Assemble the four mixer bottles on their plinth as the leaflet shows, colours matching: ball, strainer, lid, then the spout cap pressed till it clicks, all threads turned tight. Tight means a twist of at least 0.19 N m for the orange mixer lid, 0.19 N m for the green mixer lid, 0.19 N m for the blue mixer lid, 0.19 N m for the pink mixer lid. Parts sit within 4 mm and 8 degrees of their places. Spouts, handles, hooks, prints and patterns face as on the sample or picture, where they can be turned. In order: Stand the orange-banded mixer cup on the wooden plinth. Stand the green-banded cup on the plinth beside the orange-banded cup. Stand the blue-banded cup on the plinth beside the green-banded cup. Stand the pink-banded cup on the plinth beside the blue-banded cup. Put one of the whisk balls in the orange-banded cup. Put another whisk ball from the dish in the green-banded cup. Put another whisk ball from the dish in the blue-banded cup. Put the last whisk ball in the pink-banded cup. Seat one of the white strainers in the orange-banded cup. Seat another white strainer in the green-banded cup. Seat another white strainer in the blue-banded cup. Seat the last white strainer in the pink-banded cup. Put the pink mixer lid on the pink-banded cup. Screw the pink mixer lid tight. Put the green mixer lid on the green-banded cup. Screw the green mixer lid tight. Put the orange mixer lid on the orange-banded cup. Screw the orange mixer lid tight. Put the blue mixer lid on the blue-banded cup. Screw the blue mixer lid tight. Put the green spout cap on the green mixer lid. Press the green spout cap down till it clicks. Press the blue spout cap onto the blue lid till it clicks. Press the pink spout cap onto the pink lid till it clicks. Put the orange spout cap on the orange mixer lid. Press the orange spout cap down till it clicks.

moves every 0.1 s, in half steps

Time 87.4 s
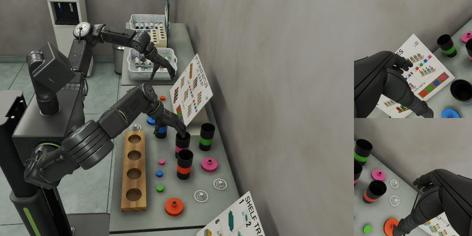C540 R502684443500600500600500508081t513490603i518589604m503590605r489590602l476588586e453630369 L492684537500600500400500492081t513510603i518411604m503410605r489410602l476412586e400651566

R497498496 L497498496
R497496496 L497494496
R497488496e502490501 L497486496e503488499
R499476497e502478501 L498476499e502476501
R498462499e502462501 L498462499e502462501
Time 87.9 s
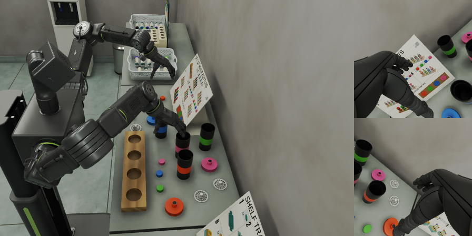C540 R502682443500600499600500508081t513490603i518589604m503590605r489590602l476588586e453628369 L492683537500600500400500492081t513510603i518411604m503410605r489410602l476412586e400649566

R498450499e502454501 L496450498e501452498
R496440498e500448500 L497438496e502444496
R497436496e498448499 L497434496e502440496
R497440496e500448500 L497440496e502444496
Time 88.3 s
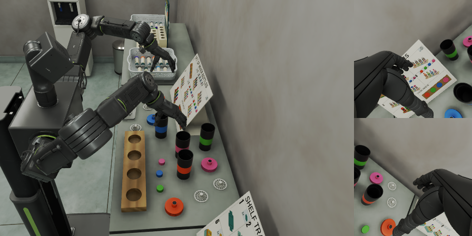C540 R502673443500600499600500508081t513490603i518589604m503590605r489590602l476588586e453620369 L492673537500600500400500492081t513510603i518411604m503410605r489410602l476412586e400640566

R497444496e500450500 L496446498e501446498
R496450498e502450501 L498450499e502450501
R498450499e502450501 L498450499e503448499
R498450499e502450501 L497448496e503448499
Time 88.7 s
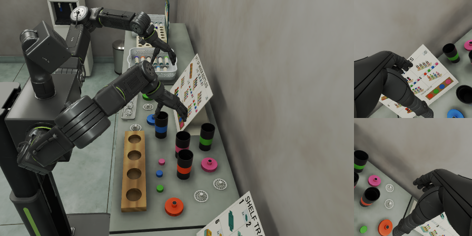C540 R502664443500600499600500508081t513490603i518589604m503590605r489590602l476588586e452611369 L492664537500600500400500492081t513510603i518411604m503410605r489410602l476412586e400631566

R497450496e502450501 L497448496e501448498
R497448496e500450500 L497446496e503448499
R497450496e503452499 L497450496e503448499
R497450496e502450501 L496450498e503448499
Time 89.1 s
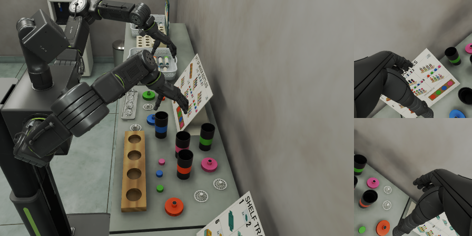C540 R502655443500600499600500508081t513490603i518589604m503590605r489590602l476588586e452602369 L492655537500600500400500492081t513510603i518411604m503410605r489410602l476412586e400622566

R497450496e502450501 L496450498e502448501
R497446496e502448501 L496446498e503446499
R496446498e502448501 L497444496e503446499
R496448498e502450501 L497446496e503446499
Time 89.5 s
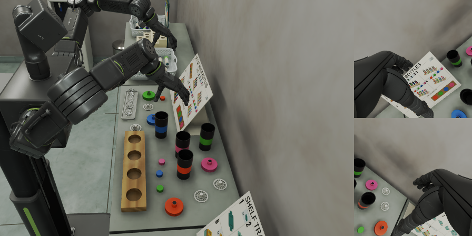C540 R502646443500600499600500508081t513490603i518589604m503590605r489590602l476588586e452593369 L491646537500600500400500492081t513510603i518411604m503410605r489410602l476412586e400613566

R497450496e502450501 L497448496e503448499
R499450497e502450501 L497450496e503448499
R499454497e504450502 L497454496e502450501
R497462496e504454502 L496462498e502456501
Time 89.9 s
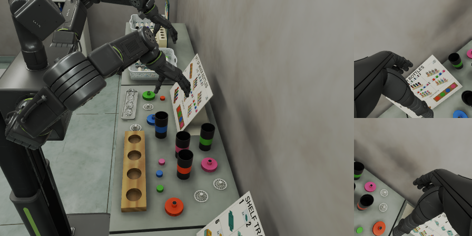C540 R502637443500600500600500508081t513490603i518589604m503590605r489590602l476588586e453584369 L492637537500600500400500492081t513510603i518411604m503410605r489410602l476412586e400605566

R497474496e504468500 L498474499e502470501
hold
hold
hold
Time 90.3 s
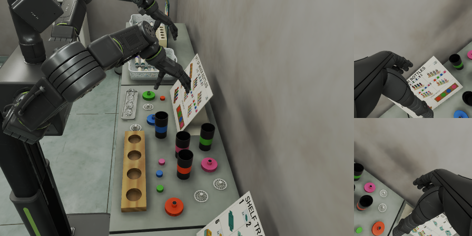C540 R502634443500600499600500508081t513490603i518589604m503590605r489590602l476588586e453580369 L492635537500600500400500492081t513510603i518411604m503410605r489410602l476412586e400601566

hold
B502505501
B506516502
L497498501 B512530503
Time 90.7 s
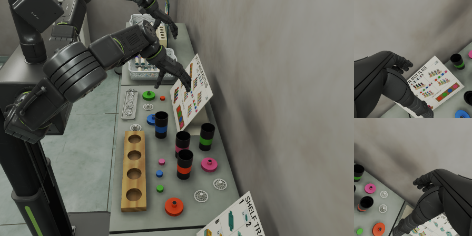C540 R503634445500600500600500509081t513490603i518589604m503590605r489590602l476588586e454580372 L492634539500600501400500491081t513510603i518411604m503410605r489410602l476412586e401601569

B516541504
B519548504
B520550505
B519548505
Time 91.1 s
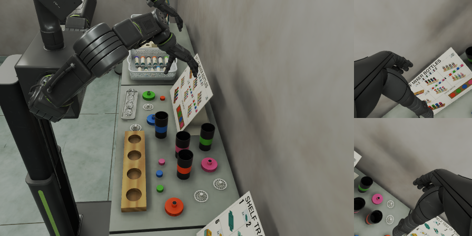C540 R510634471500600499599500510081t513490603i518589604m503590605r489590602l476588586e461580393 L498635565500600499401500490081t513510603i518411604m503410605r489410602l476412586e405601589

B516541504
B511530503
B506516502
hold
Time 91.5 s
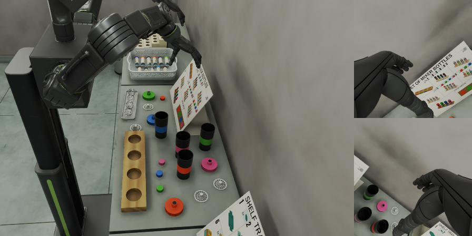C540 R513634483500600499599500511081t513490603i518589604m503590605r489590602l476588586e465580406 L500635577500600499401500489081t513510603i518411604m503410605r489410602l476412586e407600602

hold
hold
hold
hold
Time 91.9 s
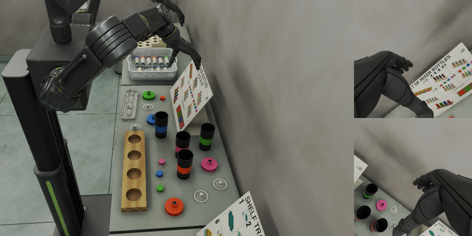C540 R512634480500600500599500511081t513490603i518589604m503590605r489590602l476588586e465580407 L499634574500600500401500489081t513510603i518411604m503410605r489410602l476412586e407601602

R500500509
hold
hold
hold
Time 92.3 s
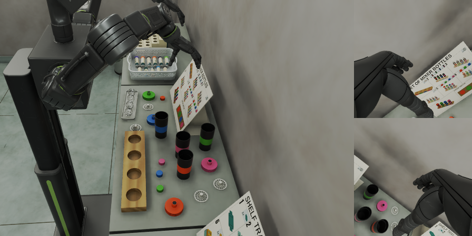C540 R513634482500600499599500511081t513490603i518589604m503590605r489590602l476588586e465580407 L500634576500600500401500489081t513510603i518411604m503410605r489410602l476412586e407601603

hold
hold
hold
E498500
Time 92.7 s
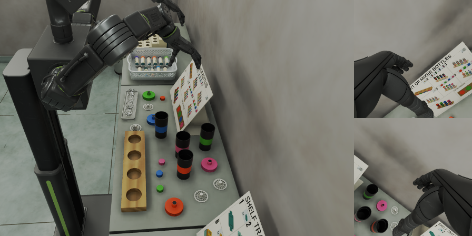C540 R513634482500600499599500511081t513490603i518589604m503590605r489590602l476588586e465580407 L500634575500600500401500489081t513510603i518411604m503410605r489410602l476412586e407601603

E481502
E453504
E426506
E415507
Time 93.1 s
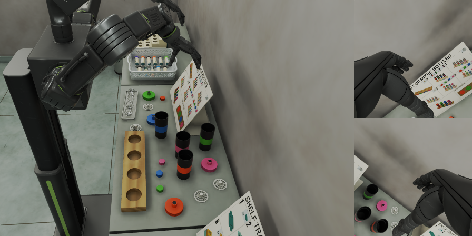C540 R513634482500600499599500511081t513490603i518589604m503590605r489590602l476588586e465580407 L500634575500600500401500489081t513510603i518411604m503410605r489410602l476412586e407601603

E427506
hold
hold
hold
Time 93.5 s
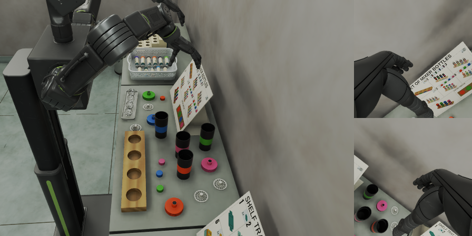C540 R513634482500600499599500511081t513490603i518589604m503590605r489590602l476588586e465580407 L500634575500600500401500489081t513510603i518411604m503410605r489410602l476412586e407601603

hold
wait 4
Rr500496501
Ri501500500m501500500r500476499l501487505
Ri502500500r501449481l504461502
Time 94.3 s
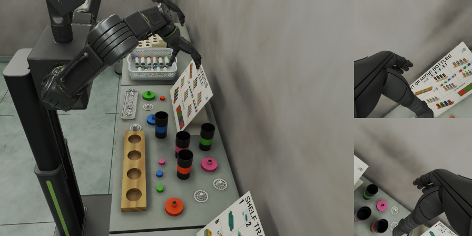C540 R513634482500600499599500511081t513490603i518589604m503590605r489583603l477585587e465580407 L500634575500600500401500489081t513510603i518411604m503410605r489410602l476412586e407601603

Rm502500500r502450459l506447481
Rr503470456l505459462
Rl503483464
Rl501498482
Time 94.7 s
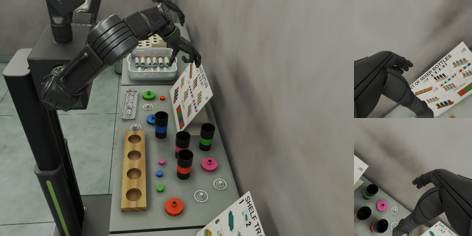C540 R513634482500600499599500511081t513490603i520589604m505590605r492534559l482532557e465580407 L500634575500600500401500489081t513510603i518411604m503410605r489410602l476412586e407601603

Rr500501497
R491506491500506500500r500500498l501500498 L496496500500506500500
R478526477500520500500r500500499 L491494509500518502500
R462550462500538500500 L485498523500534504500
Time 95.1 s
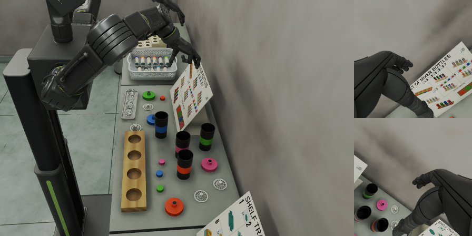C540 R512636480500600499600500507081t513489603i520589604m505590605r492534556l483532552e465580407 L499634576499600500400499493081t513510603i518411604m503410605r489410602l476412586e407602603

R449576450500554500500l500500499e482480516 L476510538501550508500
R442594443500568500500l500500499e476468540 L468526549501562508500
R440604439500578500500e486470557 L464540556503570510500
R443608437500584500500e503484565 L459554560505574511500e492556517
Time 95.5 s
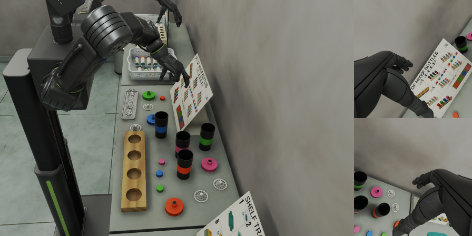C540 R503651472500600500595500470081t513489603i520589604m505590605r492534556l482532551e461575411 L495638584495600501404495526081t513510603i518411604m503410605r489410602l476412586e406614608

R445608438498586502500e516494574 L457564560507576511500e489538511
R449608438498588502500e525506581 L454570551507574509500e487530507
R450606440498590502500e536518578 L455570541507566507500e487528505
R454604445498590500500e547534570 L452572535505558507500e485528504
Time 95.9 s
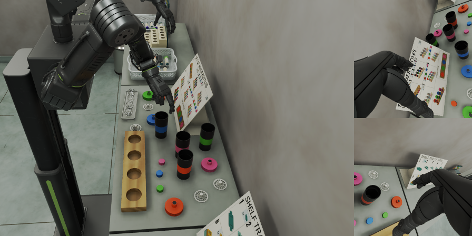C540 R494670462500600500568500426081t513489603i520589604m505590605r492534556l482532551e465575424 L487650594491599508424489564081t513510603i518411604m503410605r489410602l476412586e404621610

R456600447498590500500e554546558 L451578527506552505500e480510502
R459598449500588500500e557554545 L448586516506548505500e475480493
R465596452500588500500e564568521 L449590504506540505500e473456489
R469596452500588500500e571584492 L453586493506532505500e481458490
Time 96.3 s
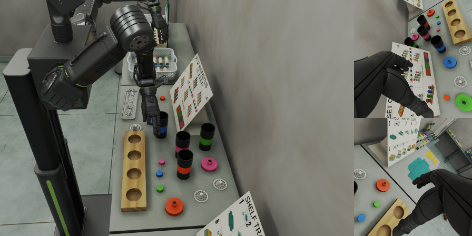C540 R487687453500600500521500402081t513489603i520589604m505590605r492534556l482532551e474584432 L480664598492599513447485583081t513510603i518411604m503410605r489410602l476412586e399620609

R473594455500588502500e572598468 L465572488504522502500e493478493
R479592457500588502500e566608445 L479550488504516500500
R484592460500588500500e555606442 L489528491502508500500
R492590465500588500500
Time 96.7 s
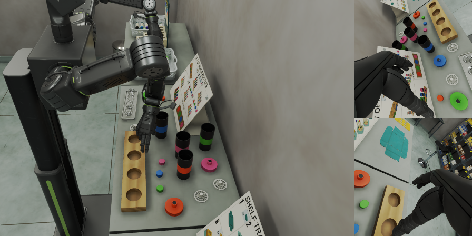C540 R484704446499600500468500405081t513489603i520589604m505590605r492534556l482532551e486602424 L475675597493598516457483588081t513510603i518411604m503410605r489410602l476412586e398617608

R503588470500588500500
R518582480500588500500e522586450
R541570492500588500500e516588449
R558552504500588498500e510588449 L498498498
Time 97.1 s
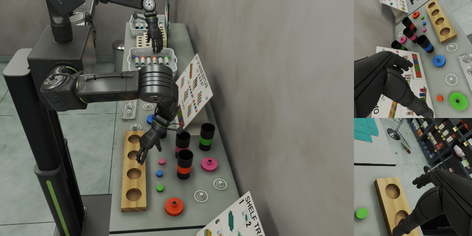C540 R486718443499600500424499435081t513489603i520589604m505590605r492534556l482532551e491617416 L475675597493598516457483588081t513510603i518411604m503410605r489410602l476412586e398616608

R571532516500588498500
R576514524500588498500
R577500533500588498500
R574490536502588498500
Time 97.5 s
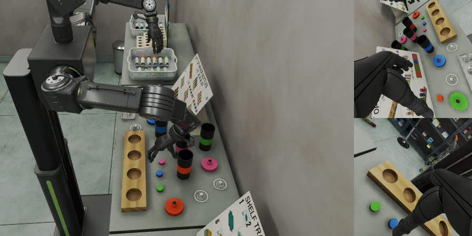C540 R499723446500600499401499484081t513489603i520589604m505590605r492534556l482532551e491628410 L475675597493598516457483588081t513510603i518411604m503410605r489410602l476412586e398617608

R570486538502588498500
R570484538502586498500e498528486
R568486540502586498500e498530486
R566492538500586498500e496536481
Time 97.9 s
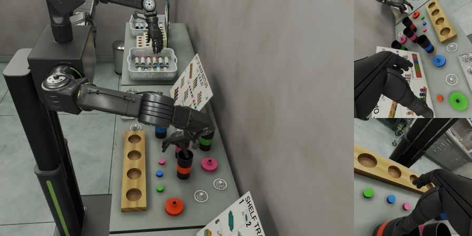C540 R512721453499600500407500536081t513489603i520589604m505590605r492534556l482532551e491633408 L475675597493598516457483588081t513510603i518411604m503410605r489410602l476412586e398616608

R560502537500584498500e494538483
R549512532502576498500e496542483
R534518522502560498500e494536483
R517520510502544498500
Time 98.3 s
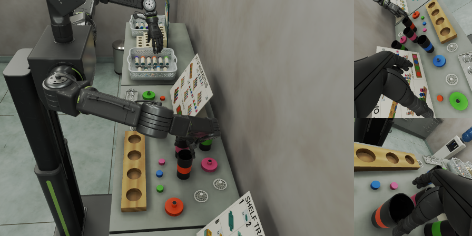C540 R521723459499600499433500574081t513489603i520589604m505590605r492534556l482532551e490640405 L475675597493598516457483588081t513510603i518411604m503410605r489410602l476412586e398617608

R506512505
hold
hold
hold
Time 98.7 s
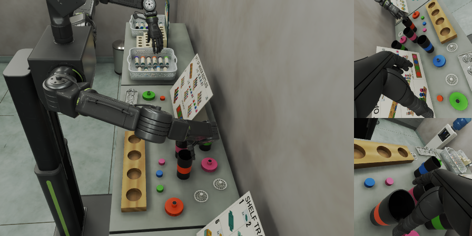C540 R522725460500600500441500581081t513489603i520589604m505590605r492534556l482532551e490641403 L475675597493598516457483588081t513510603i518411604m503410605r489410602l476412586e398617608

hold
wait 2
R496498496 L494496495
hold
hold
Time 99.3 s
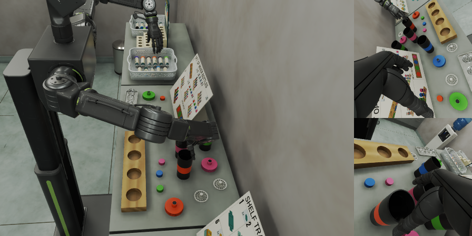C540 R522724459500600500441500580081t513489603i520589604m505590605r492534556l482532551e489641403 L475675597493598516457483588081t513510603i518411604m503410605r489410602l476412586e397617608

L496498496
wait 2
R498518498
R498536498500502500500
R500548500
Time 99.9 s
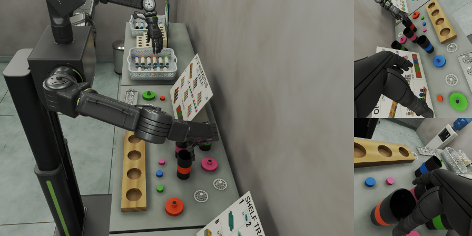C540 R522727459500600500441500581081t513489603i520589604m505590605r492534556l482532551e490643404 L475675597493598516457483588081t513510603i518411604m503410605r489410602l476412586e397617608

R500548498
R500540498
R498532498
R496520498
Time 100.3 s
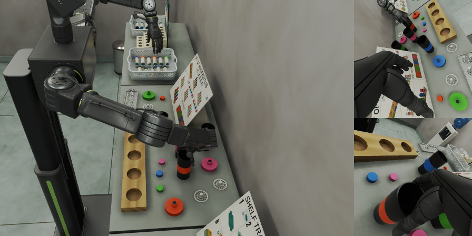C540 R522735460499600500441500581081t513489603i520589604m505590605r492534556l482532551e490648407 L475675597493598516457483588081t513510603i518411604m503410605r489410602l476412586e397617608

hold
hold
hold
Rt500503501i500495501m500497500
Rt500508501i500489501m500492500
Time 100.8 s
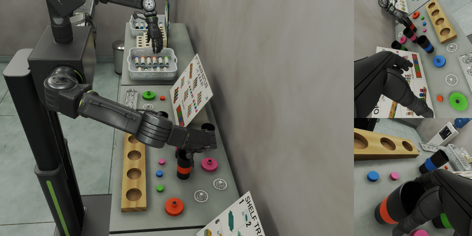C540 R522736460500600500441500581081t513490603i520588605m505589605r492534556l482532551e490649407 L475675597493598516457483588081t513510603i518411604m503410605r489410602l476412586e397617608

Rt500512501i500486501m500488500
Rt500511500i500488500m500488500
Rt500511500i500496500m500488500
Rt500503501i500499500m500499500l500500499
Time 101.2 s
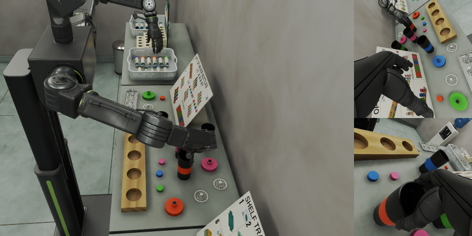C540 R522736460500600500441500581063t513500604i520576605m505576605r492534556l482532551e490649407 L475675597493598516457483588081t513510603i518411604m503410605r489410602l476412586e397617608

Rt500513502i500494501m500498500r500500498l500500498
Rt501523500i499489500m500493499
R498496498t501524499i499488500m500491499r500500497l501500498
R496478500i499485500m500489499l501501498
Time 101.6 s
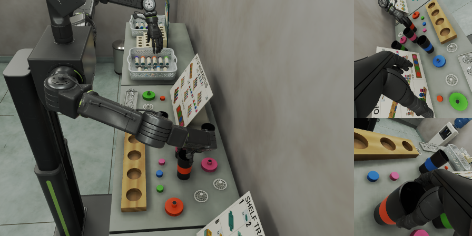C540 R522736459500600500441500581061t512503605i520577605m505577605r492534554l482532549e490649407 L475675597493598516457483588081t513510603i518411604m503410605r489410602l476412586e397617608

R487458505m500488499r500500498
R462446520500502500500r500500498l500500498
R433444539500504500500r500500498l500500498
R411450557500508500500
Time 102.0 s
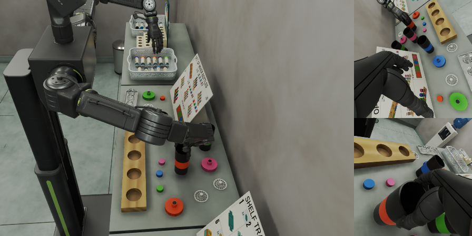C540 R517728463500600500442500582061t512503605i520576606m505576605r492534551l482533546e489642403 L475675596492598516457483588081t513510603i518411604m503410605r489410602l476412586e397617608

R400458565500510500500t502523499r500500498l500500498
R396468571500514500500
R395472573502516500500
R395476575502518500500m500490499r500501498l500501499
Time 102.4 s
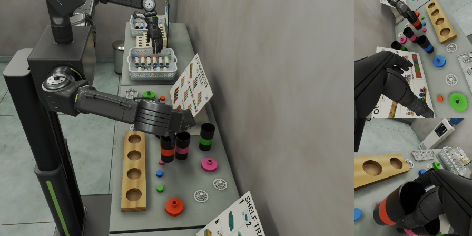C540 R500722475501600499448501586061t513502605i520576606m505576605r492534549l482533544e490633403 L475675597493598516457483588081t513510603i518411604m503410605r489410602l476412586e397617608

R395480577502520502500
R395484577502524502500
R395486579502526502500
R397492579502530500500
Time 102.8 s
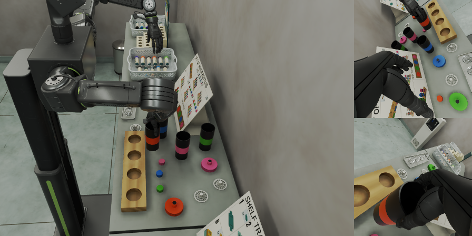C540 R482719489500600500461500592061t513503605i520576606m505576605r492534548l482534544e492622417 L475675596492598516457482588081t513510603i518411604m503410605r489410602l476412586e398617608

R397498577500532500500i498486500r500501499l500501499
R406510572500532500500e480460661
R417520563500532500500e479494635
R439532546502528498500e488524593
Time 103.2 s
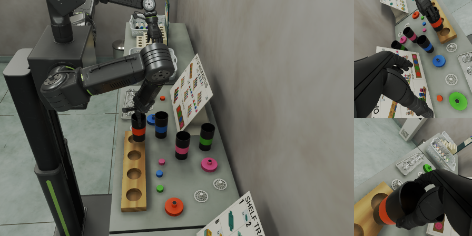C540 R465721502500600499479501598061t513503605i520576606m505576605r492535547l482535543e489613445 L475675597493598516457483588081t513510603i518411604m503410605r489410602l476412586e398616608

R461536528502522498500e496538558
R481526512e499532530 L499498494
R492514503500506500500e501518510
hold
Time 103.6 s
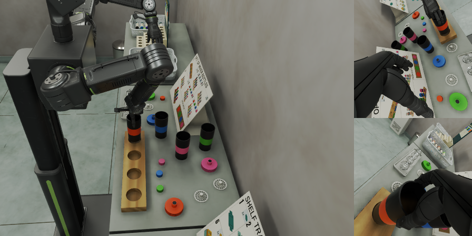C540 R461726506500600500489500599061t513503605i520576606m505576605r492535547l482535543e488618453 L475675596493598516457483588081t513510603i518411604m503410605r489410602l476412586e398616608

hold
hold
R496498498
R496502498504500498500
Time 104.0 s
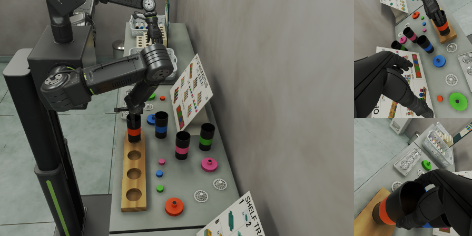C540 R460726506500600499489501599061t513503605i520576606m505576605r492535547l482535543e488619453 L475675597493598516457483588081t513510603i518411604m503410605r489410602l476412586e398616608

R496504498506500499500
R498508498e510524485
R498510498e510524485
R498512498e507522491
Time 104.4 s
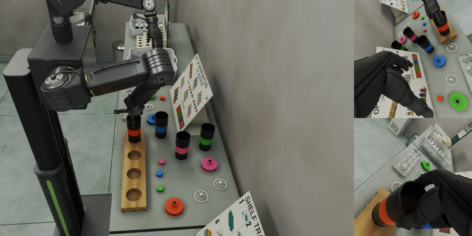C540 R460727506501600502489498599061t513503605i520576606m505576605r492535547l482535543e490622450 L475675596493598516457483588081t513510603i518411604m503410605r489410602l476412586e398616608

R498512498e507520489
R498510498e505518492
R498510498e505520490
R496510498e505520490
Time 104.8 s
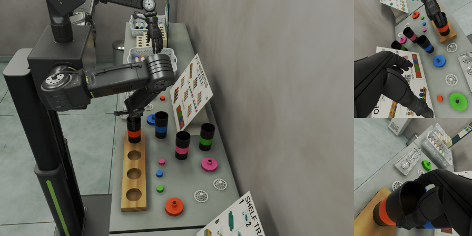C540 R460729506501600502489498599061t513503605i520576606m505576605r492535547l482535543e491625449 L475675597493598516457483588081t513510603i518411604m503410605r489410602l476412586e398616608

R496512498e505524490
R498512498e505520490
R498512498e505518490
R498512498e503520494
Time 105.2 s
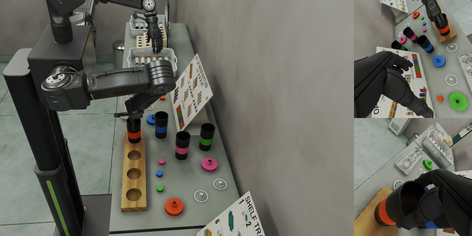C540 R460732506501600502489498599061t513503605i520576606m505576605r492535547l482535543e492629447 L475675597493598516457483588081t513510603i518411604m503410605r489410602l476412586e398616608

R498510498e503522490
R498512498e503520492
R498510498e503522488
R498512498
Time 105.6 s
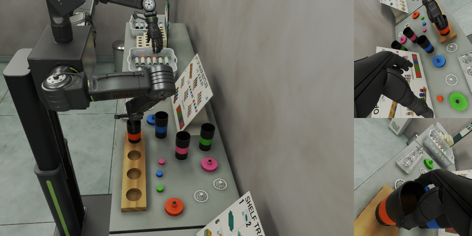C540 R460734506501600502489498599061t513503605i520576606m505576605r492535547l482535543e492633445 L475675597493598516457483588081t513510603i518411604m503410605r489410602l476412586e398616608

R498510498
R498498498
hold
hold
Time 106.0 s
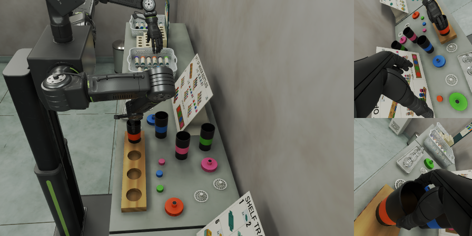C540 R460734506501600502489498599061t513503605i520576606m505576605r492535547l482535543e493633445 L475675596493598516457483588081t513510603i518411604m503410605r489410602l476412586e398616608

hold
hold
hold
R498498496t502519499i499487500m500491499r500501500
R498496496t501508500i499495500m500496500
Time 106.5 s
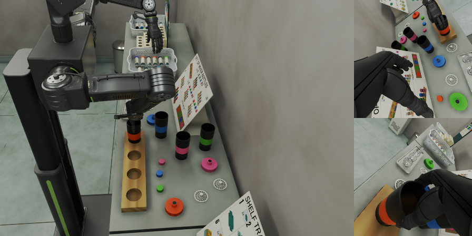C540 R460734506501600502489498599061t513502605i520576606m505576605r492535547l482535543e493633444 L475675596493598516457483588081t513510603i518411604m503410605r489410602l476412586e398616608

Rt500499500i500501500m500501500r500499500
Rr500499500
Rt500499500i500502500m500502500
R498494498t500499500i500502500m500502500
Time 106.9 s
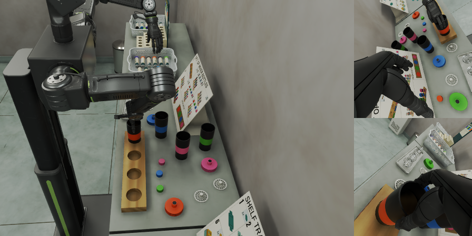C540 R460734506501600502489498599065t513500605i520578605m505578605r492535547l482535543e493633444 L475675597493598516457483588081t513510603i518411604m503410605r489410602l476412586e398616608

R498476498t500496500i500505500m500505500e501482492
R502454498t500491499i500509500m500510500r500498502l500500501e502466480
R527438497500506500500t500491499i500508499r500499505l501498504e502456462
R557434498500510500500t500495499r500499504l500499503e502452450
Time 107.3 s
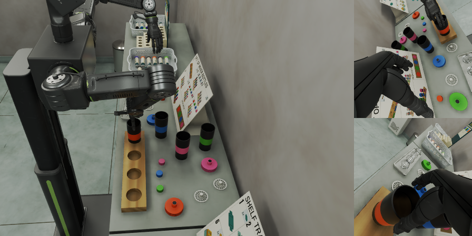C540 R462727506501600502490498599081t513492604i520587605m505587606r492534549l482534544e493628441 L475675597493598516457483588081t513510603i518411604m503410605r489410602l476412586e398616608

R589446496500516500500r500500503l501499505e500458446
R613456496500518500500r500501503e497462455
R627468496500522500500l500499503
R631474498500522500500r499500503
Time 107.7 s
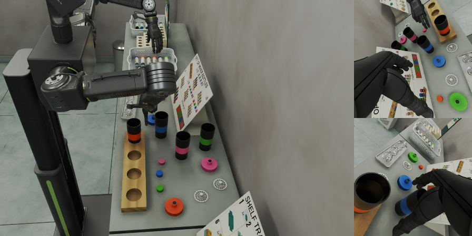C540 R480719506501600502500498600081t513491604i520588605m505588606r492534553l482533549e493621433 L475675596493598516457483588081t513510603i518411604m503410605r489410602l476412586e398617608

R631480498500522500500l500500501
R631484496500522500500
R633486497500522500500r500500501
R633488497500522500500
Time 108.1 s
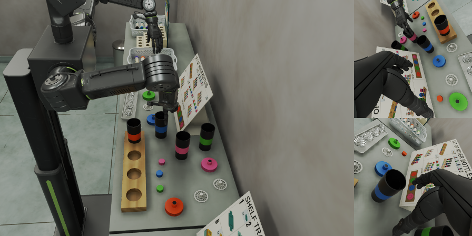C540 R503716506500600501514499599081t513491604i520588605m505588606r491534555l482533550e491617434 L475675597493598516457483588081t513510603i518411604m503410605r489410602l476412586e397616608

R633490497500522498500e500510532
R633494497498522498500e506530523
R633504495498522498500e510552517
R632510492498522500500e512570521
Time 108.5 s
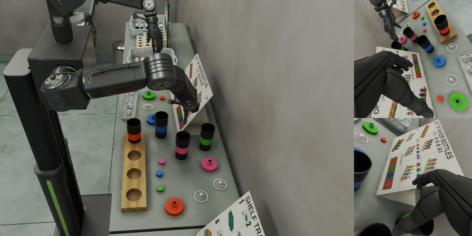C540 R527715506500600501526499597081t513491604i520588605m505588606r491534556l482533550e492620439 L475675597493598516457483588081t513510603i518411604m503410605r489410602l476412586e397616608

R623522494500520500500e509586527
R609532496500520498500e505598529 Le502508502
R581542497500516498500e499598526 Le504508502
R549546497498514498500e495584524 L496498498
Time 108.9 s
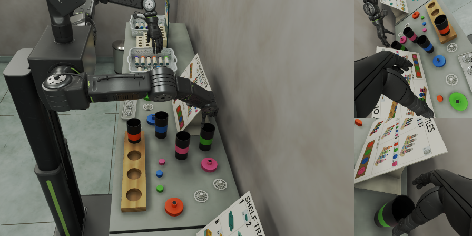C540 R547720506499600500537500593081t513491604i520588605m505588606r491534556l482533550e493635443 L475675597493598516457483588081t513510603i518411604m503410605r489410602l476412586e397616608

R521534496e494554513
R504518496
hold
hold
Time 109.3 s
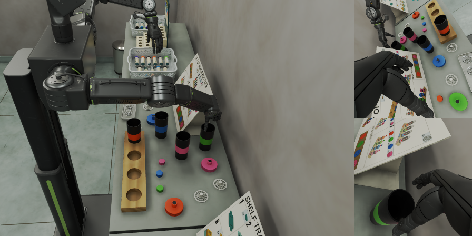C540 R550724506500600500540500592081t513491604i520588605m505588606r491534556l482533550e493641444 L475675597493598516457483588081t513510603i518411604m503410605r489410602l476412586e397616608

hold
R498518498t500499500i500501500m500501500
R498536500
R498548500502500500500e489564509
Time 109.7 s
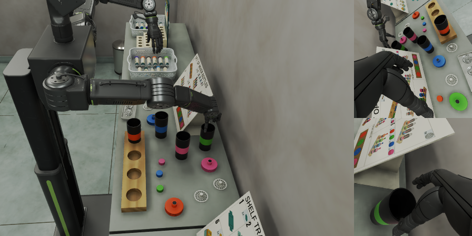C540 R550727506500600500540500592081t513490603i520589604m505589606r491534556l482533550e492644445 L475675597493598516457483588081t513510603i518411604m503410605r489410602l476412586e397617608

R498548498e485566504
R498540496e485560504
R496532496
R496518498
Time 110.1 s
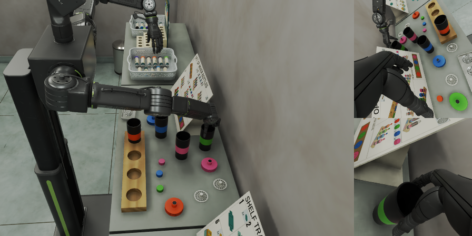C540 R550735506500600500540500592081t513490603i520589604m505589606r491534556l482533550e490654446 L475675596493598516457483588081t513510603i518411604m503410605r489410602l476412586e397617608

hold
R496500498
hold
hold
hold
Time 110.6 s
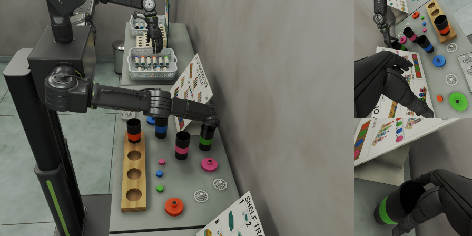C540 R550736506500600500540500592081t513490603i520589604m505589606r491534556l482533550e490655446 L475675596493598516457483588081t513510603i518411604m503410605r489410602l476412586e397617608

hold
Rt500507501i500495501m500495500
Rt500512501i500489501m500489500
Rt500512501i500488501m500489500
Rt500498500i500501500m500489500
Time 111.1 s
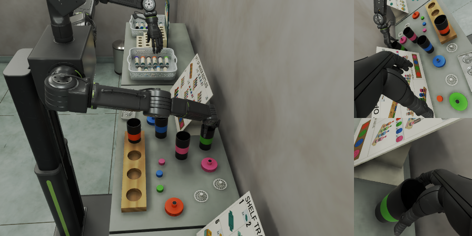C540 R550736506500600500540500592077t513493602i520583605m505581605r491534556l482533550e490655446 L475675597493598516457483588081t513510603i518411604m503410605r489410602l476412586e397617608

Rt500503503i500497501m500499500
Rt500513505i499492502m500495500r500500498l500500499
Rt500523503i499486501m500493499l500500498
Rt500523502i499487501m500490499r500500497l501500498
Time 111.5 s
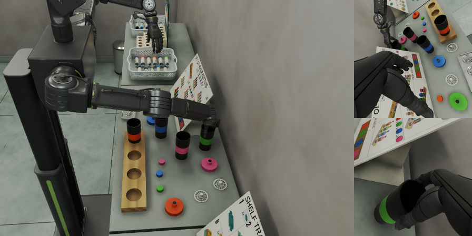C540 R550736506500600500540500592065t513501606i520579606m505578605r491534554l482533549e490655446 L475675597493598516457483588081t513510603i518411604m503410605r489410602l476412586e397617608

R496486498t500521501i499486500m500488499l501500498
R496462498i499486500m500487499r500500498l501500498
R494430497r500500498e517438470
R488398499r500500498l500500498e521418454
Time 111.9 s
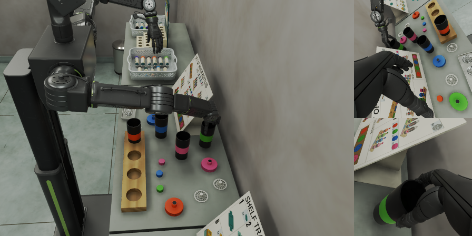C540 R550729506500600500540500592063t512503606i520578605m505577605r492534552l483533546e492650444 L475675597493598516457483588081t513510603i518411604m503410605r489410602l476412586e397617608

R478378500500498500500e517398452
R466368502500496500500r500500498l500500498e511388459
R449372504500494500500e499378470
R433380509500494500500e489376477
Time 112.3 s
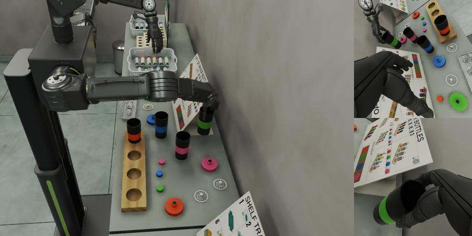C540 R544707507501600500538499592063t512503606i520578605m505577605r492533549l482533544e494630436 L475675596493598516457483588081t513510603i518411604m503410605r489410602l476412586e397617608

R413398506500492500500r500501498l500501499e480378482
R395414504500492502500e471382489
R380436497500490502500e464390494
R370458492500488502500
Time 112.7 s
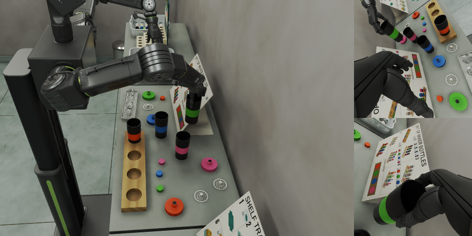C540 R526693508501600500534499594063t512503606i520578605m505577605r492534548l482534544e489608433 L475675597492598516457483588081t513510603i518411604m503410605r489410602l476412586e397617608

R365478485500488502500
R363496479500486502500
R366510473500484502500
R369522465498482502500e477466508
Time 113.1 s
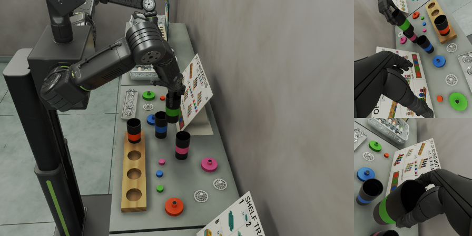C540 R503693504501600501526499597062t512503606i520578605m505577605r492534548l482534544e482594435 L475675597493598516457483588081t513510603i518411604m503410605r489410602l476412586e397617608

R374532458498482502500
R377542448498482502500
R384548441498480502500e517522478
R390556436500478502500e533548457
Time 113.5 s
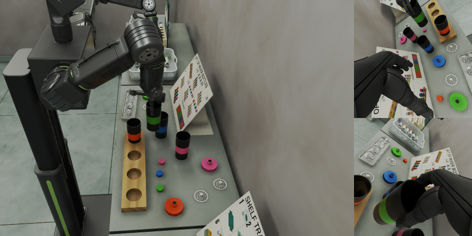C540 R482700496501600500515500599062t512503606i520578605m505577605r492534548l482534544e481593434 L475675597493598516457483588081t513510603i518411604m503410605r489410602l476412586e398617608

R401562433500476500500t500517500r500501499l500501499e545576435
R411572428500476500500e547604419
R425580429498476500500e545624406
R441586435498476502500e532634407
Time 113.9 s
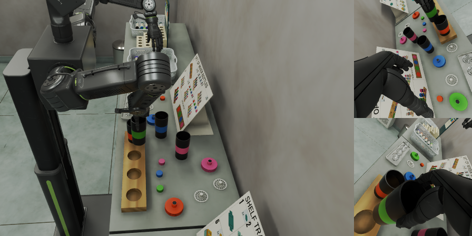C540 R468713484501600500501500600062t512503606i520577605m505577606r492535547l482535543e489609421 L475675596493598516457483588081t513510603i518411604m503410605r489410602l476412586e398617608

R457584451498478500500e520624424
R473574467498480500500e509598451
R486554482500486500500e505562476
R495528493500492500500e502528496
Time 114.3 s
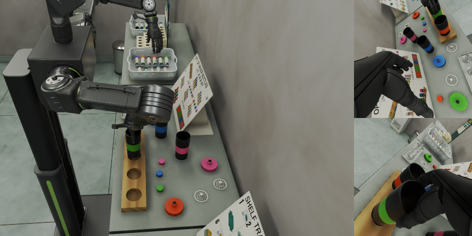C540 R463725479500600500490500600062t512503606i520577605m505577606r492535547l482535543e491627410 L475675596493598516457483588081t513510603i518411604m503410605r489410602l476412586e397617608

R498510498e500512500
Re500502500
hold
hold
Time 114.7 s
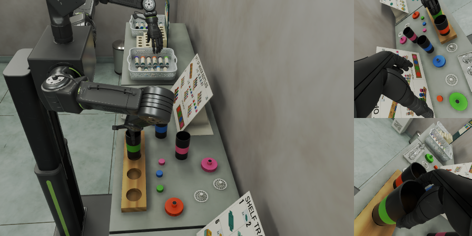C540 R464726479500600500489500599062t512503606i520577605m505577606r492535547l482535543e491629410 L475675597493598516457483588081t513510603i518411604m503410605r489410602l476412586e397617608

hold
hold
R498502496504500498500
R499508494506500499500
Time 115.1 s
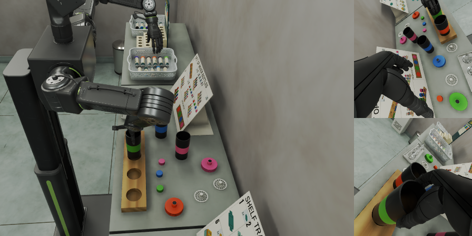C540 R464726479501600501489499599062t512503606i520577605m505577606r492535547l482535543e491629409 L475675597493598516457483588081t513510603i518411604m503410605r489410602l476412586e397617608

R499512494
R498512496
R498512498
R498510498
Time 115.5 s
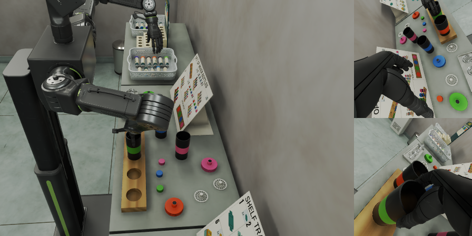C540 R464728479501600503489498599062t512503606i520577605m505577606r492535547l482535543e491633407 L475675596493598516457483588081t513510603i518411604m503410605r489410602l476412586e397617608

R498512498
R498512498
R498512498t501516501i499487501m500489500r500501500
R498510498
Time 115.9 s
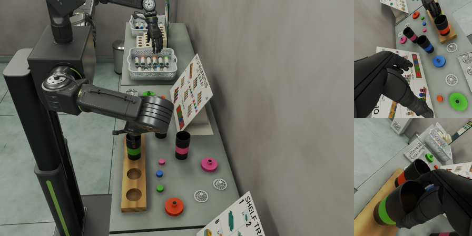C540 R464731479501600502489498599062t512502606i520577606m505576606r492536547l482535543e491635407 L475675597493598516457483588081t513510603i518411604m503410605r489410602l476412586e397617608

R498510498
R498512498
R498512498
R498512496
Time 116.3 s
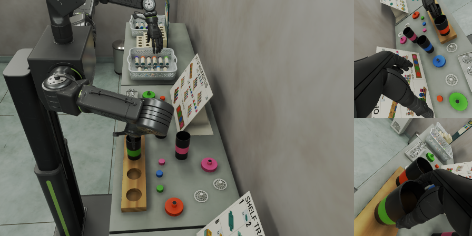C540 R464733479501600503489498599062t512502606i520577606m505576606r492536547l482535543e491637407 L475675597493598516457483588081t513510603i518411604m503410605r489410602l476412586e397617608

R498510496
R498512498
R498512498
R498498498
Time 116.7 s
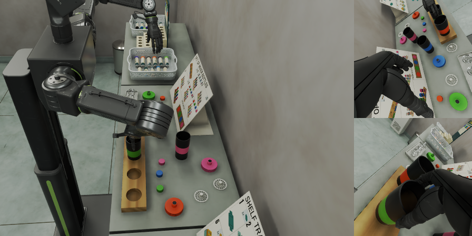C540 R464734479501600503489497599062t513502606i520577606m505576606r492536547l482535543e491639407 L475675596493598516457483588081t513510603i518411604m503410605r489410602l476412586e397617608

hold
hold
hold
hold
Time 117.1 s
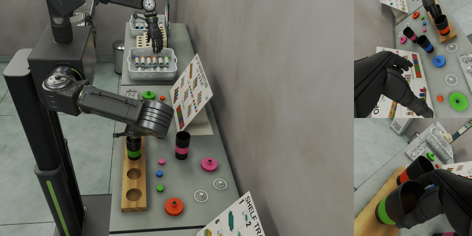C540 R464734479501600503489497599062t513502606i520577606m505576606r492536547l482535543e491639407 L475675597493598516457483588081t513510603i518411604m503410605r489410602l476412586e398617608

hold
hold
hold
Li501500500r500509501l500502501
Lm501500500r500536496l502520506
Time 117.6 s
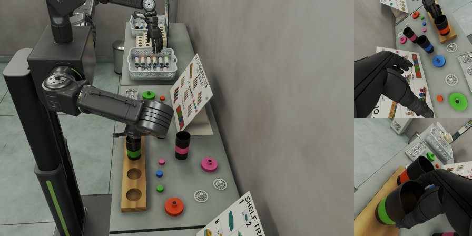C540 R464734479501600503489497599062t513502606i520577606m505576606r492536547l482535543e491639407 L475675597493598516457483588081t513510603i518411604m503410605r489412602l476413586e397617608

Li502500500m502500500r502554473l505545497
Lr502545457l506552473
Lr502521459l504534460
hold
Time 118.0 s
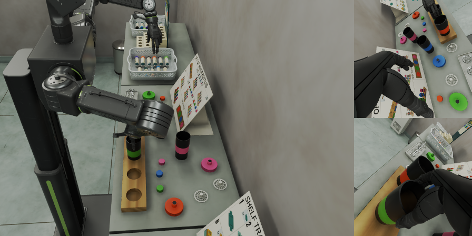C540 R464734479501600503489497599062t513502606i520577606m505576606r492536547l482535543e491639407 L475675597493598516457483588081t513510603i520411604m505410605r491467564l482468565e397617608

Ll500500487
Rt500516501m500490499 Ll501500498
Rt500508501i500494501m500495500 L500504484498500500500r500500499l500500498
R498498498t500499500i500501500m500500501 L502516460496502498500
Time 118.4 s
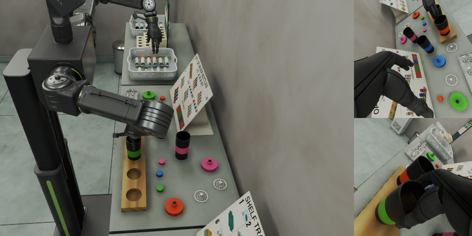C540 R464734479501600503489497599063t513501606i520577606m505576606r492536547l482535543e491639407 L475675596493599515457483588081t513511603i520411604m505410605r491466556l482468552e398617608

Rm500501500 L507534434494504497500
Rt500499500i500501500m500502500 L512554413492506495500
R498498498t500499500i500501500m500502499 L515568401490506495500
Rt500498500i500503501m500503500 L518572395489506495500
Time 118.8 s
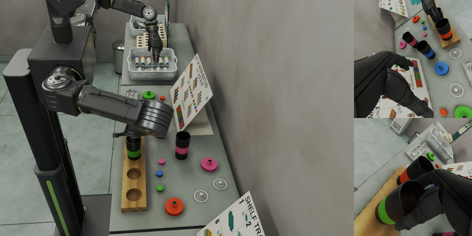C540 R464734479501600503489498599069t513498605i520580606m505579606r492536547l482535543e491639407 L477683583495599512459487590081t513511603i520411604m505410605r491466556l482467551e400623610

R498484498t500494499i500505500m500510500r500499503l500499501 L518572393489504495500
R498462498t500492498i500507498m500509499l500498504 L520572392490504495500
R504438482498504500500t500492498i499506498r500498506l500499503 L520570392492504495500
R513426459496510500500t500496499i500503499l500500504e476432447 L522568390492504495500
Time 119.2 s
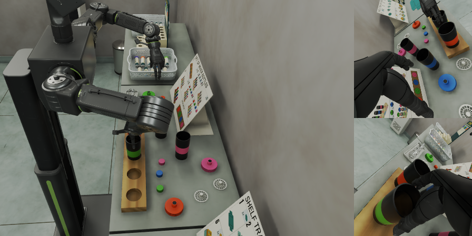C540 R464728478501600502490498599081t513491604i520586605m505588606r492535550l482534546e491633406 L481696565497600506461493592081t513511603i520411604m505410605r491466556l482467551e407644610

R523426434492514499500t500499500r500500503l501499503e456438409 L524564388492502495500
R527434418490516499500t500501501r500500502l501499503e438454385 L527562384494502497500
R530440413490516501500r500500502l501499503e425466381 L529560384496502498500
R528446415492516501500e414478384 L531560387496502498500
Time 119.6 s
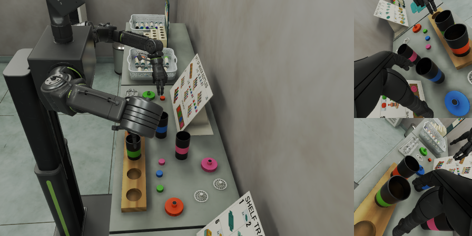C540 R469716466502600497499503600081t513490603i520588605m505588605r492534554l482533549e481624388 L486708545499600502463497593081t513511603i520411604m505410605r491466556l482467551e417666604

R530446413492514501500l500500501e400488386 L530562395496502498500
R532444409492514501500e384500387 L527564402496502498500
R535440401490514503500e369516391 L522560424
R536436393492514503500e354542399 L514556449
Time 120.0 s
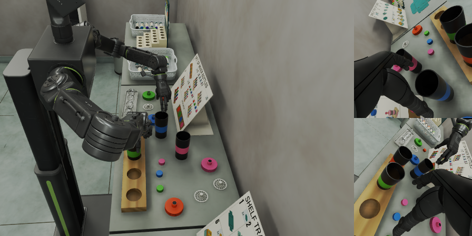C540 R475707450501600492508508599081t513490603i520589605m505588605r492534555l482533550e461623368 L492719528499600500464499593081t513511603i520411604m505410605r491466556l482467551e426681594

R536434389492514503500e352568415 L505540472
R537434387492512503500e364572435 L501522490
R537434385492512503500 L498508498
R539436384492510503500
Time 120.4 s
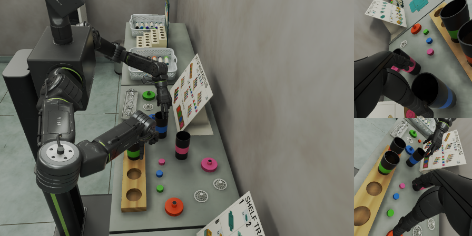C540 R482695430499599488516512598081t513490603i520589605m505588605r492534555l482533550e437635355 L492724524500600500464500593081t513511603i520411604m505410605r491466556l482467551e427684591

R541436382492510501500e433532485
R541438382494508501500e451520491
R539440382494508501500
R537442385
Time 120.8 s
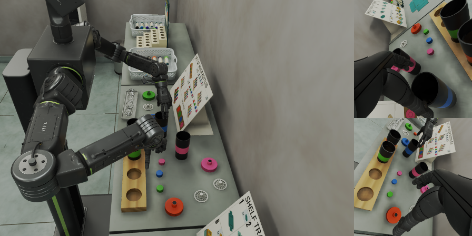C540 R489685410498599486521514597081t513490603i520589605m505588605r492534555l482533550e426640353 L493724524500600500464500593081t513511603i520411604m505410605r491466556l482467551e427684590

R531448399496504502500
R527458416496504502500
R522468432e502482500 Le502500500
R516474443e502472498 Le502500500
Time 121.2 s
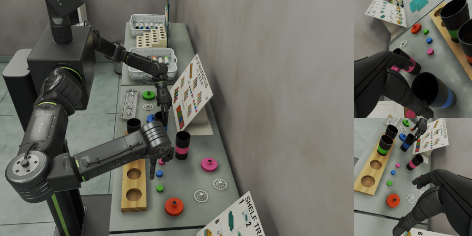C540 R494677395497599485523516596081t513490603i520589605m505588605r492534555l482533550e425640353 L493724524500600500464500593081t513511603i520411604m505410605r491466556l482467551e427684591

R513480451e502466500 Le500500500
R513482457e504466500 Le500502498
R510490461e504476502
R510502465e504488500
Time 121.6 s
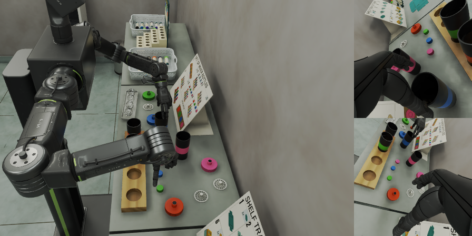C540 R497674386496599484523516596081t513490603i520589605m505588605r492534555l482533550e425634353 L493724524500600500464500593081t513511603i520411604m505410605r491466556l482467551e427684590

R507506475e502496502
R502504486
hold
hold
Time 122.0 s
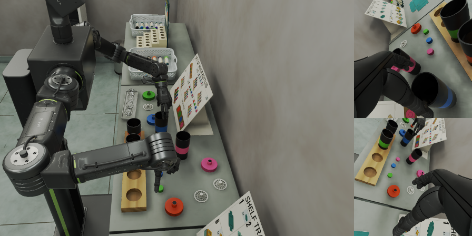C540 R498675383496599484523517596081t513490603i520589605m505588605r492534555l482533550e425634353 L493724524500600500464500593081t513511603i520411604m505410605r491466556l482467551e427684590

hold
R498500502
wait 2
R498500504 L500500504
L499500506
hold
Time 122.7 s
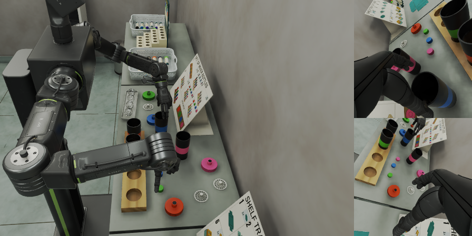C540 R498675383496599484523517596081t513490603i520589605m505588605r492534555l482533550e425634353 L493724525500600500464500593081t513511603i520411604m505410605r491466556l482467551e427684591

hold
hold
R498498502 L496518502
L496536502
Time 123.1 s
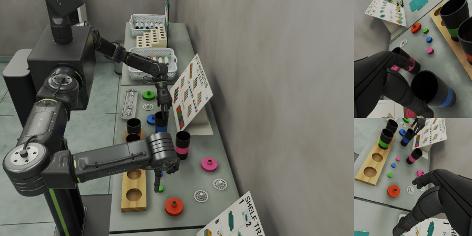C540 R498675383496599484523517596081t513490603i520589605m505588605r492534555l482533550e425634353 L493726525500600500464500593081t513511603i520411604m505410605r491466556l482467551e426684591

L496548500
L496546500
L496540502
L498532502
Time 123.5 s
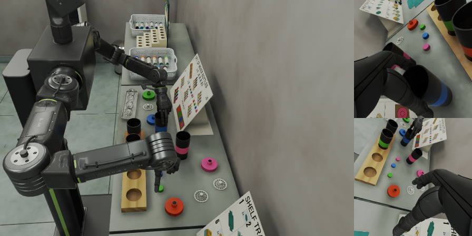C540 R498675383496599484523517596081t513490603i520589605m505588605r492534555l482533550e425634353 L492734525500600500464500593081t513511603i520411604m505410605r491466556l482467551e425687589

L498518502
hold
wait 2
Lt500497501i500505501m500503500
Lt500492501i500511501m500508500
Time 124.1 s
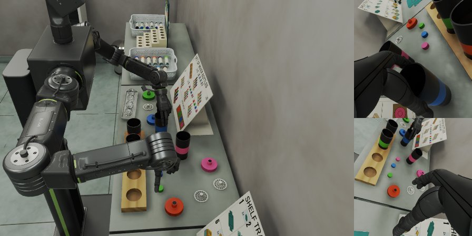C540 R498675383496599484523517596081t513490603i520589605m505588605r492534555l482533550e425634353 L492736525500600500464500593081t513510603i520412605m505411605r491466556l482467551e425687588

Lt500488501i500514501m500512500
Lt500489500i500512500m500512500
Lt500489500i500504500m500512500
Lt500497501i500501500m500501500
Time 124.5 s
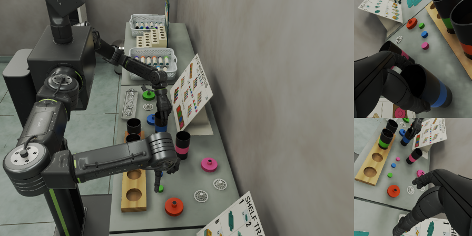C540 R498675383496599484523517596081t513490603i520589605m505588605r492534555l482533550e425634353 L492736525500600500464500593063t513500604i520424605m505424605r491466556l482467551e425687588

Lt500487502i499506501m500503500r500500498l501500498
Lt501477500i499511500m500507499
L498496500t501476499i499512500m500510499r500500497
L500482496i499514500m500511499l501500498
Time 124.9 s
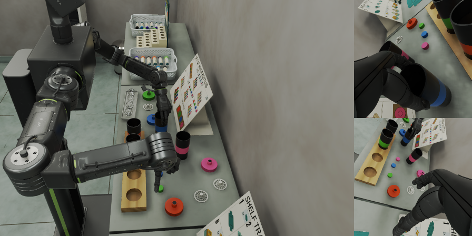C540 R498675383496599484523517596081t513490603i520589605m505588605r492534555l482533550e425634353 L492736525500600500464500593061t513497605i520423605m505423605r491466554l482467549e425687588

L502464486i499515500m500512499r500500498
L509460455r500500498l501500498
L513464419r500500498l500500498
L516476391
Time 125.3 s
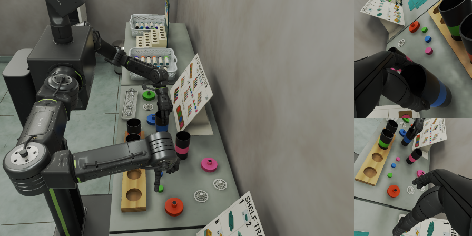C540 R498675383496599484523517596081t513490603i520589605m505588605r492534555l482533550e425634353 L494730518500600500464500593061t513498605i520424606m505424605r492467551l483467546e429688586

L513478381498500498500t501477499i499513500r500500498l500500498
L510482376
L501484377
L494484377r500499498l500499499e555518422
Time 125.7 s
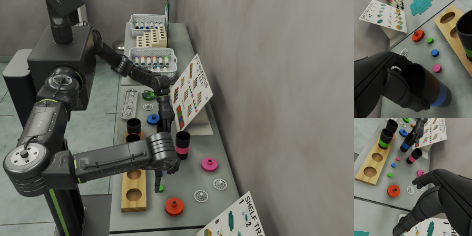C540 R498675383496599484523517596081t513490603i520589605m505588605r492534555l482533550e425634353 L496727497500600500464500593061t513498605i520424606m505424605r492467550l482467545e439694572

L487484378e555508426
L479484379e551504425
L469484382e550498429
L456482387t502477499r500499499l500499499e542498432
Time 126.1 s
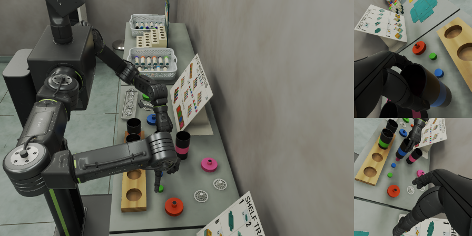C540 R498675383496599484523517596081t513490603i520589605m505588605r492534555l482533550e425634353 L493725475500600500464500593061t513498605i520424606m505424605r492466548l482466544e448696559

L443482393e541492440
L426482405e526498445
L410484420e525492454
L402490441e521490472
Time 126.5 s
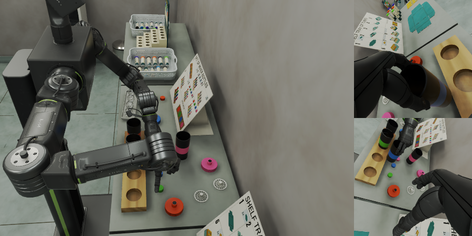C540 R498675383496599484523517596081t513490603i520589605m505588605r492534555l482533550e425634353 L482722458501600500464500593061t513498605i520424606m505424605r492465547l482465543e453695549

L402500461e522484486
L420514481i498514500m500511499r499499499l500499500e516488498
L442522496e504496502
L470518503
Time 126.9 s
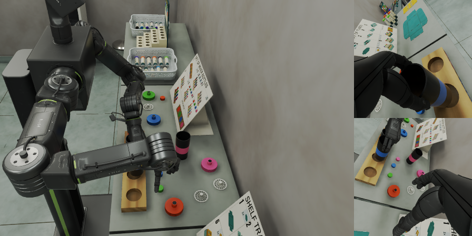C540 R498675383496599484523517596081t513490603i520589605m505588605r492534555l482533550e425634353 L468724452501600500464501593061t513498605i520424606m505424605r491464547l481465543e456693548

L486510502
hold
hold
hold
hold
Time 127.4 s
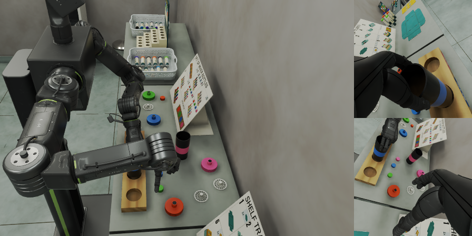C540 R498675383496599484523517596081t513490603i520589605m505588605r492534555l482533550e425634353 L466725452500600500464500593061t513498605i520424606m505424605r491464547l481464543e455693549

L498502502
L498508500500500502500
L498512500
L498512500
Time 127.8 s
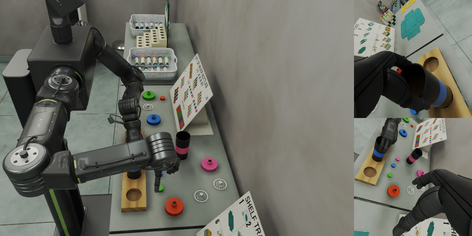C540 R498675383496599484523517596081t513490603i520589605m505588605r492534555l482533550e425634353 L466727452499600500464500593061t513498605i520424606m505424605r491464547l481464543e455694548

L498510502
L498510502
L498512502
L498512502
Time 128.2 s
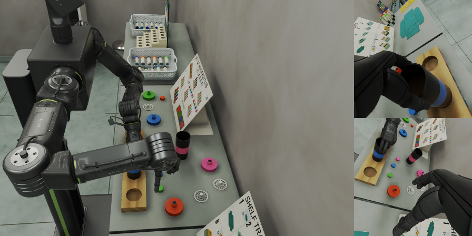C540 R498675383496599484523517596081t513490603i520589605m505588605r492534555l482533550e425634353 L466729452499600500464500593061t513498605i520424606m505424605r491464547l481464543e454694548

L498512502
L498510502
L498510502
L498512502t500477499
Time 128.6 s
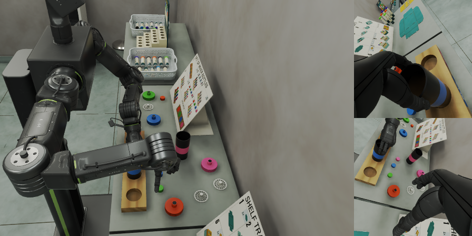C540 R498675383496599484523517596081t513490603i520589605m505588605r492534555l482533550e425634353 L466731452499600500464500593061t513498605i520424606m505424605r491464547l481464543e454695549

L498512502
L498512502
L498510502
L498510502
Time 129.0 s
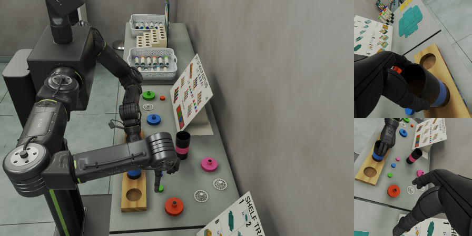C540 R498675383496599484523517596081t513490603i520589605m505588605r492534555l482533550e425634353 L466733452499600500464500593061t512498605i520424606m505424605r491464547l481464543e453696549

L498510502
L498512502
L498498502
hold
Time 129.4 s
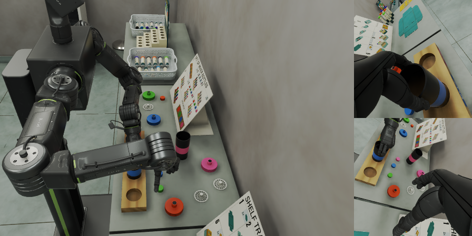C540 R498675383496599484523517596081t513490603i520589605m505588605r492534555l482533550e425634353 L466734452500600500464500593061t512498605i520424606m505424605r491464547l481464543e452696549

hold
hold
hold
hold
L496498504t501482499i499511500m500509499
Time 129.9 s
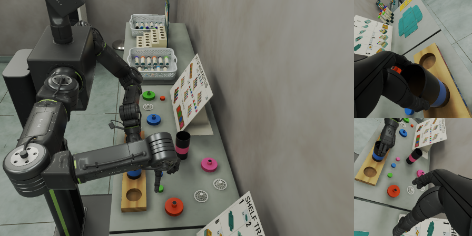C540 R498675383496599484523517596081t513490603i520589605m505588605r492534555l482533550e425634353 L466734452500600500464500593061t512498605i520424606m505424605r491464547l481464543e453696549

L498496504t500493500i500504500m500503500
Lt500501500i500499500m500499500
hold
Lt500501500i500498500m500498500
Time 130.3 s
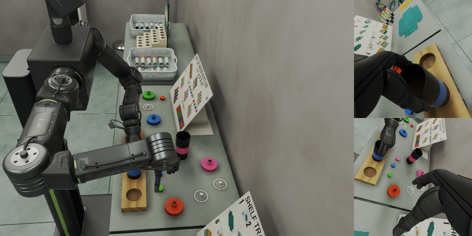C540 R498675383496599484523517596081t513490603i520589605m505588605r492534555l482533550e425634353 L466733452499600500464500593065t512500605i520423606m505422605r491464547l481464543e453696549

L498494502t500502500i500498500m500498500
L496476502t500505500i500494500m500494500r500500501l500500501
L500454502t500509499i500493500m500490500r500501503l500502502
L517432512i500494500r501503504l501502505
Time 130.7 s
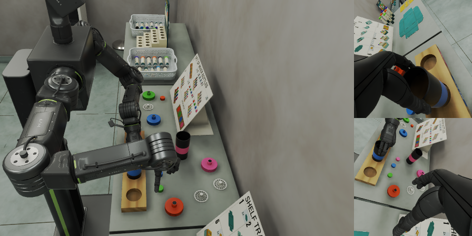C540 R498675383496599484523517596081t513490603i520589605m505588605r492534555l482533550e425634353 L466730452500600500464500593076t512505605i520417606m505416606r491465548l481465544e453695549

L538424524i500495499r500501505l501501503
L567442546
L590466560r500501503l500500501
L603488572502500498500r500500502l500500501
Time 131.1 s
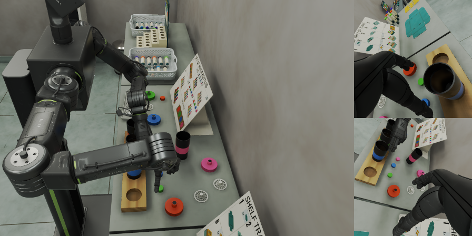C540 R498675383496599484523517596081t513490603i520589605m505588605r492534555l482533550e425634353 L476720458500600500464500593081t512509604i520412605m505411606r491466553l482466547e459689554

L607500574
L606504576r500500502l500500501
L606506578r500500502l500500501
L606504580
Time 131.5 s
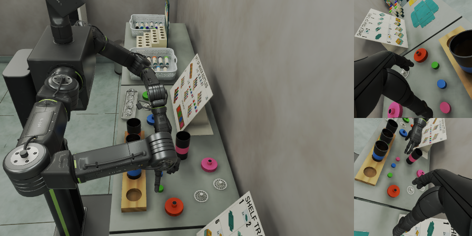C540 R498675383496599484523517596081t513490603i520589605m505588605r492534555l482533550e425634353 L495720471500600501464499593081t512509604i520412605m505411606r491467555l482466548e461682562

L604504582
L598504579
L588506574l501500501
L568514560
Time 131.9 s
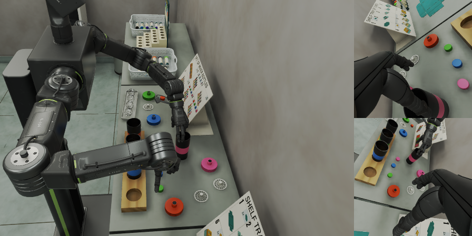C540 R498675383496599484523517596081t513490603i520589605m505588605r492534555l482533550e425634353 L513721484500600500464500593081t512509604i520412605m505411606r491466556l482466549e462677566

L546520543
L521516525l500501500
L507508511
Ll500501500
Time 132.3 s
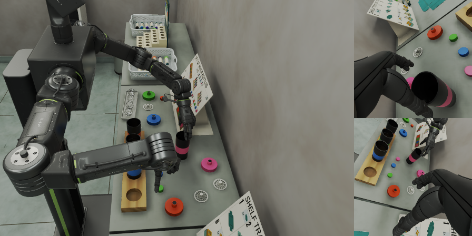C540 R498675383496599484523517596081t513490603i520589605m505588605r492534555l482533550e425634353 L519724490500600500464500593081t512509604i520412605m505411606r491466556l482467549e462677567

hold
hold
L498518502t501501500i500499500m500499500
L498536500
L498548500
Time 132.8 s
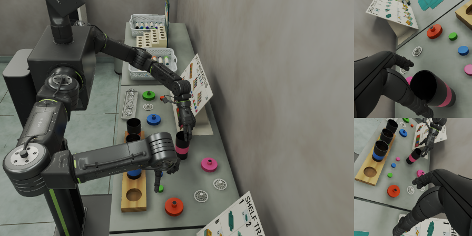C540 R498675383496599484523517596081t513490603i520589605m505588605r492534555l482533550e425634353 L519727490500600500464500593081t513510603i520412605m505411606r491466556l482467550e462678566

L498548502498500500500
L498542504e497510492
L498532502
L498518502
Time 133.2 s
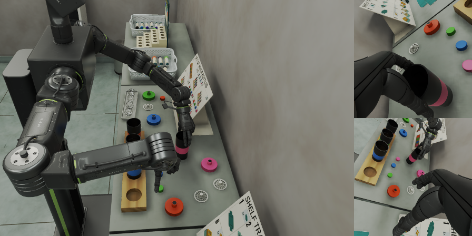C540 R498675383496599484523517596081t513490603i520589605m505588605r492534555l482533550e425634353 L520735490500600500464500593081t513510603i520412605m505411606r491466556l482467550e461680565

hold
hold
hold
Lt500496501i500503501m500503500
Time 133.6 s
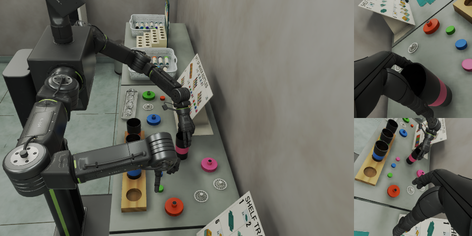C540 R498675383496599484523517596081t513490603i520589605m505588605r492534555l482533550e425634353 L520736490500600500464500593081t513510603i520412605m505411606r491466556l482467550e461680564

Lt500491501i500509501m500508500
Lt500487501i500512501m500511500
Lt500498501i500502500m500511500
Lt500500502i500497499m500511500
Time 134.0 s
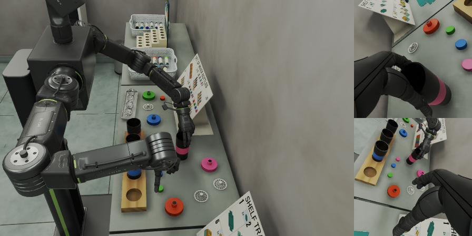C540 R498675383496599484523517596081t513490603i520589605m505588605r492534555l482533550e425634353 L520736490500600500464500593076t513507604i520417606m505420606r491466556l482467550e461680564

Lt500496503i499499500m500501500r500500499
Lt500486503i499505502m500504500r500500498l500500499
Lt500475503i499512502m500506499r500500497l501500498
L496496502t500477502i499511502m500510499
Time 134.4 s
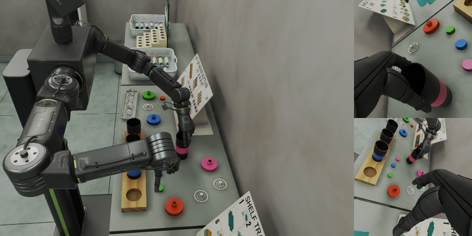C540 R498675383496599484523517596081t513490603i520589605m505588605r492534555l482533550e425634353 L520736490500600500464500593067t513500606i520418606m505422606r492466554l482467548e461680564

L496478498t500479501i499513501m500513498r500500498l501499498
L491458487t500483501m500514498r500500498l501500498
L479444457r500500498l500500498
L464444426i500508501r500500498l500500498
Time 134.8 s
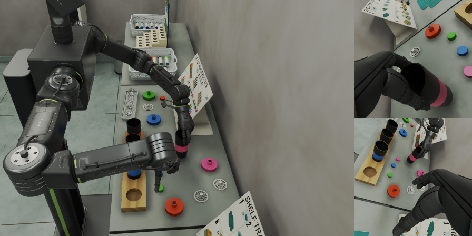C540 R498675383496599484523517596081t513490603i520589605m505588605r492534555l482533550e425634353 L518729486500600500464500593064t513499606i519422606m505423605r492467551l482467546e462679565

L449450400
L440458391m500513499r500500498l500500498
L432466388
L427472391
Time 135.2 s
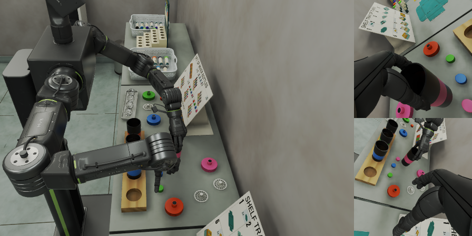C540 R498675383496599484523517596081t513490603i520589605m505588605r492534555l482533550e425634353 L508722466500600500464500593064t513498606i520421606m505423605r492467549l482467544e465680556

L423478393r500499498l500499499
L419484396
L415488398
L410492400
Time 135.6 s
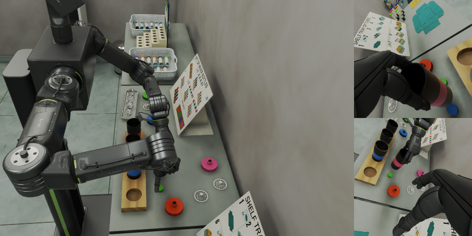C540 R498675383496599484523517596081t513490603i520589605m505588605r492534555l482533550e425634353 L494720448500600500464500593064t513498606i520421606m505423605r492466548l482466543e466683543

L408498403
L404504407e497504419
L405510415e500496426
L409518428e496500431
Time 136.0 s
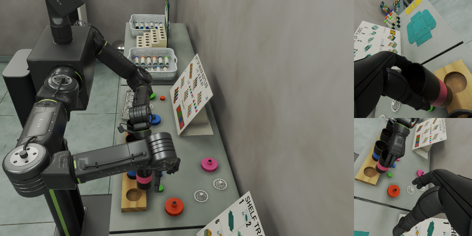C540 R498675383496599484523517596081t513490603i520589605m505588605r492534555l482533550e425634353 L478721431500600500464500593064t513498606i520421606m505423605r492466548l482466543e465685530

L428524446
L448526464
L470520483t500484501r500499499l500499499
hold
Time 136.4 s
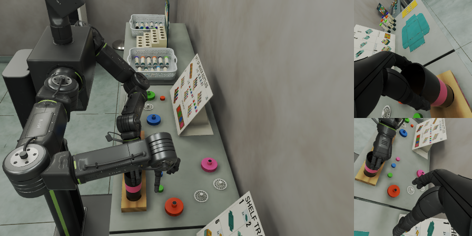C540 R498675383496599484523517596081t513490603i520589605m505588605r492534555l482533550e425634353 L469725425500600500464500593064t513498606i520421606m505423606r492465547l482465543e463687522

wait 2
L498498502
hold
L498502502500500498500
L498506502498500496500
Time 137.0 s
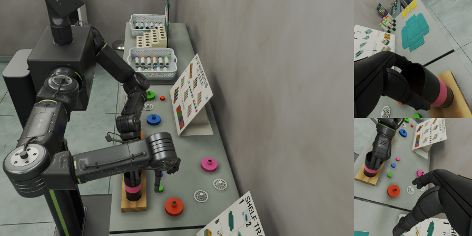C540 R498675383496599484523517596081t513490603i520589605m505588605r492534555l482533550e425634353 L469726425500600500464500593064t513498606i520421606m505423606r492465547l482465542e463687522

L498510502
L498510504
L498512504
L498512504
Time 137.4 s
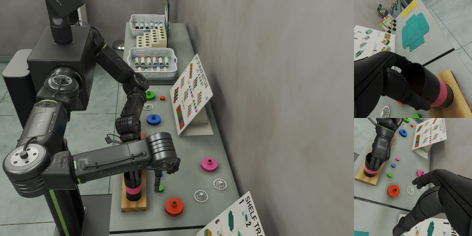C540 R498675383496599484523517596081t513490603i520589605m505588605r492534555l482533550e425634353 L469728425502600499464501593064t513498606i520421606m505423606r492465547l482465542e462688523

L498512502
L498510502
L496510502i499509501m500513499r499499500
L496510502
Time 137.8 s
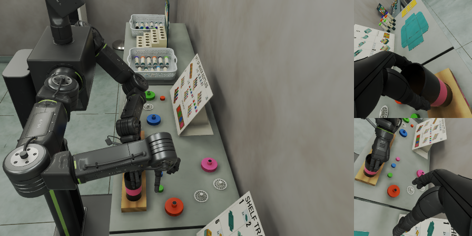C540 R498675383496599484523517596081t513490603i520589605m505588605r492534555l482533550e425634353 L469730425502600499464501593064t513498606i520421606m505423606r492465547l482465542e461689523

L498510502
L498510502
L498510502
L498512502
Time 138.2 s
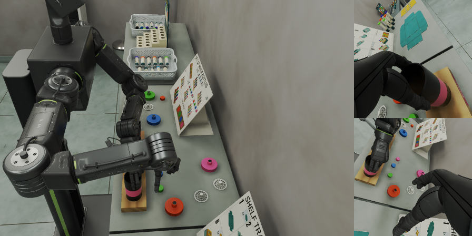C540 R498675383496599484523517596081t513490603i520589605m505588605r492534555l482533550e425634353 L469732425502600499464501593064t513498606i520421606m505423606r491464547l482465542e460690523

L498512502
L498510502
L498510502
L498510502
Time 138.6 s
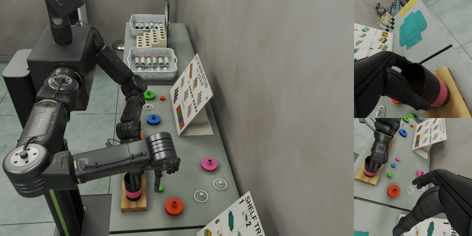C540 R498675383496599484523517596081t513490603i520589605m505588605r492534555l482533550e425634353 L469734425502600499464502593064t513499606i520422606m505423606r491464547l482465542e460690523

L498498502
hold
hold
hold
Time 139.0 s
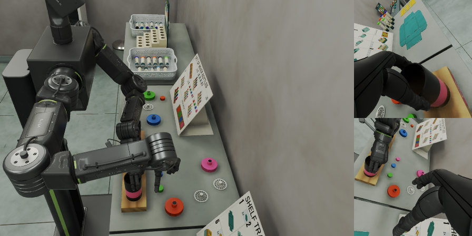C540 R498675383496599484523517596081t513490603i520589605m505588605r492534555l482533550e425634353 L469734425502600499464502593064t512499606i520422606m505423606r491464547l482465542e460690523

hold
hold
L498498504t500488501i499507501m500510500
L498496502t500496500i500502500m500503500
Lt500501500i500499500m500499500
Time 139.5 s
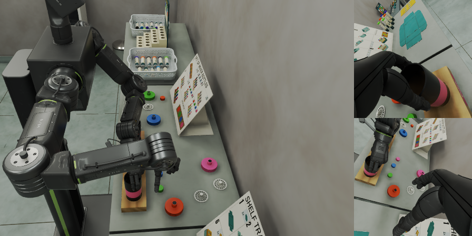C540 R498675383496599484523517596081t513490603i520589605m505588605r492534555l482533550e425634353 L469734425502600499464502593064t512499606i520422606m505423606r491464547l482465542e460690523

L498496502t500501500
Lt500502500i500498500m500498500
L498496504t500501500i500498500m500498500
L498486502t500503500i500495500m500493500r500501501l500500501
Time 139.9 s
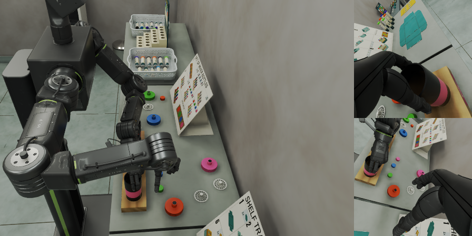C540 R498675383496599484523517596081t513490603i520589605m505588605r492534555l482533550e425634353 L469733425502600499464501593071t512503605i520418606m505420606r491464547l482465542e460690523

L498476502t500506499i500494499m500491500r501502503l500501503
L498466502t500507498i500494498r500501505l501503504
L498464502i500497499m500496499l500501504
L498468502t500502499r500500502l500500502
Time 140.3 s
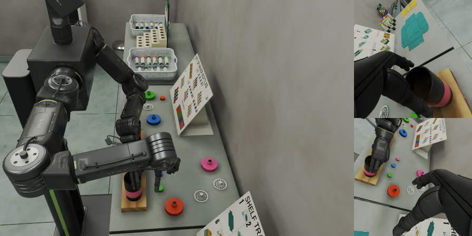C540 R498675383496599484523517596081t513490603i520589605m505588605r492534555l482533550e425634353 L469729425502600499464502593081t512509604i520413605m505412606r491466551l482467546e461689523

L496474502i500499500r500500502l500500501
L498484502l501500501
Lr500500502
L498496502r500500502l500500501
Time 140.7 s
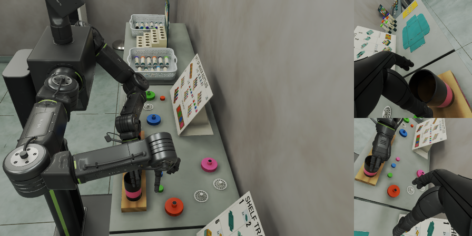C540 R498675383496599484523517596081t513490603i520589605m505588605r492534555l482533550e425634353 L469725425502600499464501593081t512509603i520412605m505411605r491466553l482467548e462688523

Ll500500501
Ll500500501
L500496504t500493501i500504501m500503500r500500501l501500502
L508478515500498498500t500491501i500509500m500509500
L523462531500496498500t500491501i500513500m500512500
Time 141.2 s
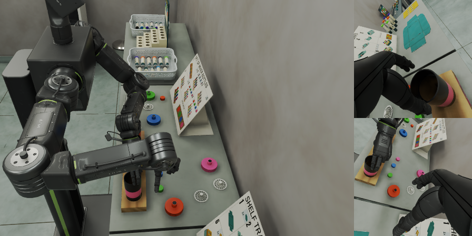C540 R498675383496599484523517596081t513490603i520589605m505588605r492534555l482533550e425634353 L470723426502600499463502593072t512502604i520419606m505417605r492466555l482467550e462688523

L542464561500492498500t500494500m500511500e531472552
L557480589502490498500t500494500m500505500e529472580
L562500611502490496500i500502500e517480600
L559514621502490496500m500502500e502490607
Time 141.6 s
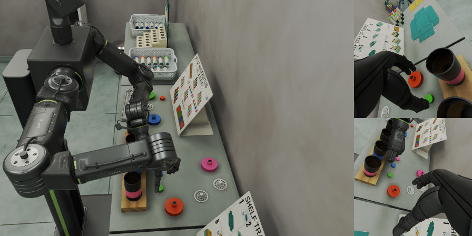C540 R498675383496599484523517596081t513490603i520589605m505588605r492534555l482533550e425634353 L480721441504600500458502591058t513496604i520426605m505424605r492466555l482467550e467684535

L551524624502490496500e490494612
L542528625502488498500e480494610
L532532628502488498500e470494609
L526532630502488496500e462492608
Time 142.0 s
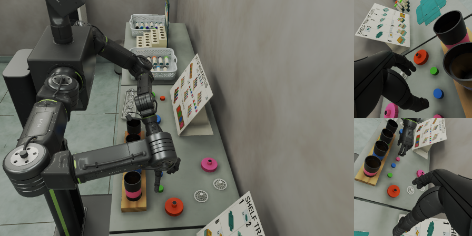C540 R498675383496599484523517596081t513490603i520589605m505588605r492534555l482533550e425634353 L488726463505600501452502588057t513495604i520426605m505426605r492466555l482467550e464683555

L520532631502488496500e456490606
L514532632502486496500e448486603
L505530633504486496500
L499530635504486496500
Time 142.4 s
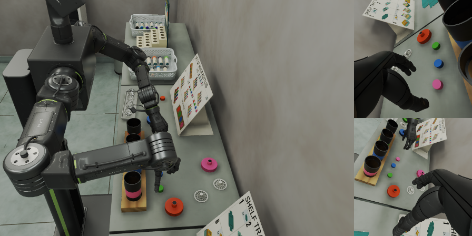C540 R498675383496599484523517596081t513490603i520589605m505588605r492534555l482533550e425634353 L490731486508600503445502584057t513495604i520426605m505426605r492466555l482467550e455681574

L493528634504486496500
L489528634502486496500
L483524633502486496500
L477524632504486496500
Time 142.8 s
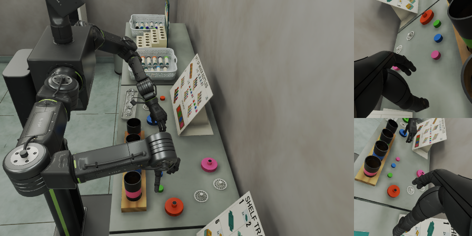C540 R498675383496599484523517596081t513490603i520589605m505588605r492534555l482533550e425634353 L489736509510599505439502579057t513495604i520426605m505426605r492466555l482467550e441676590

L471522632504484498500
L467520631504484498500
L461518631504484496500
L457518630504484496500
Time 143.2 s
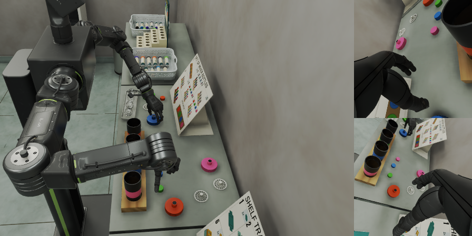C540 R498675383496599484523517596081t513490603i520589605m505588605r492534555l482533550e425634353 L483739532511599509431501573057t513495604i520426605m505426605r492466555l482467550e426668601

L452516627504484496500
L450514627504484496500
L446512625504484496500
L442510622504482496500
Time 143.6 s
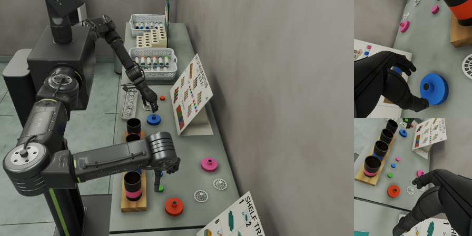C540 R498675383496599484523517596081t513490603i520589605m505588605r492534555l482533550e425634353 L475742554512599512424501566057t513495604i520426605m505426605r492466555l482467550e412657608

L436510620504482496500
L435508618504482498500
L438506606506484499500
L444504592504486498500i500499500
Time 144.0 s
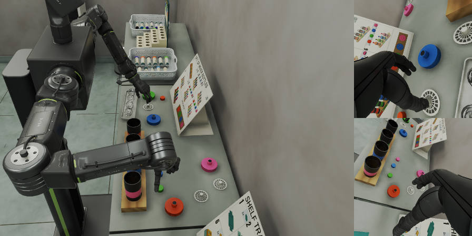C540 R498675383496599484523517596081t513490603i520589605m505588605r492534555l482533550e425634353 L464743574512598516418501557057t513495604i520426605m505426605r492466555l482467550e402645610

L447504583504486498500
L447504579504486498500
L443502582504486498500
L438502586504486496500
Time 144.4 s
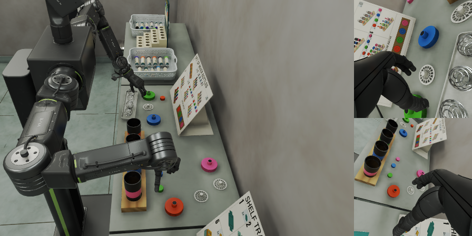C540 R498675383496599484523517596081t513490603i520589605m505588605r492534555l482533550e425634353 L455744588512597519414500550057t513495604i520426605m505426605r492466555l482467550e399637611

L432502589504484496500
L432504589504484496500e474476497
L439506576504486498500e484484496
L453510557502488498500e488492499
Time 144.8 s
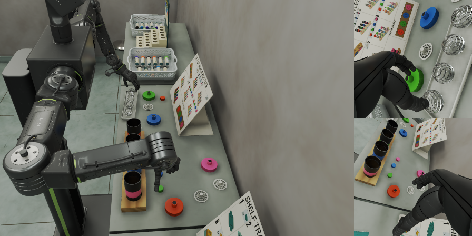C540 R498675383496599484523517596081t513490603i520589605m505588605r492534555l482533550e425634353 L444745603511597523409501542057t513495604i520426605m505426605r492466555l482467550e395632610

L470508533
hold
hold
hold
L498500500
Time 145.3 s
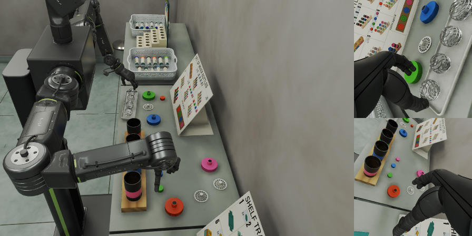C540 R498675383496599484523517596081t513490603i520589605m505588605r492534555l482533550e425634353 L442745606511597523408501540057t513495604i520426605m505426605r492466555l482467550e395632610

L498502502
L500520504502500502500
L503538508
L505550511
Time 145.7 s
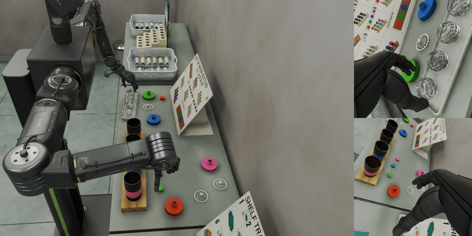C540 R498675383496599484523517596081t513490603i520589605m505588605r492534555l482533550e425634353 L442750607510597524408500540057t513495604i520426605m505426605r492466555l482467550e396635610

L505550513
L503544512
L501534508
L500520504
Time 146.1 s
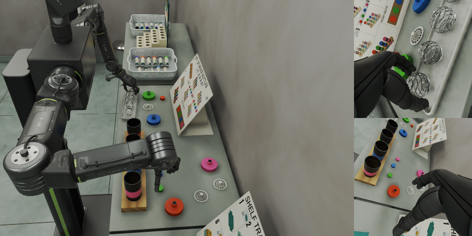C540 R498675383496599484523517596081t513490603i520589605m505588605r492534555l482533550e425634353 L443757609510597524408500540057t513495604i520426605m505426605r492466555l482467550e399642610

hold
hold
hold
Lt500497500i500504500m500503500
Lt500491500i500509500m500508500
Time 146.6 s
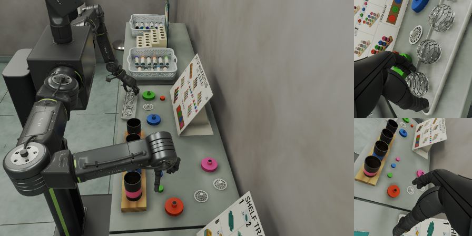C540 R498675383496599484523517596081t513490603i520589605m505588605r492534555l482533550e425634353 L443758609510597524408500540054t513494604i520427605m505427605r492466555l482467550e399643610

Lt500487500i500513500m500512500
Lt500497500i500501500m500501500
Lt500494500i500502500m500502500r500500499l500500499
Lt501488499i499504500m500503499r500500497l500500498
L498496500t501487498i499507499m500506498
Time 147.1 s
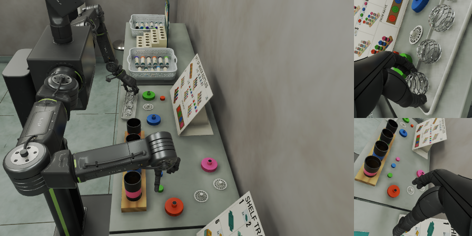C540 R498675383496599484523517596081t513490603i520589605m505588605r492534555l482533550e425634353 L443758609510597524408500540042t512487605i520433605m505433605r492466554l482467549e399643610

L500474500500502500500t501487498i499509499m500508498l501500498
L500448496500506500500t501487498r500500498l501500498
L503420476498516502500m500507499r500500498
L505404452496524504500r500500498l500500498
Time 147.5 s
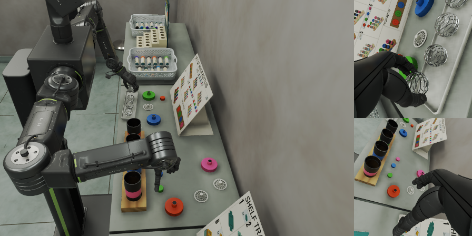C540 R498675384496599484523517596081t513490603i520589605m505588605r492534555l482533550e425634353 L443750608511597523410499543040t513487605i520434605m505434605r492466552l483467547e397637610

L510402425494532503500
L515412403494534503500r500500498l500500498
L518428387494536503500
L520440377494538503500
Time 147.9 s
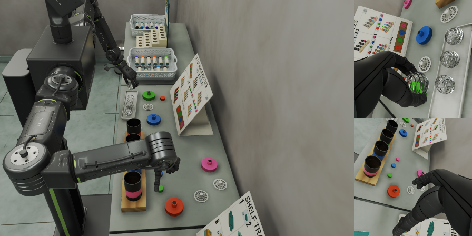C540 R498675383496599484523517596081t513490603i520589605m505588605r492534555l482533550e425634353 L446735593512598518420499560040t513487605i520434605m505434605r492466550l482467545e393625609

L520448373491540505500r500499498l500499499
L520454369491542505500e486514500
L521460367493542507500e496534504
L521466363493544505500e507548509
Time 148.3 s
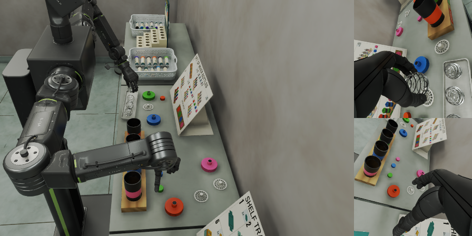C540 R498675383496599484523517596081t513490603i520589605m505588605r492534555l482533550e425634353 L450726571512599511437499577040t513487605i520434605m505434605r492465548l482466544e391625609

L521470365493544507500
L521472365493546507500r500499499l500499499
L523474368495546510500
L523476368495548508500
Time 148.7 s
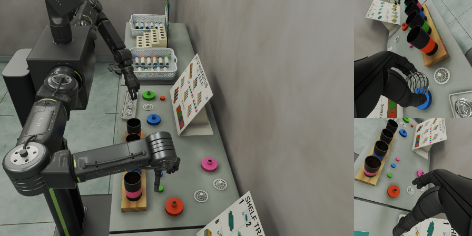C540 R498675383496599484523517596081t513490603i520589605m505588605r492534555l482533550e425634353 L454722548510599506460499591040t513487605i520434605m505434605r492465547l482465543e398636611

L523478368495548510500
L521482367495550510500
L521486365497552510500
L520494369499552510500e643602443
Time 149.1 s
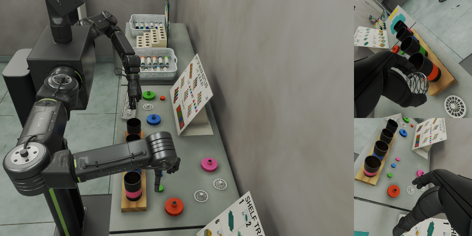C540 R498675383496599484523517596081t513490603i520589605m505588605r492534555l482533550e425634353 L458719525505600501489499599040t513487605i520434605m505434605r492464547l482465543e417654608

L519510383499548508500e632586434
L514526407499540508500
L506540442500526504500
L499544474
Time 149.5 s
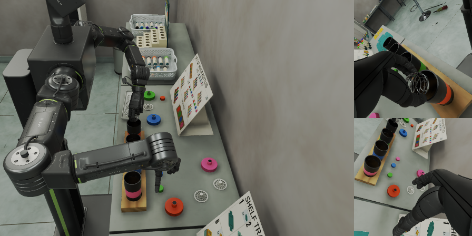C540 R498675383496599484523517596081t513490603i520589605m505588605r492534555l482533550e425634353 L461722507500600501514499599040t513487605i520434605m505434605r492464547l482465543e437668597

L496532496
hold
hold
L498500502
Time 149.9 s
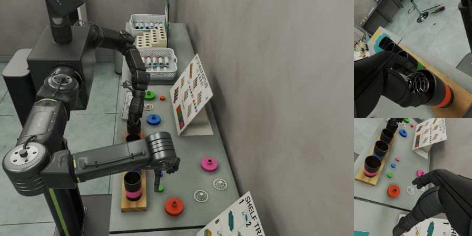C540 R498675383496599484523517596081t513490603i520589605m505588605r492534555l482533550e425634353 L461726506500600501515499599040t513487605i520434605m505434605r492464547l482465543e438670595

hold
Lt500489498i500506499m500505499
L498498502t500496500i500502500m500502500
L498496502t500501500i500499500m500499500
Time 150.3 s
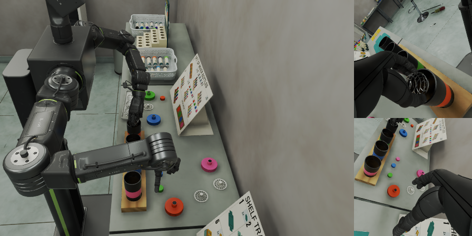C540 R498675383496599484523517596081t513490603i520589605m505588605r492534555l482533550e425634353 L461726506500600501515499599041t512487605i520434605m505434605r492464547l482465543e437670596

Lt500501500i500498500
Lt500501500i500498500m500498500
Lt500502500i500497500m500497500
L498498504t500506500i500495500m500494500r500501501l500501501
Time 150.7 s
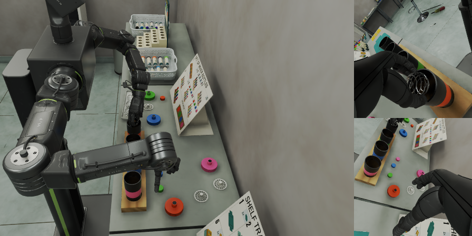C540 R498675383496599484523517596081t513490603i520589605m505588605r492534555l482533550e425634353 L461726506500600501515499599045t512489605i520431605m505432605r492464547l482465543e437670596

L494488513500498500500i500495500r500502503
L491478531500494500500r500501505l500502504
L485478563500488500500r500501504l500501503
L480488594500482500500l501501505
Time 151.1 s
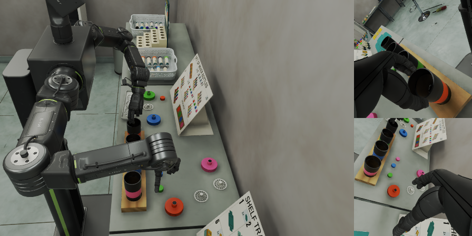C540 R498675383496599484523517596081t513490603i520589605m505588605r492534555l482533550e425634353 L460723511500600500512500599055t512495605i520427605m505427605r492466551l482467546e433666599

L475500616500476500500r500500502
L472508624500472500500r500500502l501500503
L474512626500470500500
L474516626500468500500r500500502l500500501
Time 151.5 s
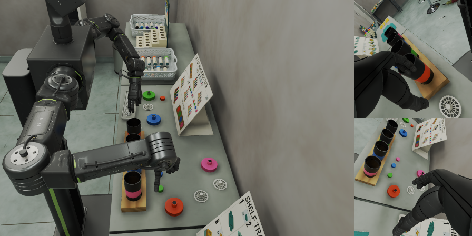C540 R498675383496599484523517596081t513490603i520589605m505588605r492534555l482533550e425634353 L456724531500600500497500600056t512495605i520427605m505426605r492466554l482467549e415653609

L474520624500466500500
L474522624500464500500
L474526624502460500500
L474528624502458500500
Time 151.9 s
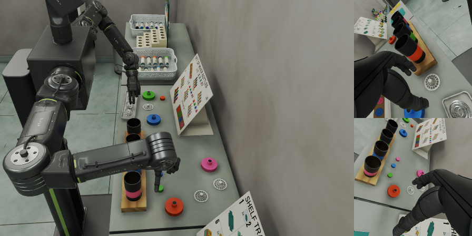C540 R498675383496599484523517596081t513490603i520589605m505588605r492534555l482533550e425634353 L452728553500600499475501597056t512495605i520427605m505426605r492466555l482467550e401639611

L474530624502456500500
L474532622500452500500e456468495
L474538622500450500500
L475542618500448500500
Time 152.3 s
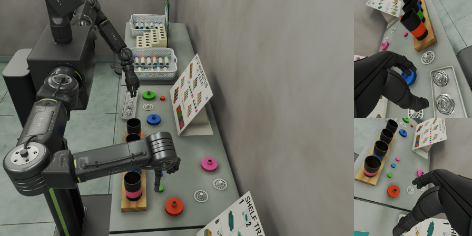C540 R498675383496599484523517596081t513490603i520589605m505588605r492534555l482533550e425634353 L448733574500600499449500586056t512495605i520427605m505426605r492466555l482467550e394633610

L476548608502450500500
L480550594502452500500
L487548567502462500500
L491540541502472500500
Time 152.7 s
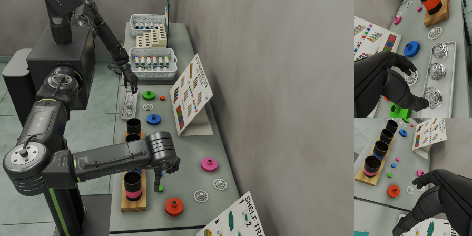C540 R498675383496599484523517596081t513490603i520589605m505588605r492534555l482533550e425634353 L444742591500600499427500568056t512495605i520427605m505426605r492466555l482467550e391635610

L494526517502484500500
hold
L498502500
hold
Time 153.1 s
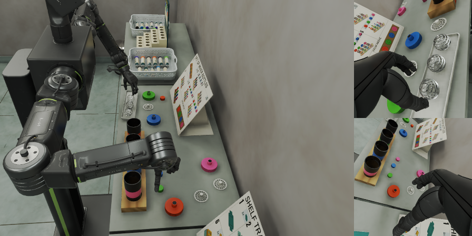C540 R498675383496599484523517596081t513490603i520589605m505588605r492534555l482533550e425634353 L444745594500600500422500563056t512495605i520427605m505426605r492466555l482467550e392637610

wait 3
L498500498
L498500496
hold
hold
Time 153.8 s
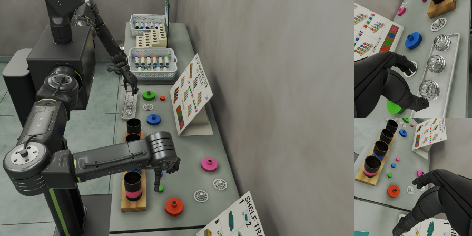C540 R498675383496599484523517596081t513490603i520589605m505588605r492534555l482533550e425634353 L444745593500600500422499563056t512495605i520427605m505426605r492466555l482467550e392637610

hold
L498518500498500500500i500499500
L500538500
L500552500
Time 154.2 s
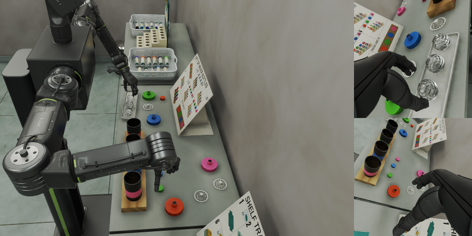C540 R498675383496599484523517596081t513490603i520589605m505588605r492534555l482533550e425634353 L444748593500600499422500563056t512495605i520426605m505426605r492466555l482467550e394639610

L500552500500500498500
L500544502
L498534502
L498520500
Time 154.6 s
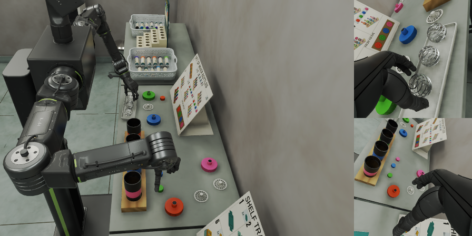C540 R498675383496599484523517596081t513490603i520589605m505588605r492534555l482533550e425634353 L444756593500600499422501563056t512495605i520426605m505426605r492466555l482467550e402644610

hold
hold
hold
Lt500498500i500503500m500503500
Lt500492500i500509500m500508500
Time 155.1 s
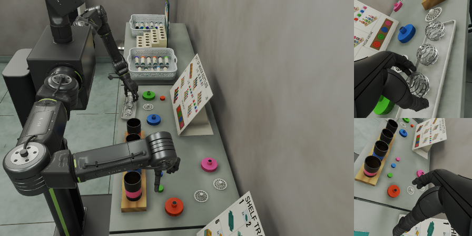C540 R498675383496599484523517596081t513490603i520589605m505588605r492534555l482533550e425634353 L444757593500600499422501563056t512495605i520426605m505427605r492466555l482467550e403644610

Lt500489500i500512500m500512500
Lt500489500i500510500m500510500
Lt500497500i499501500m500501500
Lt501491499i499502500m500502499r500500498l500500498
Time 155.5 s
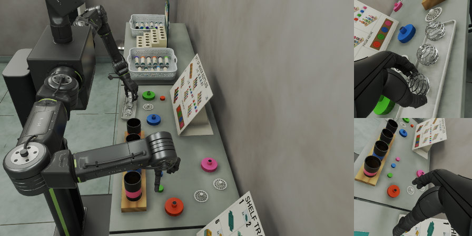C540 R498675383496599484523517596081t513490603i520589605m505588605r492534555l482533550e425634353 L444757593500600500422501563042t512489605i521435606m505435606r492466555l482467550e403644610

Lt501486498i499504499m500504498
Lt501487498r500500497l501500498
L498498500t501486498i499509499m500508499l501500498
L498484500m500509499r500500498
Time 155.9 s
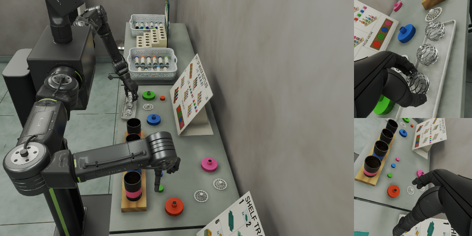C540 R498675383496599484523517596081t513490603i520589605m505588605r492534555l482533550e425634353 L444757593500600499422501563040t513487605i520434605m505434605r492466552l483467548e403644610

L498468498500502500500r500500498l500500498
L499452494500506500500m500508498r500500498l500500498
L502444486500514500500
L507434471500522500500r500500498l500500498
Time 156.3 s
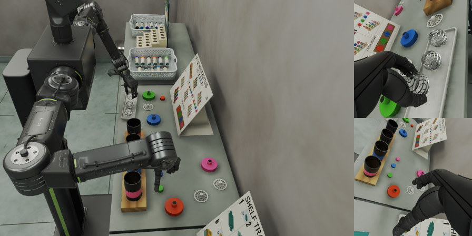C540 R498675383496599484523517596081t513490603i520589605m505588605r492534555l482533550e425634353 L444750592500600500424501565040t513488605i520435606m505435605r492466550l483467545e396641610

Re500502500 L513428451500528500500e478460498
L518424428500534500500
L522426406500536500500t500485498m500507498r499499499l500499499
L526430390500538500500
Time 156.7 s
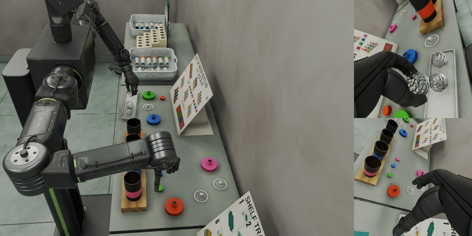C540 R498675383496599484523517596081t513490603i520589605m505588605r492534555l482533550e425634353 L447738581500600500438500578040t513488605i520435606m505435605r492466548l482467544e394634610

L527436382500538500500
L528444378500538500500
L526450376500536500500r500499499l500499499
L526456374500534500500
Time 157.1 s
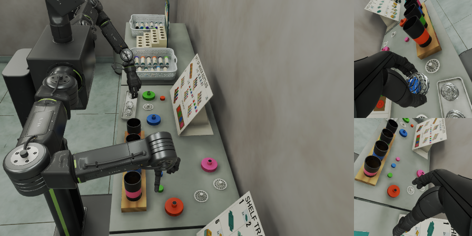C540 R498675383496599484523517596081t513490603i520589605m505588605r492534555l482533550e425634353 L452728560500600500457500590040t512488605i520435606m505435605r491465548l482466543e398635611

L524458372500532500500
L522462372498532500500
L522464370498532500500
L520468369498530500500
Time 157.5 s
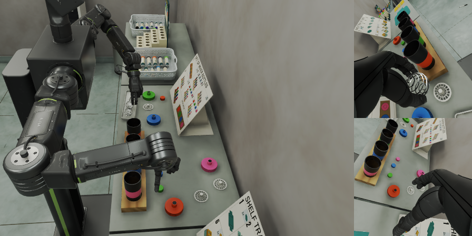C540 R498675383496599484523517596081t513490603i520589605m505588605r492534555l482533550e425634353 L457721537499600500476500597040t512488605i520435606m505435605r492465547l482465543e408647610

L518470369500528498500
L517474367500528498500
L517476367500526498500e624590437
L517480365498526500500
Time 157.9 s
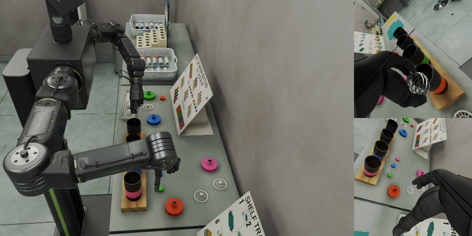C540 R498675383496599484523517596081t513490603i520589605m505588605r492534555l482533550e425634353 L460716514500600500493499600040t512488605i520435606m505435605r492465547l482465543e427664602

L515486367498524500500
L513494367498524500500
L510504370500522500500
L506526388500520500500
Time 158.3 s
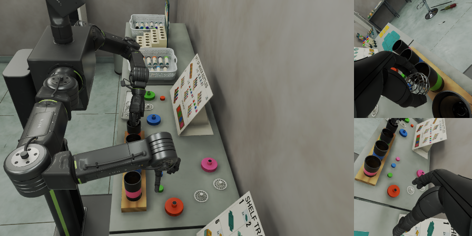C540 R498675383496599484523517596081t513490603i520589605m505588605r492534555l482533550e425635353 L463715491499600501508499600040t512488605i520435606m505435605r492465547l482465543e448676585

L504546412498516498500e547540417
L502556450498510498500
L498554480
L496536498
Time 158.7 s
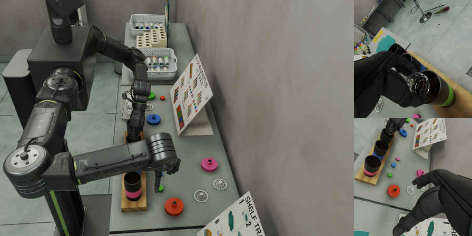C540 R498675383496599484523517596081t513490603i520589605m505588605r492534555l482533550e425635353 L464724479500600501515499599040t512488605i520435606m505435605r492465547l482465543e453682574

L498518504
hold
hold
L498500502
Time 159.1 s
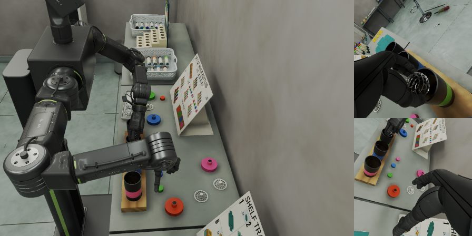C540 R498675383496599484523517596081t513490603i520589605m505588605r492534555l482533550e425635353 L464726479500600500515500599040t512488605i520435606m505435605r492465547l482465543e452683573

hold
hold
L496498504
L495498506
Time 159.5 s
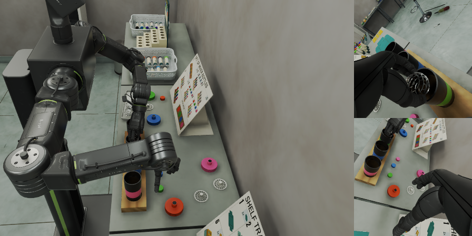C540 R498675383496599484523517596081t513490603i520589605m505588605r492534555l482533550e425635353 L464726479500600500515500599040t512488605i520435606m505435605r492465547l482465543e452683574

hold
hold
hold
L498498502t501488498i500506499m500506499r500499500
L498496502t500495500i500502500m500502500
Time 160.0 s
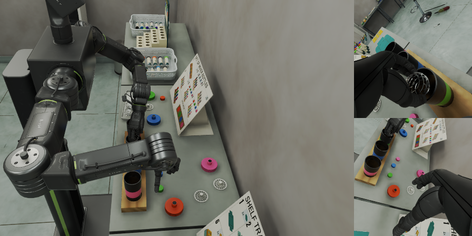C540 R498675383496599484523517596081t513490603i520589605m505588605r492534555l482533550e425635353 L464726479500600500515500599040t512488605i520435606m505435605r492464547l482465543e452683574

Lt500501500i500499500m500499500r500501500
Lt500501500m500499500r500501500
Lt500501500i500498500m500498500
L498496504t500502500i500497500m500498500
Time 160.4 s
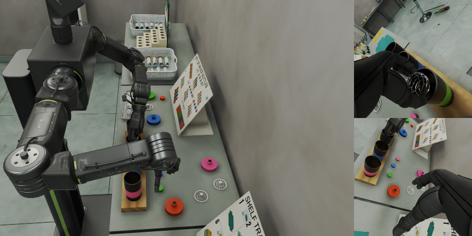C540 R498675383496599484523517596081t513490603i520589605m505588605r492534555l482533550e425635353 L464726479500600500515500599044t512490605i520433606m505433606r492465547l482465543e452683574

L499480510498496502500t500505500i500495500m500495500r500500501l500500501
L500462522498492502500t500506500i500494500m500493500l500501503
L500456556495486506500t501504500m500495500r500501505l501502503
L498462594495480508500r500501504l500501503
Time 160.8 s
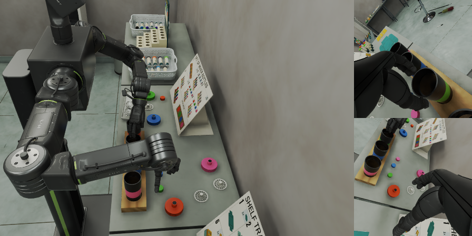C540 R498675383496599484523517596081t513490603i520589605m505588605r492534555l482533550e425635353 L464720485498600499509502600056t512495605i520427606m505427606r492466550l482466545e451681578

L493478622495476510500e420444608
L487494633493474509500r500500502l500500501e404434608
L483508635493474509500l500500501
L481516633493474509500r500500502l500500501
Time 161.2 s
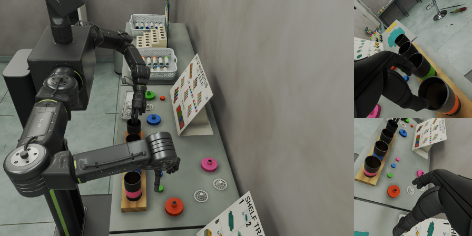C540 R498675383496599484523517596081t513490603i520589605m505588605r492534555l482533550e425635353 L462719507493600493494506600056t513495605i520427606m505427606r492466553l482467547e435670597

L482522631493474509500l500500501
L480526631493474507500r500500502l500500501
L477530632493474507500r500500502l501501503
L475534632491474507500
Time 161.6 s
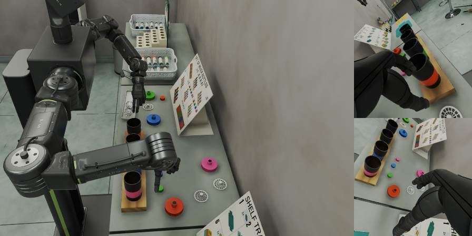C540 R498675383496599484523517596081t513490603i520589605m505588605r492534555l482533550e425635353 L459723530490599487478510597056t513495605i520427606m505427606r492466555l482467549e416657608

L474538630491474507500l500500501
L472540628491474507500
L470542625491476505500
L470544625491476505500l501500500
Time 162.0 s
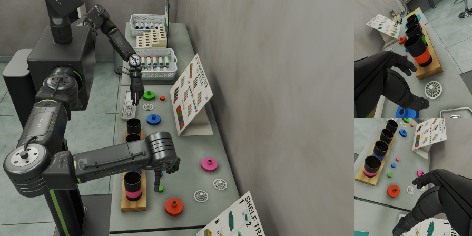C540 R498675383496599484523517596081t513490603i520589605m505588605r492534555l482533550e425635353 L454730552488597480463515592056t513495605i520427606m505427606r492466555l482467549e405645610

L468548623491476505500
L467550621489474505500
L467552613490476503500
L469552601492478501500
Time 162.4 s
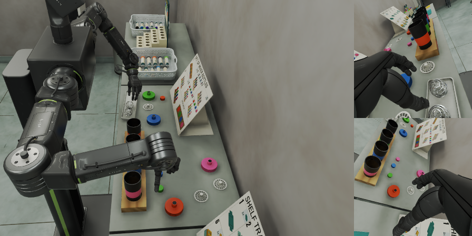C540 R498675383496599484523517596081t513490603i520589605m505588605r492534555l482533550e425635353 L449739572489595472449519584056t513495605i520427606m505427606r492466555l483467550e402642611

L473548578494482501500
L480542554496486502500
L487528529
hold
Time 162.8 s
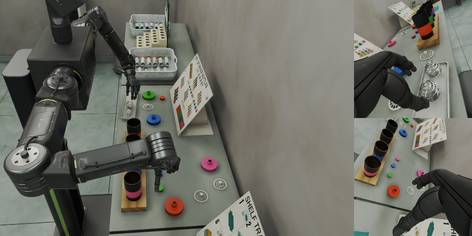C540 R498675383496599484523517596081t513490603i520589605m505588605r492534555l482533550e425635353 L446746581491594468443521579056t513495605i520427606m505427606r492466555l483467550e402647610

L496502502500498500500
hold
hold
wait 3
L500500498
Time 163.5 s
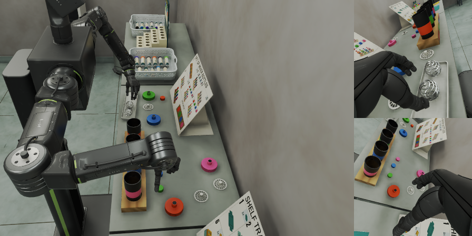C540 R498675383496599484523517596081t513490603i520589605m505588605r492534555l482533550e425635353 L446746582491594468442521579056t513495605i520427606m505427606r492466555l483467550e402647610

hold
hold
hold
L497518494m500499500
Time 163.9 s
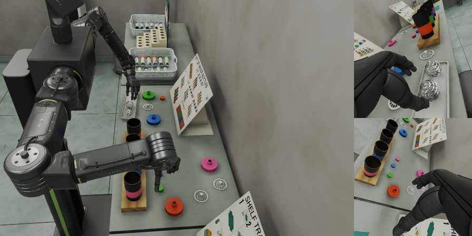C540 R498675383496599484523517596081t513490603i520589605m505588605r492534555l482533550e425635353 L446746581491594468442521579056t513495605i520427606m505427606r492466555l483467550e403647610

L495536487
L494548483
L494548483502500500500
L494540485
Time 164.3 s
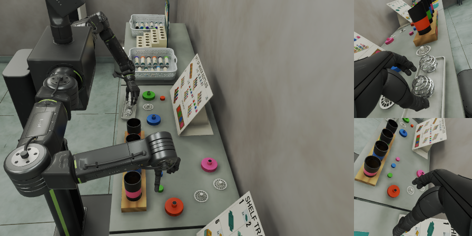C540 R498675383496599484523517596081t513490603i520589605m505588605r492534555l482533550e425635353 L445754579491594468442521579057t513495605i520427606m505426606r492466555l483467550e404653609

L495532487
L497518494
L496508498
hold
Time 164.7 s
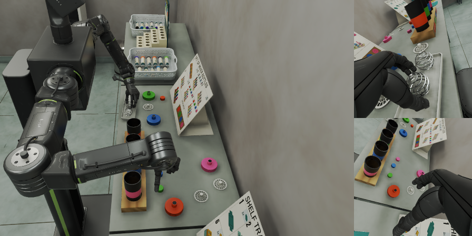C540 R498675383496599484523517596081t513490603i520589605m505588605r492534555l482533550e425635353 L445757578491594469442521579057t513495605i520427606m505426606r492466555l483467550e405656608

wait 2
Lt500499500i500502500m500503500
Lt500494500i500507500m500508500
Lt500490500i500511500m500512500
Lt500490500i500511500m500511500
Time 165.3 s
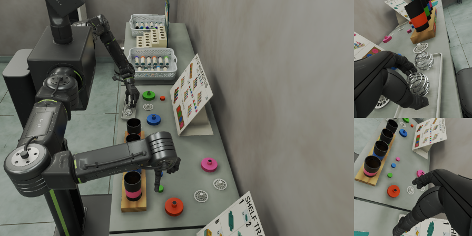C540 R498675383496599484523517596081t513490603i520589605m505588605r492534555l482533550e425635353 L445757578491595469442520579045t513491605i520433606m505433606r492466555l483467550e405656608

Lt500491500i500505500m500506500
Lt500498499i499501499m500501499
Lt500492499i499503499m500503498r500500498l500500499
Lt501487498i499506499m500506498l500500498
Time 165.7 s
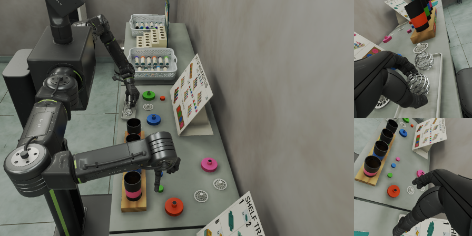C540 R498675383496599484523517596081t513490603i520589605m505588605r492534555l482533550e425635353 L445757578491595469442520579042t513490605i520435605m505435605r492466555l482467549e405656608

L498496500i499507499r500500497
L500476500t501485498i499508499m500508498l500500498
L504450498500502498500r500500498l500500498
L519420492502502498500i499508499r500500498
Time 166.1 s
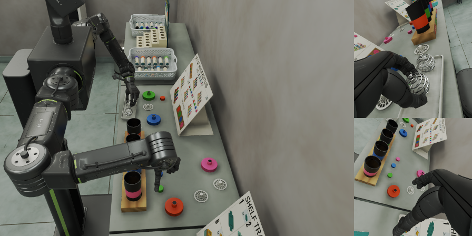C540 R498675383496599484523517596081t513490603i520589605m505588605r492534555l482533550e425635353 L445754578491595469442520579040t513489605i520436605m505436605r492466552l482467547e404653609

L534400482r500500498l501499498
L553392474504502498500
L568394465r500500498l500499498
L579400460504504498500
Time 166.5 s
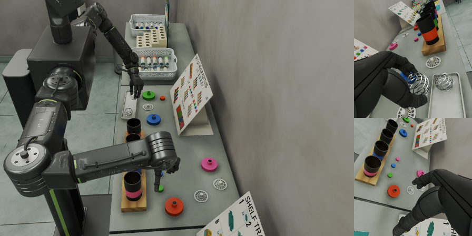C540 R498675383496599484523517596081t513490603i520589605m505588605r492534555l482533550e425635353 L454737574491595471443519580040t513489605i520436605m505436605r492466550l483466545e402642611

L583406455
L584410453504504498500r500499498l500499499
L584412449
L585414445504502498500
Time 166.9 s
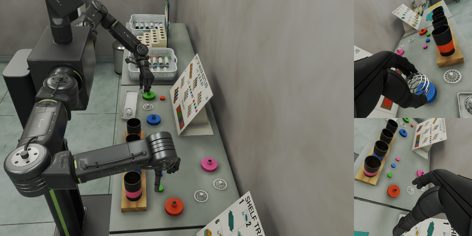C540 R498675383496599484523517596081t513490603i520589605m505588605r492534555l482533550e425635353 L468721566491596474445517582040t513489605i520436605m505436605r492466548l482465543e403640611

L587416441502502498500
L587420439504502498500r499499499l500500499e553534496
L585420437504502498500e561536493
L584422433504502496500e574534488
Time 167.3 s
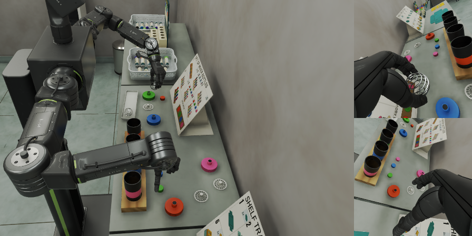C540 R498675383496599484523517596081t513490603i520589605m505588605r492534555l482533550e425635353 L484706555491597477447515583040t513489605i520436605m505436605r491465547l482465543e411646610

L580424428504504496500
L577424424
L575424420504504498500
L572426415504502496500
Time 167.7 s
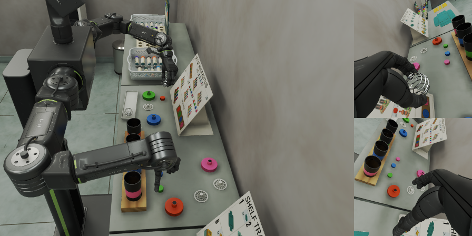C540 R498675383496599484523517596081t513490603i520589605m505588605r492534555l482533550e425635353 L498693543492598480449513585040t513489605i520436605m505436605r491465547l482465542e426652607

L566428411504502496500
L559430404504502496500
L551432399504504496500
L542436392504504496500
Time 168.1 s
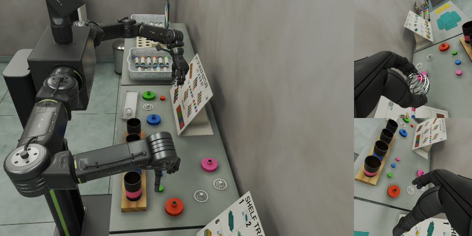C540 R498675383496599484523517596081t513490603i520589605m505588605r492534555l482533550e425635353 L510681526492598483451511586040t513489605i520436605m505436605r491465547l482465542e445653598

L532442391
L519454403502502496500
L507464420502502496500e555478456
L496474431502504496500e539418478
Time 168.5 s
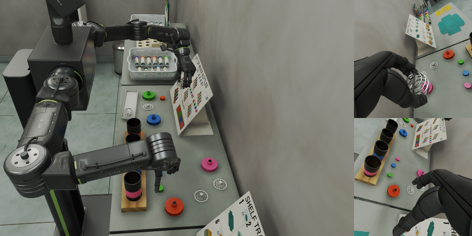C540 R498675383496599484523517596081t513490603i520589605m505588605r492534555l482533550e425635353 L515673509494599485453510587040t513489605i520436605m505436605r491465547l482465542e458651589

Re504502498 L491480439e528358485
Re504494500 L483484432500502498500e521308472
L473486419502502500500e519284436
L458492405504502498500e515290399
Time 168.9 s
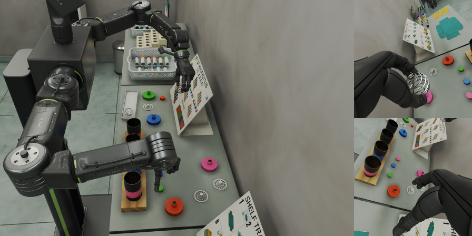C540 R498675383496599484523517596081t513490603i520589605m505588605r492534555l482533550e425634353 L512670495494599487455509589040t513489605i520436605m505436605r491465547l482465542e463622583

L445500397e506310372
L433512398504500496500e498344357
L422524405504502496500e491374348
L415538414506502497500e487404344
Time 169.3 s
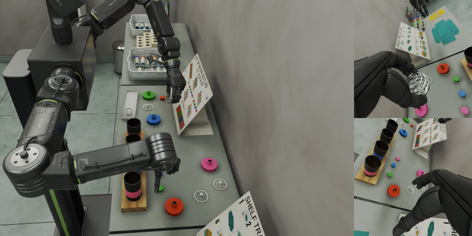C540 R498675383496599484523517596081t513490603i520589605m505588605r492534555l482533550e425634353 L502672477495599490457507590040t513489605i520436605m505436605r491465547l482465542e464592559

L410548422506504497500
L407558427504504496500
L407568433504504496500e486478354
L410578440504504496500e495504367
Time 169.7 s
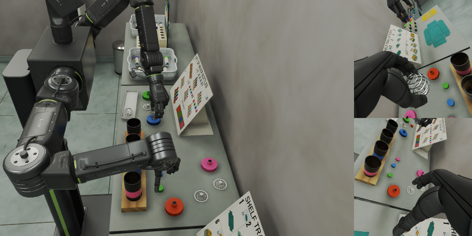C540 R498675383496599484523517596081t513490603i520589605m505588605r492534555l482533550e425634353 L486681463497600493459505591040t513489605i520436605m505436605r491465547l482465542e460582532

L413588448504504496500e507528380
L428582462504504498500e511538403
L454554479e511530439
Le505516472
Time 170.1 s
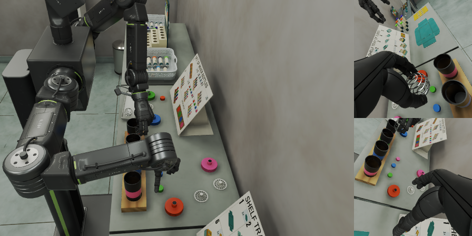C540 R498675383496599484523517596081t513490603i520589605m505588605r492534555l482533550e425634353 L474695456498600496461502592040t513489605i520436605m505436605r491465547l482465542e461587514

L492504501
hold
L496498502
hold
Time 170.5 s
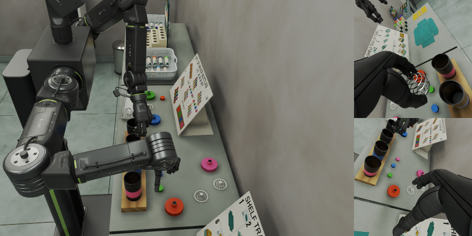C540 R498675383496599484523517596081t513490603i520589605m505588605r492534555l482533550e425634353 L473696456498600496461503592040t513489605i520436605m505436605r491465547l482465542e461587514

hold
Le509506509
Le519514524
Le528522537
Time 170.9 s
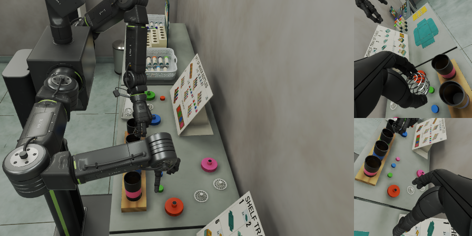C540 R498675383496599484523517596081t513490603i520589605m505588605r492534555l482533550e425634353 L473696455498600496461503592040t513489605i520436605m505436605r491465547l482465542e463588515

Le531526544
Le533530544
Le533534544
Le533538546
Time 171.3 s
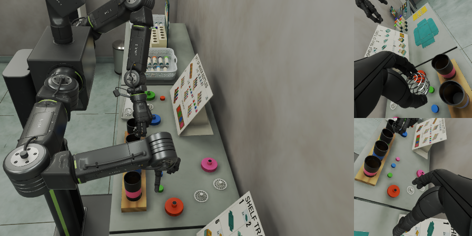C540 R498675383496599484523517596081t513490603i520589605m505588605r492534555l482533550e425634353 L473696455498600496461503592040t513489605i520436605m505436605r491465547l482465542e468592523

Le535544550
Le534552554
Le536562558
Le535576562
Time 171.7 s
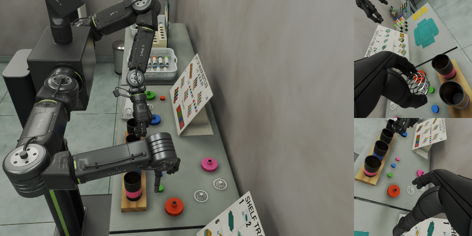C540 R498675383496599484523517596081t513490603i520589605m505588605r492534555l482533550e425634353 L473696455498600496461503592040t513489605i520436605m505436605r491465547l482465542e474601532

Le535590564
Le533604566
Le527616565
Le519634561
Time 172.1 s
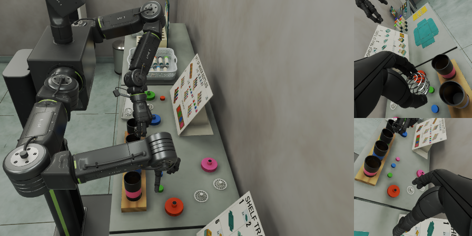C540 R498675383496599484523517596081t513490603i520589605m505588605r492534555l482533550e425634353 L473695455498600496461502592040t513489605i520436605m505436605r491465547l482465542e480618544

Le510646553
L498500502e499650544
Le487654529
L496502502500500498500e478648516
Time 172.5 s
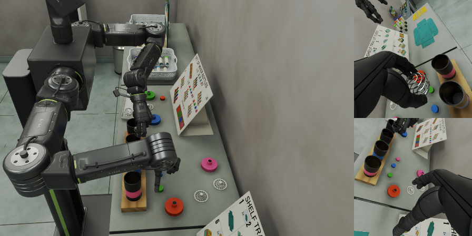C540 R498675383496599484523517596081t513490603i520589605m505588605r492534555l482533550e425634353 L473696455498600496461502592040t513489605i520436605m505436605r491465547l482465542e480643552

L490514503500502498500e475618505
L479534504502502496500
L470558501504504496500
L464578494504504496500
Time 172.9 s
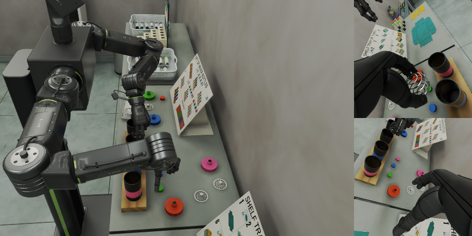C540 R498675383496599484523517596081t513490603i520589605m505588605r492534555l482533550e425634353 L471701455499600498462502593040t513489605i520436605m505436605r491465547l482465542e477660552

L468588484504504496500
L474592479
L484586482
L491576489
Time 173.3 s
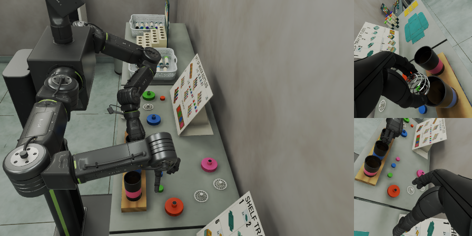C540 R498675383496599484523517596081t513490603i520589605m505588605r492534555l482533550e425634353 L467716452500600500464500593040t513489605i520436605m505436605r491465547l482465542e474670548

L494560497
L496544502
L498526504
L498512502
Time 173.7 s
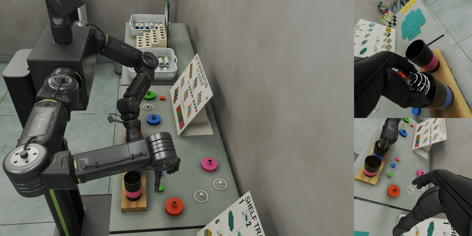C540 R498675383496599484523517596081t513490603i520589605m505588605r492534555l482533550e425634353 L466725452500600500464500593040t513489605i520436605m505436605r491465547l482465542e471675548

hold
hold
hold
hold
Lt500485498i500507499m499507499r500499500
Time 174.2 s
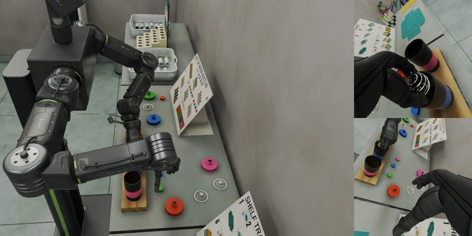C540 R498675383496599484523517596081t513490603i520589605m505588605r492534555l482533550e425634353 L466726452500600500464500593040t513489605i520436605m505436605r491465547l482465542e471675548

L498498504e506492499
L497498506
hold
hold
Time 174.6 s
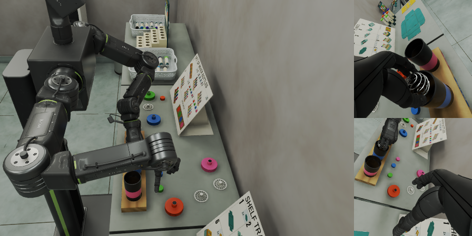C540 R498675383496599484523517596081t513490603i520589605m505588605r492534555l482533550e425634353 L466726452500600500464500593040t512489605i521436605m504436606r491464547l482465542e472674548

hold
L498496500t501488499i499506499m500506499
Lt500496500i500502500m500502500
L498496500t500501500i500499500m500499500
Lt500501500
Lt500501500i500498500m500498500
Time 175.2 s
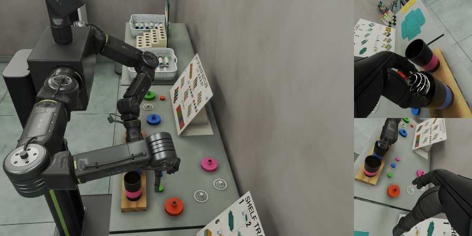C540 R498675383496599484523517596081t513490603i520589605m505588605r492534555l482533550e425634353 L466725452500600500464500593043t512491605i521435605m504435606r491464547l482465542e472674548

L500496502t500502500i500497500m500497500
L510484503t500505500i500494500m500494500r500500501l500500501
L528474503498500498500t500505500i500492500m500492500r500502503l500501503
L563480509496500498500t501503500i499494500r500502505l501503503
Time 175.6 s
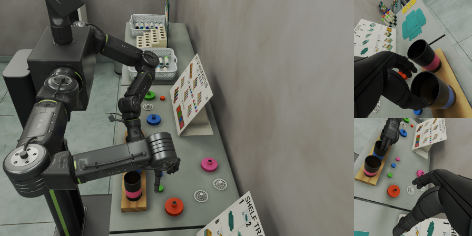C540 R498675383496599484523517596081t513490603i520589605m505588605r492534555l482533550e425634353 L468723452501600500464501593053t512495605i521429606m505429606r491464548l481465543e473672548

L595498515494500497500r500501503l500501503
L616516523492500497500r500500502
L621530532490500497500m501500500r500500502l500500502e506474523
L620538543490500497500
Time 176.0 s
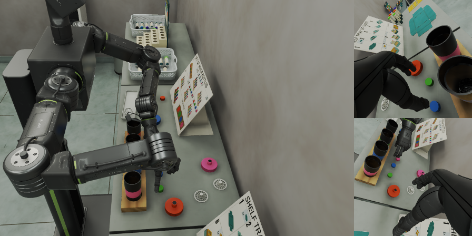C540 R498675383496599484523517596081t513490603i520589605m505588605r492534555l482533550e425634353 L487725455502600496464504593057t513496605i520426606m505426606r492466552l481466547e474668552

L612542557492500495500t500499500
L601546573492500495500r500500502l501500501
L583548590492500495500l501500501
L561546607r500500502l500500501
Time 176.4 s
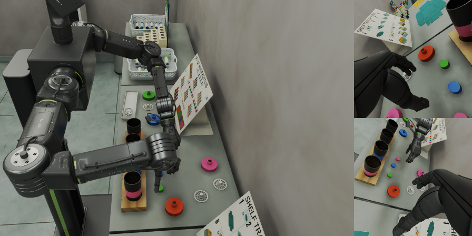C540 R498675383496599484523517596081t513490603i520589605m505588605r492534555l482533550e425634353 L505733466503600491465509593056t513495605i520426606m505426606r492466554l482467548e474664557

L537542619494498497500l500500501
L510538626494500497500l500500502e474480572
L486534629494500497500e465482581
L464526629494500497500e454484587
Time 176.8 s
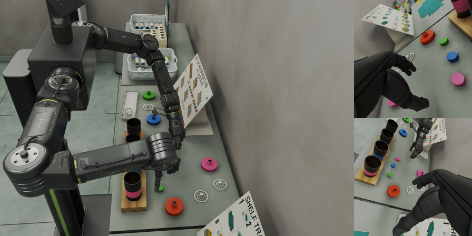C540 R498675383496599484523517596081t513490603i520589605m505588605r492534555l482533550e425634353 L509740487505599487465513593056t513495605i520426606m505426606r492466555l482467550e469661570

L448520625
L436516622496500500500
L427512617496500500500
L421508612
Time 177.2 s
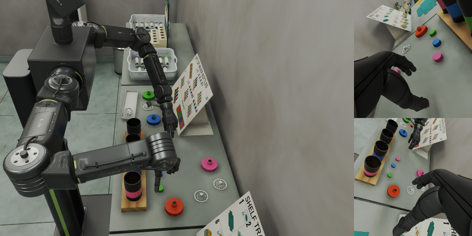C540 R498675383496599484523517596081t513490603i520589605m505588605r492534555l482533550e425634353 L500744508506599485464516592056t513495605i520426606m505426606r492466555l482467550e456661587

L415506609496500498500
L412504605
L408502605
L406500600498502500500
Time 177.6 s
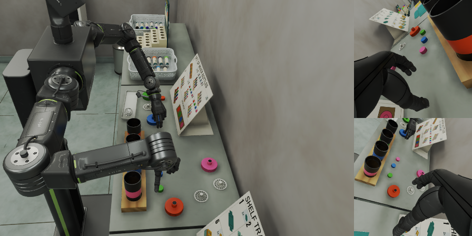C540 R498675383496599484523517596081t513490603i520589605m505588605r492534555l482533550e425634353 L485744527507598483464518591056t513495605i520426606m506426606r492466555l482467550e435662600

L405500598
L403500596496502500500
L401500594
L397498591
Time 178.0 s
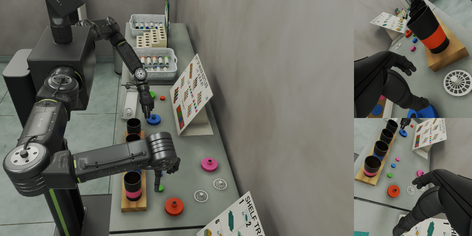C540 R498675383496599484523517596081t513490603i520589605m505588605r492534555l482533550e425634353 L469744544507598481465520591056t513495605i520426606m506426606r492466555l482467550e415657607

L397498591
L396500589
L400500582
L425502558
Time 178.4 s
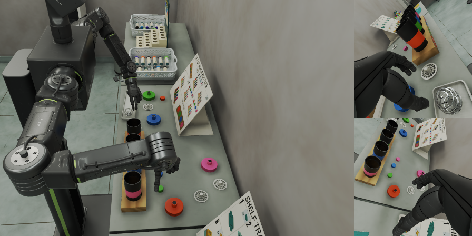C540 R498675383496599484523517596081t513490603i520589605m505588605r492534555l482533550e425634353 L451744559507598481465520591056t513495605i520426606m506426606r492466555l482467550e403647610

L454502535
L476504515
L487504509
L494504503
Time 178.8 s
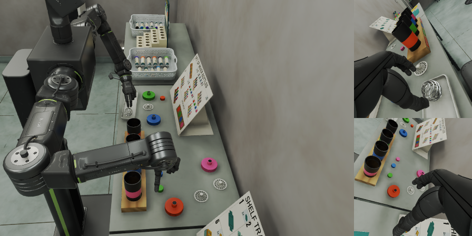C540 R498675383496599484523517596081t513490603i520589605m505588605r492534555l482533550e425634353 L445745564507598481465520591056t513495605i520426606m506426606r492466555l482467550e401644610

hold
hold
hold
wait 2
L496520496t500501500
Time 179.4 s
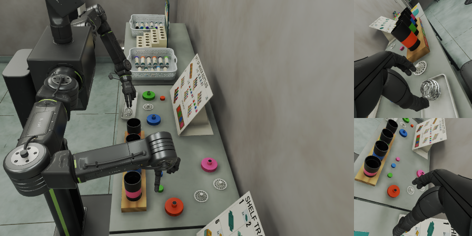C540 R498675383496599484523517596081t513490603i520589605m505588605r492534555l482533550e425634353 L445745564507598481465520591056t513495605i520426606m505426606r492466555l482467550e401644610

L497540492498500498500
L499554488
L501554488e501556490
L501546490e497548490
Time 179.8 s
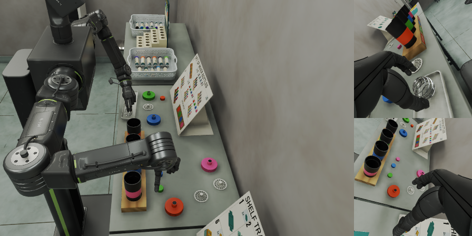C540 R498675383496599484523517596081t513490603i520589605m505588605r492534555l482533550e425634353 L445753562508598480465521591057t513496605i520426606m505426606r492466555l482467550e403651609

L499534494500498500500
L498520496
hold
hold
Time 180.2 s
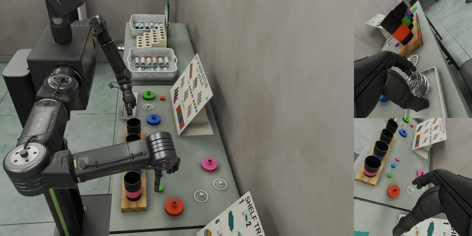C540 R498675383496599484523517596081t513490603i520589605m505588605r492534555l482533550e425634353 L445758561508598480464521591057t513496605i520426606m505426606r492466555l482467550e402656608

hold
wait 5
Lt500495500i500505500m500506500
Lt500490500i500510500m500511500
Lt500489500i500511500m500512499
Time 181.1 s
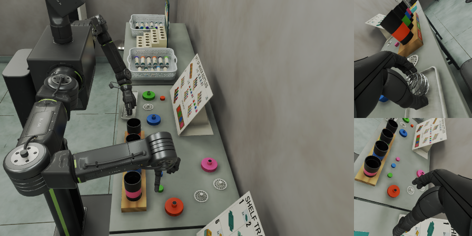C540 R498675383496599484523517596081t513490603i520589605m505588605r492534555l482533550e425634353 L445758561508598480464521591044t513490605i520433606m505433606r492466555l482467550e402656608

Lt500490500i500504500m500506499
L498500498t500501500m500502499
Lt500495499i500502499m500504499l500500499
Lt500490498i499506499m500507498r500500497l500500498
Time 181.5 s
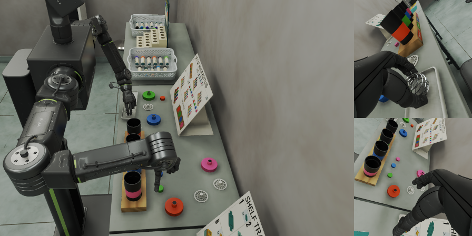C540 R498675383496599484523517596081t513490603i520589605m505588605r492534555l482533550e425634353 L445758561508598480464521591042t513490605i520435605m506435605r492466555l482467550e402657608

Lt501485498i499507499m500507498l501500498
L502486500l501500498
L506466501t501485498i500507499m500508498r500500498l501499498
L525442495r500500498
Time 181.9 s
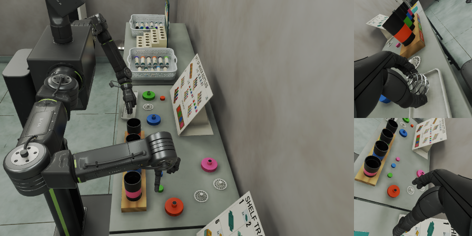C540 R498675383496599484523517596081t513490603i520589605m505588605r492534555l482533550e425634353 L446754561508598480464521591040t513489604i520436605m506436605r492466552l482466547e402655609

L552424484502502500500r500500498l500500498
L572416464
L577414442502502500500r500500498l500500498
L571420425502502500500
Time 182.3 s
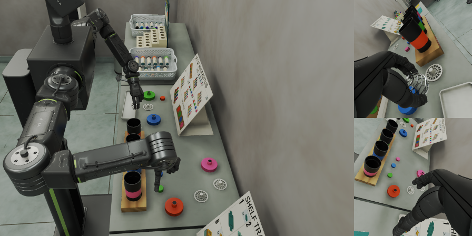C540 R498675383496599484523517596081t513490603i520589605m505588605r492534555l482533550e425634353 L458740554507598482466520592040t513489604i520436605m506436605r492466550l482466545e404649610

L560428412502502500500
L549434405500504500500r500499498l500499498
L541440398500504500500
L534444393502504502500
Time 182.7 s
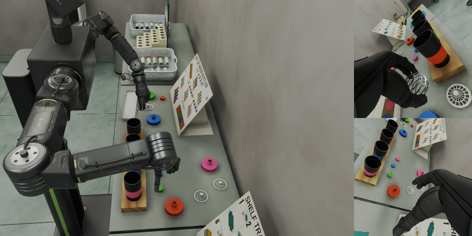C540 R498675383496599484523517596081t513490603i520589605m505588605r492534555l482533550e425634353 L467729537506598482468519593040t513489604i520436605m506436605r492465548l482465543e409653609

L531446385
L526446378504502500500e562568471
L522448374504504500500m499508499r500499499
L518452371504504500500
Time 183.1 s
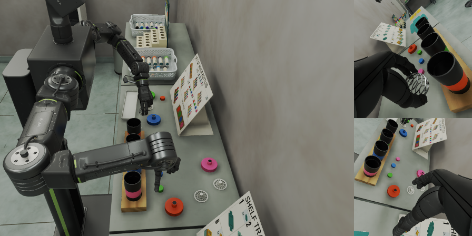C540 R498675383496599484523517596081t513490603i520589605m505588605r492534555l482533550e425634353 L471721519505599484470516594040t513489604i520436605m506436605r492465547l482465543e420663605

L514456371504504500500
L509458368504504500500
L507460366504506500500
L503464365504506500500
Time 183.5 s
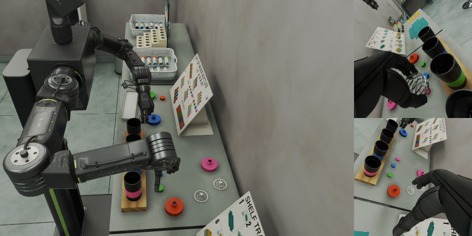C540 R498675383496599484523517596081t513490603i520589605m505588605r492534555l482533550e425634353 L474713493504599488473513595040t513489604i520436605m505436606r492464547l482465543e436678591

L501468365504506500500e604548383
L497472365504508500500e602530376
L495476365504508500500e593520369
L493480364506508501500
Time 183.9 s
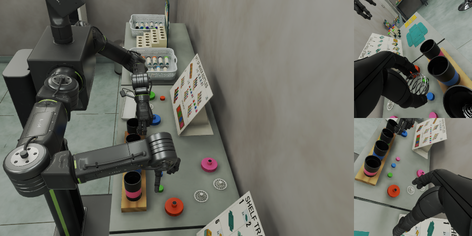C540 R498675383496599484523517596081t513490603i520589605m505588605r492534555l482533550e425634353 L474709469502600491477509597040t513489604i520436605m505436606r492464547l482465543e454685570

L489486362506508501500
L485492362506510501500e569480363
L485500362506510501500e565464366
L484514367506510501500e547466368
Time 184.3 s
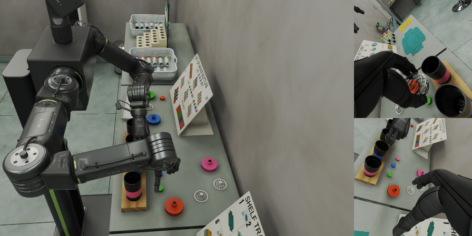C540 R498675383496599484523517596081t513490603i520589605m505588605r492534555l482533550e425634353 L472708445501600495483505598040t513489604i520436605m505436606r492464547l482465543e466683546

L484530371506510503500e524476370
L484552390506510501500e504490388
L487574416506508501500e489504414
L491582451504506500500
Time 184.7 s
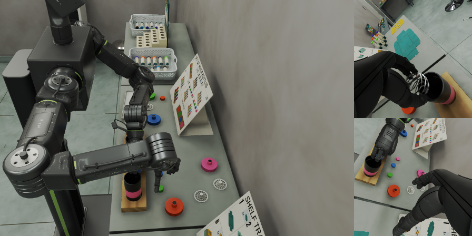C540 R498675383496599484523517596081t513490603i520589605m505588605r492534555l482533550e425634353 L470717426500600500488500599040t513489604i520436605m505436606r492464547l482465543e469680525

L494574479500504500500
L496552498
L498530504
hold
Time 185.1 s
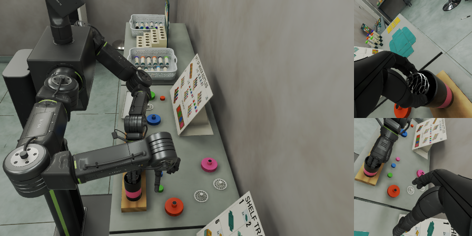C540 R498675383496599484523517596081t513490603i520589605m505588605r492534555l482533550e425634353 L469726424500600500490500599040t513489604i520436605m505436606r492464547l482465543e466683522

hold
hold
hold
L498496504t500493499i499503500m500504499
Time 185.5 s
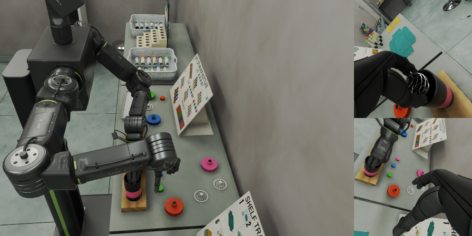C540 R498675383496599484523517596081t513490603i520589605m505588605r492534555l482533550e425634353 L469726424500600500490500599040t513489604i520436605m505436606r492464547l482465543e465684522

L498494504t500501500i500501500m500501500
Li500499500m500499500
Lt500501500i500498500m500498500
Lt500501500i500497500m500497500
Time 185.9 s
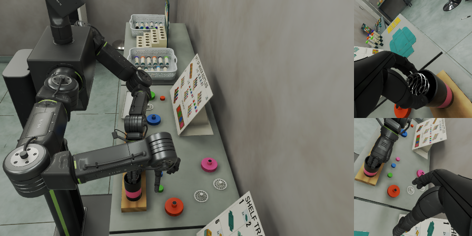C540 R498675383496599484523517596081t513490603i520589605m505588605r492534555l482533550e425634353 L469726424500600500489500599044t513491604i520434605m505434606r492464547l482465543e466684523

L498498502t500502500i500497500m500497500
L498490502t500506500i500493500m500492500r500500502l500500502
L498480502t500504500r500501503l500501503
L498482502t500502500m500495499r500502506l500501505
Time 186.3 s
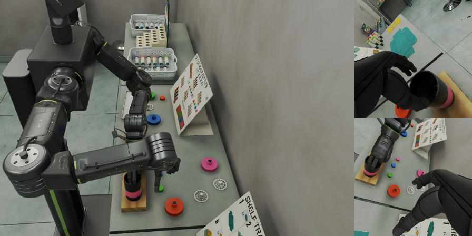C540 R498675383496599484523517596081t513490603i520589605m505588605r492534555l482533550e425634353 L470724424500600500489500599055t513495604i520428605m505427606r492465549l482466545e466683522

Lr500500504
Lr500501503
Lr500500502l500500501
Ll500500501
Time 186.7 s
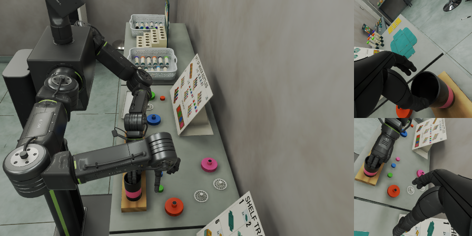C540 R498675383496599484523517596081t513490603i520589605m505588605r492534555l482533550e425634353 L470723424500600500489500599056t513495604i520427605m505426605r492466553l482466548e466683522

Lt500499500i500501500m500501500r500500503l501501502
L496484516t500493500i500506500m500506500
L496466536t500488500i500512500m500512500
L497454568t500488500i500512500m500512500
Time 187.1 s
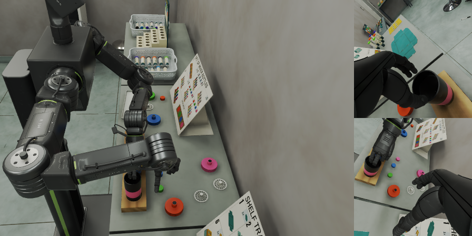C540 R498675383496599484523517596081t513490603i520589605m505588605r492534555l482533550e425634353 L469720428500600500490500599040t513487605i520435605m505434605r492466556l482467550e467682525

L495456600500498500500t500489500i500510500m500512500
L494466624t500497500m500505500
L493476636502496500500t500497500m500504500
L493484640t500500499m500501500
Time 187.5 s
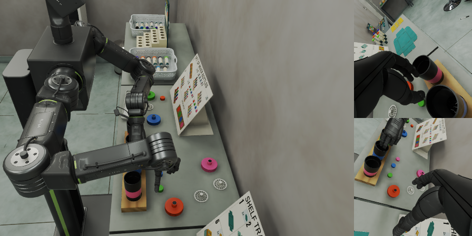C540 R498675383496599484523517596081t513490603i520589605m505588605r492534555l482533550e425634353 L469714448501600500488500599026t513481605i520442605m505442605r492466556l482467550e468681543

L493492640502496502500t500495499i499503499m500503499r500500499l500500499e475480636
L495498640502494502500t500498500i500501500m500501500l500499500
L497504640500494500500t500497500i500502500m500501500l500499500
L496508642502492500500t500493498i500503499m500503499r500500498l500500499
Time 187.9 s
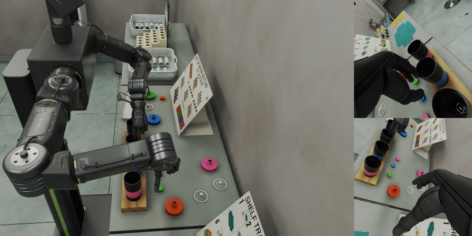C540 R498675383496599484523517596081t513490603i520589605m505588605r492534555l482533550e425634353 L469714472501600499485501599021t513478604i520444605m505444605r492466555l482467550e462678567

L496512642502492500500t500501500i500499500m500499500r500500501l500501500
L496514642502490502500
L497518640500490502500l500500501
L497522640500490500500t500502501
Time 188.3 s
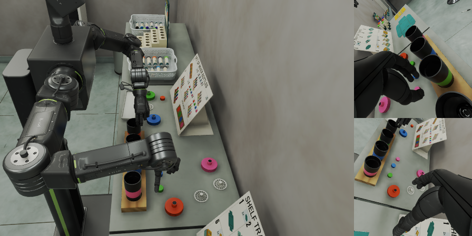C540 R498675383496599484523517596081t513490603i520589605m505588605r492534555l482533550e425634353 L468717496500600499479501598023t513478604i520443605m505443605r492466556l482467550e447671589

L499524639500488500500
L499526639502488500500
L499530637502486500500
L499534637502486500500
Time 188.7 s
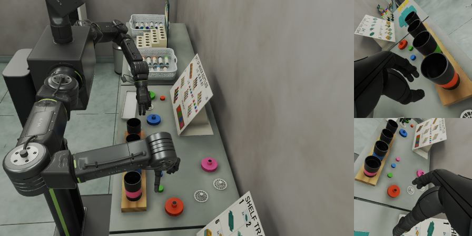C540 R498675383496599484523517596081t513490603i520589605m505588605r492534555l482533550e425634353 L468721520500600500472500596023t513479605i520443605m505443605r492466556l482467550e428660603

L501536635502484500500
L501538635500484500500
L501542633500482500500
L504544631500482500500
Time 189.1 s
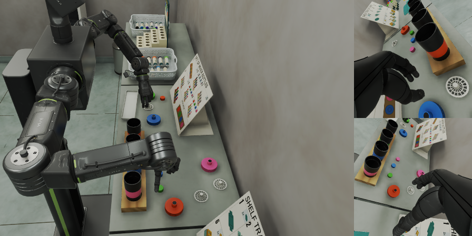C540 R498675383496599484523517596081t513490603i520589605m505588605r492534555l482533550e425634353 L469728544500600499462501592023t513479605i520443605m505443605r492466556l482467550e414651609

L504548631502480500500
L504552629502480500500
L502558627502480500500
L503562619502480498500
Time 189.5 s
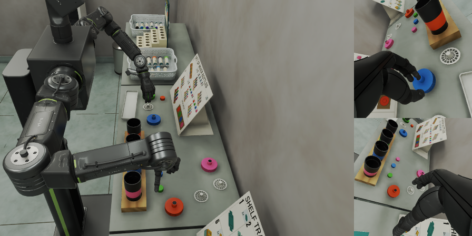C540 R498675383496599484523517596081t513490603i520589605m505588605r492534555l482533550e425634353 L470738566499600500451500587023t513479605i520443605m505443605r492466556l482467550e409647610

L504564611502480498500
L504560593502480498500
L502554569500484500500
L502538540500490500500
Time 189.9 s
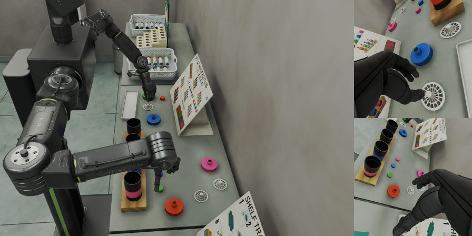C540 R498675383496599484523517596081t513490603i520589605m505588605r492534555l482533550e425634353 L471748581500600500442500581023t513479605i520443605m505443605r492466556l482467550e409650610

L500520518
hold
hold
hold
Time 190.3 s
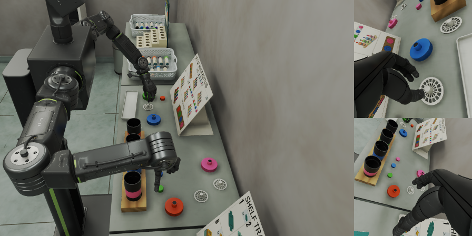C540 R498675383496599484523517596081t513490603i520589605m505588605r492534555l482533550e425634353 L471750582500600500441500581023t513479605i520443605m505443605r492466556l482467550e409652609

hold
L498502500
L498518500
L500534500e519522494
L500544500
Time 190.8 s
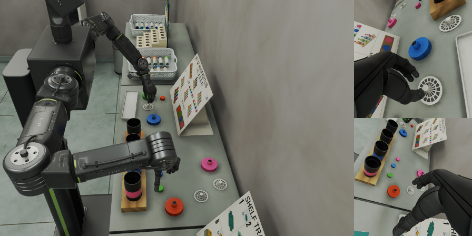C540 R498675383496599484523517596081t513490603i520589605m505588605r492534555l482533550e425634353 L471753583500600500441500581023t513479605i520443605m505443605r492466556l482467550e411654609

L500542500
L498536500
L498528500
L498518498
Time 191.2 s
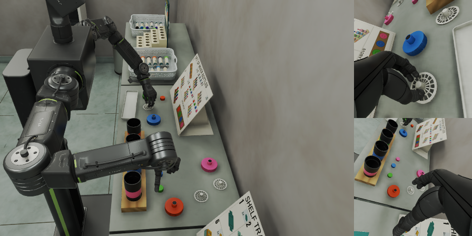C540 R498675383496599484523517596081t513490603i520589605m505588605r492534555l482533550e425634353 L471759582500600500441500581023t513479605i520443605m505443605r492466556l482467550e413658607

L498508500
hold
hold
Lt500496500i500502500m500502500
Lt500494500i500504500m500504500
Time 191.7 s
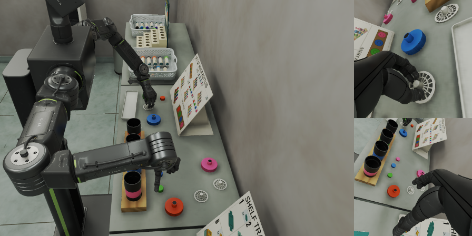C540 R498675383496599484523517596081t513490603i520589605m505588605r492534555l482533550e425634353 L471761582500600500441500581021t513477605i520444605m505443605r492466556l482467550e413659607

Li500504500m500504500
Lt500495500i500505500m500504500
Lt500495500i500505500m500504500
Lt500495500i500505500m500504500
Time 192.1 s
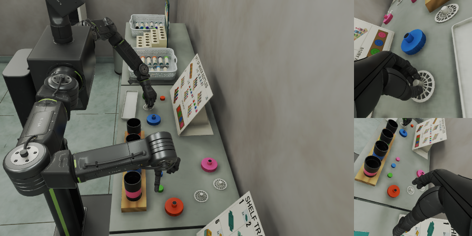C540 R498675383496599484523517596081t513490603i520589605m505588605r492534555l482533550e425634353 L471760582500600500441500581010t513471605i520449605m505449605r492466556l482467550e413659607

Lt500495500i500505500m500504500
Lt500500499i499500500m500504501
Lt500497499i499502499m501500500
Lt500492497i499504498m500502498r500500499l500500499
L498496500t501489497i499505499r500500497l500500498
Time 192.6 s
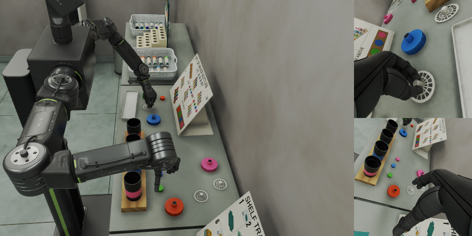C540 R498675383496599484523517596081t513490603i520589605m505588605r492534555l482533550e425634353 L471760582500600500441500581008t513471605i520450605m506450605r492466556l482467550e413659607

L498478498t501491498l501500498
L497456494l501500498
L491436471t501493498i499505498m500503499r500500498l501500498
L486424444500504500500r500500498l500500498
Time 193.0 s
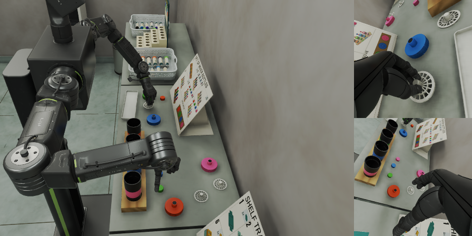C540 R498675383496599484523517596081t513490603i520589605m505588605r492534555l482533550e425634353 L471754581500600500441500581007t512470605i520450606m505450605r492466553l483467548e412655608

L481424417500506500500
L479428401500510500500r499500498l500500498
L480434393498514500500t502491497i499506498m500504498r499500498l500499498
L480436389498518500500t502490497r500500498
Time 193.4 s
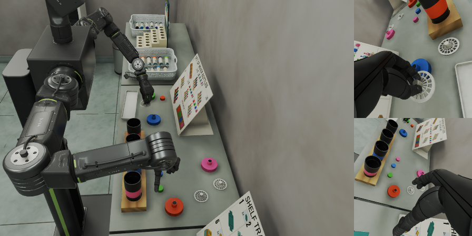C540 R498675383496599484523517596081t513490603i520589605m505588605r492534555l482533550e425634353 L468742565500600501445500584007t512470605i520450606m505450605r492466550l482467545e408648610

L482440389498522500500r500499498
L482442389500524500500l500499499
L482442389500528500500r500499498l500499499
L482442389500532500500t501492497m500503499l500499499
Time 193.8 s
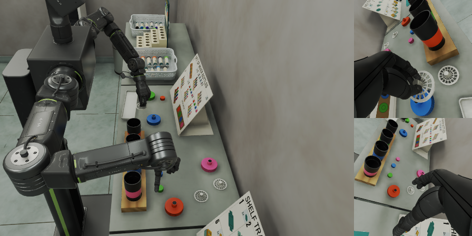C540 R498675383496599484523517596081t513490603i520589605m505588605r492534555l482533550e425634353 L465732546500600501458499591007t512469605i520450606m505450605r492465548l482465544e410648610

L484444388500536500500t501493498i499505499r500499499e555524490
L484446388500538500500r500499500
L484448386498542500500t502492498
L484454386498546502500t502493498r500500501l500501501
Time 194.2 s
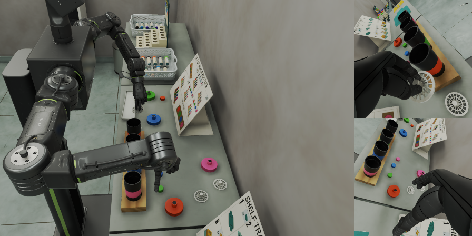C540 R498675383496599484523517596081t513490603i520589605m505588605r492534555l482533550e425634353 L462722526501600501479499598007t512470605i520450606m505450605r492464548l482465543e421653607

L486470390498548502500
L487488400500546500500
L490512426500540500500t501493498
L493528455500532500500
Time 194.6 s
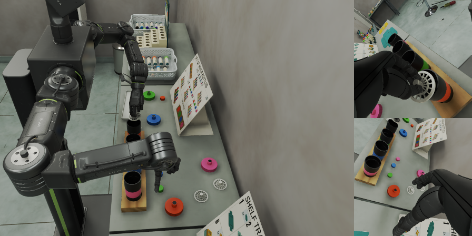C540 R498675383496599484523517596081t513490603i520589605m505588605r492534555l482533550e425634353 L461719509500600501507499600007t513470605i520450606m505450605r492465549l482466544e438662599

L496526481
L496514496498508500500
hold
hold
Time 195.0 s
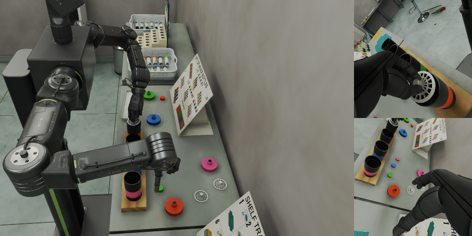C540 R498675383496599484523517596081t513490603i520589605m505588605r492534555l482533550e425634353 L460722506500600500515500599007t513470605i520450606m505450605r492465549l482466544e441664597

hold
hold
L498504502
L498508504
L498512504
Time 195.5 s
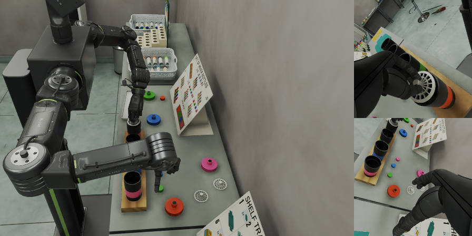C540 R498675383496599484523517596081t513490603i520589605m505588605r492534555l482533550e425634353 L460723506500600500515500599007t513470605i520450606m505450605r492465549l482466544e441664597

L498512504
L498514502
L498514502
L498514502
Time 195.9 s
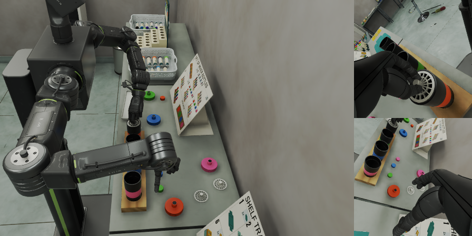C540 R498675383496599484523517596081t513490603i520589605m505588605r492534555l482533550e425634353 L461726506500600500515500599007t513470605i520450606m505450605r492465549l482466544e440665596

L498512502
L498512502
L498512502
L498512502
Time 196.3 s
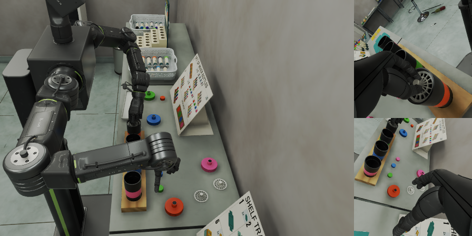C540 R498675383496599484523517596081t513490603i520589605m505588605r492534555l482533550e425634353 L460728506500600500515500599007t513470605i520450606m505450605r492465549l482466544e440666596

L498512502
L498512500
L498512500
L498512502
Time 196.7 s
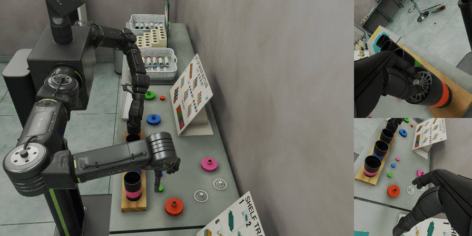C540 R498675383496599484523517596081t513490603i520589605m505588605r492534555l482533550e425634353 L461730506500600500515500599007t513470605i520450606m505450605r492465549l482466544e440667595

L498514502
L498514502
L498512502
L498498502t502492498i499505498
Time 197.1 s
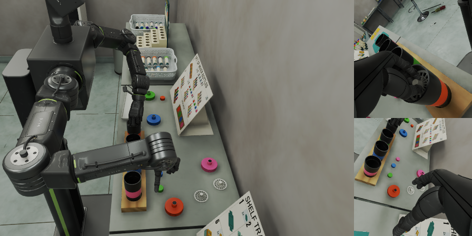C540 R498675383496599484523517596081t513490603i520589605m505588605r492534555l482533550e425634353 L460732506500600500515500599007t513470605i520450606m505451604r492465549l482466544e440668595

hold
hold
hold
hold
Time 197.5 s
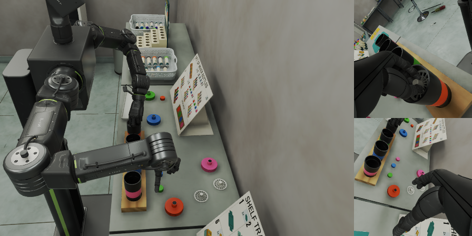C540 R498675383496599484523517596081t513490603i520589605m505588605r492534555l482533550e425634353 L461732506500600500515500599007t513470605i520450606m505451605r492465549l482466544e440668595

hold
Lt500493498m500501500
hold
hold
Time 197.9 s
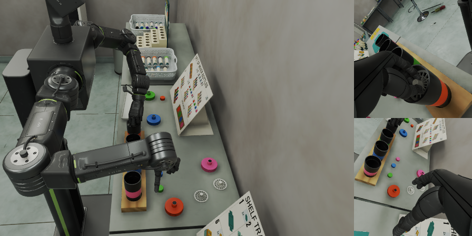C540 R498675383496599484523517596081t513490603i520589605m505588605r492534555l482533550e425634353 L461732506500600500515500599007t513470605i520450606m505450605r492465549l482466544e440668595

Lt501493498
Lt501496499i500503499
Lt500499500i500501500m500501500
Lt500501500i500499500m500499500
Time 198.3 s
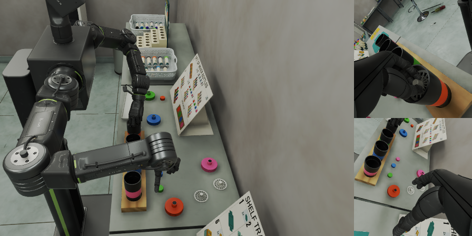C540 R498675383496599484523517596081t513490603i520589605m505588605r492534555l482533550e425634353 L461732506500600500515500599008t513471605i521450606m505450605r492465549l482466544e440668595

Lt500502500i499498500m500498500
Lt500502500i499498500m500497500
Lt500503500i500497500m500497500
Lt500503500i500496500m500495500
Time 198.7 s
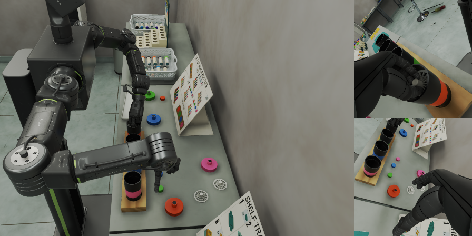C540 R498675383496599484523517596081t513490603i520589605m505588605r492534555l482533550e425634353 L461732506500600500515500599014t512473605i520447606m505448605r492465549l482466544e440668595

Lm500495500
Lt500502500i500499500
Lm500496501
L498492502t500503500m500496501
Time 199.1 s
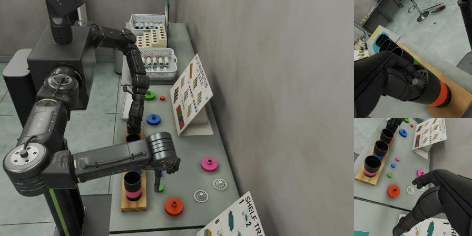C540 R498675383496599484523517596081t513490603i520589605m505588605r492534555l482533550e425634353 L461731506500600500515500599015t512473605i520445606m505446604r492465549l482466544e440668595

L498472502t500504500m500495501
L497450510500492500500
L495428530500476500500t500501500m501500500
L492430557500460500500m500503500r500500502l500500501
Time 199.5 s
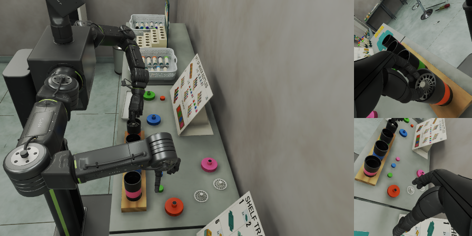C540 R498675383496599484523517596081t513490603i520589605m505588605r492534555l482533550e425634353 L461723509500600500507500600020t512477605i520445606m506442605r492465549l482466544e438665598

L490458589500448500500m500504500r500501504
L488496607500446500500t500499500i500501500r500500503l501502503
L488536611500446500500r500500503l501502503
L489566597500450500500r500500502
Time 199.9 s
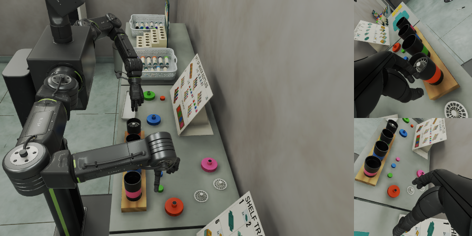C540 R498675383496599484523517596081t513490603i520589605m505588605r492534555l482533550e425634353 L459723526500600500475500597017t512476605i520446606m506446605r492465553l482468547e420654607

L492592574500452500500
L496606550500454500500r500500501l500500501
L497610528500460500500r500500501l500500501
L494600513500466500500
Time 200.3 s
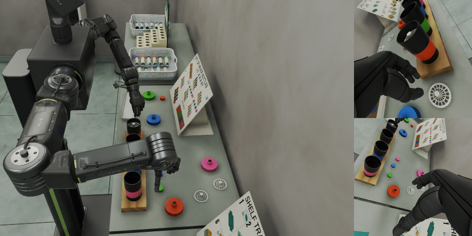C540 R498675383496599484523517596081t513490603i520589605m505588605r492534555l482533550e425634353 L459741535500600500450500587017t512476605i520446606m506446605r492465554l482468549e413656608

L496582504500474500500l500500501
L496558502500480498500r500501501
L498532500l500499501
hold
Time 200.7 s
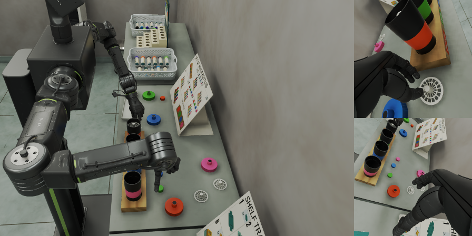C540 R498675383496599484523517596081t513490603i520589605m505588605r492534555l482533550e425634353 L458750535500600500441500581017t512476605i520446606m506446605r492466555l482468549e412663606

hold
hold
L498516500i500499500m500499500
L498532500t500503500i500497500m500497500
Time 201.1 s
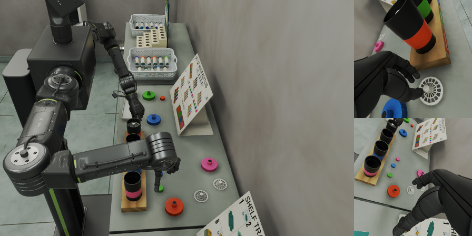C540 R498675383496599484523517596081t513490603i520589605m505588605r492534555l482533550e425634353 L458752535500600500441500581018t512476605i520446606m506445605r492466555l482467550e412664605

L498542500
L500540500
L500534502
L498528502
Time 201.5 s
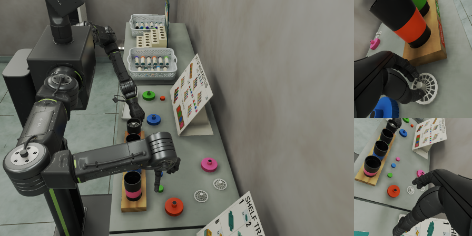C540 R498675383496599484523517596081t513490603i520589605m505588605r492534555l482533550e425634353 L458758535500600500441500581023t512479605i520443606m506443605r492466555l482467550e413669603

L498516502
hold
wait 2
Lt500493500i500507500m500505500
hold
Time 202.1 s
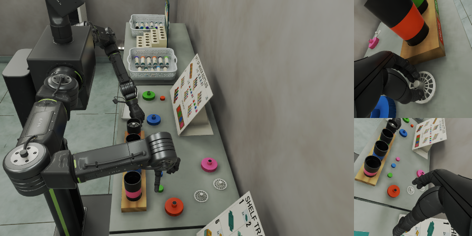C540 R498675383496599484523517596081t513490603i520589605m505588605r492534555l482533550e425634353 L458760535500600500441500581021t512478605i520444606m506444605r492466555l482467550e413670603

Lt500493500i500508500m500505500
Lt500494500i500508499m500505500
Lt500494500i500508500m500505500
Lt500499499i499502499m500505500
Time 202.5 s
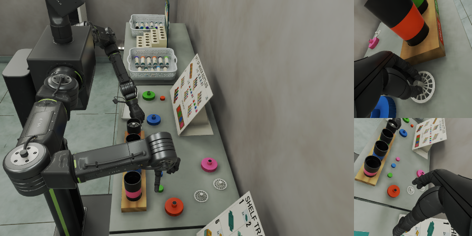C540 R498675383496599484523517596081t513490603i520589605m505588605r492534555l482533550e425634353 L458760535500600500441500581008t512472605i521452607m506450606r492466555l482467550e413670603

Lt501496499i499504499m500501500
Lt501490497i498505498m499502498
Lt502485496i499507498m499503498r500500497l501500498
Lt502487496m500504498
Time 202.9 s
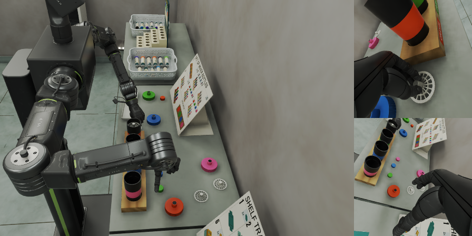C540 R498675383496599484523517596081t513490603i520589605m505588605r492534555l482533550e425634353 L458760535500600500441500581007t512471605i521452606m505451605r492466555l482467550e413670603

L498486500i498508497
L498462500500502500500r500500498l500500498
L504430500500508500500r500500498
L510400503500514500500
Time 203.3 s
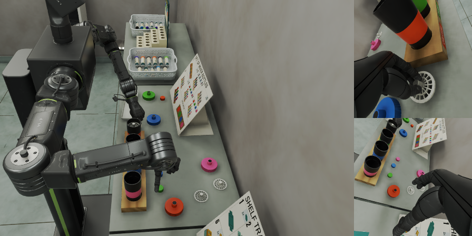C540 R498675383496599484523517596081t513490603i520589605m505588605r492534555l482533550e425634353 L459755535500600500442500582006t511470605i521452606m506451605r492466552l482467547e413666604

L520378500500516500500r500500498l500500498
L529370493500518502500
L535372478500518502500r500500498
L539380456500518502500r500499498l500499498
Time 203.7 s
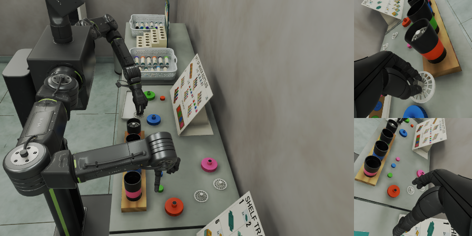C540 R498675383496599484523517596081t513490603i520589605m505588605r492534555l482533550e425634353 L463733534500600500451500587006t511470605i521452606m506451605r492466550l482467545e415655608

L536396430500516500500e559496490
L527418402500514500500
L515444383500512500500
L504466370498510500500m499505498r499499499l500499499
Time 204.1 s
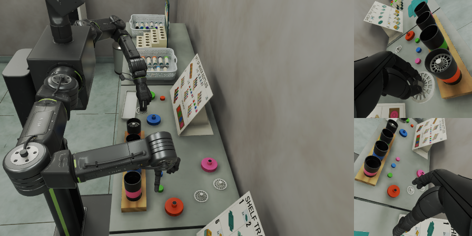C540 R498675383496599484523517596081t513490603i520589605m505588605r492534555l482533550e425634353 L469718519499600501459499591006t511470605i521452606m506451605r492465548l482466543e428657605

L493482364498508500500
L483494363498506500500
L476506369
L473516376500504498500
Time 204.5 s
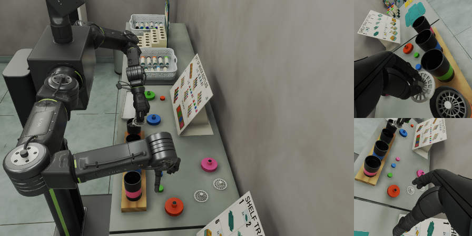C540 R498675383496599484523517596081t513490603i520589605m505588605r492534555l482533550e425634353 L467716495499600501463499593006t511470605i521452606m505451605r491465547l482465543e445671590

L473524394
L479530421
L483528452498500500500
hold
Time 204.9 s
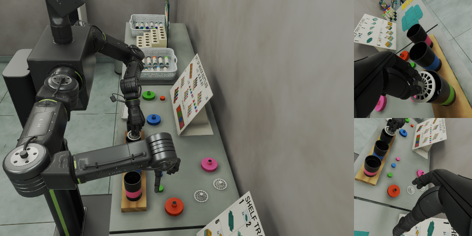C540 R498675383496599484523517596081t513490603i520589605m505588605r492534555l482533550e425634353 L464721479500600501464499593005t511470605i521452606m505451605r491465547l482465543e452681576

hold
hold
hold
hold
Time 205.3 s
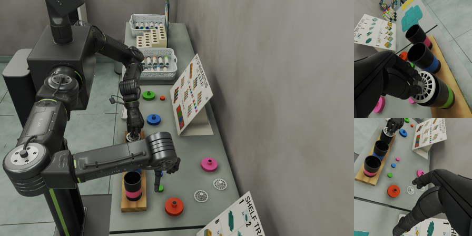C540 R498675383496599484523517596081t513490603i520589605m505588605r492534555l482533550e425634353 L463722479500600500464500593005t511470605i521452606m505451605r491465547l482465543e451682575

L498502502
L496506504
L495510506
L495512506498500498500e498498504
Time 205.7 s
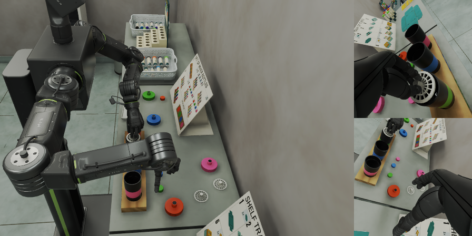C540 R498675383496599484523517596081t513490603i520589605m505588605r492534555l482533550e425634353 L463723479499600500464500593005t511470605i521452606m505451605r491465547l482465543e451683576

L498514504
L498512502
L498512500
L498512502t503489497i498509497r500499499
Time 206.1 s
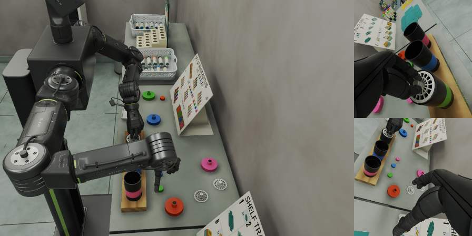C540 R498675383496599484523517596081t513490603i520589605m505588605r492534555l482533550e425634353 L463725479500600500463500593005t511470605i521452606m505451605r491465547l482465543e450683576

L498512502
L498514502
L498512502
L496512502
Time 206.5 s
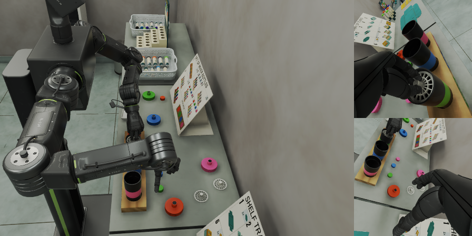C540 R498675383496599484523517596081t513490603i520589605m505588605r492534555l482533550e425634353 L463728479500600500464500593005t511470605i521453606m505452605r491464547l482465542e450683576

L496512502
L498514502
L498512502
L498512502
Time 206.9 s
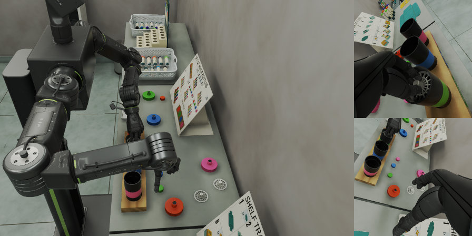C540 R498675383496599484523517596081t513490603i520589605m505588605r492534555l482533550e425634353 L463730479500600500464500593005t511470605i521453606m505452605r491464547l482465542e449684576

L498512502m500503499
L498512502
L498512502
L498498502
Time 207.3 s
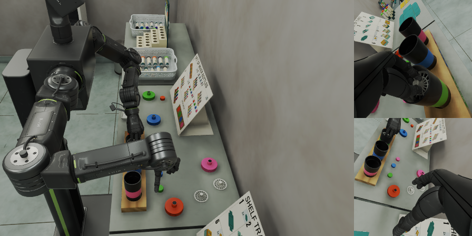C540 R498675383496599484523517596081t513490603i520589605m505588605r492534555l482533550e425634353 L463732479501600499464501593005t511470605i521453606m505452605r491464547l482465542e448685576

hold
hold
hold
hold
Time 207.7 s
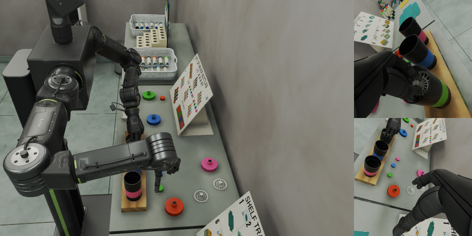C540 R498675383496599484523517596081t513490603i520589605m505588605r492534555l482533550e425634353 L463731479500600500464500593005t511470605i521453606m505452605r491464547l482465542e448685576

hold
Lt503492498i498507498m500502499
Lt501497499i499502499m500501499
Lt500501500i500499500m500499500
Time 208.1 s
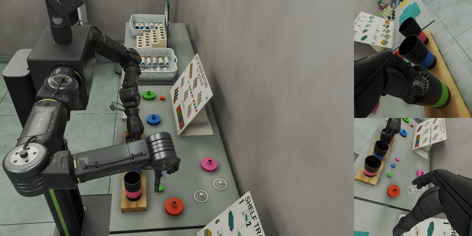C540 R498675383496599484523517596081t513490603i520589605m505588605r492534555l482533550e425634353 L463731479500600500464500593006t512471605i521453606m505452605r491464547l482465542e448685576

Lt500501500i500499500
Lt500502500i500498500m500498500
Lt500502500i500498500m500497500
Lt500505499i500493499m500493500r500501501l500500501
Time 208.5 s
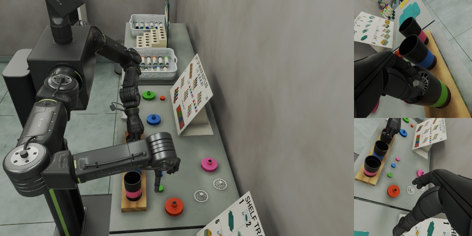C540 R498675383496599484523517596081t513490603i520589605m505588605r492534555l482533550e425634353 L463731479500600500464500593010t511473605i521450606m505450605r491464547l482465542e448685576

Lt501503499i499494499m500492500
Li499496499m500493500r500501504l500501503
Lt501501500r500501503l501502505
L498498502t501502501i499501500m501495501r500501506
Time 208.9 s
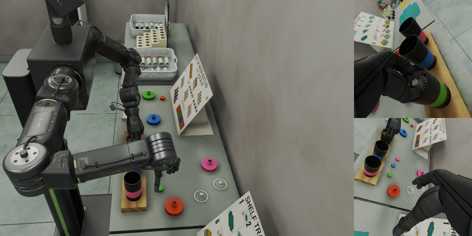C540 R498675383496599484523517596081t513490603i520589605m505588605r492534555l482533550e425634353 L463731479500600500464500593016t512474604i520445605m505445604r492465550l482466545e448685576

L498486502m501495501l500500503
L498472502t501501500m500497501r500501504l500500503
L498464502t501495499i500502499m500502500l500500501
L498466502t501500500i501500500m500504500l500500501
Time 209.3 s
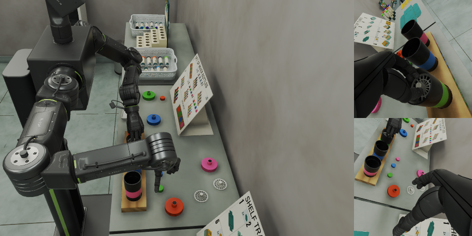C540 R498675383496599484523517596081t513490603i520589605m505588605r492534555l482533550e425634353 L463728479501600500464501593017t513474604i520446605m505442605r492466555l482467549e449684576

L498478502t500501500i500499500m500504500r500500501
Li500499500
hold
hold
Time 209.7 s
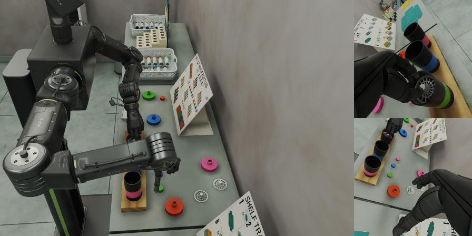C540 R498675383496599484523517596081t513490603i520589605m505588605r492534555l482533550e425634353 L463725479500600500463500593016t513475604i520446605m505446605r492467556l482467550e450683576

hold
R512512519502518498500t500505501i500496501m500496500 L502478518502500502500
R530528540504536498500t500510501i500491501m500491500 L506460539504498502500
R548552562506554497500t500512501i500488500m500488500 L514450570506498503500
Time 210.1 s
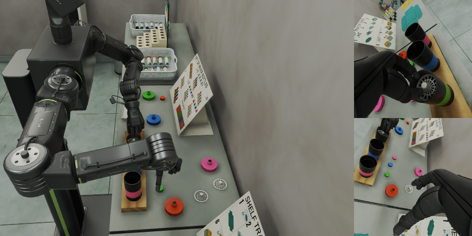C540 R500677385495599485532516594078t513494604i520584606m505585605r492534555l482533550e426634353 L464722481500600501463499593016t513475604i520446605m505446605r492466556l482467550e451681578

R558572575508562497500i500492499m500488500 L519454597508496503500
R564584579509566495500i500492499m500488500 L521458615508496503500
R565588582507566493500t500502499i500489500m500488500 L521462623508496503500
R566588580507562491500t500503498i500487500m500488500 L520464625508496503500
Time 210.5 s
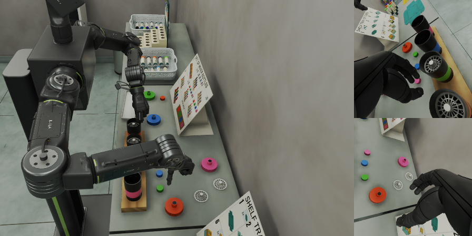C540 R511691398492599491564512576054t513504605i520571605m505569605r492534555l482533550e433637354 L468714499498600505461495592016t513475604i520446605m505446605r492466556l482467550e444668592

R568588580505558491500t500508499i500488500m500488500 L518462625508496505500
R568588580505554490500t500510500i500495500m500495500 L518460625508496505500
R570590580505552492500t500511500i500495500m500495500 L517458623508496503500
R572588578505546492500t500511500i500496500 L517458623508498503500
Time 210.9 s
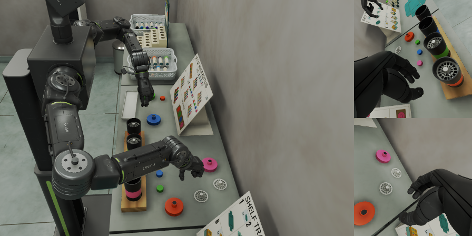C540 R524706412494600497586507550034t513513605i520561605m505560605r492534555l482533550e447644359 L471708521496600509459490591016t513475604i520446605m505446605r492466556l482467550e431654605

R572588578503542492500t500504499m500496499 L515454622506498503500
R574586577501538492500t500501500m500499500e589562568 L513452620506498503500
R576586577501536492500t500501500 L511448620506498503500
R578584577501530494500t500509499i499496499m500496499r500500499l500500499 L509446618506498503500
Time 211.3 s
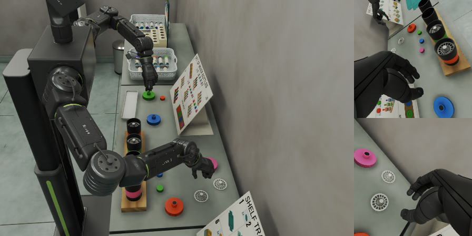C540 R537722425497600499596503529026t513518604i520557605m505557605r492534555l482533550e462655370 L474700542495599512459487590016t513475604i520446605m505446605r492466556l482467550e416643610

R578584577501526494500t500502500i499500500m501500500r499500500l500501500 L509442618504498502500
R578582575501522494500t500503500i500499500m500499500l501500500 L507440616504498502500
R578582573500518496500t500498501i501502501m500502501r500500501l500500501 L506438613504498502500
R577580569498514496500i501501500 L504436611
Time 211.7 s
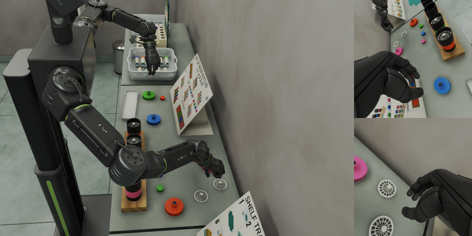C540 R551736438498600501599501515021t513522604i520556605m505556605r491534555l482533550e474667387 L475689563493599514458484589016t513475604i520446605m505446605r492466556l482467550e404637611

R571576564498510496500 L504434611
R557566551m500501500 L502432611504498500500
R538554534 L498434606
R520532516 L497448586
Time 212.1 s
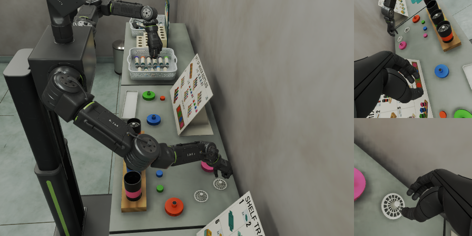C540 R562748448499600500599501511023t513521605i520557605m505557606r492534556l482533550e481674407 L476678582493599515457483589016t513475604i520446605m505446605r492466556l482467550e399634611

L495464564502500502500
R500504498 L497476546
Re501502508 L498486538e504488500
R498500498 L498502534
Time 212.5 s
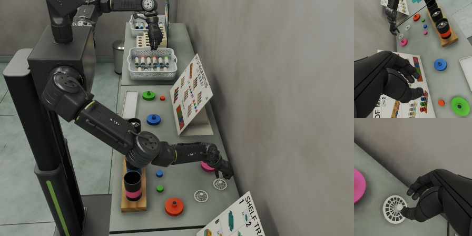C540 R563750449500600500599500511023t513521605i520557605m505557606r492534556l482533550e481675410 L476673593492599515457483589016t513475604i520446605m505446605r492466556l482467550e398633610

L497516526
L496514514
hold
hold
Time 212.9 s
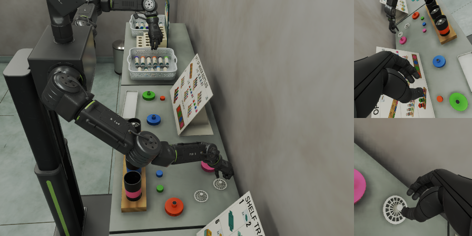C540 R563750449500600500599500511023t513521605i520557605m505557606r492534556l482533550e481675410 L476675597492598515457483589016t513475604i520446605m505446605r492466556l482467550e398631610

hold
hold
hold
R498498496 L498498496
hold
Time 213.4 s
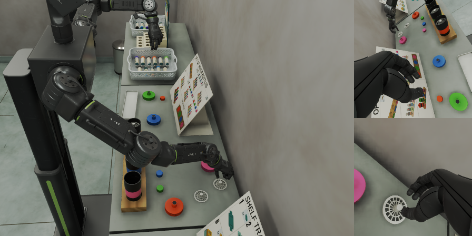C540 R563750449500600500599500511023t513521605i520557605m505557606r492534556l482533550e481675410 L476675596492598516457482589016t513475604i520446605m505446605r492466556l482467550e398631610

hold
L496498496
hold
hold
R498514498
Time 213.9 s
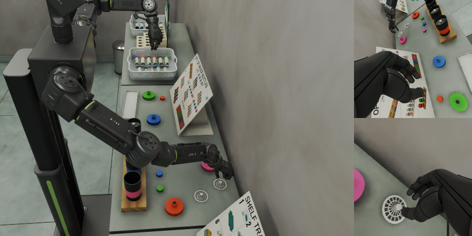C540 R563750448500600500599500511023t513521605i520557605m505557606r492534556l482533550e481675410 L476675596492598516457482589016t513475604i520446605m505446605r492466556l482467550e398631610

R498530500
R498542500
R498542498
R498536498
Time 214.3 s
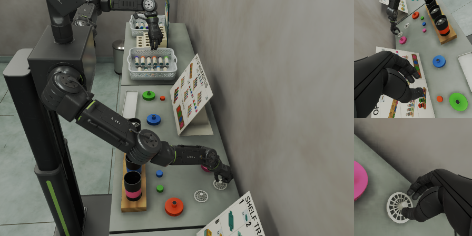C540 R564757448500600500599500511023t513521605i520557605m505557606r492534556l482533550e481677415 L476675596492598516457482589016t513475604i520446605m505446605r492466556l482467550e398631610

R496526498
R496514498
hold
hold
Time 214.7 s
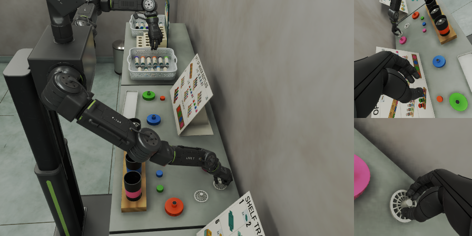C540 R564760448500600500599500511023t513521605i520557605m505557606r492534556l482533550e480679419 L476675596492598516457482589016t513475604i520446605m505446605r492466556l482467550e398631610

hold
Rt500504500i500498501m500497500
Rt500507500i500496501m500494500
R498498500i500495500
Rt500506500i500493500m500494500
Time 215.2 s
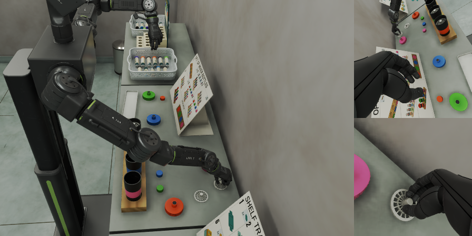C540 R564760448500600500599500511013t513527605i520553606m505552606r492534556l482533550e480679419 L476675596492598516457482589016t513475604i520446605m505446605r492466556l482467550e398631610

Rt500506500i500493500m500494500
Rt500506500i500493500m500494500
R496498498t500503499i499497499m500499499
Rt500508497i499496498m500497498r500500499l500500499
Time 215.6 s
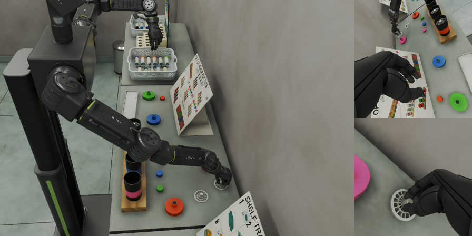C540 R564760448500600500599500511008t513528606i520549606m505549606r492534556l482533550e480679420 L476675596492598516457482589016t513475604i520446605m505446605r492466556l482467550e398631610

R496496498t501512495i498495497m500496497r500500497l501500498
R496480498502498500500t501510497i499496498m500496498
R490458499502494500500t501507498l501500498e505476452
R468432500502482500500r500500498l500500498
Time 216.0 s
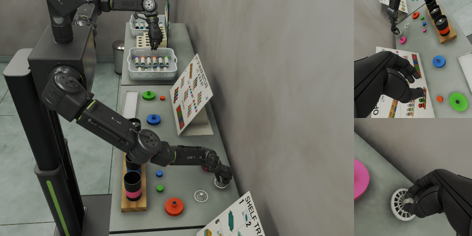C540 R563756449500600500599500513007t513530605i520549605m505549605r492534553l483533548e481678416 L476675596492598516457482589016t513475604i520446605m505446605r492466556l482467550e398631610

R437416503500468500500r500500498l500500498
R407414504500458500500t501509497r500500498l500500498
R389418506500452500500i499495499r500500498l500500498
R381426507502448502500t501510497m500495498r500500498
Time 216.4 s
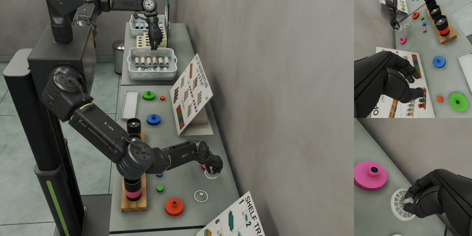C540 R548742450501600500593499537007t513530605i520549606m505549605r492534550l482533546e477670395 L475675596492598516457482589016t513475604i520446605m505446605r492466556l482467550e398631610

R376432508502444502500r500500498l500501498
R374438508502442502500r500501498e465446420
R372442508502440502500
R371444506500438504500
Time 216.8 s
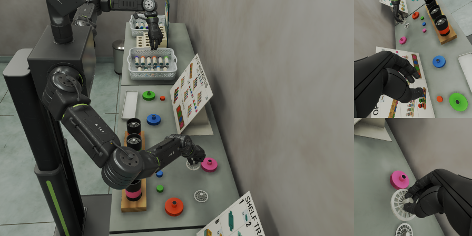C540 R527731451501600500575499566007t513530605i521549606m506549605r492535548l482534544e470662379 L476675596492598516457482589016t513475604i520446605m505446605r492466556l482467550e398631610

R371446506500436504500
R369450506502434502500r499501499l500501499
R369454504502432502500
R367456503502430502500
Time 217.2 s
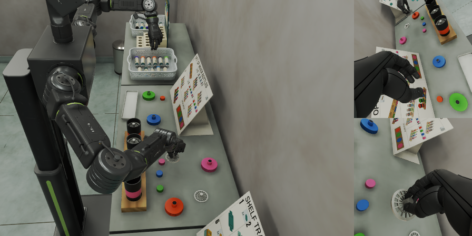C540 R505723452501600500545499590007t513530605i521549606m506549605r491535548l482535543e463654370 L475675596492598516457482589016t513475604i520446605m505446605r492466556l482467550e398631610

R367460503500426502500
R365464503500424502500e475468475
R365472503502422502500
R369486502502424502500
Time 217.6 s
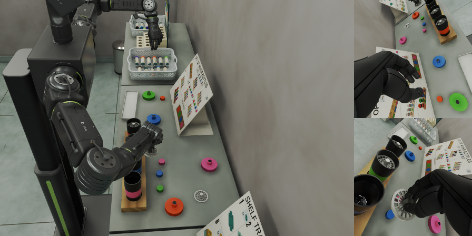C540 R482717453501600500501500600007t513530605i521549606m506549605r491535547l482535543e457648365 L476675596492598516457482589016t513475604i520446605m505446605r492466556l482467550e398631610

R379502499502428502500 L498500498
R408522498500440502500
R440534499500452502500
R470530499500470502500
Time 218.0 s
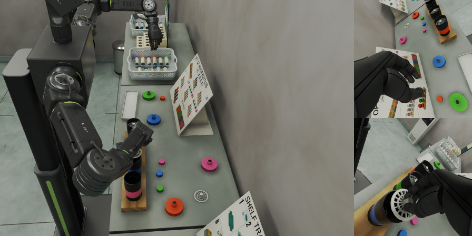C540 R467720453500600500467500595007t513530605i521549606m506549605r491535547l482535543e457650365 L475675596492598516457482589016t513475604i520446605m505446605r492466556l482467550e398631610

hold
hold
hold
hold
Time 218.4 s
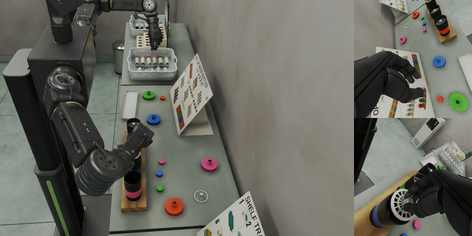C540 R467722453500600501464499593007t513530605i521549606m506549605r491535547l482535543e458651366 L476675596492598516457482589016t513475604i520446605m505446605r492466556l482467550e398631610

R498502498
R498508498
R498512496
R498512496t502510497r500501499
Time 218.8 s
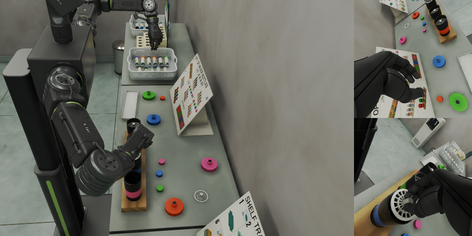C540 R467723452500600500464499593007t513530605i521549606m506549605r491535547l482535543e458651366 L476675596492598516457482589016t513475604i520446605m505446605r492466556l482467550e398631610

R498512496
R498512498
R498512500
R498512500t501507498i499496498m499496498
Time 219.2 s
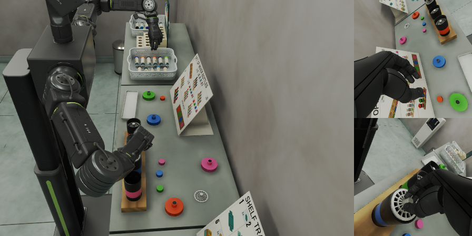C540 R467725452500600501464499593007t513530605i521549606m506549605r491536547l482535543e458652366 L476675596492598516457482589016t513475604i520446605m505446605r492466556l482467550e398631610

R498514498r500500501
R498514498l500500501
R498514498m500497499r500499502
R498512498
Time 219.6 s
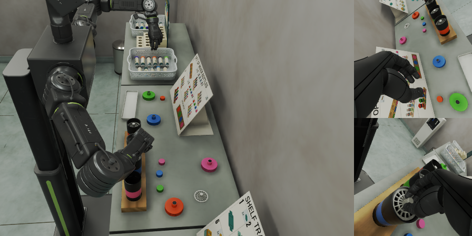C540 R467728452500600500464499593007t513530605i521549605m505549605r491536548l481535544e458653367 L476675596492598516457482589016t513475604i520446605m505446605r492466556l482467550e398631610

R498512498
R498512498
R498512500
R498512500
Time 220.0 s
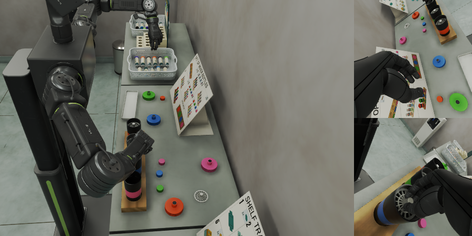C540 R467730452500600501464499593007t513530605i521549605m505549605r491535549l481535544e459654367 L476675596492598516457482589016t513475604i520446605m505446605r492466556l482467550e398631610

R496514500
R496514498
R498512498
R498510498
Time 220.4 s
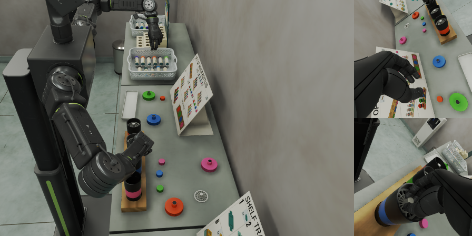C540 R466732452500600501464499593006t513530605i520549605m505548605r491535549l481535544e459655368 L476675596492598516457482589016t513475604i520446605m505446605r492466556l482467550e398631610

R498498498t501508498i499495499
Ri499496499m500497499
Rr500500499
Rt500508497
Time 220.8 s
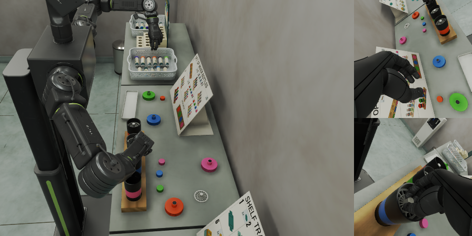C540 R467732452500600501464499593006t514530605i521549606m505549605r491535548l481535544e459655367 L476675596492598516457482589016t513475604i520446605m505446605r492466556l482467550e398631610

hold
hold
Rt500504499i499498499m500498499
Rt500500501i500501500m500499500
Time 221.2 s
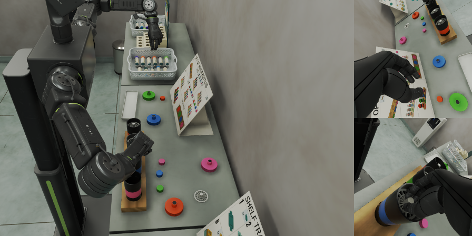C540 R466732452500600501464499593007t514529605i520549606m505549605r491535548l481535544e459655367 L476675596492598516457482589016t513475604i520446605m505446605r492466556l482467550e398631610

Rt500499500m500501500
Rt500499500i500502500m500502500
Rt500498500i500502500m500503500
Rt500497500i500503500m500504500
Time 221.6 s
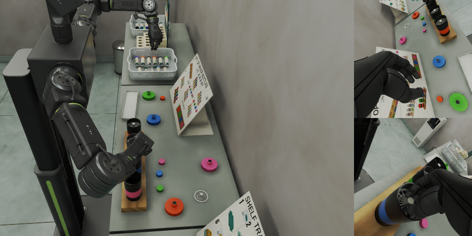C540 R467732452500600501464499593011t513527605i521551606m505551605r491535548l481535544e459655367 L476675596492598516457482589016t513475604i520446605m505446605r492466556l482467550e398631610

Rt500496500i500504500m500505500
Rm500505500
hold
Rm500505501
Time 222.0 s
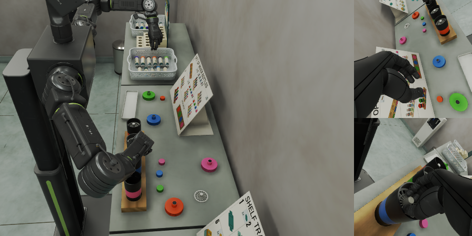C540 R467731452500600501464499593015t513526605i521555606m505553605r491535548l481535544e459655367 L476675596492598516457482589016t513475604i520446605m505446605r492466556l482467550e398631610

R498486500t500497500
R498462500498504500500t501496500
R514442498498516500500t501496500m500504501
R543432491500534500500t500499500m500499500
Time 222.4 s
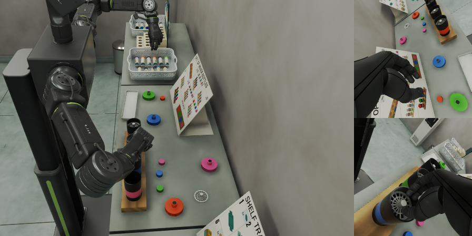C540 R468725452500600500469500595021t514523605i521555606m505558606r491535548l481535544e458653366 L476675596492598516457482589016t513475604i520446605m505446605r492466556l482467550e398631610

R578450483500550498500t499501500m500497500r500499502l500500501
R605486475500556498500t499502500i500499500r500499505l501498504
R620520473500554498500l500499503
R624542469500550500500
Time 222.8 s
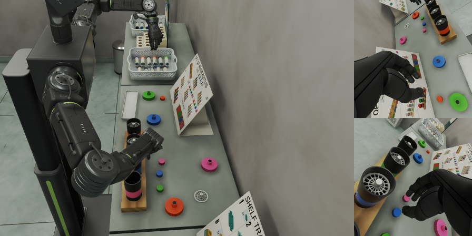C540 R486723448500600500501500600018t513524605i521554606m505554606r492534552l482534547e456650364 L475675596492598516457482589016t513475604i520446605m505446605r492466556l482467550e398631610

R624552469500546498500i499500500r500499502l500500501e528514521
R620556467500542498500r500500502l500500501
R619558465500538498500
R619558463500532498500r500500502l500500501
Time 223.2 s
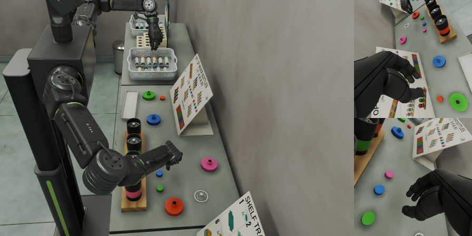C540 R505731444499600500523500597017t513524605i520554606m505554606r492534554l481534548e461653369 L476675596492598516457482589016t513475604i520446605m505446605r492466556l482467550e398631610

R619558461498528498500r500500501
R621558459498522498500l501500501
R617556459498518498500l501499502
R611554460498512498500l501500501
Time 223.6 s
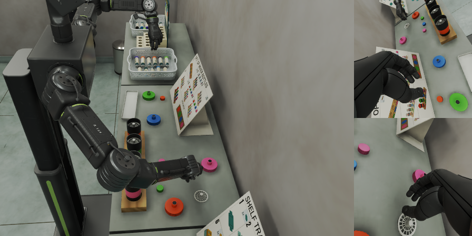C540 R528742436499600500538501593017t513524605i520554606m505554606r492534555l482533550e467661377 L476675596492598516457482589016t513475604i520446605m505446605r492466556l482467550e398631610

R595550464498508496500l500500501
R570546471
R542536481
R519522490
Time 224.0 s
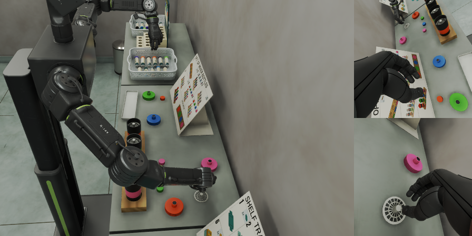C540 R541749432500600500540500592017t513524605i520554606m505554606r492534555l482533550e472669387 L476675596492598516457482589016t513475604i520446605m505446605r492466556l482467550e398631610

hold
R498502500500500500500
hold
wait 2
R498516498t499497500i500503500m500503500
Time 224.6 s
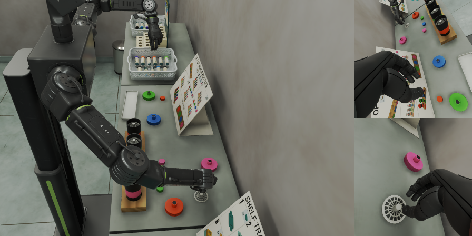C540 R541750431500600500540500592017t513524605i520554606m505554606r492534555l482533550e473670388 L476675596492598516457482589016t513475604i520446605m505446605r492466556l482467550e398631610

R498532500e506518523
R498544500502502498500e505524529
R498544500t500499500
R496538500
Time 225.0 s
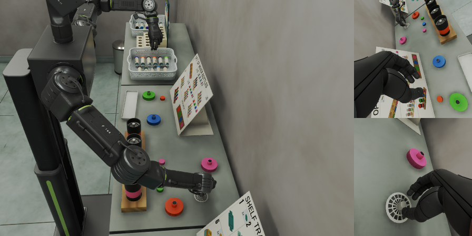C540 R541757431500600500541500591023t512521605i520557606m505557606r492534555l482533550e473673392 L476675596492598516457482589016t513475604i520446605m505446605r492466556l482467550e398631610

R496528500500500500500
R498516500
hold
R498500498
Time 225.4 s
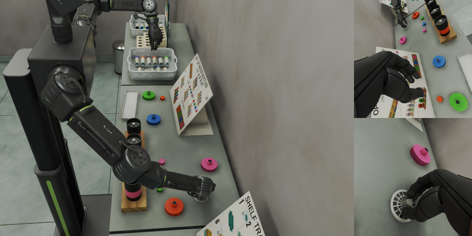C540 R541761432500600500541500591023t512521605i520557606m505557606r492534555l482533550e474676396 L476675596492598516457482589016t513475604i520446605m505446605r492466556l482467550e398631610

hold
hold
Rt500506500i500494500m500494500
hold
Rt500506500i500494500m500494500
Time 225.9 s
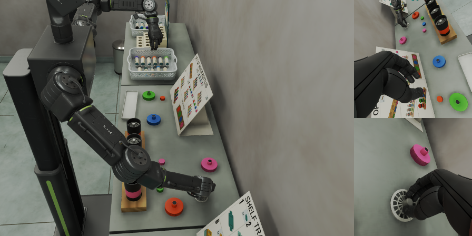C540 R541760432500600500541500591014t513526605i520552606m505552606r492534555l482533550e473676395 L476675596492598516457482589016t513475604i520446605m505446605r492466556l482467550e398631610

Rt500505500i500493500m500494500
Rt500505500i500494500m500494500
Rt500501499i500498499m500494499
Rt500503499i500496499m500498499
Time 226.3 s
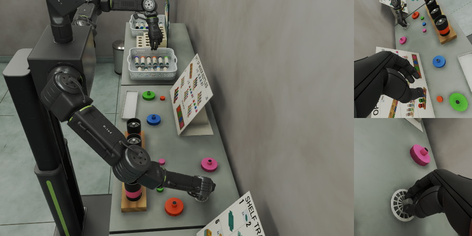C540 R541760432500600500541500591009t512527605i520549606m505547606r492534555l482533550e473676395 L476675596492598516457482589016t513475604i520446605m505446605r492466556l482467550e398631610

Rt501508497i499495498m500497498r500500499l501500499
Rt501512497i499494498m500497498r500500497l500500498
Rt501510498
R496486500i499495499l500500498
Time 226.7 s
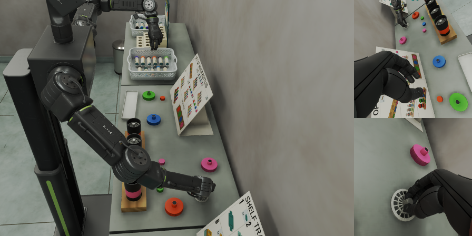C540 R541760432500600500541500591007t512528605i520548606m505547606r492534553l482533548e473676395 L476675596492598516457482589016t513475604i520446605m505446605r492466556l482467550e398631610

R496464500r500500498l501500498
R482436498r500500498
R458412497500498500500t501509497i499494498r500500498l500500498
R432400498m500496498r500501498l500500498
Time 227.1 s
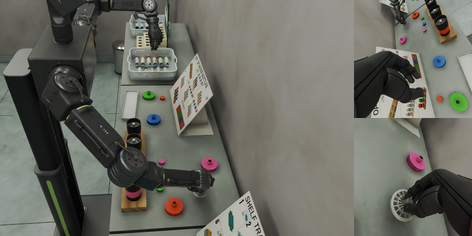C540 R537749432501600500540500592007t512529605i521548606m505548606r492534551l482533546e472670387 L476675596492598516457482589016t513475604i520446605m505446605r492466556l482467550e398631610

R410400498500496500500t501510497e452416402
R394406498502494502500t502511497i498494498m500495498r500501498l500501498e445420411
R386412497502492502500
R382420495502492502500r500501498
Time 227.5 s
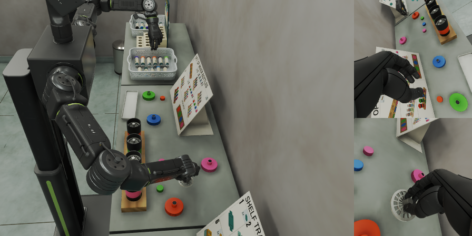C540 R520733431501600500537500593006t513529605i520548606m505547606r492535549l482534544e463656370 L476675596492598516457482589016t513475604i520446605m505446605r492466556l482467550e398631610

R378426493500490502500l500501499
R374432490500488502500
R372438490500486502500
R371446488502484502500
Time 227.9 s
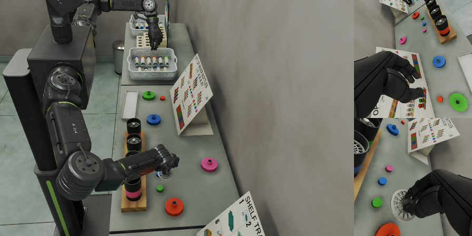C540 R498722430501600499531500595006t513529605i520548606m505547606r492535548l482535543e448647360 L476675596492598516457482589016t513475604i520446605m505446605r492466556l482467550e398631610

R367454483502484502500
R369470480500482502500
R374488478500482502500
R394512480500482502500
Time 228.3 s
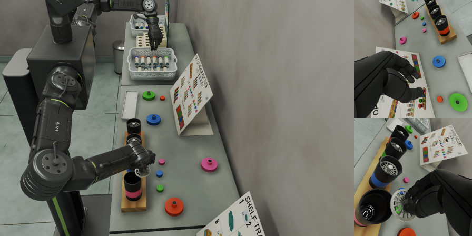C540 R477717426501600500521500598006t513529605i520548606m505547606r492535548l482535543e432640354 L475675596492598516457482589016t513475604i520446605m505446605r492466556l482467550e398631610

R425532484500484502500
R459536489
R483526494500494502500
hold
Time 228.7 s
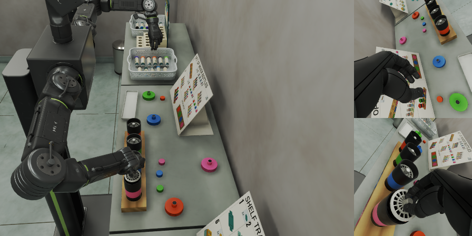C540 R469722425501600500516500599006t513529605i520548606m505547606r492535548l482535543e428639353 L476675596492598516457482589016t513475604i520446605m505446605r492466556l482467550e398631610

hold
hold
hold
hold
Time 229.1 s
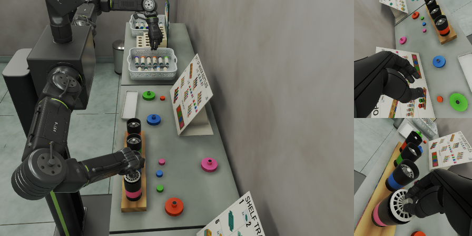C540 R469722425500600500515500599006t513529605i520548606m505547606r492535548l482535543e428639353 L475675596492598516457482589016t513475604i520446605m505446605r492466556l482467550e398631610

hold
R500502500498500504500
R502502502497500506500
R502504502497500508500
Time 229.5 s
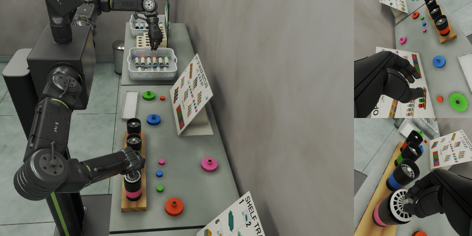C540 R470723425498600499515502599006t513529605i520548606m505547606r492535548l482535543e429640353 L476675596492598516457482589016t513475604i520446605m505446605r492466556l482467550e398631610

R502504502497500508500
R498508500497500506500
R498510500498500504500
R498514500
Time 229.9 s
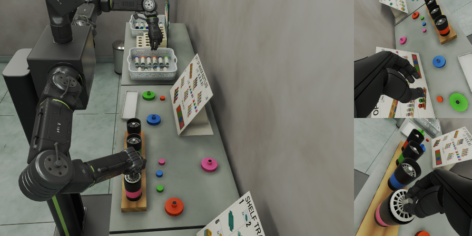C540 R470724425495600497515504599006t513529605i520548606m505547606r492535548l482535543e431641354 L476675596492598516457482589016t513475604i520446605m505446605r492466556l482467550e398631610

R498514500
R498514500
R498512498
R498512498
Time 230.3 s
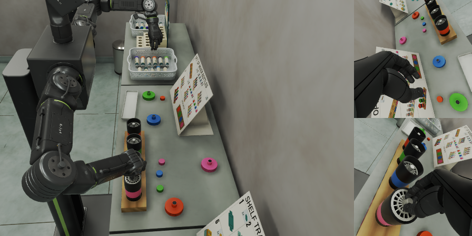C540 R470727425494600497515504599007t513529605i520548606m505547606r492535548l482535543e433642354 L476675596492598516457482589016t513475604i520446605m505446605r492466556l482467550e398631610

R498512500
R498514500
R498514500
R498514498
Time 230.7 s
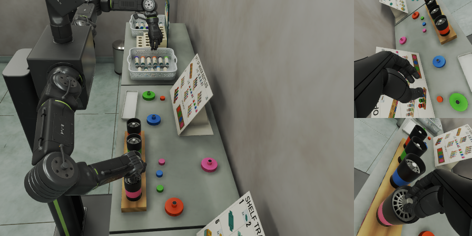C540 R470729425494600497515504599007t513529605i520548606m505547606r492535548l482535543e434643355 L476675596492598516457482589016t513475604i520446605m505446605r492466556l482467550e398631610

R498512498
R498512500
R498512500
R496514500
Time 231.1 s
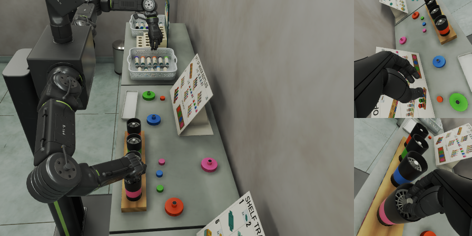C540 R470731425494600497515504599007t513528605i520548606m505547606r492535548l482535543e435644355 L476675596492598516457482589016t513475604i520446605m505446605r492466556l482467550e398631610

R498514500
R498498500
R498498498m500497499r500501499
hold
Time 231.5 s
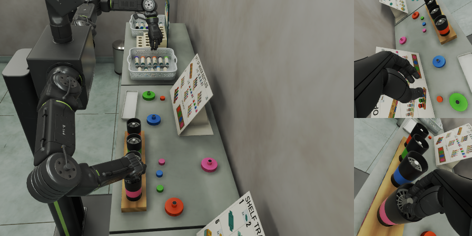C540 R470732425494600497515504599007t513528605i520548606m505547606r492536547l482535543e435644355 L476675596492598516457482589016t513475604i520446605m505446605r492466556l482467550e398631610

hold
hold
hold
hold
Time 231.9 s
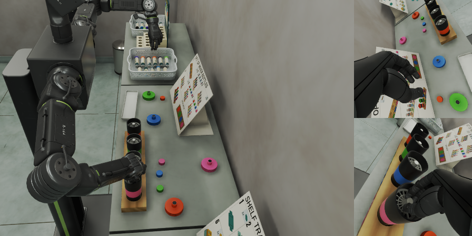C540 R470732425494600497515504599007t513529605i520548606m505547606r492536547l482535543e435644355 L476675596492598516457482589016t513475604i520446605m505446605r492466556l482467550e398631610

Rt500507498i499496499m500498499
Rt500502500i500499500m500499500
Rt500499500i500501500m500501500
Rt500498500i500501500m500502500
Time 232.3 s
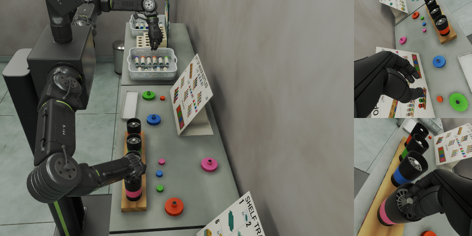C540 R470732425494600497515504599009t513527605i521549607m505548606r492536547l482535543e435644355 L476675596492598516457482589016t513475604i520446605m505446605r492466556l482467550e398631610

Rt500498500i499502500m500503500
Rt500498500i499503500m500503500
Rt500496500i500506499m500507500r500500501l500500501
Rt500498499i500505498r500497503l501498504
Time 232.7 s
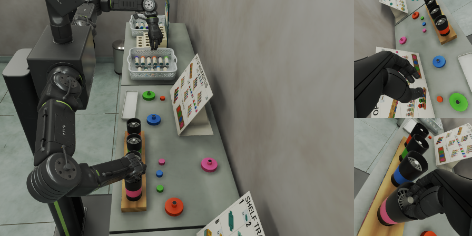C540 R470732425494600497515504599015t513525605i520554606m505551605r492536547l481535544e435644355 L476675596492598516457482589016t513475604i520446605m505446605r492466556l482467550e398631610

Rm500506499r500499504l500499503
Ri500500499m500506500r500497504l501498504
R498496500r499501504l500499503
R498482500i500500501r500500504l500499503
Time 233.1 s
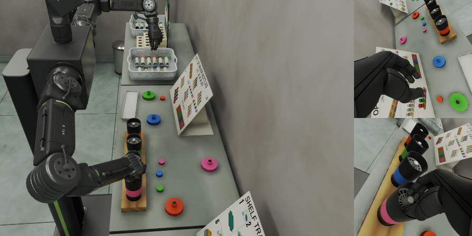C540 R470731425494600497515504599016t513526604i520555605m505554604r492534553l482533548e435644355 L476675596492598516457482589016t513475604i520446605m505446605r492466556l482467550e398631610

R498470500t500502499i499500500m500501500l500500502
R498464500t501508498i499498499m500496499r500500499l501501499
R498468498t501509498m500495499
hold
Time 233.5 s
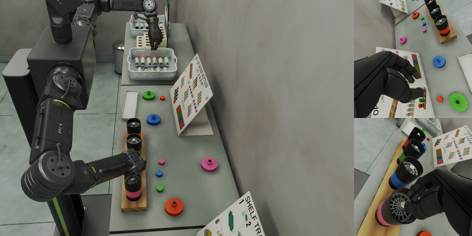C540 R470725425494600497515504599008t514532602i519554604m505552604r492534553l482534548e432642354 L476675596492598516457482589016t513475604i520446605m505446605r492466556l482467550e398631610

R498492500t499493502i501503501m500502501
R498498500i501502501r500500502l500500501
Ri501500501m500502501
hold
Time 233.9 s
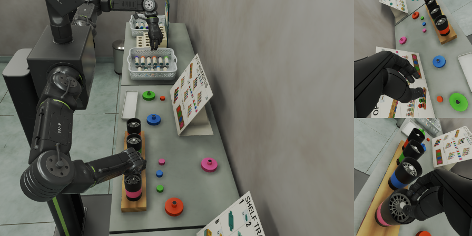C540 R470725425494600497515504599017t513525604i520555605m505554605r492534554l482534549e432641354 L476675596492598516457482589016t513475604i520446605m505446605r492466556l482467550e398631610

R502494500500502500500t500495500i500503500m500504500r500500501l500500501
R515476508500506498500t500490500i500509500m500510500r500500501
R538464518500514498500t500485500i500515500m500515500
R571472534500520498500t500482500i500517500m500517500l500499501
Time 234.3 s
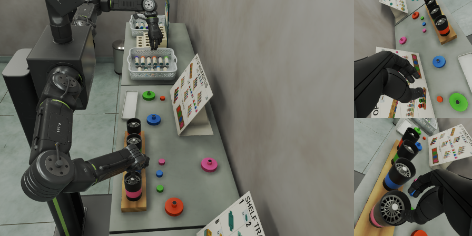C540 R474721427495600497520504598039t512514605i520566605m505566605r492534555l482534549e432641354 L475675596492598516457482589016t513475604i520446605m505446605r492466556l482467550e398631610

R597494547502524498500t500481500i500518500m500518500
R610514556502526498500t500481499i500518499m500518500
R614528559502528496500t500484498i500515499m500516500
R614534561500528496500
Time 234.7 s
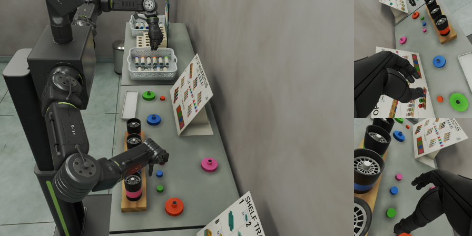C540 R493724437495600499535503594081t512492604i520588605m505587605r492534555l482533550e446648359 L476675596492598516457482589016t513475604i520446605m505446605r492466556l482467550e398631610

R612538561500528496500t500495499e592546558
R610540562500530496500
R610542562500530496500
R608542564501530494500
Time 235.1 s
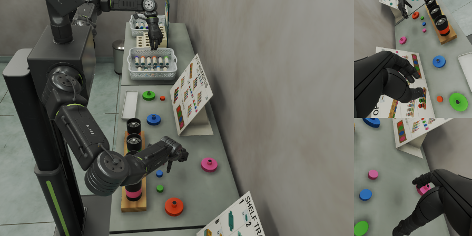C540 R512731448496600500551502586081t512489603i520589604m505590605r492534555l482533550e461657370 L476675596492598516457482589016t513475604i520446605m505446605r492466556l482467550e398631610

R608542564501530494500
R607544566501530494500
R607542566500530496500
R605542568498530496500e560540609
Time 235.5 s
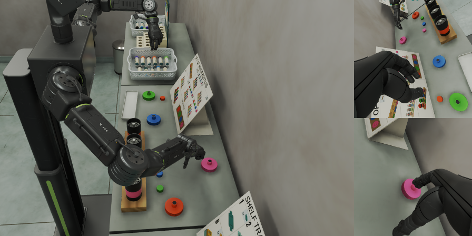C540 R532738459497600501565501576081t512489603i520589604m505590605r492534555l482533550e473665385 L476675596492598516457482589016t513475604i520446605m505446605r492466556l482467550e398631610

R603540570498530496500
R597540569499530494500
R586538562499528494500
R565540547498524496500
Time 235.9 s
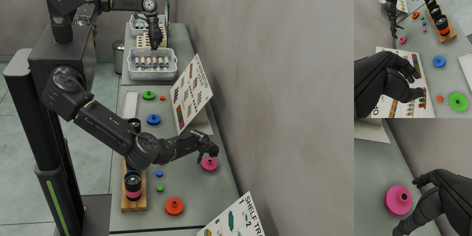C540 R548745471499600500577501564081t512489603i520589604m505590605r492534555l482533550e481671405 L476675596492598516457482589016t513475604i520446605m505446605r492466556l482467550e398631610

R543534533498518496500
R520522516
hold
R500502498
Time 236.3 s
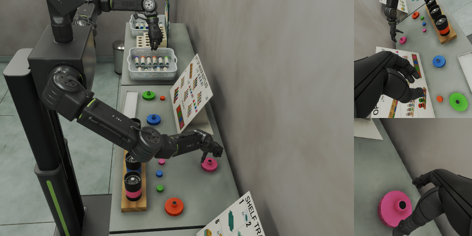C540 R552749475500600500581500559081t512489603i520589604m505590605r492534555l482533550e483674415 L476675596492598516457482589016t513475604i520446605m505446605r492466556l482467550e398631610

hold
hold
R498520498
R498540498
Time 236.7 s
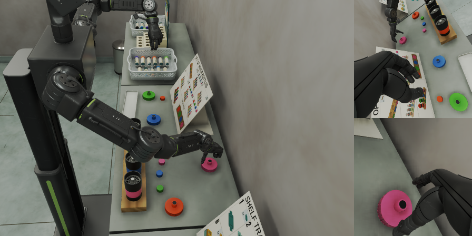C540 R553750475500600500581500559081t512489603i520589604m505590605r492534555l482533550e482674416 L476675596492598516457482589016t513475604i520446605m505446605r492466556l482467550e398631610

R498554498
R496554498502500500500
R496546496
R496536496
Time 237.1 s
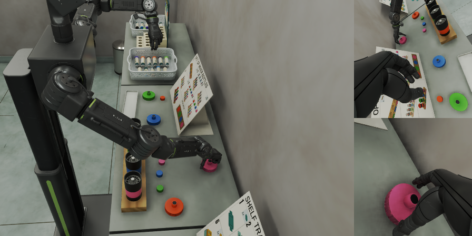C540 R553760474500600501581500559081t512489603i520589604m505590605r492534555l482533550e481679422 L476675596492598516457482589016t513475604i520446605m505446605r492466556l482467550e398631610

R498520498
hold
hold
hold
R496498498t500507501i500497501m500497500
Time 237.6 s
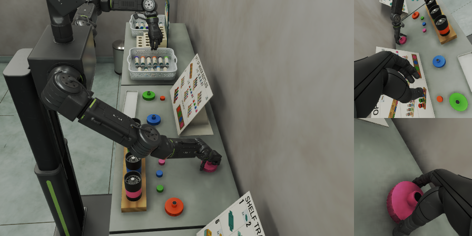C540 R553762474500600501581500559081t512489603i520589604m505590605r492534555l482533550e480680425 L476675596492598516457482589016t513475604i520446605m505446605r492466556l482467550e398631610

Rt500513501i500492501m500491500
Rt500515501i500488501m500488500
Rt500506500i500488500m500488500
Rt500507501i499498501m500499500
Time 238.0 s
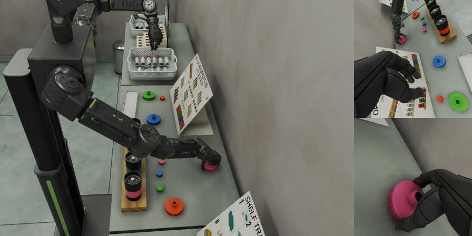C540 R553762474500600501581500559070t513498604i521581605m505581605r492534555l482533550e480680425 L476675596492598516457482589016t513475604i520446605m505446605r492466556l482467550e398631610

Rt501520501i499493502m500494500r500500498l501500498
Rt501533498i498487502m500489500
Rt502534497i499483502m500485499r500500498
R496494498t502534496i498481501m500483499r500500498l501500498
R496480500500498500500r500500498
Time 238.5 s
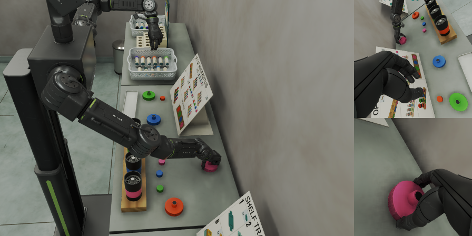C540 R553762474500600500581500559068t512501605i521583605m505582605r492534553l483533548e480680425 L476675596492598516457482589016t513475604i520446605m505446605r492466556l482467550e398631610

R488460499500496500500r500500498l500500498
R460444502500486500500r500500498l500500498e508470426
R427432502500478500500
R398432495500468500500r500500498l500500498
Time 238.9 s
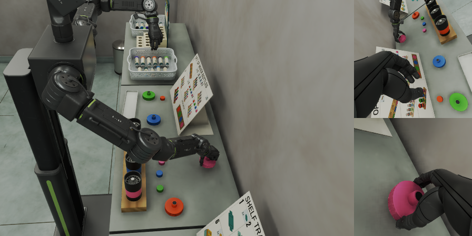C540 R548754475501600500577500564068t512501605i520582605m505582605r492534551l482533546e481676414 L476675596492598516457482589016t513475604i520446605m505446605r492466556l482467550e398631610

R385432483500462500500
R383434469500456502500r500500498l500501498
R384434461502452502500
R387436451502446504500
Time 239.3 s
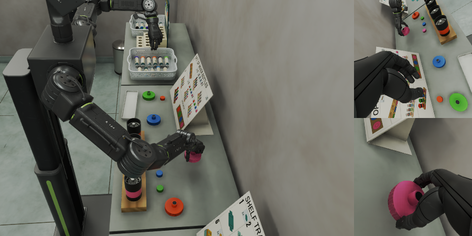C540 R529742471501600500559499581068t512501605i520582605m505582605r492534549l482533544e477670394 L475675596492598516457482589016t513475604i520446605m505446605r492466556l482467550e398631610

R389438446500442502500r500501499l500501499e473434413
R394440438500438502500
R395442434500434502500
R397442430500430504500
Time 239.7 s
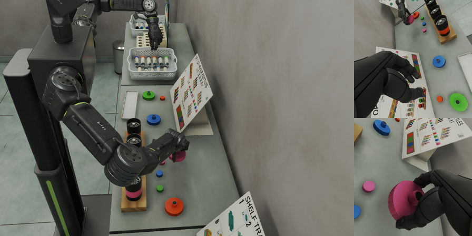C540 R510732461502600500527500596068t512501605i520582605m505582605r492535548l482534543e471659379 L476675596492598516457482589016t513475604i520446605m505446605r492466556l482467550e398631610

R397444426500426504500r499501499l500501500
R400446423500420504500
R402450421502416502500
R406454419502414502500
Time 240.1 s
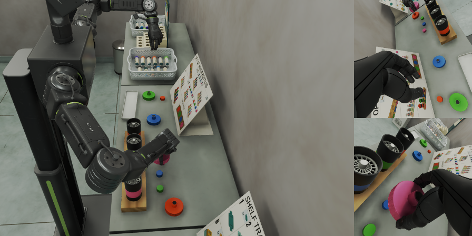C540 R493723448501600499482501598068t512501605i520582605m505582605r491536547l482535543e461652368 L476675596492598516457482589016t513475604i520446605m505446605r492466556l482467550e398631610

R410460418502414502500
R415470416500414504500
R418482419500414504500
R428502426500416502500
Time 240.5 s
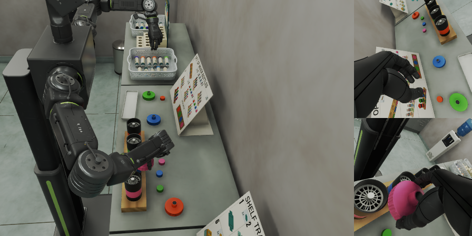C540 R478717434501600500436501577068t513501605i520582605m505582605r491536547l482535543e453648362 L476675596492598516457482589016t513475604i520446605m505446605r492466556l482467550e398631610

R439520435500422502500e492496495
R459534453498436502500
R477536471498450502500
R489528487500470502500
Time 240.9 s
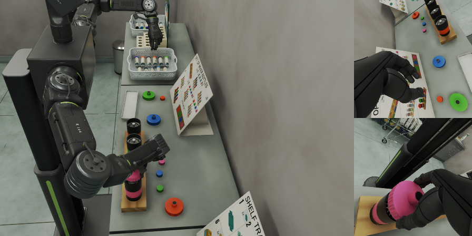C540 R470722425501600500411501546068t512501605i520582605m505582605r491536547l482535543e453649362 L476675596492598516457482589016t513475604i520446605m505446605r492466556l482467550e398631610

hold
hold
hold
hold
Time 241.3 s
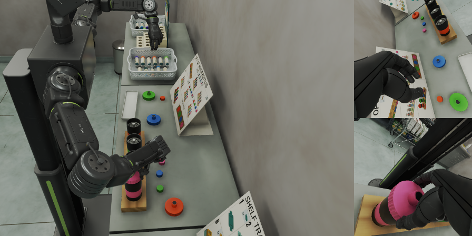C540 R470723424500600500408500540068t512501605i520582605m505582605r491536547l482535543e454649363 L476675596492598516457482589016t513475604i520446605m505446605r492466556l482467550e398631610

R500502500
R502506502498500500500
R502510502
R500512502
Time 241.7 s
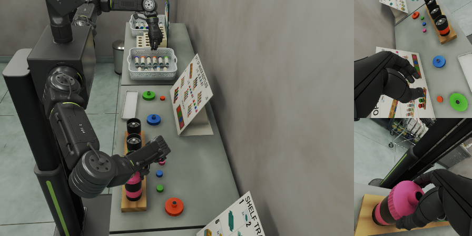C540 R470724425500600499408500540068t512501605i520582605m505582605r491536547l482535543e455650364 L476675596492598516457482589016t513475604i520446605m505446605r492466556l482467550e398631610

R498512500
R496512498
R496512498
R498512498
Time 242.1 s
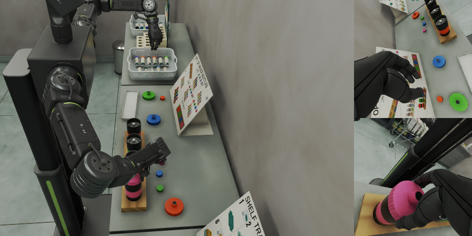C540 R470726425500600499408500540068t512501605i520582605m505582605r491536547l482535543e455651364 L476675596492598516457482589016t513475604i520446605m505446605r492466556l482467550e398631610

R498512500
R498512500
R498512500t501533496i498481501r500501500
R498512498
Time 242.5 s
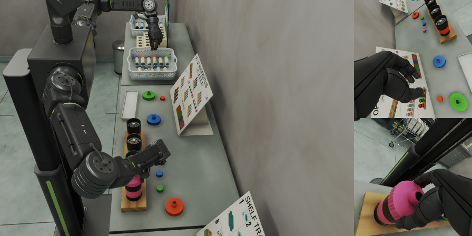C540 R470729425500600499408500540068t512501605i520582605m505582605r491536547l482535543e456652365 L476675596492598516457482589016t513475604i520446605m505446605r492466556l482467550e398631610

R498510498
R498498498
hold
hold
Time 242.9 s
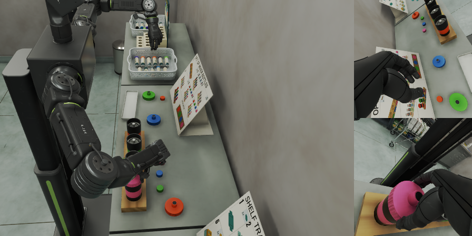C540 R470729425500600499408500540068t512501605i520582605m505581605r491536547l482535543e455652364 L475675596492598516457482589016t513475604i520446605m505446605r492466556l482467550e398631610

hold
R498500500
hold
R498502500500510498500
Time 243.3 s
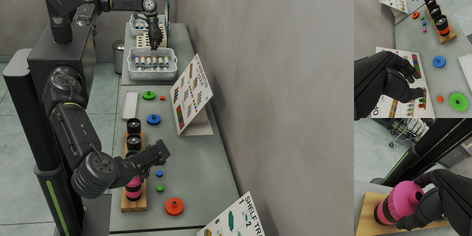C540 R470729425500600499408500540068t512501605i520582605m505581605r491536547l482535543e455652364 L476675596492598516457482589016t513475604i520446605m505446605r492466556l482467550e398631610

R498504498500534498500
R498508498500566500500
R498510496500600500500
R498508496500622500500
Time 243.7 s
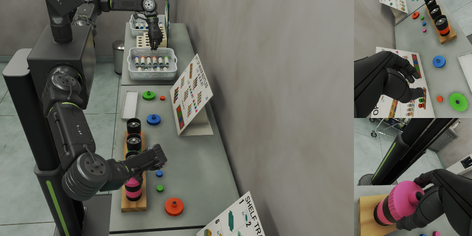C540 R470729425500600499426500567068t512501605i520582605m505581605r491536547l482535543e449650361 L475675596492598516457482589016t513475604i520446605m505446605r492466556l482467550e398631610

R498508496500634498500
R498508496500638498500
R499508494500638498500
R499508494500632498500
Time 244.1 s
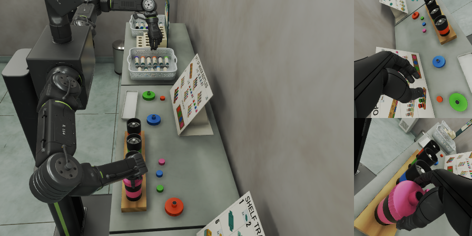C540 R470729425500600498497502600068t512501605i520582605m505581605r491536547l482535543e435644355 L475675596492598516457482589016t513475604i520446605m505446605r492466556l482467550e398631610

R498506496502616498500
R500506498504592498500t503532496
R500504500504554500500
R500504498502526500500
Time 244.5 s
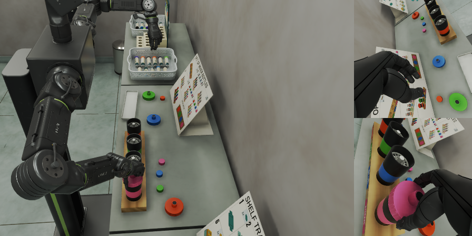C540 R469729425500600500552500585068t512501604i520582605m505581605r491536547l482535543e428640353 L475675596492598516457482589016t513475604i520446605m505446605r492466556l482467550e398631610

hold
R500506498500502500500
hold
hold
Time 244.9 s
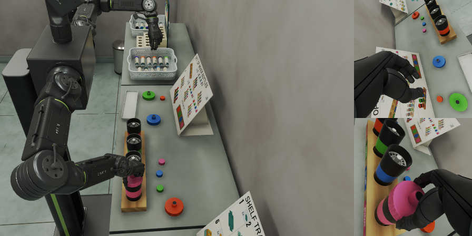C540 R469729425500600501555500583068t512501604i520582605m505581605r491536547l482535543e428640353 L475675596492598516457482589016t513475604i520446605m505446605r492466556l482467550e398631610

hold
R500498498t501520500i498489502m500490500
R500494496t500503500i500498500m500498500
R502492496t500499500i500501500m500501500
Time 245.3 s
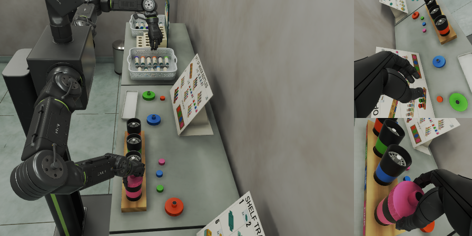C540 R470729424500600501555500583070t512499604i520583605m505582605r491536547l482535543e428640353 L476675596492598516457482589016t513475604i520446605m505446605r492466556l482467550e398631610

R500494498500496500500t500499500i500501500m500501500
R498490500496476502500t500498500i500502500m500502500
R498488500492454503500t500498500i500502500m500502500
R500484500490426503500t500492499i500505499m500507500r500499502l500499502
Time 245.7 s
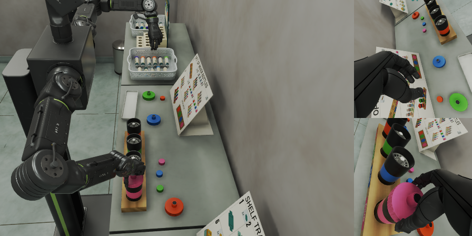C540 R470727424499600497541503591076t512496604i520586605m505584605r491536547l482535543e428640353 L475675596492598516457482589016t513475604i520446605m505446605r492466556l482467550e398631610

R500484502488400503500t500491498
R500486504490378503500t500494499m500504500r500498505l501498505
R498490504496366502500r500499503l500499502
R498494504500364502500l501498503
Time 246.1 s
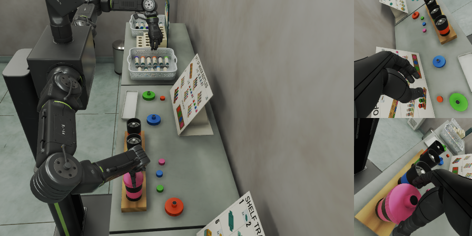C540 R470726424503600491471509595081t512489603i520589604m505590605r491534551l482533547e436644355 L476675596492598516457482589016t513475604i520446605m505446605r492466556l482467550e398631610

R496498502502364500500r500500502l501499502e581538533
R498500500500364500500
R498500500500364500500e588526544
R498500500498364500500r500500502l500500501e595508551
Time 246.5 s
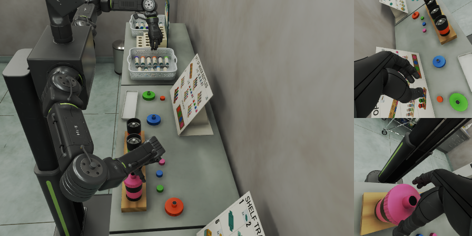C540 R470725425508600497411508545081t512489603i520589604m505590605r491534553l482532549e450651361 L476675596492598516457482589016t513475604i520446605m505446605r492466556l482467550e398631610

R498500500498364500500e604482560
R500502498498364500500l500500501e613454571
R500506496498364500500e610440579
R500512496498374500500e599442583
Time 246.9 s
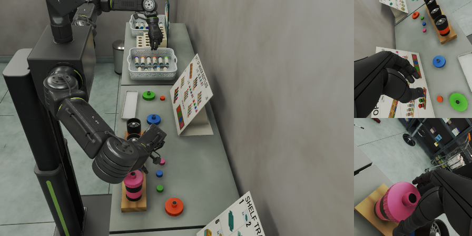C540 R470726425508600504406509466081t512489603i520589604m505590605r491534555l482532550e468645372 L476675596492598516457482589016t513475604i520446605m505446605r492466556l482467550e398631610

R498516496498390500500r500499501e585444584
R498516496498418500500e565456572
R498510496498454498500e539468547
hold
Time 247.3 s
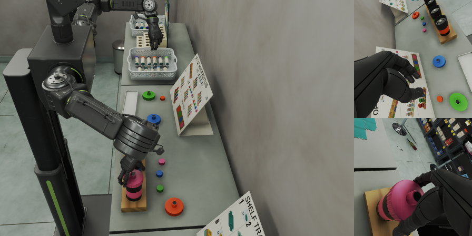C540 R470729425506600506431509428081t512489603i520589604m505590605r492533556l482532550e479637384 L476675596492598516457482589016t513475604i520446605m505446605r492466556l482467550e398631610

R498500496500496500500
R498500496
hold
hold
hold
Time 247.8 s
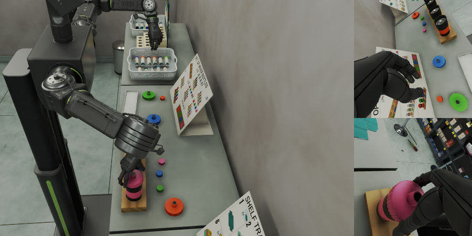C540 R470729425505600506431508428081t512489603i520589604m505590605r492533556l482532550e480637385 L476675596492598516457482589016t513475604i520446605m505446605r492466556l482467550e398631610

Rt500505501i500497501m500498500
Rt500512501i500489501m500493500
Rt500516501i500484501m500488500
Rt500507501i500496501m500488500
Rt501504501i499498501m500500501
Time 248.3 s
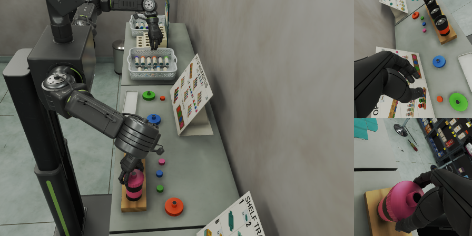C540 R470729425505600506431508428071t512498604i521582605m505581605r492533556l482532550e480637385 L476675596492598516457482589016t513475604i520446605m505446605r492466556l482467550e398631610

R498502500t501517501i499492501m500496500r500501498l500501499
R498506500t502530499i498484501m500490500r500500497l501500498
R498510500t502536497i499481501m500484499
R500510498t502534497i498480501r500500498l501500498
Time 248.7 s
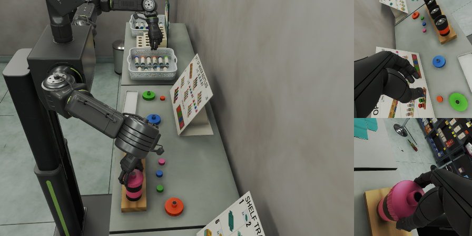C540 R470729425505600506431508428069t512501604i520582605m504582605r492534553l483533548e480637385 L475675596492598516457482589016t513475604i520446605m505446605r492466556l482467550e398631610

R500510498t503534496i499479501m501483499r500500498l501500498
Rr500500498
R500508496t503533496r500500498l500500498
hold
Rr500500498l500500498
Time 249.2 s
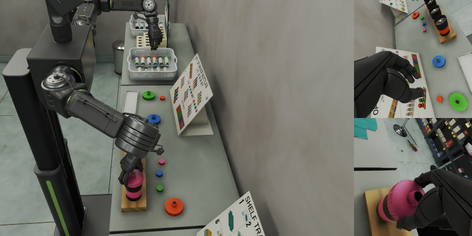C540 R470729425505600506431508428068t512501604i521582605m505581605r492533551l482533545e480637385 L475675596492598516457482589016t513475604i520446605m505446605r492466556l482467550e398631610

R503508494
R503508494502510498500r500501498l500501499
R503508494502526498500
R503508494502560498500
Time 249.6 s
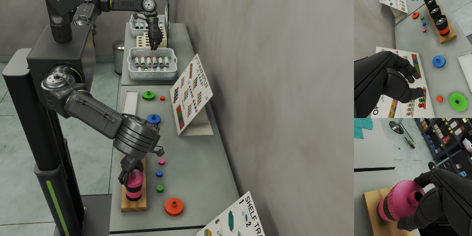C540 R470729425506600505425508434068t510501604i521582605m505582605r492534549l482534544e480637384 L475675596492598516457482589016t513475604i520446605m505446605r492466556l482467550e398631610

R500508496500596498500t506533497i497478501m500483499r500501499l500501499
R500508496500622498500
R500508496500634498500
R501508494502638498500
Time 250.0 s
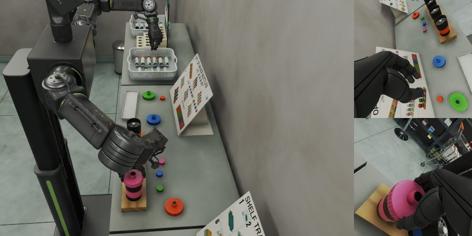C540 R470729425508600500400508498068t512501604i520582605m505581605r492535548l482534543e472640375 L476675596492598516457482589016t513475604i520446605m505446605r492466556l482467550e398631610

R501508494502638498500t505534496m500484499r499501499l500501500
R499508494500638498500
R499508494500638498500
R499510494500638498500
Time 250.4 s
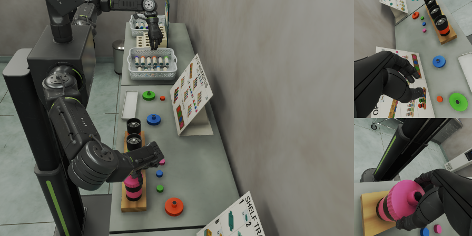C540 R471730425506600494431508572068t513501604i520582605m504581605r491536547l482535543e456642363 L476675596492598516457482589016t513475604i520446605m505446605r492466556l482467550e398631610

R499510494500638498500
R499508494500638498500
R497508494498638498500
R497508494498636498500
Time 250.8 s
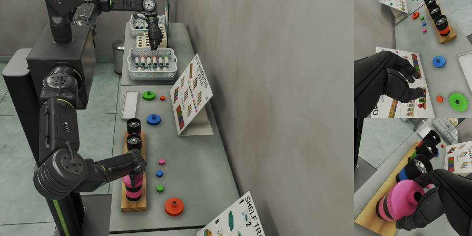C540 R471730424500600491505509599068t513501604i520582605m504581605r491536547l482535543e439642356 L475675596492598516457482589016t513475604i520446605m505446605r492466556l482467550e398631610

R496510496500630498500
R496508498502596498500
R498506498502554498500
Rt502534496
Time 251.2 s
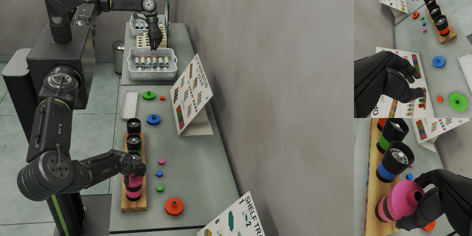C540 R470730425497600493554507584068t513501604i520582605m504581605r491536547l482535543e431642354 L475675596492598516457482589016t513475604i520446605m505446605r492466556l482467550e398631610

hold
hold
hold
R496502496t502527498i499483501m501488500
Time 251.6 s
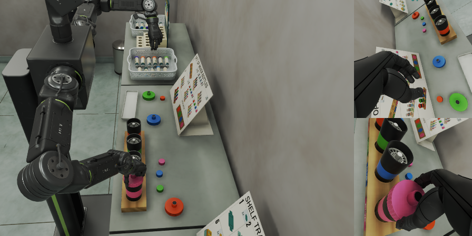C540 R470730425497600493555508583068t512501604i520582605m504581605r491536547l482535543e431642354 L475675596492598516457482589016t513475604i520446605m505446605r492466556l482467550e398631610

R495496493t501510501i499494501m500495500
R495494493t500499500i500501500m500501500
R496494496498496502500t500499500i500501500m500501500
R498490498498472502500t500499500i500502500m500502500
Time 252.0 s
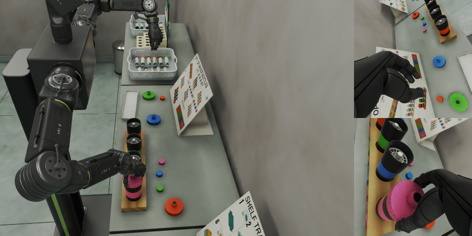C540 R470729424496600492553509584073t513498604i520584605m504583605r491536547l482535543e430641354 L476675596492598516457482589016t513475604i520446605m505446605r492466556l482467550e398631610

R498486498498440502500t500499500i500502500m500502500
R498484500500408502500t500495500i500504500m500505500r500500501l500500501
R500484502502388502500t500491499i500505499m501506500l500498502
R500488502502376502500t500493499m501505500r500498505l501497503
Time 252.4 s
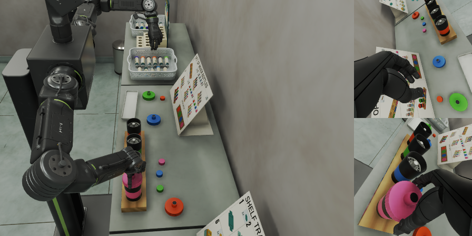C540 R470727423500599490503510599081t512491604i520589604m505588605r491536548l481534544e433641354 L476675596492598516457482589016t513475604i520446605m505446605r492466556l482467550e398631610

R500492502502372502500i500501500r500499503l500499503
R498496502502372502500l500500502
R496498502502372502500r500500502l500500501
R496500502502372502500l501500501
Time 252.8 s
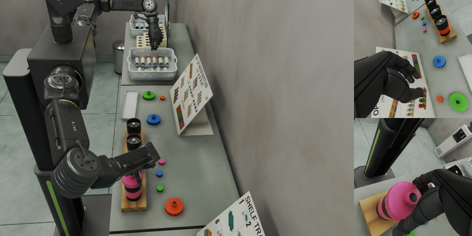C540 R470726424506600493433509574081t512489603i520589604m505589605r491534552l481533547e447643359 L476675596492598516457482589016t513475604i520446605m505446605r492466556l482467550e398631610

R498500500500372502500l501500501e595504551
R498500500500372502500r500500502l501500501
R498502498498372502500l500500501e592494562
R498506498498374500500r500500502l500500501e589484568
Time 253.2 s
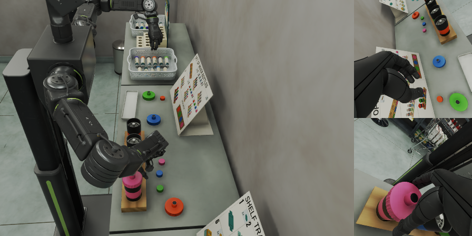C540 R470726424508600499401508506081t512489603i520589604m505589605r491534554l482533548e462644367 L476675596492598516457482589016t513475604i520446605m505446605r492466556l482467550e398631610

R498510498500376500500l500500501e590472578
R498514498500390500500l500500501e578470575
R498518498500410500500e558484561
R498514498498444500500l501500501e534496538
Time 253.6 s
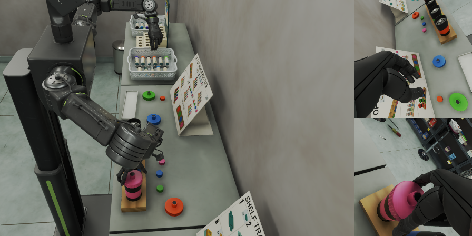C540 R470728425507600504413508451081t512489603i520590604m505589605r491534555l482533549e475639379 L476675596492598516457482589016t513475604i520446605m505446605r492466556l482467550e398631610

Re518500522
hold
hold
hold
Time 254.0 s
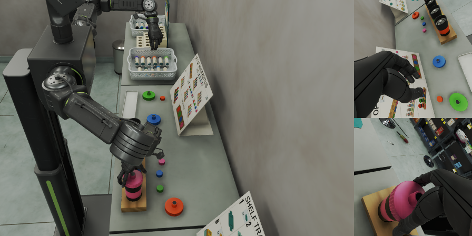C540 R470729424507600504420508441081t512489603i520590604m505589605r491534555l482533550e477639382 L476675596492598516457482589016t513475604i520446605m505446605r492466556l482467550e398631610

hold
hold
Rt500506501i500491501m500494500
Rt500511501i500486501m500489500
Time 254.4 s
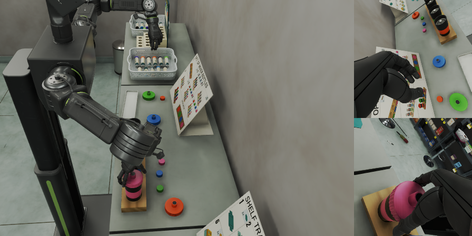C540 R470729425507600504420508441081t513492604i520585605m505586605r491534555l482533550e477639382 L476675596492598516457482589016t513475604i520446605m505446605r492466556l482467550e398631610

Rt500511501i500486501m500488500
Rt500509500i499500500m500493500
R498500498t500513502i499496501m500497500l500500499
R498504498t501525501i499488501m500491500r500500498l500500498
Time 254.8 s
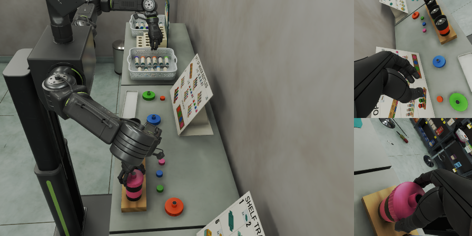C540 R471730424507600504420508441071t513498604i520581605m505582605r491534555l482533549e477639382 L476675596492598516457482589016t513475604i520446605m505446605r492466556l482467550e398631610

R498506498t501533499i499481501m500484499
R498508498t501532499r500500498l501500498
R500510500t501533497i499479500m500481498r500500498l501500498
R500508500r500500498
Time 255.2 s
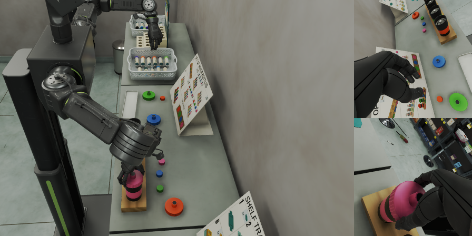C540 R470730424507600504420508441069t513500605i520581605m505582605r491534553l483533547e478640382 L475675596492598516457482589016t513475604i520446605m505446605r492466556l482467550e398631610

Rt501532497r500500498l500500498
hold
Rm499482499r500500498l500500498
R500508498
R500508498502508500500
R500508498502522500500r500501498l500501499
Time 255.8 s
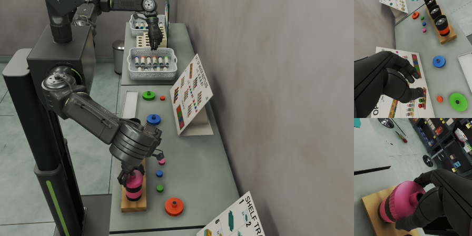C540 R470730424506600504418507443069t513500604i521581605m505582605r492534550l482533544e477640382 L475675596492598516457482589016t513475604i520446605m505446605r492466556l482467550e398631610

R500506500502552498500
R500506500500588498500
R500508498500618498500
R500508498500632498500r500501499l500501499
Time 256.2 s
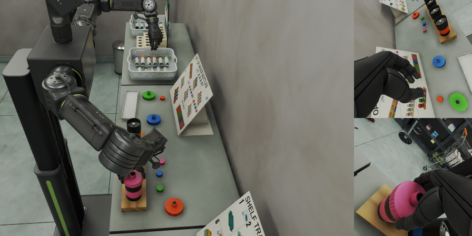C540 R470730424507600500401507491069t513500604i521581605m505582605r492535548l482534544e472641375 L476675596492598516457482589016t513475604i520446605m505446605r492466556l482467550e398631610

R500508498500638498500
R500508498500638498500
R502508496500638498500
R502508496500638498500
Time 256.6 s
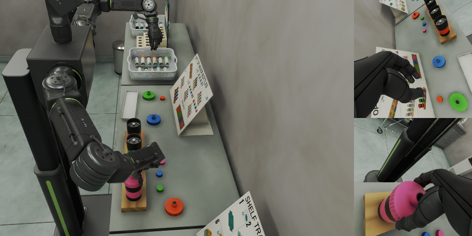C540 R470731424505600494426508567069t513500604i521581605m505582605r492536547l482535543e457643364 L475675596492598516457482589016t513475604i520446605m505446605r492466556l482467550e398631610

R502508496500638498500
R500508496500638498500
R501508494498638498500
R501508494498638498500
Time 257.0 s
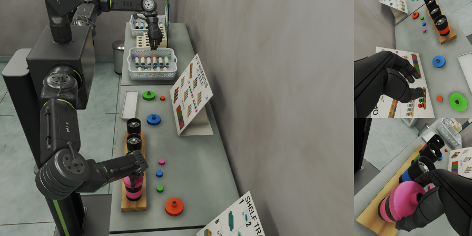C540 R470731424499600491498509600069t513500604i521581605m505582605r492536547l482535543e440643356 L475675596492598516457482589016t513475604i520446605m505446605r492466556l482467550e398631610

R501508494500624500500
R500508496502600498500
R503508494502568500500
R503508494500538500500
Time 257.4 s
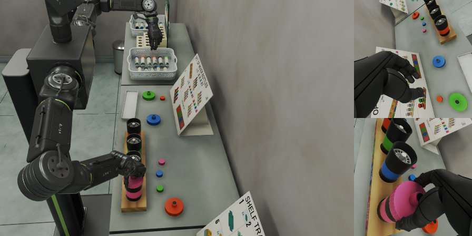C540 R470731424495600495552507585069t513500604i521581605m505582605r492536547l482535543e431642354 L475675596492598516457482589016t513475604i520446605m505446605r492466556l482467550e398631610

hold
hold
hold
Rt503532498
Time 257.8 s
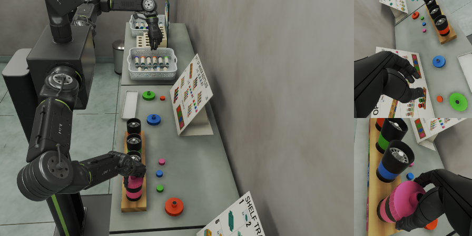C540 R470731424495600495555507583069t513500604i521581605m505582605r492536547l482535543e431642354 L475675596492598516457482589016t513475604i520446605m505446605r492466556l482467550e398631610

R501502494t501516501i499490501m500491500
R501494492t499500500i500500501m500500501
R501490492t499499500i500501500m500501500
Rt499499500i500501500m500502500
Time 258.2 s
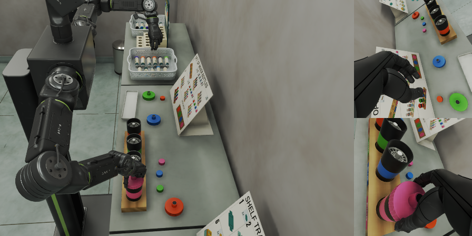C540 R470730423495600494555508583073t513497604i521582605m506583605r492536547l482535543e430642354 L476675596492598516457482589016t513475604i520446605m505446605r492466556l482467550e398631610

R496490498498484500500t500499500i500501500m500502500
R496486498498456500500t500498500i500502500m500502500
R498482500496422500500t500492499i499505500m500506500r500500501l500499503
R500484500498396500500i499506499m500505500r500498505
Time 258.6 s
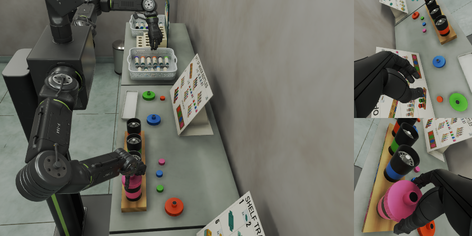C540 R470728423497599490529510595081t513492604i520587605m506588605r492536548l482535544e430641354 L475675596492598516457482589016t513475604i520446605m505446605r492466556l482467550e398631610

R500488502500380500500t500495499i499504499l501498505
R500492502502374500500r500499503l500500503
R498496502502372500500r500500502l500500502e585508528
R498498502502372502500i500501500r500500502l500500501
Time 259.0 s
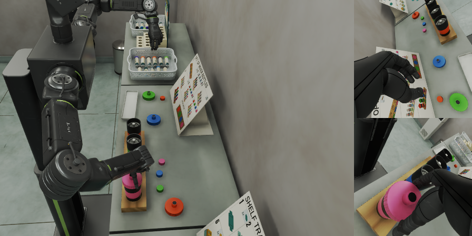C540 R471727423504600491456510589081t513489603i520588605m506590605r492534553l482534548e441643356 L476675596492598516457482589016t513475604i520446605m505446605r492466556l482467550e398631610

R498498500500372502500r500499502l500500501
R498500500500372502500r500500502l500500501
R498500498500374500500r500500502l500500501e589506552
R498500500500374500500l501499502
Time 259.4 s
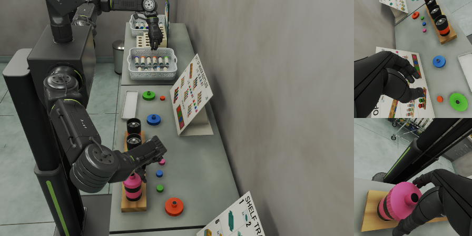C540 R471727424508600497407509534081t513489603i520589604m506590605r492534555l482534549e456644364 L476675596492598516457482589016t513475604i520446605m505446605r492466556l482467550e398631610

R498502498498374500500e588488562
R498506500498372500500e591474570
R498512498498382500500e588466578
R500518498498398500500e574472575
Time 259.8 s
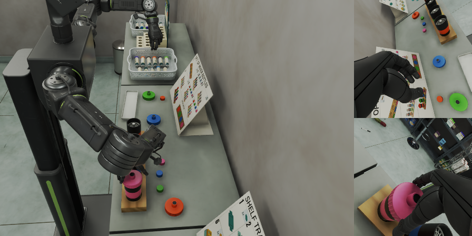C540 R471728424508600503408509462081t513489603i520589604m506590605r492534556l482533550e471641375 L476675596492598516457482589016t513475604i520446605m505446605r492466556l482467550e398631610

R498516498498428502500e550484554
R498510498500460500500
R498504496500484500500
R498500496
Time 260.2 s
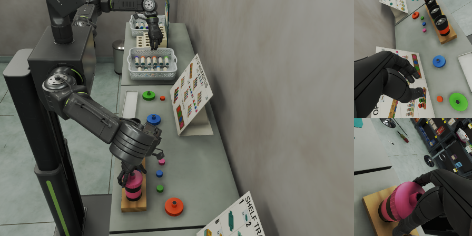C540 R471730424507600505420508441081t513489603i520590604m506590605r492534556l482533550e477639381 L476675596492598516457482589016t513475604i520446605m505446605r492466556l482467550e398632610

hold
hold
Rt500506501i500492501m500494500
Rt500511501i500486501m500489500
Rt500511501i500486501m500488500
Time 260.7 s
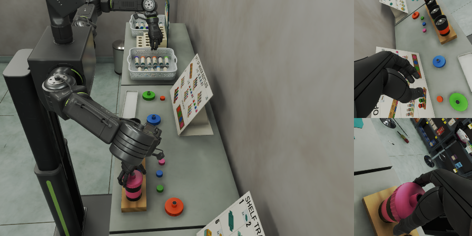C540 R471730424507600504420508441076t513494604i520582605m506584605r492534556l482533550e477639381 L476675596492598516457482589016t513475604i520446605m505446605r492466556l482467550e398632610

Rt500511500i500495500m500489500
R498502498t500508502m500499500l500500499
R498506500t501520501i499492501m500493500r500500498l500500498
R498510500t501532499i499484501m499486499
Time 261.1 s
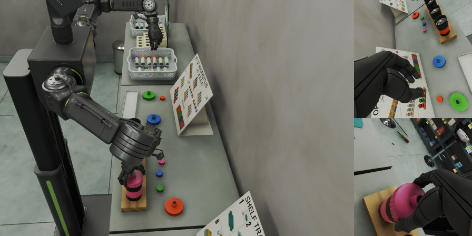C540 R471730424507600504420508441070t513498605i520580605m506582605r492534555l482533550e477639381 L476675596492598516457482589016t513475604i520446605m505446605r492466556l482467550e398632610

R500512500t501534498i499482501m499484499r500500497l501500498
R500512500t501533497i499480500m499482498l501500498
Rm500481498r500500498
Rr500500498l500500498
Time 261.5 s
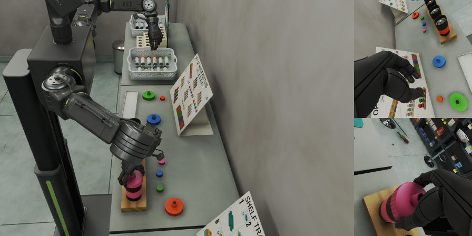C540 R471731424507600504420508440068t514501605i521580605m506582605r492533552l483533547e478639382 L475675596492598516457482589016t513475604i520446605m505446605r492466556l482467550e398632610

Ri498480500r500500498l500500498
R498508500
R496508502m499482499r500500498l500500498
R496510504502508498500
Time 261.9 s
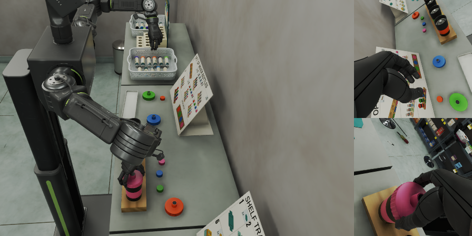C540 R470731424507600504420508441068t514500605i521580605m506581605r492533550l482533545e478640382 L476675596492598516457482589016t513475604i520446605m505446605r492466556l482467550e398632610

R496510502502524498500
R496510500500554498500t500532497r500501498l500501499
R498510500500590498500
R498510500502618498500
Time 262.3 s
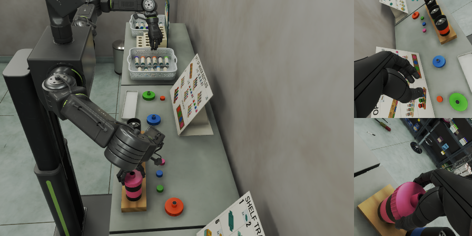C540 R470731424508600500404507472068t514500605i521580605m506581605r492534548l482534544e475641378 L475675596492598516457482589016t513475604i520446605m505446605r492466556l482467550e398632610

R500510498502632498500
R500512498502638498500r499501499l500501499
R500510498500638498500
R502510498500624498500
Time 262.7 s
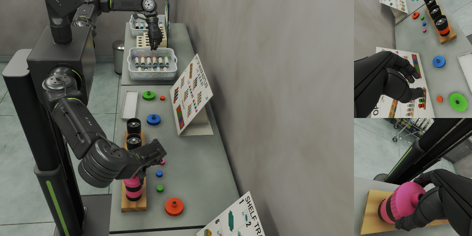C540 R470731424506600495414508550068t513500604i521579605m506581605r491535547l482535543e461643367 L475675596492598516457482589016t513475604i520446605m505446605r492466556l482467550e398632610

R502510498500598498500
R502510496500576498500
R502510496500564498500
R502510496498560498500
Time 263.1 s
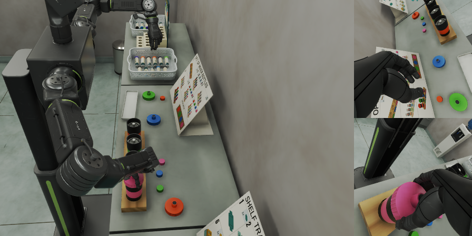C540 R470731424503600493445508583068t512500604i521579605m506581605r491535547l482535543e450643360 L475675596492598516457482589016t513475604i520446605m505446605r492466556l482467550e398632610

R502510496498560498500
R502510496498560498500
R502512496498560498500
R503512494498552498500
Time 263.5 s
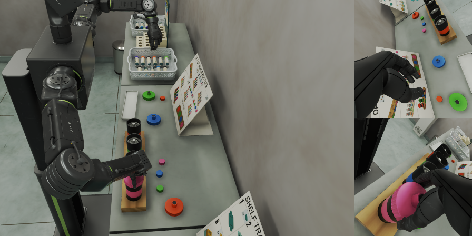C540 R469731425500600492477508597068t510501604i522580605m507582605r491535547l482535543e443643357 L475675596492598516457483589016t513475604i520446605m505446605r492466556l482467550e398632610

R505512492498540498500t505532497i496480500m499481499r500501500
R505510492498530498500
R502502498500498500500
Rt507532497
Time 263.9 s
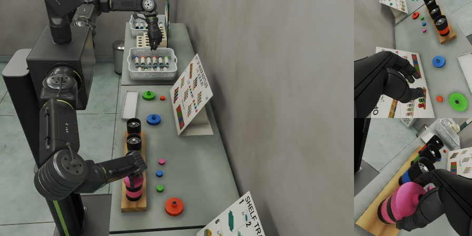C540 R469731425500600493487507599068t513501604i520580605m506582605r491536547l482535543e439643356 L475675596492598516457482589016t513475604i520446605m505446605r492466556l482467550e398632610

R502502496
R500502496
Rt501532497
Rt500527498i498482500m500484499
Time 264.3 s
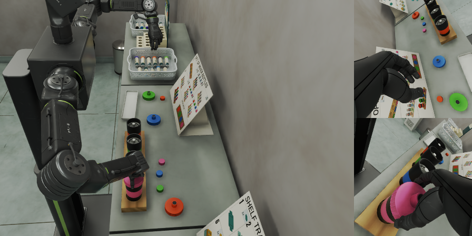C540 R469731425500600493484507598068t515500605i520580605m505581605r491536547l482535543e440643356 L476675596492598516457482589016t513475604i520446605m505446605r492466556l482467550e398632610

R498500496t500511501i499493501m500493501
R500498496t501500500i500501500m500501500
Rt500499500i500501500m500501500
R498496498t500499500i500502500m500502500
R496482498t500498500i500502500m500502500
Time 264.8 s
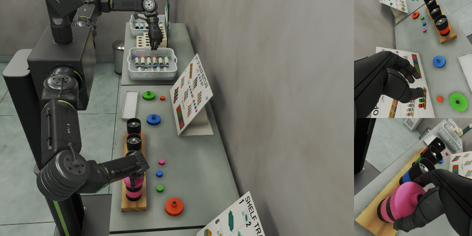C540 R470731424500600493484507598073t515498604i520582605m505584605r491536547l482535543e440643356 L476675596492598516457482589016t513475604i520446605m505446605r492466556l482467550e398632610

R498464500t500496500i500504500m500504500
R511438505502512500500t499491499i500505500m500506500r500499504l501498502
R529420513504524498500t498493499i500505499r500499503l500499504
R548410523506534499500m500502500r500498506
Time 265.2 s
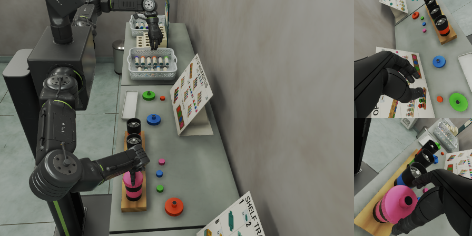C540 R472721425500600494490506599081t514490603i520589604m505589605r492535550l482533544e436641355 L476675596492598516457482589016t513475604i520446605m505446605r492466556l482467550e398632610

R563410531506538499500r500499504l500500502
R572412536506536499500t499500500r500499504l500500503
R580414537506532499500
R582416539504526498500i500503499r500500502
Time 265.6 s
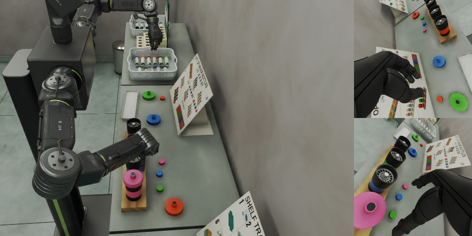C540 R484706431499600497511503599081t513489603i520586605m505589605r492534554l482533548e438639355 L476675596492598516457482589016t513475604i520446605m505446605r492466556l482467550e398632610

R582418539504522498500l500500501
R578422539504516498500
R572428536502512498500l501500501
R561440531
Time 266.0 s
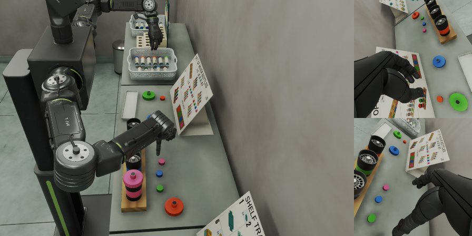C540 R498692438499600499522501597081t513489603i520588605m505589605r492534555l482533549e448636359 L476675596492598516457482589016t513475604i520446605m505446605r492466556l482467550e398632610

R548454523500504498500
R529472513l500499501
R511486505
hold
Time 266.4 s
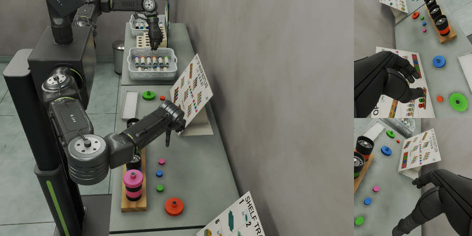C540 R505686442500600499524501597081t513489603i520588605m505589605r492534556l482533550e454635362 L476675596492598516457482589016t513475604i520446605m505446605r492466556l482467550e398632610

hold
hold
hold
B500505500
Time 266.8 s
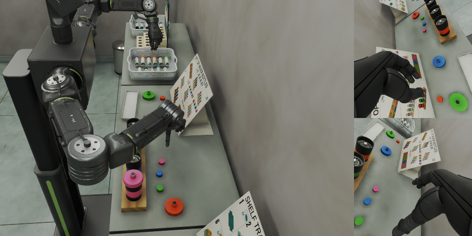C540 R505686441500600499524501597081t513489603i520588605m505589605r492534556l482532550e454634362 L476675596492598516457482589016t513475604i520446605m505446605r492466556l482467550e398632610

B500514500
B500527500
B500538500
B500547499
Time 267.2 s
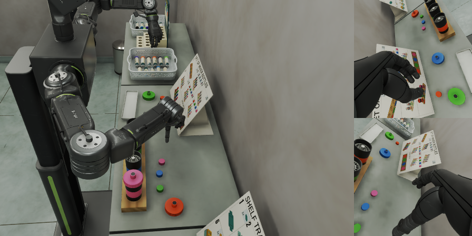C540 R504687450500600500524500597081t513489603i520588605m505589605r492534556l482532550e453634372 L475674604492598516457482588016t513475604i520446605m505446605r492466556l482467550e397632620

B500553499
B500557500
B500558500
B500556499
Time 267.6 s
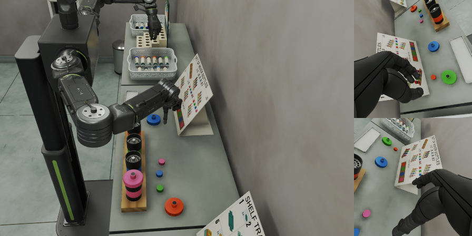C540 R501686475500600499524501597081t513489603i520588605m505589605r492534556l482532550e450635395 L472675629492598516457482589016t513475604i520446605m505446605r492466556l482467550e395632643

B500551499
B500543500
B500533500
B500522500
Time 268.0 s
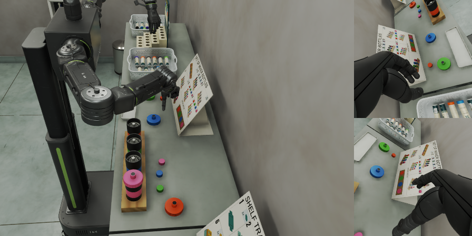C540 R499686494500600499524501597081t513489603i520588605m505589605r492534556l482532550e448635413 L470675649492598515457483589016t513475604i520446605m505446605r492466556l482467550e393632662

B500510500
hold
hold
hold
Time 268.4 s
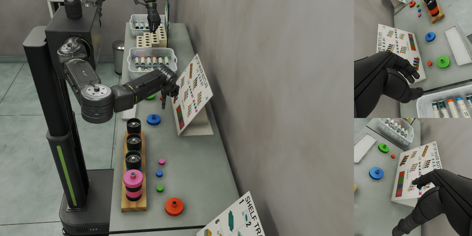C540 R499686495500600499524501597081t513489603i520588605m505589605r492534556l482532550e448635416 L470675649492598516457482589016t513475604i520446605m505446605r492466556l482467550e393632664

hold
hold
hold
hold
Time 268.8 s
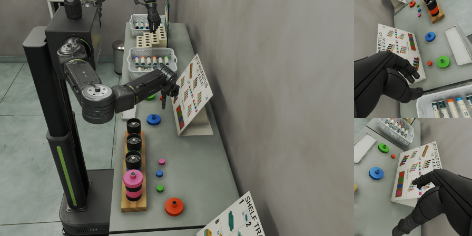C540 R499686496500600499524501597081t513489603i520588605m505589605r492534556l482532550e448635416 L470675650492598516457482589016t513475604i520446605m505446605r492466556l482467550e393632664

hold
hold
R494512519
R489526545500498500500
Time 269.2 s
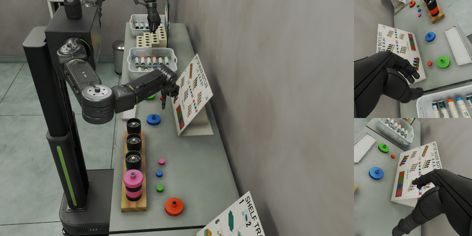C540 R499687496500600499524501597081t513489603i520588605m505589605r492534556l482532550e448635416 L470675650492598516457482589016t513475604i520446605m505446605r492466556l482467550e393632664

R482548573500496500500
R479564586
R476574594500496500500
R475576598502496498500e576524564
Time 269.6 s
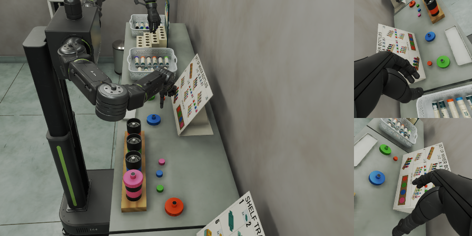C540 R496697510500600499522502597081t513489603i520588605m505589605r492534556l482532550e459637423 L470675650492598516457482589016t513475604i520446605m505446605r492466556l482467550e393632664

R475574600502496498500e577526573
R473572602502496498500
R473572602502496500500
R471570603502496500500
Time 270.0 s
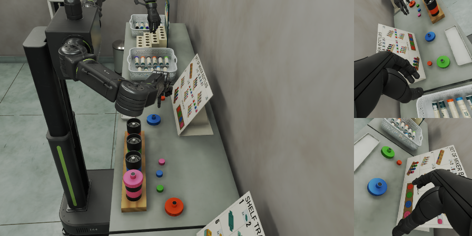C540 R492710527500600499520501598081t513489603i520588605m505589605r492534556l482532550e472643436 L470675650492598516457482589016t513475604i520446605m505446605r492466556l482467550e393632664

R471568605
R470564607502496498500
R468562607
R470560607
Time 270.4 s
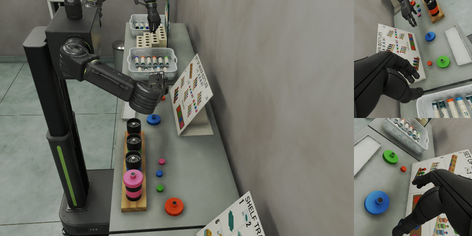C540 R488720544499600499518501598081t513489603i520588605m505589605r492534556l482532550e480654452 L470675650492598516457482589016t513475604i520446605m505446605r492466556l482467550e392632664

R468558609
R468556609502498498500e510560612
R468552611
R468550611
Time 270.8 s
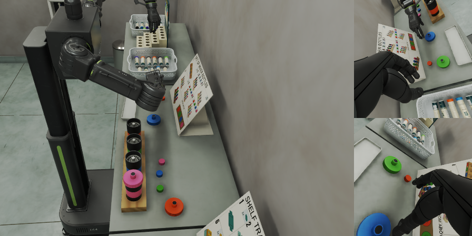C540 R482731565500600500516500599081t513489603i520588605m505589605r492534556l482532550e482664471 L470675650492598516457482589016t513475604i520446605m505446605r492466556l482467550e392632664

R466548613
R466546613500498498500
R466544615
R466542613
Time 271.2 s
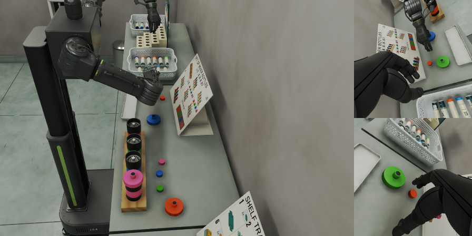C540 R476740586500600499515501599081t513489603i520588605m505589605r492534556l482532550e479673491 L470675650492598516457482589016t513475604i520446605m505446605r492466556l482467550e392632664

R466538609e440554606
R469534599e428564593
R474532578e426560574
R480530554e437546558
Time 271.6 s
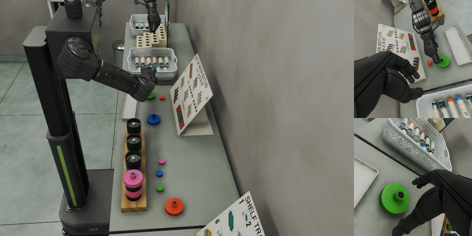C540 R471746604500600499515501599081t513489603i520588605m505589605r492534556l482532550e468682508 L470675650492598516457482589016t513475604i520446605m505446605r492466556l482467550e393632664

R489520529e460526534
hold
hold
hold
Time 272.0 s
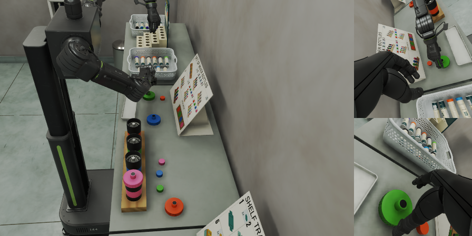C540 R470749608500600500515500599081t513489603i520588605m505589605r492534556l482532550e463686512 L470675650492598516457482589016t513475604i520446605m505446605r492466556l482467550e393632664

hold
hold
Re505490507
Re513478509
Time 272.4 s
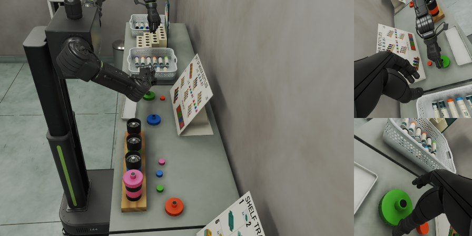C540 R470749608500600500515500599081t513489603i520588605m505589605r492534556l482532550e463685512 L470675650492598516457482589016t513475604i520446605m505446605r492466556l482467550e393632664

R498504498e515476512
R500520498
R498538500
R498550500
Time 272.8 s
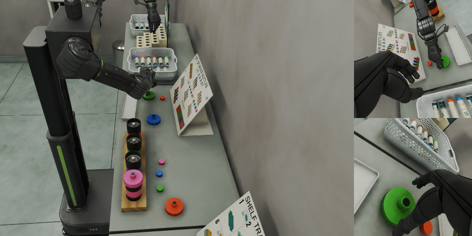C540 R470753608500600500515500599081t513489603i520588605m505589605r492534556l482532550e464683514 L470675650492598516457482589016t513475604i520446605m505446605r492466556l482467550e393632664

R498552500502500500500e475512523
R498544498e480506522
R498532498e486500519
hold
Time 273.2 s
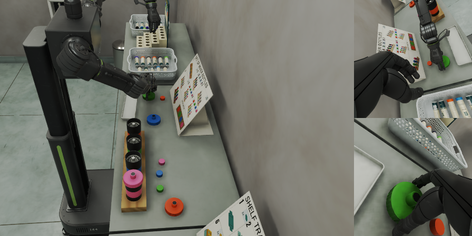C540 R470761608500600501515499599081t513489603i520588605m505589605r492534556l482532550e461685517 L470675650492598516457482589016t513475604i520446605m505446605r492466556l482467550e393632664

R498506498
hold
hold
Rt500501500i500499500m500499500
Rt500506501i500494501m500493500
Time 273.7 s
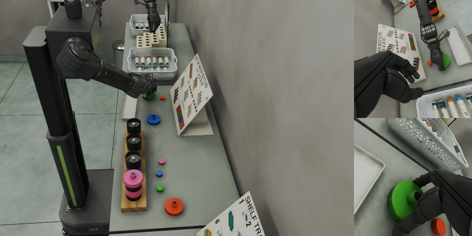C540 R470762608500600501515499599081t513490603i520588605m505589605r492534556l482532550e460685518 L470675650492598516457482589016t513475604i520446605m505446605r492466556l482467550e393632664

Rt500511501i500489500m500488500
Rt500514501i500492500m500487500
Rt500504501i500504499m500500501
Rt500514502i500499501m500497500r500500498l500501498
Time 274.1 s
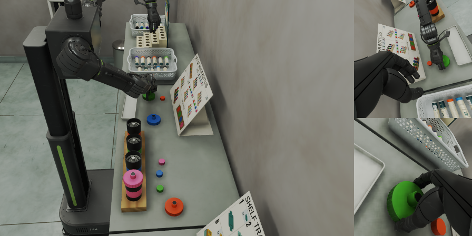C540 R470762608500600501515499599072t513497604i520582605m505581605r492534556l482532550e460685518 L470675650492598516457482589016t513475604i520446605m505446605r492466556l482467550e393632664

Rt500525501i499489503m500490500l501500498
Rt501532499i499482503m500484499r500500497
Ri499482503l501500498
R496486498t502531498i499480502m500483498r500500498
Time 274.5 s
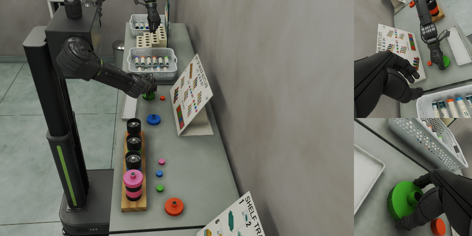C540 R470761608500600501515499599070t512500605i520584606m505581606r492534553l482533548e460685518 L470675650492598516457482589016t513475604i520446605m505446605r492466556l482467550e393632664

R496462496498498500500r500500498l501500498e512498485
R491430491498494500500r500500498l500500498e520500466
R486400482500488500500e523506450
R480390460500482500500i498484502r500500498l500500498e532504431
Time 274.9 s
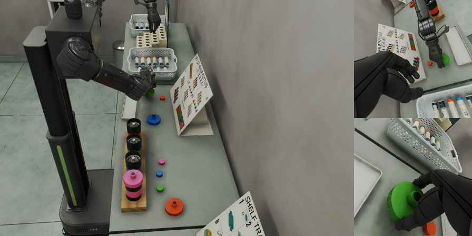C540 R469752607500600500512500599069t513499605i520581606m505580605r492533551l482533546e464685512 L470675650492598516457482589016t513475604i520446605m505446605r492466556l482467550e393632664

R475396431500476500500
R474416403500472500500
R474434385500470500500t502532498r500501498l500501499
R479448375500468500500
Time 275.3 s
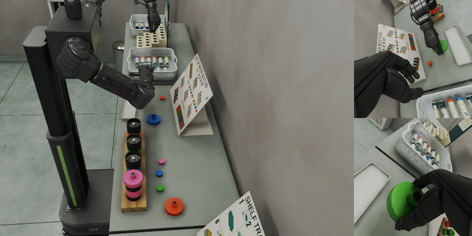C540 R465736593501600501497499600069t513499605i520582606m505580605r492533549l482533544e471684495 L470675650492598516457482589016t513475604i520446605m505446605r492466556l482467550e393632664

R482458369500466502500
R484464366498464502500
R486468366498462502500e522448386
R488470366498458502500
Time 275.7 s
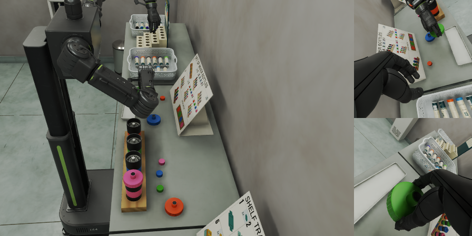C540 R463729571501600501477499597069t513499605i520582606m505580605r492534548l482534544e476678474 L470675650492598516457482589016t513475604i520446605m505446605r492466556l482467550e393632664

R492472364498456502500
R494474365498454502500
R495474363498450502500
R495476363500448502500
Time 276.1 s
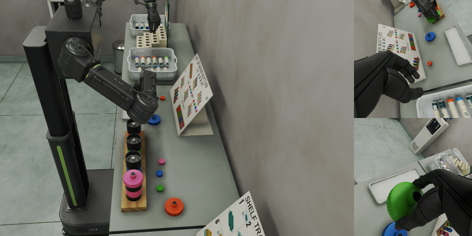C540 R462725548501600500452500588069t513499605i520582606m505580605r492534548l482534544e476668455 L470675650492598516457482589016t513475604i520446605m505446605r492466556l482467550e392632664

R497478363500446502500
R498480365500444502500
R498480365498440502500e468456426
R501482363498438502500e469450434
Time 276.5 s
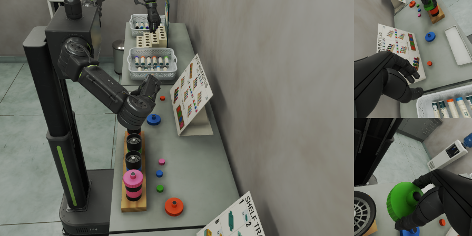C540 R462721524501600501426500567069t513499605i520582606m505580605r492534548l482534544e470661439 L470675650492598516457482589016t513475604i520446605m505446605r492466556l482467550e392632664

R501484363498436502500e468452440
R503488362498434502500e469450448
R503492362498430502500e474444457
R502496365498430502500e482434466
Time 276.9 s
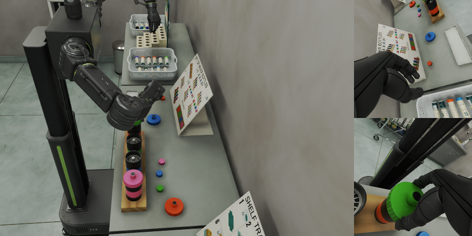C540 R462719501501600501406501534069t513499605i520582606m505580605r492534548l482534544e464652429 L470675650492598516457482589016t513475604i520446605m505446605r492466556l482467550e393632664

R504504374498432502500e488436477
R503514394498440502500e495448487
R502526422498450502500t502531498i499482502m500485499r500501499l500501499e506466501
R501526452498466500500e511478507
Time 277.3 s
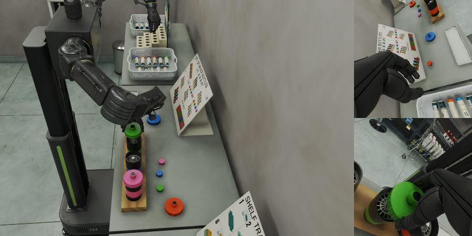C540 R463721482500600501400500497069t513499605i520582606m505580605r492534548l482534544e462642426 L470675650492598516457482589016t513475604i520446605m505446605r492466556l482467550e393632664

R501518476498482500500
R499506490
Rr499501500
hold
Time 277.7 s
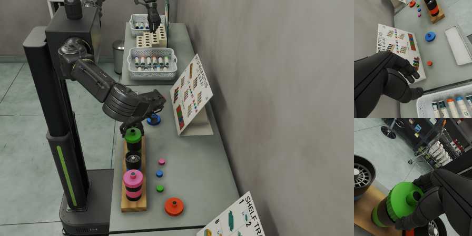C540 R463723479500600500401500489069t513499605i520582606m505580605r491536547l482535543e463641426 L470675650492598516457482589016t513475604i520446605m505446605r492466556l482467550e393632664

hold
R500500500496500502500
R502502500492500501500
R504504502490500503500e525494525
R504506502488500503500
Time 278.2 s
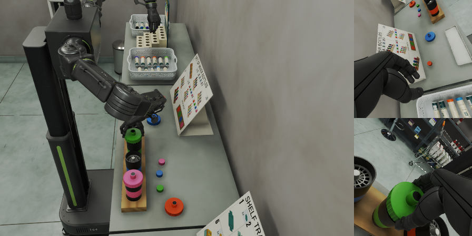C540 R464724479499600496401499489069t513499605i520582606m505580605r491536547l482535543e465641428 L470675650492598516457482589016t513475604i520446605m505446605r492466556l482467550e393632664

R504508502e525488525
R500510500494500501500
R498510498
R498512498
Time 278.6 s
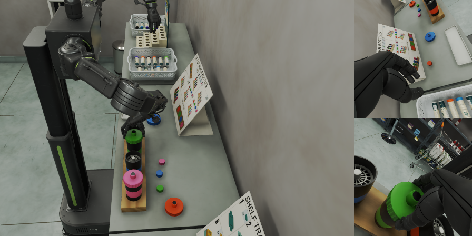C540 R464725480498600492401497489069t513499605i520582606m505580605r491536547l482535543e469640432 L470675650492598516457482589016t513475604i520446605m505446605r492466556l482467550e393632664

R498512498
R498512498
R498512498
R498512498
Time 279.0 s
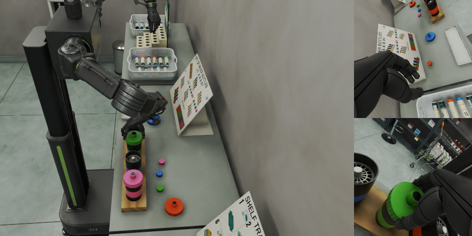C540 R464727479498600492401497490069t513499605i520582606m505580605r491536547l482535543e469641433 L470675650492598516457482589016t513475604i520446605m505446605r492466556l482467550e393632664

R498512500
R498512498
R498510498
R498498498i498481501
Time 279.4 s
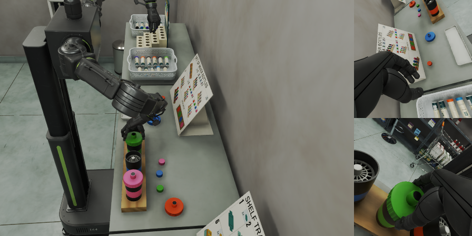C540 R464729479498600491401497490069t513499605i520582606m505580605r491536547l482535543e469642433 L470675650492598516457482589016t513475604i520446605m505446605r492466556l482467550e393632664

hold
hold
hold
hold
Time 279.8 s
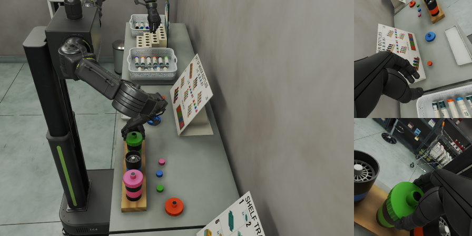C540 R464729479498600492401497489069t513499605i519581606m505580605r491536547l482535543e469642433 L470675650492598516457482589016t513475604i520446605m505446605r492466556l482467550e393632664

hold
R498500498500506500500
R498504498500530500500
R500508498500560500500
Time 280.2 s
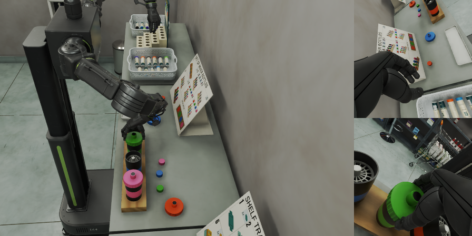C540 R464729480498600492400497494069t513499605i519581606m505580605r491536547l482535543e468642432 L470675650492598516457482589016t513475604i520446605m505446605r492466556l482467550e393632664

R500512496500594500500
R501512494500618500500
R501510492500632500500
R501508492502636500500
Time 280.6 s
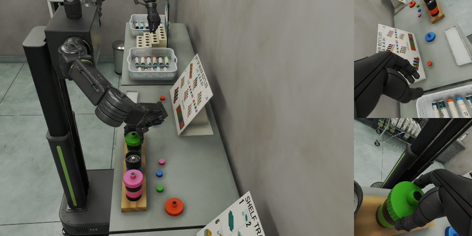C540 R464729480493600494416498554069t513499605i519581606m506580605r491536547l482535543e456644421 L470675650492598516457482589016t513475604i520446605m505446605r492466556l482467550e393632664

R501508492502638500500
R501508492500638500500
R499510492500638500500
R499510492500636500500
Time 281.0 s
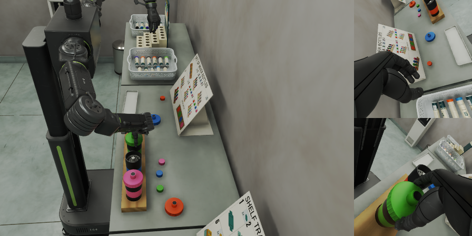C540 R465729479491600501482498598069t513499605i519581606m506580605r491536547l482535543e436643411 L470675650492598516457482589016t513475604i520446605m505446605r492466556l482467550e393632664

R499510490500634498500
R497508492500620498500
R498506496504582498500t501533497i499486502m499485499
R498506498506542501500
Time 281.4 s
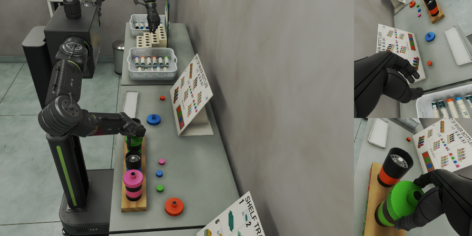C540 R464729479495600505551498586069t514500605i520582606m506580605r491536547l482535543e422642407 L470675650492598516457483589016t513475604i520446605m505446605r492466556l482467550e393632665

R500506496504514500500
hold
R500506498
hold
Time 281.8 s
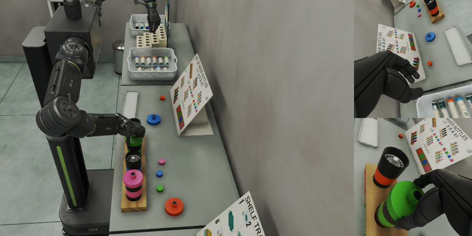C540 R464729479495600507556497583069t514500605i520582606m505580605r491536547l482535543e421641407 L470675650492598516457482589016t513475604i520446605m505446605r492466556l482467550e393632664

hold
R498500498t500523500i500489502m500489500
R496496496t500507501i500497501m500497500
R496494498500500500500t500499500i500501500m500501500
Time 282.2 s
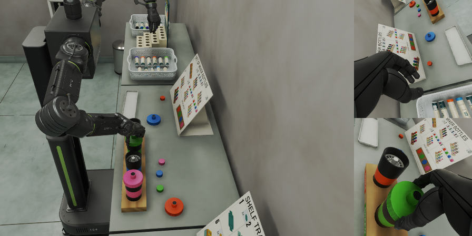C540 R464729478495600507556497583071t514499605i520584606m505581605r491536547l482535543e421641407 L470675650492598516457482589016t513475604i520446605m505446605r492466556l482467550e393632664

R498494498498496500500t500499500m500501500
R498490500492472499500t500499500i500501500m500502500
R498484502486444497500t500499500i500501500m500502500
R498482504481414494500t500493499i500502499m500506500r500500501l500500501
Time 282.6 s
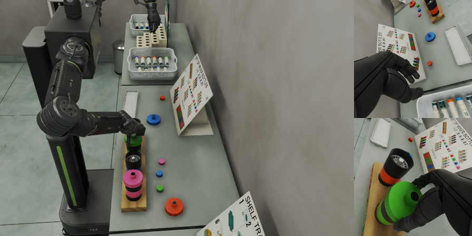C540 R464727478495600500538501592076t514496605i520586605m505584605r491536547l482535543e422641407 L470675650492598516457482589016t513475604i520446605m505446605r492466556l482467550e393632664

R497484506481394492500t499492499i500503499m500507500l500499503
R498490504487384493500t499494499m500505500r500498505
R498494502494380495500r500499503l501498504
R498498500498380500500r501498504l500500503
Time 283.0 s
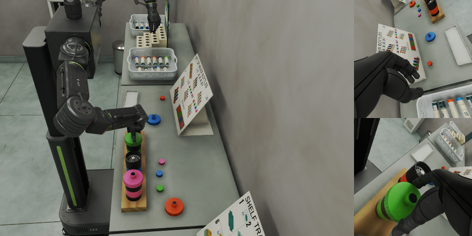C540 R464726478503600492472509595081t513489603i520588605m505589605r491534551l482533547e432643409 L470675650492598516457482589016t513475604i520446605m505446605r492466556l482467550e393632664

R498498500500380500500r500499503
R498500500500380500500l500500501e590510540
R500500500500380500500i500501500r500500503l501499502
R500500500500380500500r500500502l501500501e587502548
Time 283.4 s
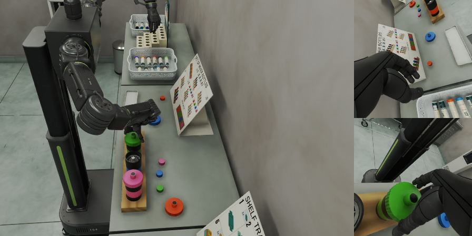C540 R465726479507600496416509553081t513489603i520589604m505589605r492533555l482533549e446645415 L470675650492598516457482589016t513475604i520446605m505446605r492466556l482467550e393632664

R498500498500382500500l501500501
R498506500500382500500l500500501e586488560
R498512498498384500500e587478566
R500516498498396498500e581470567
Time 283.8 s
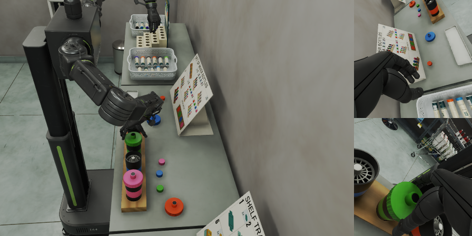C540 R465727479508600502401508485081t513489603i520589604m505589605r492533555l482533550e460643425 L470675650492598516457482589016t513475604i520446605m505446605r492466556l482467550e393632664

R500518498498416500500e562480557
R498512498500448500500e535490534
Re518496520
hold
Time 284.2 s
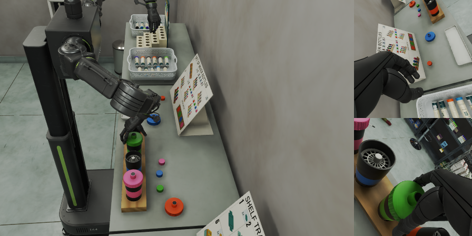C540 R465729479507600504411508456081t513489603i520590604m505589605r492533555l482533550e468641432 L470675650492598516457482589016t513475604i520446605m505446605r492466556l482467550e393631664

hold
hold
hold
Rt500503501i500494501m500497500
Rt500509501i500488501m500491500
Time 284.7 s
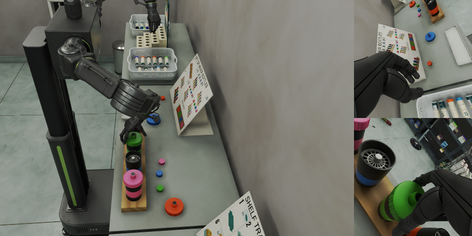C540 R465729479507600504410508456081t513490603i520588604m505589605r492533555l482533550e468641432 L470675650492598516457482589016t513475604i520446605m505446605r492466556l482467550e393632664

Rt500512501i500486501m500488500
Rt500511500i500489500m500488500
R498500498t500507502i500497501m500499500
R498502500t500519502i499491501m500494500r500501498l500500498
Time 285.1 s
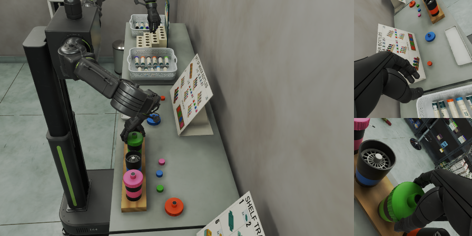C540 R465729479507600504410508456072t513496604i520580605m505581605r492533555l482533550e468641432 L470675650492598516457482589016t513475604i520446605m505446605r492466556l482467550e393632664

R498506500t501532500i499485501m500488499r500500497l501500498
R500510500t501534499i499482501m500485499
R500510498t502533498i498480500m500483499r500500498l501501498
R500510498i498479500r500500498
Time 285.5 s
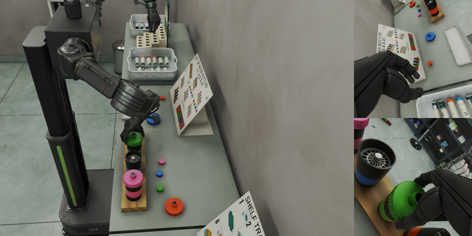C540 R464730479507600504410508456069t513500605i521581605m505582605r492533553l482533548e469641432 L470675650492598516457482589016t513475604i520446605m505446605r492466556l482467550e393632664

Rr500500498l500500498
R502506498m500482499r500500498l500500498
R502506498
R500508498500500498500r500500498l500500498
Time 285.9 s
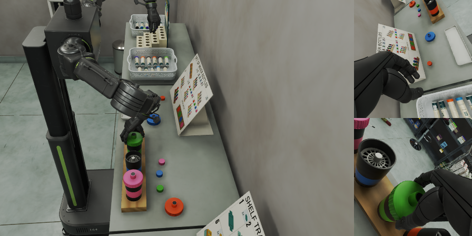C540 R464730479507600504410508456069t513500605i520581605m505582605r492533550l482534545e469641432 L470675650492598516457482589016t513475604i520446605m505446605r492466556l482467550e393632664

R500508498500504498500
R500508498500516498500
R500508498500538498500r500501499l500501499
R500508498500576498500
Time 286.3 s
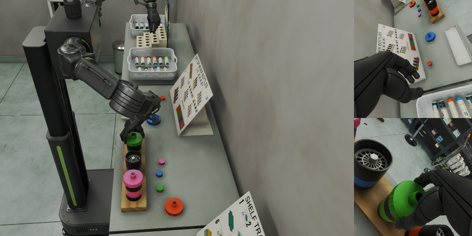C540 R464730479508600502405508468069t513500605i521581605m505582605r492534549l482534544e468642431 L470675650492598516457482589016t513475604i520446605m505446605r492466556l482467550e393632664

R500508498502608498500
R500508498502628496500
R500508496500636496500r500501499l500501499
R502508496500638498500
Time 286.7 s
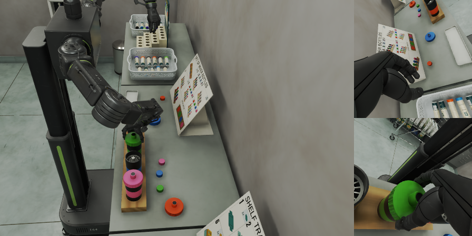C540 R464730479508600496409509541069t513500605i521581605m505582605r492535548l482535543e457643421 L470675650492598516457482589016t513475604i520446605m505446605r492466556l482467550e393632664

R502508496500638498500
R502508496500638498500
R500508496498638496500t503531498r499501499
R501508494498638498500
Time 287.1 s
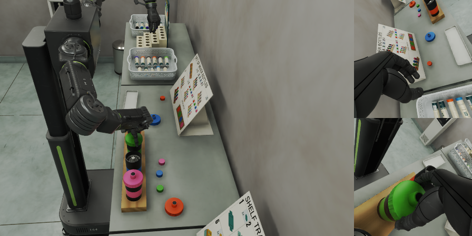C540 R464730479503600491468509594069t514499605i521581605m506582605r491536547l481535543e440643412 L470675650492598516457482589016t513475604i520446605m505446605r492466556l482467550e393632664

R501508494498638498500
R501508494500638498500
R498508496500628496500
R498508496502590498500
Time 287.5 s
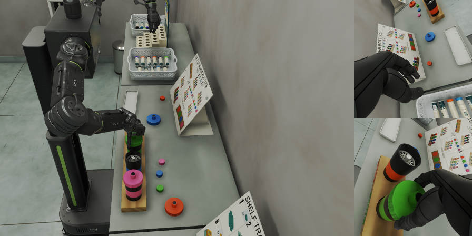C540 R464730479496600492544509589069t514499605i520581605m505581605r491536547l481535543e427643408 L470675650492598516457482589016t513475604i520446605m505446605r492466556l482467550e393632665

R500508496500548498500
R500508496500518500500t500532498m500484499
hold
hold
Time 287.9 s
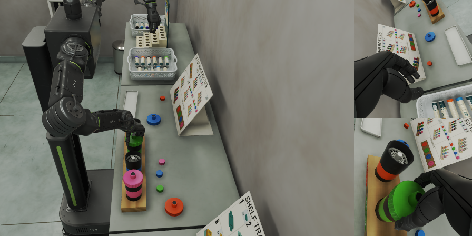C540 R464730479496600494555508583069t514499605i520580605m505581605r491536547l481535543e425642408 L470675650492598516457482589016t513475604i520446605m505446605r492466556l482467550e393632664

hold
R499498492t500522500i498486501m500489500
R497492492t500506501i499496501m500497500
R497492492t500499500i500501500m500501500
R496492496498496500500t500499500i500501500m500501500
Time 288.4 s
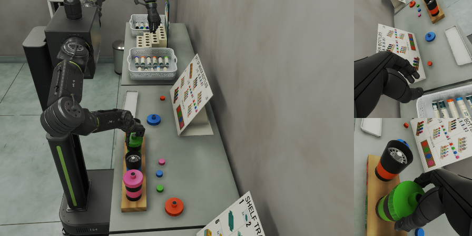C540 R464729478496600493556508583072t513497605i520582605m505582605r491536547l481535543e424642408 L470675650492598516457482589016t513475604i520446605m505446605r492466556l482467550e393632664

R496488498498470502500t500499500i500501500m500501500
R498484498498440502500t500498500i500502500m500502500
R500484500498408502500t500495499i500507499m500506500r500500501l500500501
R502486500500388502500t500494499m500506500r500499503l500499502
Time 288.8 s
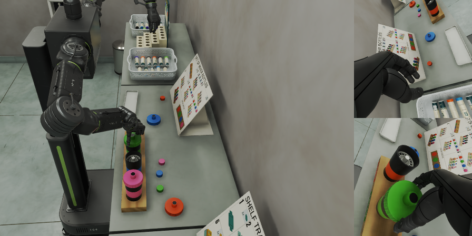C540 R464727477497599490530511595078t513494604i520586605m505585605r491536547l481536543e425642408 L470675650492598516457482589016t513475604i520446605m505446605r492466556l482467550e393632664

R500490502502376502500l501498505
R498492502502372504500t499497499r500499505l500499503
R498496502502372502500l501499504e589508530
R496498502502372502500i500499501r500500503l501499503
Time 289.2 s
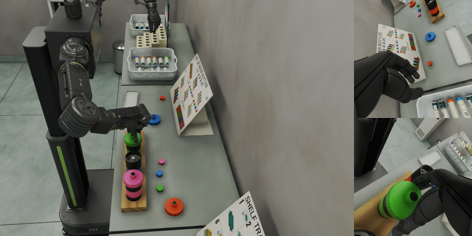C540 R464726478504599491457510590081t513490603i520590604m505589605r491534552l481534547e437644411 L470675650492598516457482589016t513475604i520446605m505446605r492466556l482467550e393632664

R498500500502372502500
R498500500500372502500r500500502l500500501
R498500500500372502500l500500501
R498500500498374502500e590492560
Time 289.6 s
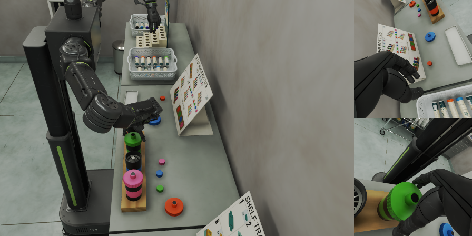C540 R464726478508600497407509535081t512489603i520589604m505589605r491534554l482533549e452645418 L470675650492598516457482589016t513475604i520446605m505446605r492466556l482467550e393632664

R498506498498374502500e595476571
R498510498498376500500r500499501e596458579
R498516498498390502500e581466573
R498516498500410502500e567470572
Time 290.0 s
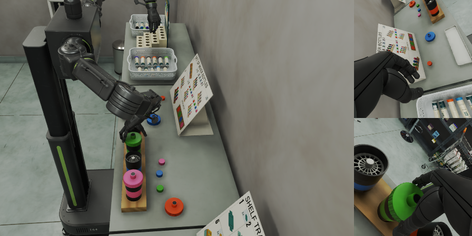C540 R464728479508600502407508463081t512489603i520589604m505589605r491534555l482533550e467640431 L470675650492598516457482589016t513475604i520446605m505446605r492466556l482467550e393632664

R498514496500444502500e543476549
R498506496500472500500e522484524
hold
hold
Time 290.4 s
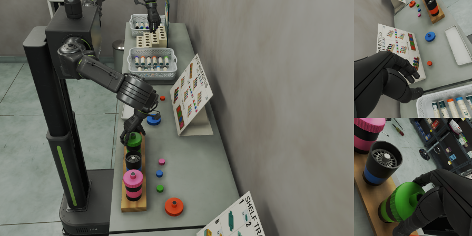C540 R464729479506600504420508441081t512489603i520589604m505589605r491534556l482533550e472637437 L470675650492598516457482589016t513475604i520446605m505446605r492466556l482467550e392632664

hold
hold
Rt500502501i500498501m500499500
Rt500512502i500492501m500494500
Rt500516501i500486501m500488500
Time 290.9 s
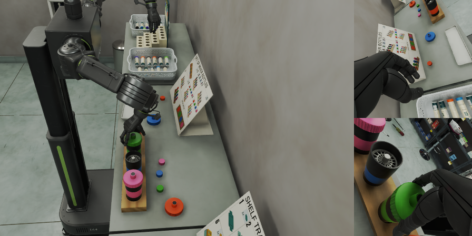C540 R464729478506600504420508441081t512492604i520587605m505588605r491534556l482533550e472637437 L470675650492598516457482589016t513475604i520446605m505446605r492466556l482467550e393632664

Ri500497500m500488500
R498502498t500500501i500504499m501500500
R498504498t500511502i499500501m500495501r500500499l500500499
R498506500t500524501i499490503m500488500r500500497l501500498
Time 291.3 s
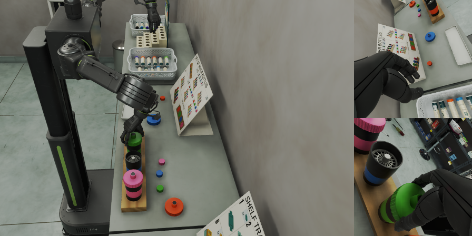C540 R464729478507600504420508441074t513498605i520586605m506583605r491533555l482533550e472638437 L470675650492598516457482589016t513475604i520446605m505446605r492466556l482467550e393632664

R498508500t501534498i499484503m499483499
R498510500t501531498i499484503l501500498
Rm500483499r500500498l501500498
Rr500500498
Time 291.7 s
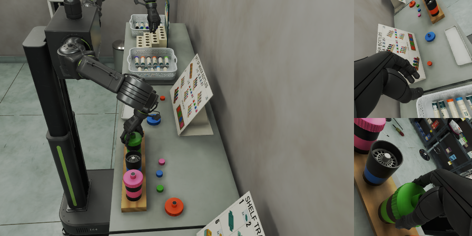C540 R464730478506600504420507441070t513500605i521584606m505582605r492533552l483533547e473638437 L470675650492598516457482589016t513475604i520446605m505446605r492466556l482467550e393632664

Rr500500498l500500498
R498506502
R496508504500510498500t500531498r500500498l500500498
R496508504500526498500
R498508502500558498500
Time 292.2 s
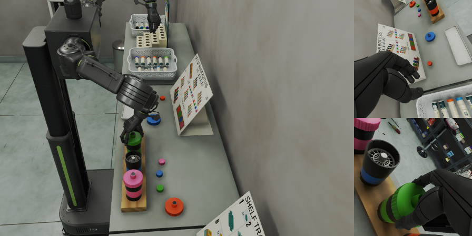C540 R464730479507600503415507448070t513500605i521583606m505582605r492533550l482533545e472638437 L470675650492598516457482589016t513475604i520446605m505446605r492466556l482467550e393632664

R498508500502594498500r500501498l500501499
R498508498502620498500
R500508496502634498500
R500508496500638498500
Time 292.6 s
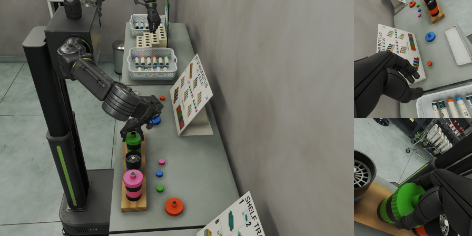C540 R464730479507600498401508514070t513500605i521583606m505582605r492534548l482534544e463641427 L470675650492598516457482589016t513475604i520446605m505446605r492466556l482467550e393632664

R502508496500638498500
R500508498500638498500r500501499l500501499
R502508498500638498500
R500508496500638498500
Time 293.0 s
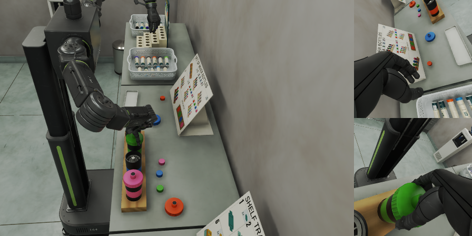C540 R464730479504600493443508582070t513500605i521583606m505582605r492535547l482535543e447642415 L470675650492598516457482589016t513475604i520446605m505446605r492466556l482467550e393632664

R503508494500638498500
R501508494500638498500
R501508494498638498500t501531498i497486502m500484500r500501500
R500508496500622498500
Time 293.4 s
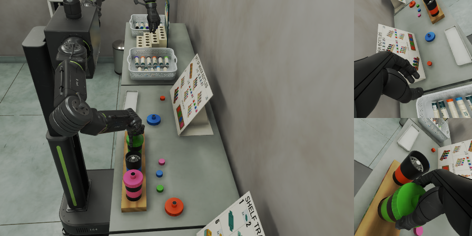C540 R463730479498600491521509597070t513500605i521584606m505582605r492535547l482535543e430642409 L470675650492598516457483589016t513475604i520446605m505446605r492466556l482467550e393632665

R500508496500598498500
R501508494502566498500
hold
hold
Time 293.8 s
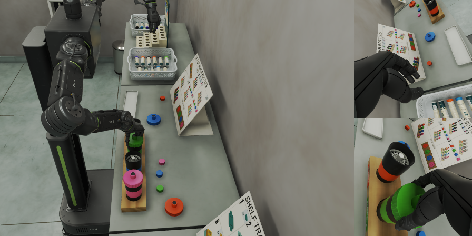C540 R463730479496600495555507583070t512499605i521583606m505581605r492536547l482535543e425642408 L470675650492598516457482589016t513475604i520446605m505446605r492466556l482467550e393632665

hold
R501508494498502502500
hold
hold
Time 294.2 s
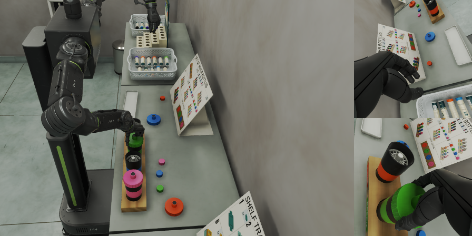C540 R463730479496600494556507583070t512499605i521583606m505581605r492536547l482535543e425642408 L470675650492598516457482589016t513475604i520446605m505446605r492466556l482467550e393632664

R499506492t502531498i498487502m500486500
R499500490t501515501i499494501m500494500
R499496488t500499500i500501500m500500501
R499494488m500501500
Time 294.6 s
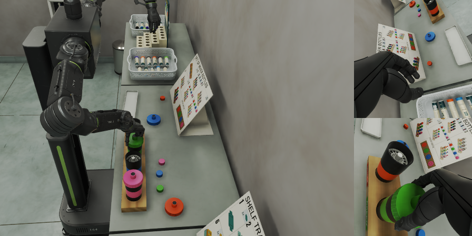C540 R464730478496600494556507583073t513497605i521584606m505582605r492536547l482535543e424642408 L470675650492598516457482589016t513475604i520446605m505446605r492466556l482467550e393632664

R497496490498494502500t499499500i500501499m500501500
R497492494498470502500t499499501m500502500
R498486498496440502500t500498500m500503500
R500484500498408502500t500494499i500503499m500507500r500498502l500500501
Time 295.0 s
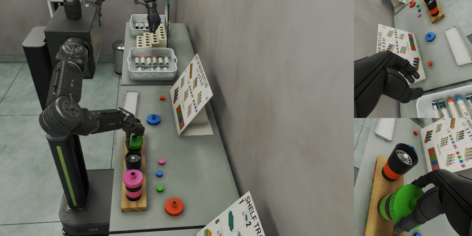C540 R464728477496600491537509592077t513494605i520583606m505585605r492536547l482535543e423642407 L470675650492598516457482589016t513475604i520446605m505446605r492466556l482467550e393632664

R500484502498386502500t500494498i500506498r500498505l501498504
R500490502502374502500i500507498r500498505l500499503
R500494502502370502500t500499500r500500503l501498503
R498496502504370502500r500500502l500499504
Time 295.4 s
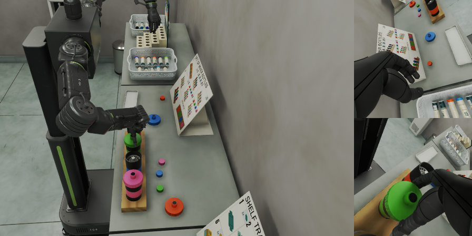C540 R464727477503600490465510593081t513490603i520589604m505590605r492534552l482533547e433643410 L470675650492598516457482589016t513475604i520446605m505446605r492466556l482467550e393632664

R498498502502370502500r500500502
R496498500502370502500e592508542
R498500500500370500500r500500502
R498504500500370500500e594502558
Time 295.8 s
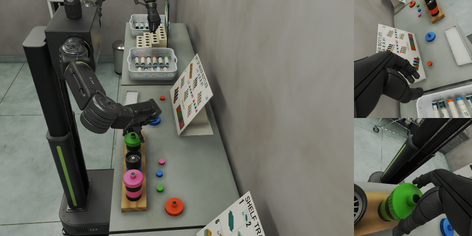C540 R464726478508600496410509542081t513490603i520590604m505590605r492534554l482532550e448645416 L470675650492598516457482589016t513475604i520446605m505446605r492466556l482467550e393632664

R498510500500374500500
R498516498500388502500e582496563
R498520498498410502500e572484558
R500514498498442500500e552482544
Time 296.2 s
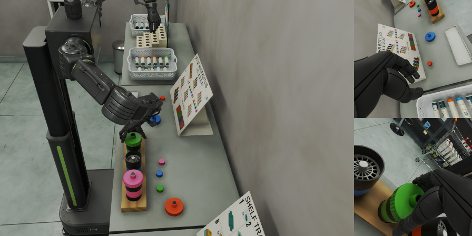C540 R464729478508600501402508479081t513490603i520590604m505590605r492534555l482532550e462644426 L470675650492598516457482589016t513475604i520446605m505446605r492466556l482467550e393632664

Re526490523
R498502498
hold
hold
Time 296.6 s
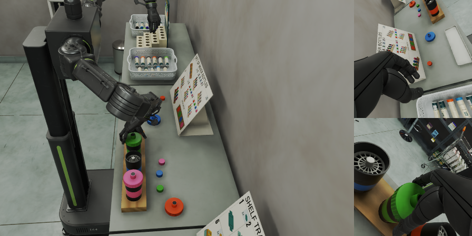C540 R464730478508600501404508472081t513490603i520590604m505590605r492534555l482532550e465643429 L470675650492598516457482589016t513475604i520446605m505446605r492466556l482467550e392632664

hold
hold
Rt500505501i500494501m501494500
Rt500510501i500489501m501488500
Rt500514501i500488501m500488500
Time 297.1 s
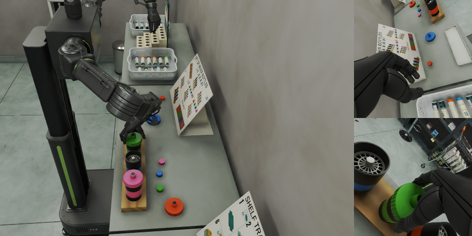C540 R464730478508600501404508472073t513496604i520581605m506583605r492534555l482532550e465643429 L470675650492598516457482589016t513475604i520446605m505446605r492466556l482467550e393632664

Rt500511500i500490500m500488500
Rt500507502i499499501m500497501
R498502498t500519502i499493502m500492500r500500498l501501498
R498508498t501533499i498487501m500486499
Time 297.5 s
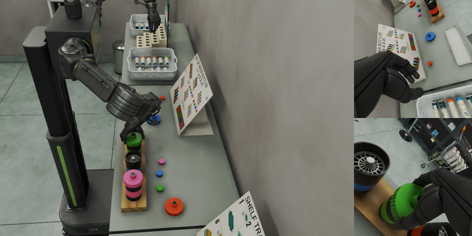C540 R464730478508600501404508472069t513499605i520580606m505582606r492534554l482533549e465643429 L470675650492598516457482589016t513475604i520446605m505446605r492466556l482467550e393632664

R498512500i499484501m500484499r500500497
R500512500t501532498m500483499l500500498
Rt500530498i499483501m500482499r500500498
Rr500500498l500500498
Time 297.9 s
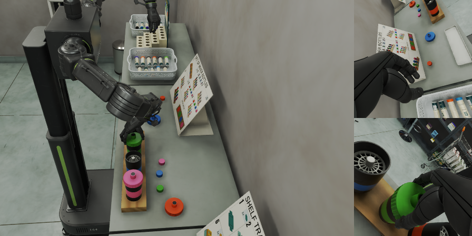C540 R464730478507600501404507472068t514501605i521580606m506582605r492534551l482533547e466643429 L470675650492598516457482589016t513475604i520446605m505446605r492466556l482467550e393632664

Rr500500498l500500498
R498510502
R495510506r500500498l500501498
R495510508502508498500
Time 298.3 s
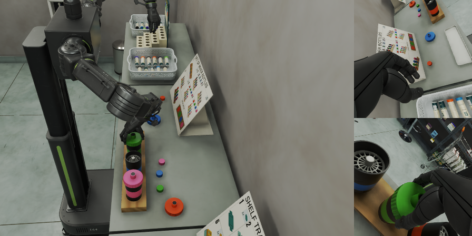C540 R464731479507600501404507472068t514501605i521580606m506582605r492533549l482534544e466643430 L470675650492598516457482589016t513475604i520446605m505446605r492466556l482467550e393632664

R497510506502524498500
R498510502500554498500i497483501r499501499l500501499
R500510500500590498500
R500510498500618498500
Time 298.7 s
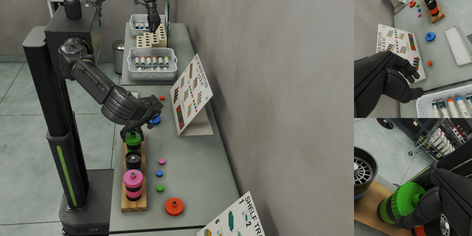C540 R464731479507600498401507508067t514501605i521580606m506582605r491534548l482535543e462644426 L470675650492598516457482589016t513475604i520446605m505446605r492466556l482467550e393632664

R500510498500632498500
R500510496500636498500r500501499
R500510498500636498500
R500510498500622498500
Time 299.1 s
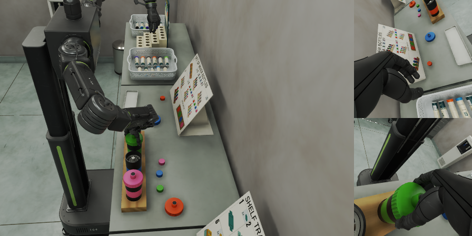C540 R463731479503600493436507577067t514501605i521580606m506582605r491535547l482535543e447645416 L470675650492598516457482589016t513475604i520446605m505446605r492466556l482467550e393632664

R500510498500596498500
R502510496498574498500
R502510496498562498500
R502510496498560498500
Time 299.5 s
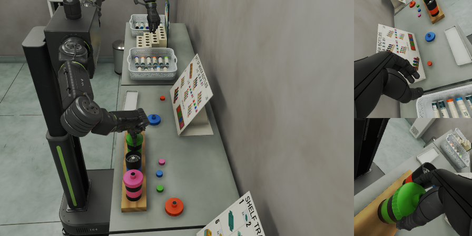C540 R463731479500600493476507597067t511501605i521580606m506582605r491535547l482535543e437644411 L470675650492598516457482589016t513475604i520446605m505446605r492466556l482467550e393632665

R503512494498560498500
R503512492498554500500
R503510492498540500500t504530498r500501500
R502502496500500500500
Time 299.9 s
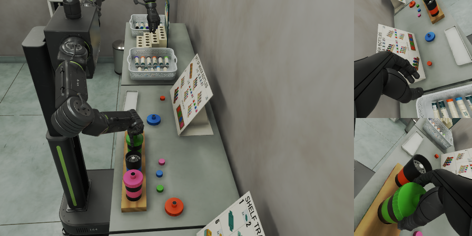C540 R463731480498600493504507600067t509501605i522580606m507583605r492536547l482535543e431643409 L470675650492598516457482589016t513475604i520446605m505446605r492466556l482467550e393632665

Rt507529498m498481499
R502502496
hold
hold
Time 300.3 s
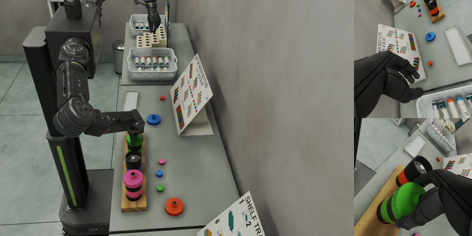C540 R463731480499600494497506600067t514501605i521580606m505582605r492536547l482535543e432643409 L470675650492598516457482589016t513475604i520446605m505446605r492466556l482467550e393632664

Rt502528498i498484500m500483499
R498500498t501513501i499492501m500492501
R498498498t499500500i501500500m501500500
Rt500499500i500501500m500501500
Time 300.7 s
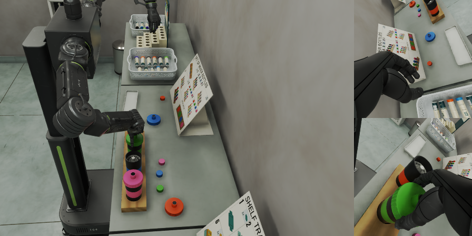C540 R463730479499600494497506600070t514499605i521581605m506584605r492536547l482535543e432643409 L470675650492598516457482589016t513475604i520446605m505446605r492466556l482467550e393632664

R498494498t500499500i500501500m500501500
R498476498t500499500i500502500m500502500
R498450496t500498500i500503500m500503500
R502420480500504500500t500492498i499506499m500505500r500499503l500500502
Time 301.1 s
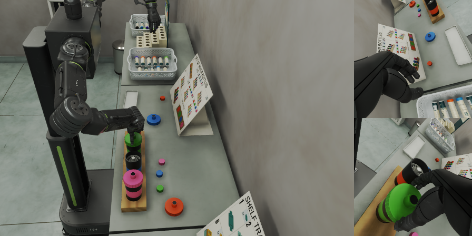C540 R463725479499600493497507600076t514497605i521585605m506586605r492536547l482535543e429642409 L470675650492598516457482589016t513475604i520446605m505446605r492466556l482467550e393632664

R506400462500506500500l500498504
R508388445500510500500t499494499r500497504l500499503
R509386433500510500500r500499504l501498504
R510386429500512500500t499499500r500499504l501499503e408492498
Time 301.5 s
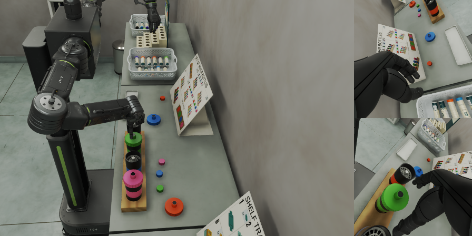C540 R465709471499600493502507600081t513490603i520589604m506590605r492533552l482534547e414638406 L470675650492598516457482589016t513475604i520446605m505446605r492466556l482467550e393632664

R512384429500514500500r500501503e421500502
R511382433500514500500r500500502e439508506
R508378441498516502500l500500501e455500503
R507372452498516500500r500500501e470484503 Le500498498
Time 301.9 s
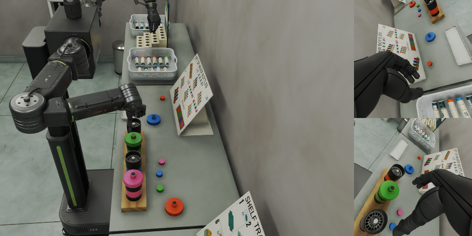C540 R467685458499600493512507599081t512490603i520589604m506590605r492534555l482533549e402639407 L470675650492598516457482589016t513475604i520446605m505446605r492466556l482467550e393632664

R503368468498518500500e482468502 Le500502500
R499368492498520500500e494458503
R494370517500520500500e506456503
R489380547500522502500e518458500
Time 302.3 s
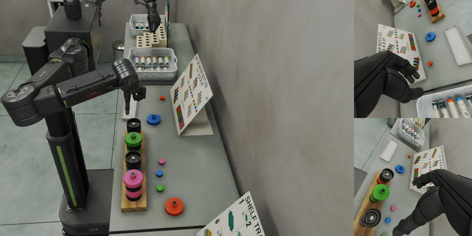C540 R467663458498600492524508597081t512490603i520589604m506590605r492534555l482533550e400633407 L470675650492598516457482589016t513475604i520446605m505446605r492466556l482467550e393632664

R484392573500522502500e532460499
R482412591500522500500e546462501
R481432599500520500500e561474498
R482454589500518500500e566486499
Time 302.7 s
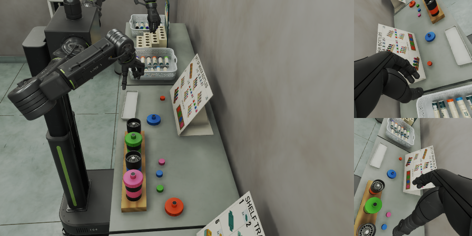C540 R465648473497599490536510593081t512490603i520589604m506590605r492534555l482533550e407626407 L470675650492598516457482589016t513475604i520446605m505446605r492466556l482467550e393632664

R485470569502514500500e564500501
R490484541
R494494517504504500500
hold
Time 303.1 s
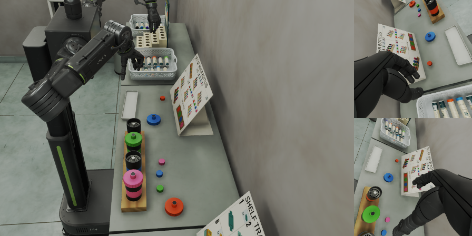C540 R463645480497600491540509591081t512490603i520589604m506590605r492534555l482533550e415627407 L470675650492598516457482589016t513475604i520446605m505446605r492466556l482467550e393632664

R496500500
hold
hold
hold
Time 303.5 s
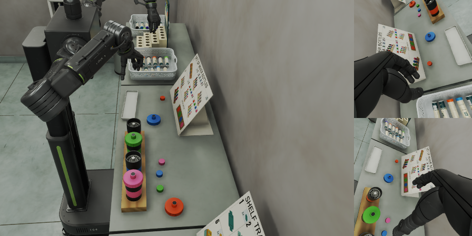C540 R463645480496600492541509591081t512490603i520589604m506590605r492534555l482533550e415627407 L470675650492598516457482589016t513475604i520446605m505446605r492466556l482467550e393632664

hold
B499499500
B494492500
B486480501
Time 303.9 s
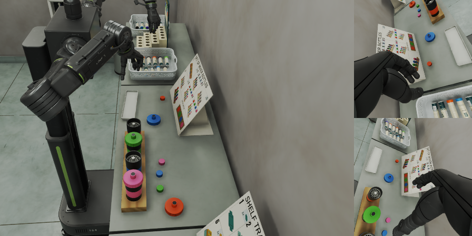C540 R463645479496600491540510591081t512490603i520589604m506590605r492534555l482533550e414627406 L470676649492598515457483589016t513475604i520446605m505446605r492466556l482467550e392632663

B479470501
B477468501
B481475501
B491488500
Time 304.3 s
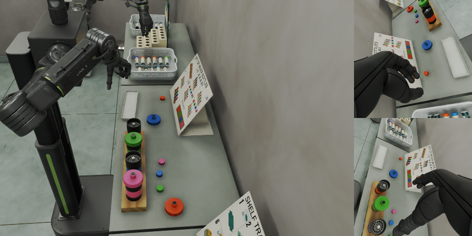C540 R453645462497600493540508591081t512490603i520589604m506590605r492534555l482533550e406626393 L459673633492598517457482588016t513475604i520446605m505446605r492466556l482467550e384632651

hold
hold
hold
hold
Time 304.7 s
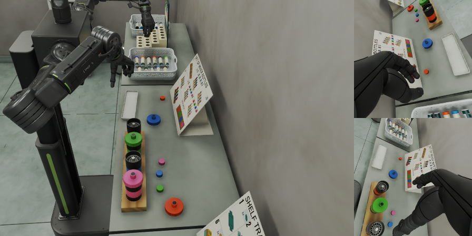C540 R457645468496600491540510591081t512490603i520589604m506590605r492534555l482533550e408627393 L463676638491598515457483589016t513475604i520446605m505446605r492466556l482467550e384632650

hold
hold
hold
hold
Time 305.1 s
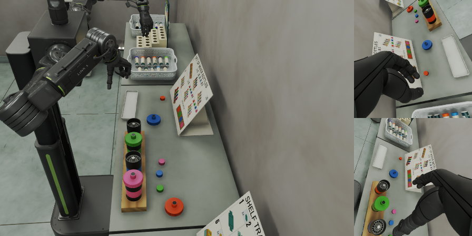C540 R454645464497600492540509591081t512490603i520589604m506590605r492534555l482533550e407626393 L461674635492598516457482589016t513475604i520446605m505446605r492466556l482467550e384632650

hold
hold
hold
hold
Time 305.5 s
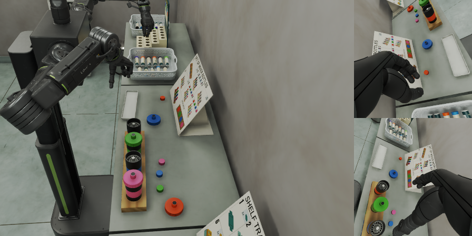C540 R455645466496600492540509591081t512490603i520589604m506590605r492534555l482533550e407627393 L462675636492598516457482589016t513475604i520446605m505446605r492466556l482467550e384632650

R514518485500506500500e482484500
R536540480502514500500
R557570472502522498500
R568588467502528498500
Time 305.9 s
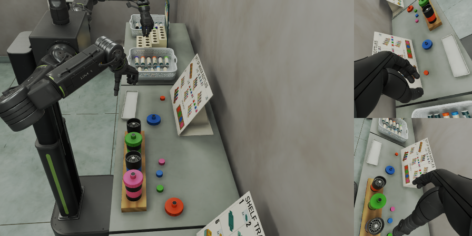C540 R462653463495600493548508587081t512490603i520589604m506590605r492534555l482533550e404624393 L462675636492598516457482589016t513475604i520446605m505446605r492466556l482467550e384632650

R571602461502532496500
R571606458500532496500
R567608455500532496500
R568610453500532496500
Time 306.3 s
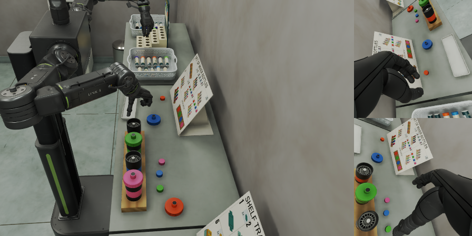C540 R475671456495600495564507577081t512490603i520589604m506590605r492534555l482533550e404623393 L462675636492598516457482589016t513475604i520446605m505446605r492466556l482467550e384632650

R566610453500532496500
R566610453500532496500
R564610451500532496500
R562610448500532496500
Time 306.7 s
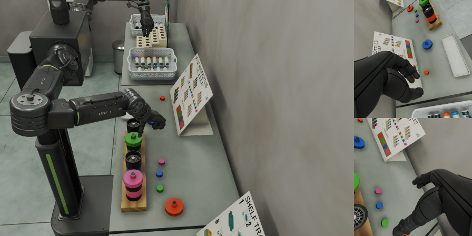C540 R486691448495600497577505563081t512490603i520589604m506590605r492534555l482533550e410628393 L462675636492598516457482589016t513475604i520446605m505446605r492466556l482467550e384632650

R560610446500532496500
R560610446500532496500
R558610444501532494500
R555610442501532494500
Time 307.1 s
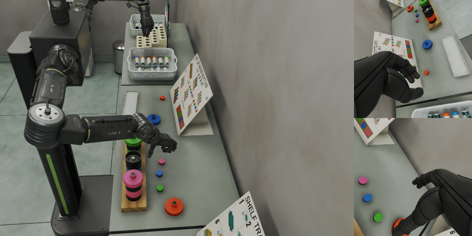C540 R497710439497600499588503548081t512490603i520589604m506590605r492534555l482533550e417637393 L462675635492598516457482589016t513475604i520446605m505446605r492466556l482467550e384632650

R553610437500532496500
R551610435500532496500
R548610433498534496500
R542608430498534496500
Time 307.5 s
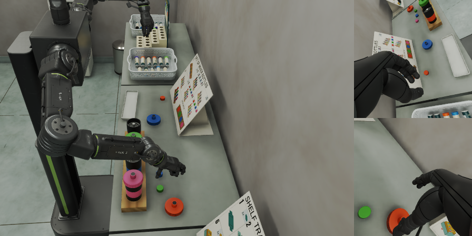C540 R506729428498600500595502530081t512490603i520589604m506590605r492534555l482533550e422649396 L462675635492598516457482589016t513475604i520446605m505446605r492466556l482467550e384632650

R534604429498532496500
R527598435498528496500
R516584447498524496500
R508566465498518498500
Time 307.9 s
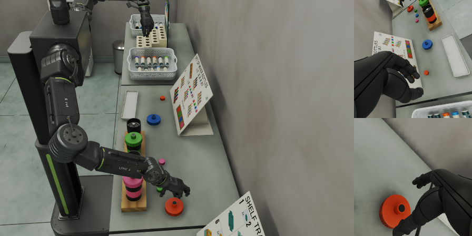C540 R511745417499600501599500514081t512490603i520589604m506590605r492534555l482533550e426660399 L462675635492598516457482589016t513475604i520446605m505446605r492466556l482467550e384632650

R502540480498512498500
hold
hold
hold
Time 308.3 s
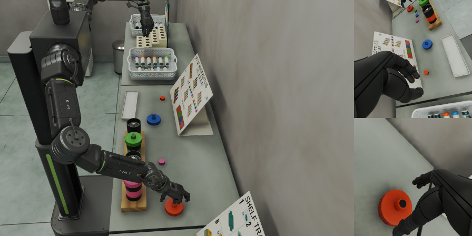C540 R511749416500600500599500511081t512490603i520589604m506590605r492534555l482533550e427664401 L462675635492598516457482589016t513475604i520446605m505446605r492466556l482467550e384632650

hold
hold
hold
R500498502
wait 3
R498500500
hold
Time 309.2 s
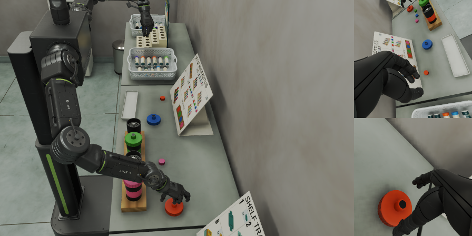C540 R511749416500600500599500511081t512490603i520589604m506590605r492534555l482533550e427664401 L462675635492598516457482589016t513475604i520446605m505446605r492466556l482467550e384632650

R498514500
R500532500
R500550502e518526520
R500554502e520530522
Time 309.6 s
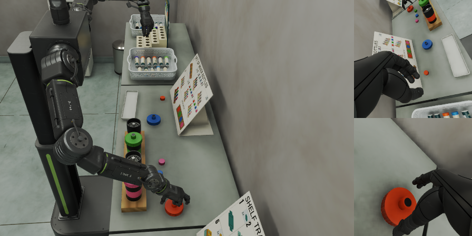C540 R511755416500600500599500511081t512490603i520589604m506590605r492534555l482533550e428667403 L462675635492598516457482589016t513475604i520446605m505446605r492466556l482467550e384632650

R500548502
R500538500
R498524498500500500500
hold
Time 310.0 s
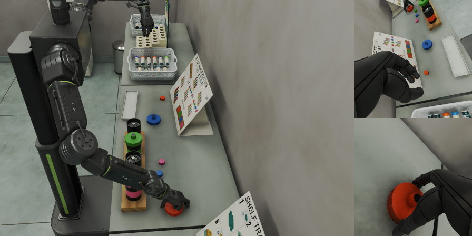C540 R512761416500600500599500511081t512490603i520589604m506590605r492534555l482533550e431671406 L462675635492598516457482589016t513475604i520446605m505446605r492466556l482467550e384632650

hold
R498500500
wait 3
Rt500507501i500495501m500497500
Rt500512501i500489501m500492500
Rt500514501i500486501m500488500
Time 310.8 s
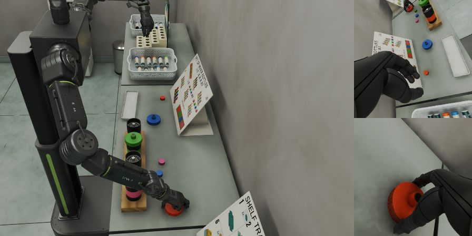C540 R512762416500600500599500511077t513496604i520583605m506587605r492534555l482533550e431671406 L462675635492598516457482589016t513475604i520446605m505446605r492466556l482467550e384632650

Rt500505500i500490500m500488500
Rt500507501i500498500m500499500
Rt501520501i499493502m500495501r500500498l500500498
Rt501533499i499487502m500489500
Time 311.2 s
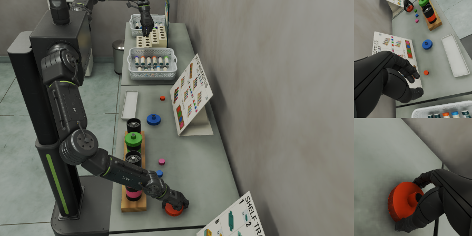C540 R512762416500600500599500511070t512499604i520581605m505582605r492534555l482533550e431671406 L462675635492598516457482589016t513475604i520446605m505446605r492466556l482467550e384632650

Rt502534497i498482501m500485499r500500497l501500498
R498494500500498500500i498479501m500483499l501501498
R496476504500494500500r500500498
R493454513500486500500r500500498l500500498
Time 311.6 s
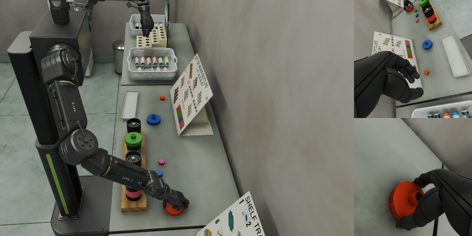C540 R512761416500600500599500512068t512501605i520581605m505582605r492534552l483533547e431670406 L462675635492598516457482589016t513475604i520446605m505446605r492466556l482467550e384632650

R482430538502468500500i498481501r500500498l500500498
R471416565502448500500
R462408586502430500500r500500498l500500498
R457408596500420500500
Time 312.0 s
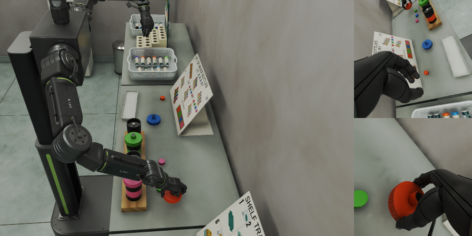C540 R508748425500600500593500537068t512501605i520581605m505582605r492534550l482533545e428661400 L462675635492598516457482589016t513475604i520446605m505446605r492466556l482467550e384632650

R455410600502414500500
R455414602502412500500r500501498l500501499
R455418600502410500500
R455422598502408500500
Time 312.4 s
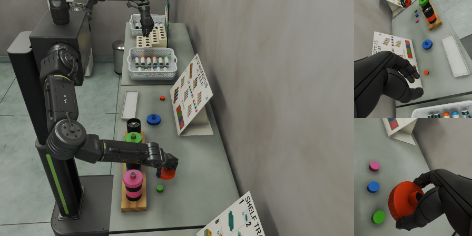C540 R500733442500600499563501578068t512501605i520581605m505582605r492534548l482534543e427655398 L462675635492598516457482589016t513475604i520446605m505446605r492466556l482467550e384632650

R455426594502408500500
R454430591504408500500
R456436588502410500500r499501499l500501499
R454440586502410502500
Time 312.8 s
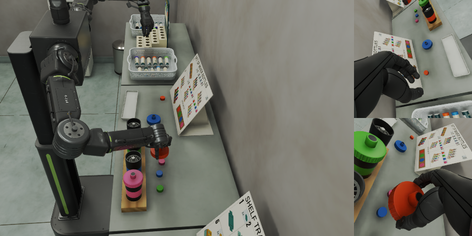C540 R493721458501600500513500599068t512501605i520581605m505582605r492535547l482535543e430656400 L462675635492598516457482589016t513475604i520446605m505446605r492466556l482467550e384632650

R456444586502410502500
R455448584502410502500e566518539
R455452582500410500500e576504545
R453454579500408500500e583486547
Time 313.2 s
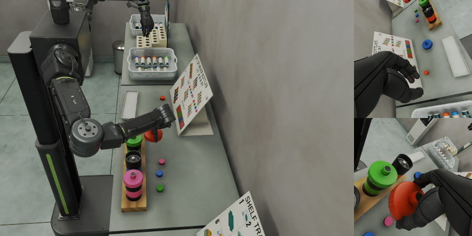C540 R485712472500600500461500592068t512501605i520581605m505582605r491535547l481535542e440659405 L462675636492598516457482589016t513475604i520446605m505446605r492466556l482467550e384632650

R453458579500408500500e591470554
R453464579502410502500e596448561
R451470577500410502500e601428573
R450476575500410500500e597418583
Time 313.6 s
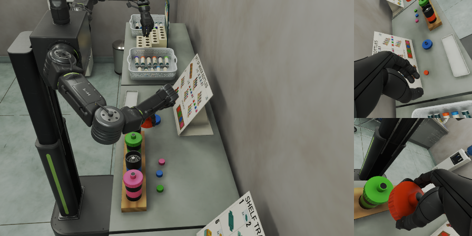C540 R477706486500600500419500558068t512501605i520581605m505582605r491535547l481535542e456651415 L462675636492598516457482589016t513475604i520446605m505446605r492466556l482467550e384632650

R450486571500410500500e592422597
R448498569500410500500e583434608
R449512563500412500500e573446619
R451528557500412500500e563460626
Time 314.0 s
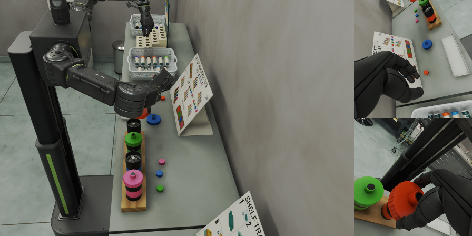C540 R469705499500600500400500508068t512501605i520581605m505582605r491535547l481535542e471639433 L462675636492598516457482589016t513475604i520446605m505446605r492466556l482467550e384631650

R457546546500412500500e552466630 Le502498498
R464558534500412500500e540472633
R474564521500416500500e528470630
R483564512500422500500e517470623
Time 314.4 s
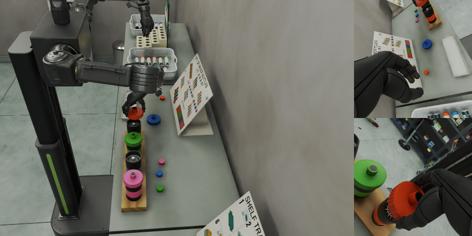C540 R462715506500600500410500456068t512501605i520581605m505582605r491535547l481535542e479634456 L462675636492598516457482589016t513475604i520446605m505446605r492466556l482467550e384632650

R490554503500434500500e509484600
R494542499500448500500e503500567 Le504498502
R496524498502470500500e501506530
Le504512502
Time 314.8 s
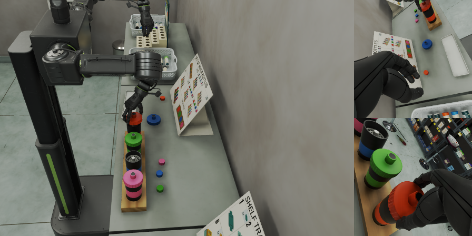C540 R461723507500600500430500429068t512501605i520581605m505582605r491535547l481535542e480632469 L462675636492598516457482589016t513475604i520446605m505446605r492466556l482467550e384631650

hold
hold
Rt503532497i498480501r500501500
hold
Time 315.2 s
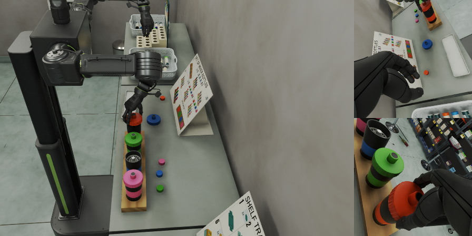C540 R461723507500600500431500428068t512501605i520581605m505582605r491536547l481535542e480632470 L462675636492598516457482589016t513475604i520446605m505446605r492466556l482467550e384632650

hold
hold
R498500496
R499500494
hold
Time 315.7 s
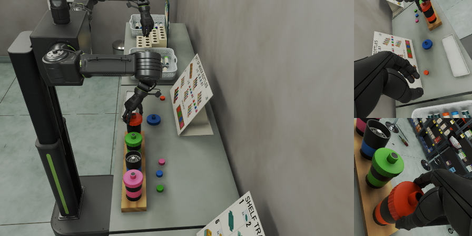C540 R461723507500600500431500428068t513501605i520581605m505582605r491536547l481535542e480632470 L462675636492598516457482589016t513475604i520446605m505446605r492466556l482467550e384632650

hold
hold
R496500498
R496504498
R494508499498500500500
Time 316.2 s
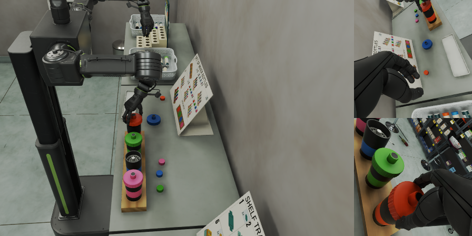C540 R461724506500600500431500428068t513501605i520581605m505582605r491536547l481535542e480632469 L462675636492598516457482589016t513475604i520446605m505446605r492466556l482467550e384632650

R494510499
R496512498t501532497m501484499
R498512498
R498512498
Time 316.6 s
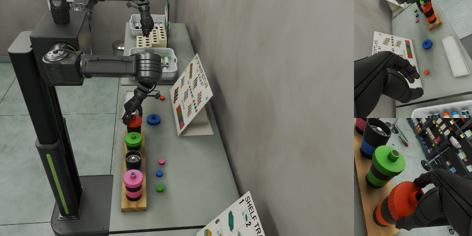C540 R461726507500600499431500428068t513501605i520581605m505582605r491536547l481535542e480634471 L462675636492598516457482589016t513475604i520446605m505446605r492466556l482467550e384632650

R498512498
R498512498
R498512498
R496512498
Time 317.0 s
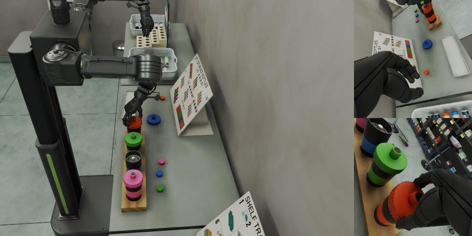C540 R461728507500600499431499428068t512501605i520581605m506582605r491536547l481535542e480636471 L462675636492598516457482589016t513475604i520446605m505446605r492466556l482467550e384632650

R496512498
R498512498
R498498498
R498498498
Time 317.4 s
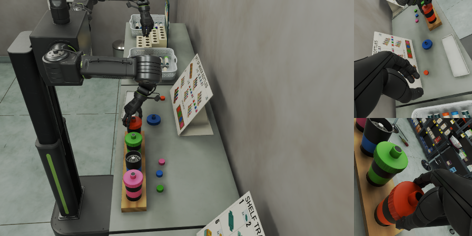C540 R461729507500600499431500428068t512501605i520581605m506582605r491536547l481535542e480637471 L461675636492598516457482589016t513475604i520446605m505446605r492466556l482467550e384632650

hold
hold
hold
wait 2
R498502498500522500500
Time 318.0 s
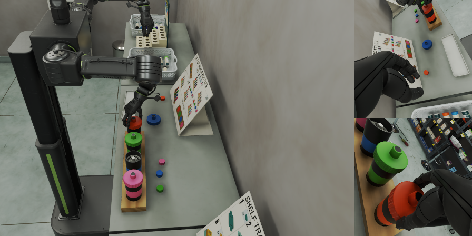C540 R461729507500600500431500428068t512501605i520581605m506582605r491536547l481535542e480637471 L462675636492598516457482589016t513475604i520446605m505446605r492466556l482467550e384632650

R498506498500550500500
R500508496500584500500
R501508494500612498500
R501508494502628500500
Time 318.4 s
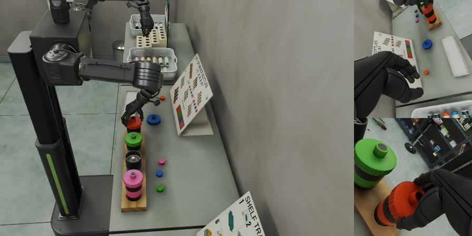C540 R461729507500600499408500462068t511501605i521581605m506582605r491536547l481535542e480639461 L461675636492598516457482589016t513475604i520446605m505446605r492466556l482467550e384632650

R501506494502636500500t504532497i497479501
R500506496500638500500
R500508496500636500500
R500508496500610500500
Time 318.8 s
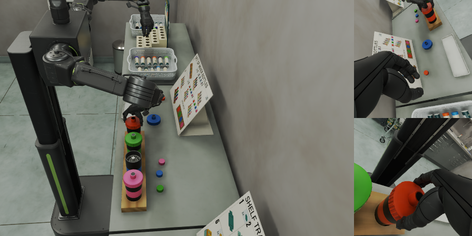C540 R461729506500600499409500540068t512501605i520581605m506582605r491536547l481535542e475641441 L461675636492598516457482589016t513475604i520446605m505446605r492466556l482467550e384632650

R500508496502576500500
R502508496502540500500
hold
hold
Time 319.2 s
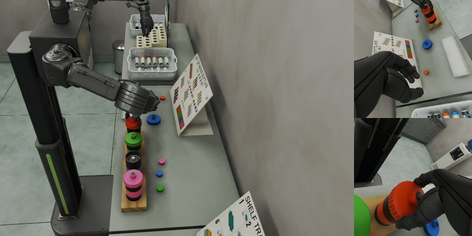C540 R461729506499600501427499569068t513501605i520581605m506582605r491536547l481535542e471641434 L461675636492598516457482589016t513475604i520446605m505446605r492466556l482467550e384632650

hold
hold
R500500496t502520500i498487501m500490500
R502496496t500503500i500498500m500498500
R502494496t500499500i500501500m500501500
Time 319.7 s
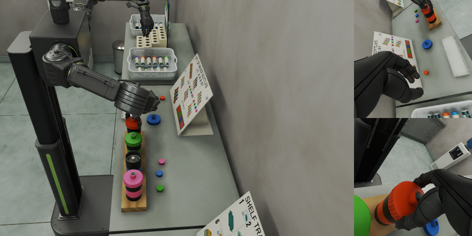C540 R461729506499600501427499569070t513500605i520582605m505582605r491536547l481535542e471641433 L462675636492598516457482589016t513475604i520446605m505446605r492466556l482467550e384632650

R500494496498496498500t500499500i500501500m500501500e500504502
R498490498496472496500t500499500i500502500m500502500e508496515
R496484500493444491500t500499500i500502500m500503500
R496482502493414487500t500492499i500505499m500506500r500499502l500499502
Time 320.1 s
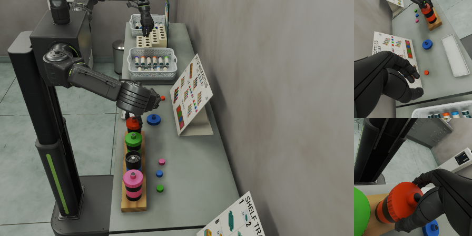C540 R461728506502600499419502558075t513498604i520585605m505585605r491536547l481535542e472641435 L462675636492598516457482589016t513475604i520446605m505446605r492466556l482467550e384632650

R496484502493396487500t500492499r500499503e533482580
R498490500495386489500m500503500r500498506l501498505e531488586
R498494500498382496500l501499503e527492587
R498498498500380498500r500500503e522488591
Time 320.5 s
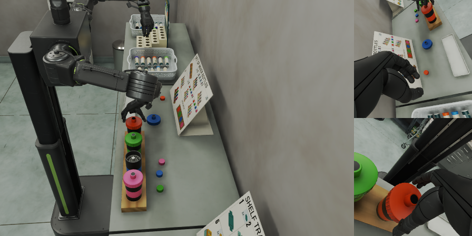C540 R461726506509600500400509497081t513490603i520589604m505590605r491534552l482533547e477638449 L462675636492598516457482589016t513475604i520446605m505446605r492466556l482467550e384632650

R496500498500382500500r500500502l500500501e518484593
R496500498498382500500r500500502l500500501
R498500498498382500500r500499502l500500501e509486583
R498498498498382500500r500500502l500500501 Le504502500
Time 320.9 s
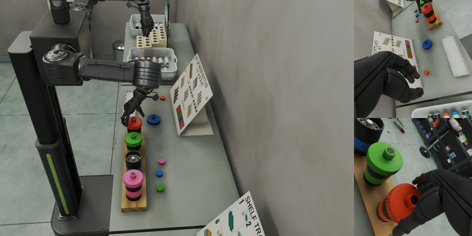C540 R461726506507600506427509432081t513490603i520589604m505590605r491534554l482533548e480636464 L462675636492598516457482589016t513475604i520446605m505446605r492466556l482467550e384632650

R498500498500382500500r500500501l500500501e500470576
R496506498500382500500l500500501
R498508498500384500500l500500501e495470568
R498514498498398500500
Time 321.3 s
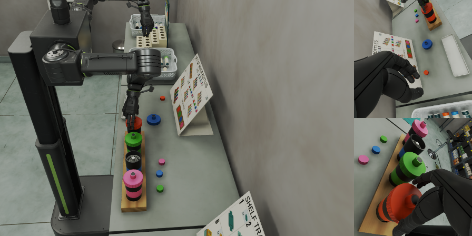C540 R461726507501600509490509401081t513490603i520589604m505590605r491534555l482533549e480632476 L462675636492598516457482589016t513475604i520446605m505446605r492466556l482467550e384632650

R498516498498418500500l501500501
R496514498500448500500
R498506498500476500500
hold
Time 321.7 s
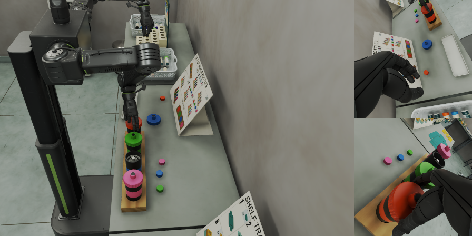C540 R461729507498600508528508404081t513490603i520589604m505590605r491534555l482533550e479631481 L462675636492598516457482589016t513475604i520446605m505446605r492466556l482467550e384631650

hold
R498500498
Rt500502501i500494501m500497500
Rt500508501i500488501m500492500
Rt500511501i500486501m500488500
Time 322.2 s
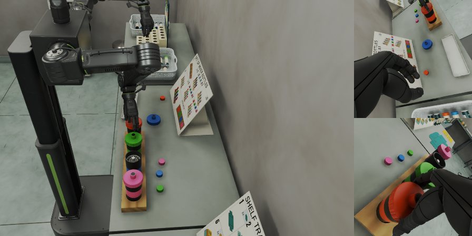C540 R461729507498600508528508404080t513492604i520583605m505587605r491534555l482533550e479631482 L462675636492598516457482589016t513475604i520446605m505446605r492466556l482467550e384631650

Rt500512500i500494500m500488500
Rt500505501m500499500
R498502498t500517502i499491501m500495500r500500498l500500499
R496506498t501529501i498483501m500488500l500500498
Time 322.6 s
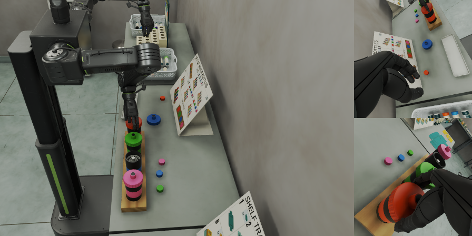C540 R461729507498600508528508404071t513497604i521580605m505581605r491534555l482533550e479631482 L462675636492598516457482589016t513475604i520446605m505446605r492466556l482467550e384631650

R496508498t501534499i498481500m500485499r500500497
R496510498t501534498i498479500m500484499l501500498
Rm500483499r500500498l501500498
Rr500500498
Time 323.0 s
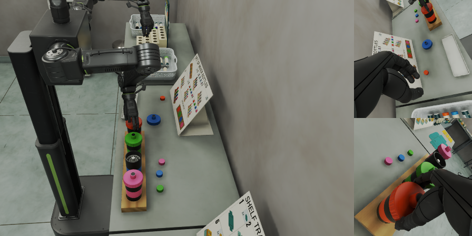C540 R461729507498600507528508404068t513499605i521579605m505581605r492534552l483533547e479631482 L461675636492598516457482589016t513475604i520446605m505446605r492466556l482467550e384631650

Rr500500498l500500498
hold
R496506496r500500498l500500498
R496506496502502500500
R496508496502516500500
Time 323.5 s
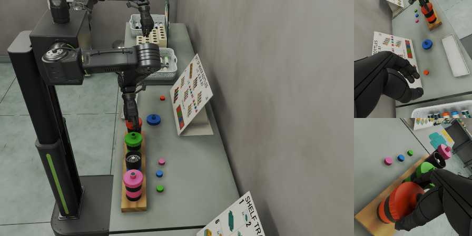C540 R461729507498600507528507404068t513499605i521579605m506581605r492534550l482533544e479631482 L462675636492598516457482589016t513475604i520446605m505446605r492466556l482467550e384631650

R496508498502534500500r500501498l500501499
R496508498502572502500
R496508498502604502500
R496506496502626502500
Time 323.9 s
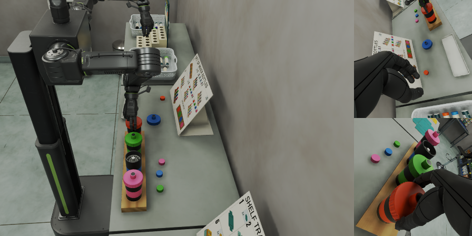C540 R461729507501600508493508401068t513499605i521579605m506581605r492534548l482534543e480634477 L462675636492598516457482589016t513475604i520446605m505446605r492466556l482467550e384631650

R496506496502634500500
R498508498502638500500
R498508498502638500500
R498508498502638500500t503532498r500501499l500501499
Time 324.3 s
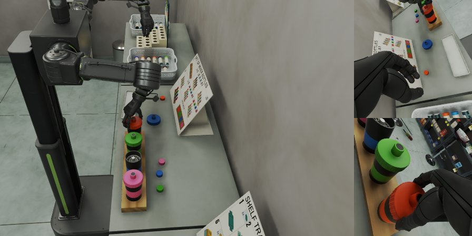C540 R461730506506600505423508436068t512499605i521579605m506581605r492534548l482534543e480640463 L462675636492598516457482589016t513475604i520446605m505446605r492466556l482467550e384631650

R498508498502638500500
R498508498502638500500
R498508498502638498500
R500506496500638498500
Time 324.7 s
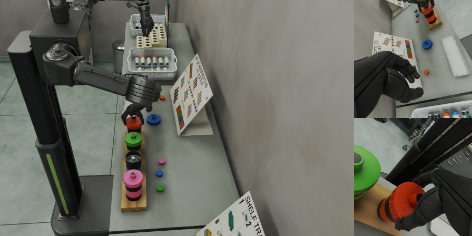C540 R461730506508600499401508513068t513499605i521579605m506581605r492535547l482535542e476644445 L461675636492598516457482589016t513475604i520446605m505446605r492466556l482467550e384631650

R500506496500634498500
R500508496500614498500
R502508496502588498500
R502508496502552498500
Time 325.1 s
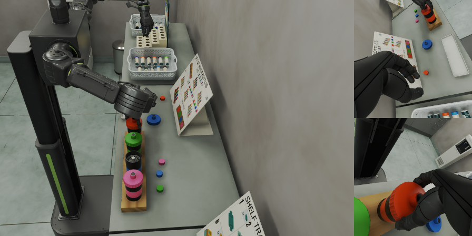C540 R461730506505600494433508573068t513500605i521580605m505581605r492535547l482535542e470644432 L461675636492598516457482589016t513475604i520446605m505446605r492466556l482467550e384631650

hold
hold
hold
hold
R503500492t501524500i498484501m500487500r500501500
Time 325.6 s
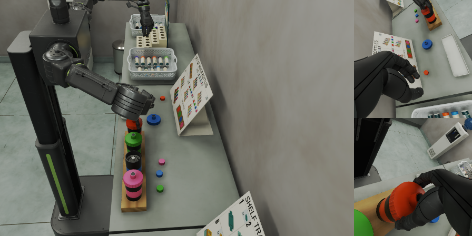C540 R461730506505600495440507580068t513500605i521580605m505581605r492535547l482535542e469643430 L461675636492598516457482589016t513475604i520446605m505446605r492466556l482467550e384632650

R505494490t500508501i499495501m500496500
R505494490t500499500i500501500m500501500r500499500
R503494494498498500500t500499500r500499500e496508496
R498490496498476500500t500498500i500501500m500501500e504504504
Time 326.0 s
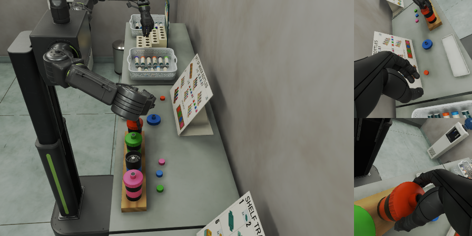C540 R462729505505600494440507580073t513498605i521582605m505583605r492535547l482535542e469643429 L462675636492598516457482589016t513475604i520446605m505446605r492466556l482467550e384632650

R498484498496450498500t500498500i500501500m500502500
R498482500496424498500t500495499i500506500m500505500r500500501l500499501
R498486502496408498500t500494499i499505500m500506500r500499503l501498502
R498496500498400500500i499505499r499501504l500498504e531506568
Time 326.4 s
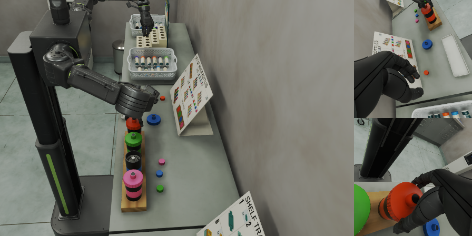C540 R462727505508600495415510552081t513493604i521588605m505588605r492535548l482534543e472644435 L462675636492598516457482589016t513475604i520446605m505446605r492466556l482467550e384632650

R498504500500398502500r500499505l500499503
R496514498500408502500l500501504
R496518498500426502500t500499500r500500502l501500504e520510560
R498514498500454500500r500500502
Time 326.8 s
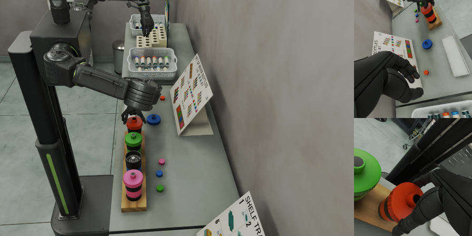C540 R462728506509600499400509498081t513490603i520587605m505590605r492534553l482534548e476646446 L462675636492598516457482589016t513475604i520446605m505446605r492466556l482467550e384632650

hold
Rr500500502
Ri500503499
Rr500500501
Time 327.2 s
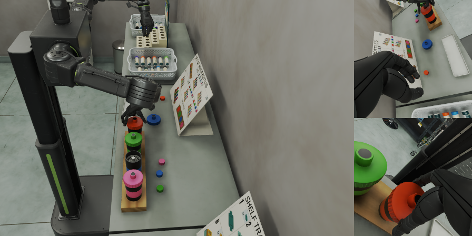C540 R462729506509600500401509489081t513489603i520588605m505590605r492534555l482533550e477646448 L462675636492598516457482589016t513475604i520446605m505446605r492466556l482467550e384632650

hold
hold
Rt499505501i500494501m500494500
Rt499511501i500488501m500489500
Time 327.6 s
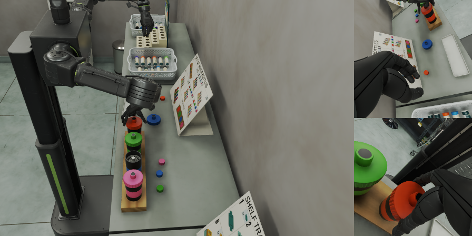C540 R462729506509600500401509489081t513490604i520589604m505589605r492534555l482533550e477645448 L462675636492598516457482589016t513475604i520446605m505446605r492466556l482467550e384632650

Rt500511501i500487501m500488500
Rt500510500
Rt500512502i499497501m500496500r500500499l500500499
R498504498t501525501i499491502m500490500r500500497l500500498
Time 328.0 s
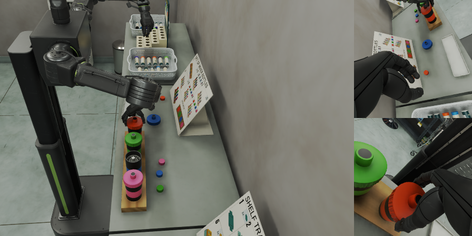C540 R462729506509600500401509489071t513497604i520581605m505582605r492534555l482533550e477646448 L462675636492598516457482589016t513475604i520446605m505446605r492466556l482467550e384632650

R498508498t501534499i499485502m500485499
R498510498i499483502m500483500l500500498
R500510496t501532498i499481501m500481499r500500498l500500498
Rr500500498
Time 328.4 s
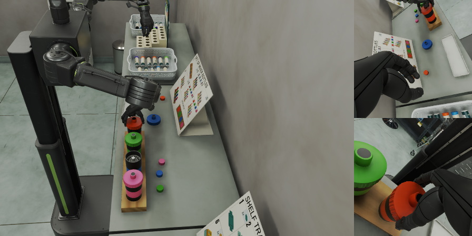C540 R461730506509600500401509489069t512500605i520581606m505582605r492534552l482533547e477646448 L461675636492598516457482589016t513475604i520446605m505446605r492466556l482467550e384632650

Rr500500498l501500498
hold
R502508498r500500498l500501498
R502508500
R502508500500508500500
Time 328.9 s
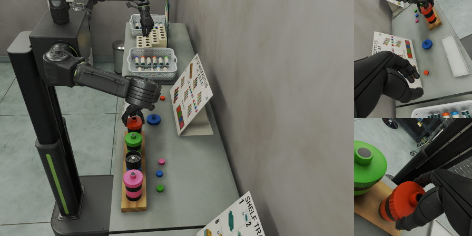C540 R462730506509600500401509490069t512500605i521581606m505582605r492534549l482534544e477646448 L461675636492598516457482589016t513475604i520446605m505446605r492466556l482467550e384632650

R502508500500522500500t502532498r499501498l500501498
R502510498500552498500
R500508498500588498500
R502508496500618498500
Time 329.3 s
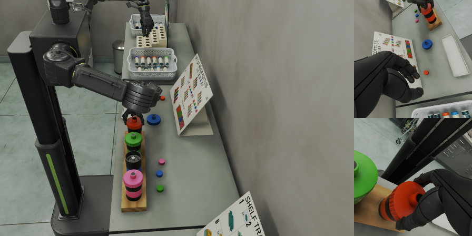C540 R462730506509600497403509524069t512500605i521581606m506582605r491535547l482535543e475647443 L461675636492598516457482589016t513475604i520446605m505446605r492466556l482467550e384632650

R502508496500632498500t503532498i497482501r500501499
R502508496500638498500
R502510496500638498500
R502508496502638498500
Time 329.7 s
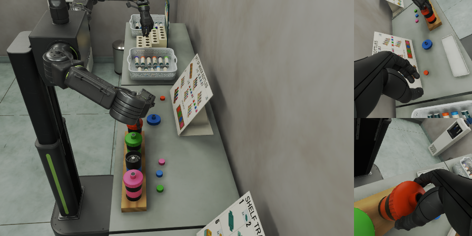C540 R461730506504599491451510587070t514500605i521581605m506582605r491535547l482535543e468647429 L461675636492598516457483589016t513475604i520446605m505446605r492466556l482467550e384632650

R500508496502636498500
R498508496502636500500
R501510494500638498500
R503508494500630498500
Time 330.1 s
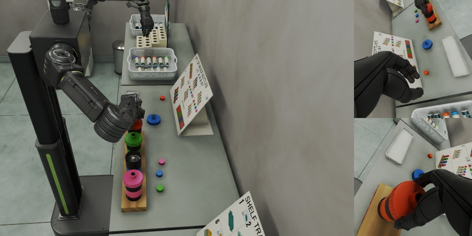C540 R461730506496600491528510595069t514500605i520581605m505582605r491535547l482535543e458656418 L462675636492598516457482589016t513475604i520446605m505446605r492466556l482467550e384632650

R505508494500616496500t499532498r500501500
R503508494500584496500
R502508496500548498500
hold
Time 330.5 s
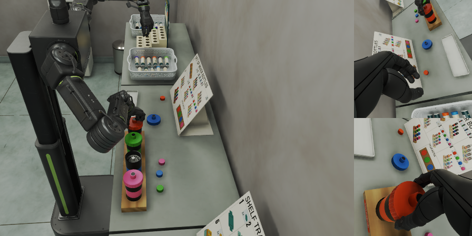C540 R461730506493600494568509573069t514499605i520581606m505582605r492536547l482535543e451667417 L461675636492598516457482589016t513475604i520446605m505446605r492466556l482467550e384632650

hold
hold
hold
R503502492t499517501i499491501m500491500
R503496492t501500500i500500501m500499500
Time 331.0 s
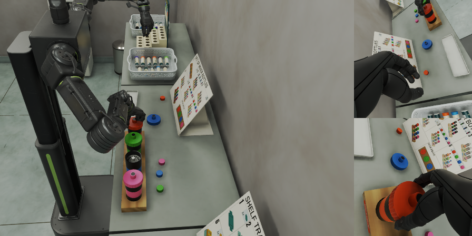C540 R461730506493600494568509573070t514499605i520581606m505582605r492536547l482535543e451667417 L461675636492598516457482589016t513475604i520446605m505446605r492466556l482467550e384632650

R503496492t500499500i500501500m500501500
R503496494500496498500t500499500i500501500m500502500
R498490496500470498500t499499500i500502500m500502500
R496484498498438500500t499499500i500503500m500503500
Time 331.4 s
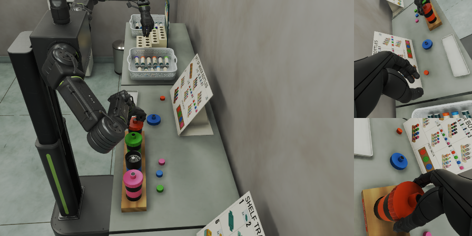C540 R462729505494600494565508576075t514496605i521584606m505584605r492536547l482535543e451666416 L462675636492598516457482589016t513475604i520446605m505446605r492466556l482467550e384632650

R496482500498404500500t499494499i500506499m500506500r500499503l500499503e534426498
R498484500500382500500t499494498
R500490500502372500500t499495499i499503499r500498506l500498505
R502494498502370500500r500500503l500500503
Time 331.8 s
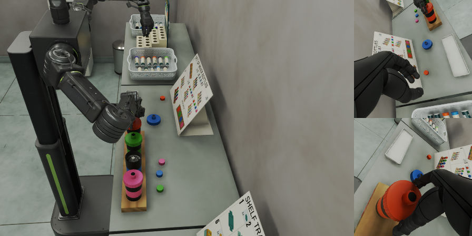C540 R461727505500600490507510599081t513490603i520588605m505589605r492535550l482534546e458653418 L462675636492598516457482589016t513475604i520446605m505446605r492466556l482467550e384632650

R504496498500370500500r500500503
R502496500500368502500r500500502l500500501
R498496502500366502500l500500501
R496496502502366504500r500500502
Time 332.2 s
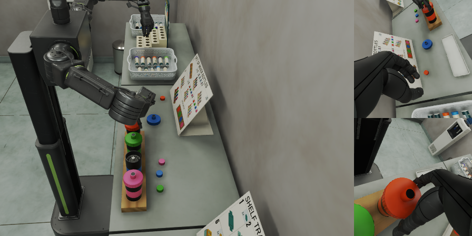C540 R463727505507599492435511575081t512489603i520590604m505589605r492534554l481534548e468645428 L462675636492598516457482589016t513475604i520446605m505446605r492466556l482467550e384632650

R496498500502366504500l501500501e543510585
R498498498500366502500r500500501
R498498500500366500500r500499501e540492597
R498500500500366500500l500499501e540464613
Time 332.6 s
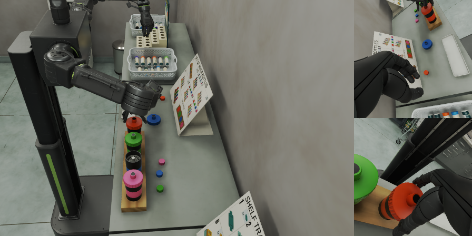C540 R462727506509600500401509505081t512489603i520590604m505590605r492534555l482534549e475646443 L462675636492598516457482589016t513475604i520446605m505446605r492466556l482467550e384632650

R498504500498368500500e536446627
R498510498498370500500e528438630
R498514496498386500500e512464606
R498516496498406500500e503482579
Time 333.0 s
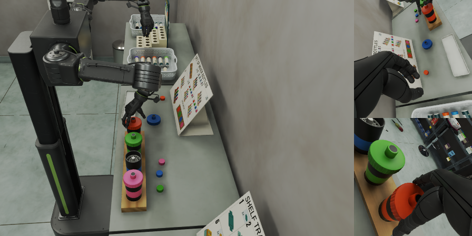C540 R462728506507600506425509434081t512489603i520590604m505590605r492534556l482533550e480638463 L462675636492598516457482589016t513475604i520446605m505446605r492466556l482467550e384632650

R498512496498442500500
R498508496500472498500
hold
R498500498
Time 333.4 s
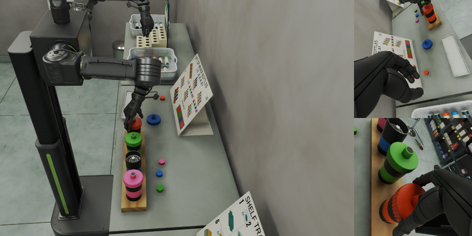C540 R462730506505600507445509417081t512489603i520590604m505590605r492534556l482533550e480637469 L462675636492598516457482589016t513475604i520446605m505446605r492466556l482467550e384632650

R498498500500500500500
hold
hold
Rt500503501i500497501m500497500
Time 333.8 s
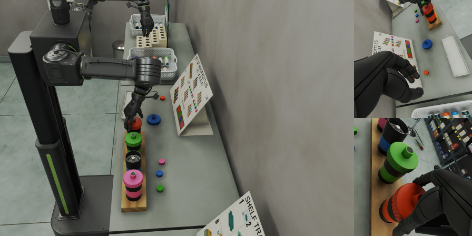C540 R462730506505600507445508417081t512489603i520590604m505590605r492534556l482533550e480637469 L462675636492598516457482589016t513475604i520446605m505446605r492466556l482467550e384632650

R498500496t500508501i500492501m500491500
Rt500512501i500488501m500488500
Rt500511500i500488500m500488500
Rt500502501i500501500m500499500
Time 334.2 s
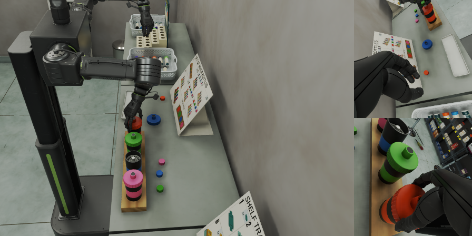C540 R462730506505600507445508417070t513498604i520579605m505581605r492534556l482533550e480637469 L462675636492598516457482589016t513475604i520446605m505446605r492466556l482467550e384632650

R498502500t500514502i500498501m500495500r500500498l500500499
R498504500t501527501i499491502m500489500l501500498
R498510498t501533499i499485502m500484499r500500497
R498512498m500483499l501501498
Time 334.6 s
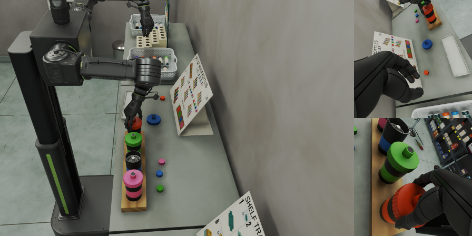C540 R462730506505600506445508417068t513501605i520580606m506582605r492534553l482533548e480638469 L462675636492598516457482589016t513475604i520446605m505446605r492466556l482467550e384632650

Rt500530498i499483501m500481499r500500498l501500498
Rr500500498
Ri498484500r500500498l500500498
hold
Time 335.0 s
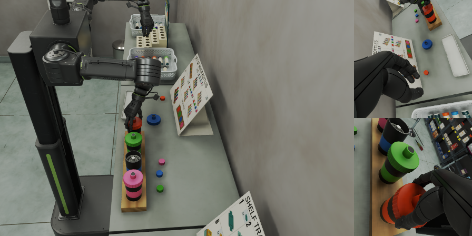C540 R462730506505600506445508417067t514501605i521579606m506582605r492533551l483533546e480638469 L462675636492598516457482589016t513475604i520446605m505446605r492466556l482467550e384632650

R494508501r500500498l500500498
R489510505502502500500
R487510505502516500500r500500498l500501498
R492510503502536498500
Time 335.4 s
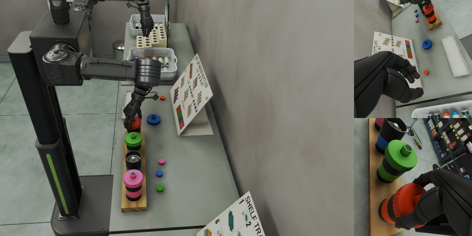C540 R461730507505600506441508420067t514501605i521579606m506582605r492533549l482534544e480638469 L462675636492598516457482589016t513475604i520446605m505446605r492466556l482467550e384632650

R494510501502572498500
R498510500502604498500
R498510500502626500500t501531497i498485501m499483499r500501499l500501499
R500510498502636500500
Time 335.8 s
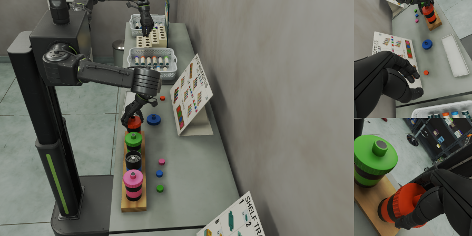C540 R461730506508600502406508467067t514502605i521580606m506582605r492534548l482535543e479642459 L461675636492598516457482589016t513475604i520446605m505446605r492466556l482467550e384632650

R500510500502638498500
R500510500500638498500
R500510500500638498500t499530497m500482499r499501500
R502510498500634498500
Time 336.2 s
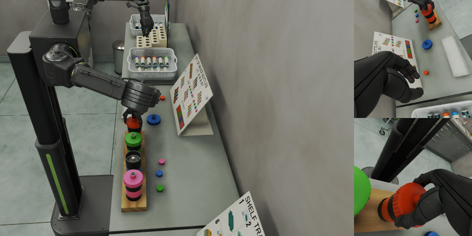C540 R461731506507600495412509546066t515502605i521580606m505583605r492535547l482535542e475644441 L461675636492598516457482589016t513475604i520446605m505446605r492466556l482467550e384632650

R502510498502608498500
R502510498502578500500
R504510498500542500500t497529498r500501499
R504510496500520500500
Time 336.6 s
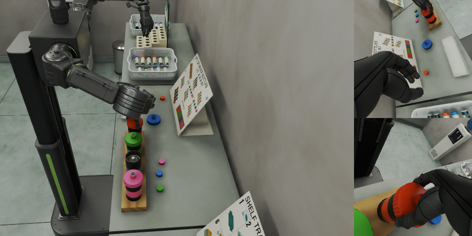C540 R460731506504600493439508579066t515502605i521580606m506583604r491535547l482535542e470643432 L461675636492598516457482589016t513475604i520446605m505446605r492466556l482467550e384632650

hold
R502510496
hold
Rt498529498i498485501m500483500e507496513
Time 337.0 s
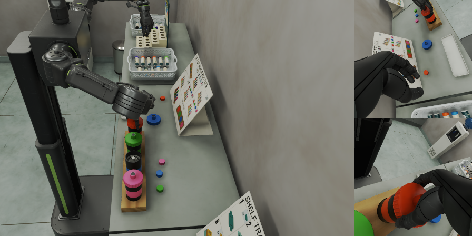C540 R460731506504600494441507580067t514502605i521580606m506583604r491536547l482535542e470643431 L461675636492598516457482589016t513475604i520446605m505446605r492466556l482467550e384632650

R504504496t499514501i499493501m500492501
R504496496498500498500t500499500i500501500m500500501e500494498
R504494496m500501500e496504496
R502494496t500499500i500501500m500501500e493510489
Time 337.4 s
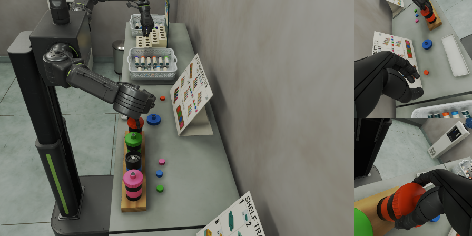C540 R461730506504600493441508580071t514500605i521582606m506585605r491536547l482535542e470643431 L462675636492598516457482589016t513475604i520446605m505446605r492466556l482467550e384632650

R498492496498494500500t500498500i500501500m500501499
R496486496498482498500t500497500i500503500m500502500
R496486498500468498500t499491498i499506499m500506500r500498502l500500502
R498492500500458496500m499504501r500498505l500499502
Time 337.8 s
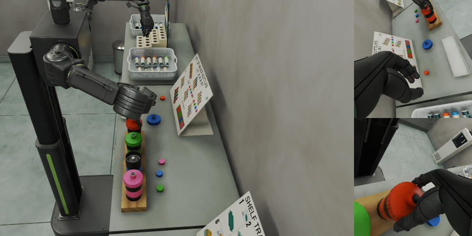C540 R461728506506600493432509572081t514494605i521588605m506589605r491535548l482535543e470643431 L462675636492598516457482589016t513475604i520446605m505446605r492466556l482467550e384632650

R498502500500456498500r500499504l501498505
R498512500500462500500t499497499r500501504l500499503
R498514498500472500500r500500504l501498503
Ri499500500r500499504l500499502
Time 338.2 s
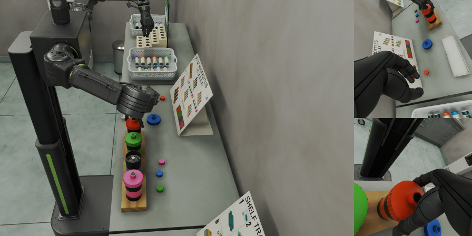C540 R461730506508600495418509556081t513490603i520589604m505590605r492534553l482533547e472645435 L462675636492598516457482589016t513475604i520446605m505446605r492466556l482467550e384632650

Rl501499502
hold
Rl500500501
Rt500501501m500499500l500501501
Rt500511501m500494500
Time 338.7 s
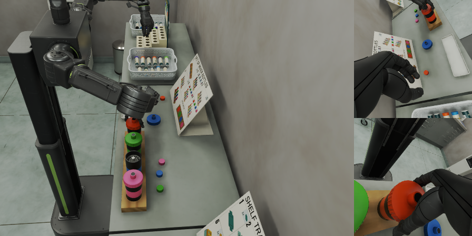C540 R461730506508600495417509555081t512490603i520589604m505589605r492533555l482533549e472646435 L462675636492598516457482589016t513475604i520446605m505446605r492466556l482467550e384632650

Rt500516501m500488500
Rt500512501m500488500
R498502496t500499501m500497500
R498504496t500507503i500493502m500495500r500501499l500500499
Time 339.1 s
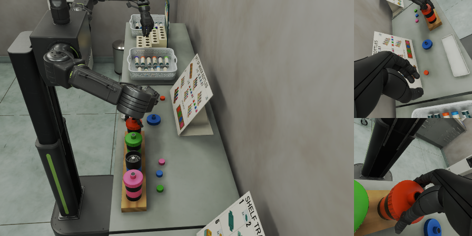C540 R461730506508600495417510555079t512495604i520590604m505584605r492533555l482533550e472646435 L462675636492598516457482589016t513475604i520446605m505446605r492466556l482467550e384632650

R498508496t500516504i500489503m500491500r500500497l500500498
R500510498t501528502i499485504m500486500
R500510498t501529501i499486503m500484500r500500498l501500498
R500510496t502531499i499483503m500481499r500500498l501501498
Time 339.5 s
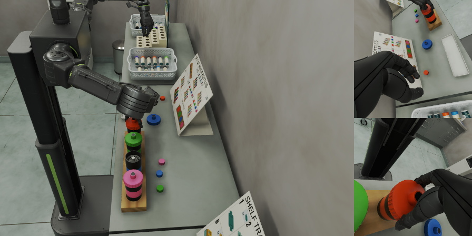C540 R461731507508600495417509555073t512499606i520587605m505582605r492534552l482533547e472646435 L461675636492598516457482589016t513475604i520446605m505446605r492466556l482467550e384632650

Ri499481503r500500498
Ri499483503r500500498l500500498
R503510494r500500498l500500498
R501512494r500500498
hold
R501510494498510498500r500501498l500501498
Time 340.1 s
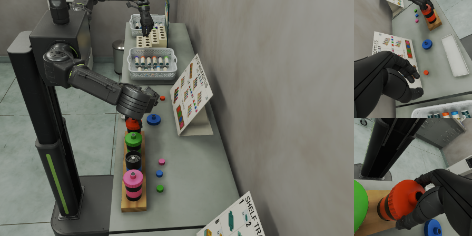C540 R461731507508600495417509555071t512500606i520585605m505582605r492533549l482534544e472647435 L461675636492598516457482589016t513475604i520446605m505446605r492466556l482467550e384632650

R501510494498526498500
R501510494498542498500
R501512494498554500500
R501512494498560500500
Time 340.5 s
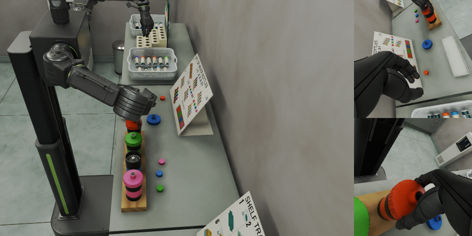C540 R461731506506600493433509574071t512500606i520585605m505582605r492534548l482535543e470646432 L461675636492598516457482589016t513475604i520446605m505446605r492466556l482467550e384632650

R501510494500562500500r500501499
R501510494500560498500
R501512494498558498500
R501512494498558500500
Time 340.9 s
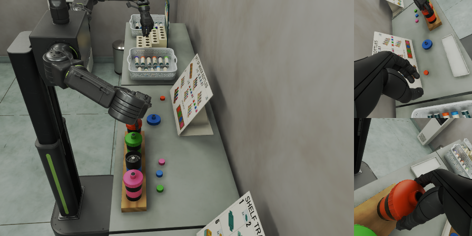C540 R461731506504600491463510592071t511500605i521585605m506582605r492535547l482535543e467645427 L461675636492598516457482589016t513475604i520446605m505446605r492466556l482467550e384632650

R501512494498560500500
R501510494500560500500
R501510494498560498500t506530499i497485502r499501500
R501512494498552500500
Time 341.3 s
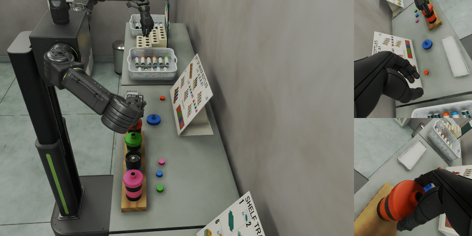C540 R461731506501600491496509599070t510500605i520584606m506582605r492536547l482535543e463650422 L462675636492598516457482589016t513475604i520446605m505446605r492466556l482467550e384632650

R501512494498540500500
R501512494498530500500t507530499i498487502
R501512494498524500500
R501512494498522500500
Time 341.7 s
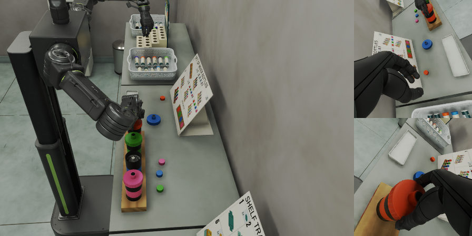C540 R461731507499600491513509599070t513500605i520583606m505581605r491536547l482535543e459655419 L461675636492598516457482589016t513475604i520446605m505446605r492466556l482467550e384632650

R499512494498522500500
R499512494498522500500
R499512494498522500500
R499512494498522500500
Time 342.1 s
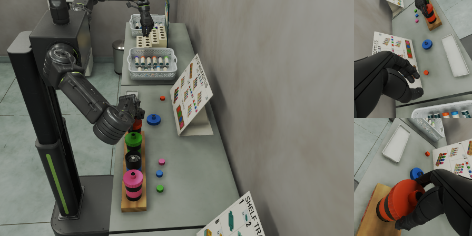C540 R461731507498600492524508597070t513500605i520584606m506581605r491536547l482535543e457658418 L461675636492598516457482589016t513475604i520446605m505446605r492466556l482467550e384632650

R500500498500498500500
hold
hold
Rt500530499m500483500
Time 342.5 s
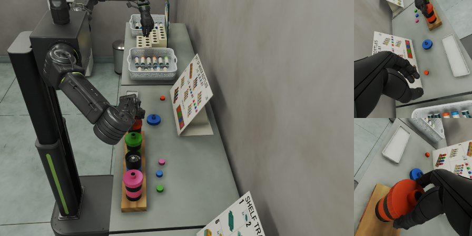C540 R461731507499600492521508597070t516500605i519584606m505580605r491536547l482535543e457657418 L462675636492598516457482589016t513475604i520446605m505446605r492466556l482467550e384632650

R496502496
Rt499523500i499491502m500487500
R496500496t500507501i500497501m500496500
R498498498t501499500i501500500m500500499
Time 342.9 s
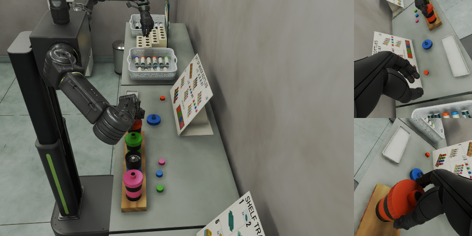C540 R461731507499600492522508597072t516499605i519585605m505581605r491536547l482535543e456657418 L462675636492598516457482589016t513475604i520446605m505446605r492466556l482467550e384632650

Rt501498500i500501500m500501499
R498494498t500499500m500501500
R498478498t500499500i500501500m500502500
R500458500500496500500t499496499i500501499m500507500r500499501l500500501
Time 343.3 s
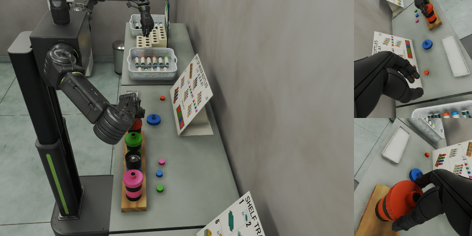C540 R461729506498600492522508597077t516496605i519587605m505583605r491536547l482535543e457657417 L462675636492598516457482589016t513475604i520446605m505446605r492466556l482467550e384632650

R517440512502480500500t498494498i500502499r500499504l501498502
R535436530504464500500t497495498m501505500r500499503l500498504
R559458553506454501500t498497499r500499505l500499503
R572488574508452501500t498498500i501503499r500499504l500500502
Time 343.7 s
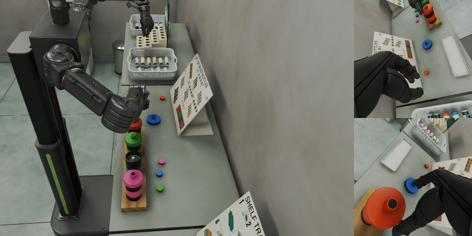C540 R468720512500600493501507600081t514490603i519586605m505589605r491534552l482533546e462648421 L461675636492598516457482589016t513475604i520446605m505446605r492466556l482467550e384632650

R575520587508456501500r500499504l501500501
R566540592508460501500r500500502l501500501
R552556594506464501500r500500502l500500501
R538564595506468501500l500500501e530560610
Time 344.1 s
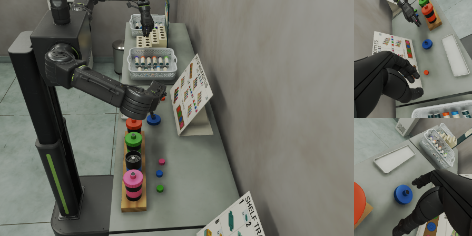C540 R479726527500600497480503598081t513490603i520587605m506590605r491534555l482533547e473650440 L462675636492598516457482589016t513475604i520446605m505446605r492466556l482467550e384632650

R524572593506474499500l500500501e518568611
R514578592504480498500l500500501
R503582585502486498500l500500501
R494578576502490500500l501500501
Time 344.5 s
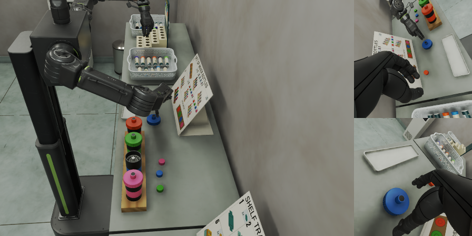C540 R483740545500600499465501594081t513490603i520587605m506590605r491534556l482533549e475662459 L462675636492598516457482589016t513475604i520446605m505446605r492466556l482467550e384632650

R488568553l501500501
R486556535
R488536515l500500501
hold
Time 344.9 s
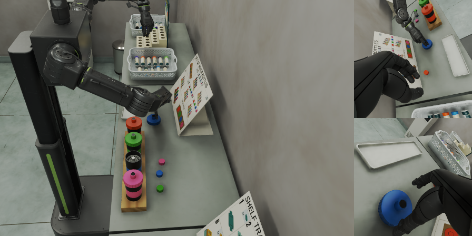C540 R482749552499600499464500593081t513490603i520587605m506590605r491534556l482533550e472671468 L462675636492598516457482589016t513475604i520446605m505446605r492466556l482467550e384632650

hold
hold
hold
R498520498
R498538498502500498500
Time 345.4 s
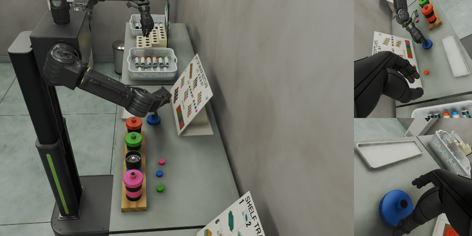C540 R481750552500600499464500593081t513490603i520587605m506590605r491534556l482533550e472671469 L462675636492598516457482589016t513475604i520446605m505446605r492466556l482467550e384632650

R498552498
R498552500e481532524
R498544500
R498534498
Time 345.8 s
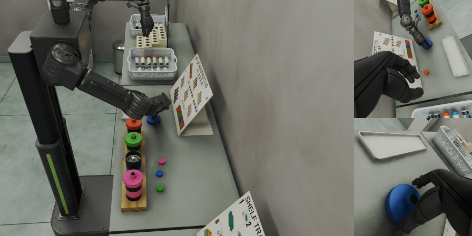C540 R482759552500600500464500593081t513490603i520587605m506590605r491534556l482533550e468677472 L462675636492598516457482589016t513475604i520446605m505446605r492466556l482467550e384632650

R498520498
hold
hold
Ri500502499
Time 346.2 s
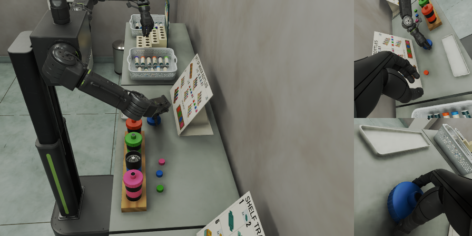C540 R482762552500600500464500593081t513490603i520588605m506590605r491534556l482533550e467679473 L462675636492598516457482589016t513475604i520446605m505446605r492466556l482467550e384632650

hold
hold
Rt500501500i500499500m500497500
Rt500507501i500494500m500492500
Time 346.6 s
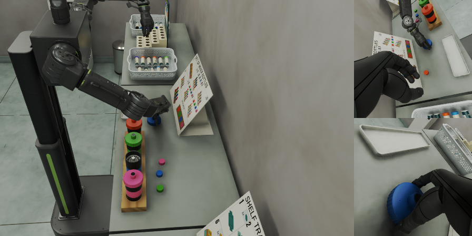C540 R482762552500600500464500593081t513490603i520586605m506589605r491534556l482533550e467679473 L462675636492598516457482589016t513475604i520446605m505446605r492466556l482467550e384632650

Rt500511501i500490500m500487500
Rt500514501m500487501
Rt500505501i500503500m500499501
Rt500516502i499496502m500496500r500500498l500500499
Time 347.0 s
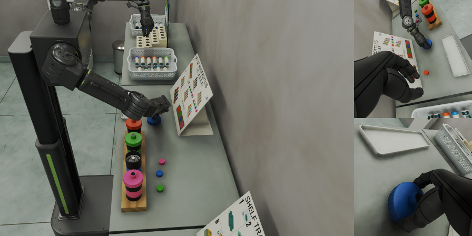C540 R482762552500600500464500593071t513497604i520581605m506580605r491534556l482533550e467679473 L462675636492598516457482589016t513475604i520446605m505446605r492466556l482467550e384632650

Rt501528500i499488502m500488499l501500498
Rt501533499i499482502m500484499r500500497
R498498498t502532498i499482501m500482498l501500498
R498480496500496500500i498482500r500500498l501500498
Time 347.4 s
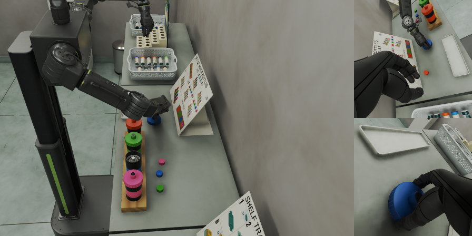C540 R482762552500600500464500593068t513499605i520580606m505580605r491534553l482533548e467679473 L462675636492598516457482589016t513475604i520446605m505446605r492466556l482467550e384632650

R501456492500492500500r500500498
R509434469500480500500r500500498l500500498
R521422440500468500500
R528422411500460500500r500500498l500500498e523454436
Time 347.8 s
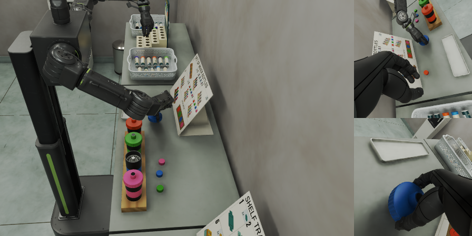C540 R483753548501600500455500589068t513499605i520580606m505580605r492533551l482533546e470674467 L462675636492598516457482589016t513475604i520446605m505446605r492466556l482467550e384632650

R532426393500458500500e518454430
R529434382500460502500r500501498l500501498e512456427
R523438378500460502500e504458426
R518440375498464502500
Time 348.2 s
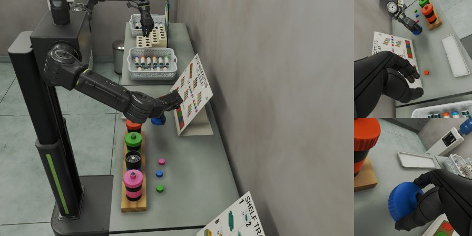C540 R489739526501600501433500574068t513499605i520580606m505580605r492534549l482534544e473666454 L462675636492598516457482589016t513475604i520446605m505446605r492466556l482467550e384632650

R512442375498464500500r500501499l500501499
R506444372498468502500
R500444373500470502500e481460419
R492446372500472502500e480446421
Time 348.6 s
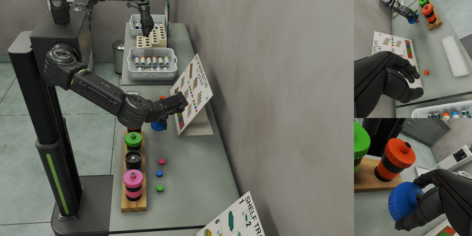C540 R490730505501600500420500560068t513499605i520580606m505580605r492535548l482535543e470659439 L462675636492598516457482589016t513475604i520446605m505446605r492466556l482467550e384632650

R486446372500474502500i498483501r500501499e482426426
R478448373498478502500e478414429
R472448374498480502500e468418428
R461452375498482502500e454428425
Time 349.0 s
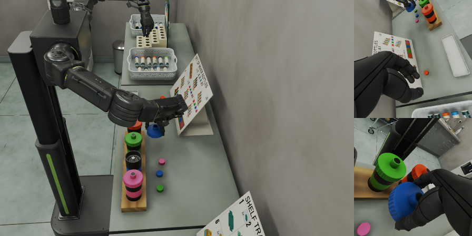C540 R487721483501600500413501549068t513499605i520580606m505580605r492536547l482535543e466646426 L462675636492598516457482589016t513475604i520446605m505446605r492466556l482467550e384632650

R453456376500484502500e444448423
R443464379500488502500e427464417
R433474382500490502500e416480418
R427494393498492502500e417490429
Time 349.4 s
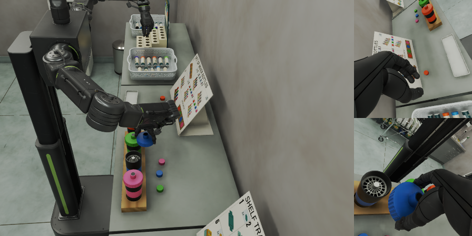C540 R477715463501600500409501542068t513499605i520580606m505580605r492536547l482535543e454638411 L462675636492598516457482589016t513475604i520446605m505446605r492466556l482467550e384632650

R428520408
R445540436500496502500
R464550462
R484540484
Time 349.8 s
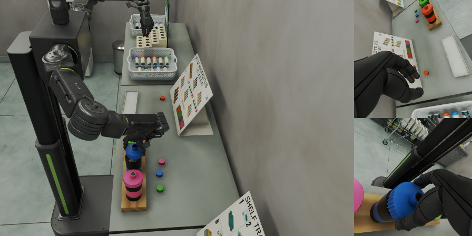C540 R468721452500600501408500540068t513499605i520580606m505580605r492536547l482535543e444640404 L461675635492598516457482589016t513475604i520446605m505446605r492466556l482467550e384632650

R492522495
hold
Rt500532497i498482501
hold
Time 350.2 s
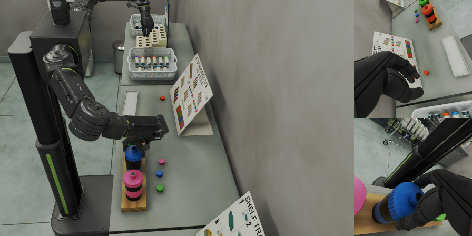C540 R468723452500600500408500540068t513499605i520580606m505580605r492536547l482535543e444641404 L462675636492598516457482589016t513475604i520446605m505446605r492466556l482467550e384632650

hold
R498500498
hold
R500502500
hold
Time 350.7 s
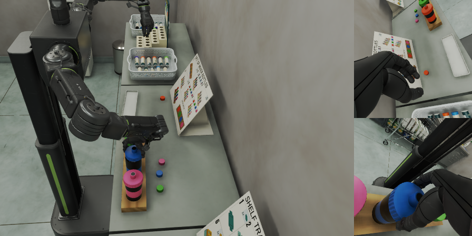C540 R468723452500600500408500540068t512499605i520580606m505580605r492536547l482535543e444641404 L462675636492598516457482589016t513475604i520446605m505446605r492466556l482467550e384632650

Rt502532498
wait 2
R496500500
R494502499
R492502499
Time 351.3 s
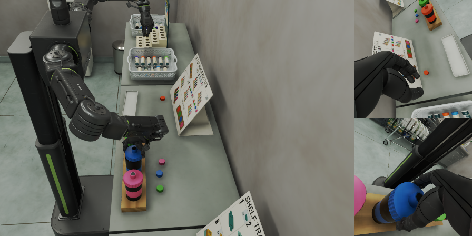C540 R468724452500600500408500540068t512499605i520580606m505580605r492536547l482535543e444641404 L462675636492598516457482589016t513475604i520446605m505446605r492466556l482467550e384632650

R490504499
R490506499498500500500
R492508499t503532498
R496510498
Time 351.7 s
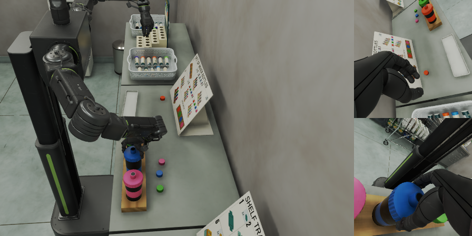C540 R467725452500600499408500540068t512499605i520580606m505580605r492536547l482535543e444641404 L462675636492598516457482589016t513475604i520446605m505446605r492466556l482467550e384632650

R498512498
R500512498
R498512500
R498514500500500498500
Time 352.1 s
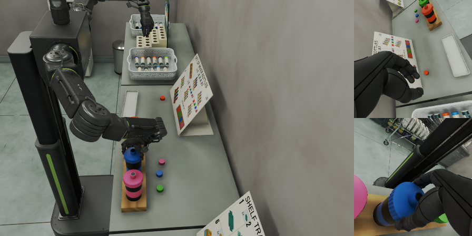C540 R467726452500600499408500540068t513499605i520580606m505580605r492536547l482535543e445642404 L462675636492598516457482589016t513475604i520446605m505446605r492466556l482467550e384632650

R498498498
R500496498500500498500
hold
hold
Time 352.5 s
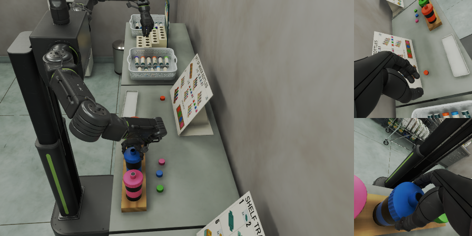C540 R467726452500600500408500540068t513499605i520580606m505580605r492536547l482535543e444642404 L462675636492598516457482589016t513475604i520446605m505446605r492466556l482467550e384632650

hold
hold
R498490500
R498480500
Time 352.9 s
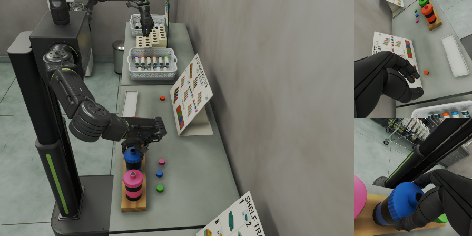C540 R467726452500600500408500540068t513499605i520580606m505580605r492536547l482535543e444642404 L462675636492598516457482589016t513475604i520446605m505446605r492466556l482467550e384632650

R498480498
hold
hold
hold
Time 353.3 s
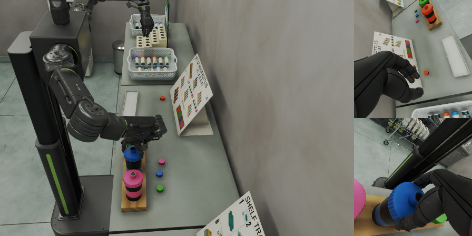C540 R467724452500600500408500540068t513499605i520580606m505580605r492536547l482535543e443641403 L462675636492598516457482589016t513475604i520446605m505446605r492466556l482467550e384632650

hold
hold
Rt501531498i498481501m501484499
R498498502
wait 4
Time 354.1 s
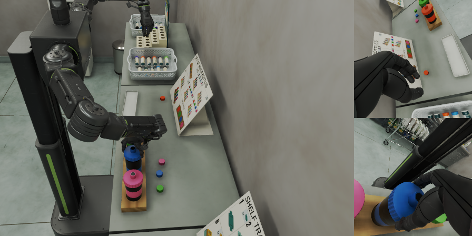C540 R467723452500600500408500540068t513499605i520580606m505580605r492536547l482535543e443641403 L462675636492598516457482589016t513475604i520446605m505446605r492466556l482467550e384632650

R498504500
R498510500
R498512500
R498512500
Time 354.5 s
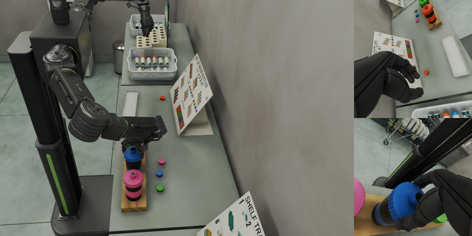C540 R467725452500600500408500540068t513499605i520580606m505580605r492536547l482535543e444641404 L462675636492598516457482589016t513475604i520446605m505446605r492466556l482467550e384632650

R498512500
R496512500
R498512500
R498512500
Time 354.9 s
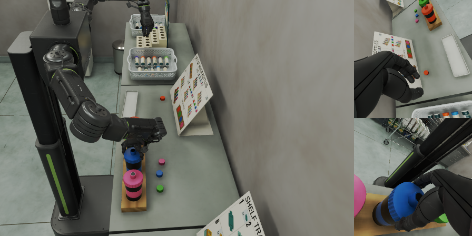C540 R467727452500600500408500540068t513499605i520580606m505580605r492536547l482535543e444642404 L462675636492598516457482589016t513475604i520446605m505446605r492466556l482467550e384632650

R498512500
R498512500
R498512498
R498512498
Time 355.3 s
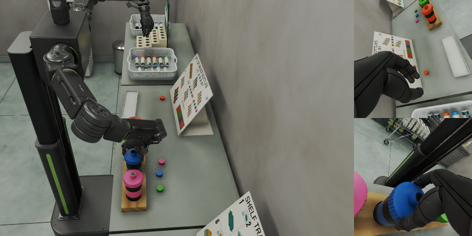C540 R467729452500600500408500540068t513499605i520580606m506580605r492536547l482535543e445643405 L462675636492598516457482589016t513475604i520446605m505446605r492466556l482467550e384632650

R498498500
R498498500
hold
R498500498
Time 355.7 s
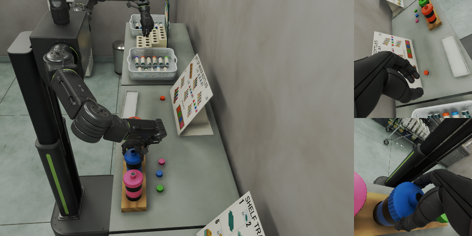C540 R467729452500600500408500540068t513499605i520580606m506580605r492536547l482535543e445643405 L462675636492598516457482589016t513475604i520446605m505446605r492466556l482467550e384632650

hold
hold
R498500498500506500500
R498504498502530500500
R498506500502560500500
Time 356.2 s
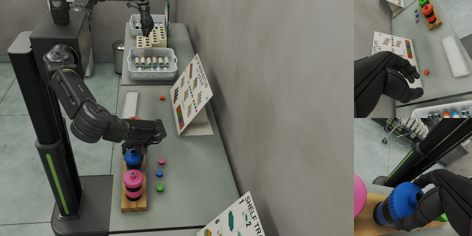C540 R467729452500600500410500544068t513499605i520580606m506580605r492536547l482535543e444643404 L462675636492598516457482589016t513475604i520446605m505446605r492466556l482467550e384632650

R496508500500594498500
R496508500500618500500
R498508500500632500500
R498508498500636500500
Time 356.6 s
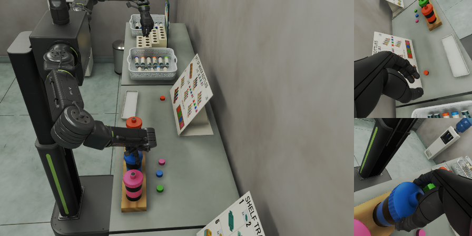C540 R466729453500600500454500589068t513499604i520579606m506579605r492536547l482535543e431643398 L461675636492598516457482589016t513475604i520446605m505446605r492466556l482467550e384632650

R498508498500638500500
R498508498500638500500
R498508498498634498500
R494508501497616494500
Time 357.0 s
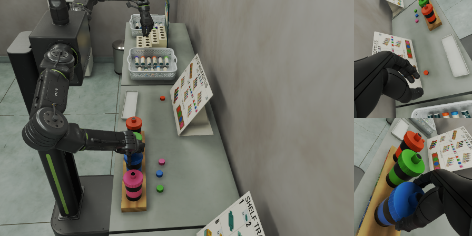C540 R466730452499600499533502594068t512499604i520580606m506580605r492536547l482535543e415641393 L461675636492598516457482589016t513475604i520446605m505446605r492466556l482467550e384632650

R498506500499602494500
R500506502506590499500
R504504498508564501500
hold
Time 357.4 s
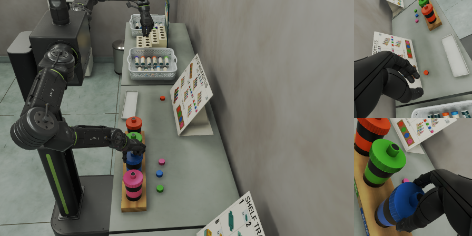C540 R466729453501600501577499563068t511499604i520579606m506580605r492536547l482535543e410641392 L461675636492598516457482589016t513475604i520446605m505446605r492466556l482467550e384633650

hold
hold
hold
R498500498t503522501i498487501m500489500
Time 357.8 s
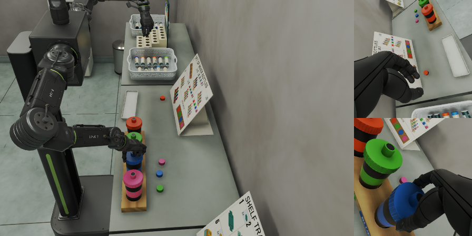C540 R467729453500600501580499560068t511498604i520579606m506579605r492536547l482535543e410641392 L461675636492598516457482589016t513475604i520446605m505446605r492466556l482467550e384632650

R498494496t501506501i499496501m500497500
R499494494t500499500i500501500m500501500
R498494496498496502500t499499500i500501500m500502500
R498490498495474506500t499499500i500502500m500502500
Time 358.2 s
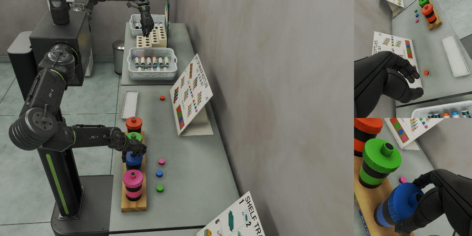C540 R467729452500600501580500560073t512495604i520581606m505581605r492536547l482535543e409641392 L462675635492598516457482589016t513475604i520446605m505446605r492466556l482467550e384633650

R500484500491448507500t500499500i500502500m500502500
R500484502489424509500t500495499i500505499m500507500r500500501l500500501
R502484504489410507500t501493499i500505499m500508500l500499503
R500488504493398505500t501495499i500505499r500498505
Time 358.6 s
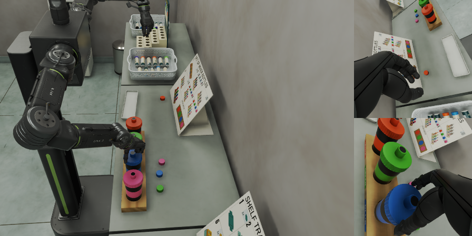C540 R467727452496600493552508585081t511491603i520586605m506587605r492536548l482534544e413640393 L462675636492598516457482589016t513475604i520446605m505446605r492466556l482467550e384632650

R500492504498390504500t501498500i500503499r500499503l501499505
R498496502500384502500r500498504l500500503
R498498502502380502500r500499503
R498498502502378500500i500502499l500500501
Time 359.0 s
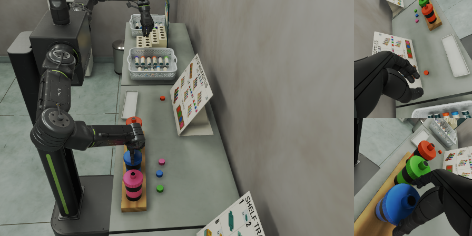C540 R467726452501599490487510599081t512489603i520587605m505590605r492533553l482534548e422643395 L462675635492598516457482589016t513475604i520446605m505446605r492466556l482467550e384632650

R498498502502380502500r500500502l500500501
R498502500502380502500r500501502l501499502
R498508498500380502500e577516535
R498514498500388500500r500500501e570514536
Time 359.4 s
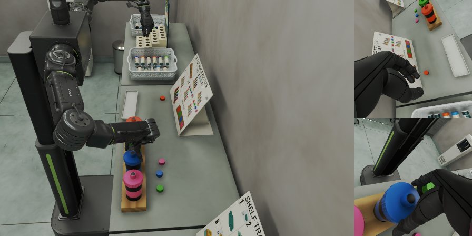C540 R467726453506600494425508565081t512489603i520586605m505590605r492534555l482533550e435646400 L462675636492598516457482589016t513475604i520446605m505446605r492466556l482467550e384632650

R498518500500404500500e567500535
R498516498500432500500i500504499e553492530
R498510498498462500500
Ri500504499
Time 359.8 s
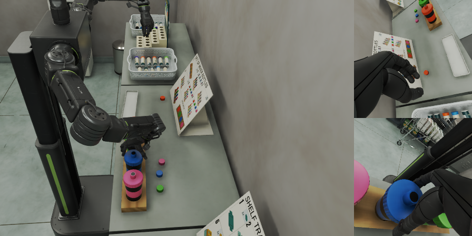C540 R468729453508600498403508525081t512489603i520588605m505590605r492534555l482533550e444646405 L462675636492598516457482589016t513475604i520446605m505446605r492466556l482467550e384632650

Ri500502499
hold
hold
hold
Rt500503501i500493501m500497500
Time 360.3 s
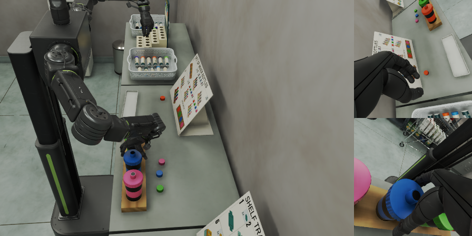C540 R467729453508600497403508523081t512489603i520590604m505590605r492534555l482533550e445646405 L462675636492598516457482589016t513475604i520446605m505446605r492466556l482467550e384632650

Rt500508501i500487501m500491500
Rt500512501i500485501m500488500
Rt500511500i500493500m500488500
Rt500506501i500496501m500499500
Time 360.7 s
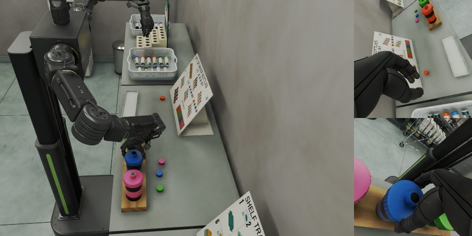C540 R467729453508600497403508523071t512496604i520580605m505579605r492534555l482533550e445646405 L462675636492598516457482589016t513475604i520446605m505446605r492466556l482467550e384632650

R498502500t501517503i499489502m500495501r500500498l500500498
R498506500t501529501i499482501m500489500
R498510498t502533500i499480500m500486499r500500497
R498512498t503533499i498479500m500486499l501500498
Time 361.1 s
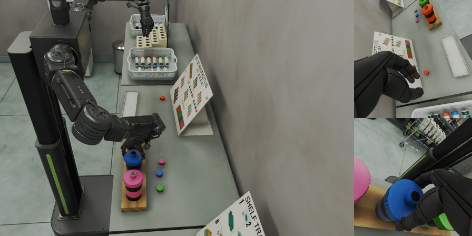C540 R467729453508600497403508523069t511499605i520580605m505579606r492534553l482533548e445646405 L461675636492598516457482589016t513475604i520446605m505446605r492466556l482467550e384632650

R500510496i498478500r500500498
R501508494t504532498m500486499r500500498l501500498
Rr500500498l500500498
hold
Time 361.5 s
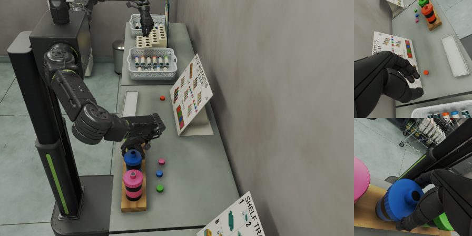C540 R467729453508600497403508523068t511500605i520581605m505579605r492533551l483533546e445646405 L461675636492598516457482589016t513475604i520446605m505446605r492466556l482467550e384632650

R499508492r500500498l500500498
R497508488500502498500
R497508488500516498500
R497510490500536498500t505531499r499501499l500501499
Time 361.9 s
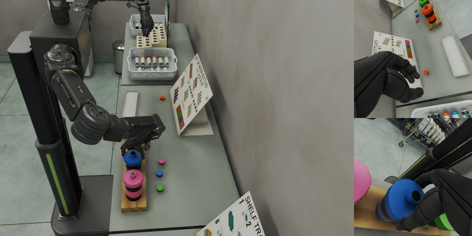C540 R467729453507600497404508525068t510500605i520580605m505579605r492533549l483533544e444646405 L461675636492598516457482589016t513475604i520446605m505446605r492466556l482467550e384632650

R499510490500572498500
R499510492500604498500
R499508492500626500500
R497508492500636500500t507531499r500501499l500501499
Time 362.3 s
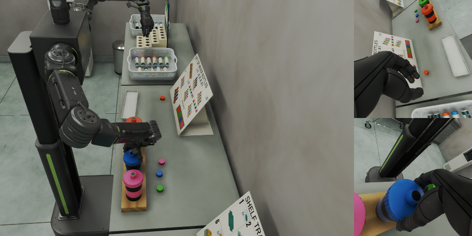C540 R467730452505600494429508570068t511499605i520580605m505579605r491534548l482534544e436645400 L462675636492598516457482589016t513475604i520446605m505446605r492466556l482467550e384632650

R497510492498638500500
R497510492498638500500
R497510492498638500500
R495508491498638498500
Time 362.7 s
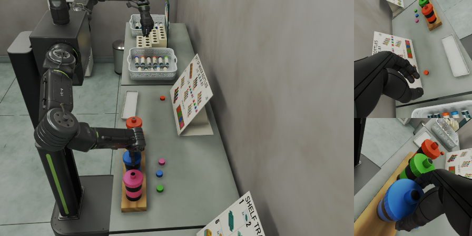C540 R467730452498600491503509600068t512499605i520580605m505578605r492535548l482535543e422643395 L461675636492598516457482589016t513475604i520446605m505446605r492466556l482467550e384632650

R495510491498636496500
R493510491495622489500
R491510493495622493500
R492508499502632500500t501533498i499480500m500487499r500501499
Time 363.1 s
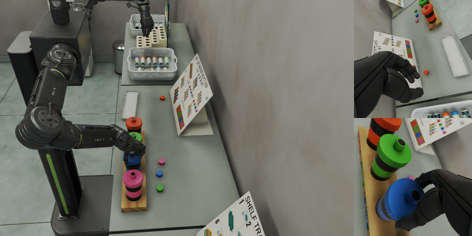C540 R467730451495600492571509570068t513500605i520581605m505579605r492535548l482535543e413640393 L462675636492598516457482589016t513475604i520446605m505446605r492466556l482467550e384632650

R498506500508608501500
R500506502508566501500
Rt505532498
hold
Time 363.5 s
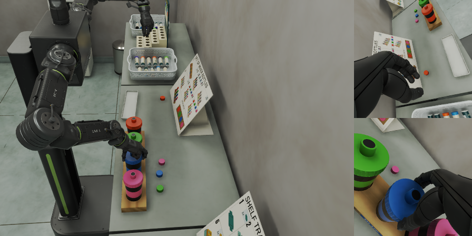C540 R467730451492600499595507529067t509500605i520581605m505579605r492536547l482535543e414641393 L462675635492598516457482589016t513475604i520446605m505446605r492466556l482467550e384632650

R496506500
Rt507532498
hold
Rt505524500i498485501m500490500
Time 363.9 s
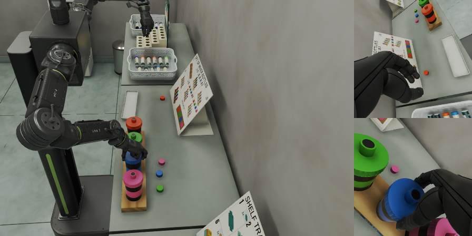C540 R467730451492600499596508528067t512500605i520581605m505579605r492536547l482535543e414641393 L462675636492598516457482589016t513475604i520446605m505446605r492466556l482467550e384632650

R498500502t500508501i499495501m500497500
R496494502t498500500i500501500m500501500
R498492502t498499500i501501500m500501500
R498492502500496500500t499499500i501501500m500502500
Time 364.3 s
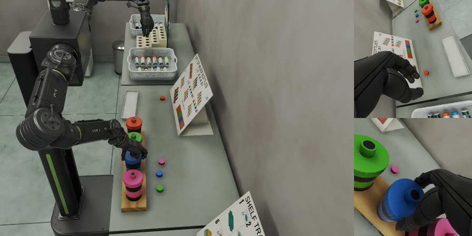C540 R466729452492600499596508528071t511498605i520583605m504581605r492536547l482535543e413641393 L462675636492598516457482589016t513475604i520446605m505446605r492466556l482467550e384633650

R498490500498472500500t500498500i500502500m500502500
R496486500498444502500t500495499i500506500m500507500r500499501l500500501
R496484500498418502500t501493499i499505500m501508500r500498503l501498502
R498486500498406500500t502494499i500504499r500499505l500499504
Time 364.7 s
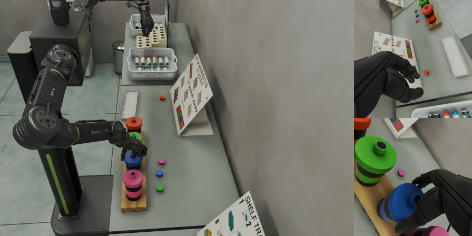C540 R466727452491600495584510553081t511493604i520589604m504587605r492535548l482534543e411640393 L462675636492598516457482589016t513475604i520446605m505446605r492466556l482467550e384632650

R500490498498398498500r500499504l500499503
R502494498500394498500i499500500
R500496500502390500500i500502499r500500502l500500503
R498498504504384500500t500499500i500502499r500500502
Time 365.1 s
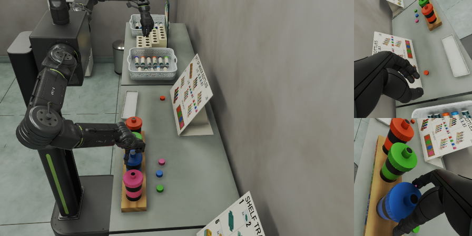C540 R467726451496599490538511592081t512490603i520588605m505589605r492534552l482533547e414640393 L462675636492598516457482589016t513475604i520446605m505446605r492466556l482467550e384632650

R498496504504382500500
R498498504504380500500r500500502
R498498502502380502500l501500501
R498498500500380502500r500500502e578522527
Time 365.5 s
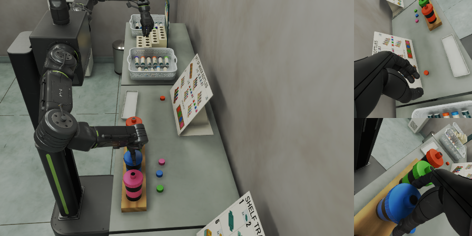C540 R467726452503600492469509595081t512489603i520586605m505589605r492534554l482533549e424644395 L462675635492598516457482589016t513475604i520446605m505446605r492466556l482467550e384632650

R498502500500380502500
R498506498500380500500
R498512500498388500500
R498518500498404500500e563508533
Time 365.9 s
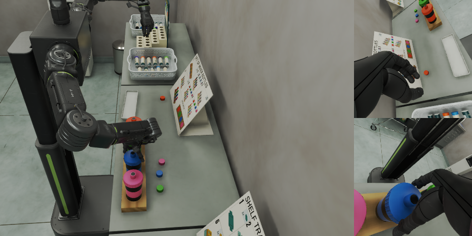C540 R467727452507600496415508552081t512489603i520586605m505589605r492534556l482533550e436648400 L462675636492598516457482589016t513475604i520446605m505446605r492466556l482467550e384632650

R498518498498432500500e555496530
R498512498498462500500e534490518
R498504498i500504499e517496510
Re504500502
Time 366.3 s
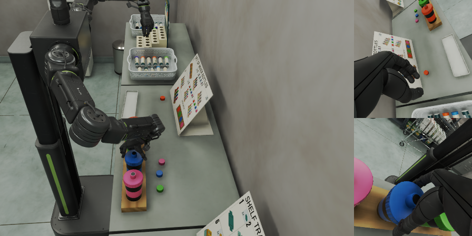C540 R467729452509600497403509523081t512489603i520587605m505589605r492534556l482533550e443647404 L462675636492598516457482589016t513475604i520446605m505446605r492466556l482467550e384632650

Ri500503499
hold
Rt500501500i500497501m500499500
Rt500506501i500491501m500493500
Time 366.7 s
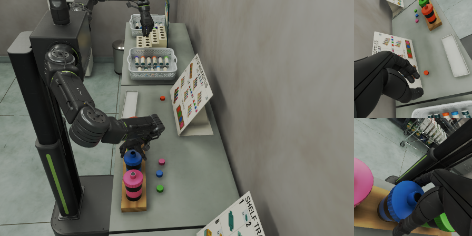C540 R467729452509600497403509523081t512490603i520588605m505589605r492534556l482533550e443647404 L462675636492598516457482589016t513475604i520446605m505446605r492466556l482467550e384632650

Rt500511501i500488501m500488500
Rt500514501i500487500m500488500
Rt500504501i500501500m500500501
R498502498t500514502i500495501m500496500r500500498l500500499
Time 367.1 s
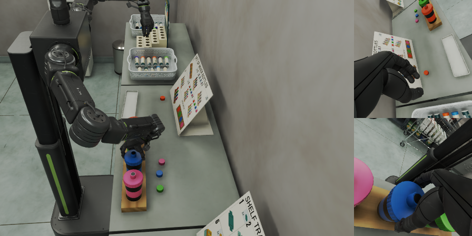C540 R467729452509600497403509523073t513496604i520582605m505582605r492534556l482533550e443647404 L462675636492598516457482589016t513475604i520446605m505446605r492466556l482467550e384632650

R498504500t501527501i499488502m500489500l500500498
R498508500t502533499i499482502m500483499r500500497
R498510500i498481502l500500498
R500510498t501532498i498480501m500482499r500500498l500500498
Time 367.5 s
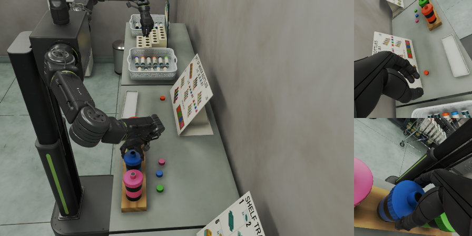C540 R467730452508600497403509523070t513499605i520582606m505581605r492534553l482533547e443647404 L461675636492598516457482589016t513475604i520446605m505446605r492466556l482467550e384632650

R500508498r500500498
Rr500500498l501500498
hold
R500508496r500500498l500501498
hold
R498508496500510498500
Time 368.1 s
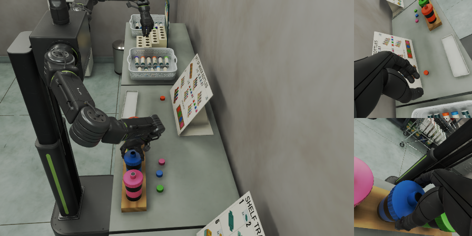C540 R467730452508600497403508523069t513499605i520581605m505581605r492534549l482534544e444647404 L461675636492598516457482589016t513475604i520446605m505446605r492466556l482467550e384632650

R498508496500526498500r500501498l500501498
R500510496500556498500
R500510496498592498500
R498508496498620500500
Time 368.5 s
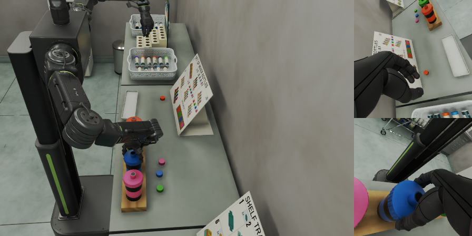C540 R467730452506600494418509557069t513499605i520581605m505581605r492535548l482535543e439647402 L462675636492598516457482589016t513475604i520446605m505446605r492466556l482467550e384632650

R498508496498634500500r499501499
R498508496500638498500
R498508496498638498500
R499508494498638498500
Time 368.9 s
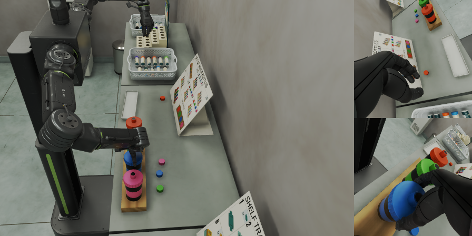C540 R467730452500600491485509598069t512499605i520581605m505581605r491535547l482535543e426645396 L461675636492598516457482589016t513475604i520446605m505446605r492466556l482467550e384633650

R499510494498638498500
R499510494498638498500
R497510492497628494500
R497510494495622493500
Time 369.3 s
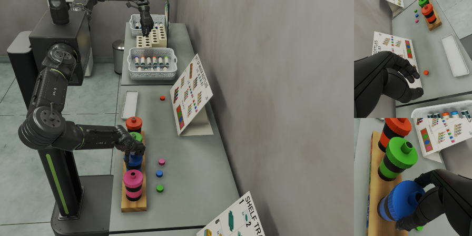C540 R467730451495600492560510579069t512500605i520582605m505582605r491535547l482535543e415641393 L461675636492598516457482589016t513475604i520446605m505446605r492466556l482467550e384632650

R496508496498634500500
R500508498504620500500
R500508498504582498500
Rt504531498i498480501r500501500
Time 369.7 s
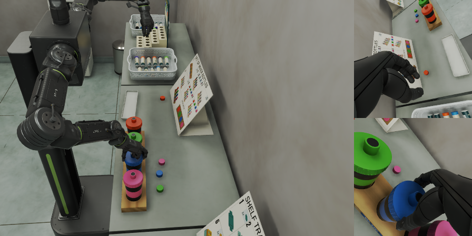C540 R466730452492600498595508531069t511500605i520581605m505582605r491535547l482535543e414641393 L462675636492598516457482589016t513475604i520446605m505446605r492466556l482467550e384633650

R498508498500512502500
hold
hold
hold
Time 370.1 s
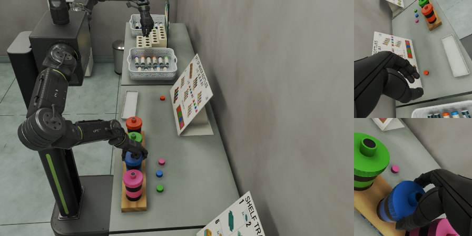C540 R467730452492600498596508528069t512499605i520581605m505581605r491536547l482535543e415642393 L461675636492598516457482589016t513475604i520446605m505446605r492466556l482467550e384633650

R498500496t503522500i498486501m501488500
R496494496t501506501i500496501m500496500
Rt500499500i500501500m500501500
R498494498500496502500t499499500i500501500m500502500
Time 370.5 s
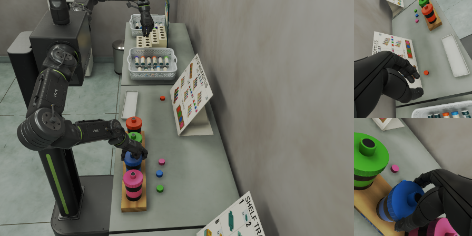C540 R466730451491600498595509528073t513497604i520582605m505582605r491536547l482535543e414641393 L462675635492598516457482589016t513475604i520446605m505446605r492466556l482467550e384633650

R498490500500470502500t499499500i500502500m500502500
R496484500498440502500t499499500i500502500m500502500
R496484500500416500500t500495499i500506499m500506500r500500501l500500501
R500486498500404500500t500494499r500498503l500499503
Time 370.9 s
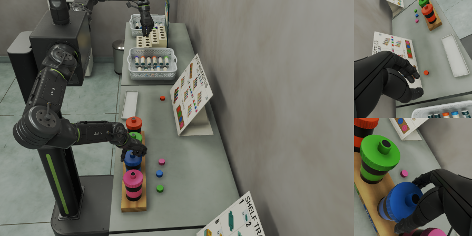C540 R466728451491599494579511560081t512494604i520588605m505587605r491536548l482535543e412639393 L461675636492598516457482589016t513475604i520446605m505446605r492466556l482467550e384632650

R502490498502398500500t501495499r500498505l501498505
R502494500502394500500r500499503l500499503
R500496502504390500500r500500502l501498503
R498498504504382500500r500500502l500499502
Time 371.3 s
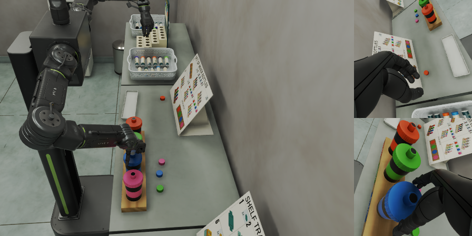C540 R467727451496599490529511595081t513490603i520589604m505589605r492534552l482533547e415640393 L462675635492598516457482589016t513475604i520446605m505446605r492466556l482467550e384633650

R498496504504376500500l501499502
R498498502504372500500r500500502
R498498500504372500500r500500502l500500501e574530524
R498500500502372502500
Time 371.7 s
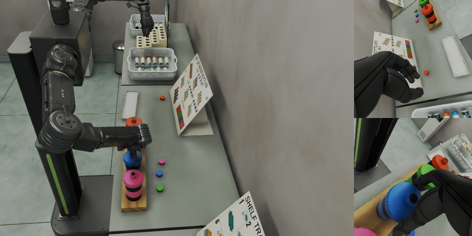C540 R467727451503600492455509589081t513490603i520589604m505589605r492534554l482532549e425645396 L462675635492598516457482589016t513475604i520446605m505446605r492466556l482467550e384632650

R498500500500372502500l500500501
R496506500500372502500r500500501e578520537
R496510500500378502500e578504539
R498516500500392500500e576492541
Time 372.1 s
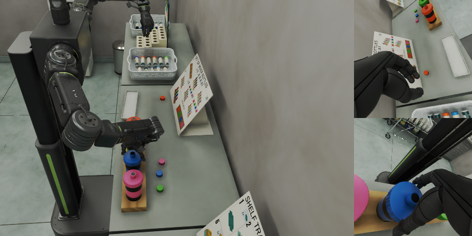C540 R467728451507600497407508535081t513490603i520589604m505589605r492534555l482532550e438649402 L462675636492598516457482589016t513475604i520446605m505446605r492466556l482467550e384633650

R498516498498416500500e563484535
R498512498498450500500e542488525
Re521492512
R496502498500494500500
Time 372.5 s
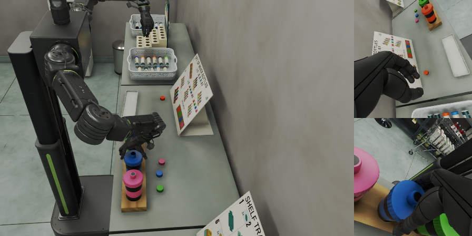C540 R467730452508600499400508506081t513490603i520590604m505589605r492534555l482532550e446646406 L462675636492598516457482589016t513475604i520446605m505446605r492466556l482467550e384632650

hold
Ri500499500
Rt500505501i500498501m501498500
Rt500511501i500493501m501493500
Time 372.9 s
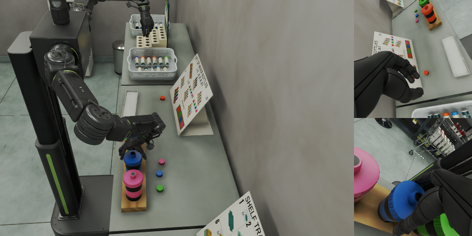C540 R467730451508600499400508506081t513492604i520589604m505588605r492534555l482532550e446646406 L462675636492598516457482589016t513475604i520446605m505446605r492466556l482467550e384632650

Rt500515501i500488501m500488500
Rt500511500i500486500m500488500
R498500498t500503500i500499500m500499500
R498504498t500516501i499495502m500494500r500500499l500501499
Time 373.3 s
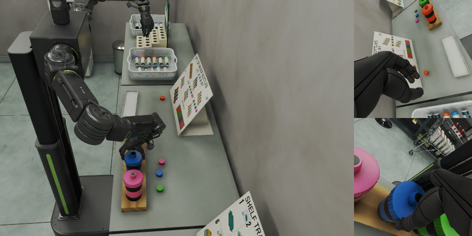C540 R467730451508600499400508506072t513499604i520583605m506583605r492534555l482532550e446646406 L462675636492598516457482589016t513475604i520446605m505446605r492466556l482467550e384632650

R500508498t501529499i499488503m500488500r500500497l501500498
R500512500t501534497i499482502m500483499
R500514500t502532497l501500498
Rt502533496i499480501m499481499r500500498l501500498
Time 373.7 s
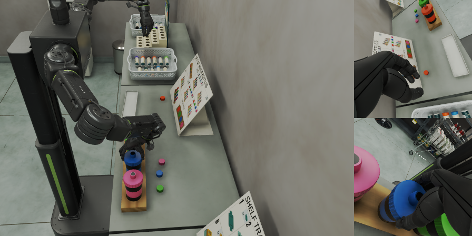C540 R467731452507600499400507506069t513501605i521583605m506583605r492534553l483533548e447647406 L461675636492598516457482589016t513475604i520446605m505446605r492466556l482467550e384632650

Rr500500498
Ri498481501r500500498l500500498
hold
R500510496r500500498l500500498
R498510496
R498510496500512498500
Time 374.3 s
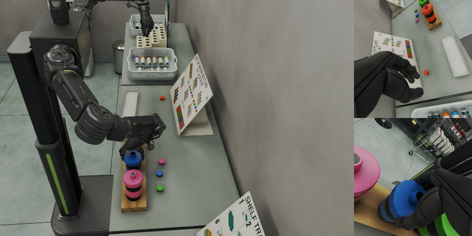C540 R467731451507600499400507506069t513501604i520583605m505583605r492534550l482533545e447647407 L461675636492598516457482589016t513475604i520446605m505446605r492466556l482467550e384633650

R498510496500530498500m500481499r500501498l500501499
R498512496500564498500
R498512496500600498500
R498510496498624498500
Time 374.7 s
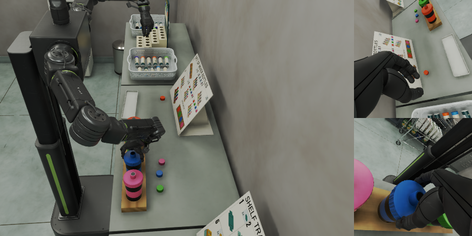C540 R467731451507600497407507537069t513501604i520582605m505583605r492535548l482534544e442647404 L462675636492598516457482589016t513475604i520446605m505446605r492466556l482467550e384633650

R501510494498634498500
R500510496500638498500
R500512496500638498500
R499512494500632498500
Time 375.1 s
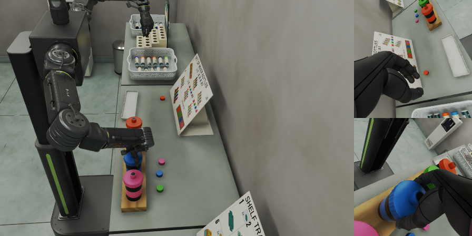C540 R467731451502600493462508592069t513501604i520582605m506582605r492535548l482534544e429645397 L461675636492598516457482589016t513475604i520446605m505446605r492466556l482467550e384633650

R499512494500624500500
R499510494500604500500
R500510496500582500500
R500512496498568500500
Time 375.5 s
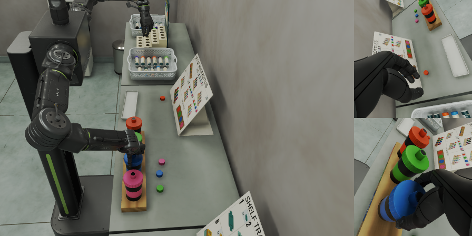C540 R467731451497600493526507596069t513501604i520582605m506582605r492535548l482534544e418642394 L461675636492598516457482589016t513475604i520446605m505446605r492466556l482467550e384633650

R498512496498560500500
R498512496498560500500
R499512494500558500500
R501512494500560500500
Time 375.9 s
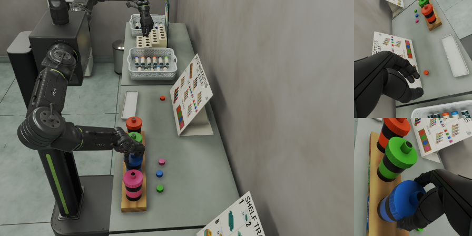C540 R466731451496600494554507584069t511501604i521582605m506583605r492535548l482534544e414641393 L461675636492598516457482589016t513475604i520446605m505446605r492466556l482467550e384633650

R501512492500558502500
R499512492498550502500
R499512492498538502500
R499512492498528502500t506533496r500501499l500501499
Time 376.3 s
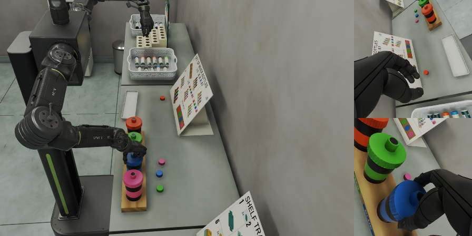C540 R467731452495600496579506561069t509501604i522582605m506583605r492535548l482534544e413641393 L461675636492598516457482589016t513475604i520446605m505446605r492466556l482467550e384633650

R500502496500500500500
Rt509533496i496482501
hold
hold
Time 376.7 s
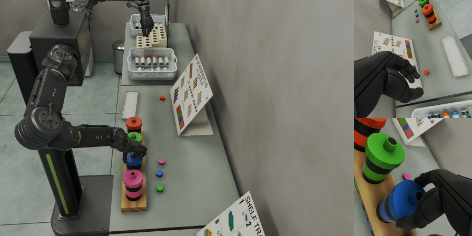C540 R467731452495600497578506562069t514501604i521582605m506583605r492535547l482535543e413641393 L462675636492598516457482589016t513475604i520446605m505446605r492466556l482467550e384633650

hold
hold
Rt501533496r499501500l500501500
hold
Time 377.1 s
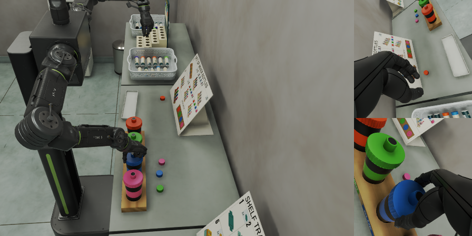C540 R467731452495600497578506562069t515501604i520583605m505582605r492536547l482535543e413641393 L462675636492598516457482589016t513475604i520446605m505446605r492466556l482467550e384633650

R498502496t500522499i499488501m500488500
R498498496t500505500i500497500m500497500r501500500l500499500
R498496496t500499500i500501500m500501500r501499500
Rt500498500i500501500m500501500
R498494500t500498500i500501501m500501500
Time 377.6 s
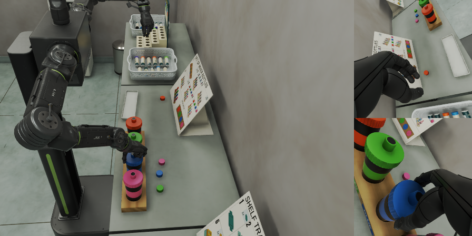C540 R467731451494600497579507561074t515498604i520585604m505585605r492535547l481534543e412640393 L462675635492598516457482589016t513475604i520446605m505446605r492466556l482467550e384633650

R498482500t501498500i500502500m500502500
R498470500t500492499i500505499m500506500r500500501l500500501
R498466500t499489498m500505500l501499502
R498470500t498492499r500499505l501499505
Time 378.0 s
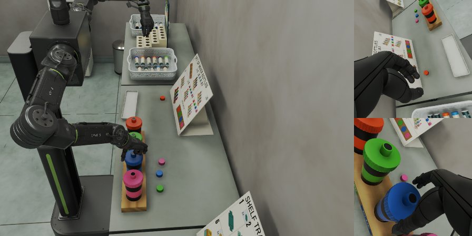C540 R467726451495600496579506561081t514490603i520590604m505590605r492535548l482534544e410639392 L462675636492598516457482589016t513475604i520446605m505446605r492466556l482467550e384633650

Ri499500500r499499504
R498492500t499501500
Ri500499501r500500502
Rr500500502l500500501
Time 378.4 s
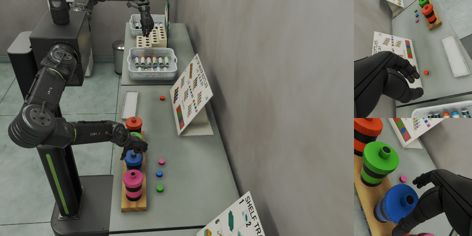C540 R467724451494600496579507561081t513489603i520590604m505590605r492534552l482533548e409638392 L462675636492598516457482589016t513475604i520446605m505446605r492466556l482467550e384633650

Rl500500501
R498494500500498500500t500506501i500493501m500495500r500499503l500500502
R498478500502492500500t500511502i500488501m500489501
R506456499502484498500t500513502i500487501m500487501
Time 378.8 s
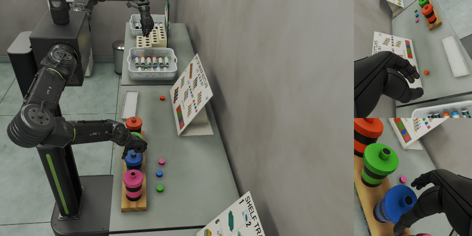C540 R467722451494600497577506563073t513496604i520580606m505583605r492533555l482533550e408638392 L462675636492598516457482589016t513475604i520446605m505446605r492466556l482467550e384633650

R522436500502474498500i500489500m500487500
R542434501500466498500i500489500m500488500
R566466499502458498500t500503499i500490500m500488500
R583508493502454498500t499502498i500496500m500495500
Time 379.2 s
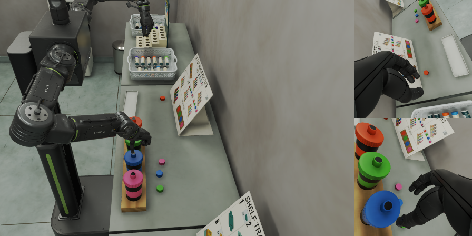C540 R473714451496600496565506576052t513504606i520568606m505569605r492533556l482533550e409637392 L461675636492598516457482589016t513475604i520446605m505446605r492466556l482467550e384633650

R582546487504454498500t499506499i500497500m500496500
R571568480504454496500m500499500
R557578474504454496500t500507500i500494499m500494499r500501499
R548584469502454496500t500501500i500499500m500499500r500501500
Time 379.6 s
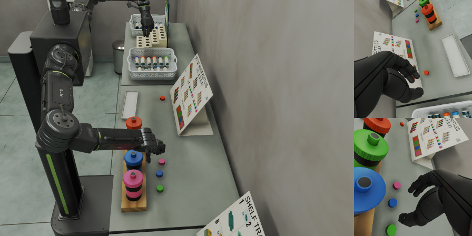C540 R488726448497600498539503592040t512511605i520563605m505564605r492534555l482533550e424644395 L462675635492598516457482589016t513475604i520446605m505446605r492466556l482467550e384633650

R540590464502450496500t500503500i500499500m500498500
R536594462502448496500t500502500i500502500m500502500e576556541
R531596459502446496500
R524592460502448496500
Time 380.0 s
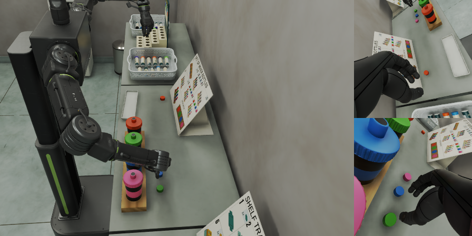C540 R495742441499600500508500600039t512513605i520564605m505565605r492534556l482533550e436654402 L462675635492598516457482589016t513475604i520446605m505446605r492466556l482467550e384632650

R516578468502456498500
R507560477500466498500
R501534488500480498500
hold
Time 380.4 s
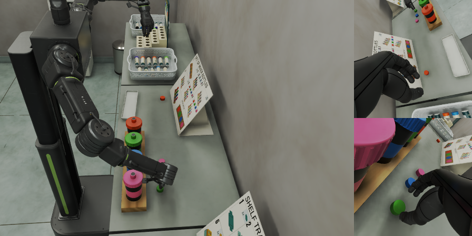C540 R496752438500600501489499599039t512513605i520565605m505565605r492534556l482533550e444663409 L462675635492598516457482589016t513475604i520446605m505446605r492466556l482467550e384632650

hold
hold
hold
R500514498498500500500
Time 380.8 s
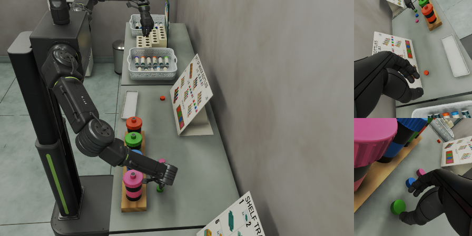C540 R496752438500600501489499599039t512513605i520565605m505565605r492534556l482533550e444663409 L462675636492598516457482589016t513475604i520446605m505446605r492466556l482467550e384632650

R500530498
R500542498498500500500
R498542498
R498534500
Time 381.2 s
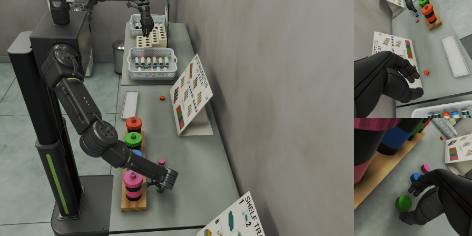C540 R497759438500600500489500599039t512513605i520565605m505565605r492534556l482533550e446667412 L462675636492598516457482589016t513475604i520446605m505446605r492466556l482467550e384632650

R496526500
R498514500
hold
hold
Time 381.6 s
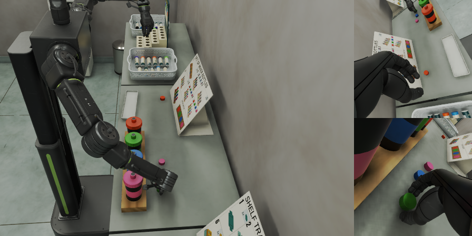C540 R497762438500600500489500599039t512513605i520565605m505565605r492534556l482533550e446670414 L462675636492598516457482589016t513475604i520446605m505446605r492466556l482467550e384632650

hold
Rt500503500i500498500m500498500
Rt500509500i500492500m500492500
Rt500512500i500488500m500488500
Rt500512500i500488500m500488500
Rt500503499i500499500m500500499
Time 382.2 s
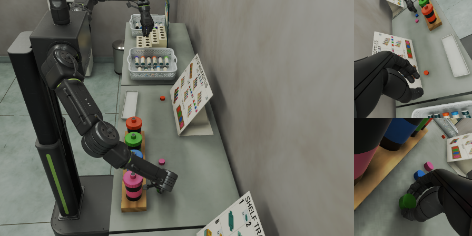C540 R497762438500600500489500599024t512520605i521557606m505556606r492534556l482533550e446670414 L462675636492598516457482589016t513475604i520446605m505446605r492466556l482467550e384632650

Rt501511496i499498498m500499498r500500498l500500499
Rt502518494i498495497m500497497l500500498
Ri498492498m499494498r500500497l501500498
R498496500i499489498m499492498l501500498
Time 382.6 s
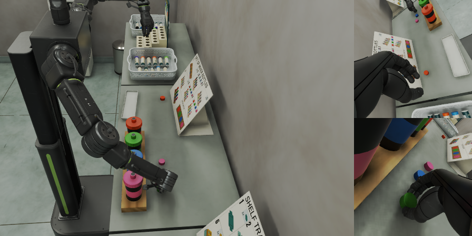C540 R497762438500600500489500599023t512523604i520559605m505558605r492534553l482533548e446670414 L462675636492598516457482589016t513475604i520446605m505446605r492466556l482467550e384632650

R496476500r500500498l501500498
R495450506t502515496i499489497r500500498e491460473
R489420523r500500498l500500498e483438458
R481400544
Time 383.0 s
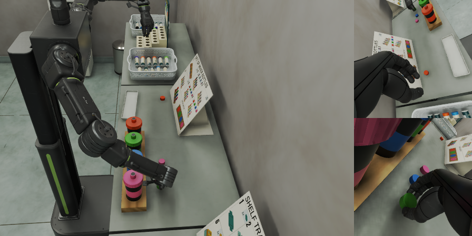C540 R496755439500600499489501599023t513522604i520558605m505557605r492534551l483533546e445664410 L462675635492598516457482589016t513475604i520446605m505446605r492466556l482467550e384632650

R471392565r500500498l500500498
R463392578
R456398588
R450404591r500501498l500501499
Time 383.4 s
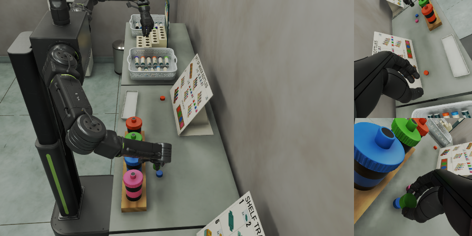C540 R491736451501600499489501599023t513522604i520557605m505557605r492534549l482533544e439653403 L462675635492598516457482589016t513475604i520446605m505446605r492466556l482467550e384633650

R444408590
R436412590
R428416587
R420424584r499501499l500501499
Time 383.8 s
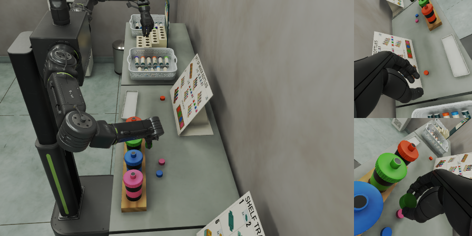C540 R480721467501600499489501599023t513522604i520557605m505557605r492535548l482534544e434648399 L462675636492598516457482589016t513475604i520446605m505446605r492466556l482467550e384633650

R413442577
R410468565e490488495
R429502544
R455528523
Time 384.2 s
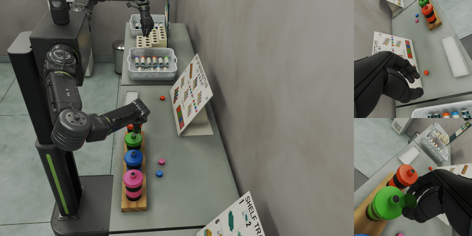C540 R466714479501600499489501599023t513522604i520557605m505557605r491536547l482535543e432645398 L462675636492598516457482589016t513475604i520446605m505446605r492466556l482467550e384633650

R479530508
R492518501
hold
hold
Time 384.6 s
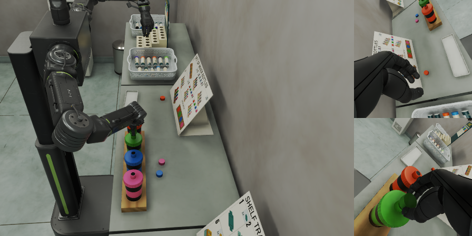C540 R464718480500600500489500599023t513522604i520557605m505557605r491536547l482535543e433647399 L462675636492598516457482589016t513475604i520446605m505446605r492466556l482467550e384633650

R498500500
Rt501520494i498489497m501492497
R498504498t503529489i497484495m500488495
R498508496t503530487i497483494m500487494
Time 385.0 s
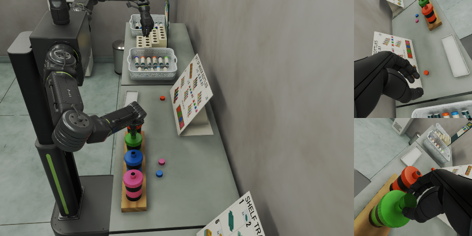C540 R464719480500600500489500599022t512522604i520557605m505557605r491536547l482535543e433647399 L462675636492598516457482589016t513475604i520446605m505446605r492466556l482467550e384633650

R498512496t504531487i498482494m499485494
R498512498
R498512500
R498512500
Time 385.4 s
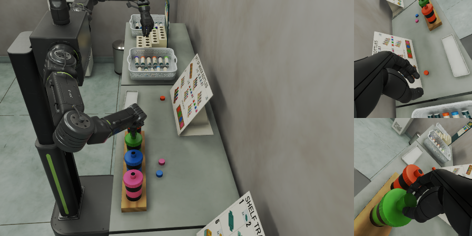C540 R464721480500600500489500599021t512523604i521557605m504556605r491536547l482535543e433647399 L462675636492598516457482589016t513475604i520446605m505446605r492466556l482467550e384633650

R498512500
R498512498
R498512498
R498512498
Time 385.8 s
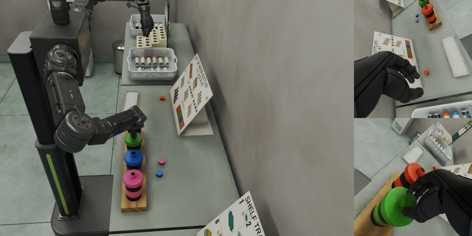C540 R464723480500600500489500599021t512523604i521557605m504556605r491536547l482535543e434648399 L462675636492598516457482589016t513475604i520446605m505446605r492466556l482467550e384633650

R498512500
R498512500
R498512500
R498516498
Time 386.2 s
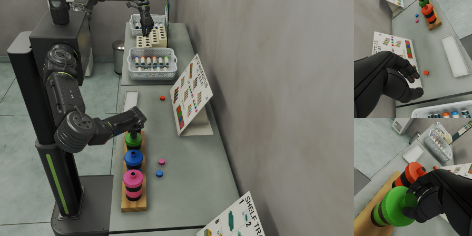C540 R464724480500600500489500599021t512522604i521556605m504556604r491536547l482535543e434649400 L461675636492598516457482589016t513475604i520446605m505446605r492466556l482467550e384633650

R498520498
R498522498
R498524498500502500500
R498524496i496483494m501487495
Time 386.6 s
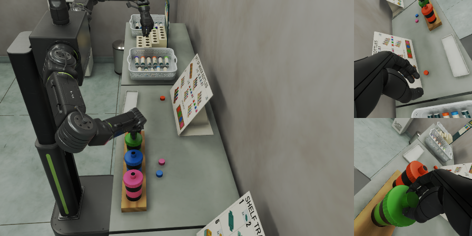C540 R464726480500600500489500599021t512522604i521556605m504555604r491536547l482535543e435649400 L461675636492598516457482589016t513475604i520446605m505446605r492466556l482467550e384633650

Ri497485495
R498498498500500500500
hold
hold
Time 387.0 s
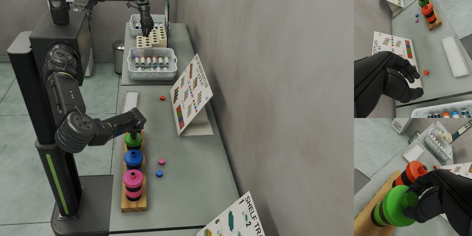C540 R464726480500600500490500599021t512522604i522556605m505555604r491536547l482535543e434649400 L462675636492598516457482589016t513475604i520446605m505446605r492466556l482467550e384633650

hold
hold
hold
Rt504528489i497487496m499488495
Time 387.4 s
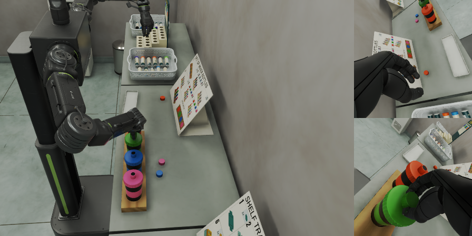C540 R464726480501600500490500599021t512522604i522556605m505556604r491536547l482535543e434649400 L461675636492598516457482589016t513475604i520446605m505446605r492466556l482467550e384633650

R498498498t501512497i498495499m500495499
R498494498t500499500i500501500m501500500
R498486498t500499500i500501500m501501500
R498472498t500498500i500501500m500501500
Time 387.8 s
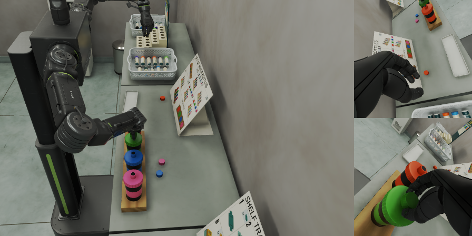C540 R464724480500600500490500599025t512519605i522558605m506557605r491536547l482535543e434649400 L462675636492598516457482589016t513475604i520446605m505446605r492466556l482467550e384633650

R498460500t500499500i500502500m500502500
R498466500t500496500i500504500m500504500
Rt501491500i499509500m500510500r500498502l500499501
Rt501493500i499507500m500508500r500498505l500498504
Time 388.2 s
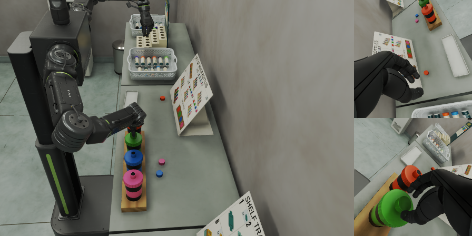C540 R464719480500600500490500599037t512514605i521564605m506564605r491535548l482535543e433647399 L462675636492598516457482589016t513475604i520446605m505446605r492466556l482467550e384633650

Rr500499504l500499503
R498500498i499501500r500500503l501499505
Rt500505500i499497500m500498500r500500505l501499505
Rt500511500i499491500m500492500
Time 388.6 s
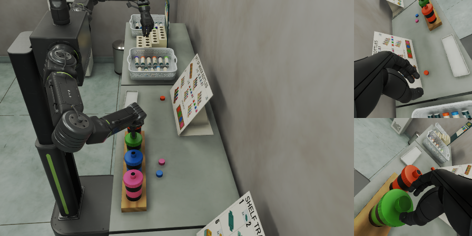C540 R464719480500600500490500599039t512514605i520565605m506566605r491534554l482533549e432647399 L462675636492598516457482589016t513475604i520446605m505446605r492466556l482467550e384633650

R498500500t500513500i500488500m500489500l500500502
Rt500512500i500488500m500489500
Rt500507500i500495500m500492500
Rt501507498i499496499m499497499r500500499l500500499
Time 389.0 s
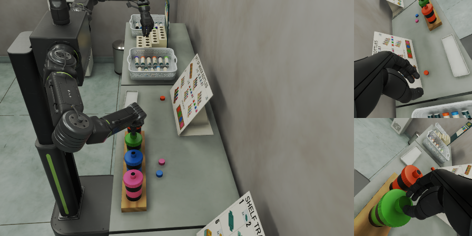C540 R464719480500600500490500599014t512527605i520553605m506554605r491534556l482533550e433647399 L462675636492598516457482589016t513475604i520446605m505446605r492466556l482467550e384633650

Rt500501500i500498500m500499500r501500500l501500500
Rt500501500i500499500r501500500
Rt501511496i499495498m500494498r500500499l500500499
Rt500501500i500498500m500499500r499500500l499500500
Rt500502500i500499500m500499500l499500500
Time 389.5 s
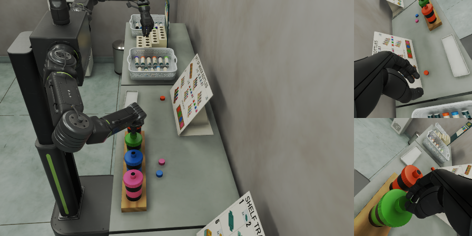C540 R464719480500600500490500599003t513534602i519549604m505550604r492534555l482533550e433647399 L462675636492598516457482589016t513475604i520446605m505446605r492466556l482467550e384633650

Rt501509497i499495499m500496499r500500499l500500499
Rt500498501i500501501m500501501r500500501l501500500
Rt501508497i499496499m499496499r500500499l501500499
Rt499492502i501503501m500501501r500500501l500500501
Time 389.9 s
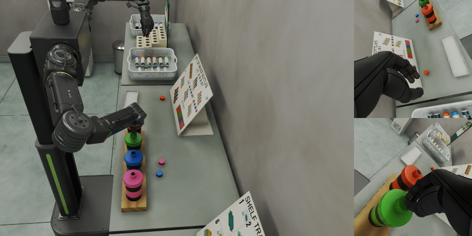C540 R464719480500600500490500599001t513535603i519548605m505550604r492534555l482533549e433647399 L462675636492598516457482589016t513475604i520446605m505446605r492466556l482467550e384633650

Rt499494502m500500501l500500501
hold
hold
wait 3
R498502498
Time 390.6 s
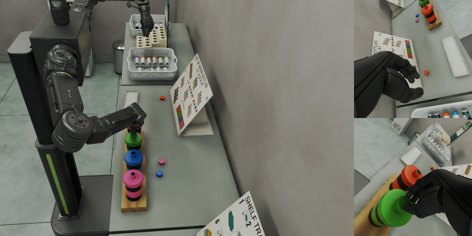C540 R464719480500600500490500599008t512529605i520550605m505550605r492534556l482533550e433647399 L462675636492598516457482589016t513475604i520446605m505446605r492466556l482467550e384633650

R498506498
R498508500
R498510500
R498510500
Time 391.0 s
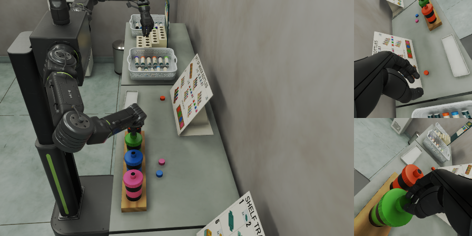C540 R464720480500600500490500599008t512529605i520550605m505550605r492534556l482533550e433648399 L462675636492598516457482589016t513475604i520446605m505446605r492466556l482467550e384633650

R498514498
R498518498
R498520498
R498522498
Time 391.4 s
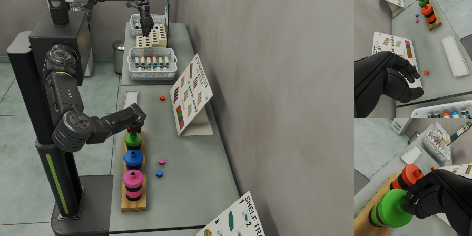C540 R464721480501600500490500599008t512528605i520549605m505549605r492534556l482533550e433648399 L461675636492598516457482589016t513475604i520446605m505446605r492466556l482467550e384633650

R498522496
R498522496t501501500
Rt501502499i500501501m500502501
R498514496
R498506496
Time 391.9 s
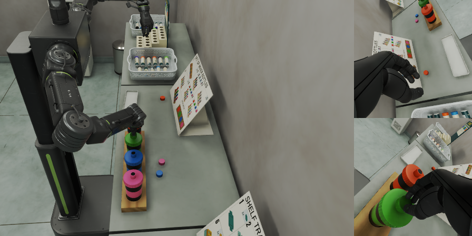C540 R464721480501600500490500599008t512528604i520549605m505549605r492534556l482533550e433648399 L461675636492598516457482589016t513475604i520446605m505446605r492466556l482467550e384633650

R498496496i501502501
R498488496t502502500
R498486498
Rt500500501i499500500
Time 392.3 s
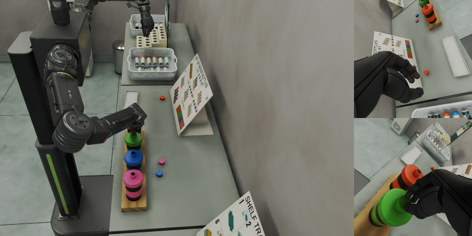C540 R464720480500600500490500599008t514530604i521551606m505550606r492534556l482533550e433648399 L462675636492598516457482589016t513475604i520446605m505446605r492466556l482467550e384633650

Ri499499500m500499500
Rt499499500
hold
R500496498t499498500i500502500m500502500
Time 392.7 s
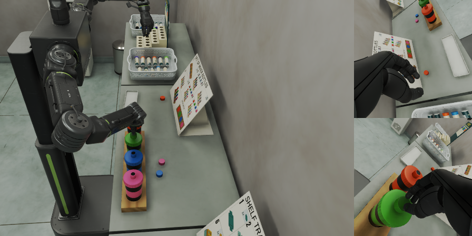C540 R464719480500600500490500599008t513529604i520550606m505550606r492534556l482533550e432647399 L462675636492598516457482589016t513475604i520446605m505446605r492466556l482467550e384633650

R502476498t500492500i500507499m500508499
R510458499500498500500t500487500i500513499m500513499
R541462494500496500500t500486500i500513500m500513500
R574486488500494500500
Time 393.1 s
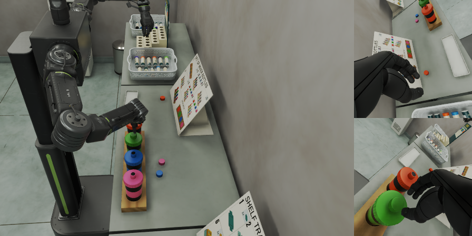C540 R465715480500600500489500599026t513521605i520558605m505559605r492534556l482533550e433646398 L462675636492598516457482589016t513475604i520446605m505446605r492466556l482467550e384633650

R593524476500492500500
R594558464500490500500
R582582453500488500500e547530531
R569594443500486500500e543534533
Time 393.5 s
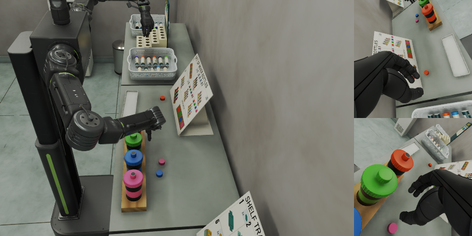C540 R483721475499600500483499599039t512513604i520565606m505565605r492534556l482533550e441650403 L462675636492598516457482589016t513475604i520446605m505446605r492466556l482467550e384633650

R557600438500482498500e538540534
R547602435498482498500e536546536
R537602438498480498500
R528598443498480498500
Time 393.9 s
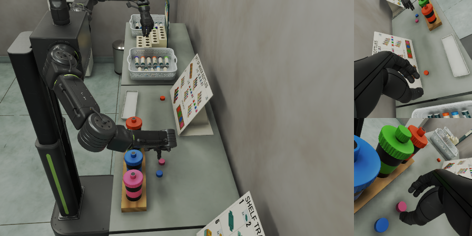C540 R492739464499600501473499596039t512513604i520565606m505565605r492534556l482533550e447657409 L462675636492598516457482589016t513475604i520446605m505446605r492466556l482467550e384633650

R517584458498482498500
R507568471498486498500
R500542484
hold
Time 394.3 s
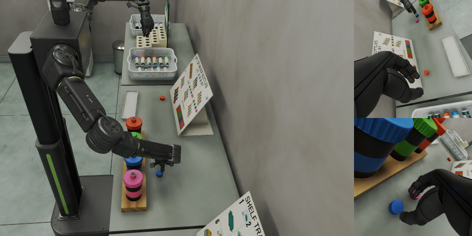C540 R495751458500600500464500593039t512513604i520565606m505565605r492534556l482533550e450665415 L462675636492598516457482589016t513475604i520446605m505446605r492466556l482467550e384633650

hold
hold
hold
R498516500
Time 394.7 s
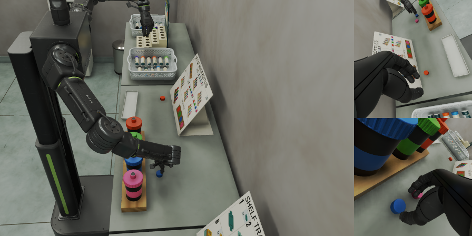C540 R495752458500600500464500593039t512513604i520565606m505565605r492534556l482533550e450665415 L462675636492598516457482589016t513475604i520446605m505446605r492466556l482467550e384633650

R498532500
R498542500
R498542500
R498536500
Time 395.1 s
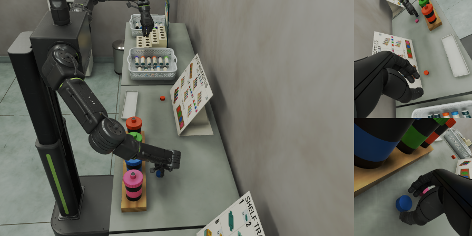C540 R495759458500600500464500593039t512513604i520565606m505565605r492534556l482533550e451669418 L462675636492598516457482589016t513475604i520446605m505446605r492466556l482467550e384633650

R498528500500500500500
hold
R498506500
hold
hold
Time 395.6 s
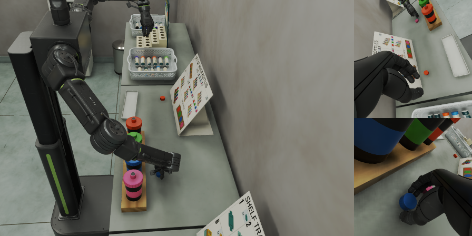C540 R495762458500600500464500593039t512513604i520565606m505565605r492534556l482533550e452671420 L462675636492598516457482589016t513475604i520446605m505446605r492466556l482467550e384633650

hold
Rt500506500i500494500m500494500
Rt500512500i500488500m500489500
Rt500512500i500487500m500488500
Rt500510500i500493500m500495500
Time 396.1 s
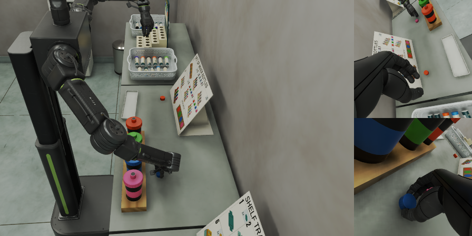C540 R495762458500600500464500593024t512519605i520557607m505556606r492534556l482533550e452671420 L462675636492598516457482589016t513475604i520446605m505446605r492466556l482467550e384633650

Rt501504499i500496499m500499499
Rt502512497i499494498m500497498r500500498l500500498
Rt502518494i499490496m500493496
Rt502520494i498489497m500492497r500500497l501500498
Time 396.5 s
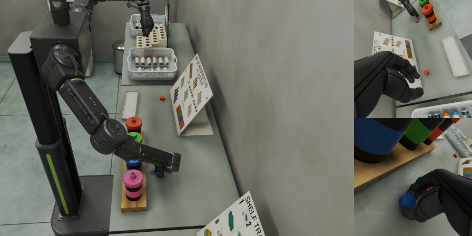C540 R495762458500600500464500593023t512521605i521557606m505556605r492534554l482533549e452671420 L462675636492598516457482589016t513475604i520446605m505446605r492466556l482467550e384633650

R496488500500502500500t502520494i498487496m500491497l501501498
R496464500500508500500r500500498e496472479
R496434500500520500500t503519494r500500498l500500498e484450458
R492404501500538500500r500500498l500500498
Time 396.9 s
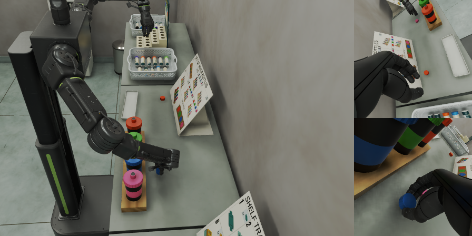C540 R495757458500600500468500595022t512521605i521556606m506555605r492534552l482534547e451667417 L462675636492598516457482589016t513475604i520446605m505446605r492466556l482467550e384632650

R484384502500552500500
R473372505500562500500r500500498l500500498
R464370502502564500500
R452372501502564500500
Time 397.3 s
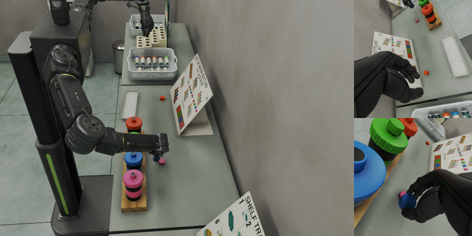C540 R490733459500600499506501600022t512521604i521556606m506555605r492533549l482534544e439653403 L462675635492598516457482589016t513475604i520446605m505446605r492466556l482467550e384632650

R439380491502564500500r500501498l500501499
R425392484502564500500
R412418474502562500500
R403452465502558500500
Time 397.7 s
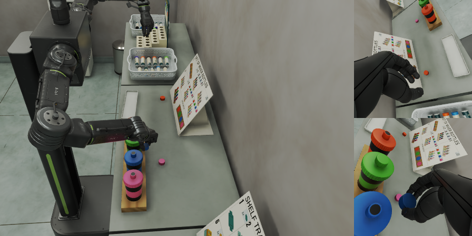C540 R477716456501600499543500590022t512521604i521556606m506555605r492534548l482535544e419641394 L462675636492598516457482589016t513475604i520446605m505446605r492466556l482467550e384632650

R413486464502550500500
R437516473500540502500e434476493
R466526484500526502500e470494497
hold
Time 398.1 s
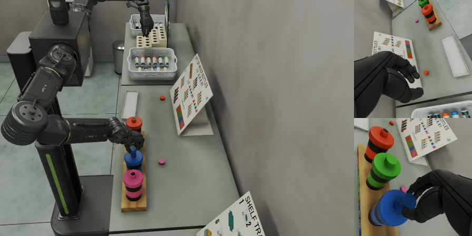C540 R467718451500600500562500578022t512521604i521556606m506555605r492534548l482535544e405636392 L461675636492598516457482589016t513475604i520446605m505446605r492466556l482467550e384633650

R496508498
hold
hold
hold
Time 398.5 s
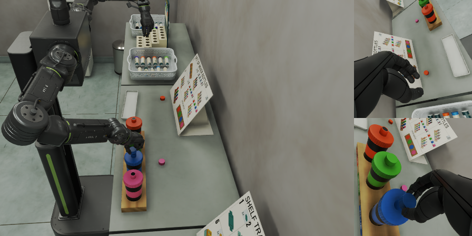C540 R467718451500600500563501578022t512521604i521556606m506555605r492534548l482535544e405636392 L462675636492598516457482589016t513475604i520446605m505446605r492466556l482467550e384633650

hold
Rt504523493i497485496m499490497r500501499l500501499
R500504500t505532487i497480493m499486494
R500508502502500498500t505533486
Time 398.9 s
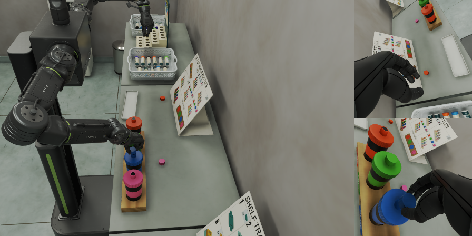C540 R467719451500600500563501578022t513521605i521556606m505554605r492535547l482535543e405636392 L462675636492598516457482589016t513475604i520446605m505446605r492466556l482467550e384633650

R500512504t505534485i497479492m499486494r500501500
R500512502
R498512500
R498510500
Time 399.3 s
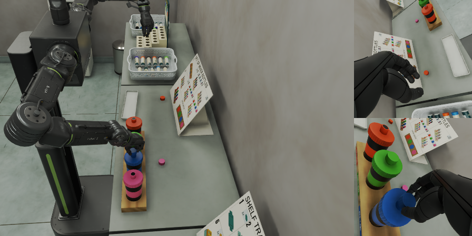C540 R467721452500600501563499578020t514522604i520556606m504553605r492536547l482535543e407637392 L462675636492598516457482589016t513475604i520446605m505446605r492466556l482467550e384633650

R498510500
R498512500
R496512500t503533486m501488495
R496512500
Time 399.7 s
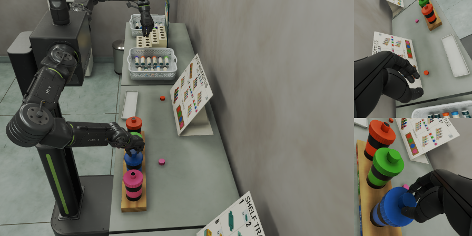C540 R467723452500600501563499578021t513522604i520556606m504553605r492536547l482535543e408637392 L462675636492598516457482589016t513475604i520446605m505446605r492466556l482467550e384633650

R498510500
R498510500
R498512500
R498516498
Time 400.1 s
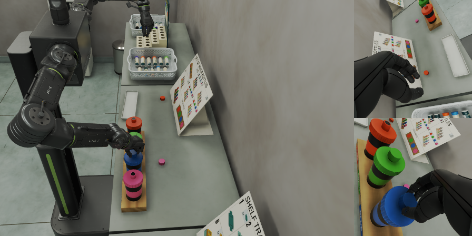C540 R467724452501600501563499578021t513522604i520556606m504553605r492536547l482535543e409638392 L461675636492598516457482589016t513475604i520446605m505446605r492466556l482467550e384633650

R498518498
R498520498
R498524498t504533486i497480493m500486493 L500500498
R500500498
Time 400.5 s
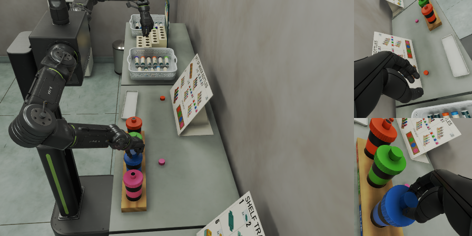C540 R467726452501600501563499578019t511522604i521556606m504552603r492536547l482535543e410638392 L461675636492598516457482589016t513475604i520446605m505446605r492466556l482467550e384633650

R498494498
hold
R498496498
hold
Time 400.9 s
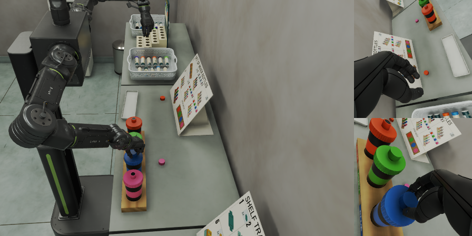C540 R468725452500600501563499578020t511522604i521556606m504552604r492536547l482535543e409638392 L462675635492598516457482589016t513475604i520446605m505446605r492466556l482467550e384633650

hold
hold
R496498498t504524492i497486495m500491496
R496496498t501507498i499496499m500497499
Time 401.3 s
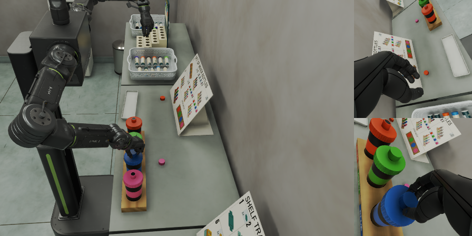C540 R467725452500600501563499578020t511522604i521556606m504552604r492536547l482535543e409638392 L462675636492598516457482589016t513475604i520446605m505446605r492466556l482467550e384633650

R496496500t500499500i500501500m500501500
Rt500499500i500501500m500501500
Rt500499500i500502500m500502500
R498494500t500499500i500502500m500502500
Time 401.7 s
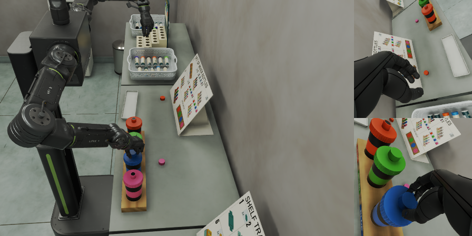C540 R467724452500600501563499578025t511519605i521559606m504554604r492536547l482535543e409638392 L462675635492598516457482589016t513475604i520446605m505446605r492466556l482467550e384633650

R500476500500496500500t500495499i500506499m500506500r500500501l500500501
R503458506500490500500t501495500i499505500m500508501l500499502
R517446528500478500500t502497500i499503500m501506501r500498505l501498505
R537450552500466500500t502500501i499500500r500499503l500499503
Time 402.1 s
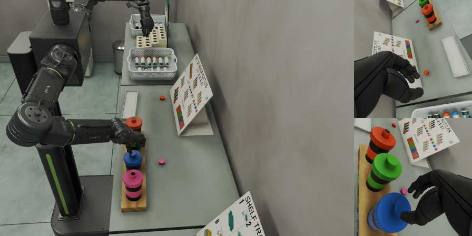C540 R468719453500600500558500581035t511515604i521564606m505561605r492535549l482534545e408637392 L462675635492598516457482589016t513475604i520446605m505446605r492466556l482467550e384633650

R557488569500456500500t501501500r500498504l501499504
R570530574500450500500m500501500r500498503l501499503
R575568569500446500500r500499503
R574584560500442500500l500500501
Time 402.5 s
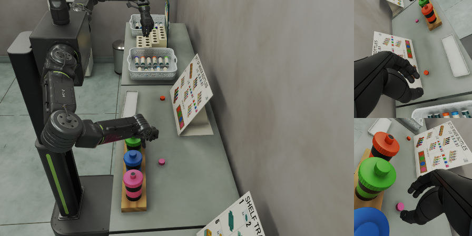C540 R481723467499600500529500596034t512516604i520563606m505563605r492533554l483533549e426645396 L462675636492598516457482589016t513475604i520446605m505446605r492466556l482467550e384633650

R571594552500438500500l500500501
R566598543500434498500r500501501e614574581
R557602534500432498500e599574587
R546600525500432496500e584572592 L496498500
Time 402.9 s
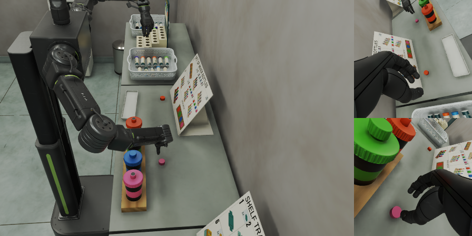C540 R493741474499600500489500599034t512516604i520563606m505563605r492534555l482533550e447658409 L462675636492598516457482589016t513475604i520446605m505446605r492466556l482467550e384632650

R530584515500442498500
R517566508500454498500
R508538501
R500518498498488498500
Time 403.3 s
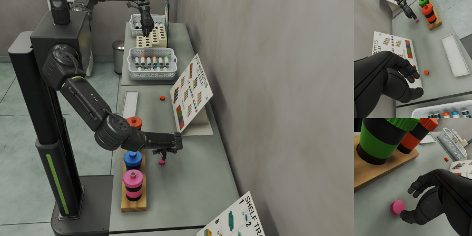C540 R496751476499600500465499594034t512516604i520563606m505563605r492534555l482533550e455667421 L462675636492598516457482589016t513475604i520446605m505446605r492466556l482467550e384632650

hold
hold
hold
hold
hold
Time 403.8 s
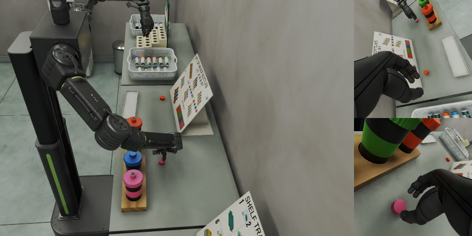C540 R496752476500600499464500593034t512516604i520563606m505563605r492534555l482533550e455668421 L462675636492598516457482589016t513475604i520446605m505446605r492466556l482467550e384632650

R500498498
hold
hold
R498500498
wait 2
R498516500t500498500i500502500m500502500
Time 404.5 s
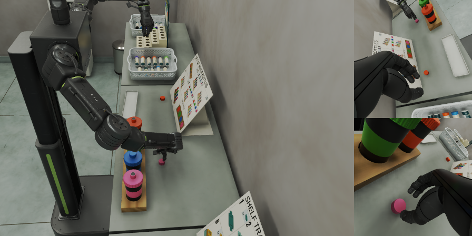C540 R496752476500600499464501593035t512516604i520563606m505563605r492534555l482533550e455668422 L462675636492598516457482589016t513475604i520446605m505446605r492466556l482467550e384632650

R498532500502498498500
R498544500i500502500m500502500
R498544500
R498536500
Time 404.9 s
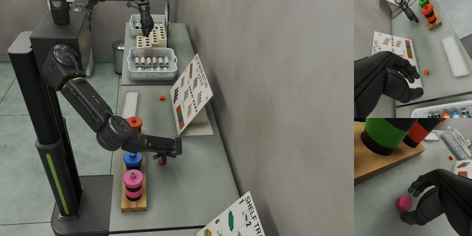C540 R496759476500600500463500593038t512514604i520565606m505565605r492534555l482533550e455672425 L462675636492598516457482589016t513475604i520446605m505446605r492466556l482467550e384632650

R498528500
R498516500
hold
hold
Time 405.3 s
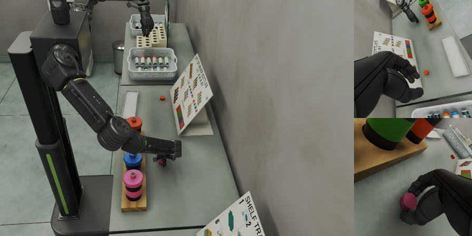C540 R496762476500600500463500593038t512514604i520565606m505565605r492534555l482533550e456674427 L462675636492598516457482589016t513475604i520446605m505446605r492466556l482467550e384632650

hold
Rt500503500i500496500m500497500
Rt500509500i500491500m500491500
Rt500512500i500487500m500488500
Rt500511500i500493500m500489500
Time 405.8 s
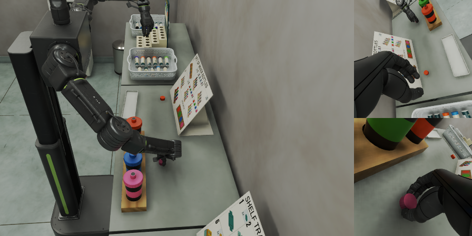C540 R497762476501600500463500593025t512520605i521557606m505557606r492534555l482533550e455674427 L462675636492598516457482589016t513475604i520446605m505446605r492466556l482467550e384632650

Rt501500500i500497500m500499500
R498500498t501508498i499496498m500498498l500500499
Rt502515495i498492497m500495496r500500498l500500498
Rt502520494i498491497m500492497
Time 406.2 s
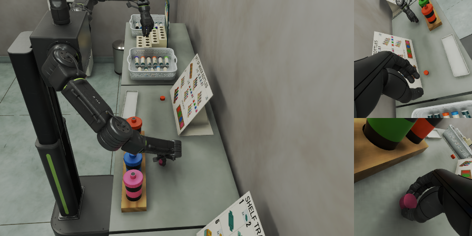C540 R497762476501600500463500593023t512521604i520556606m505556605r492534554l482533549e455674427 L462675636492598516457482589016t513475604i520446605m505446605r492466556l482467550e384632650

R498496500500502500500r500500497l501500498
R498476500500506500500i499489497m499491497l501500498
R496450496500514500500r499500498
R493418487500536500500r499500498l500500498e477442435
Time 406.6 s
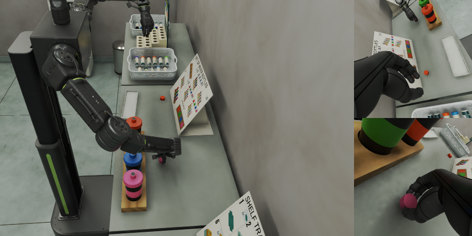C540 R497759476501600500467500594023t512521604i521556606m505556605r492534552l483533547e455672424 L462675636492598516457482589016t513475604i520446605m505446605r492466556l482467550e384632650

R485396476500556500500e459422413
R476384463500572500500r500500498l500500498
R467382450502578500500
R460388439502582500500r500501498l500501498
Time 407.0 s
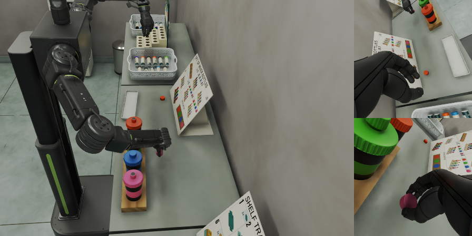C540 R493737469501600499510501600022t512521604i521556606m504556605r492534549l482533545e445658408 L462675636492598516457482589016t513475604i520446605m505446605r492466556l482467550e384632650

R457396431502582500500
R454408425502580502500
R453418418502580500500
R450432410502580500500r500501499l500501499
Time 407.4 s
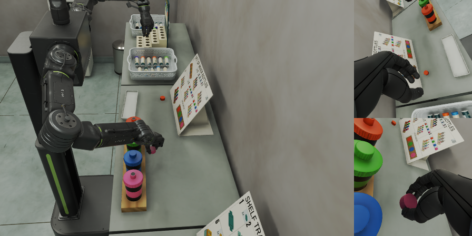C540 R485722456501600499555500583022t512521604i521556606m504556605r492535548l482534544e425644396 L462675636492598516457482589016t513475604i520446605m505446605r492466556l482467550e384632650

R448442402502582500500
R445456395502582500500
R446470391500582502500e382458495
R447488394500580502500e389474502
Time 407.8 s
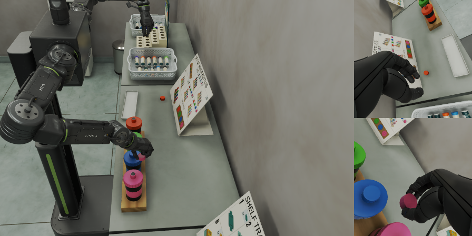C540 R476714438500600500588500547022t512521604i521556606m504556605r492535547l482535543e403634392 L461675636492598516457482589016t513475604i520446605m505446605r492466556l482467550e384633650

R454506402500576500500
R464520426500562500500
R477526449500546500500
R489520473500526500500
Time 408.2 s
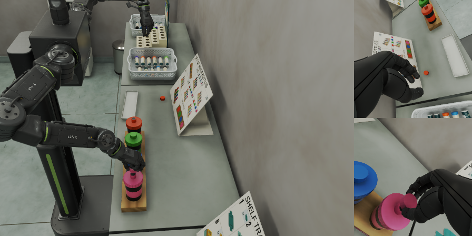C540 R470717426500600500599500514022t512521604i521556606m504556605r492535547l482535543e390634393 L461675635492598516457482589016t513475604i520446605m505446605r492466556l482467550e384633650

hold
hold
R498500500
hold
Rt502522493i497487496m501491497
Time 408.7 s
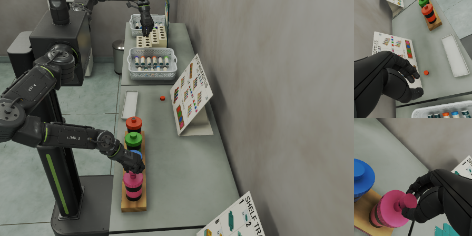C540 R470718425500600500599500511022t512521604i521556606m505556605r492535547l482535543e389635393 L462675636492598516457482589016t513475604i520446605m505446605r492466556l482467550e384632650

R498504502t504531488i497483494m500486495
R498508502t504532487i497482494m500486494r500501499
R498512502500500502500t505532486i497481493m499485493
R498512502
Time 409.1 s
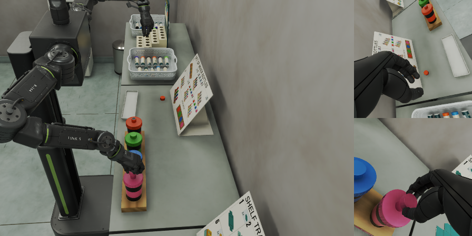C540 R470720425500600500599500511021t512522604i521556606m505556605r492536547l482535543e390636393 L462675635492598516457482589016t513475604i520446605m505446605r492466556l482467550e384632650

R498512500
R498512500
R498512500
R498512500
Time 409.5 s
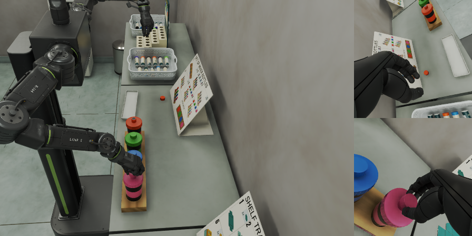C540 R470722425499600500599501511021t512522604i520556606m504556605r492536547l482535543e392636393 L462675636492598516457482589016t513475604i520446605m505446605r492466556l482467550e384632650

R498512500
R498512500
R498512500
R498510500
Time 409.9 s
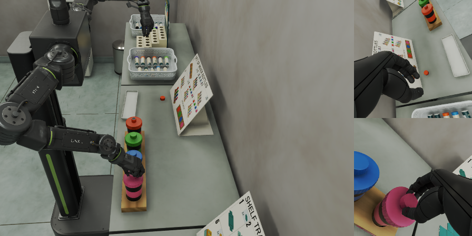C540 R470724425499600500599501511021t512522604i520556605m504556605r492536547l482535543e393637393 L462675636492598516457482589016t513475604i520446605m505446605r492466556l482467550e384632650

R496512500
R496514500
R498518498
R498522498
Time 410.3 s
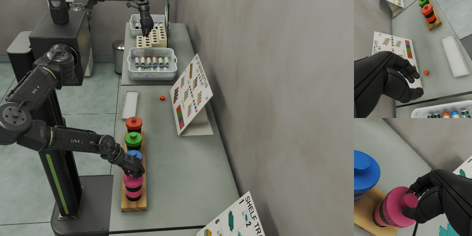C540 R470725425500600500599500511021t512522604i520555605m504555604r492536547l482535543e393638393 L461675636492598516457482589016t513475604i520446605m505446605r492466556l482467550e384632650

R498524498
R500500496500500500500
R500496496
hold
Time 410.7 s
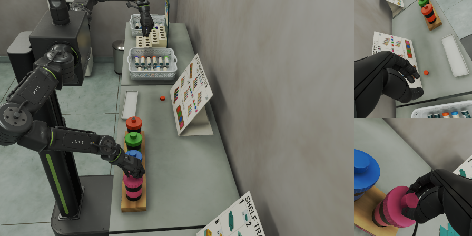C540 R470725425500600500599500511021t513521604i520555605m504555604r492536547l482535543e393638393 L462675636492598516457482589016t513475604i520446605m505446605r492466556l482467550e384633650

hold
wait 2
R496498500t503529489i497484495m500486495 L507520489498496498500t500502500i500498500m500498500
R496496500t501514496i499493498m500494498 L521544478494494497500t500508500i500492500m500492500
Rt500499500i500500499m500500499 L532574467490490495500t500511500i500489500m500489500
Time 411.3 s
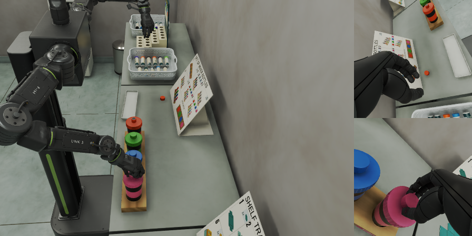C540 R470725425500600500599500511022t513521604i520556606m504555605r492536547l482535543e393638393 L463678634492599514456484588021t513477604i520444605m505444605r492466556l482467550e385633650

Rt500499500i500501500m500501500 L536594464490488495500
Rt500499500i500502500m500502500 L539608460491488493500
R498496500t500499500i500502500m500502500 L539612460491488493500
R498478500500496502500t500497500i500504500m500504500 L539612458491490493500
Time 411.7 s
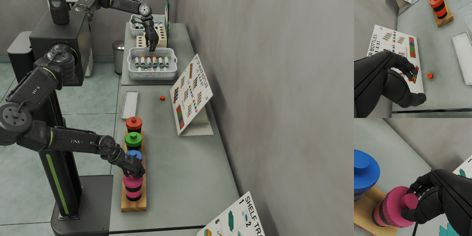C540 R470725425500600500599500511027t512518604i521558605m504558605r492536547l482535543e393638393 L470695627494600508449490586038t513486604i520435605m505435605r492466556l482467550e391638651

R498456500500492502500t500496500i500505500m501505500r500499504l500499503 L539612458493490493500
R500430502500482504500t500497500r500499503 L539614456493492493500
R502410504500474504500t500499500r500498506l501498505 L539614458495492493500
R505400507500466504500m501501501r500500503l500500503e485442508 L541614456495492493500
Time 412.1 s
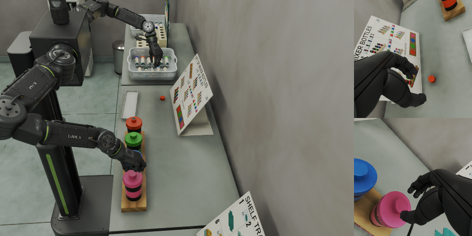C540 R470715425498600499598502519035t512515604i521563605m504562605r492535550l482534546e390631393 L477715620497600503445496583039t513486604i520435605m505435605r492466556l482467550e399647650

R507396509500462504500t500501500i499500500r500501503l500500503e483446508 L541612456
R509394509499456506500r500500502e485464506 L541612454496494496500
R513388511499450506500e492484503 L541610452
R519382510497440508500 L539604452498496496500
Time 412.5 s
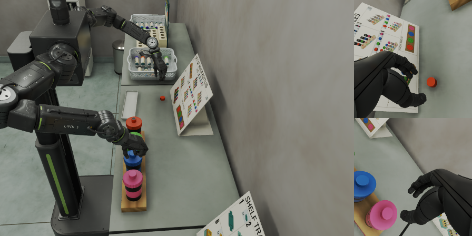C540 R472696427495600497590506543034t512516604i520563605m505563606r492535554l482534549e388624395 L485735612498600500442499581039t513486604i520435605m505435605r492466556l482467550e409659645

R525376509497432508500r500499501l501500501 L537594456
R532376503495424510500 L528578465
R539386494495418510500 L521562476e533538471
R542424481493420507500r500500501l500499501 L511536487
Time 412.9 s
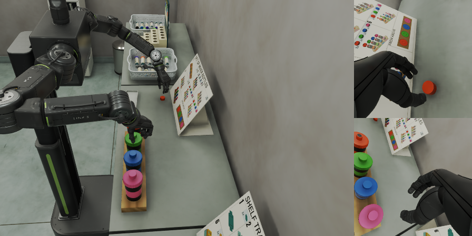C540 R477675427493599491564512576034t512516604i520563605m505563606r492534555l482534550e396628393 L491750605499600500441500581039t513486604i520435605m505435605r492466556l482467550e416669639

R543470471493426505500 L505516494
R531510475494440503500
R516528486494454503500
R503524494496472502500
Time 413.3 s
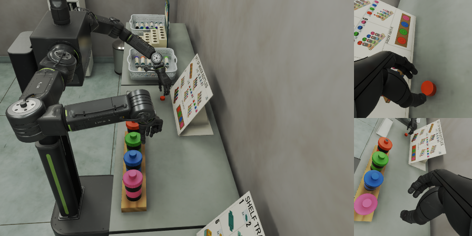C540 R484674423495599485529516594034t512516604i520563605m505563606r492534556l482533550e409633392 L492752605500600500441500581039t513486604i520435605m505435605r492466556l482467550e418670638

hold
R496504500498496500500
hold
hold
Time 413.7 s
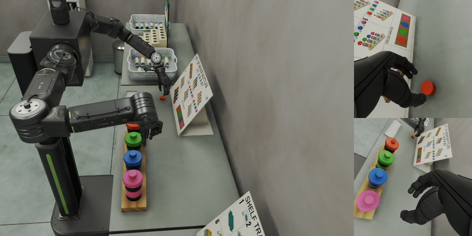C540 R484675422495599483523517596034t512516604i520563605m505563606r492534556l482533550e411633392 L491752605500600500441500581039t513486604i520435605m505435605r492466556l482467550e417670638

hold
hold
R496498502 L498500502
R496498504 L498500504
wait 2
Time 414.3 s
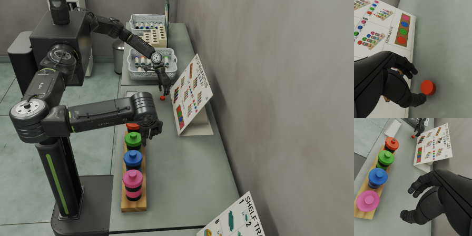C540 R484675423495598483524517596034t512516604i520563605m505563606r492534556l482533550e410633392 L491752605500600500441500581039t513486604i520435605m505435605r492466556l482467550e417670638

hold
L498514500
L498530498
L498542498
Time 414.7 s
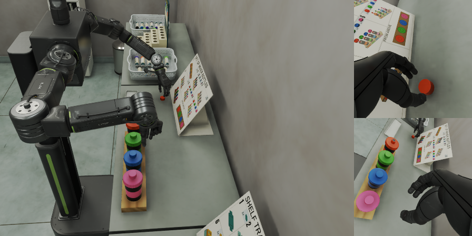C540 R484675423495599483524517596034t512516604i520563605m505563606r492534556l482533550e411633392 L492755605500600500441500581039t513486604i520435605m505435605r492466556l482467550e418672637

L498542500
L496536500
L496526500
L498516500
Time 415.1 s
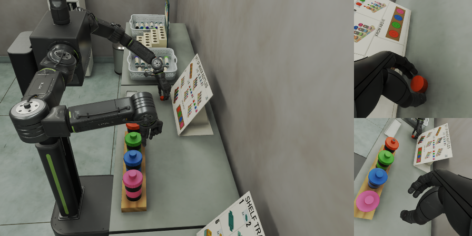C540 R484675423495599483524517596034t512516604i520563605m505563606r492534556l482533550e411633392 L491761605500600500441500581039t513486604i520435605m505435605r492466556l482467550e419676634

hold
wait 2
Lt500497500i500502500m500503500
Lt500491500i500508500m500508500
Lt500488500i500511500m500512500
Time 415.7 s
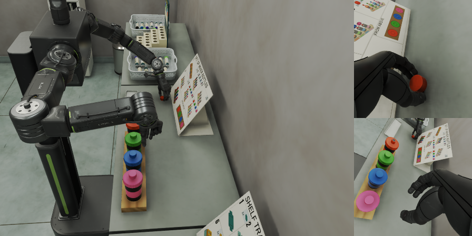C540 R484675423495599483524517596034t512516604i520563605m505563606r492534556l482533550e410633392 L491762605500600500441500581033t513484604i520437605m505438605r492466556l482467550e419677634

Lt500489500i500511500m500512500
Lt500499500i500499500m500500499
Lt501491497i499501499m500501498r500499498l501500499
Lt502484495i499504498m500503497r500500497l501500498
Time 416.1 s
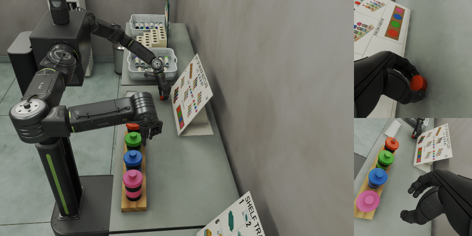C540 R484675423495599483524517596034t512516604i520563605m505563606r492534556l482533550e411633392 L491762605500600500441500581025t512480605i520441605m505442605r492466555l482467549e419677634

Lt502486496
L496496500t501490497i499508498m500506498r500500498l500500498
L496476498t501491498r500500498l500500498
L495454489r500500498
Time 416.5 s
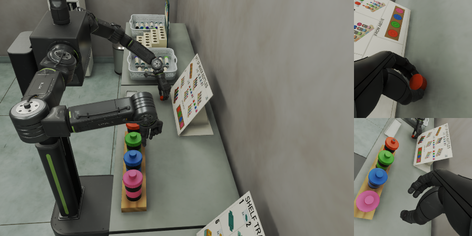C540 R484675423495599483524517596034t512516604i520563605m505563606r492534556l482533550e411633392 L491761605500600500441500581023t513478604i520441605m506443605r492466552l482467547e419676634

L488432462t501489498i499507499r500500498l501499498
L477424431498500500500
L470422406t501487497i499507499r500500498l500500498e497454524
L468426392t501485496i499509498m499506499r500500498l500500498
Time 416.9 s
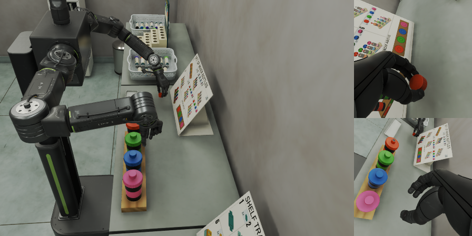C540 R484675423495598483524517596034t512516604i520563605m505563606r492534556l482533550e410633392 L489749595500600500441500581023t513478604i520441605m506443604r492466550l482466545e417669639

L464432385t501483495m499507498
L465436383r500499498
L463440381t502482494i498511497m500508497l500499499
L461444381t502483495
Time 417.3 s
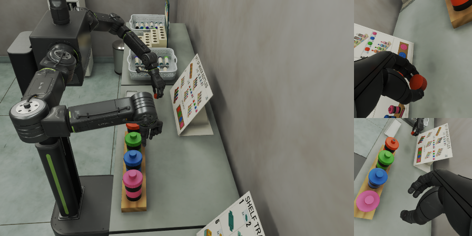C540 R484675423495598483524517596034t512516604i520563605m505563606r492534556l482533550e411633392 L483737575500600500441500581022t512478604i520442605m505444605r492466548l482466543e418666640

L461446381
L461448379r499499500
L459450379
L459452379
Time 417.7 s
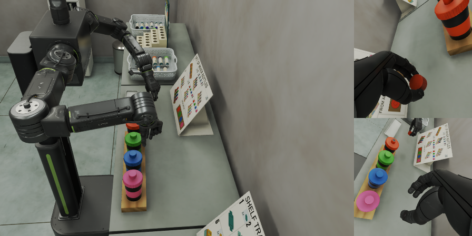C540 R484675423495598483524517596034t512516604i520563605m505563606r492534556l482533550e411633392 L476728554500600500441500581022t512478604i520442605m505444605r491465547l482465543e423671635

L459456379
L457458379
L455460376e562544416
L455462378
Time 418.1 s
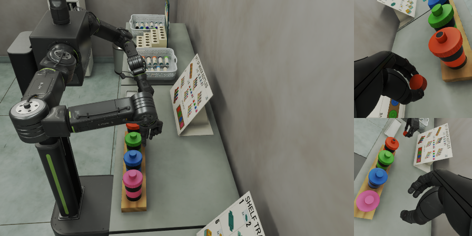C540 R484675423495598483524517596034t512516604i520563605m505563606r492534556l482533550e411633392 L469721532500600500441500581022t512478604i520442605m505444605r491465548l482465543e433680623

L457468383
L460476391e555528401
L465490412e549512419
L473502435e535504439
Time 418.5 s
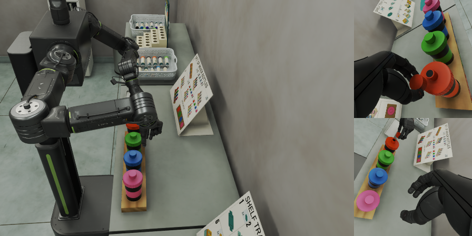C540 R484675422495599483524517596034t512516604i520563605m505563606r492534556l482533550e411633392 L463717512500600500441500581022t512478604i520442605m505444605r491465548l482465543e443685606

L482506464
Lt501485496i499510498m500506498r500499499
Lt501488497i499508498m500505499
hold
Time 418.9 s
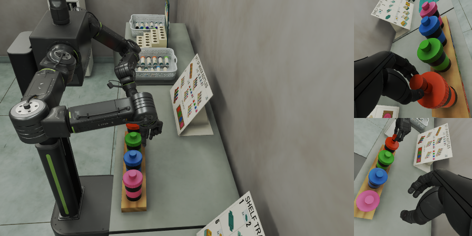C540 R484675423495599483524517596034t512516604i520563605m505563606r492534556l482533550e411633392 L461718508500600500441500581023t512478604i520442605m505444605r491464547l482465543e444685602

hold
hold
hold
hold
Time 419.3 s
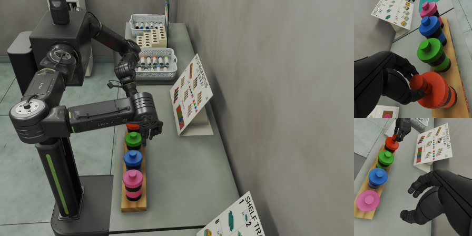C540 R484675422495599483524517596034t512516604i520563605m505563606r492534556l482533550e411633392 L461718508500600500441500581023t512478604i520442605m505444605r491464547l482465543e444685602

L498500504
hold
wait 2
Lt501485496i499510498m500506498
L498504502t502479493i499513497m500510497
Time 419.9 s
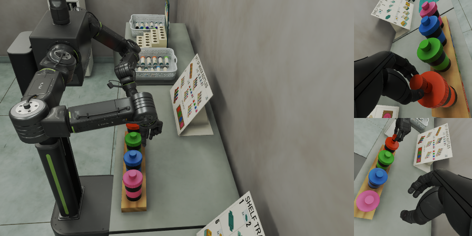C540 R484675423495599483524517596034t512516604i520563605m505563606r492534556l482533550e411633392 L461718508500600500441500581023t512478604i520442605m505444605r491464547l482465543e444685602

L498508502t502478492i498513496m500510496
L498512502t502477492i498514496m500511496
L498512502m500510496
L498512502
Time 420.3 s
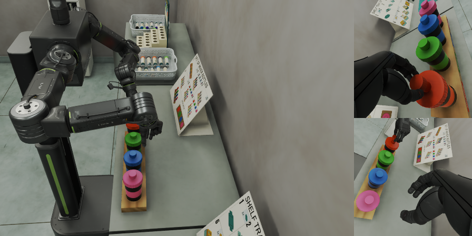C540 R484675423495599483524517596034t512516604i520563605m505563606r492534556l482533550e411633392 L461720508500600500441500581022t512478604i520442605m505444605r491464547l482465543e444686602

L498512502
L498512502
L498512502
L498510502
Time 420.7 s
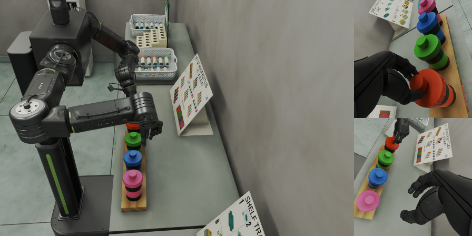C540 R484675423495599483524517596034t512516604i520563605m505563606r492534556l482533550e411633392 L461722508500600500441500581022t512478604i520442605m505444605r491464547l482465543e443687602

L498510502500500500500
L498510502t504477492
L498512502
L498512502
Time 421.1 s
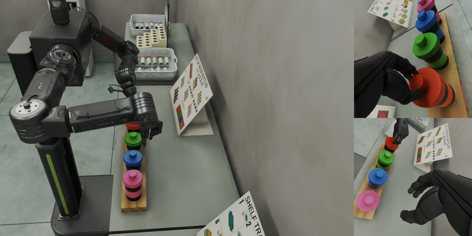C540 R484675423495599483524517596034t512516604i520563605m505563606r492534556l482533550e411633392 L461724508500600500441500581022t512478604i520442605m505445605r491464547l482465543e442687602

L498514502t504475491i498515495m500510496
L498516502t504472490i498516495m500512496
L498520502t504470487i497517494m499513495
L496522504t505468486i497518494m499513495
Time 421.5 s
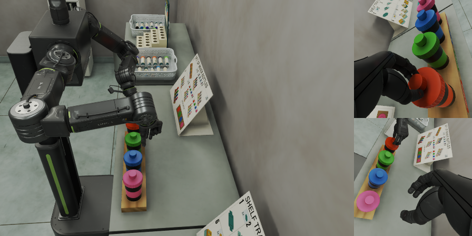C540 R483675423495599483524517596034t512516604i520563605m505563606r492534556l482533550e411633392 L461725508500600500441500581018t511476604i521442605m505448604r491464547l482465543e442688602

L496520502t506469486i496520493
L494518503t507480490i498516495m500506497
L494516503t505487494m500507498
hold
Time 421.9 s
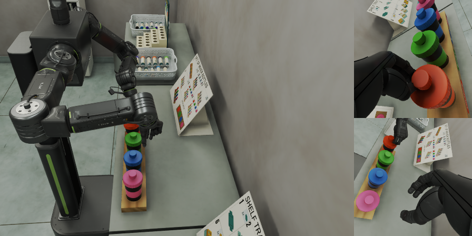C540 R484675423495599483524517596034t512516604i520563605m505563606r492534556l482533550e411633392 L461726507501600499441501581000t511459599i519455601m505455601r491464547l482465543e441688602

L496498504500500500500t505486493i499507499m500507498
Lt505485492i499507498m499508497
Lt504484492i499508498m499509497
L496502502502500500500t504484492i498509497
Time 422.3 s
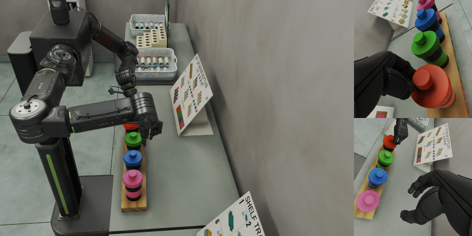C540 R484676422495599483524517596034t512516604i520563605m505563606r492534556l482533550e411633392 L461726507501600499441501581000t512458599i519456602m504455602r491464547l482465543e441688602

Li498509497m500509496
Lt504484491i498509496m500510495
L494504503502500502500t504486492i499508497m500509496
L494502503t503500500i500498500m501500500r500501503l501501502
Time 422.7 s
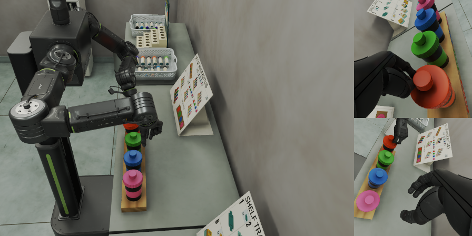C540 R484675423495599483524517596034t512516604i520563605m505563606r492534556l482533550e411633392 L461726507500600499441501581000t512456599i519456603m502458601r491464547l482465543e441688602

L494498503t501521505i501484502m503484503l500501503
L496492504t501531505i501480502m502476503r500502507l501502506
L496482502t501534505i501479502m501480503r500501504l500501504
L496468502t500520502i501485501m501484502
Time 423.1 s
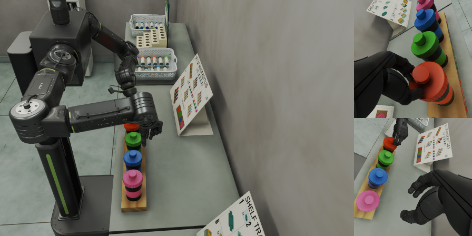C540 R484675423495599483524517596034t512516604i520563605m505563606r492534556l482533550e411633392 L461725508500600500441500581023t513477604i520440605m504442604r491466552l482467547e442688602

L496460500t500507500i500494500m501494500r500500502l500500501
L498470500t499500500i500499500m501498500l500500501
Lt500498500i500503500
L498496502i500502500r500500501l500500501
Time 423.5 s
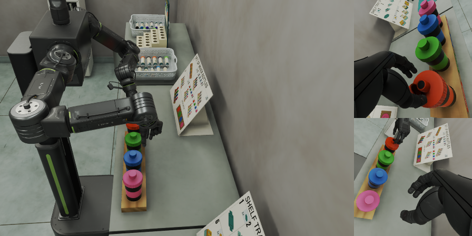C540 R484675422495599483524517596034t512516604i520563605m505563606r492534556l482533550e411633392 L461720507500600500441500581044t512489604i520432605m505433605r492466555l482467549e444686601

hold
hold
hold
hold
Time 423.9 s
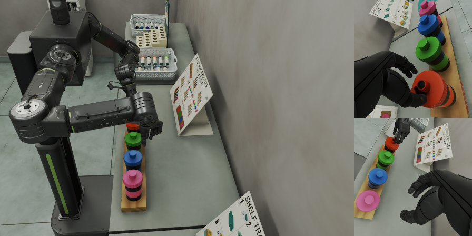C540 R484675423495599483524517596034t512516604i520563605m505563606r492534556l482533550e411633392 L461719508500600500441500581042t513488605i520433605m505433605r492466555l482467550e444686601

L498498502498500498500t500497500i500503500m500503500
L500498502t500491500i500509500m500509500
L500498502496500498500t500488500i500512500m500512500
Lt500489500i500512500m500512500
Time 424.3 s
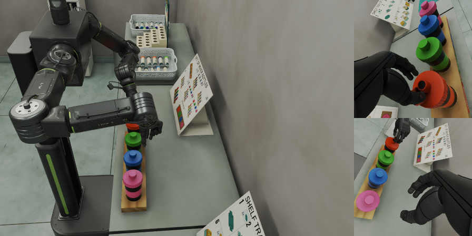C540 R484675423495599483524517596034t512516604i520563605m505563606r492534556l482533550e411633392 L461719507500600499441501581028t513481605i520441605m505441605r492466555l482467550e443687602

Lt500494500i500504500m500505500
Lt501492498i499504499m500504499
Lt500499500i500503500m500502500
Lt500498500
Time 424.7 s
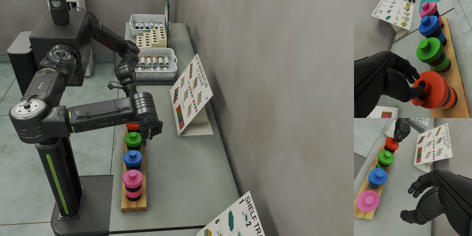C540 R484675423495599483524517596034t512516604i520563605m505563606r492534556l482533550e411633392 L461719507501600498441502581012t513472604i520448605m505448605r492466555l482467550e443687602

L498502502t500490497i499505499m500505498r500500499l501500499
L498506502t499499500i500502500m500502500r500500501l501500501
L498508502t500495499i500503499m500503499r501500500l501500500
L498510502t501488496i499507498m499506498r500500498l500500499
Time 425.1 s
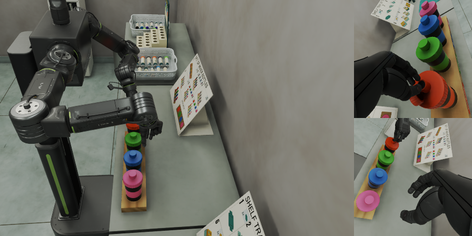C540 R484675423495599483524517596034t512516604i520563605m505563606r492534556l482533550e411633392 L461720507501600498441502581005t513469603i520451605m505451605r492466555l482467550e443687602

L498510502t501500500i500501500m500501500r499500500l500500501
L498510502t500505502i500497501m500498501r500500501l500500501
L498510502i501496501l500500501
L498510502
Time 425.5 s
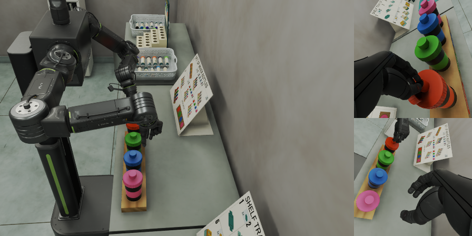C540 R484675423495599483524517596034t512516604i520563605m505563606r492534556l482533550e411633392 L461722507501600498441502581003t513467603i519452605m505451605r492466556l482467550e442687602

L498512502t499504501
L498514502t499505502
Lt499506502i500498501
Lt499507502
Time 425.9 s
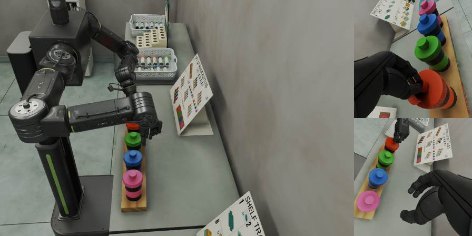C540 R483675423495599483524517596034t512516604i520563605m505563606r492534556l482533550e411633393 L461722507501600498441502581003t513467604i520451605m505451605r492466556l482467550e442688602

L500506504t499508502
L498498504t499509502
L498488504i501497501
L498480504t499509501i501499500
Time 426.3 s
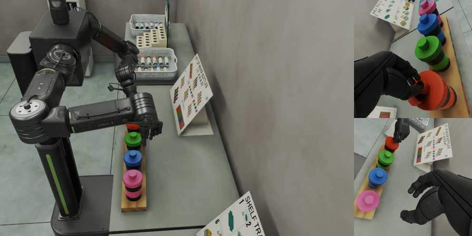C540 R484676422495599484524517596034t512516604i520563605m505563606r492534556l482533550e411633393 L461721507500600499441501581009t512472605i520450606m505451605r492466556l482467550e442687602

L496480504t500504501i500501500
Lt501498500
Lt501495499
hold
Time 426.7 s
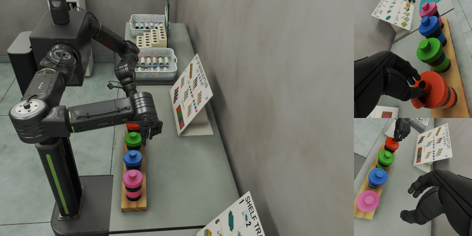C540 R483675423495599483524517596034t512516604i520563605m505563606r492534556l482533550e410633392 L461719508501600498441502581011t512474605i520450606m505451605r492466556l482467550e443687602

hold
L500500502
hold
hold
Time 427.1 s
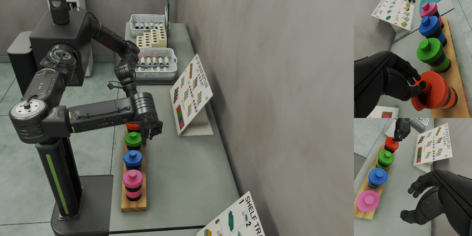C540 R484675423495599483524517596034t512516604i520563605m505563606r492534556l482533550e411633392 L461719507501600498441502581008t513471604i520451606m505451605r492466556l482467550e443687602

L500504502
L500508500502498500500
L500512500
L500512500
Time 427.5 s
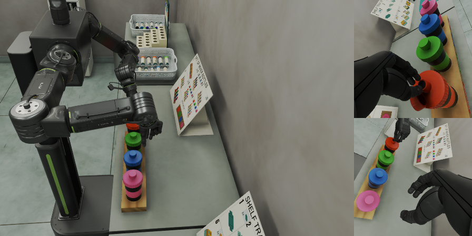C540 R484675423495599483524517596034t512516604i520563605m505563606r492534556l482533550e411633392 L461720507500600499440501580008t513471604i520451606m505451605r492466556l482467550e443687602

L498514502
L498514502
L496516502
L498516502
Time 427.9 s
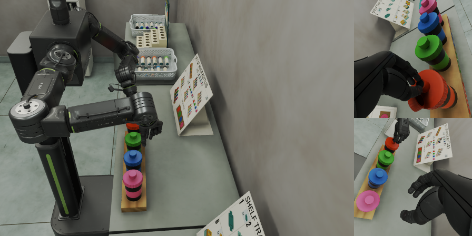C540 R483675423495599483524517596034t512516604i520563605m505563606r492534556l482533550e411633392 L461722507501600499440501580008t513471604i520451605m505451605r492466556l482467550e442688602

L498518504
L498520504i500499500
hold
Lt500499501i501498500
L498512504t501498500i500501500m500501500
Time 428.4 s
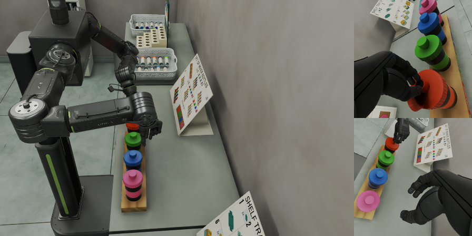C540 R483675423495599483524517596034t512516604i520563605m505563606r492534556l482533550e411633393 L461722507501600499440502580007t512470604i520450605m505451605r492466556l482467550e442688601

L498500504t501493498i500504499m500503499r500500498l500500499
L498488502t501488496i499507498m500506498l501500498e510490501
L498478502t501490496i499506498m500505498r500500497
L498476502t501494498i499504499m500503499l501500498
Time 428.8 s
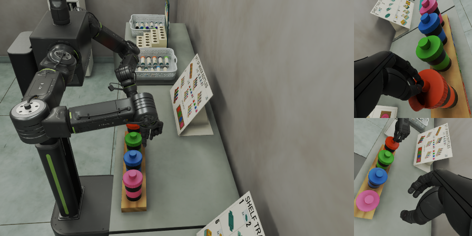C540 R484676422495599483524517596034t512516604i520563605m505563606r492534556l482533550e411633393 L462720507500600499440501580005t513469604i520451605m505452605r492466553l483467548e443687602

Lt500498499i499502499m500501499r500500498l500500498
Li500502500r499500498l500500498
L496496502t500499500
L498498502t499503501i500498500m500497501r500500502l500500501
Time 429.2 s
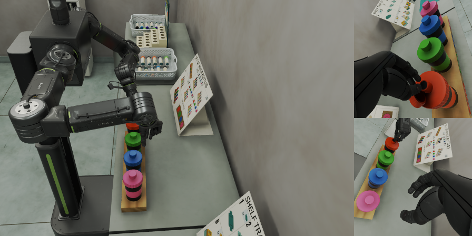C540 R483675423495599483524517596034t512516604i520563605m505563606r492534556l482533550e410633392 L461719507501600499440501580002t513468603i520453605m505453604r491466551l482467546e444686601

Li500497500r500501503
Lm500498501
L498494502500502498500t500505501i500495501m500495501r500500502l500500501
L496478502500504498500t500510500i500490500m500490500l500500501e520476500
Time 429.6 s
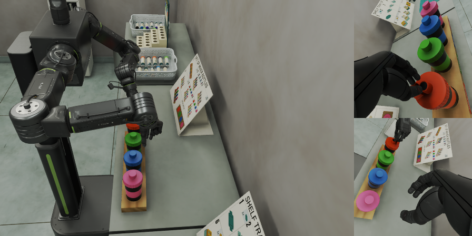C540 R484675423495599483524517596034t512516604i520563605m505563606r492534556l482533550e411633392 L461718507501600499441501581012t512473605i520448605m505448605r492467555l482467548e444686601

L496460502503512494500t500515500i500486500m500485500l500500501e544446501
L496444502510528485500t500515500i500486500m500486500l500500502e564416501
L494434501515544475500e564408499
L492426503516556468500e554410500
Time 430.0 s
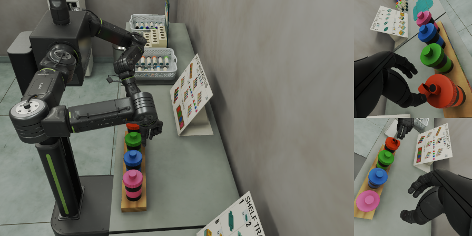C540 R484675423495599483524517596034t512516604i520563605m505563606r492534556l482533550e411633392 L461709507511599504456501590042t512488605i520433605m505433605r492467555l482467550e453674602

L483430508514562463500
L468456517512564461500
L455490523508562461500
L449526523504558464500e478508536
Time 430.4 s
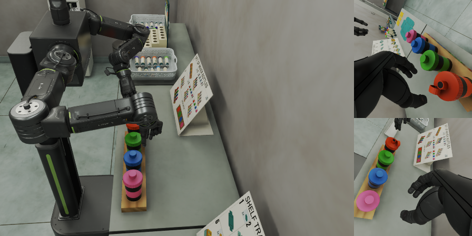C540 R484675422495599484524517596034t512516604i520563605m505563606r492534556l482533550e410633392 L457702510536593502493501600044t512489605i520433605m505433605r492467555l482467550e457664604

L456548519502552468500e468526537
L471554511501542474500
L483544506498530482500
L492526501499518490500
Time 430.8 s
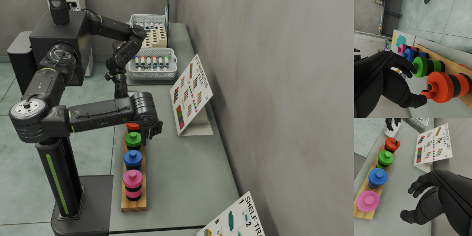C540 R484675423495599483524517596034t512516604i520563605m505563606r492534556l482533550e411633392 L453710511549587491517500599044t512489605i520433605m505433605r492467555l482467550e452668610

L496512502
hold
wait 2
L500506502
L502514498498498500500
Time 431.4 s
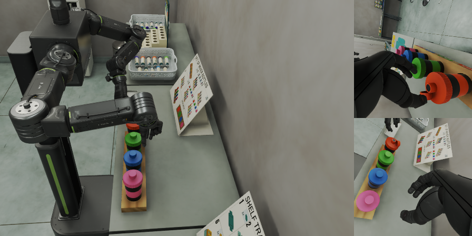C540 R484675423495599483524517596034t512516604i520563605m505563606r492534556l482533550e411633392 L453711511549587491519500598044t512489605i520433605m505433605r492467555l482467550e452668610

L504522496
L503528494
L504532496500500500500
L504532496
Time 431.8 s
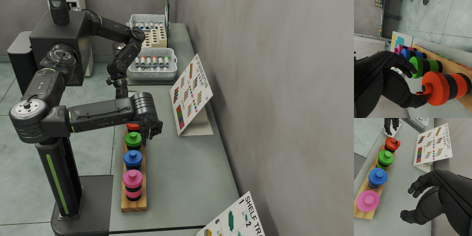C540 R484675423495599483524517596034t512516604i520563605m505563606r492534556l482533550e411633392 L454716510549587490519500598044t512489605i520433605m505433605r492467555l482467550e450671610

L510530497
L512530497
L514528498
L512526499
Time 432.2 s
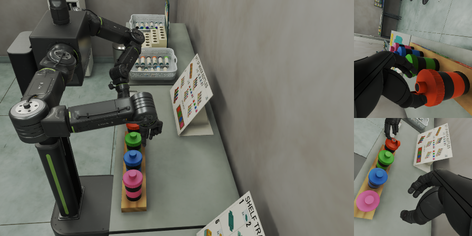C540 R484675423495599483524517596034t512516604i520563605m505563606r492534556l482533550e411633392 L456722509549587491519500598044t512489605i520433605m505433605r492467555l482467550e449673609

L508520499
L506514501
L502508500
hold
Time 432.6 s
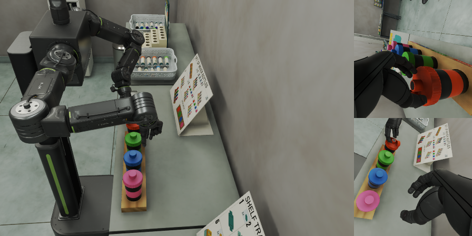C540 R484675423495599483524517596034t512516604i520563605m505563606r492534556l482533550e411633392 L458725509549587490519500598044t512489605i520433605m505433605r492467555l482467550e449674609

hold
hold
Lt500496500i500503500m500503500
Lt500490500i500508500m500508500
Lt500487500i500512500m500512500
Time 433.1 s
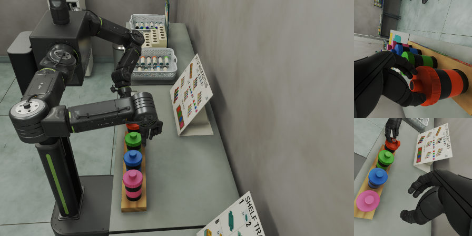C540 R484675423495599483524517596034t512516604i520563605m505563606r492534556l482533550e411633392 L458725509549587490519500598033t512483605i520438605m505437605r492467555l482467550e449674609

Lt500488500i500512500m500512500
Lt500489500i500512500m500512500
Lt501496499i500502499m500502499
Lt501492497i499504498m500503498r500499498l500500498
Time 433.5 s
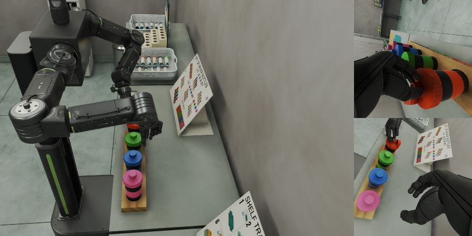C540 R484675422495599483524517596034t512516604i520563605m505563606r492534556l482533550e411633392 L458725508549587490519500598014t513474605i520448605m506446606r492467555l482467550e449674609

Lt501490496i499503498m499504497r500500497l501500498
Lt500496499i500501500m499503499
Li500501500m500505498r500500498l501500498
Lt500499500m500502500r500500498
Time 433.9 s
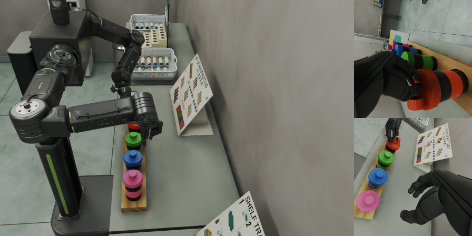C540 R484675423495599483524517596034t512516604i520563605m505563606r492534556l482533550e411633392 L458725509549587490519500598006t513469603i519451604m505449604r492466552l483467548e449674609

Lt500499500r500500498l500500498
Li500501500m500502500r500500498l500500498
Lt500498500
Lr500499498l500499498
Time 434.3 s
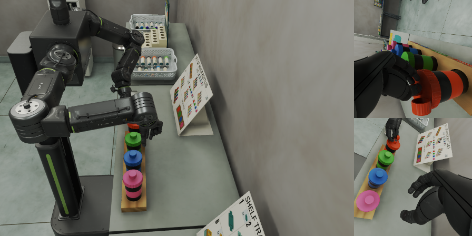C540 R484675423495599483524517596034t512516604i520563605m505563606r492534556l482533550e411633392 L458725509549587490519500598005t513468603i519451604m505450604r492466550l482467545e449674609

Li500501500
L496498502t500498499m500502499
L494498499i500501500r499499499
Li500501500
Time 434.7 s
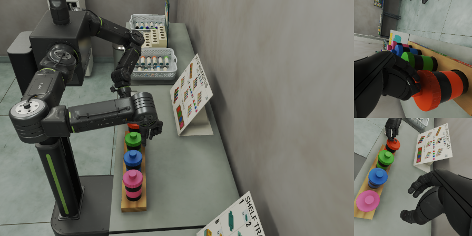C540 R484675423495599483524517596034t512516604i520563605m505563606r492534556l482533550e411633392 L458725508549587490519500598002t514466602i519452604m505451604r492465548l482466544e449675608

L494500497t500499500i500501500m500502500
L494500499r500499500l500499499
L492500499
L492498499t500499500i500501500m500501500
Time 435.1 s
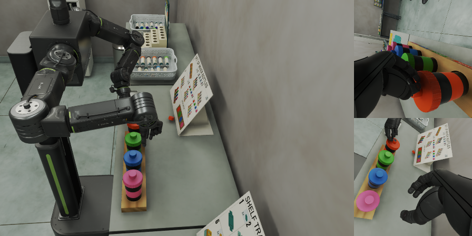C540 R484675423495599483524517596034t512516604i520563605m505563606r492534556l482533550e411633392 L457725508549587490519500598000t514465602i519453604m505452604r492464548l482465543e449675608

L492498497t500498500m500501500r500500499
Li500501500
L494500499i500501500m500502500
L492500499
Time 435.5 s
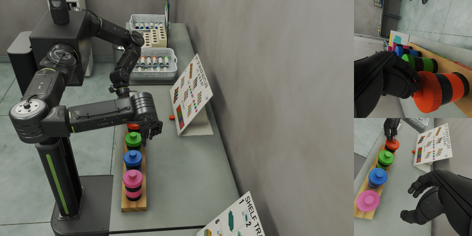C540 R484675422495599483524517596034t512516604i520563605m505563606r492534556l482533550e411633392 L456725507549587490519500598000t514464603i519454604m505453604r492465547l482465543e449676607

L492498499
L490494497t499506502i501498501m500498501r500501505l501502504
L490490497m500497501
L490488497l500501504
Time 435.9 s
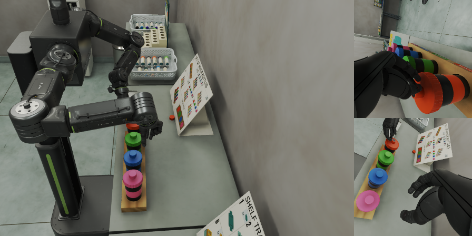C540 R484675423495599483524517596034t512516604i520563605m505563606r492534556l482533550e411633392 L455724506549587490519500598004t513469604i520452605m505452605r492466552l482467547e449676607

Ll500500502
Li500499500r500500502
L498498502l500500501
L498492502t500504500i500496500m500497500l500500501
L500472504500500502500t500510500i500491500m500491500r500500502l500500501
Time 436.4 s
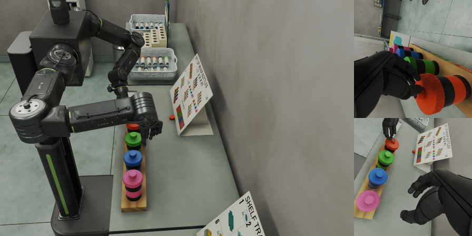C540 R484675423495599483524517596034t512516604i520563605m505563606r492534556l482533550e411633392 L455723506549587490519500598007t513470605i520451605m505451605r492466554l482467548e449676606

L513454511502500504500t500514500i500486500m500486500l500500501
L544450535503498512500t500513500i500487500m500487500
L572460558504498519500t500509500
L592482581504498521500l501500501
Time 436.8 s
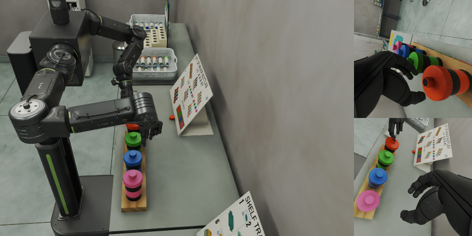C540 R484675422495599484524517596034t512516604i520563605m505563606r492534556l482533550e411633392 L461716511544590492518500598036t513485605i520436605m505436605r492466555l482467549e452666611

L595504591504498521500r500501500
L592526595502498520500
L590538594502496518500
L586548594502496516500
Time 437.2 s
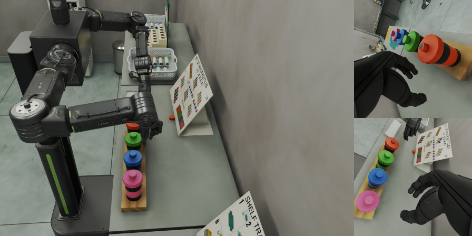C540 R484675423495599483524517596034t512516604i520563605m505563606r492534556l482533550e410633392 L477719527532594494517500598039t513487605i520435605m505435605r492467555l482467550e452652620

L580556593502496514500
L574566593503498512500
L570572592503498510500
L567578590501500508500
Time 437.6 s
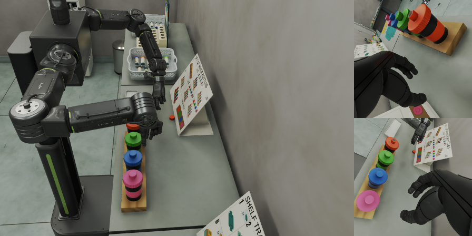C540 R484675422495599483524517596034t512516604i520563605m505563606r492534556l482533550e410633392 L491730543525597496515500599039t513487605i520435605m505435605r492467555l482467550e449653622

L561582585501500506500
L556584577502500504500
L547582564
L535572546500500502500
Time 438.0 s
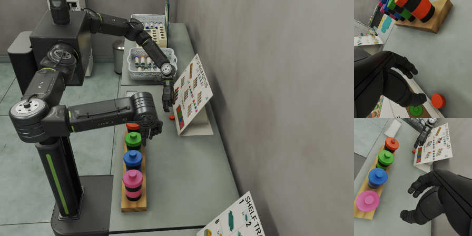C540 R484675423495599483524517596034t512516604i520563605m505563606r492534556l482533550e410633392 L501745556521598496515500599039t513487605i520435605m505435605r492467555l482467550e447665619

L523556529500500500500
L511534513
L502514504
hold
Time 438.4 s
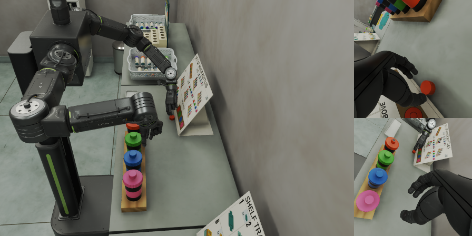C540 R484675423495599483524517596034t512516604i520563605m505563606r492534556l482533550e410633392 L505752560520598496515501599039t513487605i520435605m505435605r492467555l482467550e447671615

hold
L502514500e507504487
L504530500
L506542499502500500500
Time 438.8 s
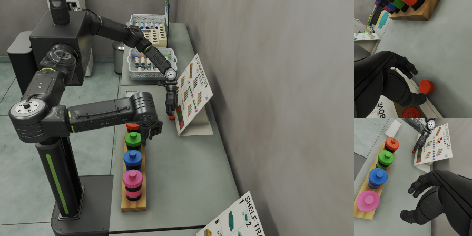C540 R483675423495599483524517596034t512516604i520563605m505563606r492534556l482533550e410633392 L505754560521598496515500599039t513487605i520435605m505435605r492467555l482467550e447672614

L506540499
L504534498
L502526500
hold
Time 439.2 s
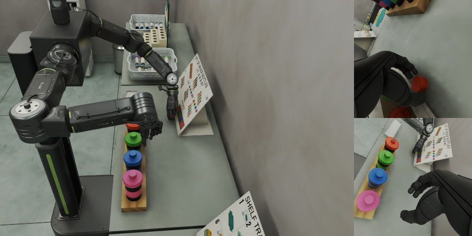C540 R484675422495599483524517596034t512516604i520563605m505563606r492534556l482533550e410633392 L506761560520598497515500599039t513487605i520435605m505435605r492467555l482467550e448676609

L498506502
hold
hold
hold
Lt500494500i500505500m500505500
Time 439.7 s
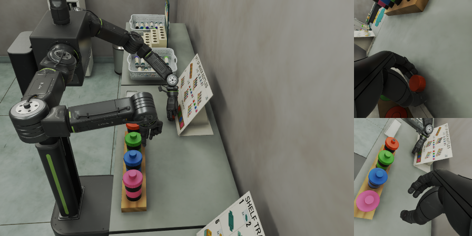C540 R484675423495599483524517596034t512516604i520563605m505563606r492534556l482533550e410633392 L506762560520598497515499599039t513487605i520435605m505435605r492467555l482467550e448677608

Lt500488500i500511500m500511500
Lt500487500i500512500m500512500
Lt500498500i500502500m500501500
Lt501492498i499501499m500501499r500500499l500500499
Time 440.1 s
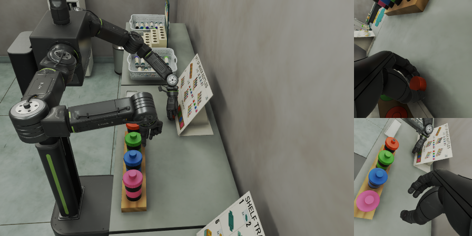C540 R484675423495599483524517596034t512516604i520563605m505563606r492534556l482533550e410633392 L506762560520598497515499599026t512481605i521442606m506442606r492467555l482467550e448677608

Lt502484495i498504498m500504497r500500497l500500498
Lt502482494i499507498m499507497
Lt501485495i499509498m499508497l501500498
L498488502t501484495i499511497m500510497r500500498l501500498
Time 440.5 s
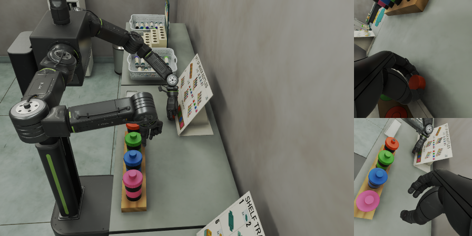C540 R484675423495599483524517596034t512516604i520563605m505563606r492534556l482533550e410633392 L506762560520598497515499599023t513477604i520441605m505442605r492467553l483467548e448677608

L496472502m500510497r500500498
L489448493r500500498l500500498
L470426479e501446548
L452412463498498500500r500500498l500500498e500432554
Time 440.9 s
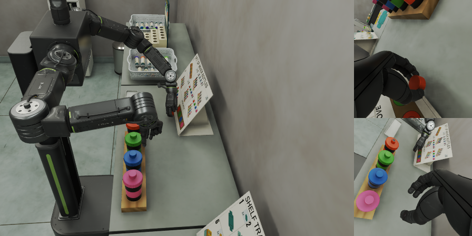C540 R484675423495599483524517596034t512516604i520563605m505563606r492534556l482533550e410633392 L504753557521598498515499599023t513478604i520442605m505442605r492467551l482467546e448672613

L437408451
L432408442498496500500
L430412438500494500500r500499498l500499499
L431418434500494502500
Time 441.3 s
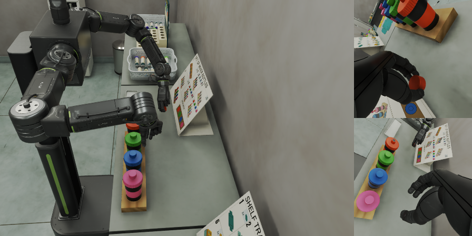C540 R483675423495599483524517596034t512516604i520563605m505563606r492534556l482533550e410633392 L493737547522598498512499599023t513478604i520442605m505443605r492466548l482466544e449658621

L431424434498492502500
L431430432498492502500e525434489
L433434434498492502500t500483495r499499499l500499499e522450486
L431440430500490502500e518476482
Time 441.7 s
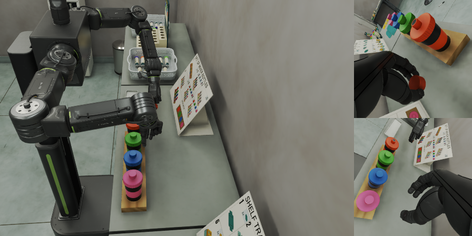C540 R484675422495599483524517596034t512516604i520563605m505563606r492534556l482533550e410633392 L482725536521598499508500600023t513478604i520442605m505442605r492466547l482465543e452647620

L428442424500488502500
L427446417498486500500
L427452412498484500500r500499500
L429466410498484500500
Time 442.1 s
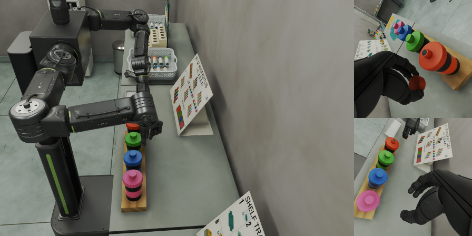C540 R484675423495599483524517596034t512516604i520563605m505563606r492534556l482533550e410633392 L471717523521598501501499600023t512478604i520442605m505442605r491465547l482465543e455650616

L435480410498484500500
L448500424498484500500
L462518445498486500500
L477524469
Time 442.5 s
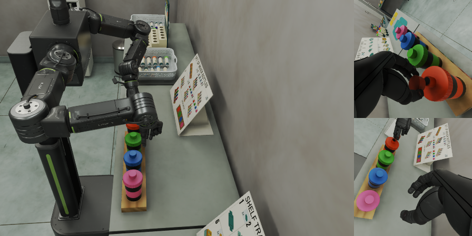C540 R484676422495599483524517596034t512516604i520563605m505563606r492534556l482533550e410633392 L461717508521598502490500600023t512478604i520442605m505442605r491464547l482465543e458660605

hold
L494506497
hold
L498500502
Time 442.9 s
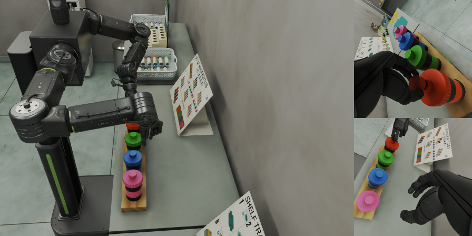C540 R484675423495599483524517596034t512516604i520563605m505563606r492534556l482533550e410633392 L460718507521598502490500599023t512478604i520442605m505442605r491464547l482465543e458663603

L498500502
L498502502
L498506502
L496510502
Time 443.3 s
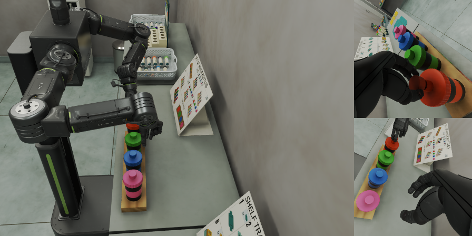C540 R484675422495599483524517596034t512516604i520563605m505563606r492534556l482533550e410633392 L460719507521598502490500599023t512478604i520442605m505442605r491464547l482465543e458663603

L496512502
L496512502
L498512502
L498512502
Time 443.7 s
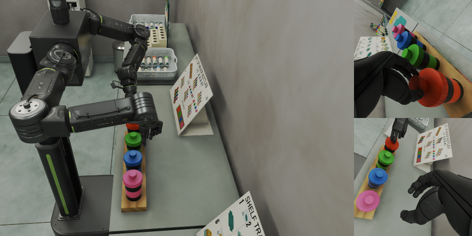C540 R484675423495599483524517596034t512516604i520563605m505563606r492534556l482533550e410633392 L460721507521598502490500599023t512478604i520442605m505442605r491464547l482465543e457665603

L498512502
L498512502
L498512502
L498512502
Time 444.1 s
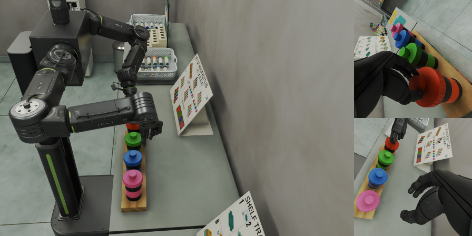C540 R484675423495599483524517596034t512516604i520563605m505563606r492534556l482533550e410633392 L460724507521598502490500599023t512478604i520442605m505442605r491464547l482465543e457666603

L498512502
L498512502
L498498502
Lt503483495
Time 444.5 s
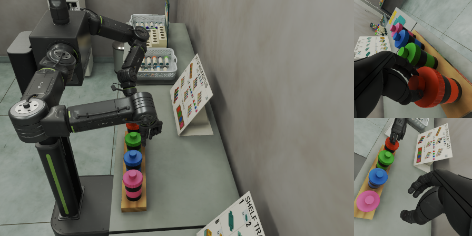C540 R483675423495599483524517596034t512516604i520563605m505563606r492534556l482533550e410633392 L460724507521598502490500599023t511478604i520443605m505443605r491464547l482465543e456667603

hold
hold
hold
hold
Lt501485496i499508498m500507497
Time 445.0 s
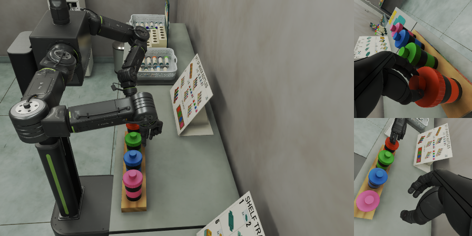C540 R484675423495599483524517596034t512516604i520563605m505563606r492534556l482533550e410633392 L460724507521598502490500599023t513478604i520443605m505443605r491464547l482465543e457666603

Lt500494499i499503500m500503499
Lt500501500i500499500m500499500
Lt500501500i500499500m500499500
Lt500502500i500498500m500498500
Lt500502500i500498500m500498500
Lt500505500i500495500m500496500
Lt500507500i500493500m500493500r500502502l500500502
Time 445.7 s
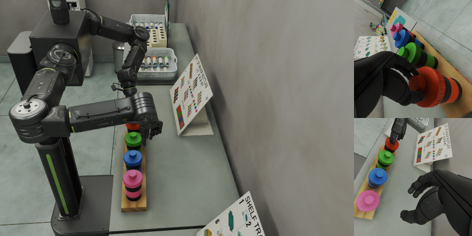C540 R484675423495599483524517596034t512516604i520563605m505563606r492534556l482533550e410633392 L460724507521598502490500599030t512482604i520439605m505439605r491464547l482465543e457667603

Li500495500r500501505l500502504
Lr500501504l500501503
Ll501502504
Lr500500502l501501503
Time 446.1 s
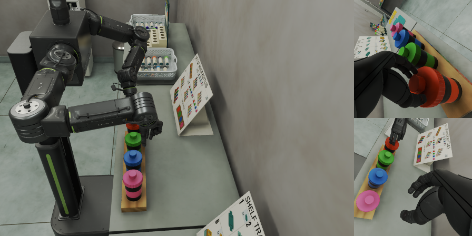C540 R484675423495599483524517596034t512516604i520563605m505563606r492534556l482533550e410633392 L460724507521598502490500599041t512488604i520434605m505433605r491466551l482466547e457667603

Li500499500
L498496502r500500502
L498492502r500500502l500500501
L498480502l500500501
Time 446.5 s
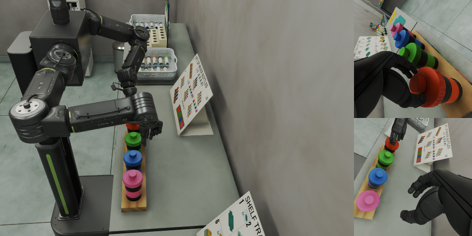C540 R484675423495599483524517596034t512516604i520563605m505563606r492534556l482533550e410633392 L460723507521598502490500599042t512488604i520433605m505433605r492466554l482467549e457666603

L500470504r500500502
L500472504
hold
hold
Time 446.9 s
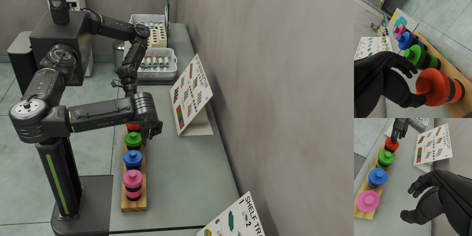C540 R484675423495599483524517596034t512516604i520563605m505563606r492534556l482533550e410633392 L460720507521598502490500599042t512488604i520433605m505433605r492466556l482467550e457664603

L498498502
hold
Lt500498500i500502500m500501500
L498498502500500504500t500493500i500507500m500507500
L500498500499500510500t500488500i500512500m500512500
L502498500498500516500t500488500i500512500m500512500
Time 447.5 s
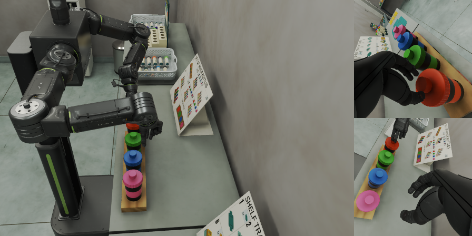C540 R484675423495599483524517596034t512516604i520563605m505563606r492534556l482533550e410633392 L461719507518598502490500599026t512480605i520442605m505442605r492466556l482467550e458663603

L502498500498498518500t500489500i499511500m500511500
L500498502498500518500t501495499i499503500m500503499
L500498502498500518500t500501500i500501500m500501500
L500498504498500516500t500498500i500502500m500502500
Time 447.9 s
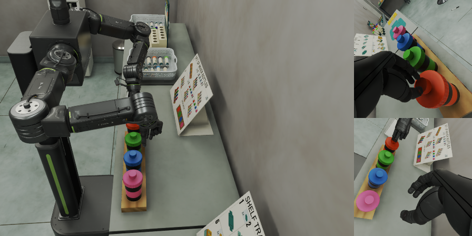C540 R484675423495599483524517596034t512516604i520563605m505563606r492534556l482533550e410633392 L461719507507600501490500599014t513474604i520448605m505447605r492466556l482467550e459661603

L500498502498500516500t501491498i499506499m500505499r500500499l500500499
L500502502499500512500t500500501i500501500m500501500r500501500l501500500
L498504502t500497499i500502499m500502499r500501500
L498508502t501489496i499506498m500506498r500500498l500500499
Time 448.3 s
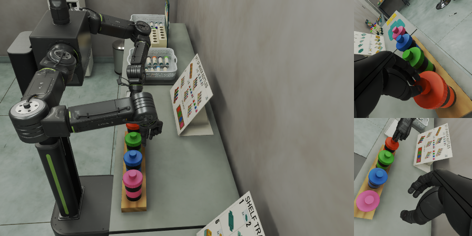C540 R484675423495599483524517596034t512516604i520563605m505563606r492534556l482533550e410633392 L461720507500600500490500599006t513470604i520451605m505451604r492467555l483467550e459660603

L498510502t500501500i500500501m500500501r500499500l500500501
L498510502t500503501
L496512502i501496501r500500501l500500501
L496516504t499504502i501495501
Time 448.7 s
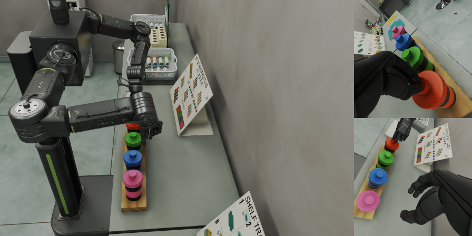C540 R483675423495599483524517596034t512516604i520563605m505563606r492534556l482533550e410633392 L461721507500600500490500599001t513467603i519454604m505453604r492466555l482467550e459661603

L498518504t499505502i501494501m501497501
L498520504
L498522502t499506502i501494502
Lt499507502m500497502
Lt499508502i502494502m500496502
L500516502t499509502
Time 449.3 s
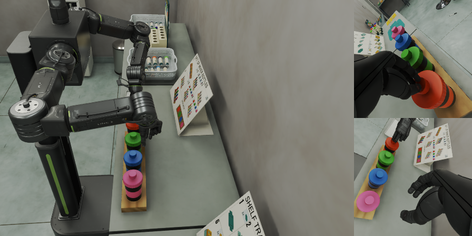C540 R483675423495599483524517596034t512516604i520563605m505563606r492534556l482533550e411633393 L461721507500600500490500599002t513467604i519453604m505452604r492466555l482467550e459661603

L500508502t499510502i502493502
L498496502i502493502m501495502
L498486504t499510502i501493502
L498484504t499509502i501494502
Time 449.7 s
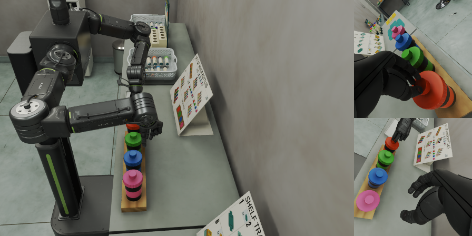C540 R484676422495599484524517596034t512516604i520563605m505563606r492534556l482533550e411633392 L461720507500600500489500599014t512474605i521447606m506448606r492466555l482467550e459660603

Lt500501500i499500500m499500500
Lt501495499i499504499m499502499
Lt501494499i499505499m499503499
Lm500502499
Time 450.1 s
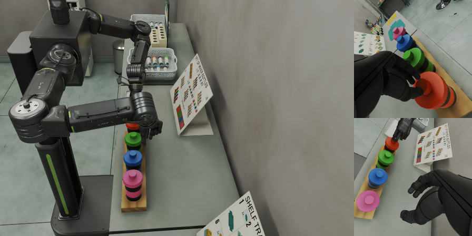C540 R483675423495599483524517596034t512516604i520563605m505563606r492534556l482533550e410633392 L461719507500600500490500599012t512473605i520449606m505449606r492466555l482467550e459660603

L498498502t500500499i500499500m500499500
L498484504t500507500i500493500m500493500e504486500
L495466508t500513500i500487500m500487500e505474507
L491444523t500513500i500487500m500487500e502460522
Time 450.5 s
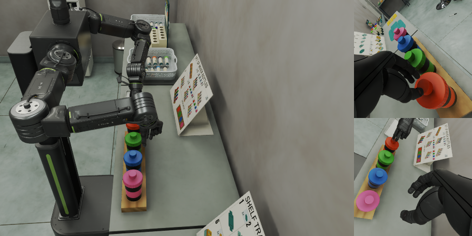C540 R484675423495599483524517596034t512516604i520563605m505563606r492534556l482533550e410633392 L461717507500600500489500599022t513478605i520444606m505444605r492466555l482467550e459658604

L485428543e493448544
L481422564
L477426580
L473432582
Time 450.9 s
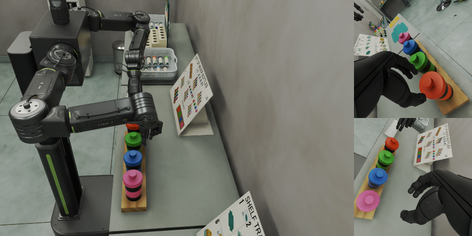C540 R484675422495599484524517596034t512516604i520563605m505563606r492534556l482533550e410633392 L458704516500600500489500599039t512486604i520435606m505435605r492466555l482467550e456649614

L472440575
L473448559
L477458544
L485472527
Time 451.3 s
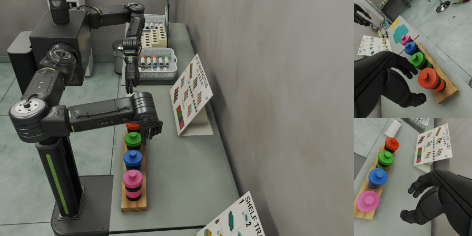C540 R483675423495599483524517596034t512516604i520563605m505563606r492534556l482533550e410633392 L454694527501600500489500599039t512486604i520435606m505435605r492466555l482467550e449642625

hold
hold
hold
hold
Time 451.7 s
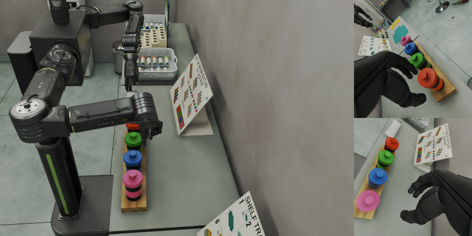C540 R484675422495599483524517596034t512516604i520563605m505563606r492534556l482533550e411633392 L454693529500600500489500599039t512486604i520435606m505435605r492466555l482467550e448641626

hold
hold
hold
hold
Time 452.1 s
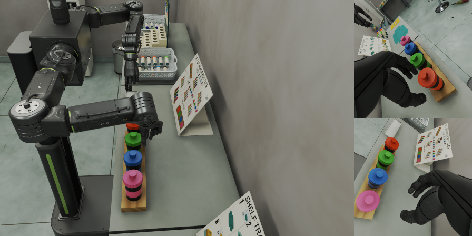C540 R484675423495599483524517596034t512516604i520563605m505563606r492534556l482533550e410633392 L453693529500600500490500599039t512486604i520435606m505435605r492466555l482467550e448641626

hold
hold
hold
hold
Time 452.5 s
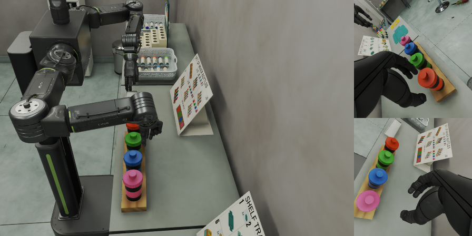C540 R484675423495599483524517596034t512516604i520563605m505563606r492534556l482533550e410633392 L453693529500600500489500599039t512486604i520435606m505435605r492466555l482467550e448641626

done
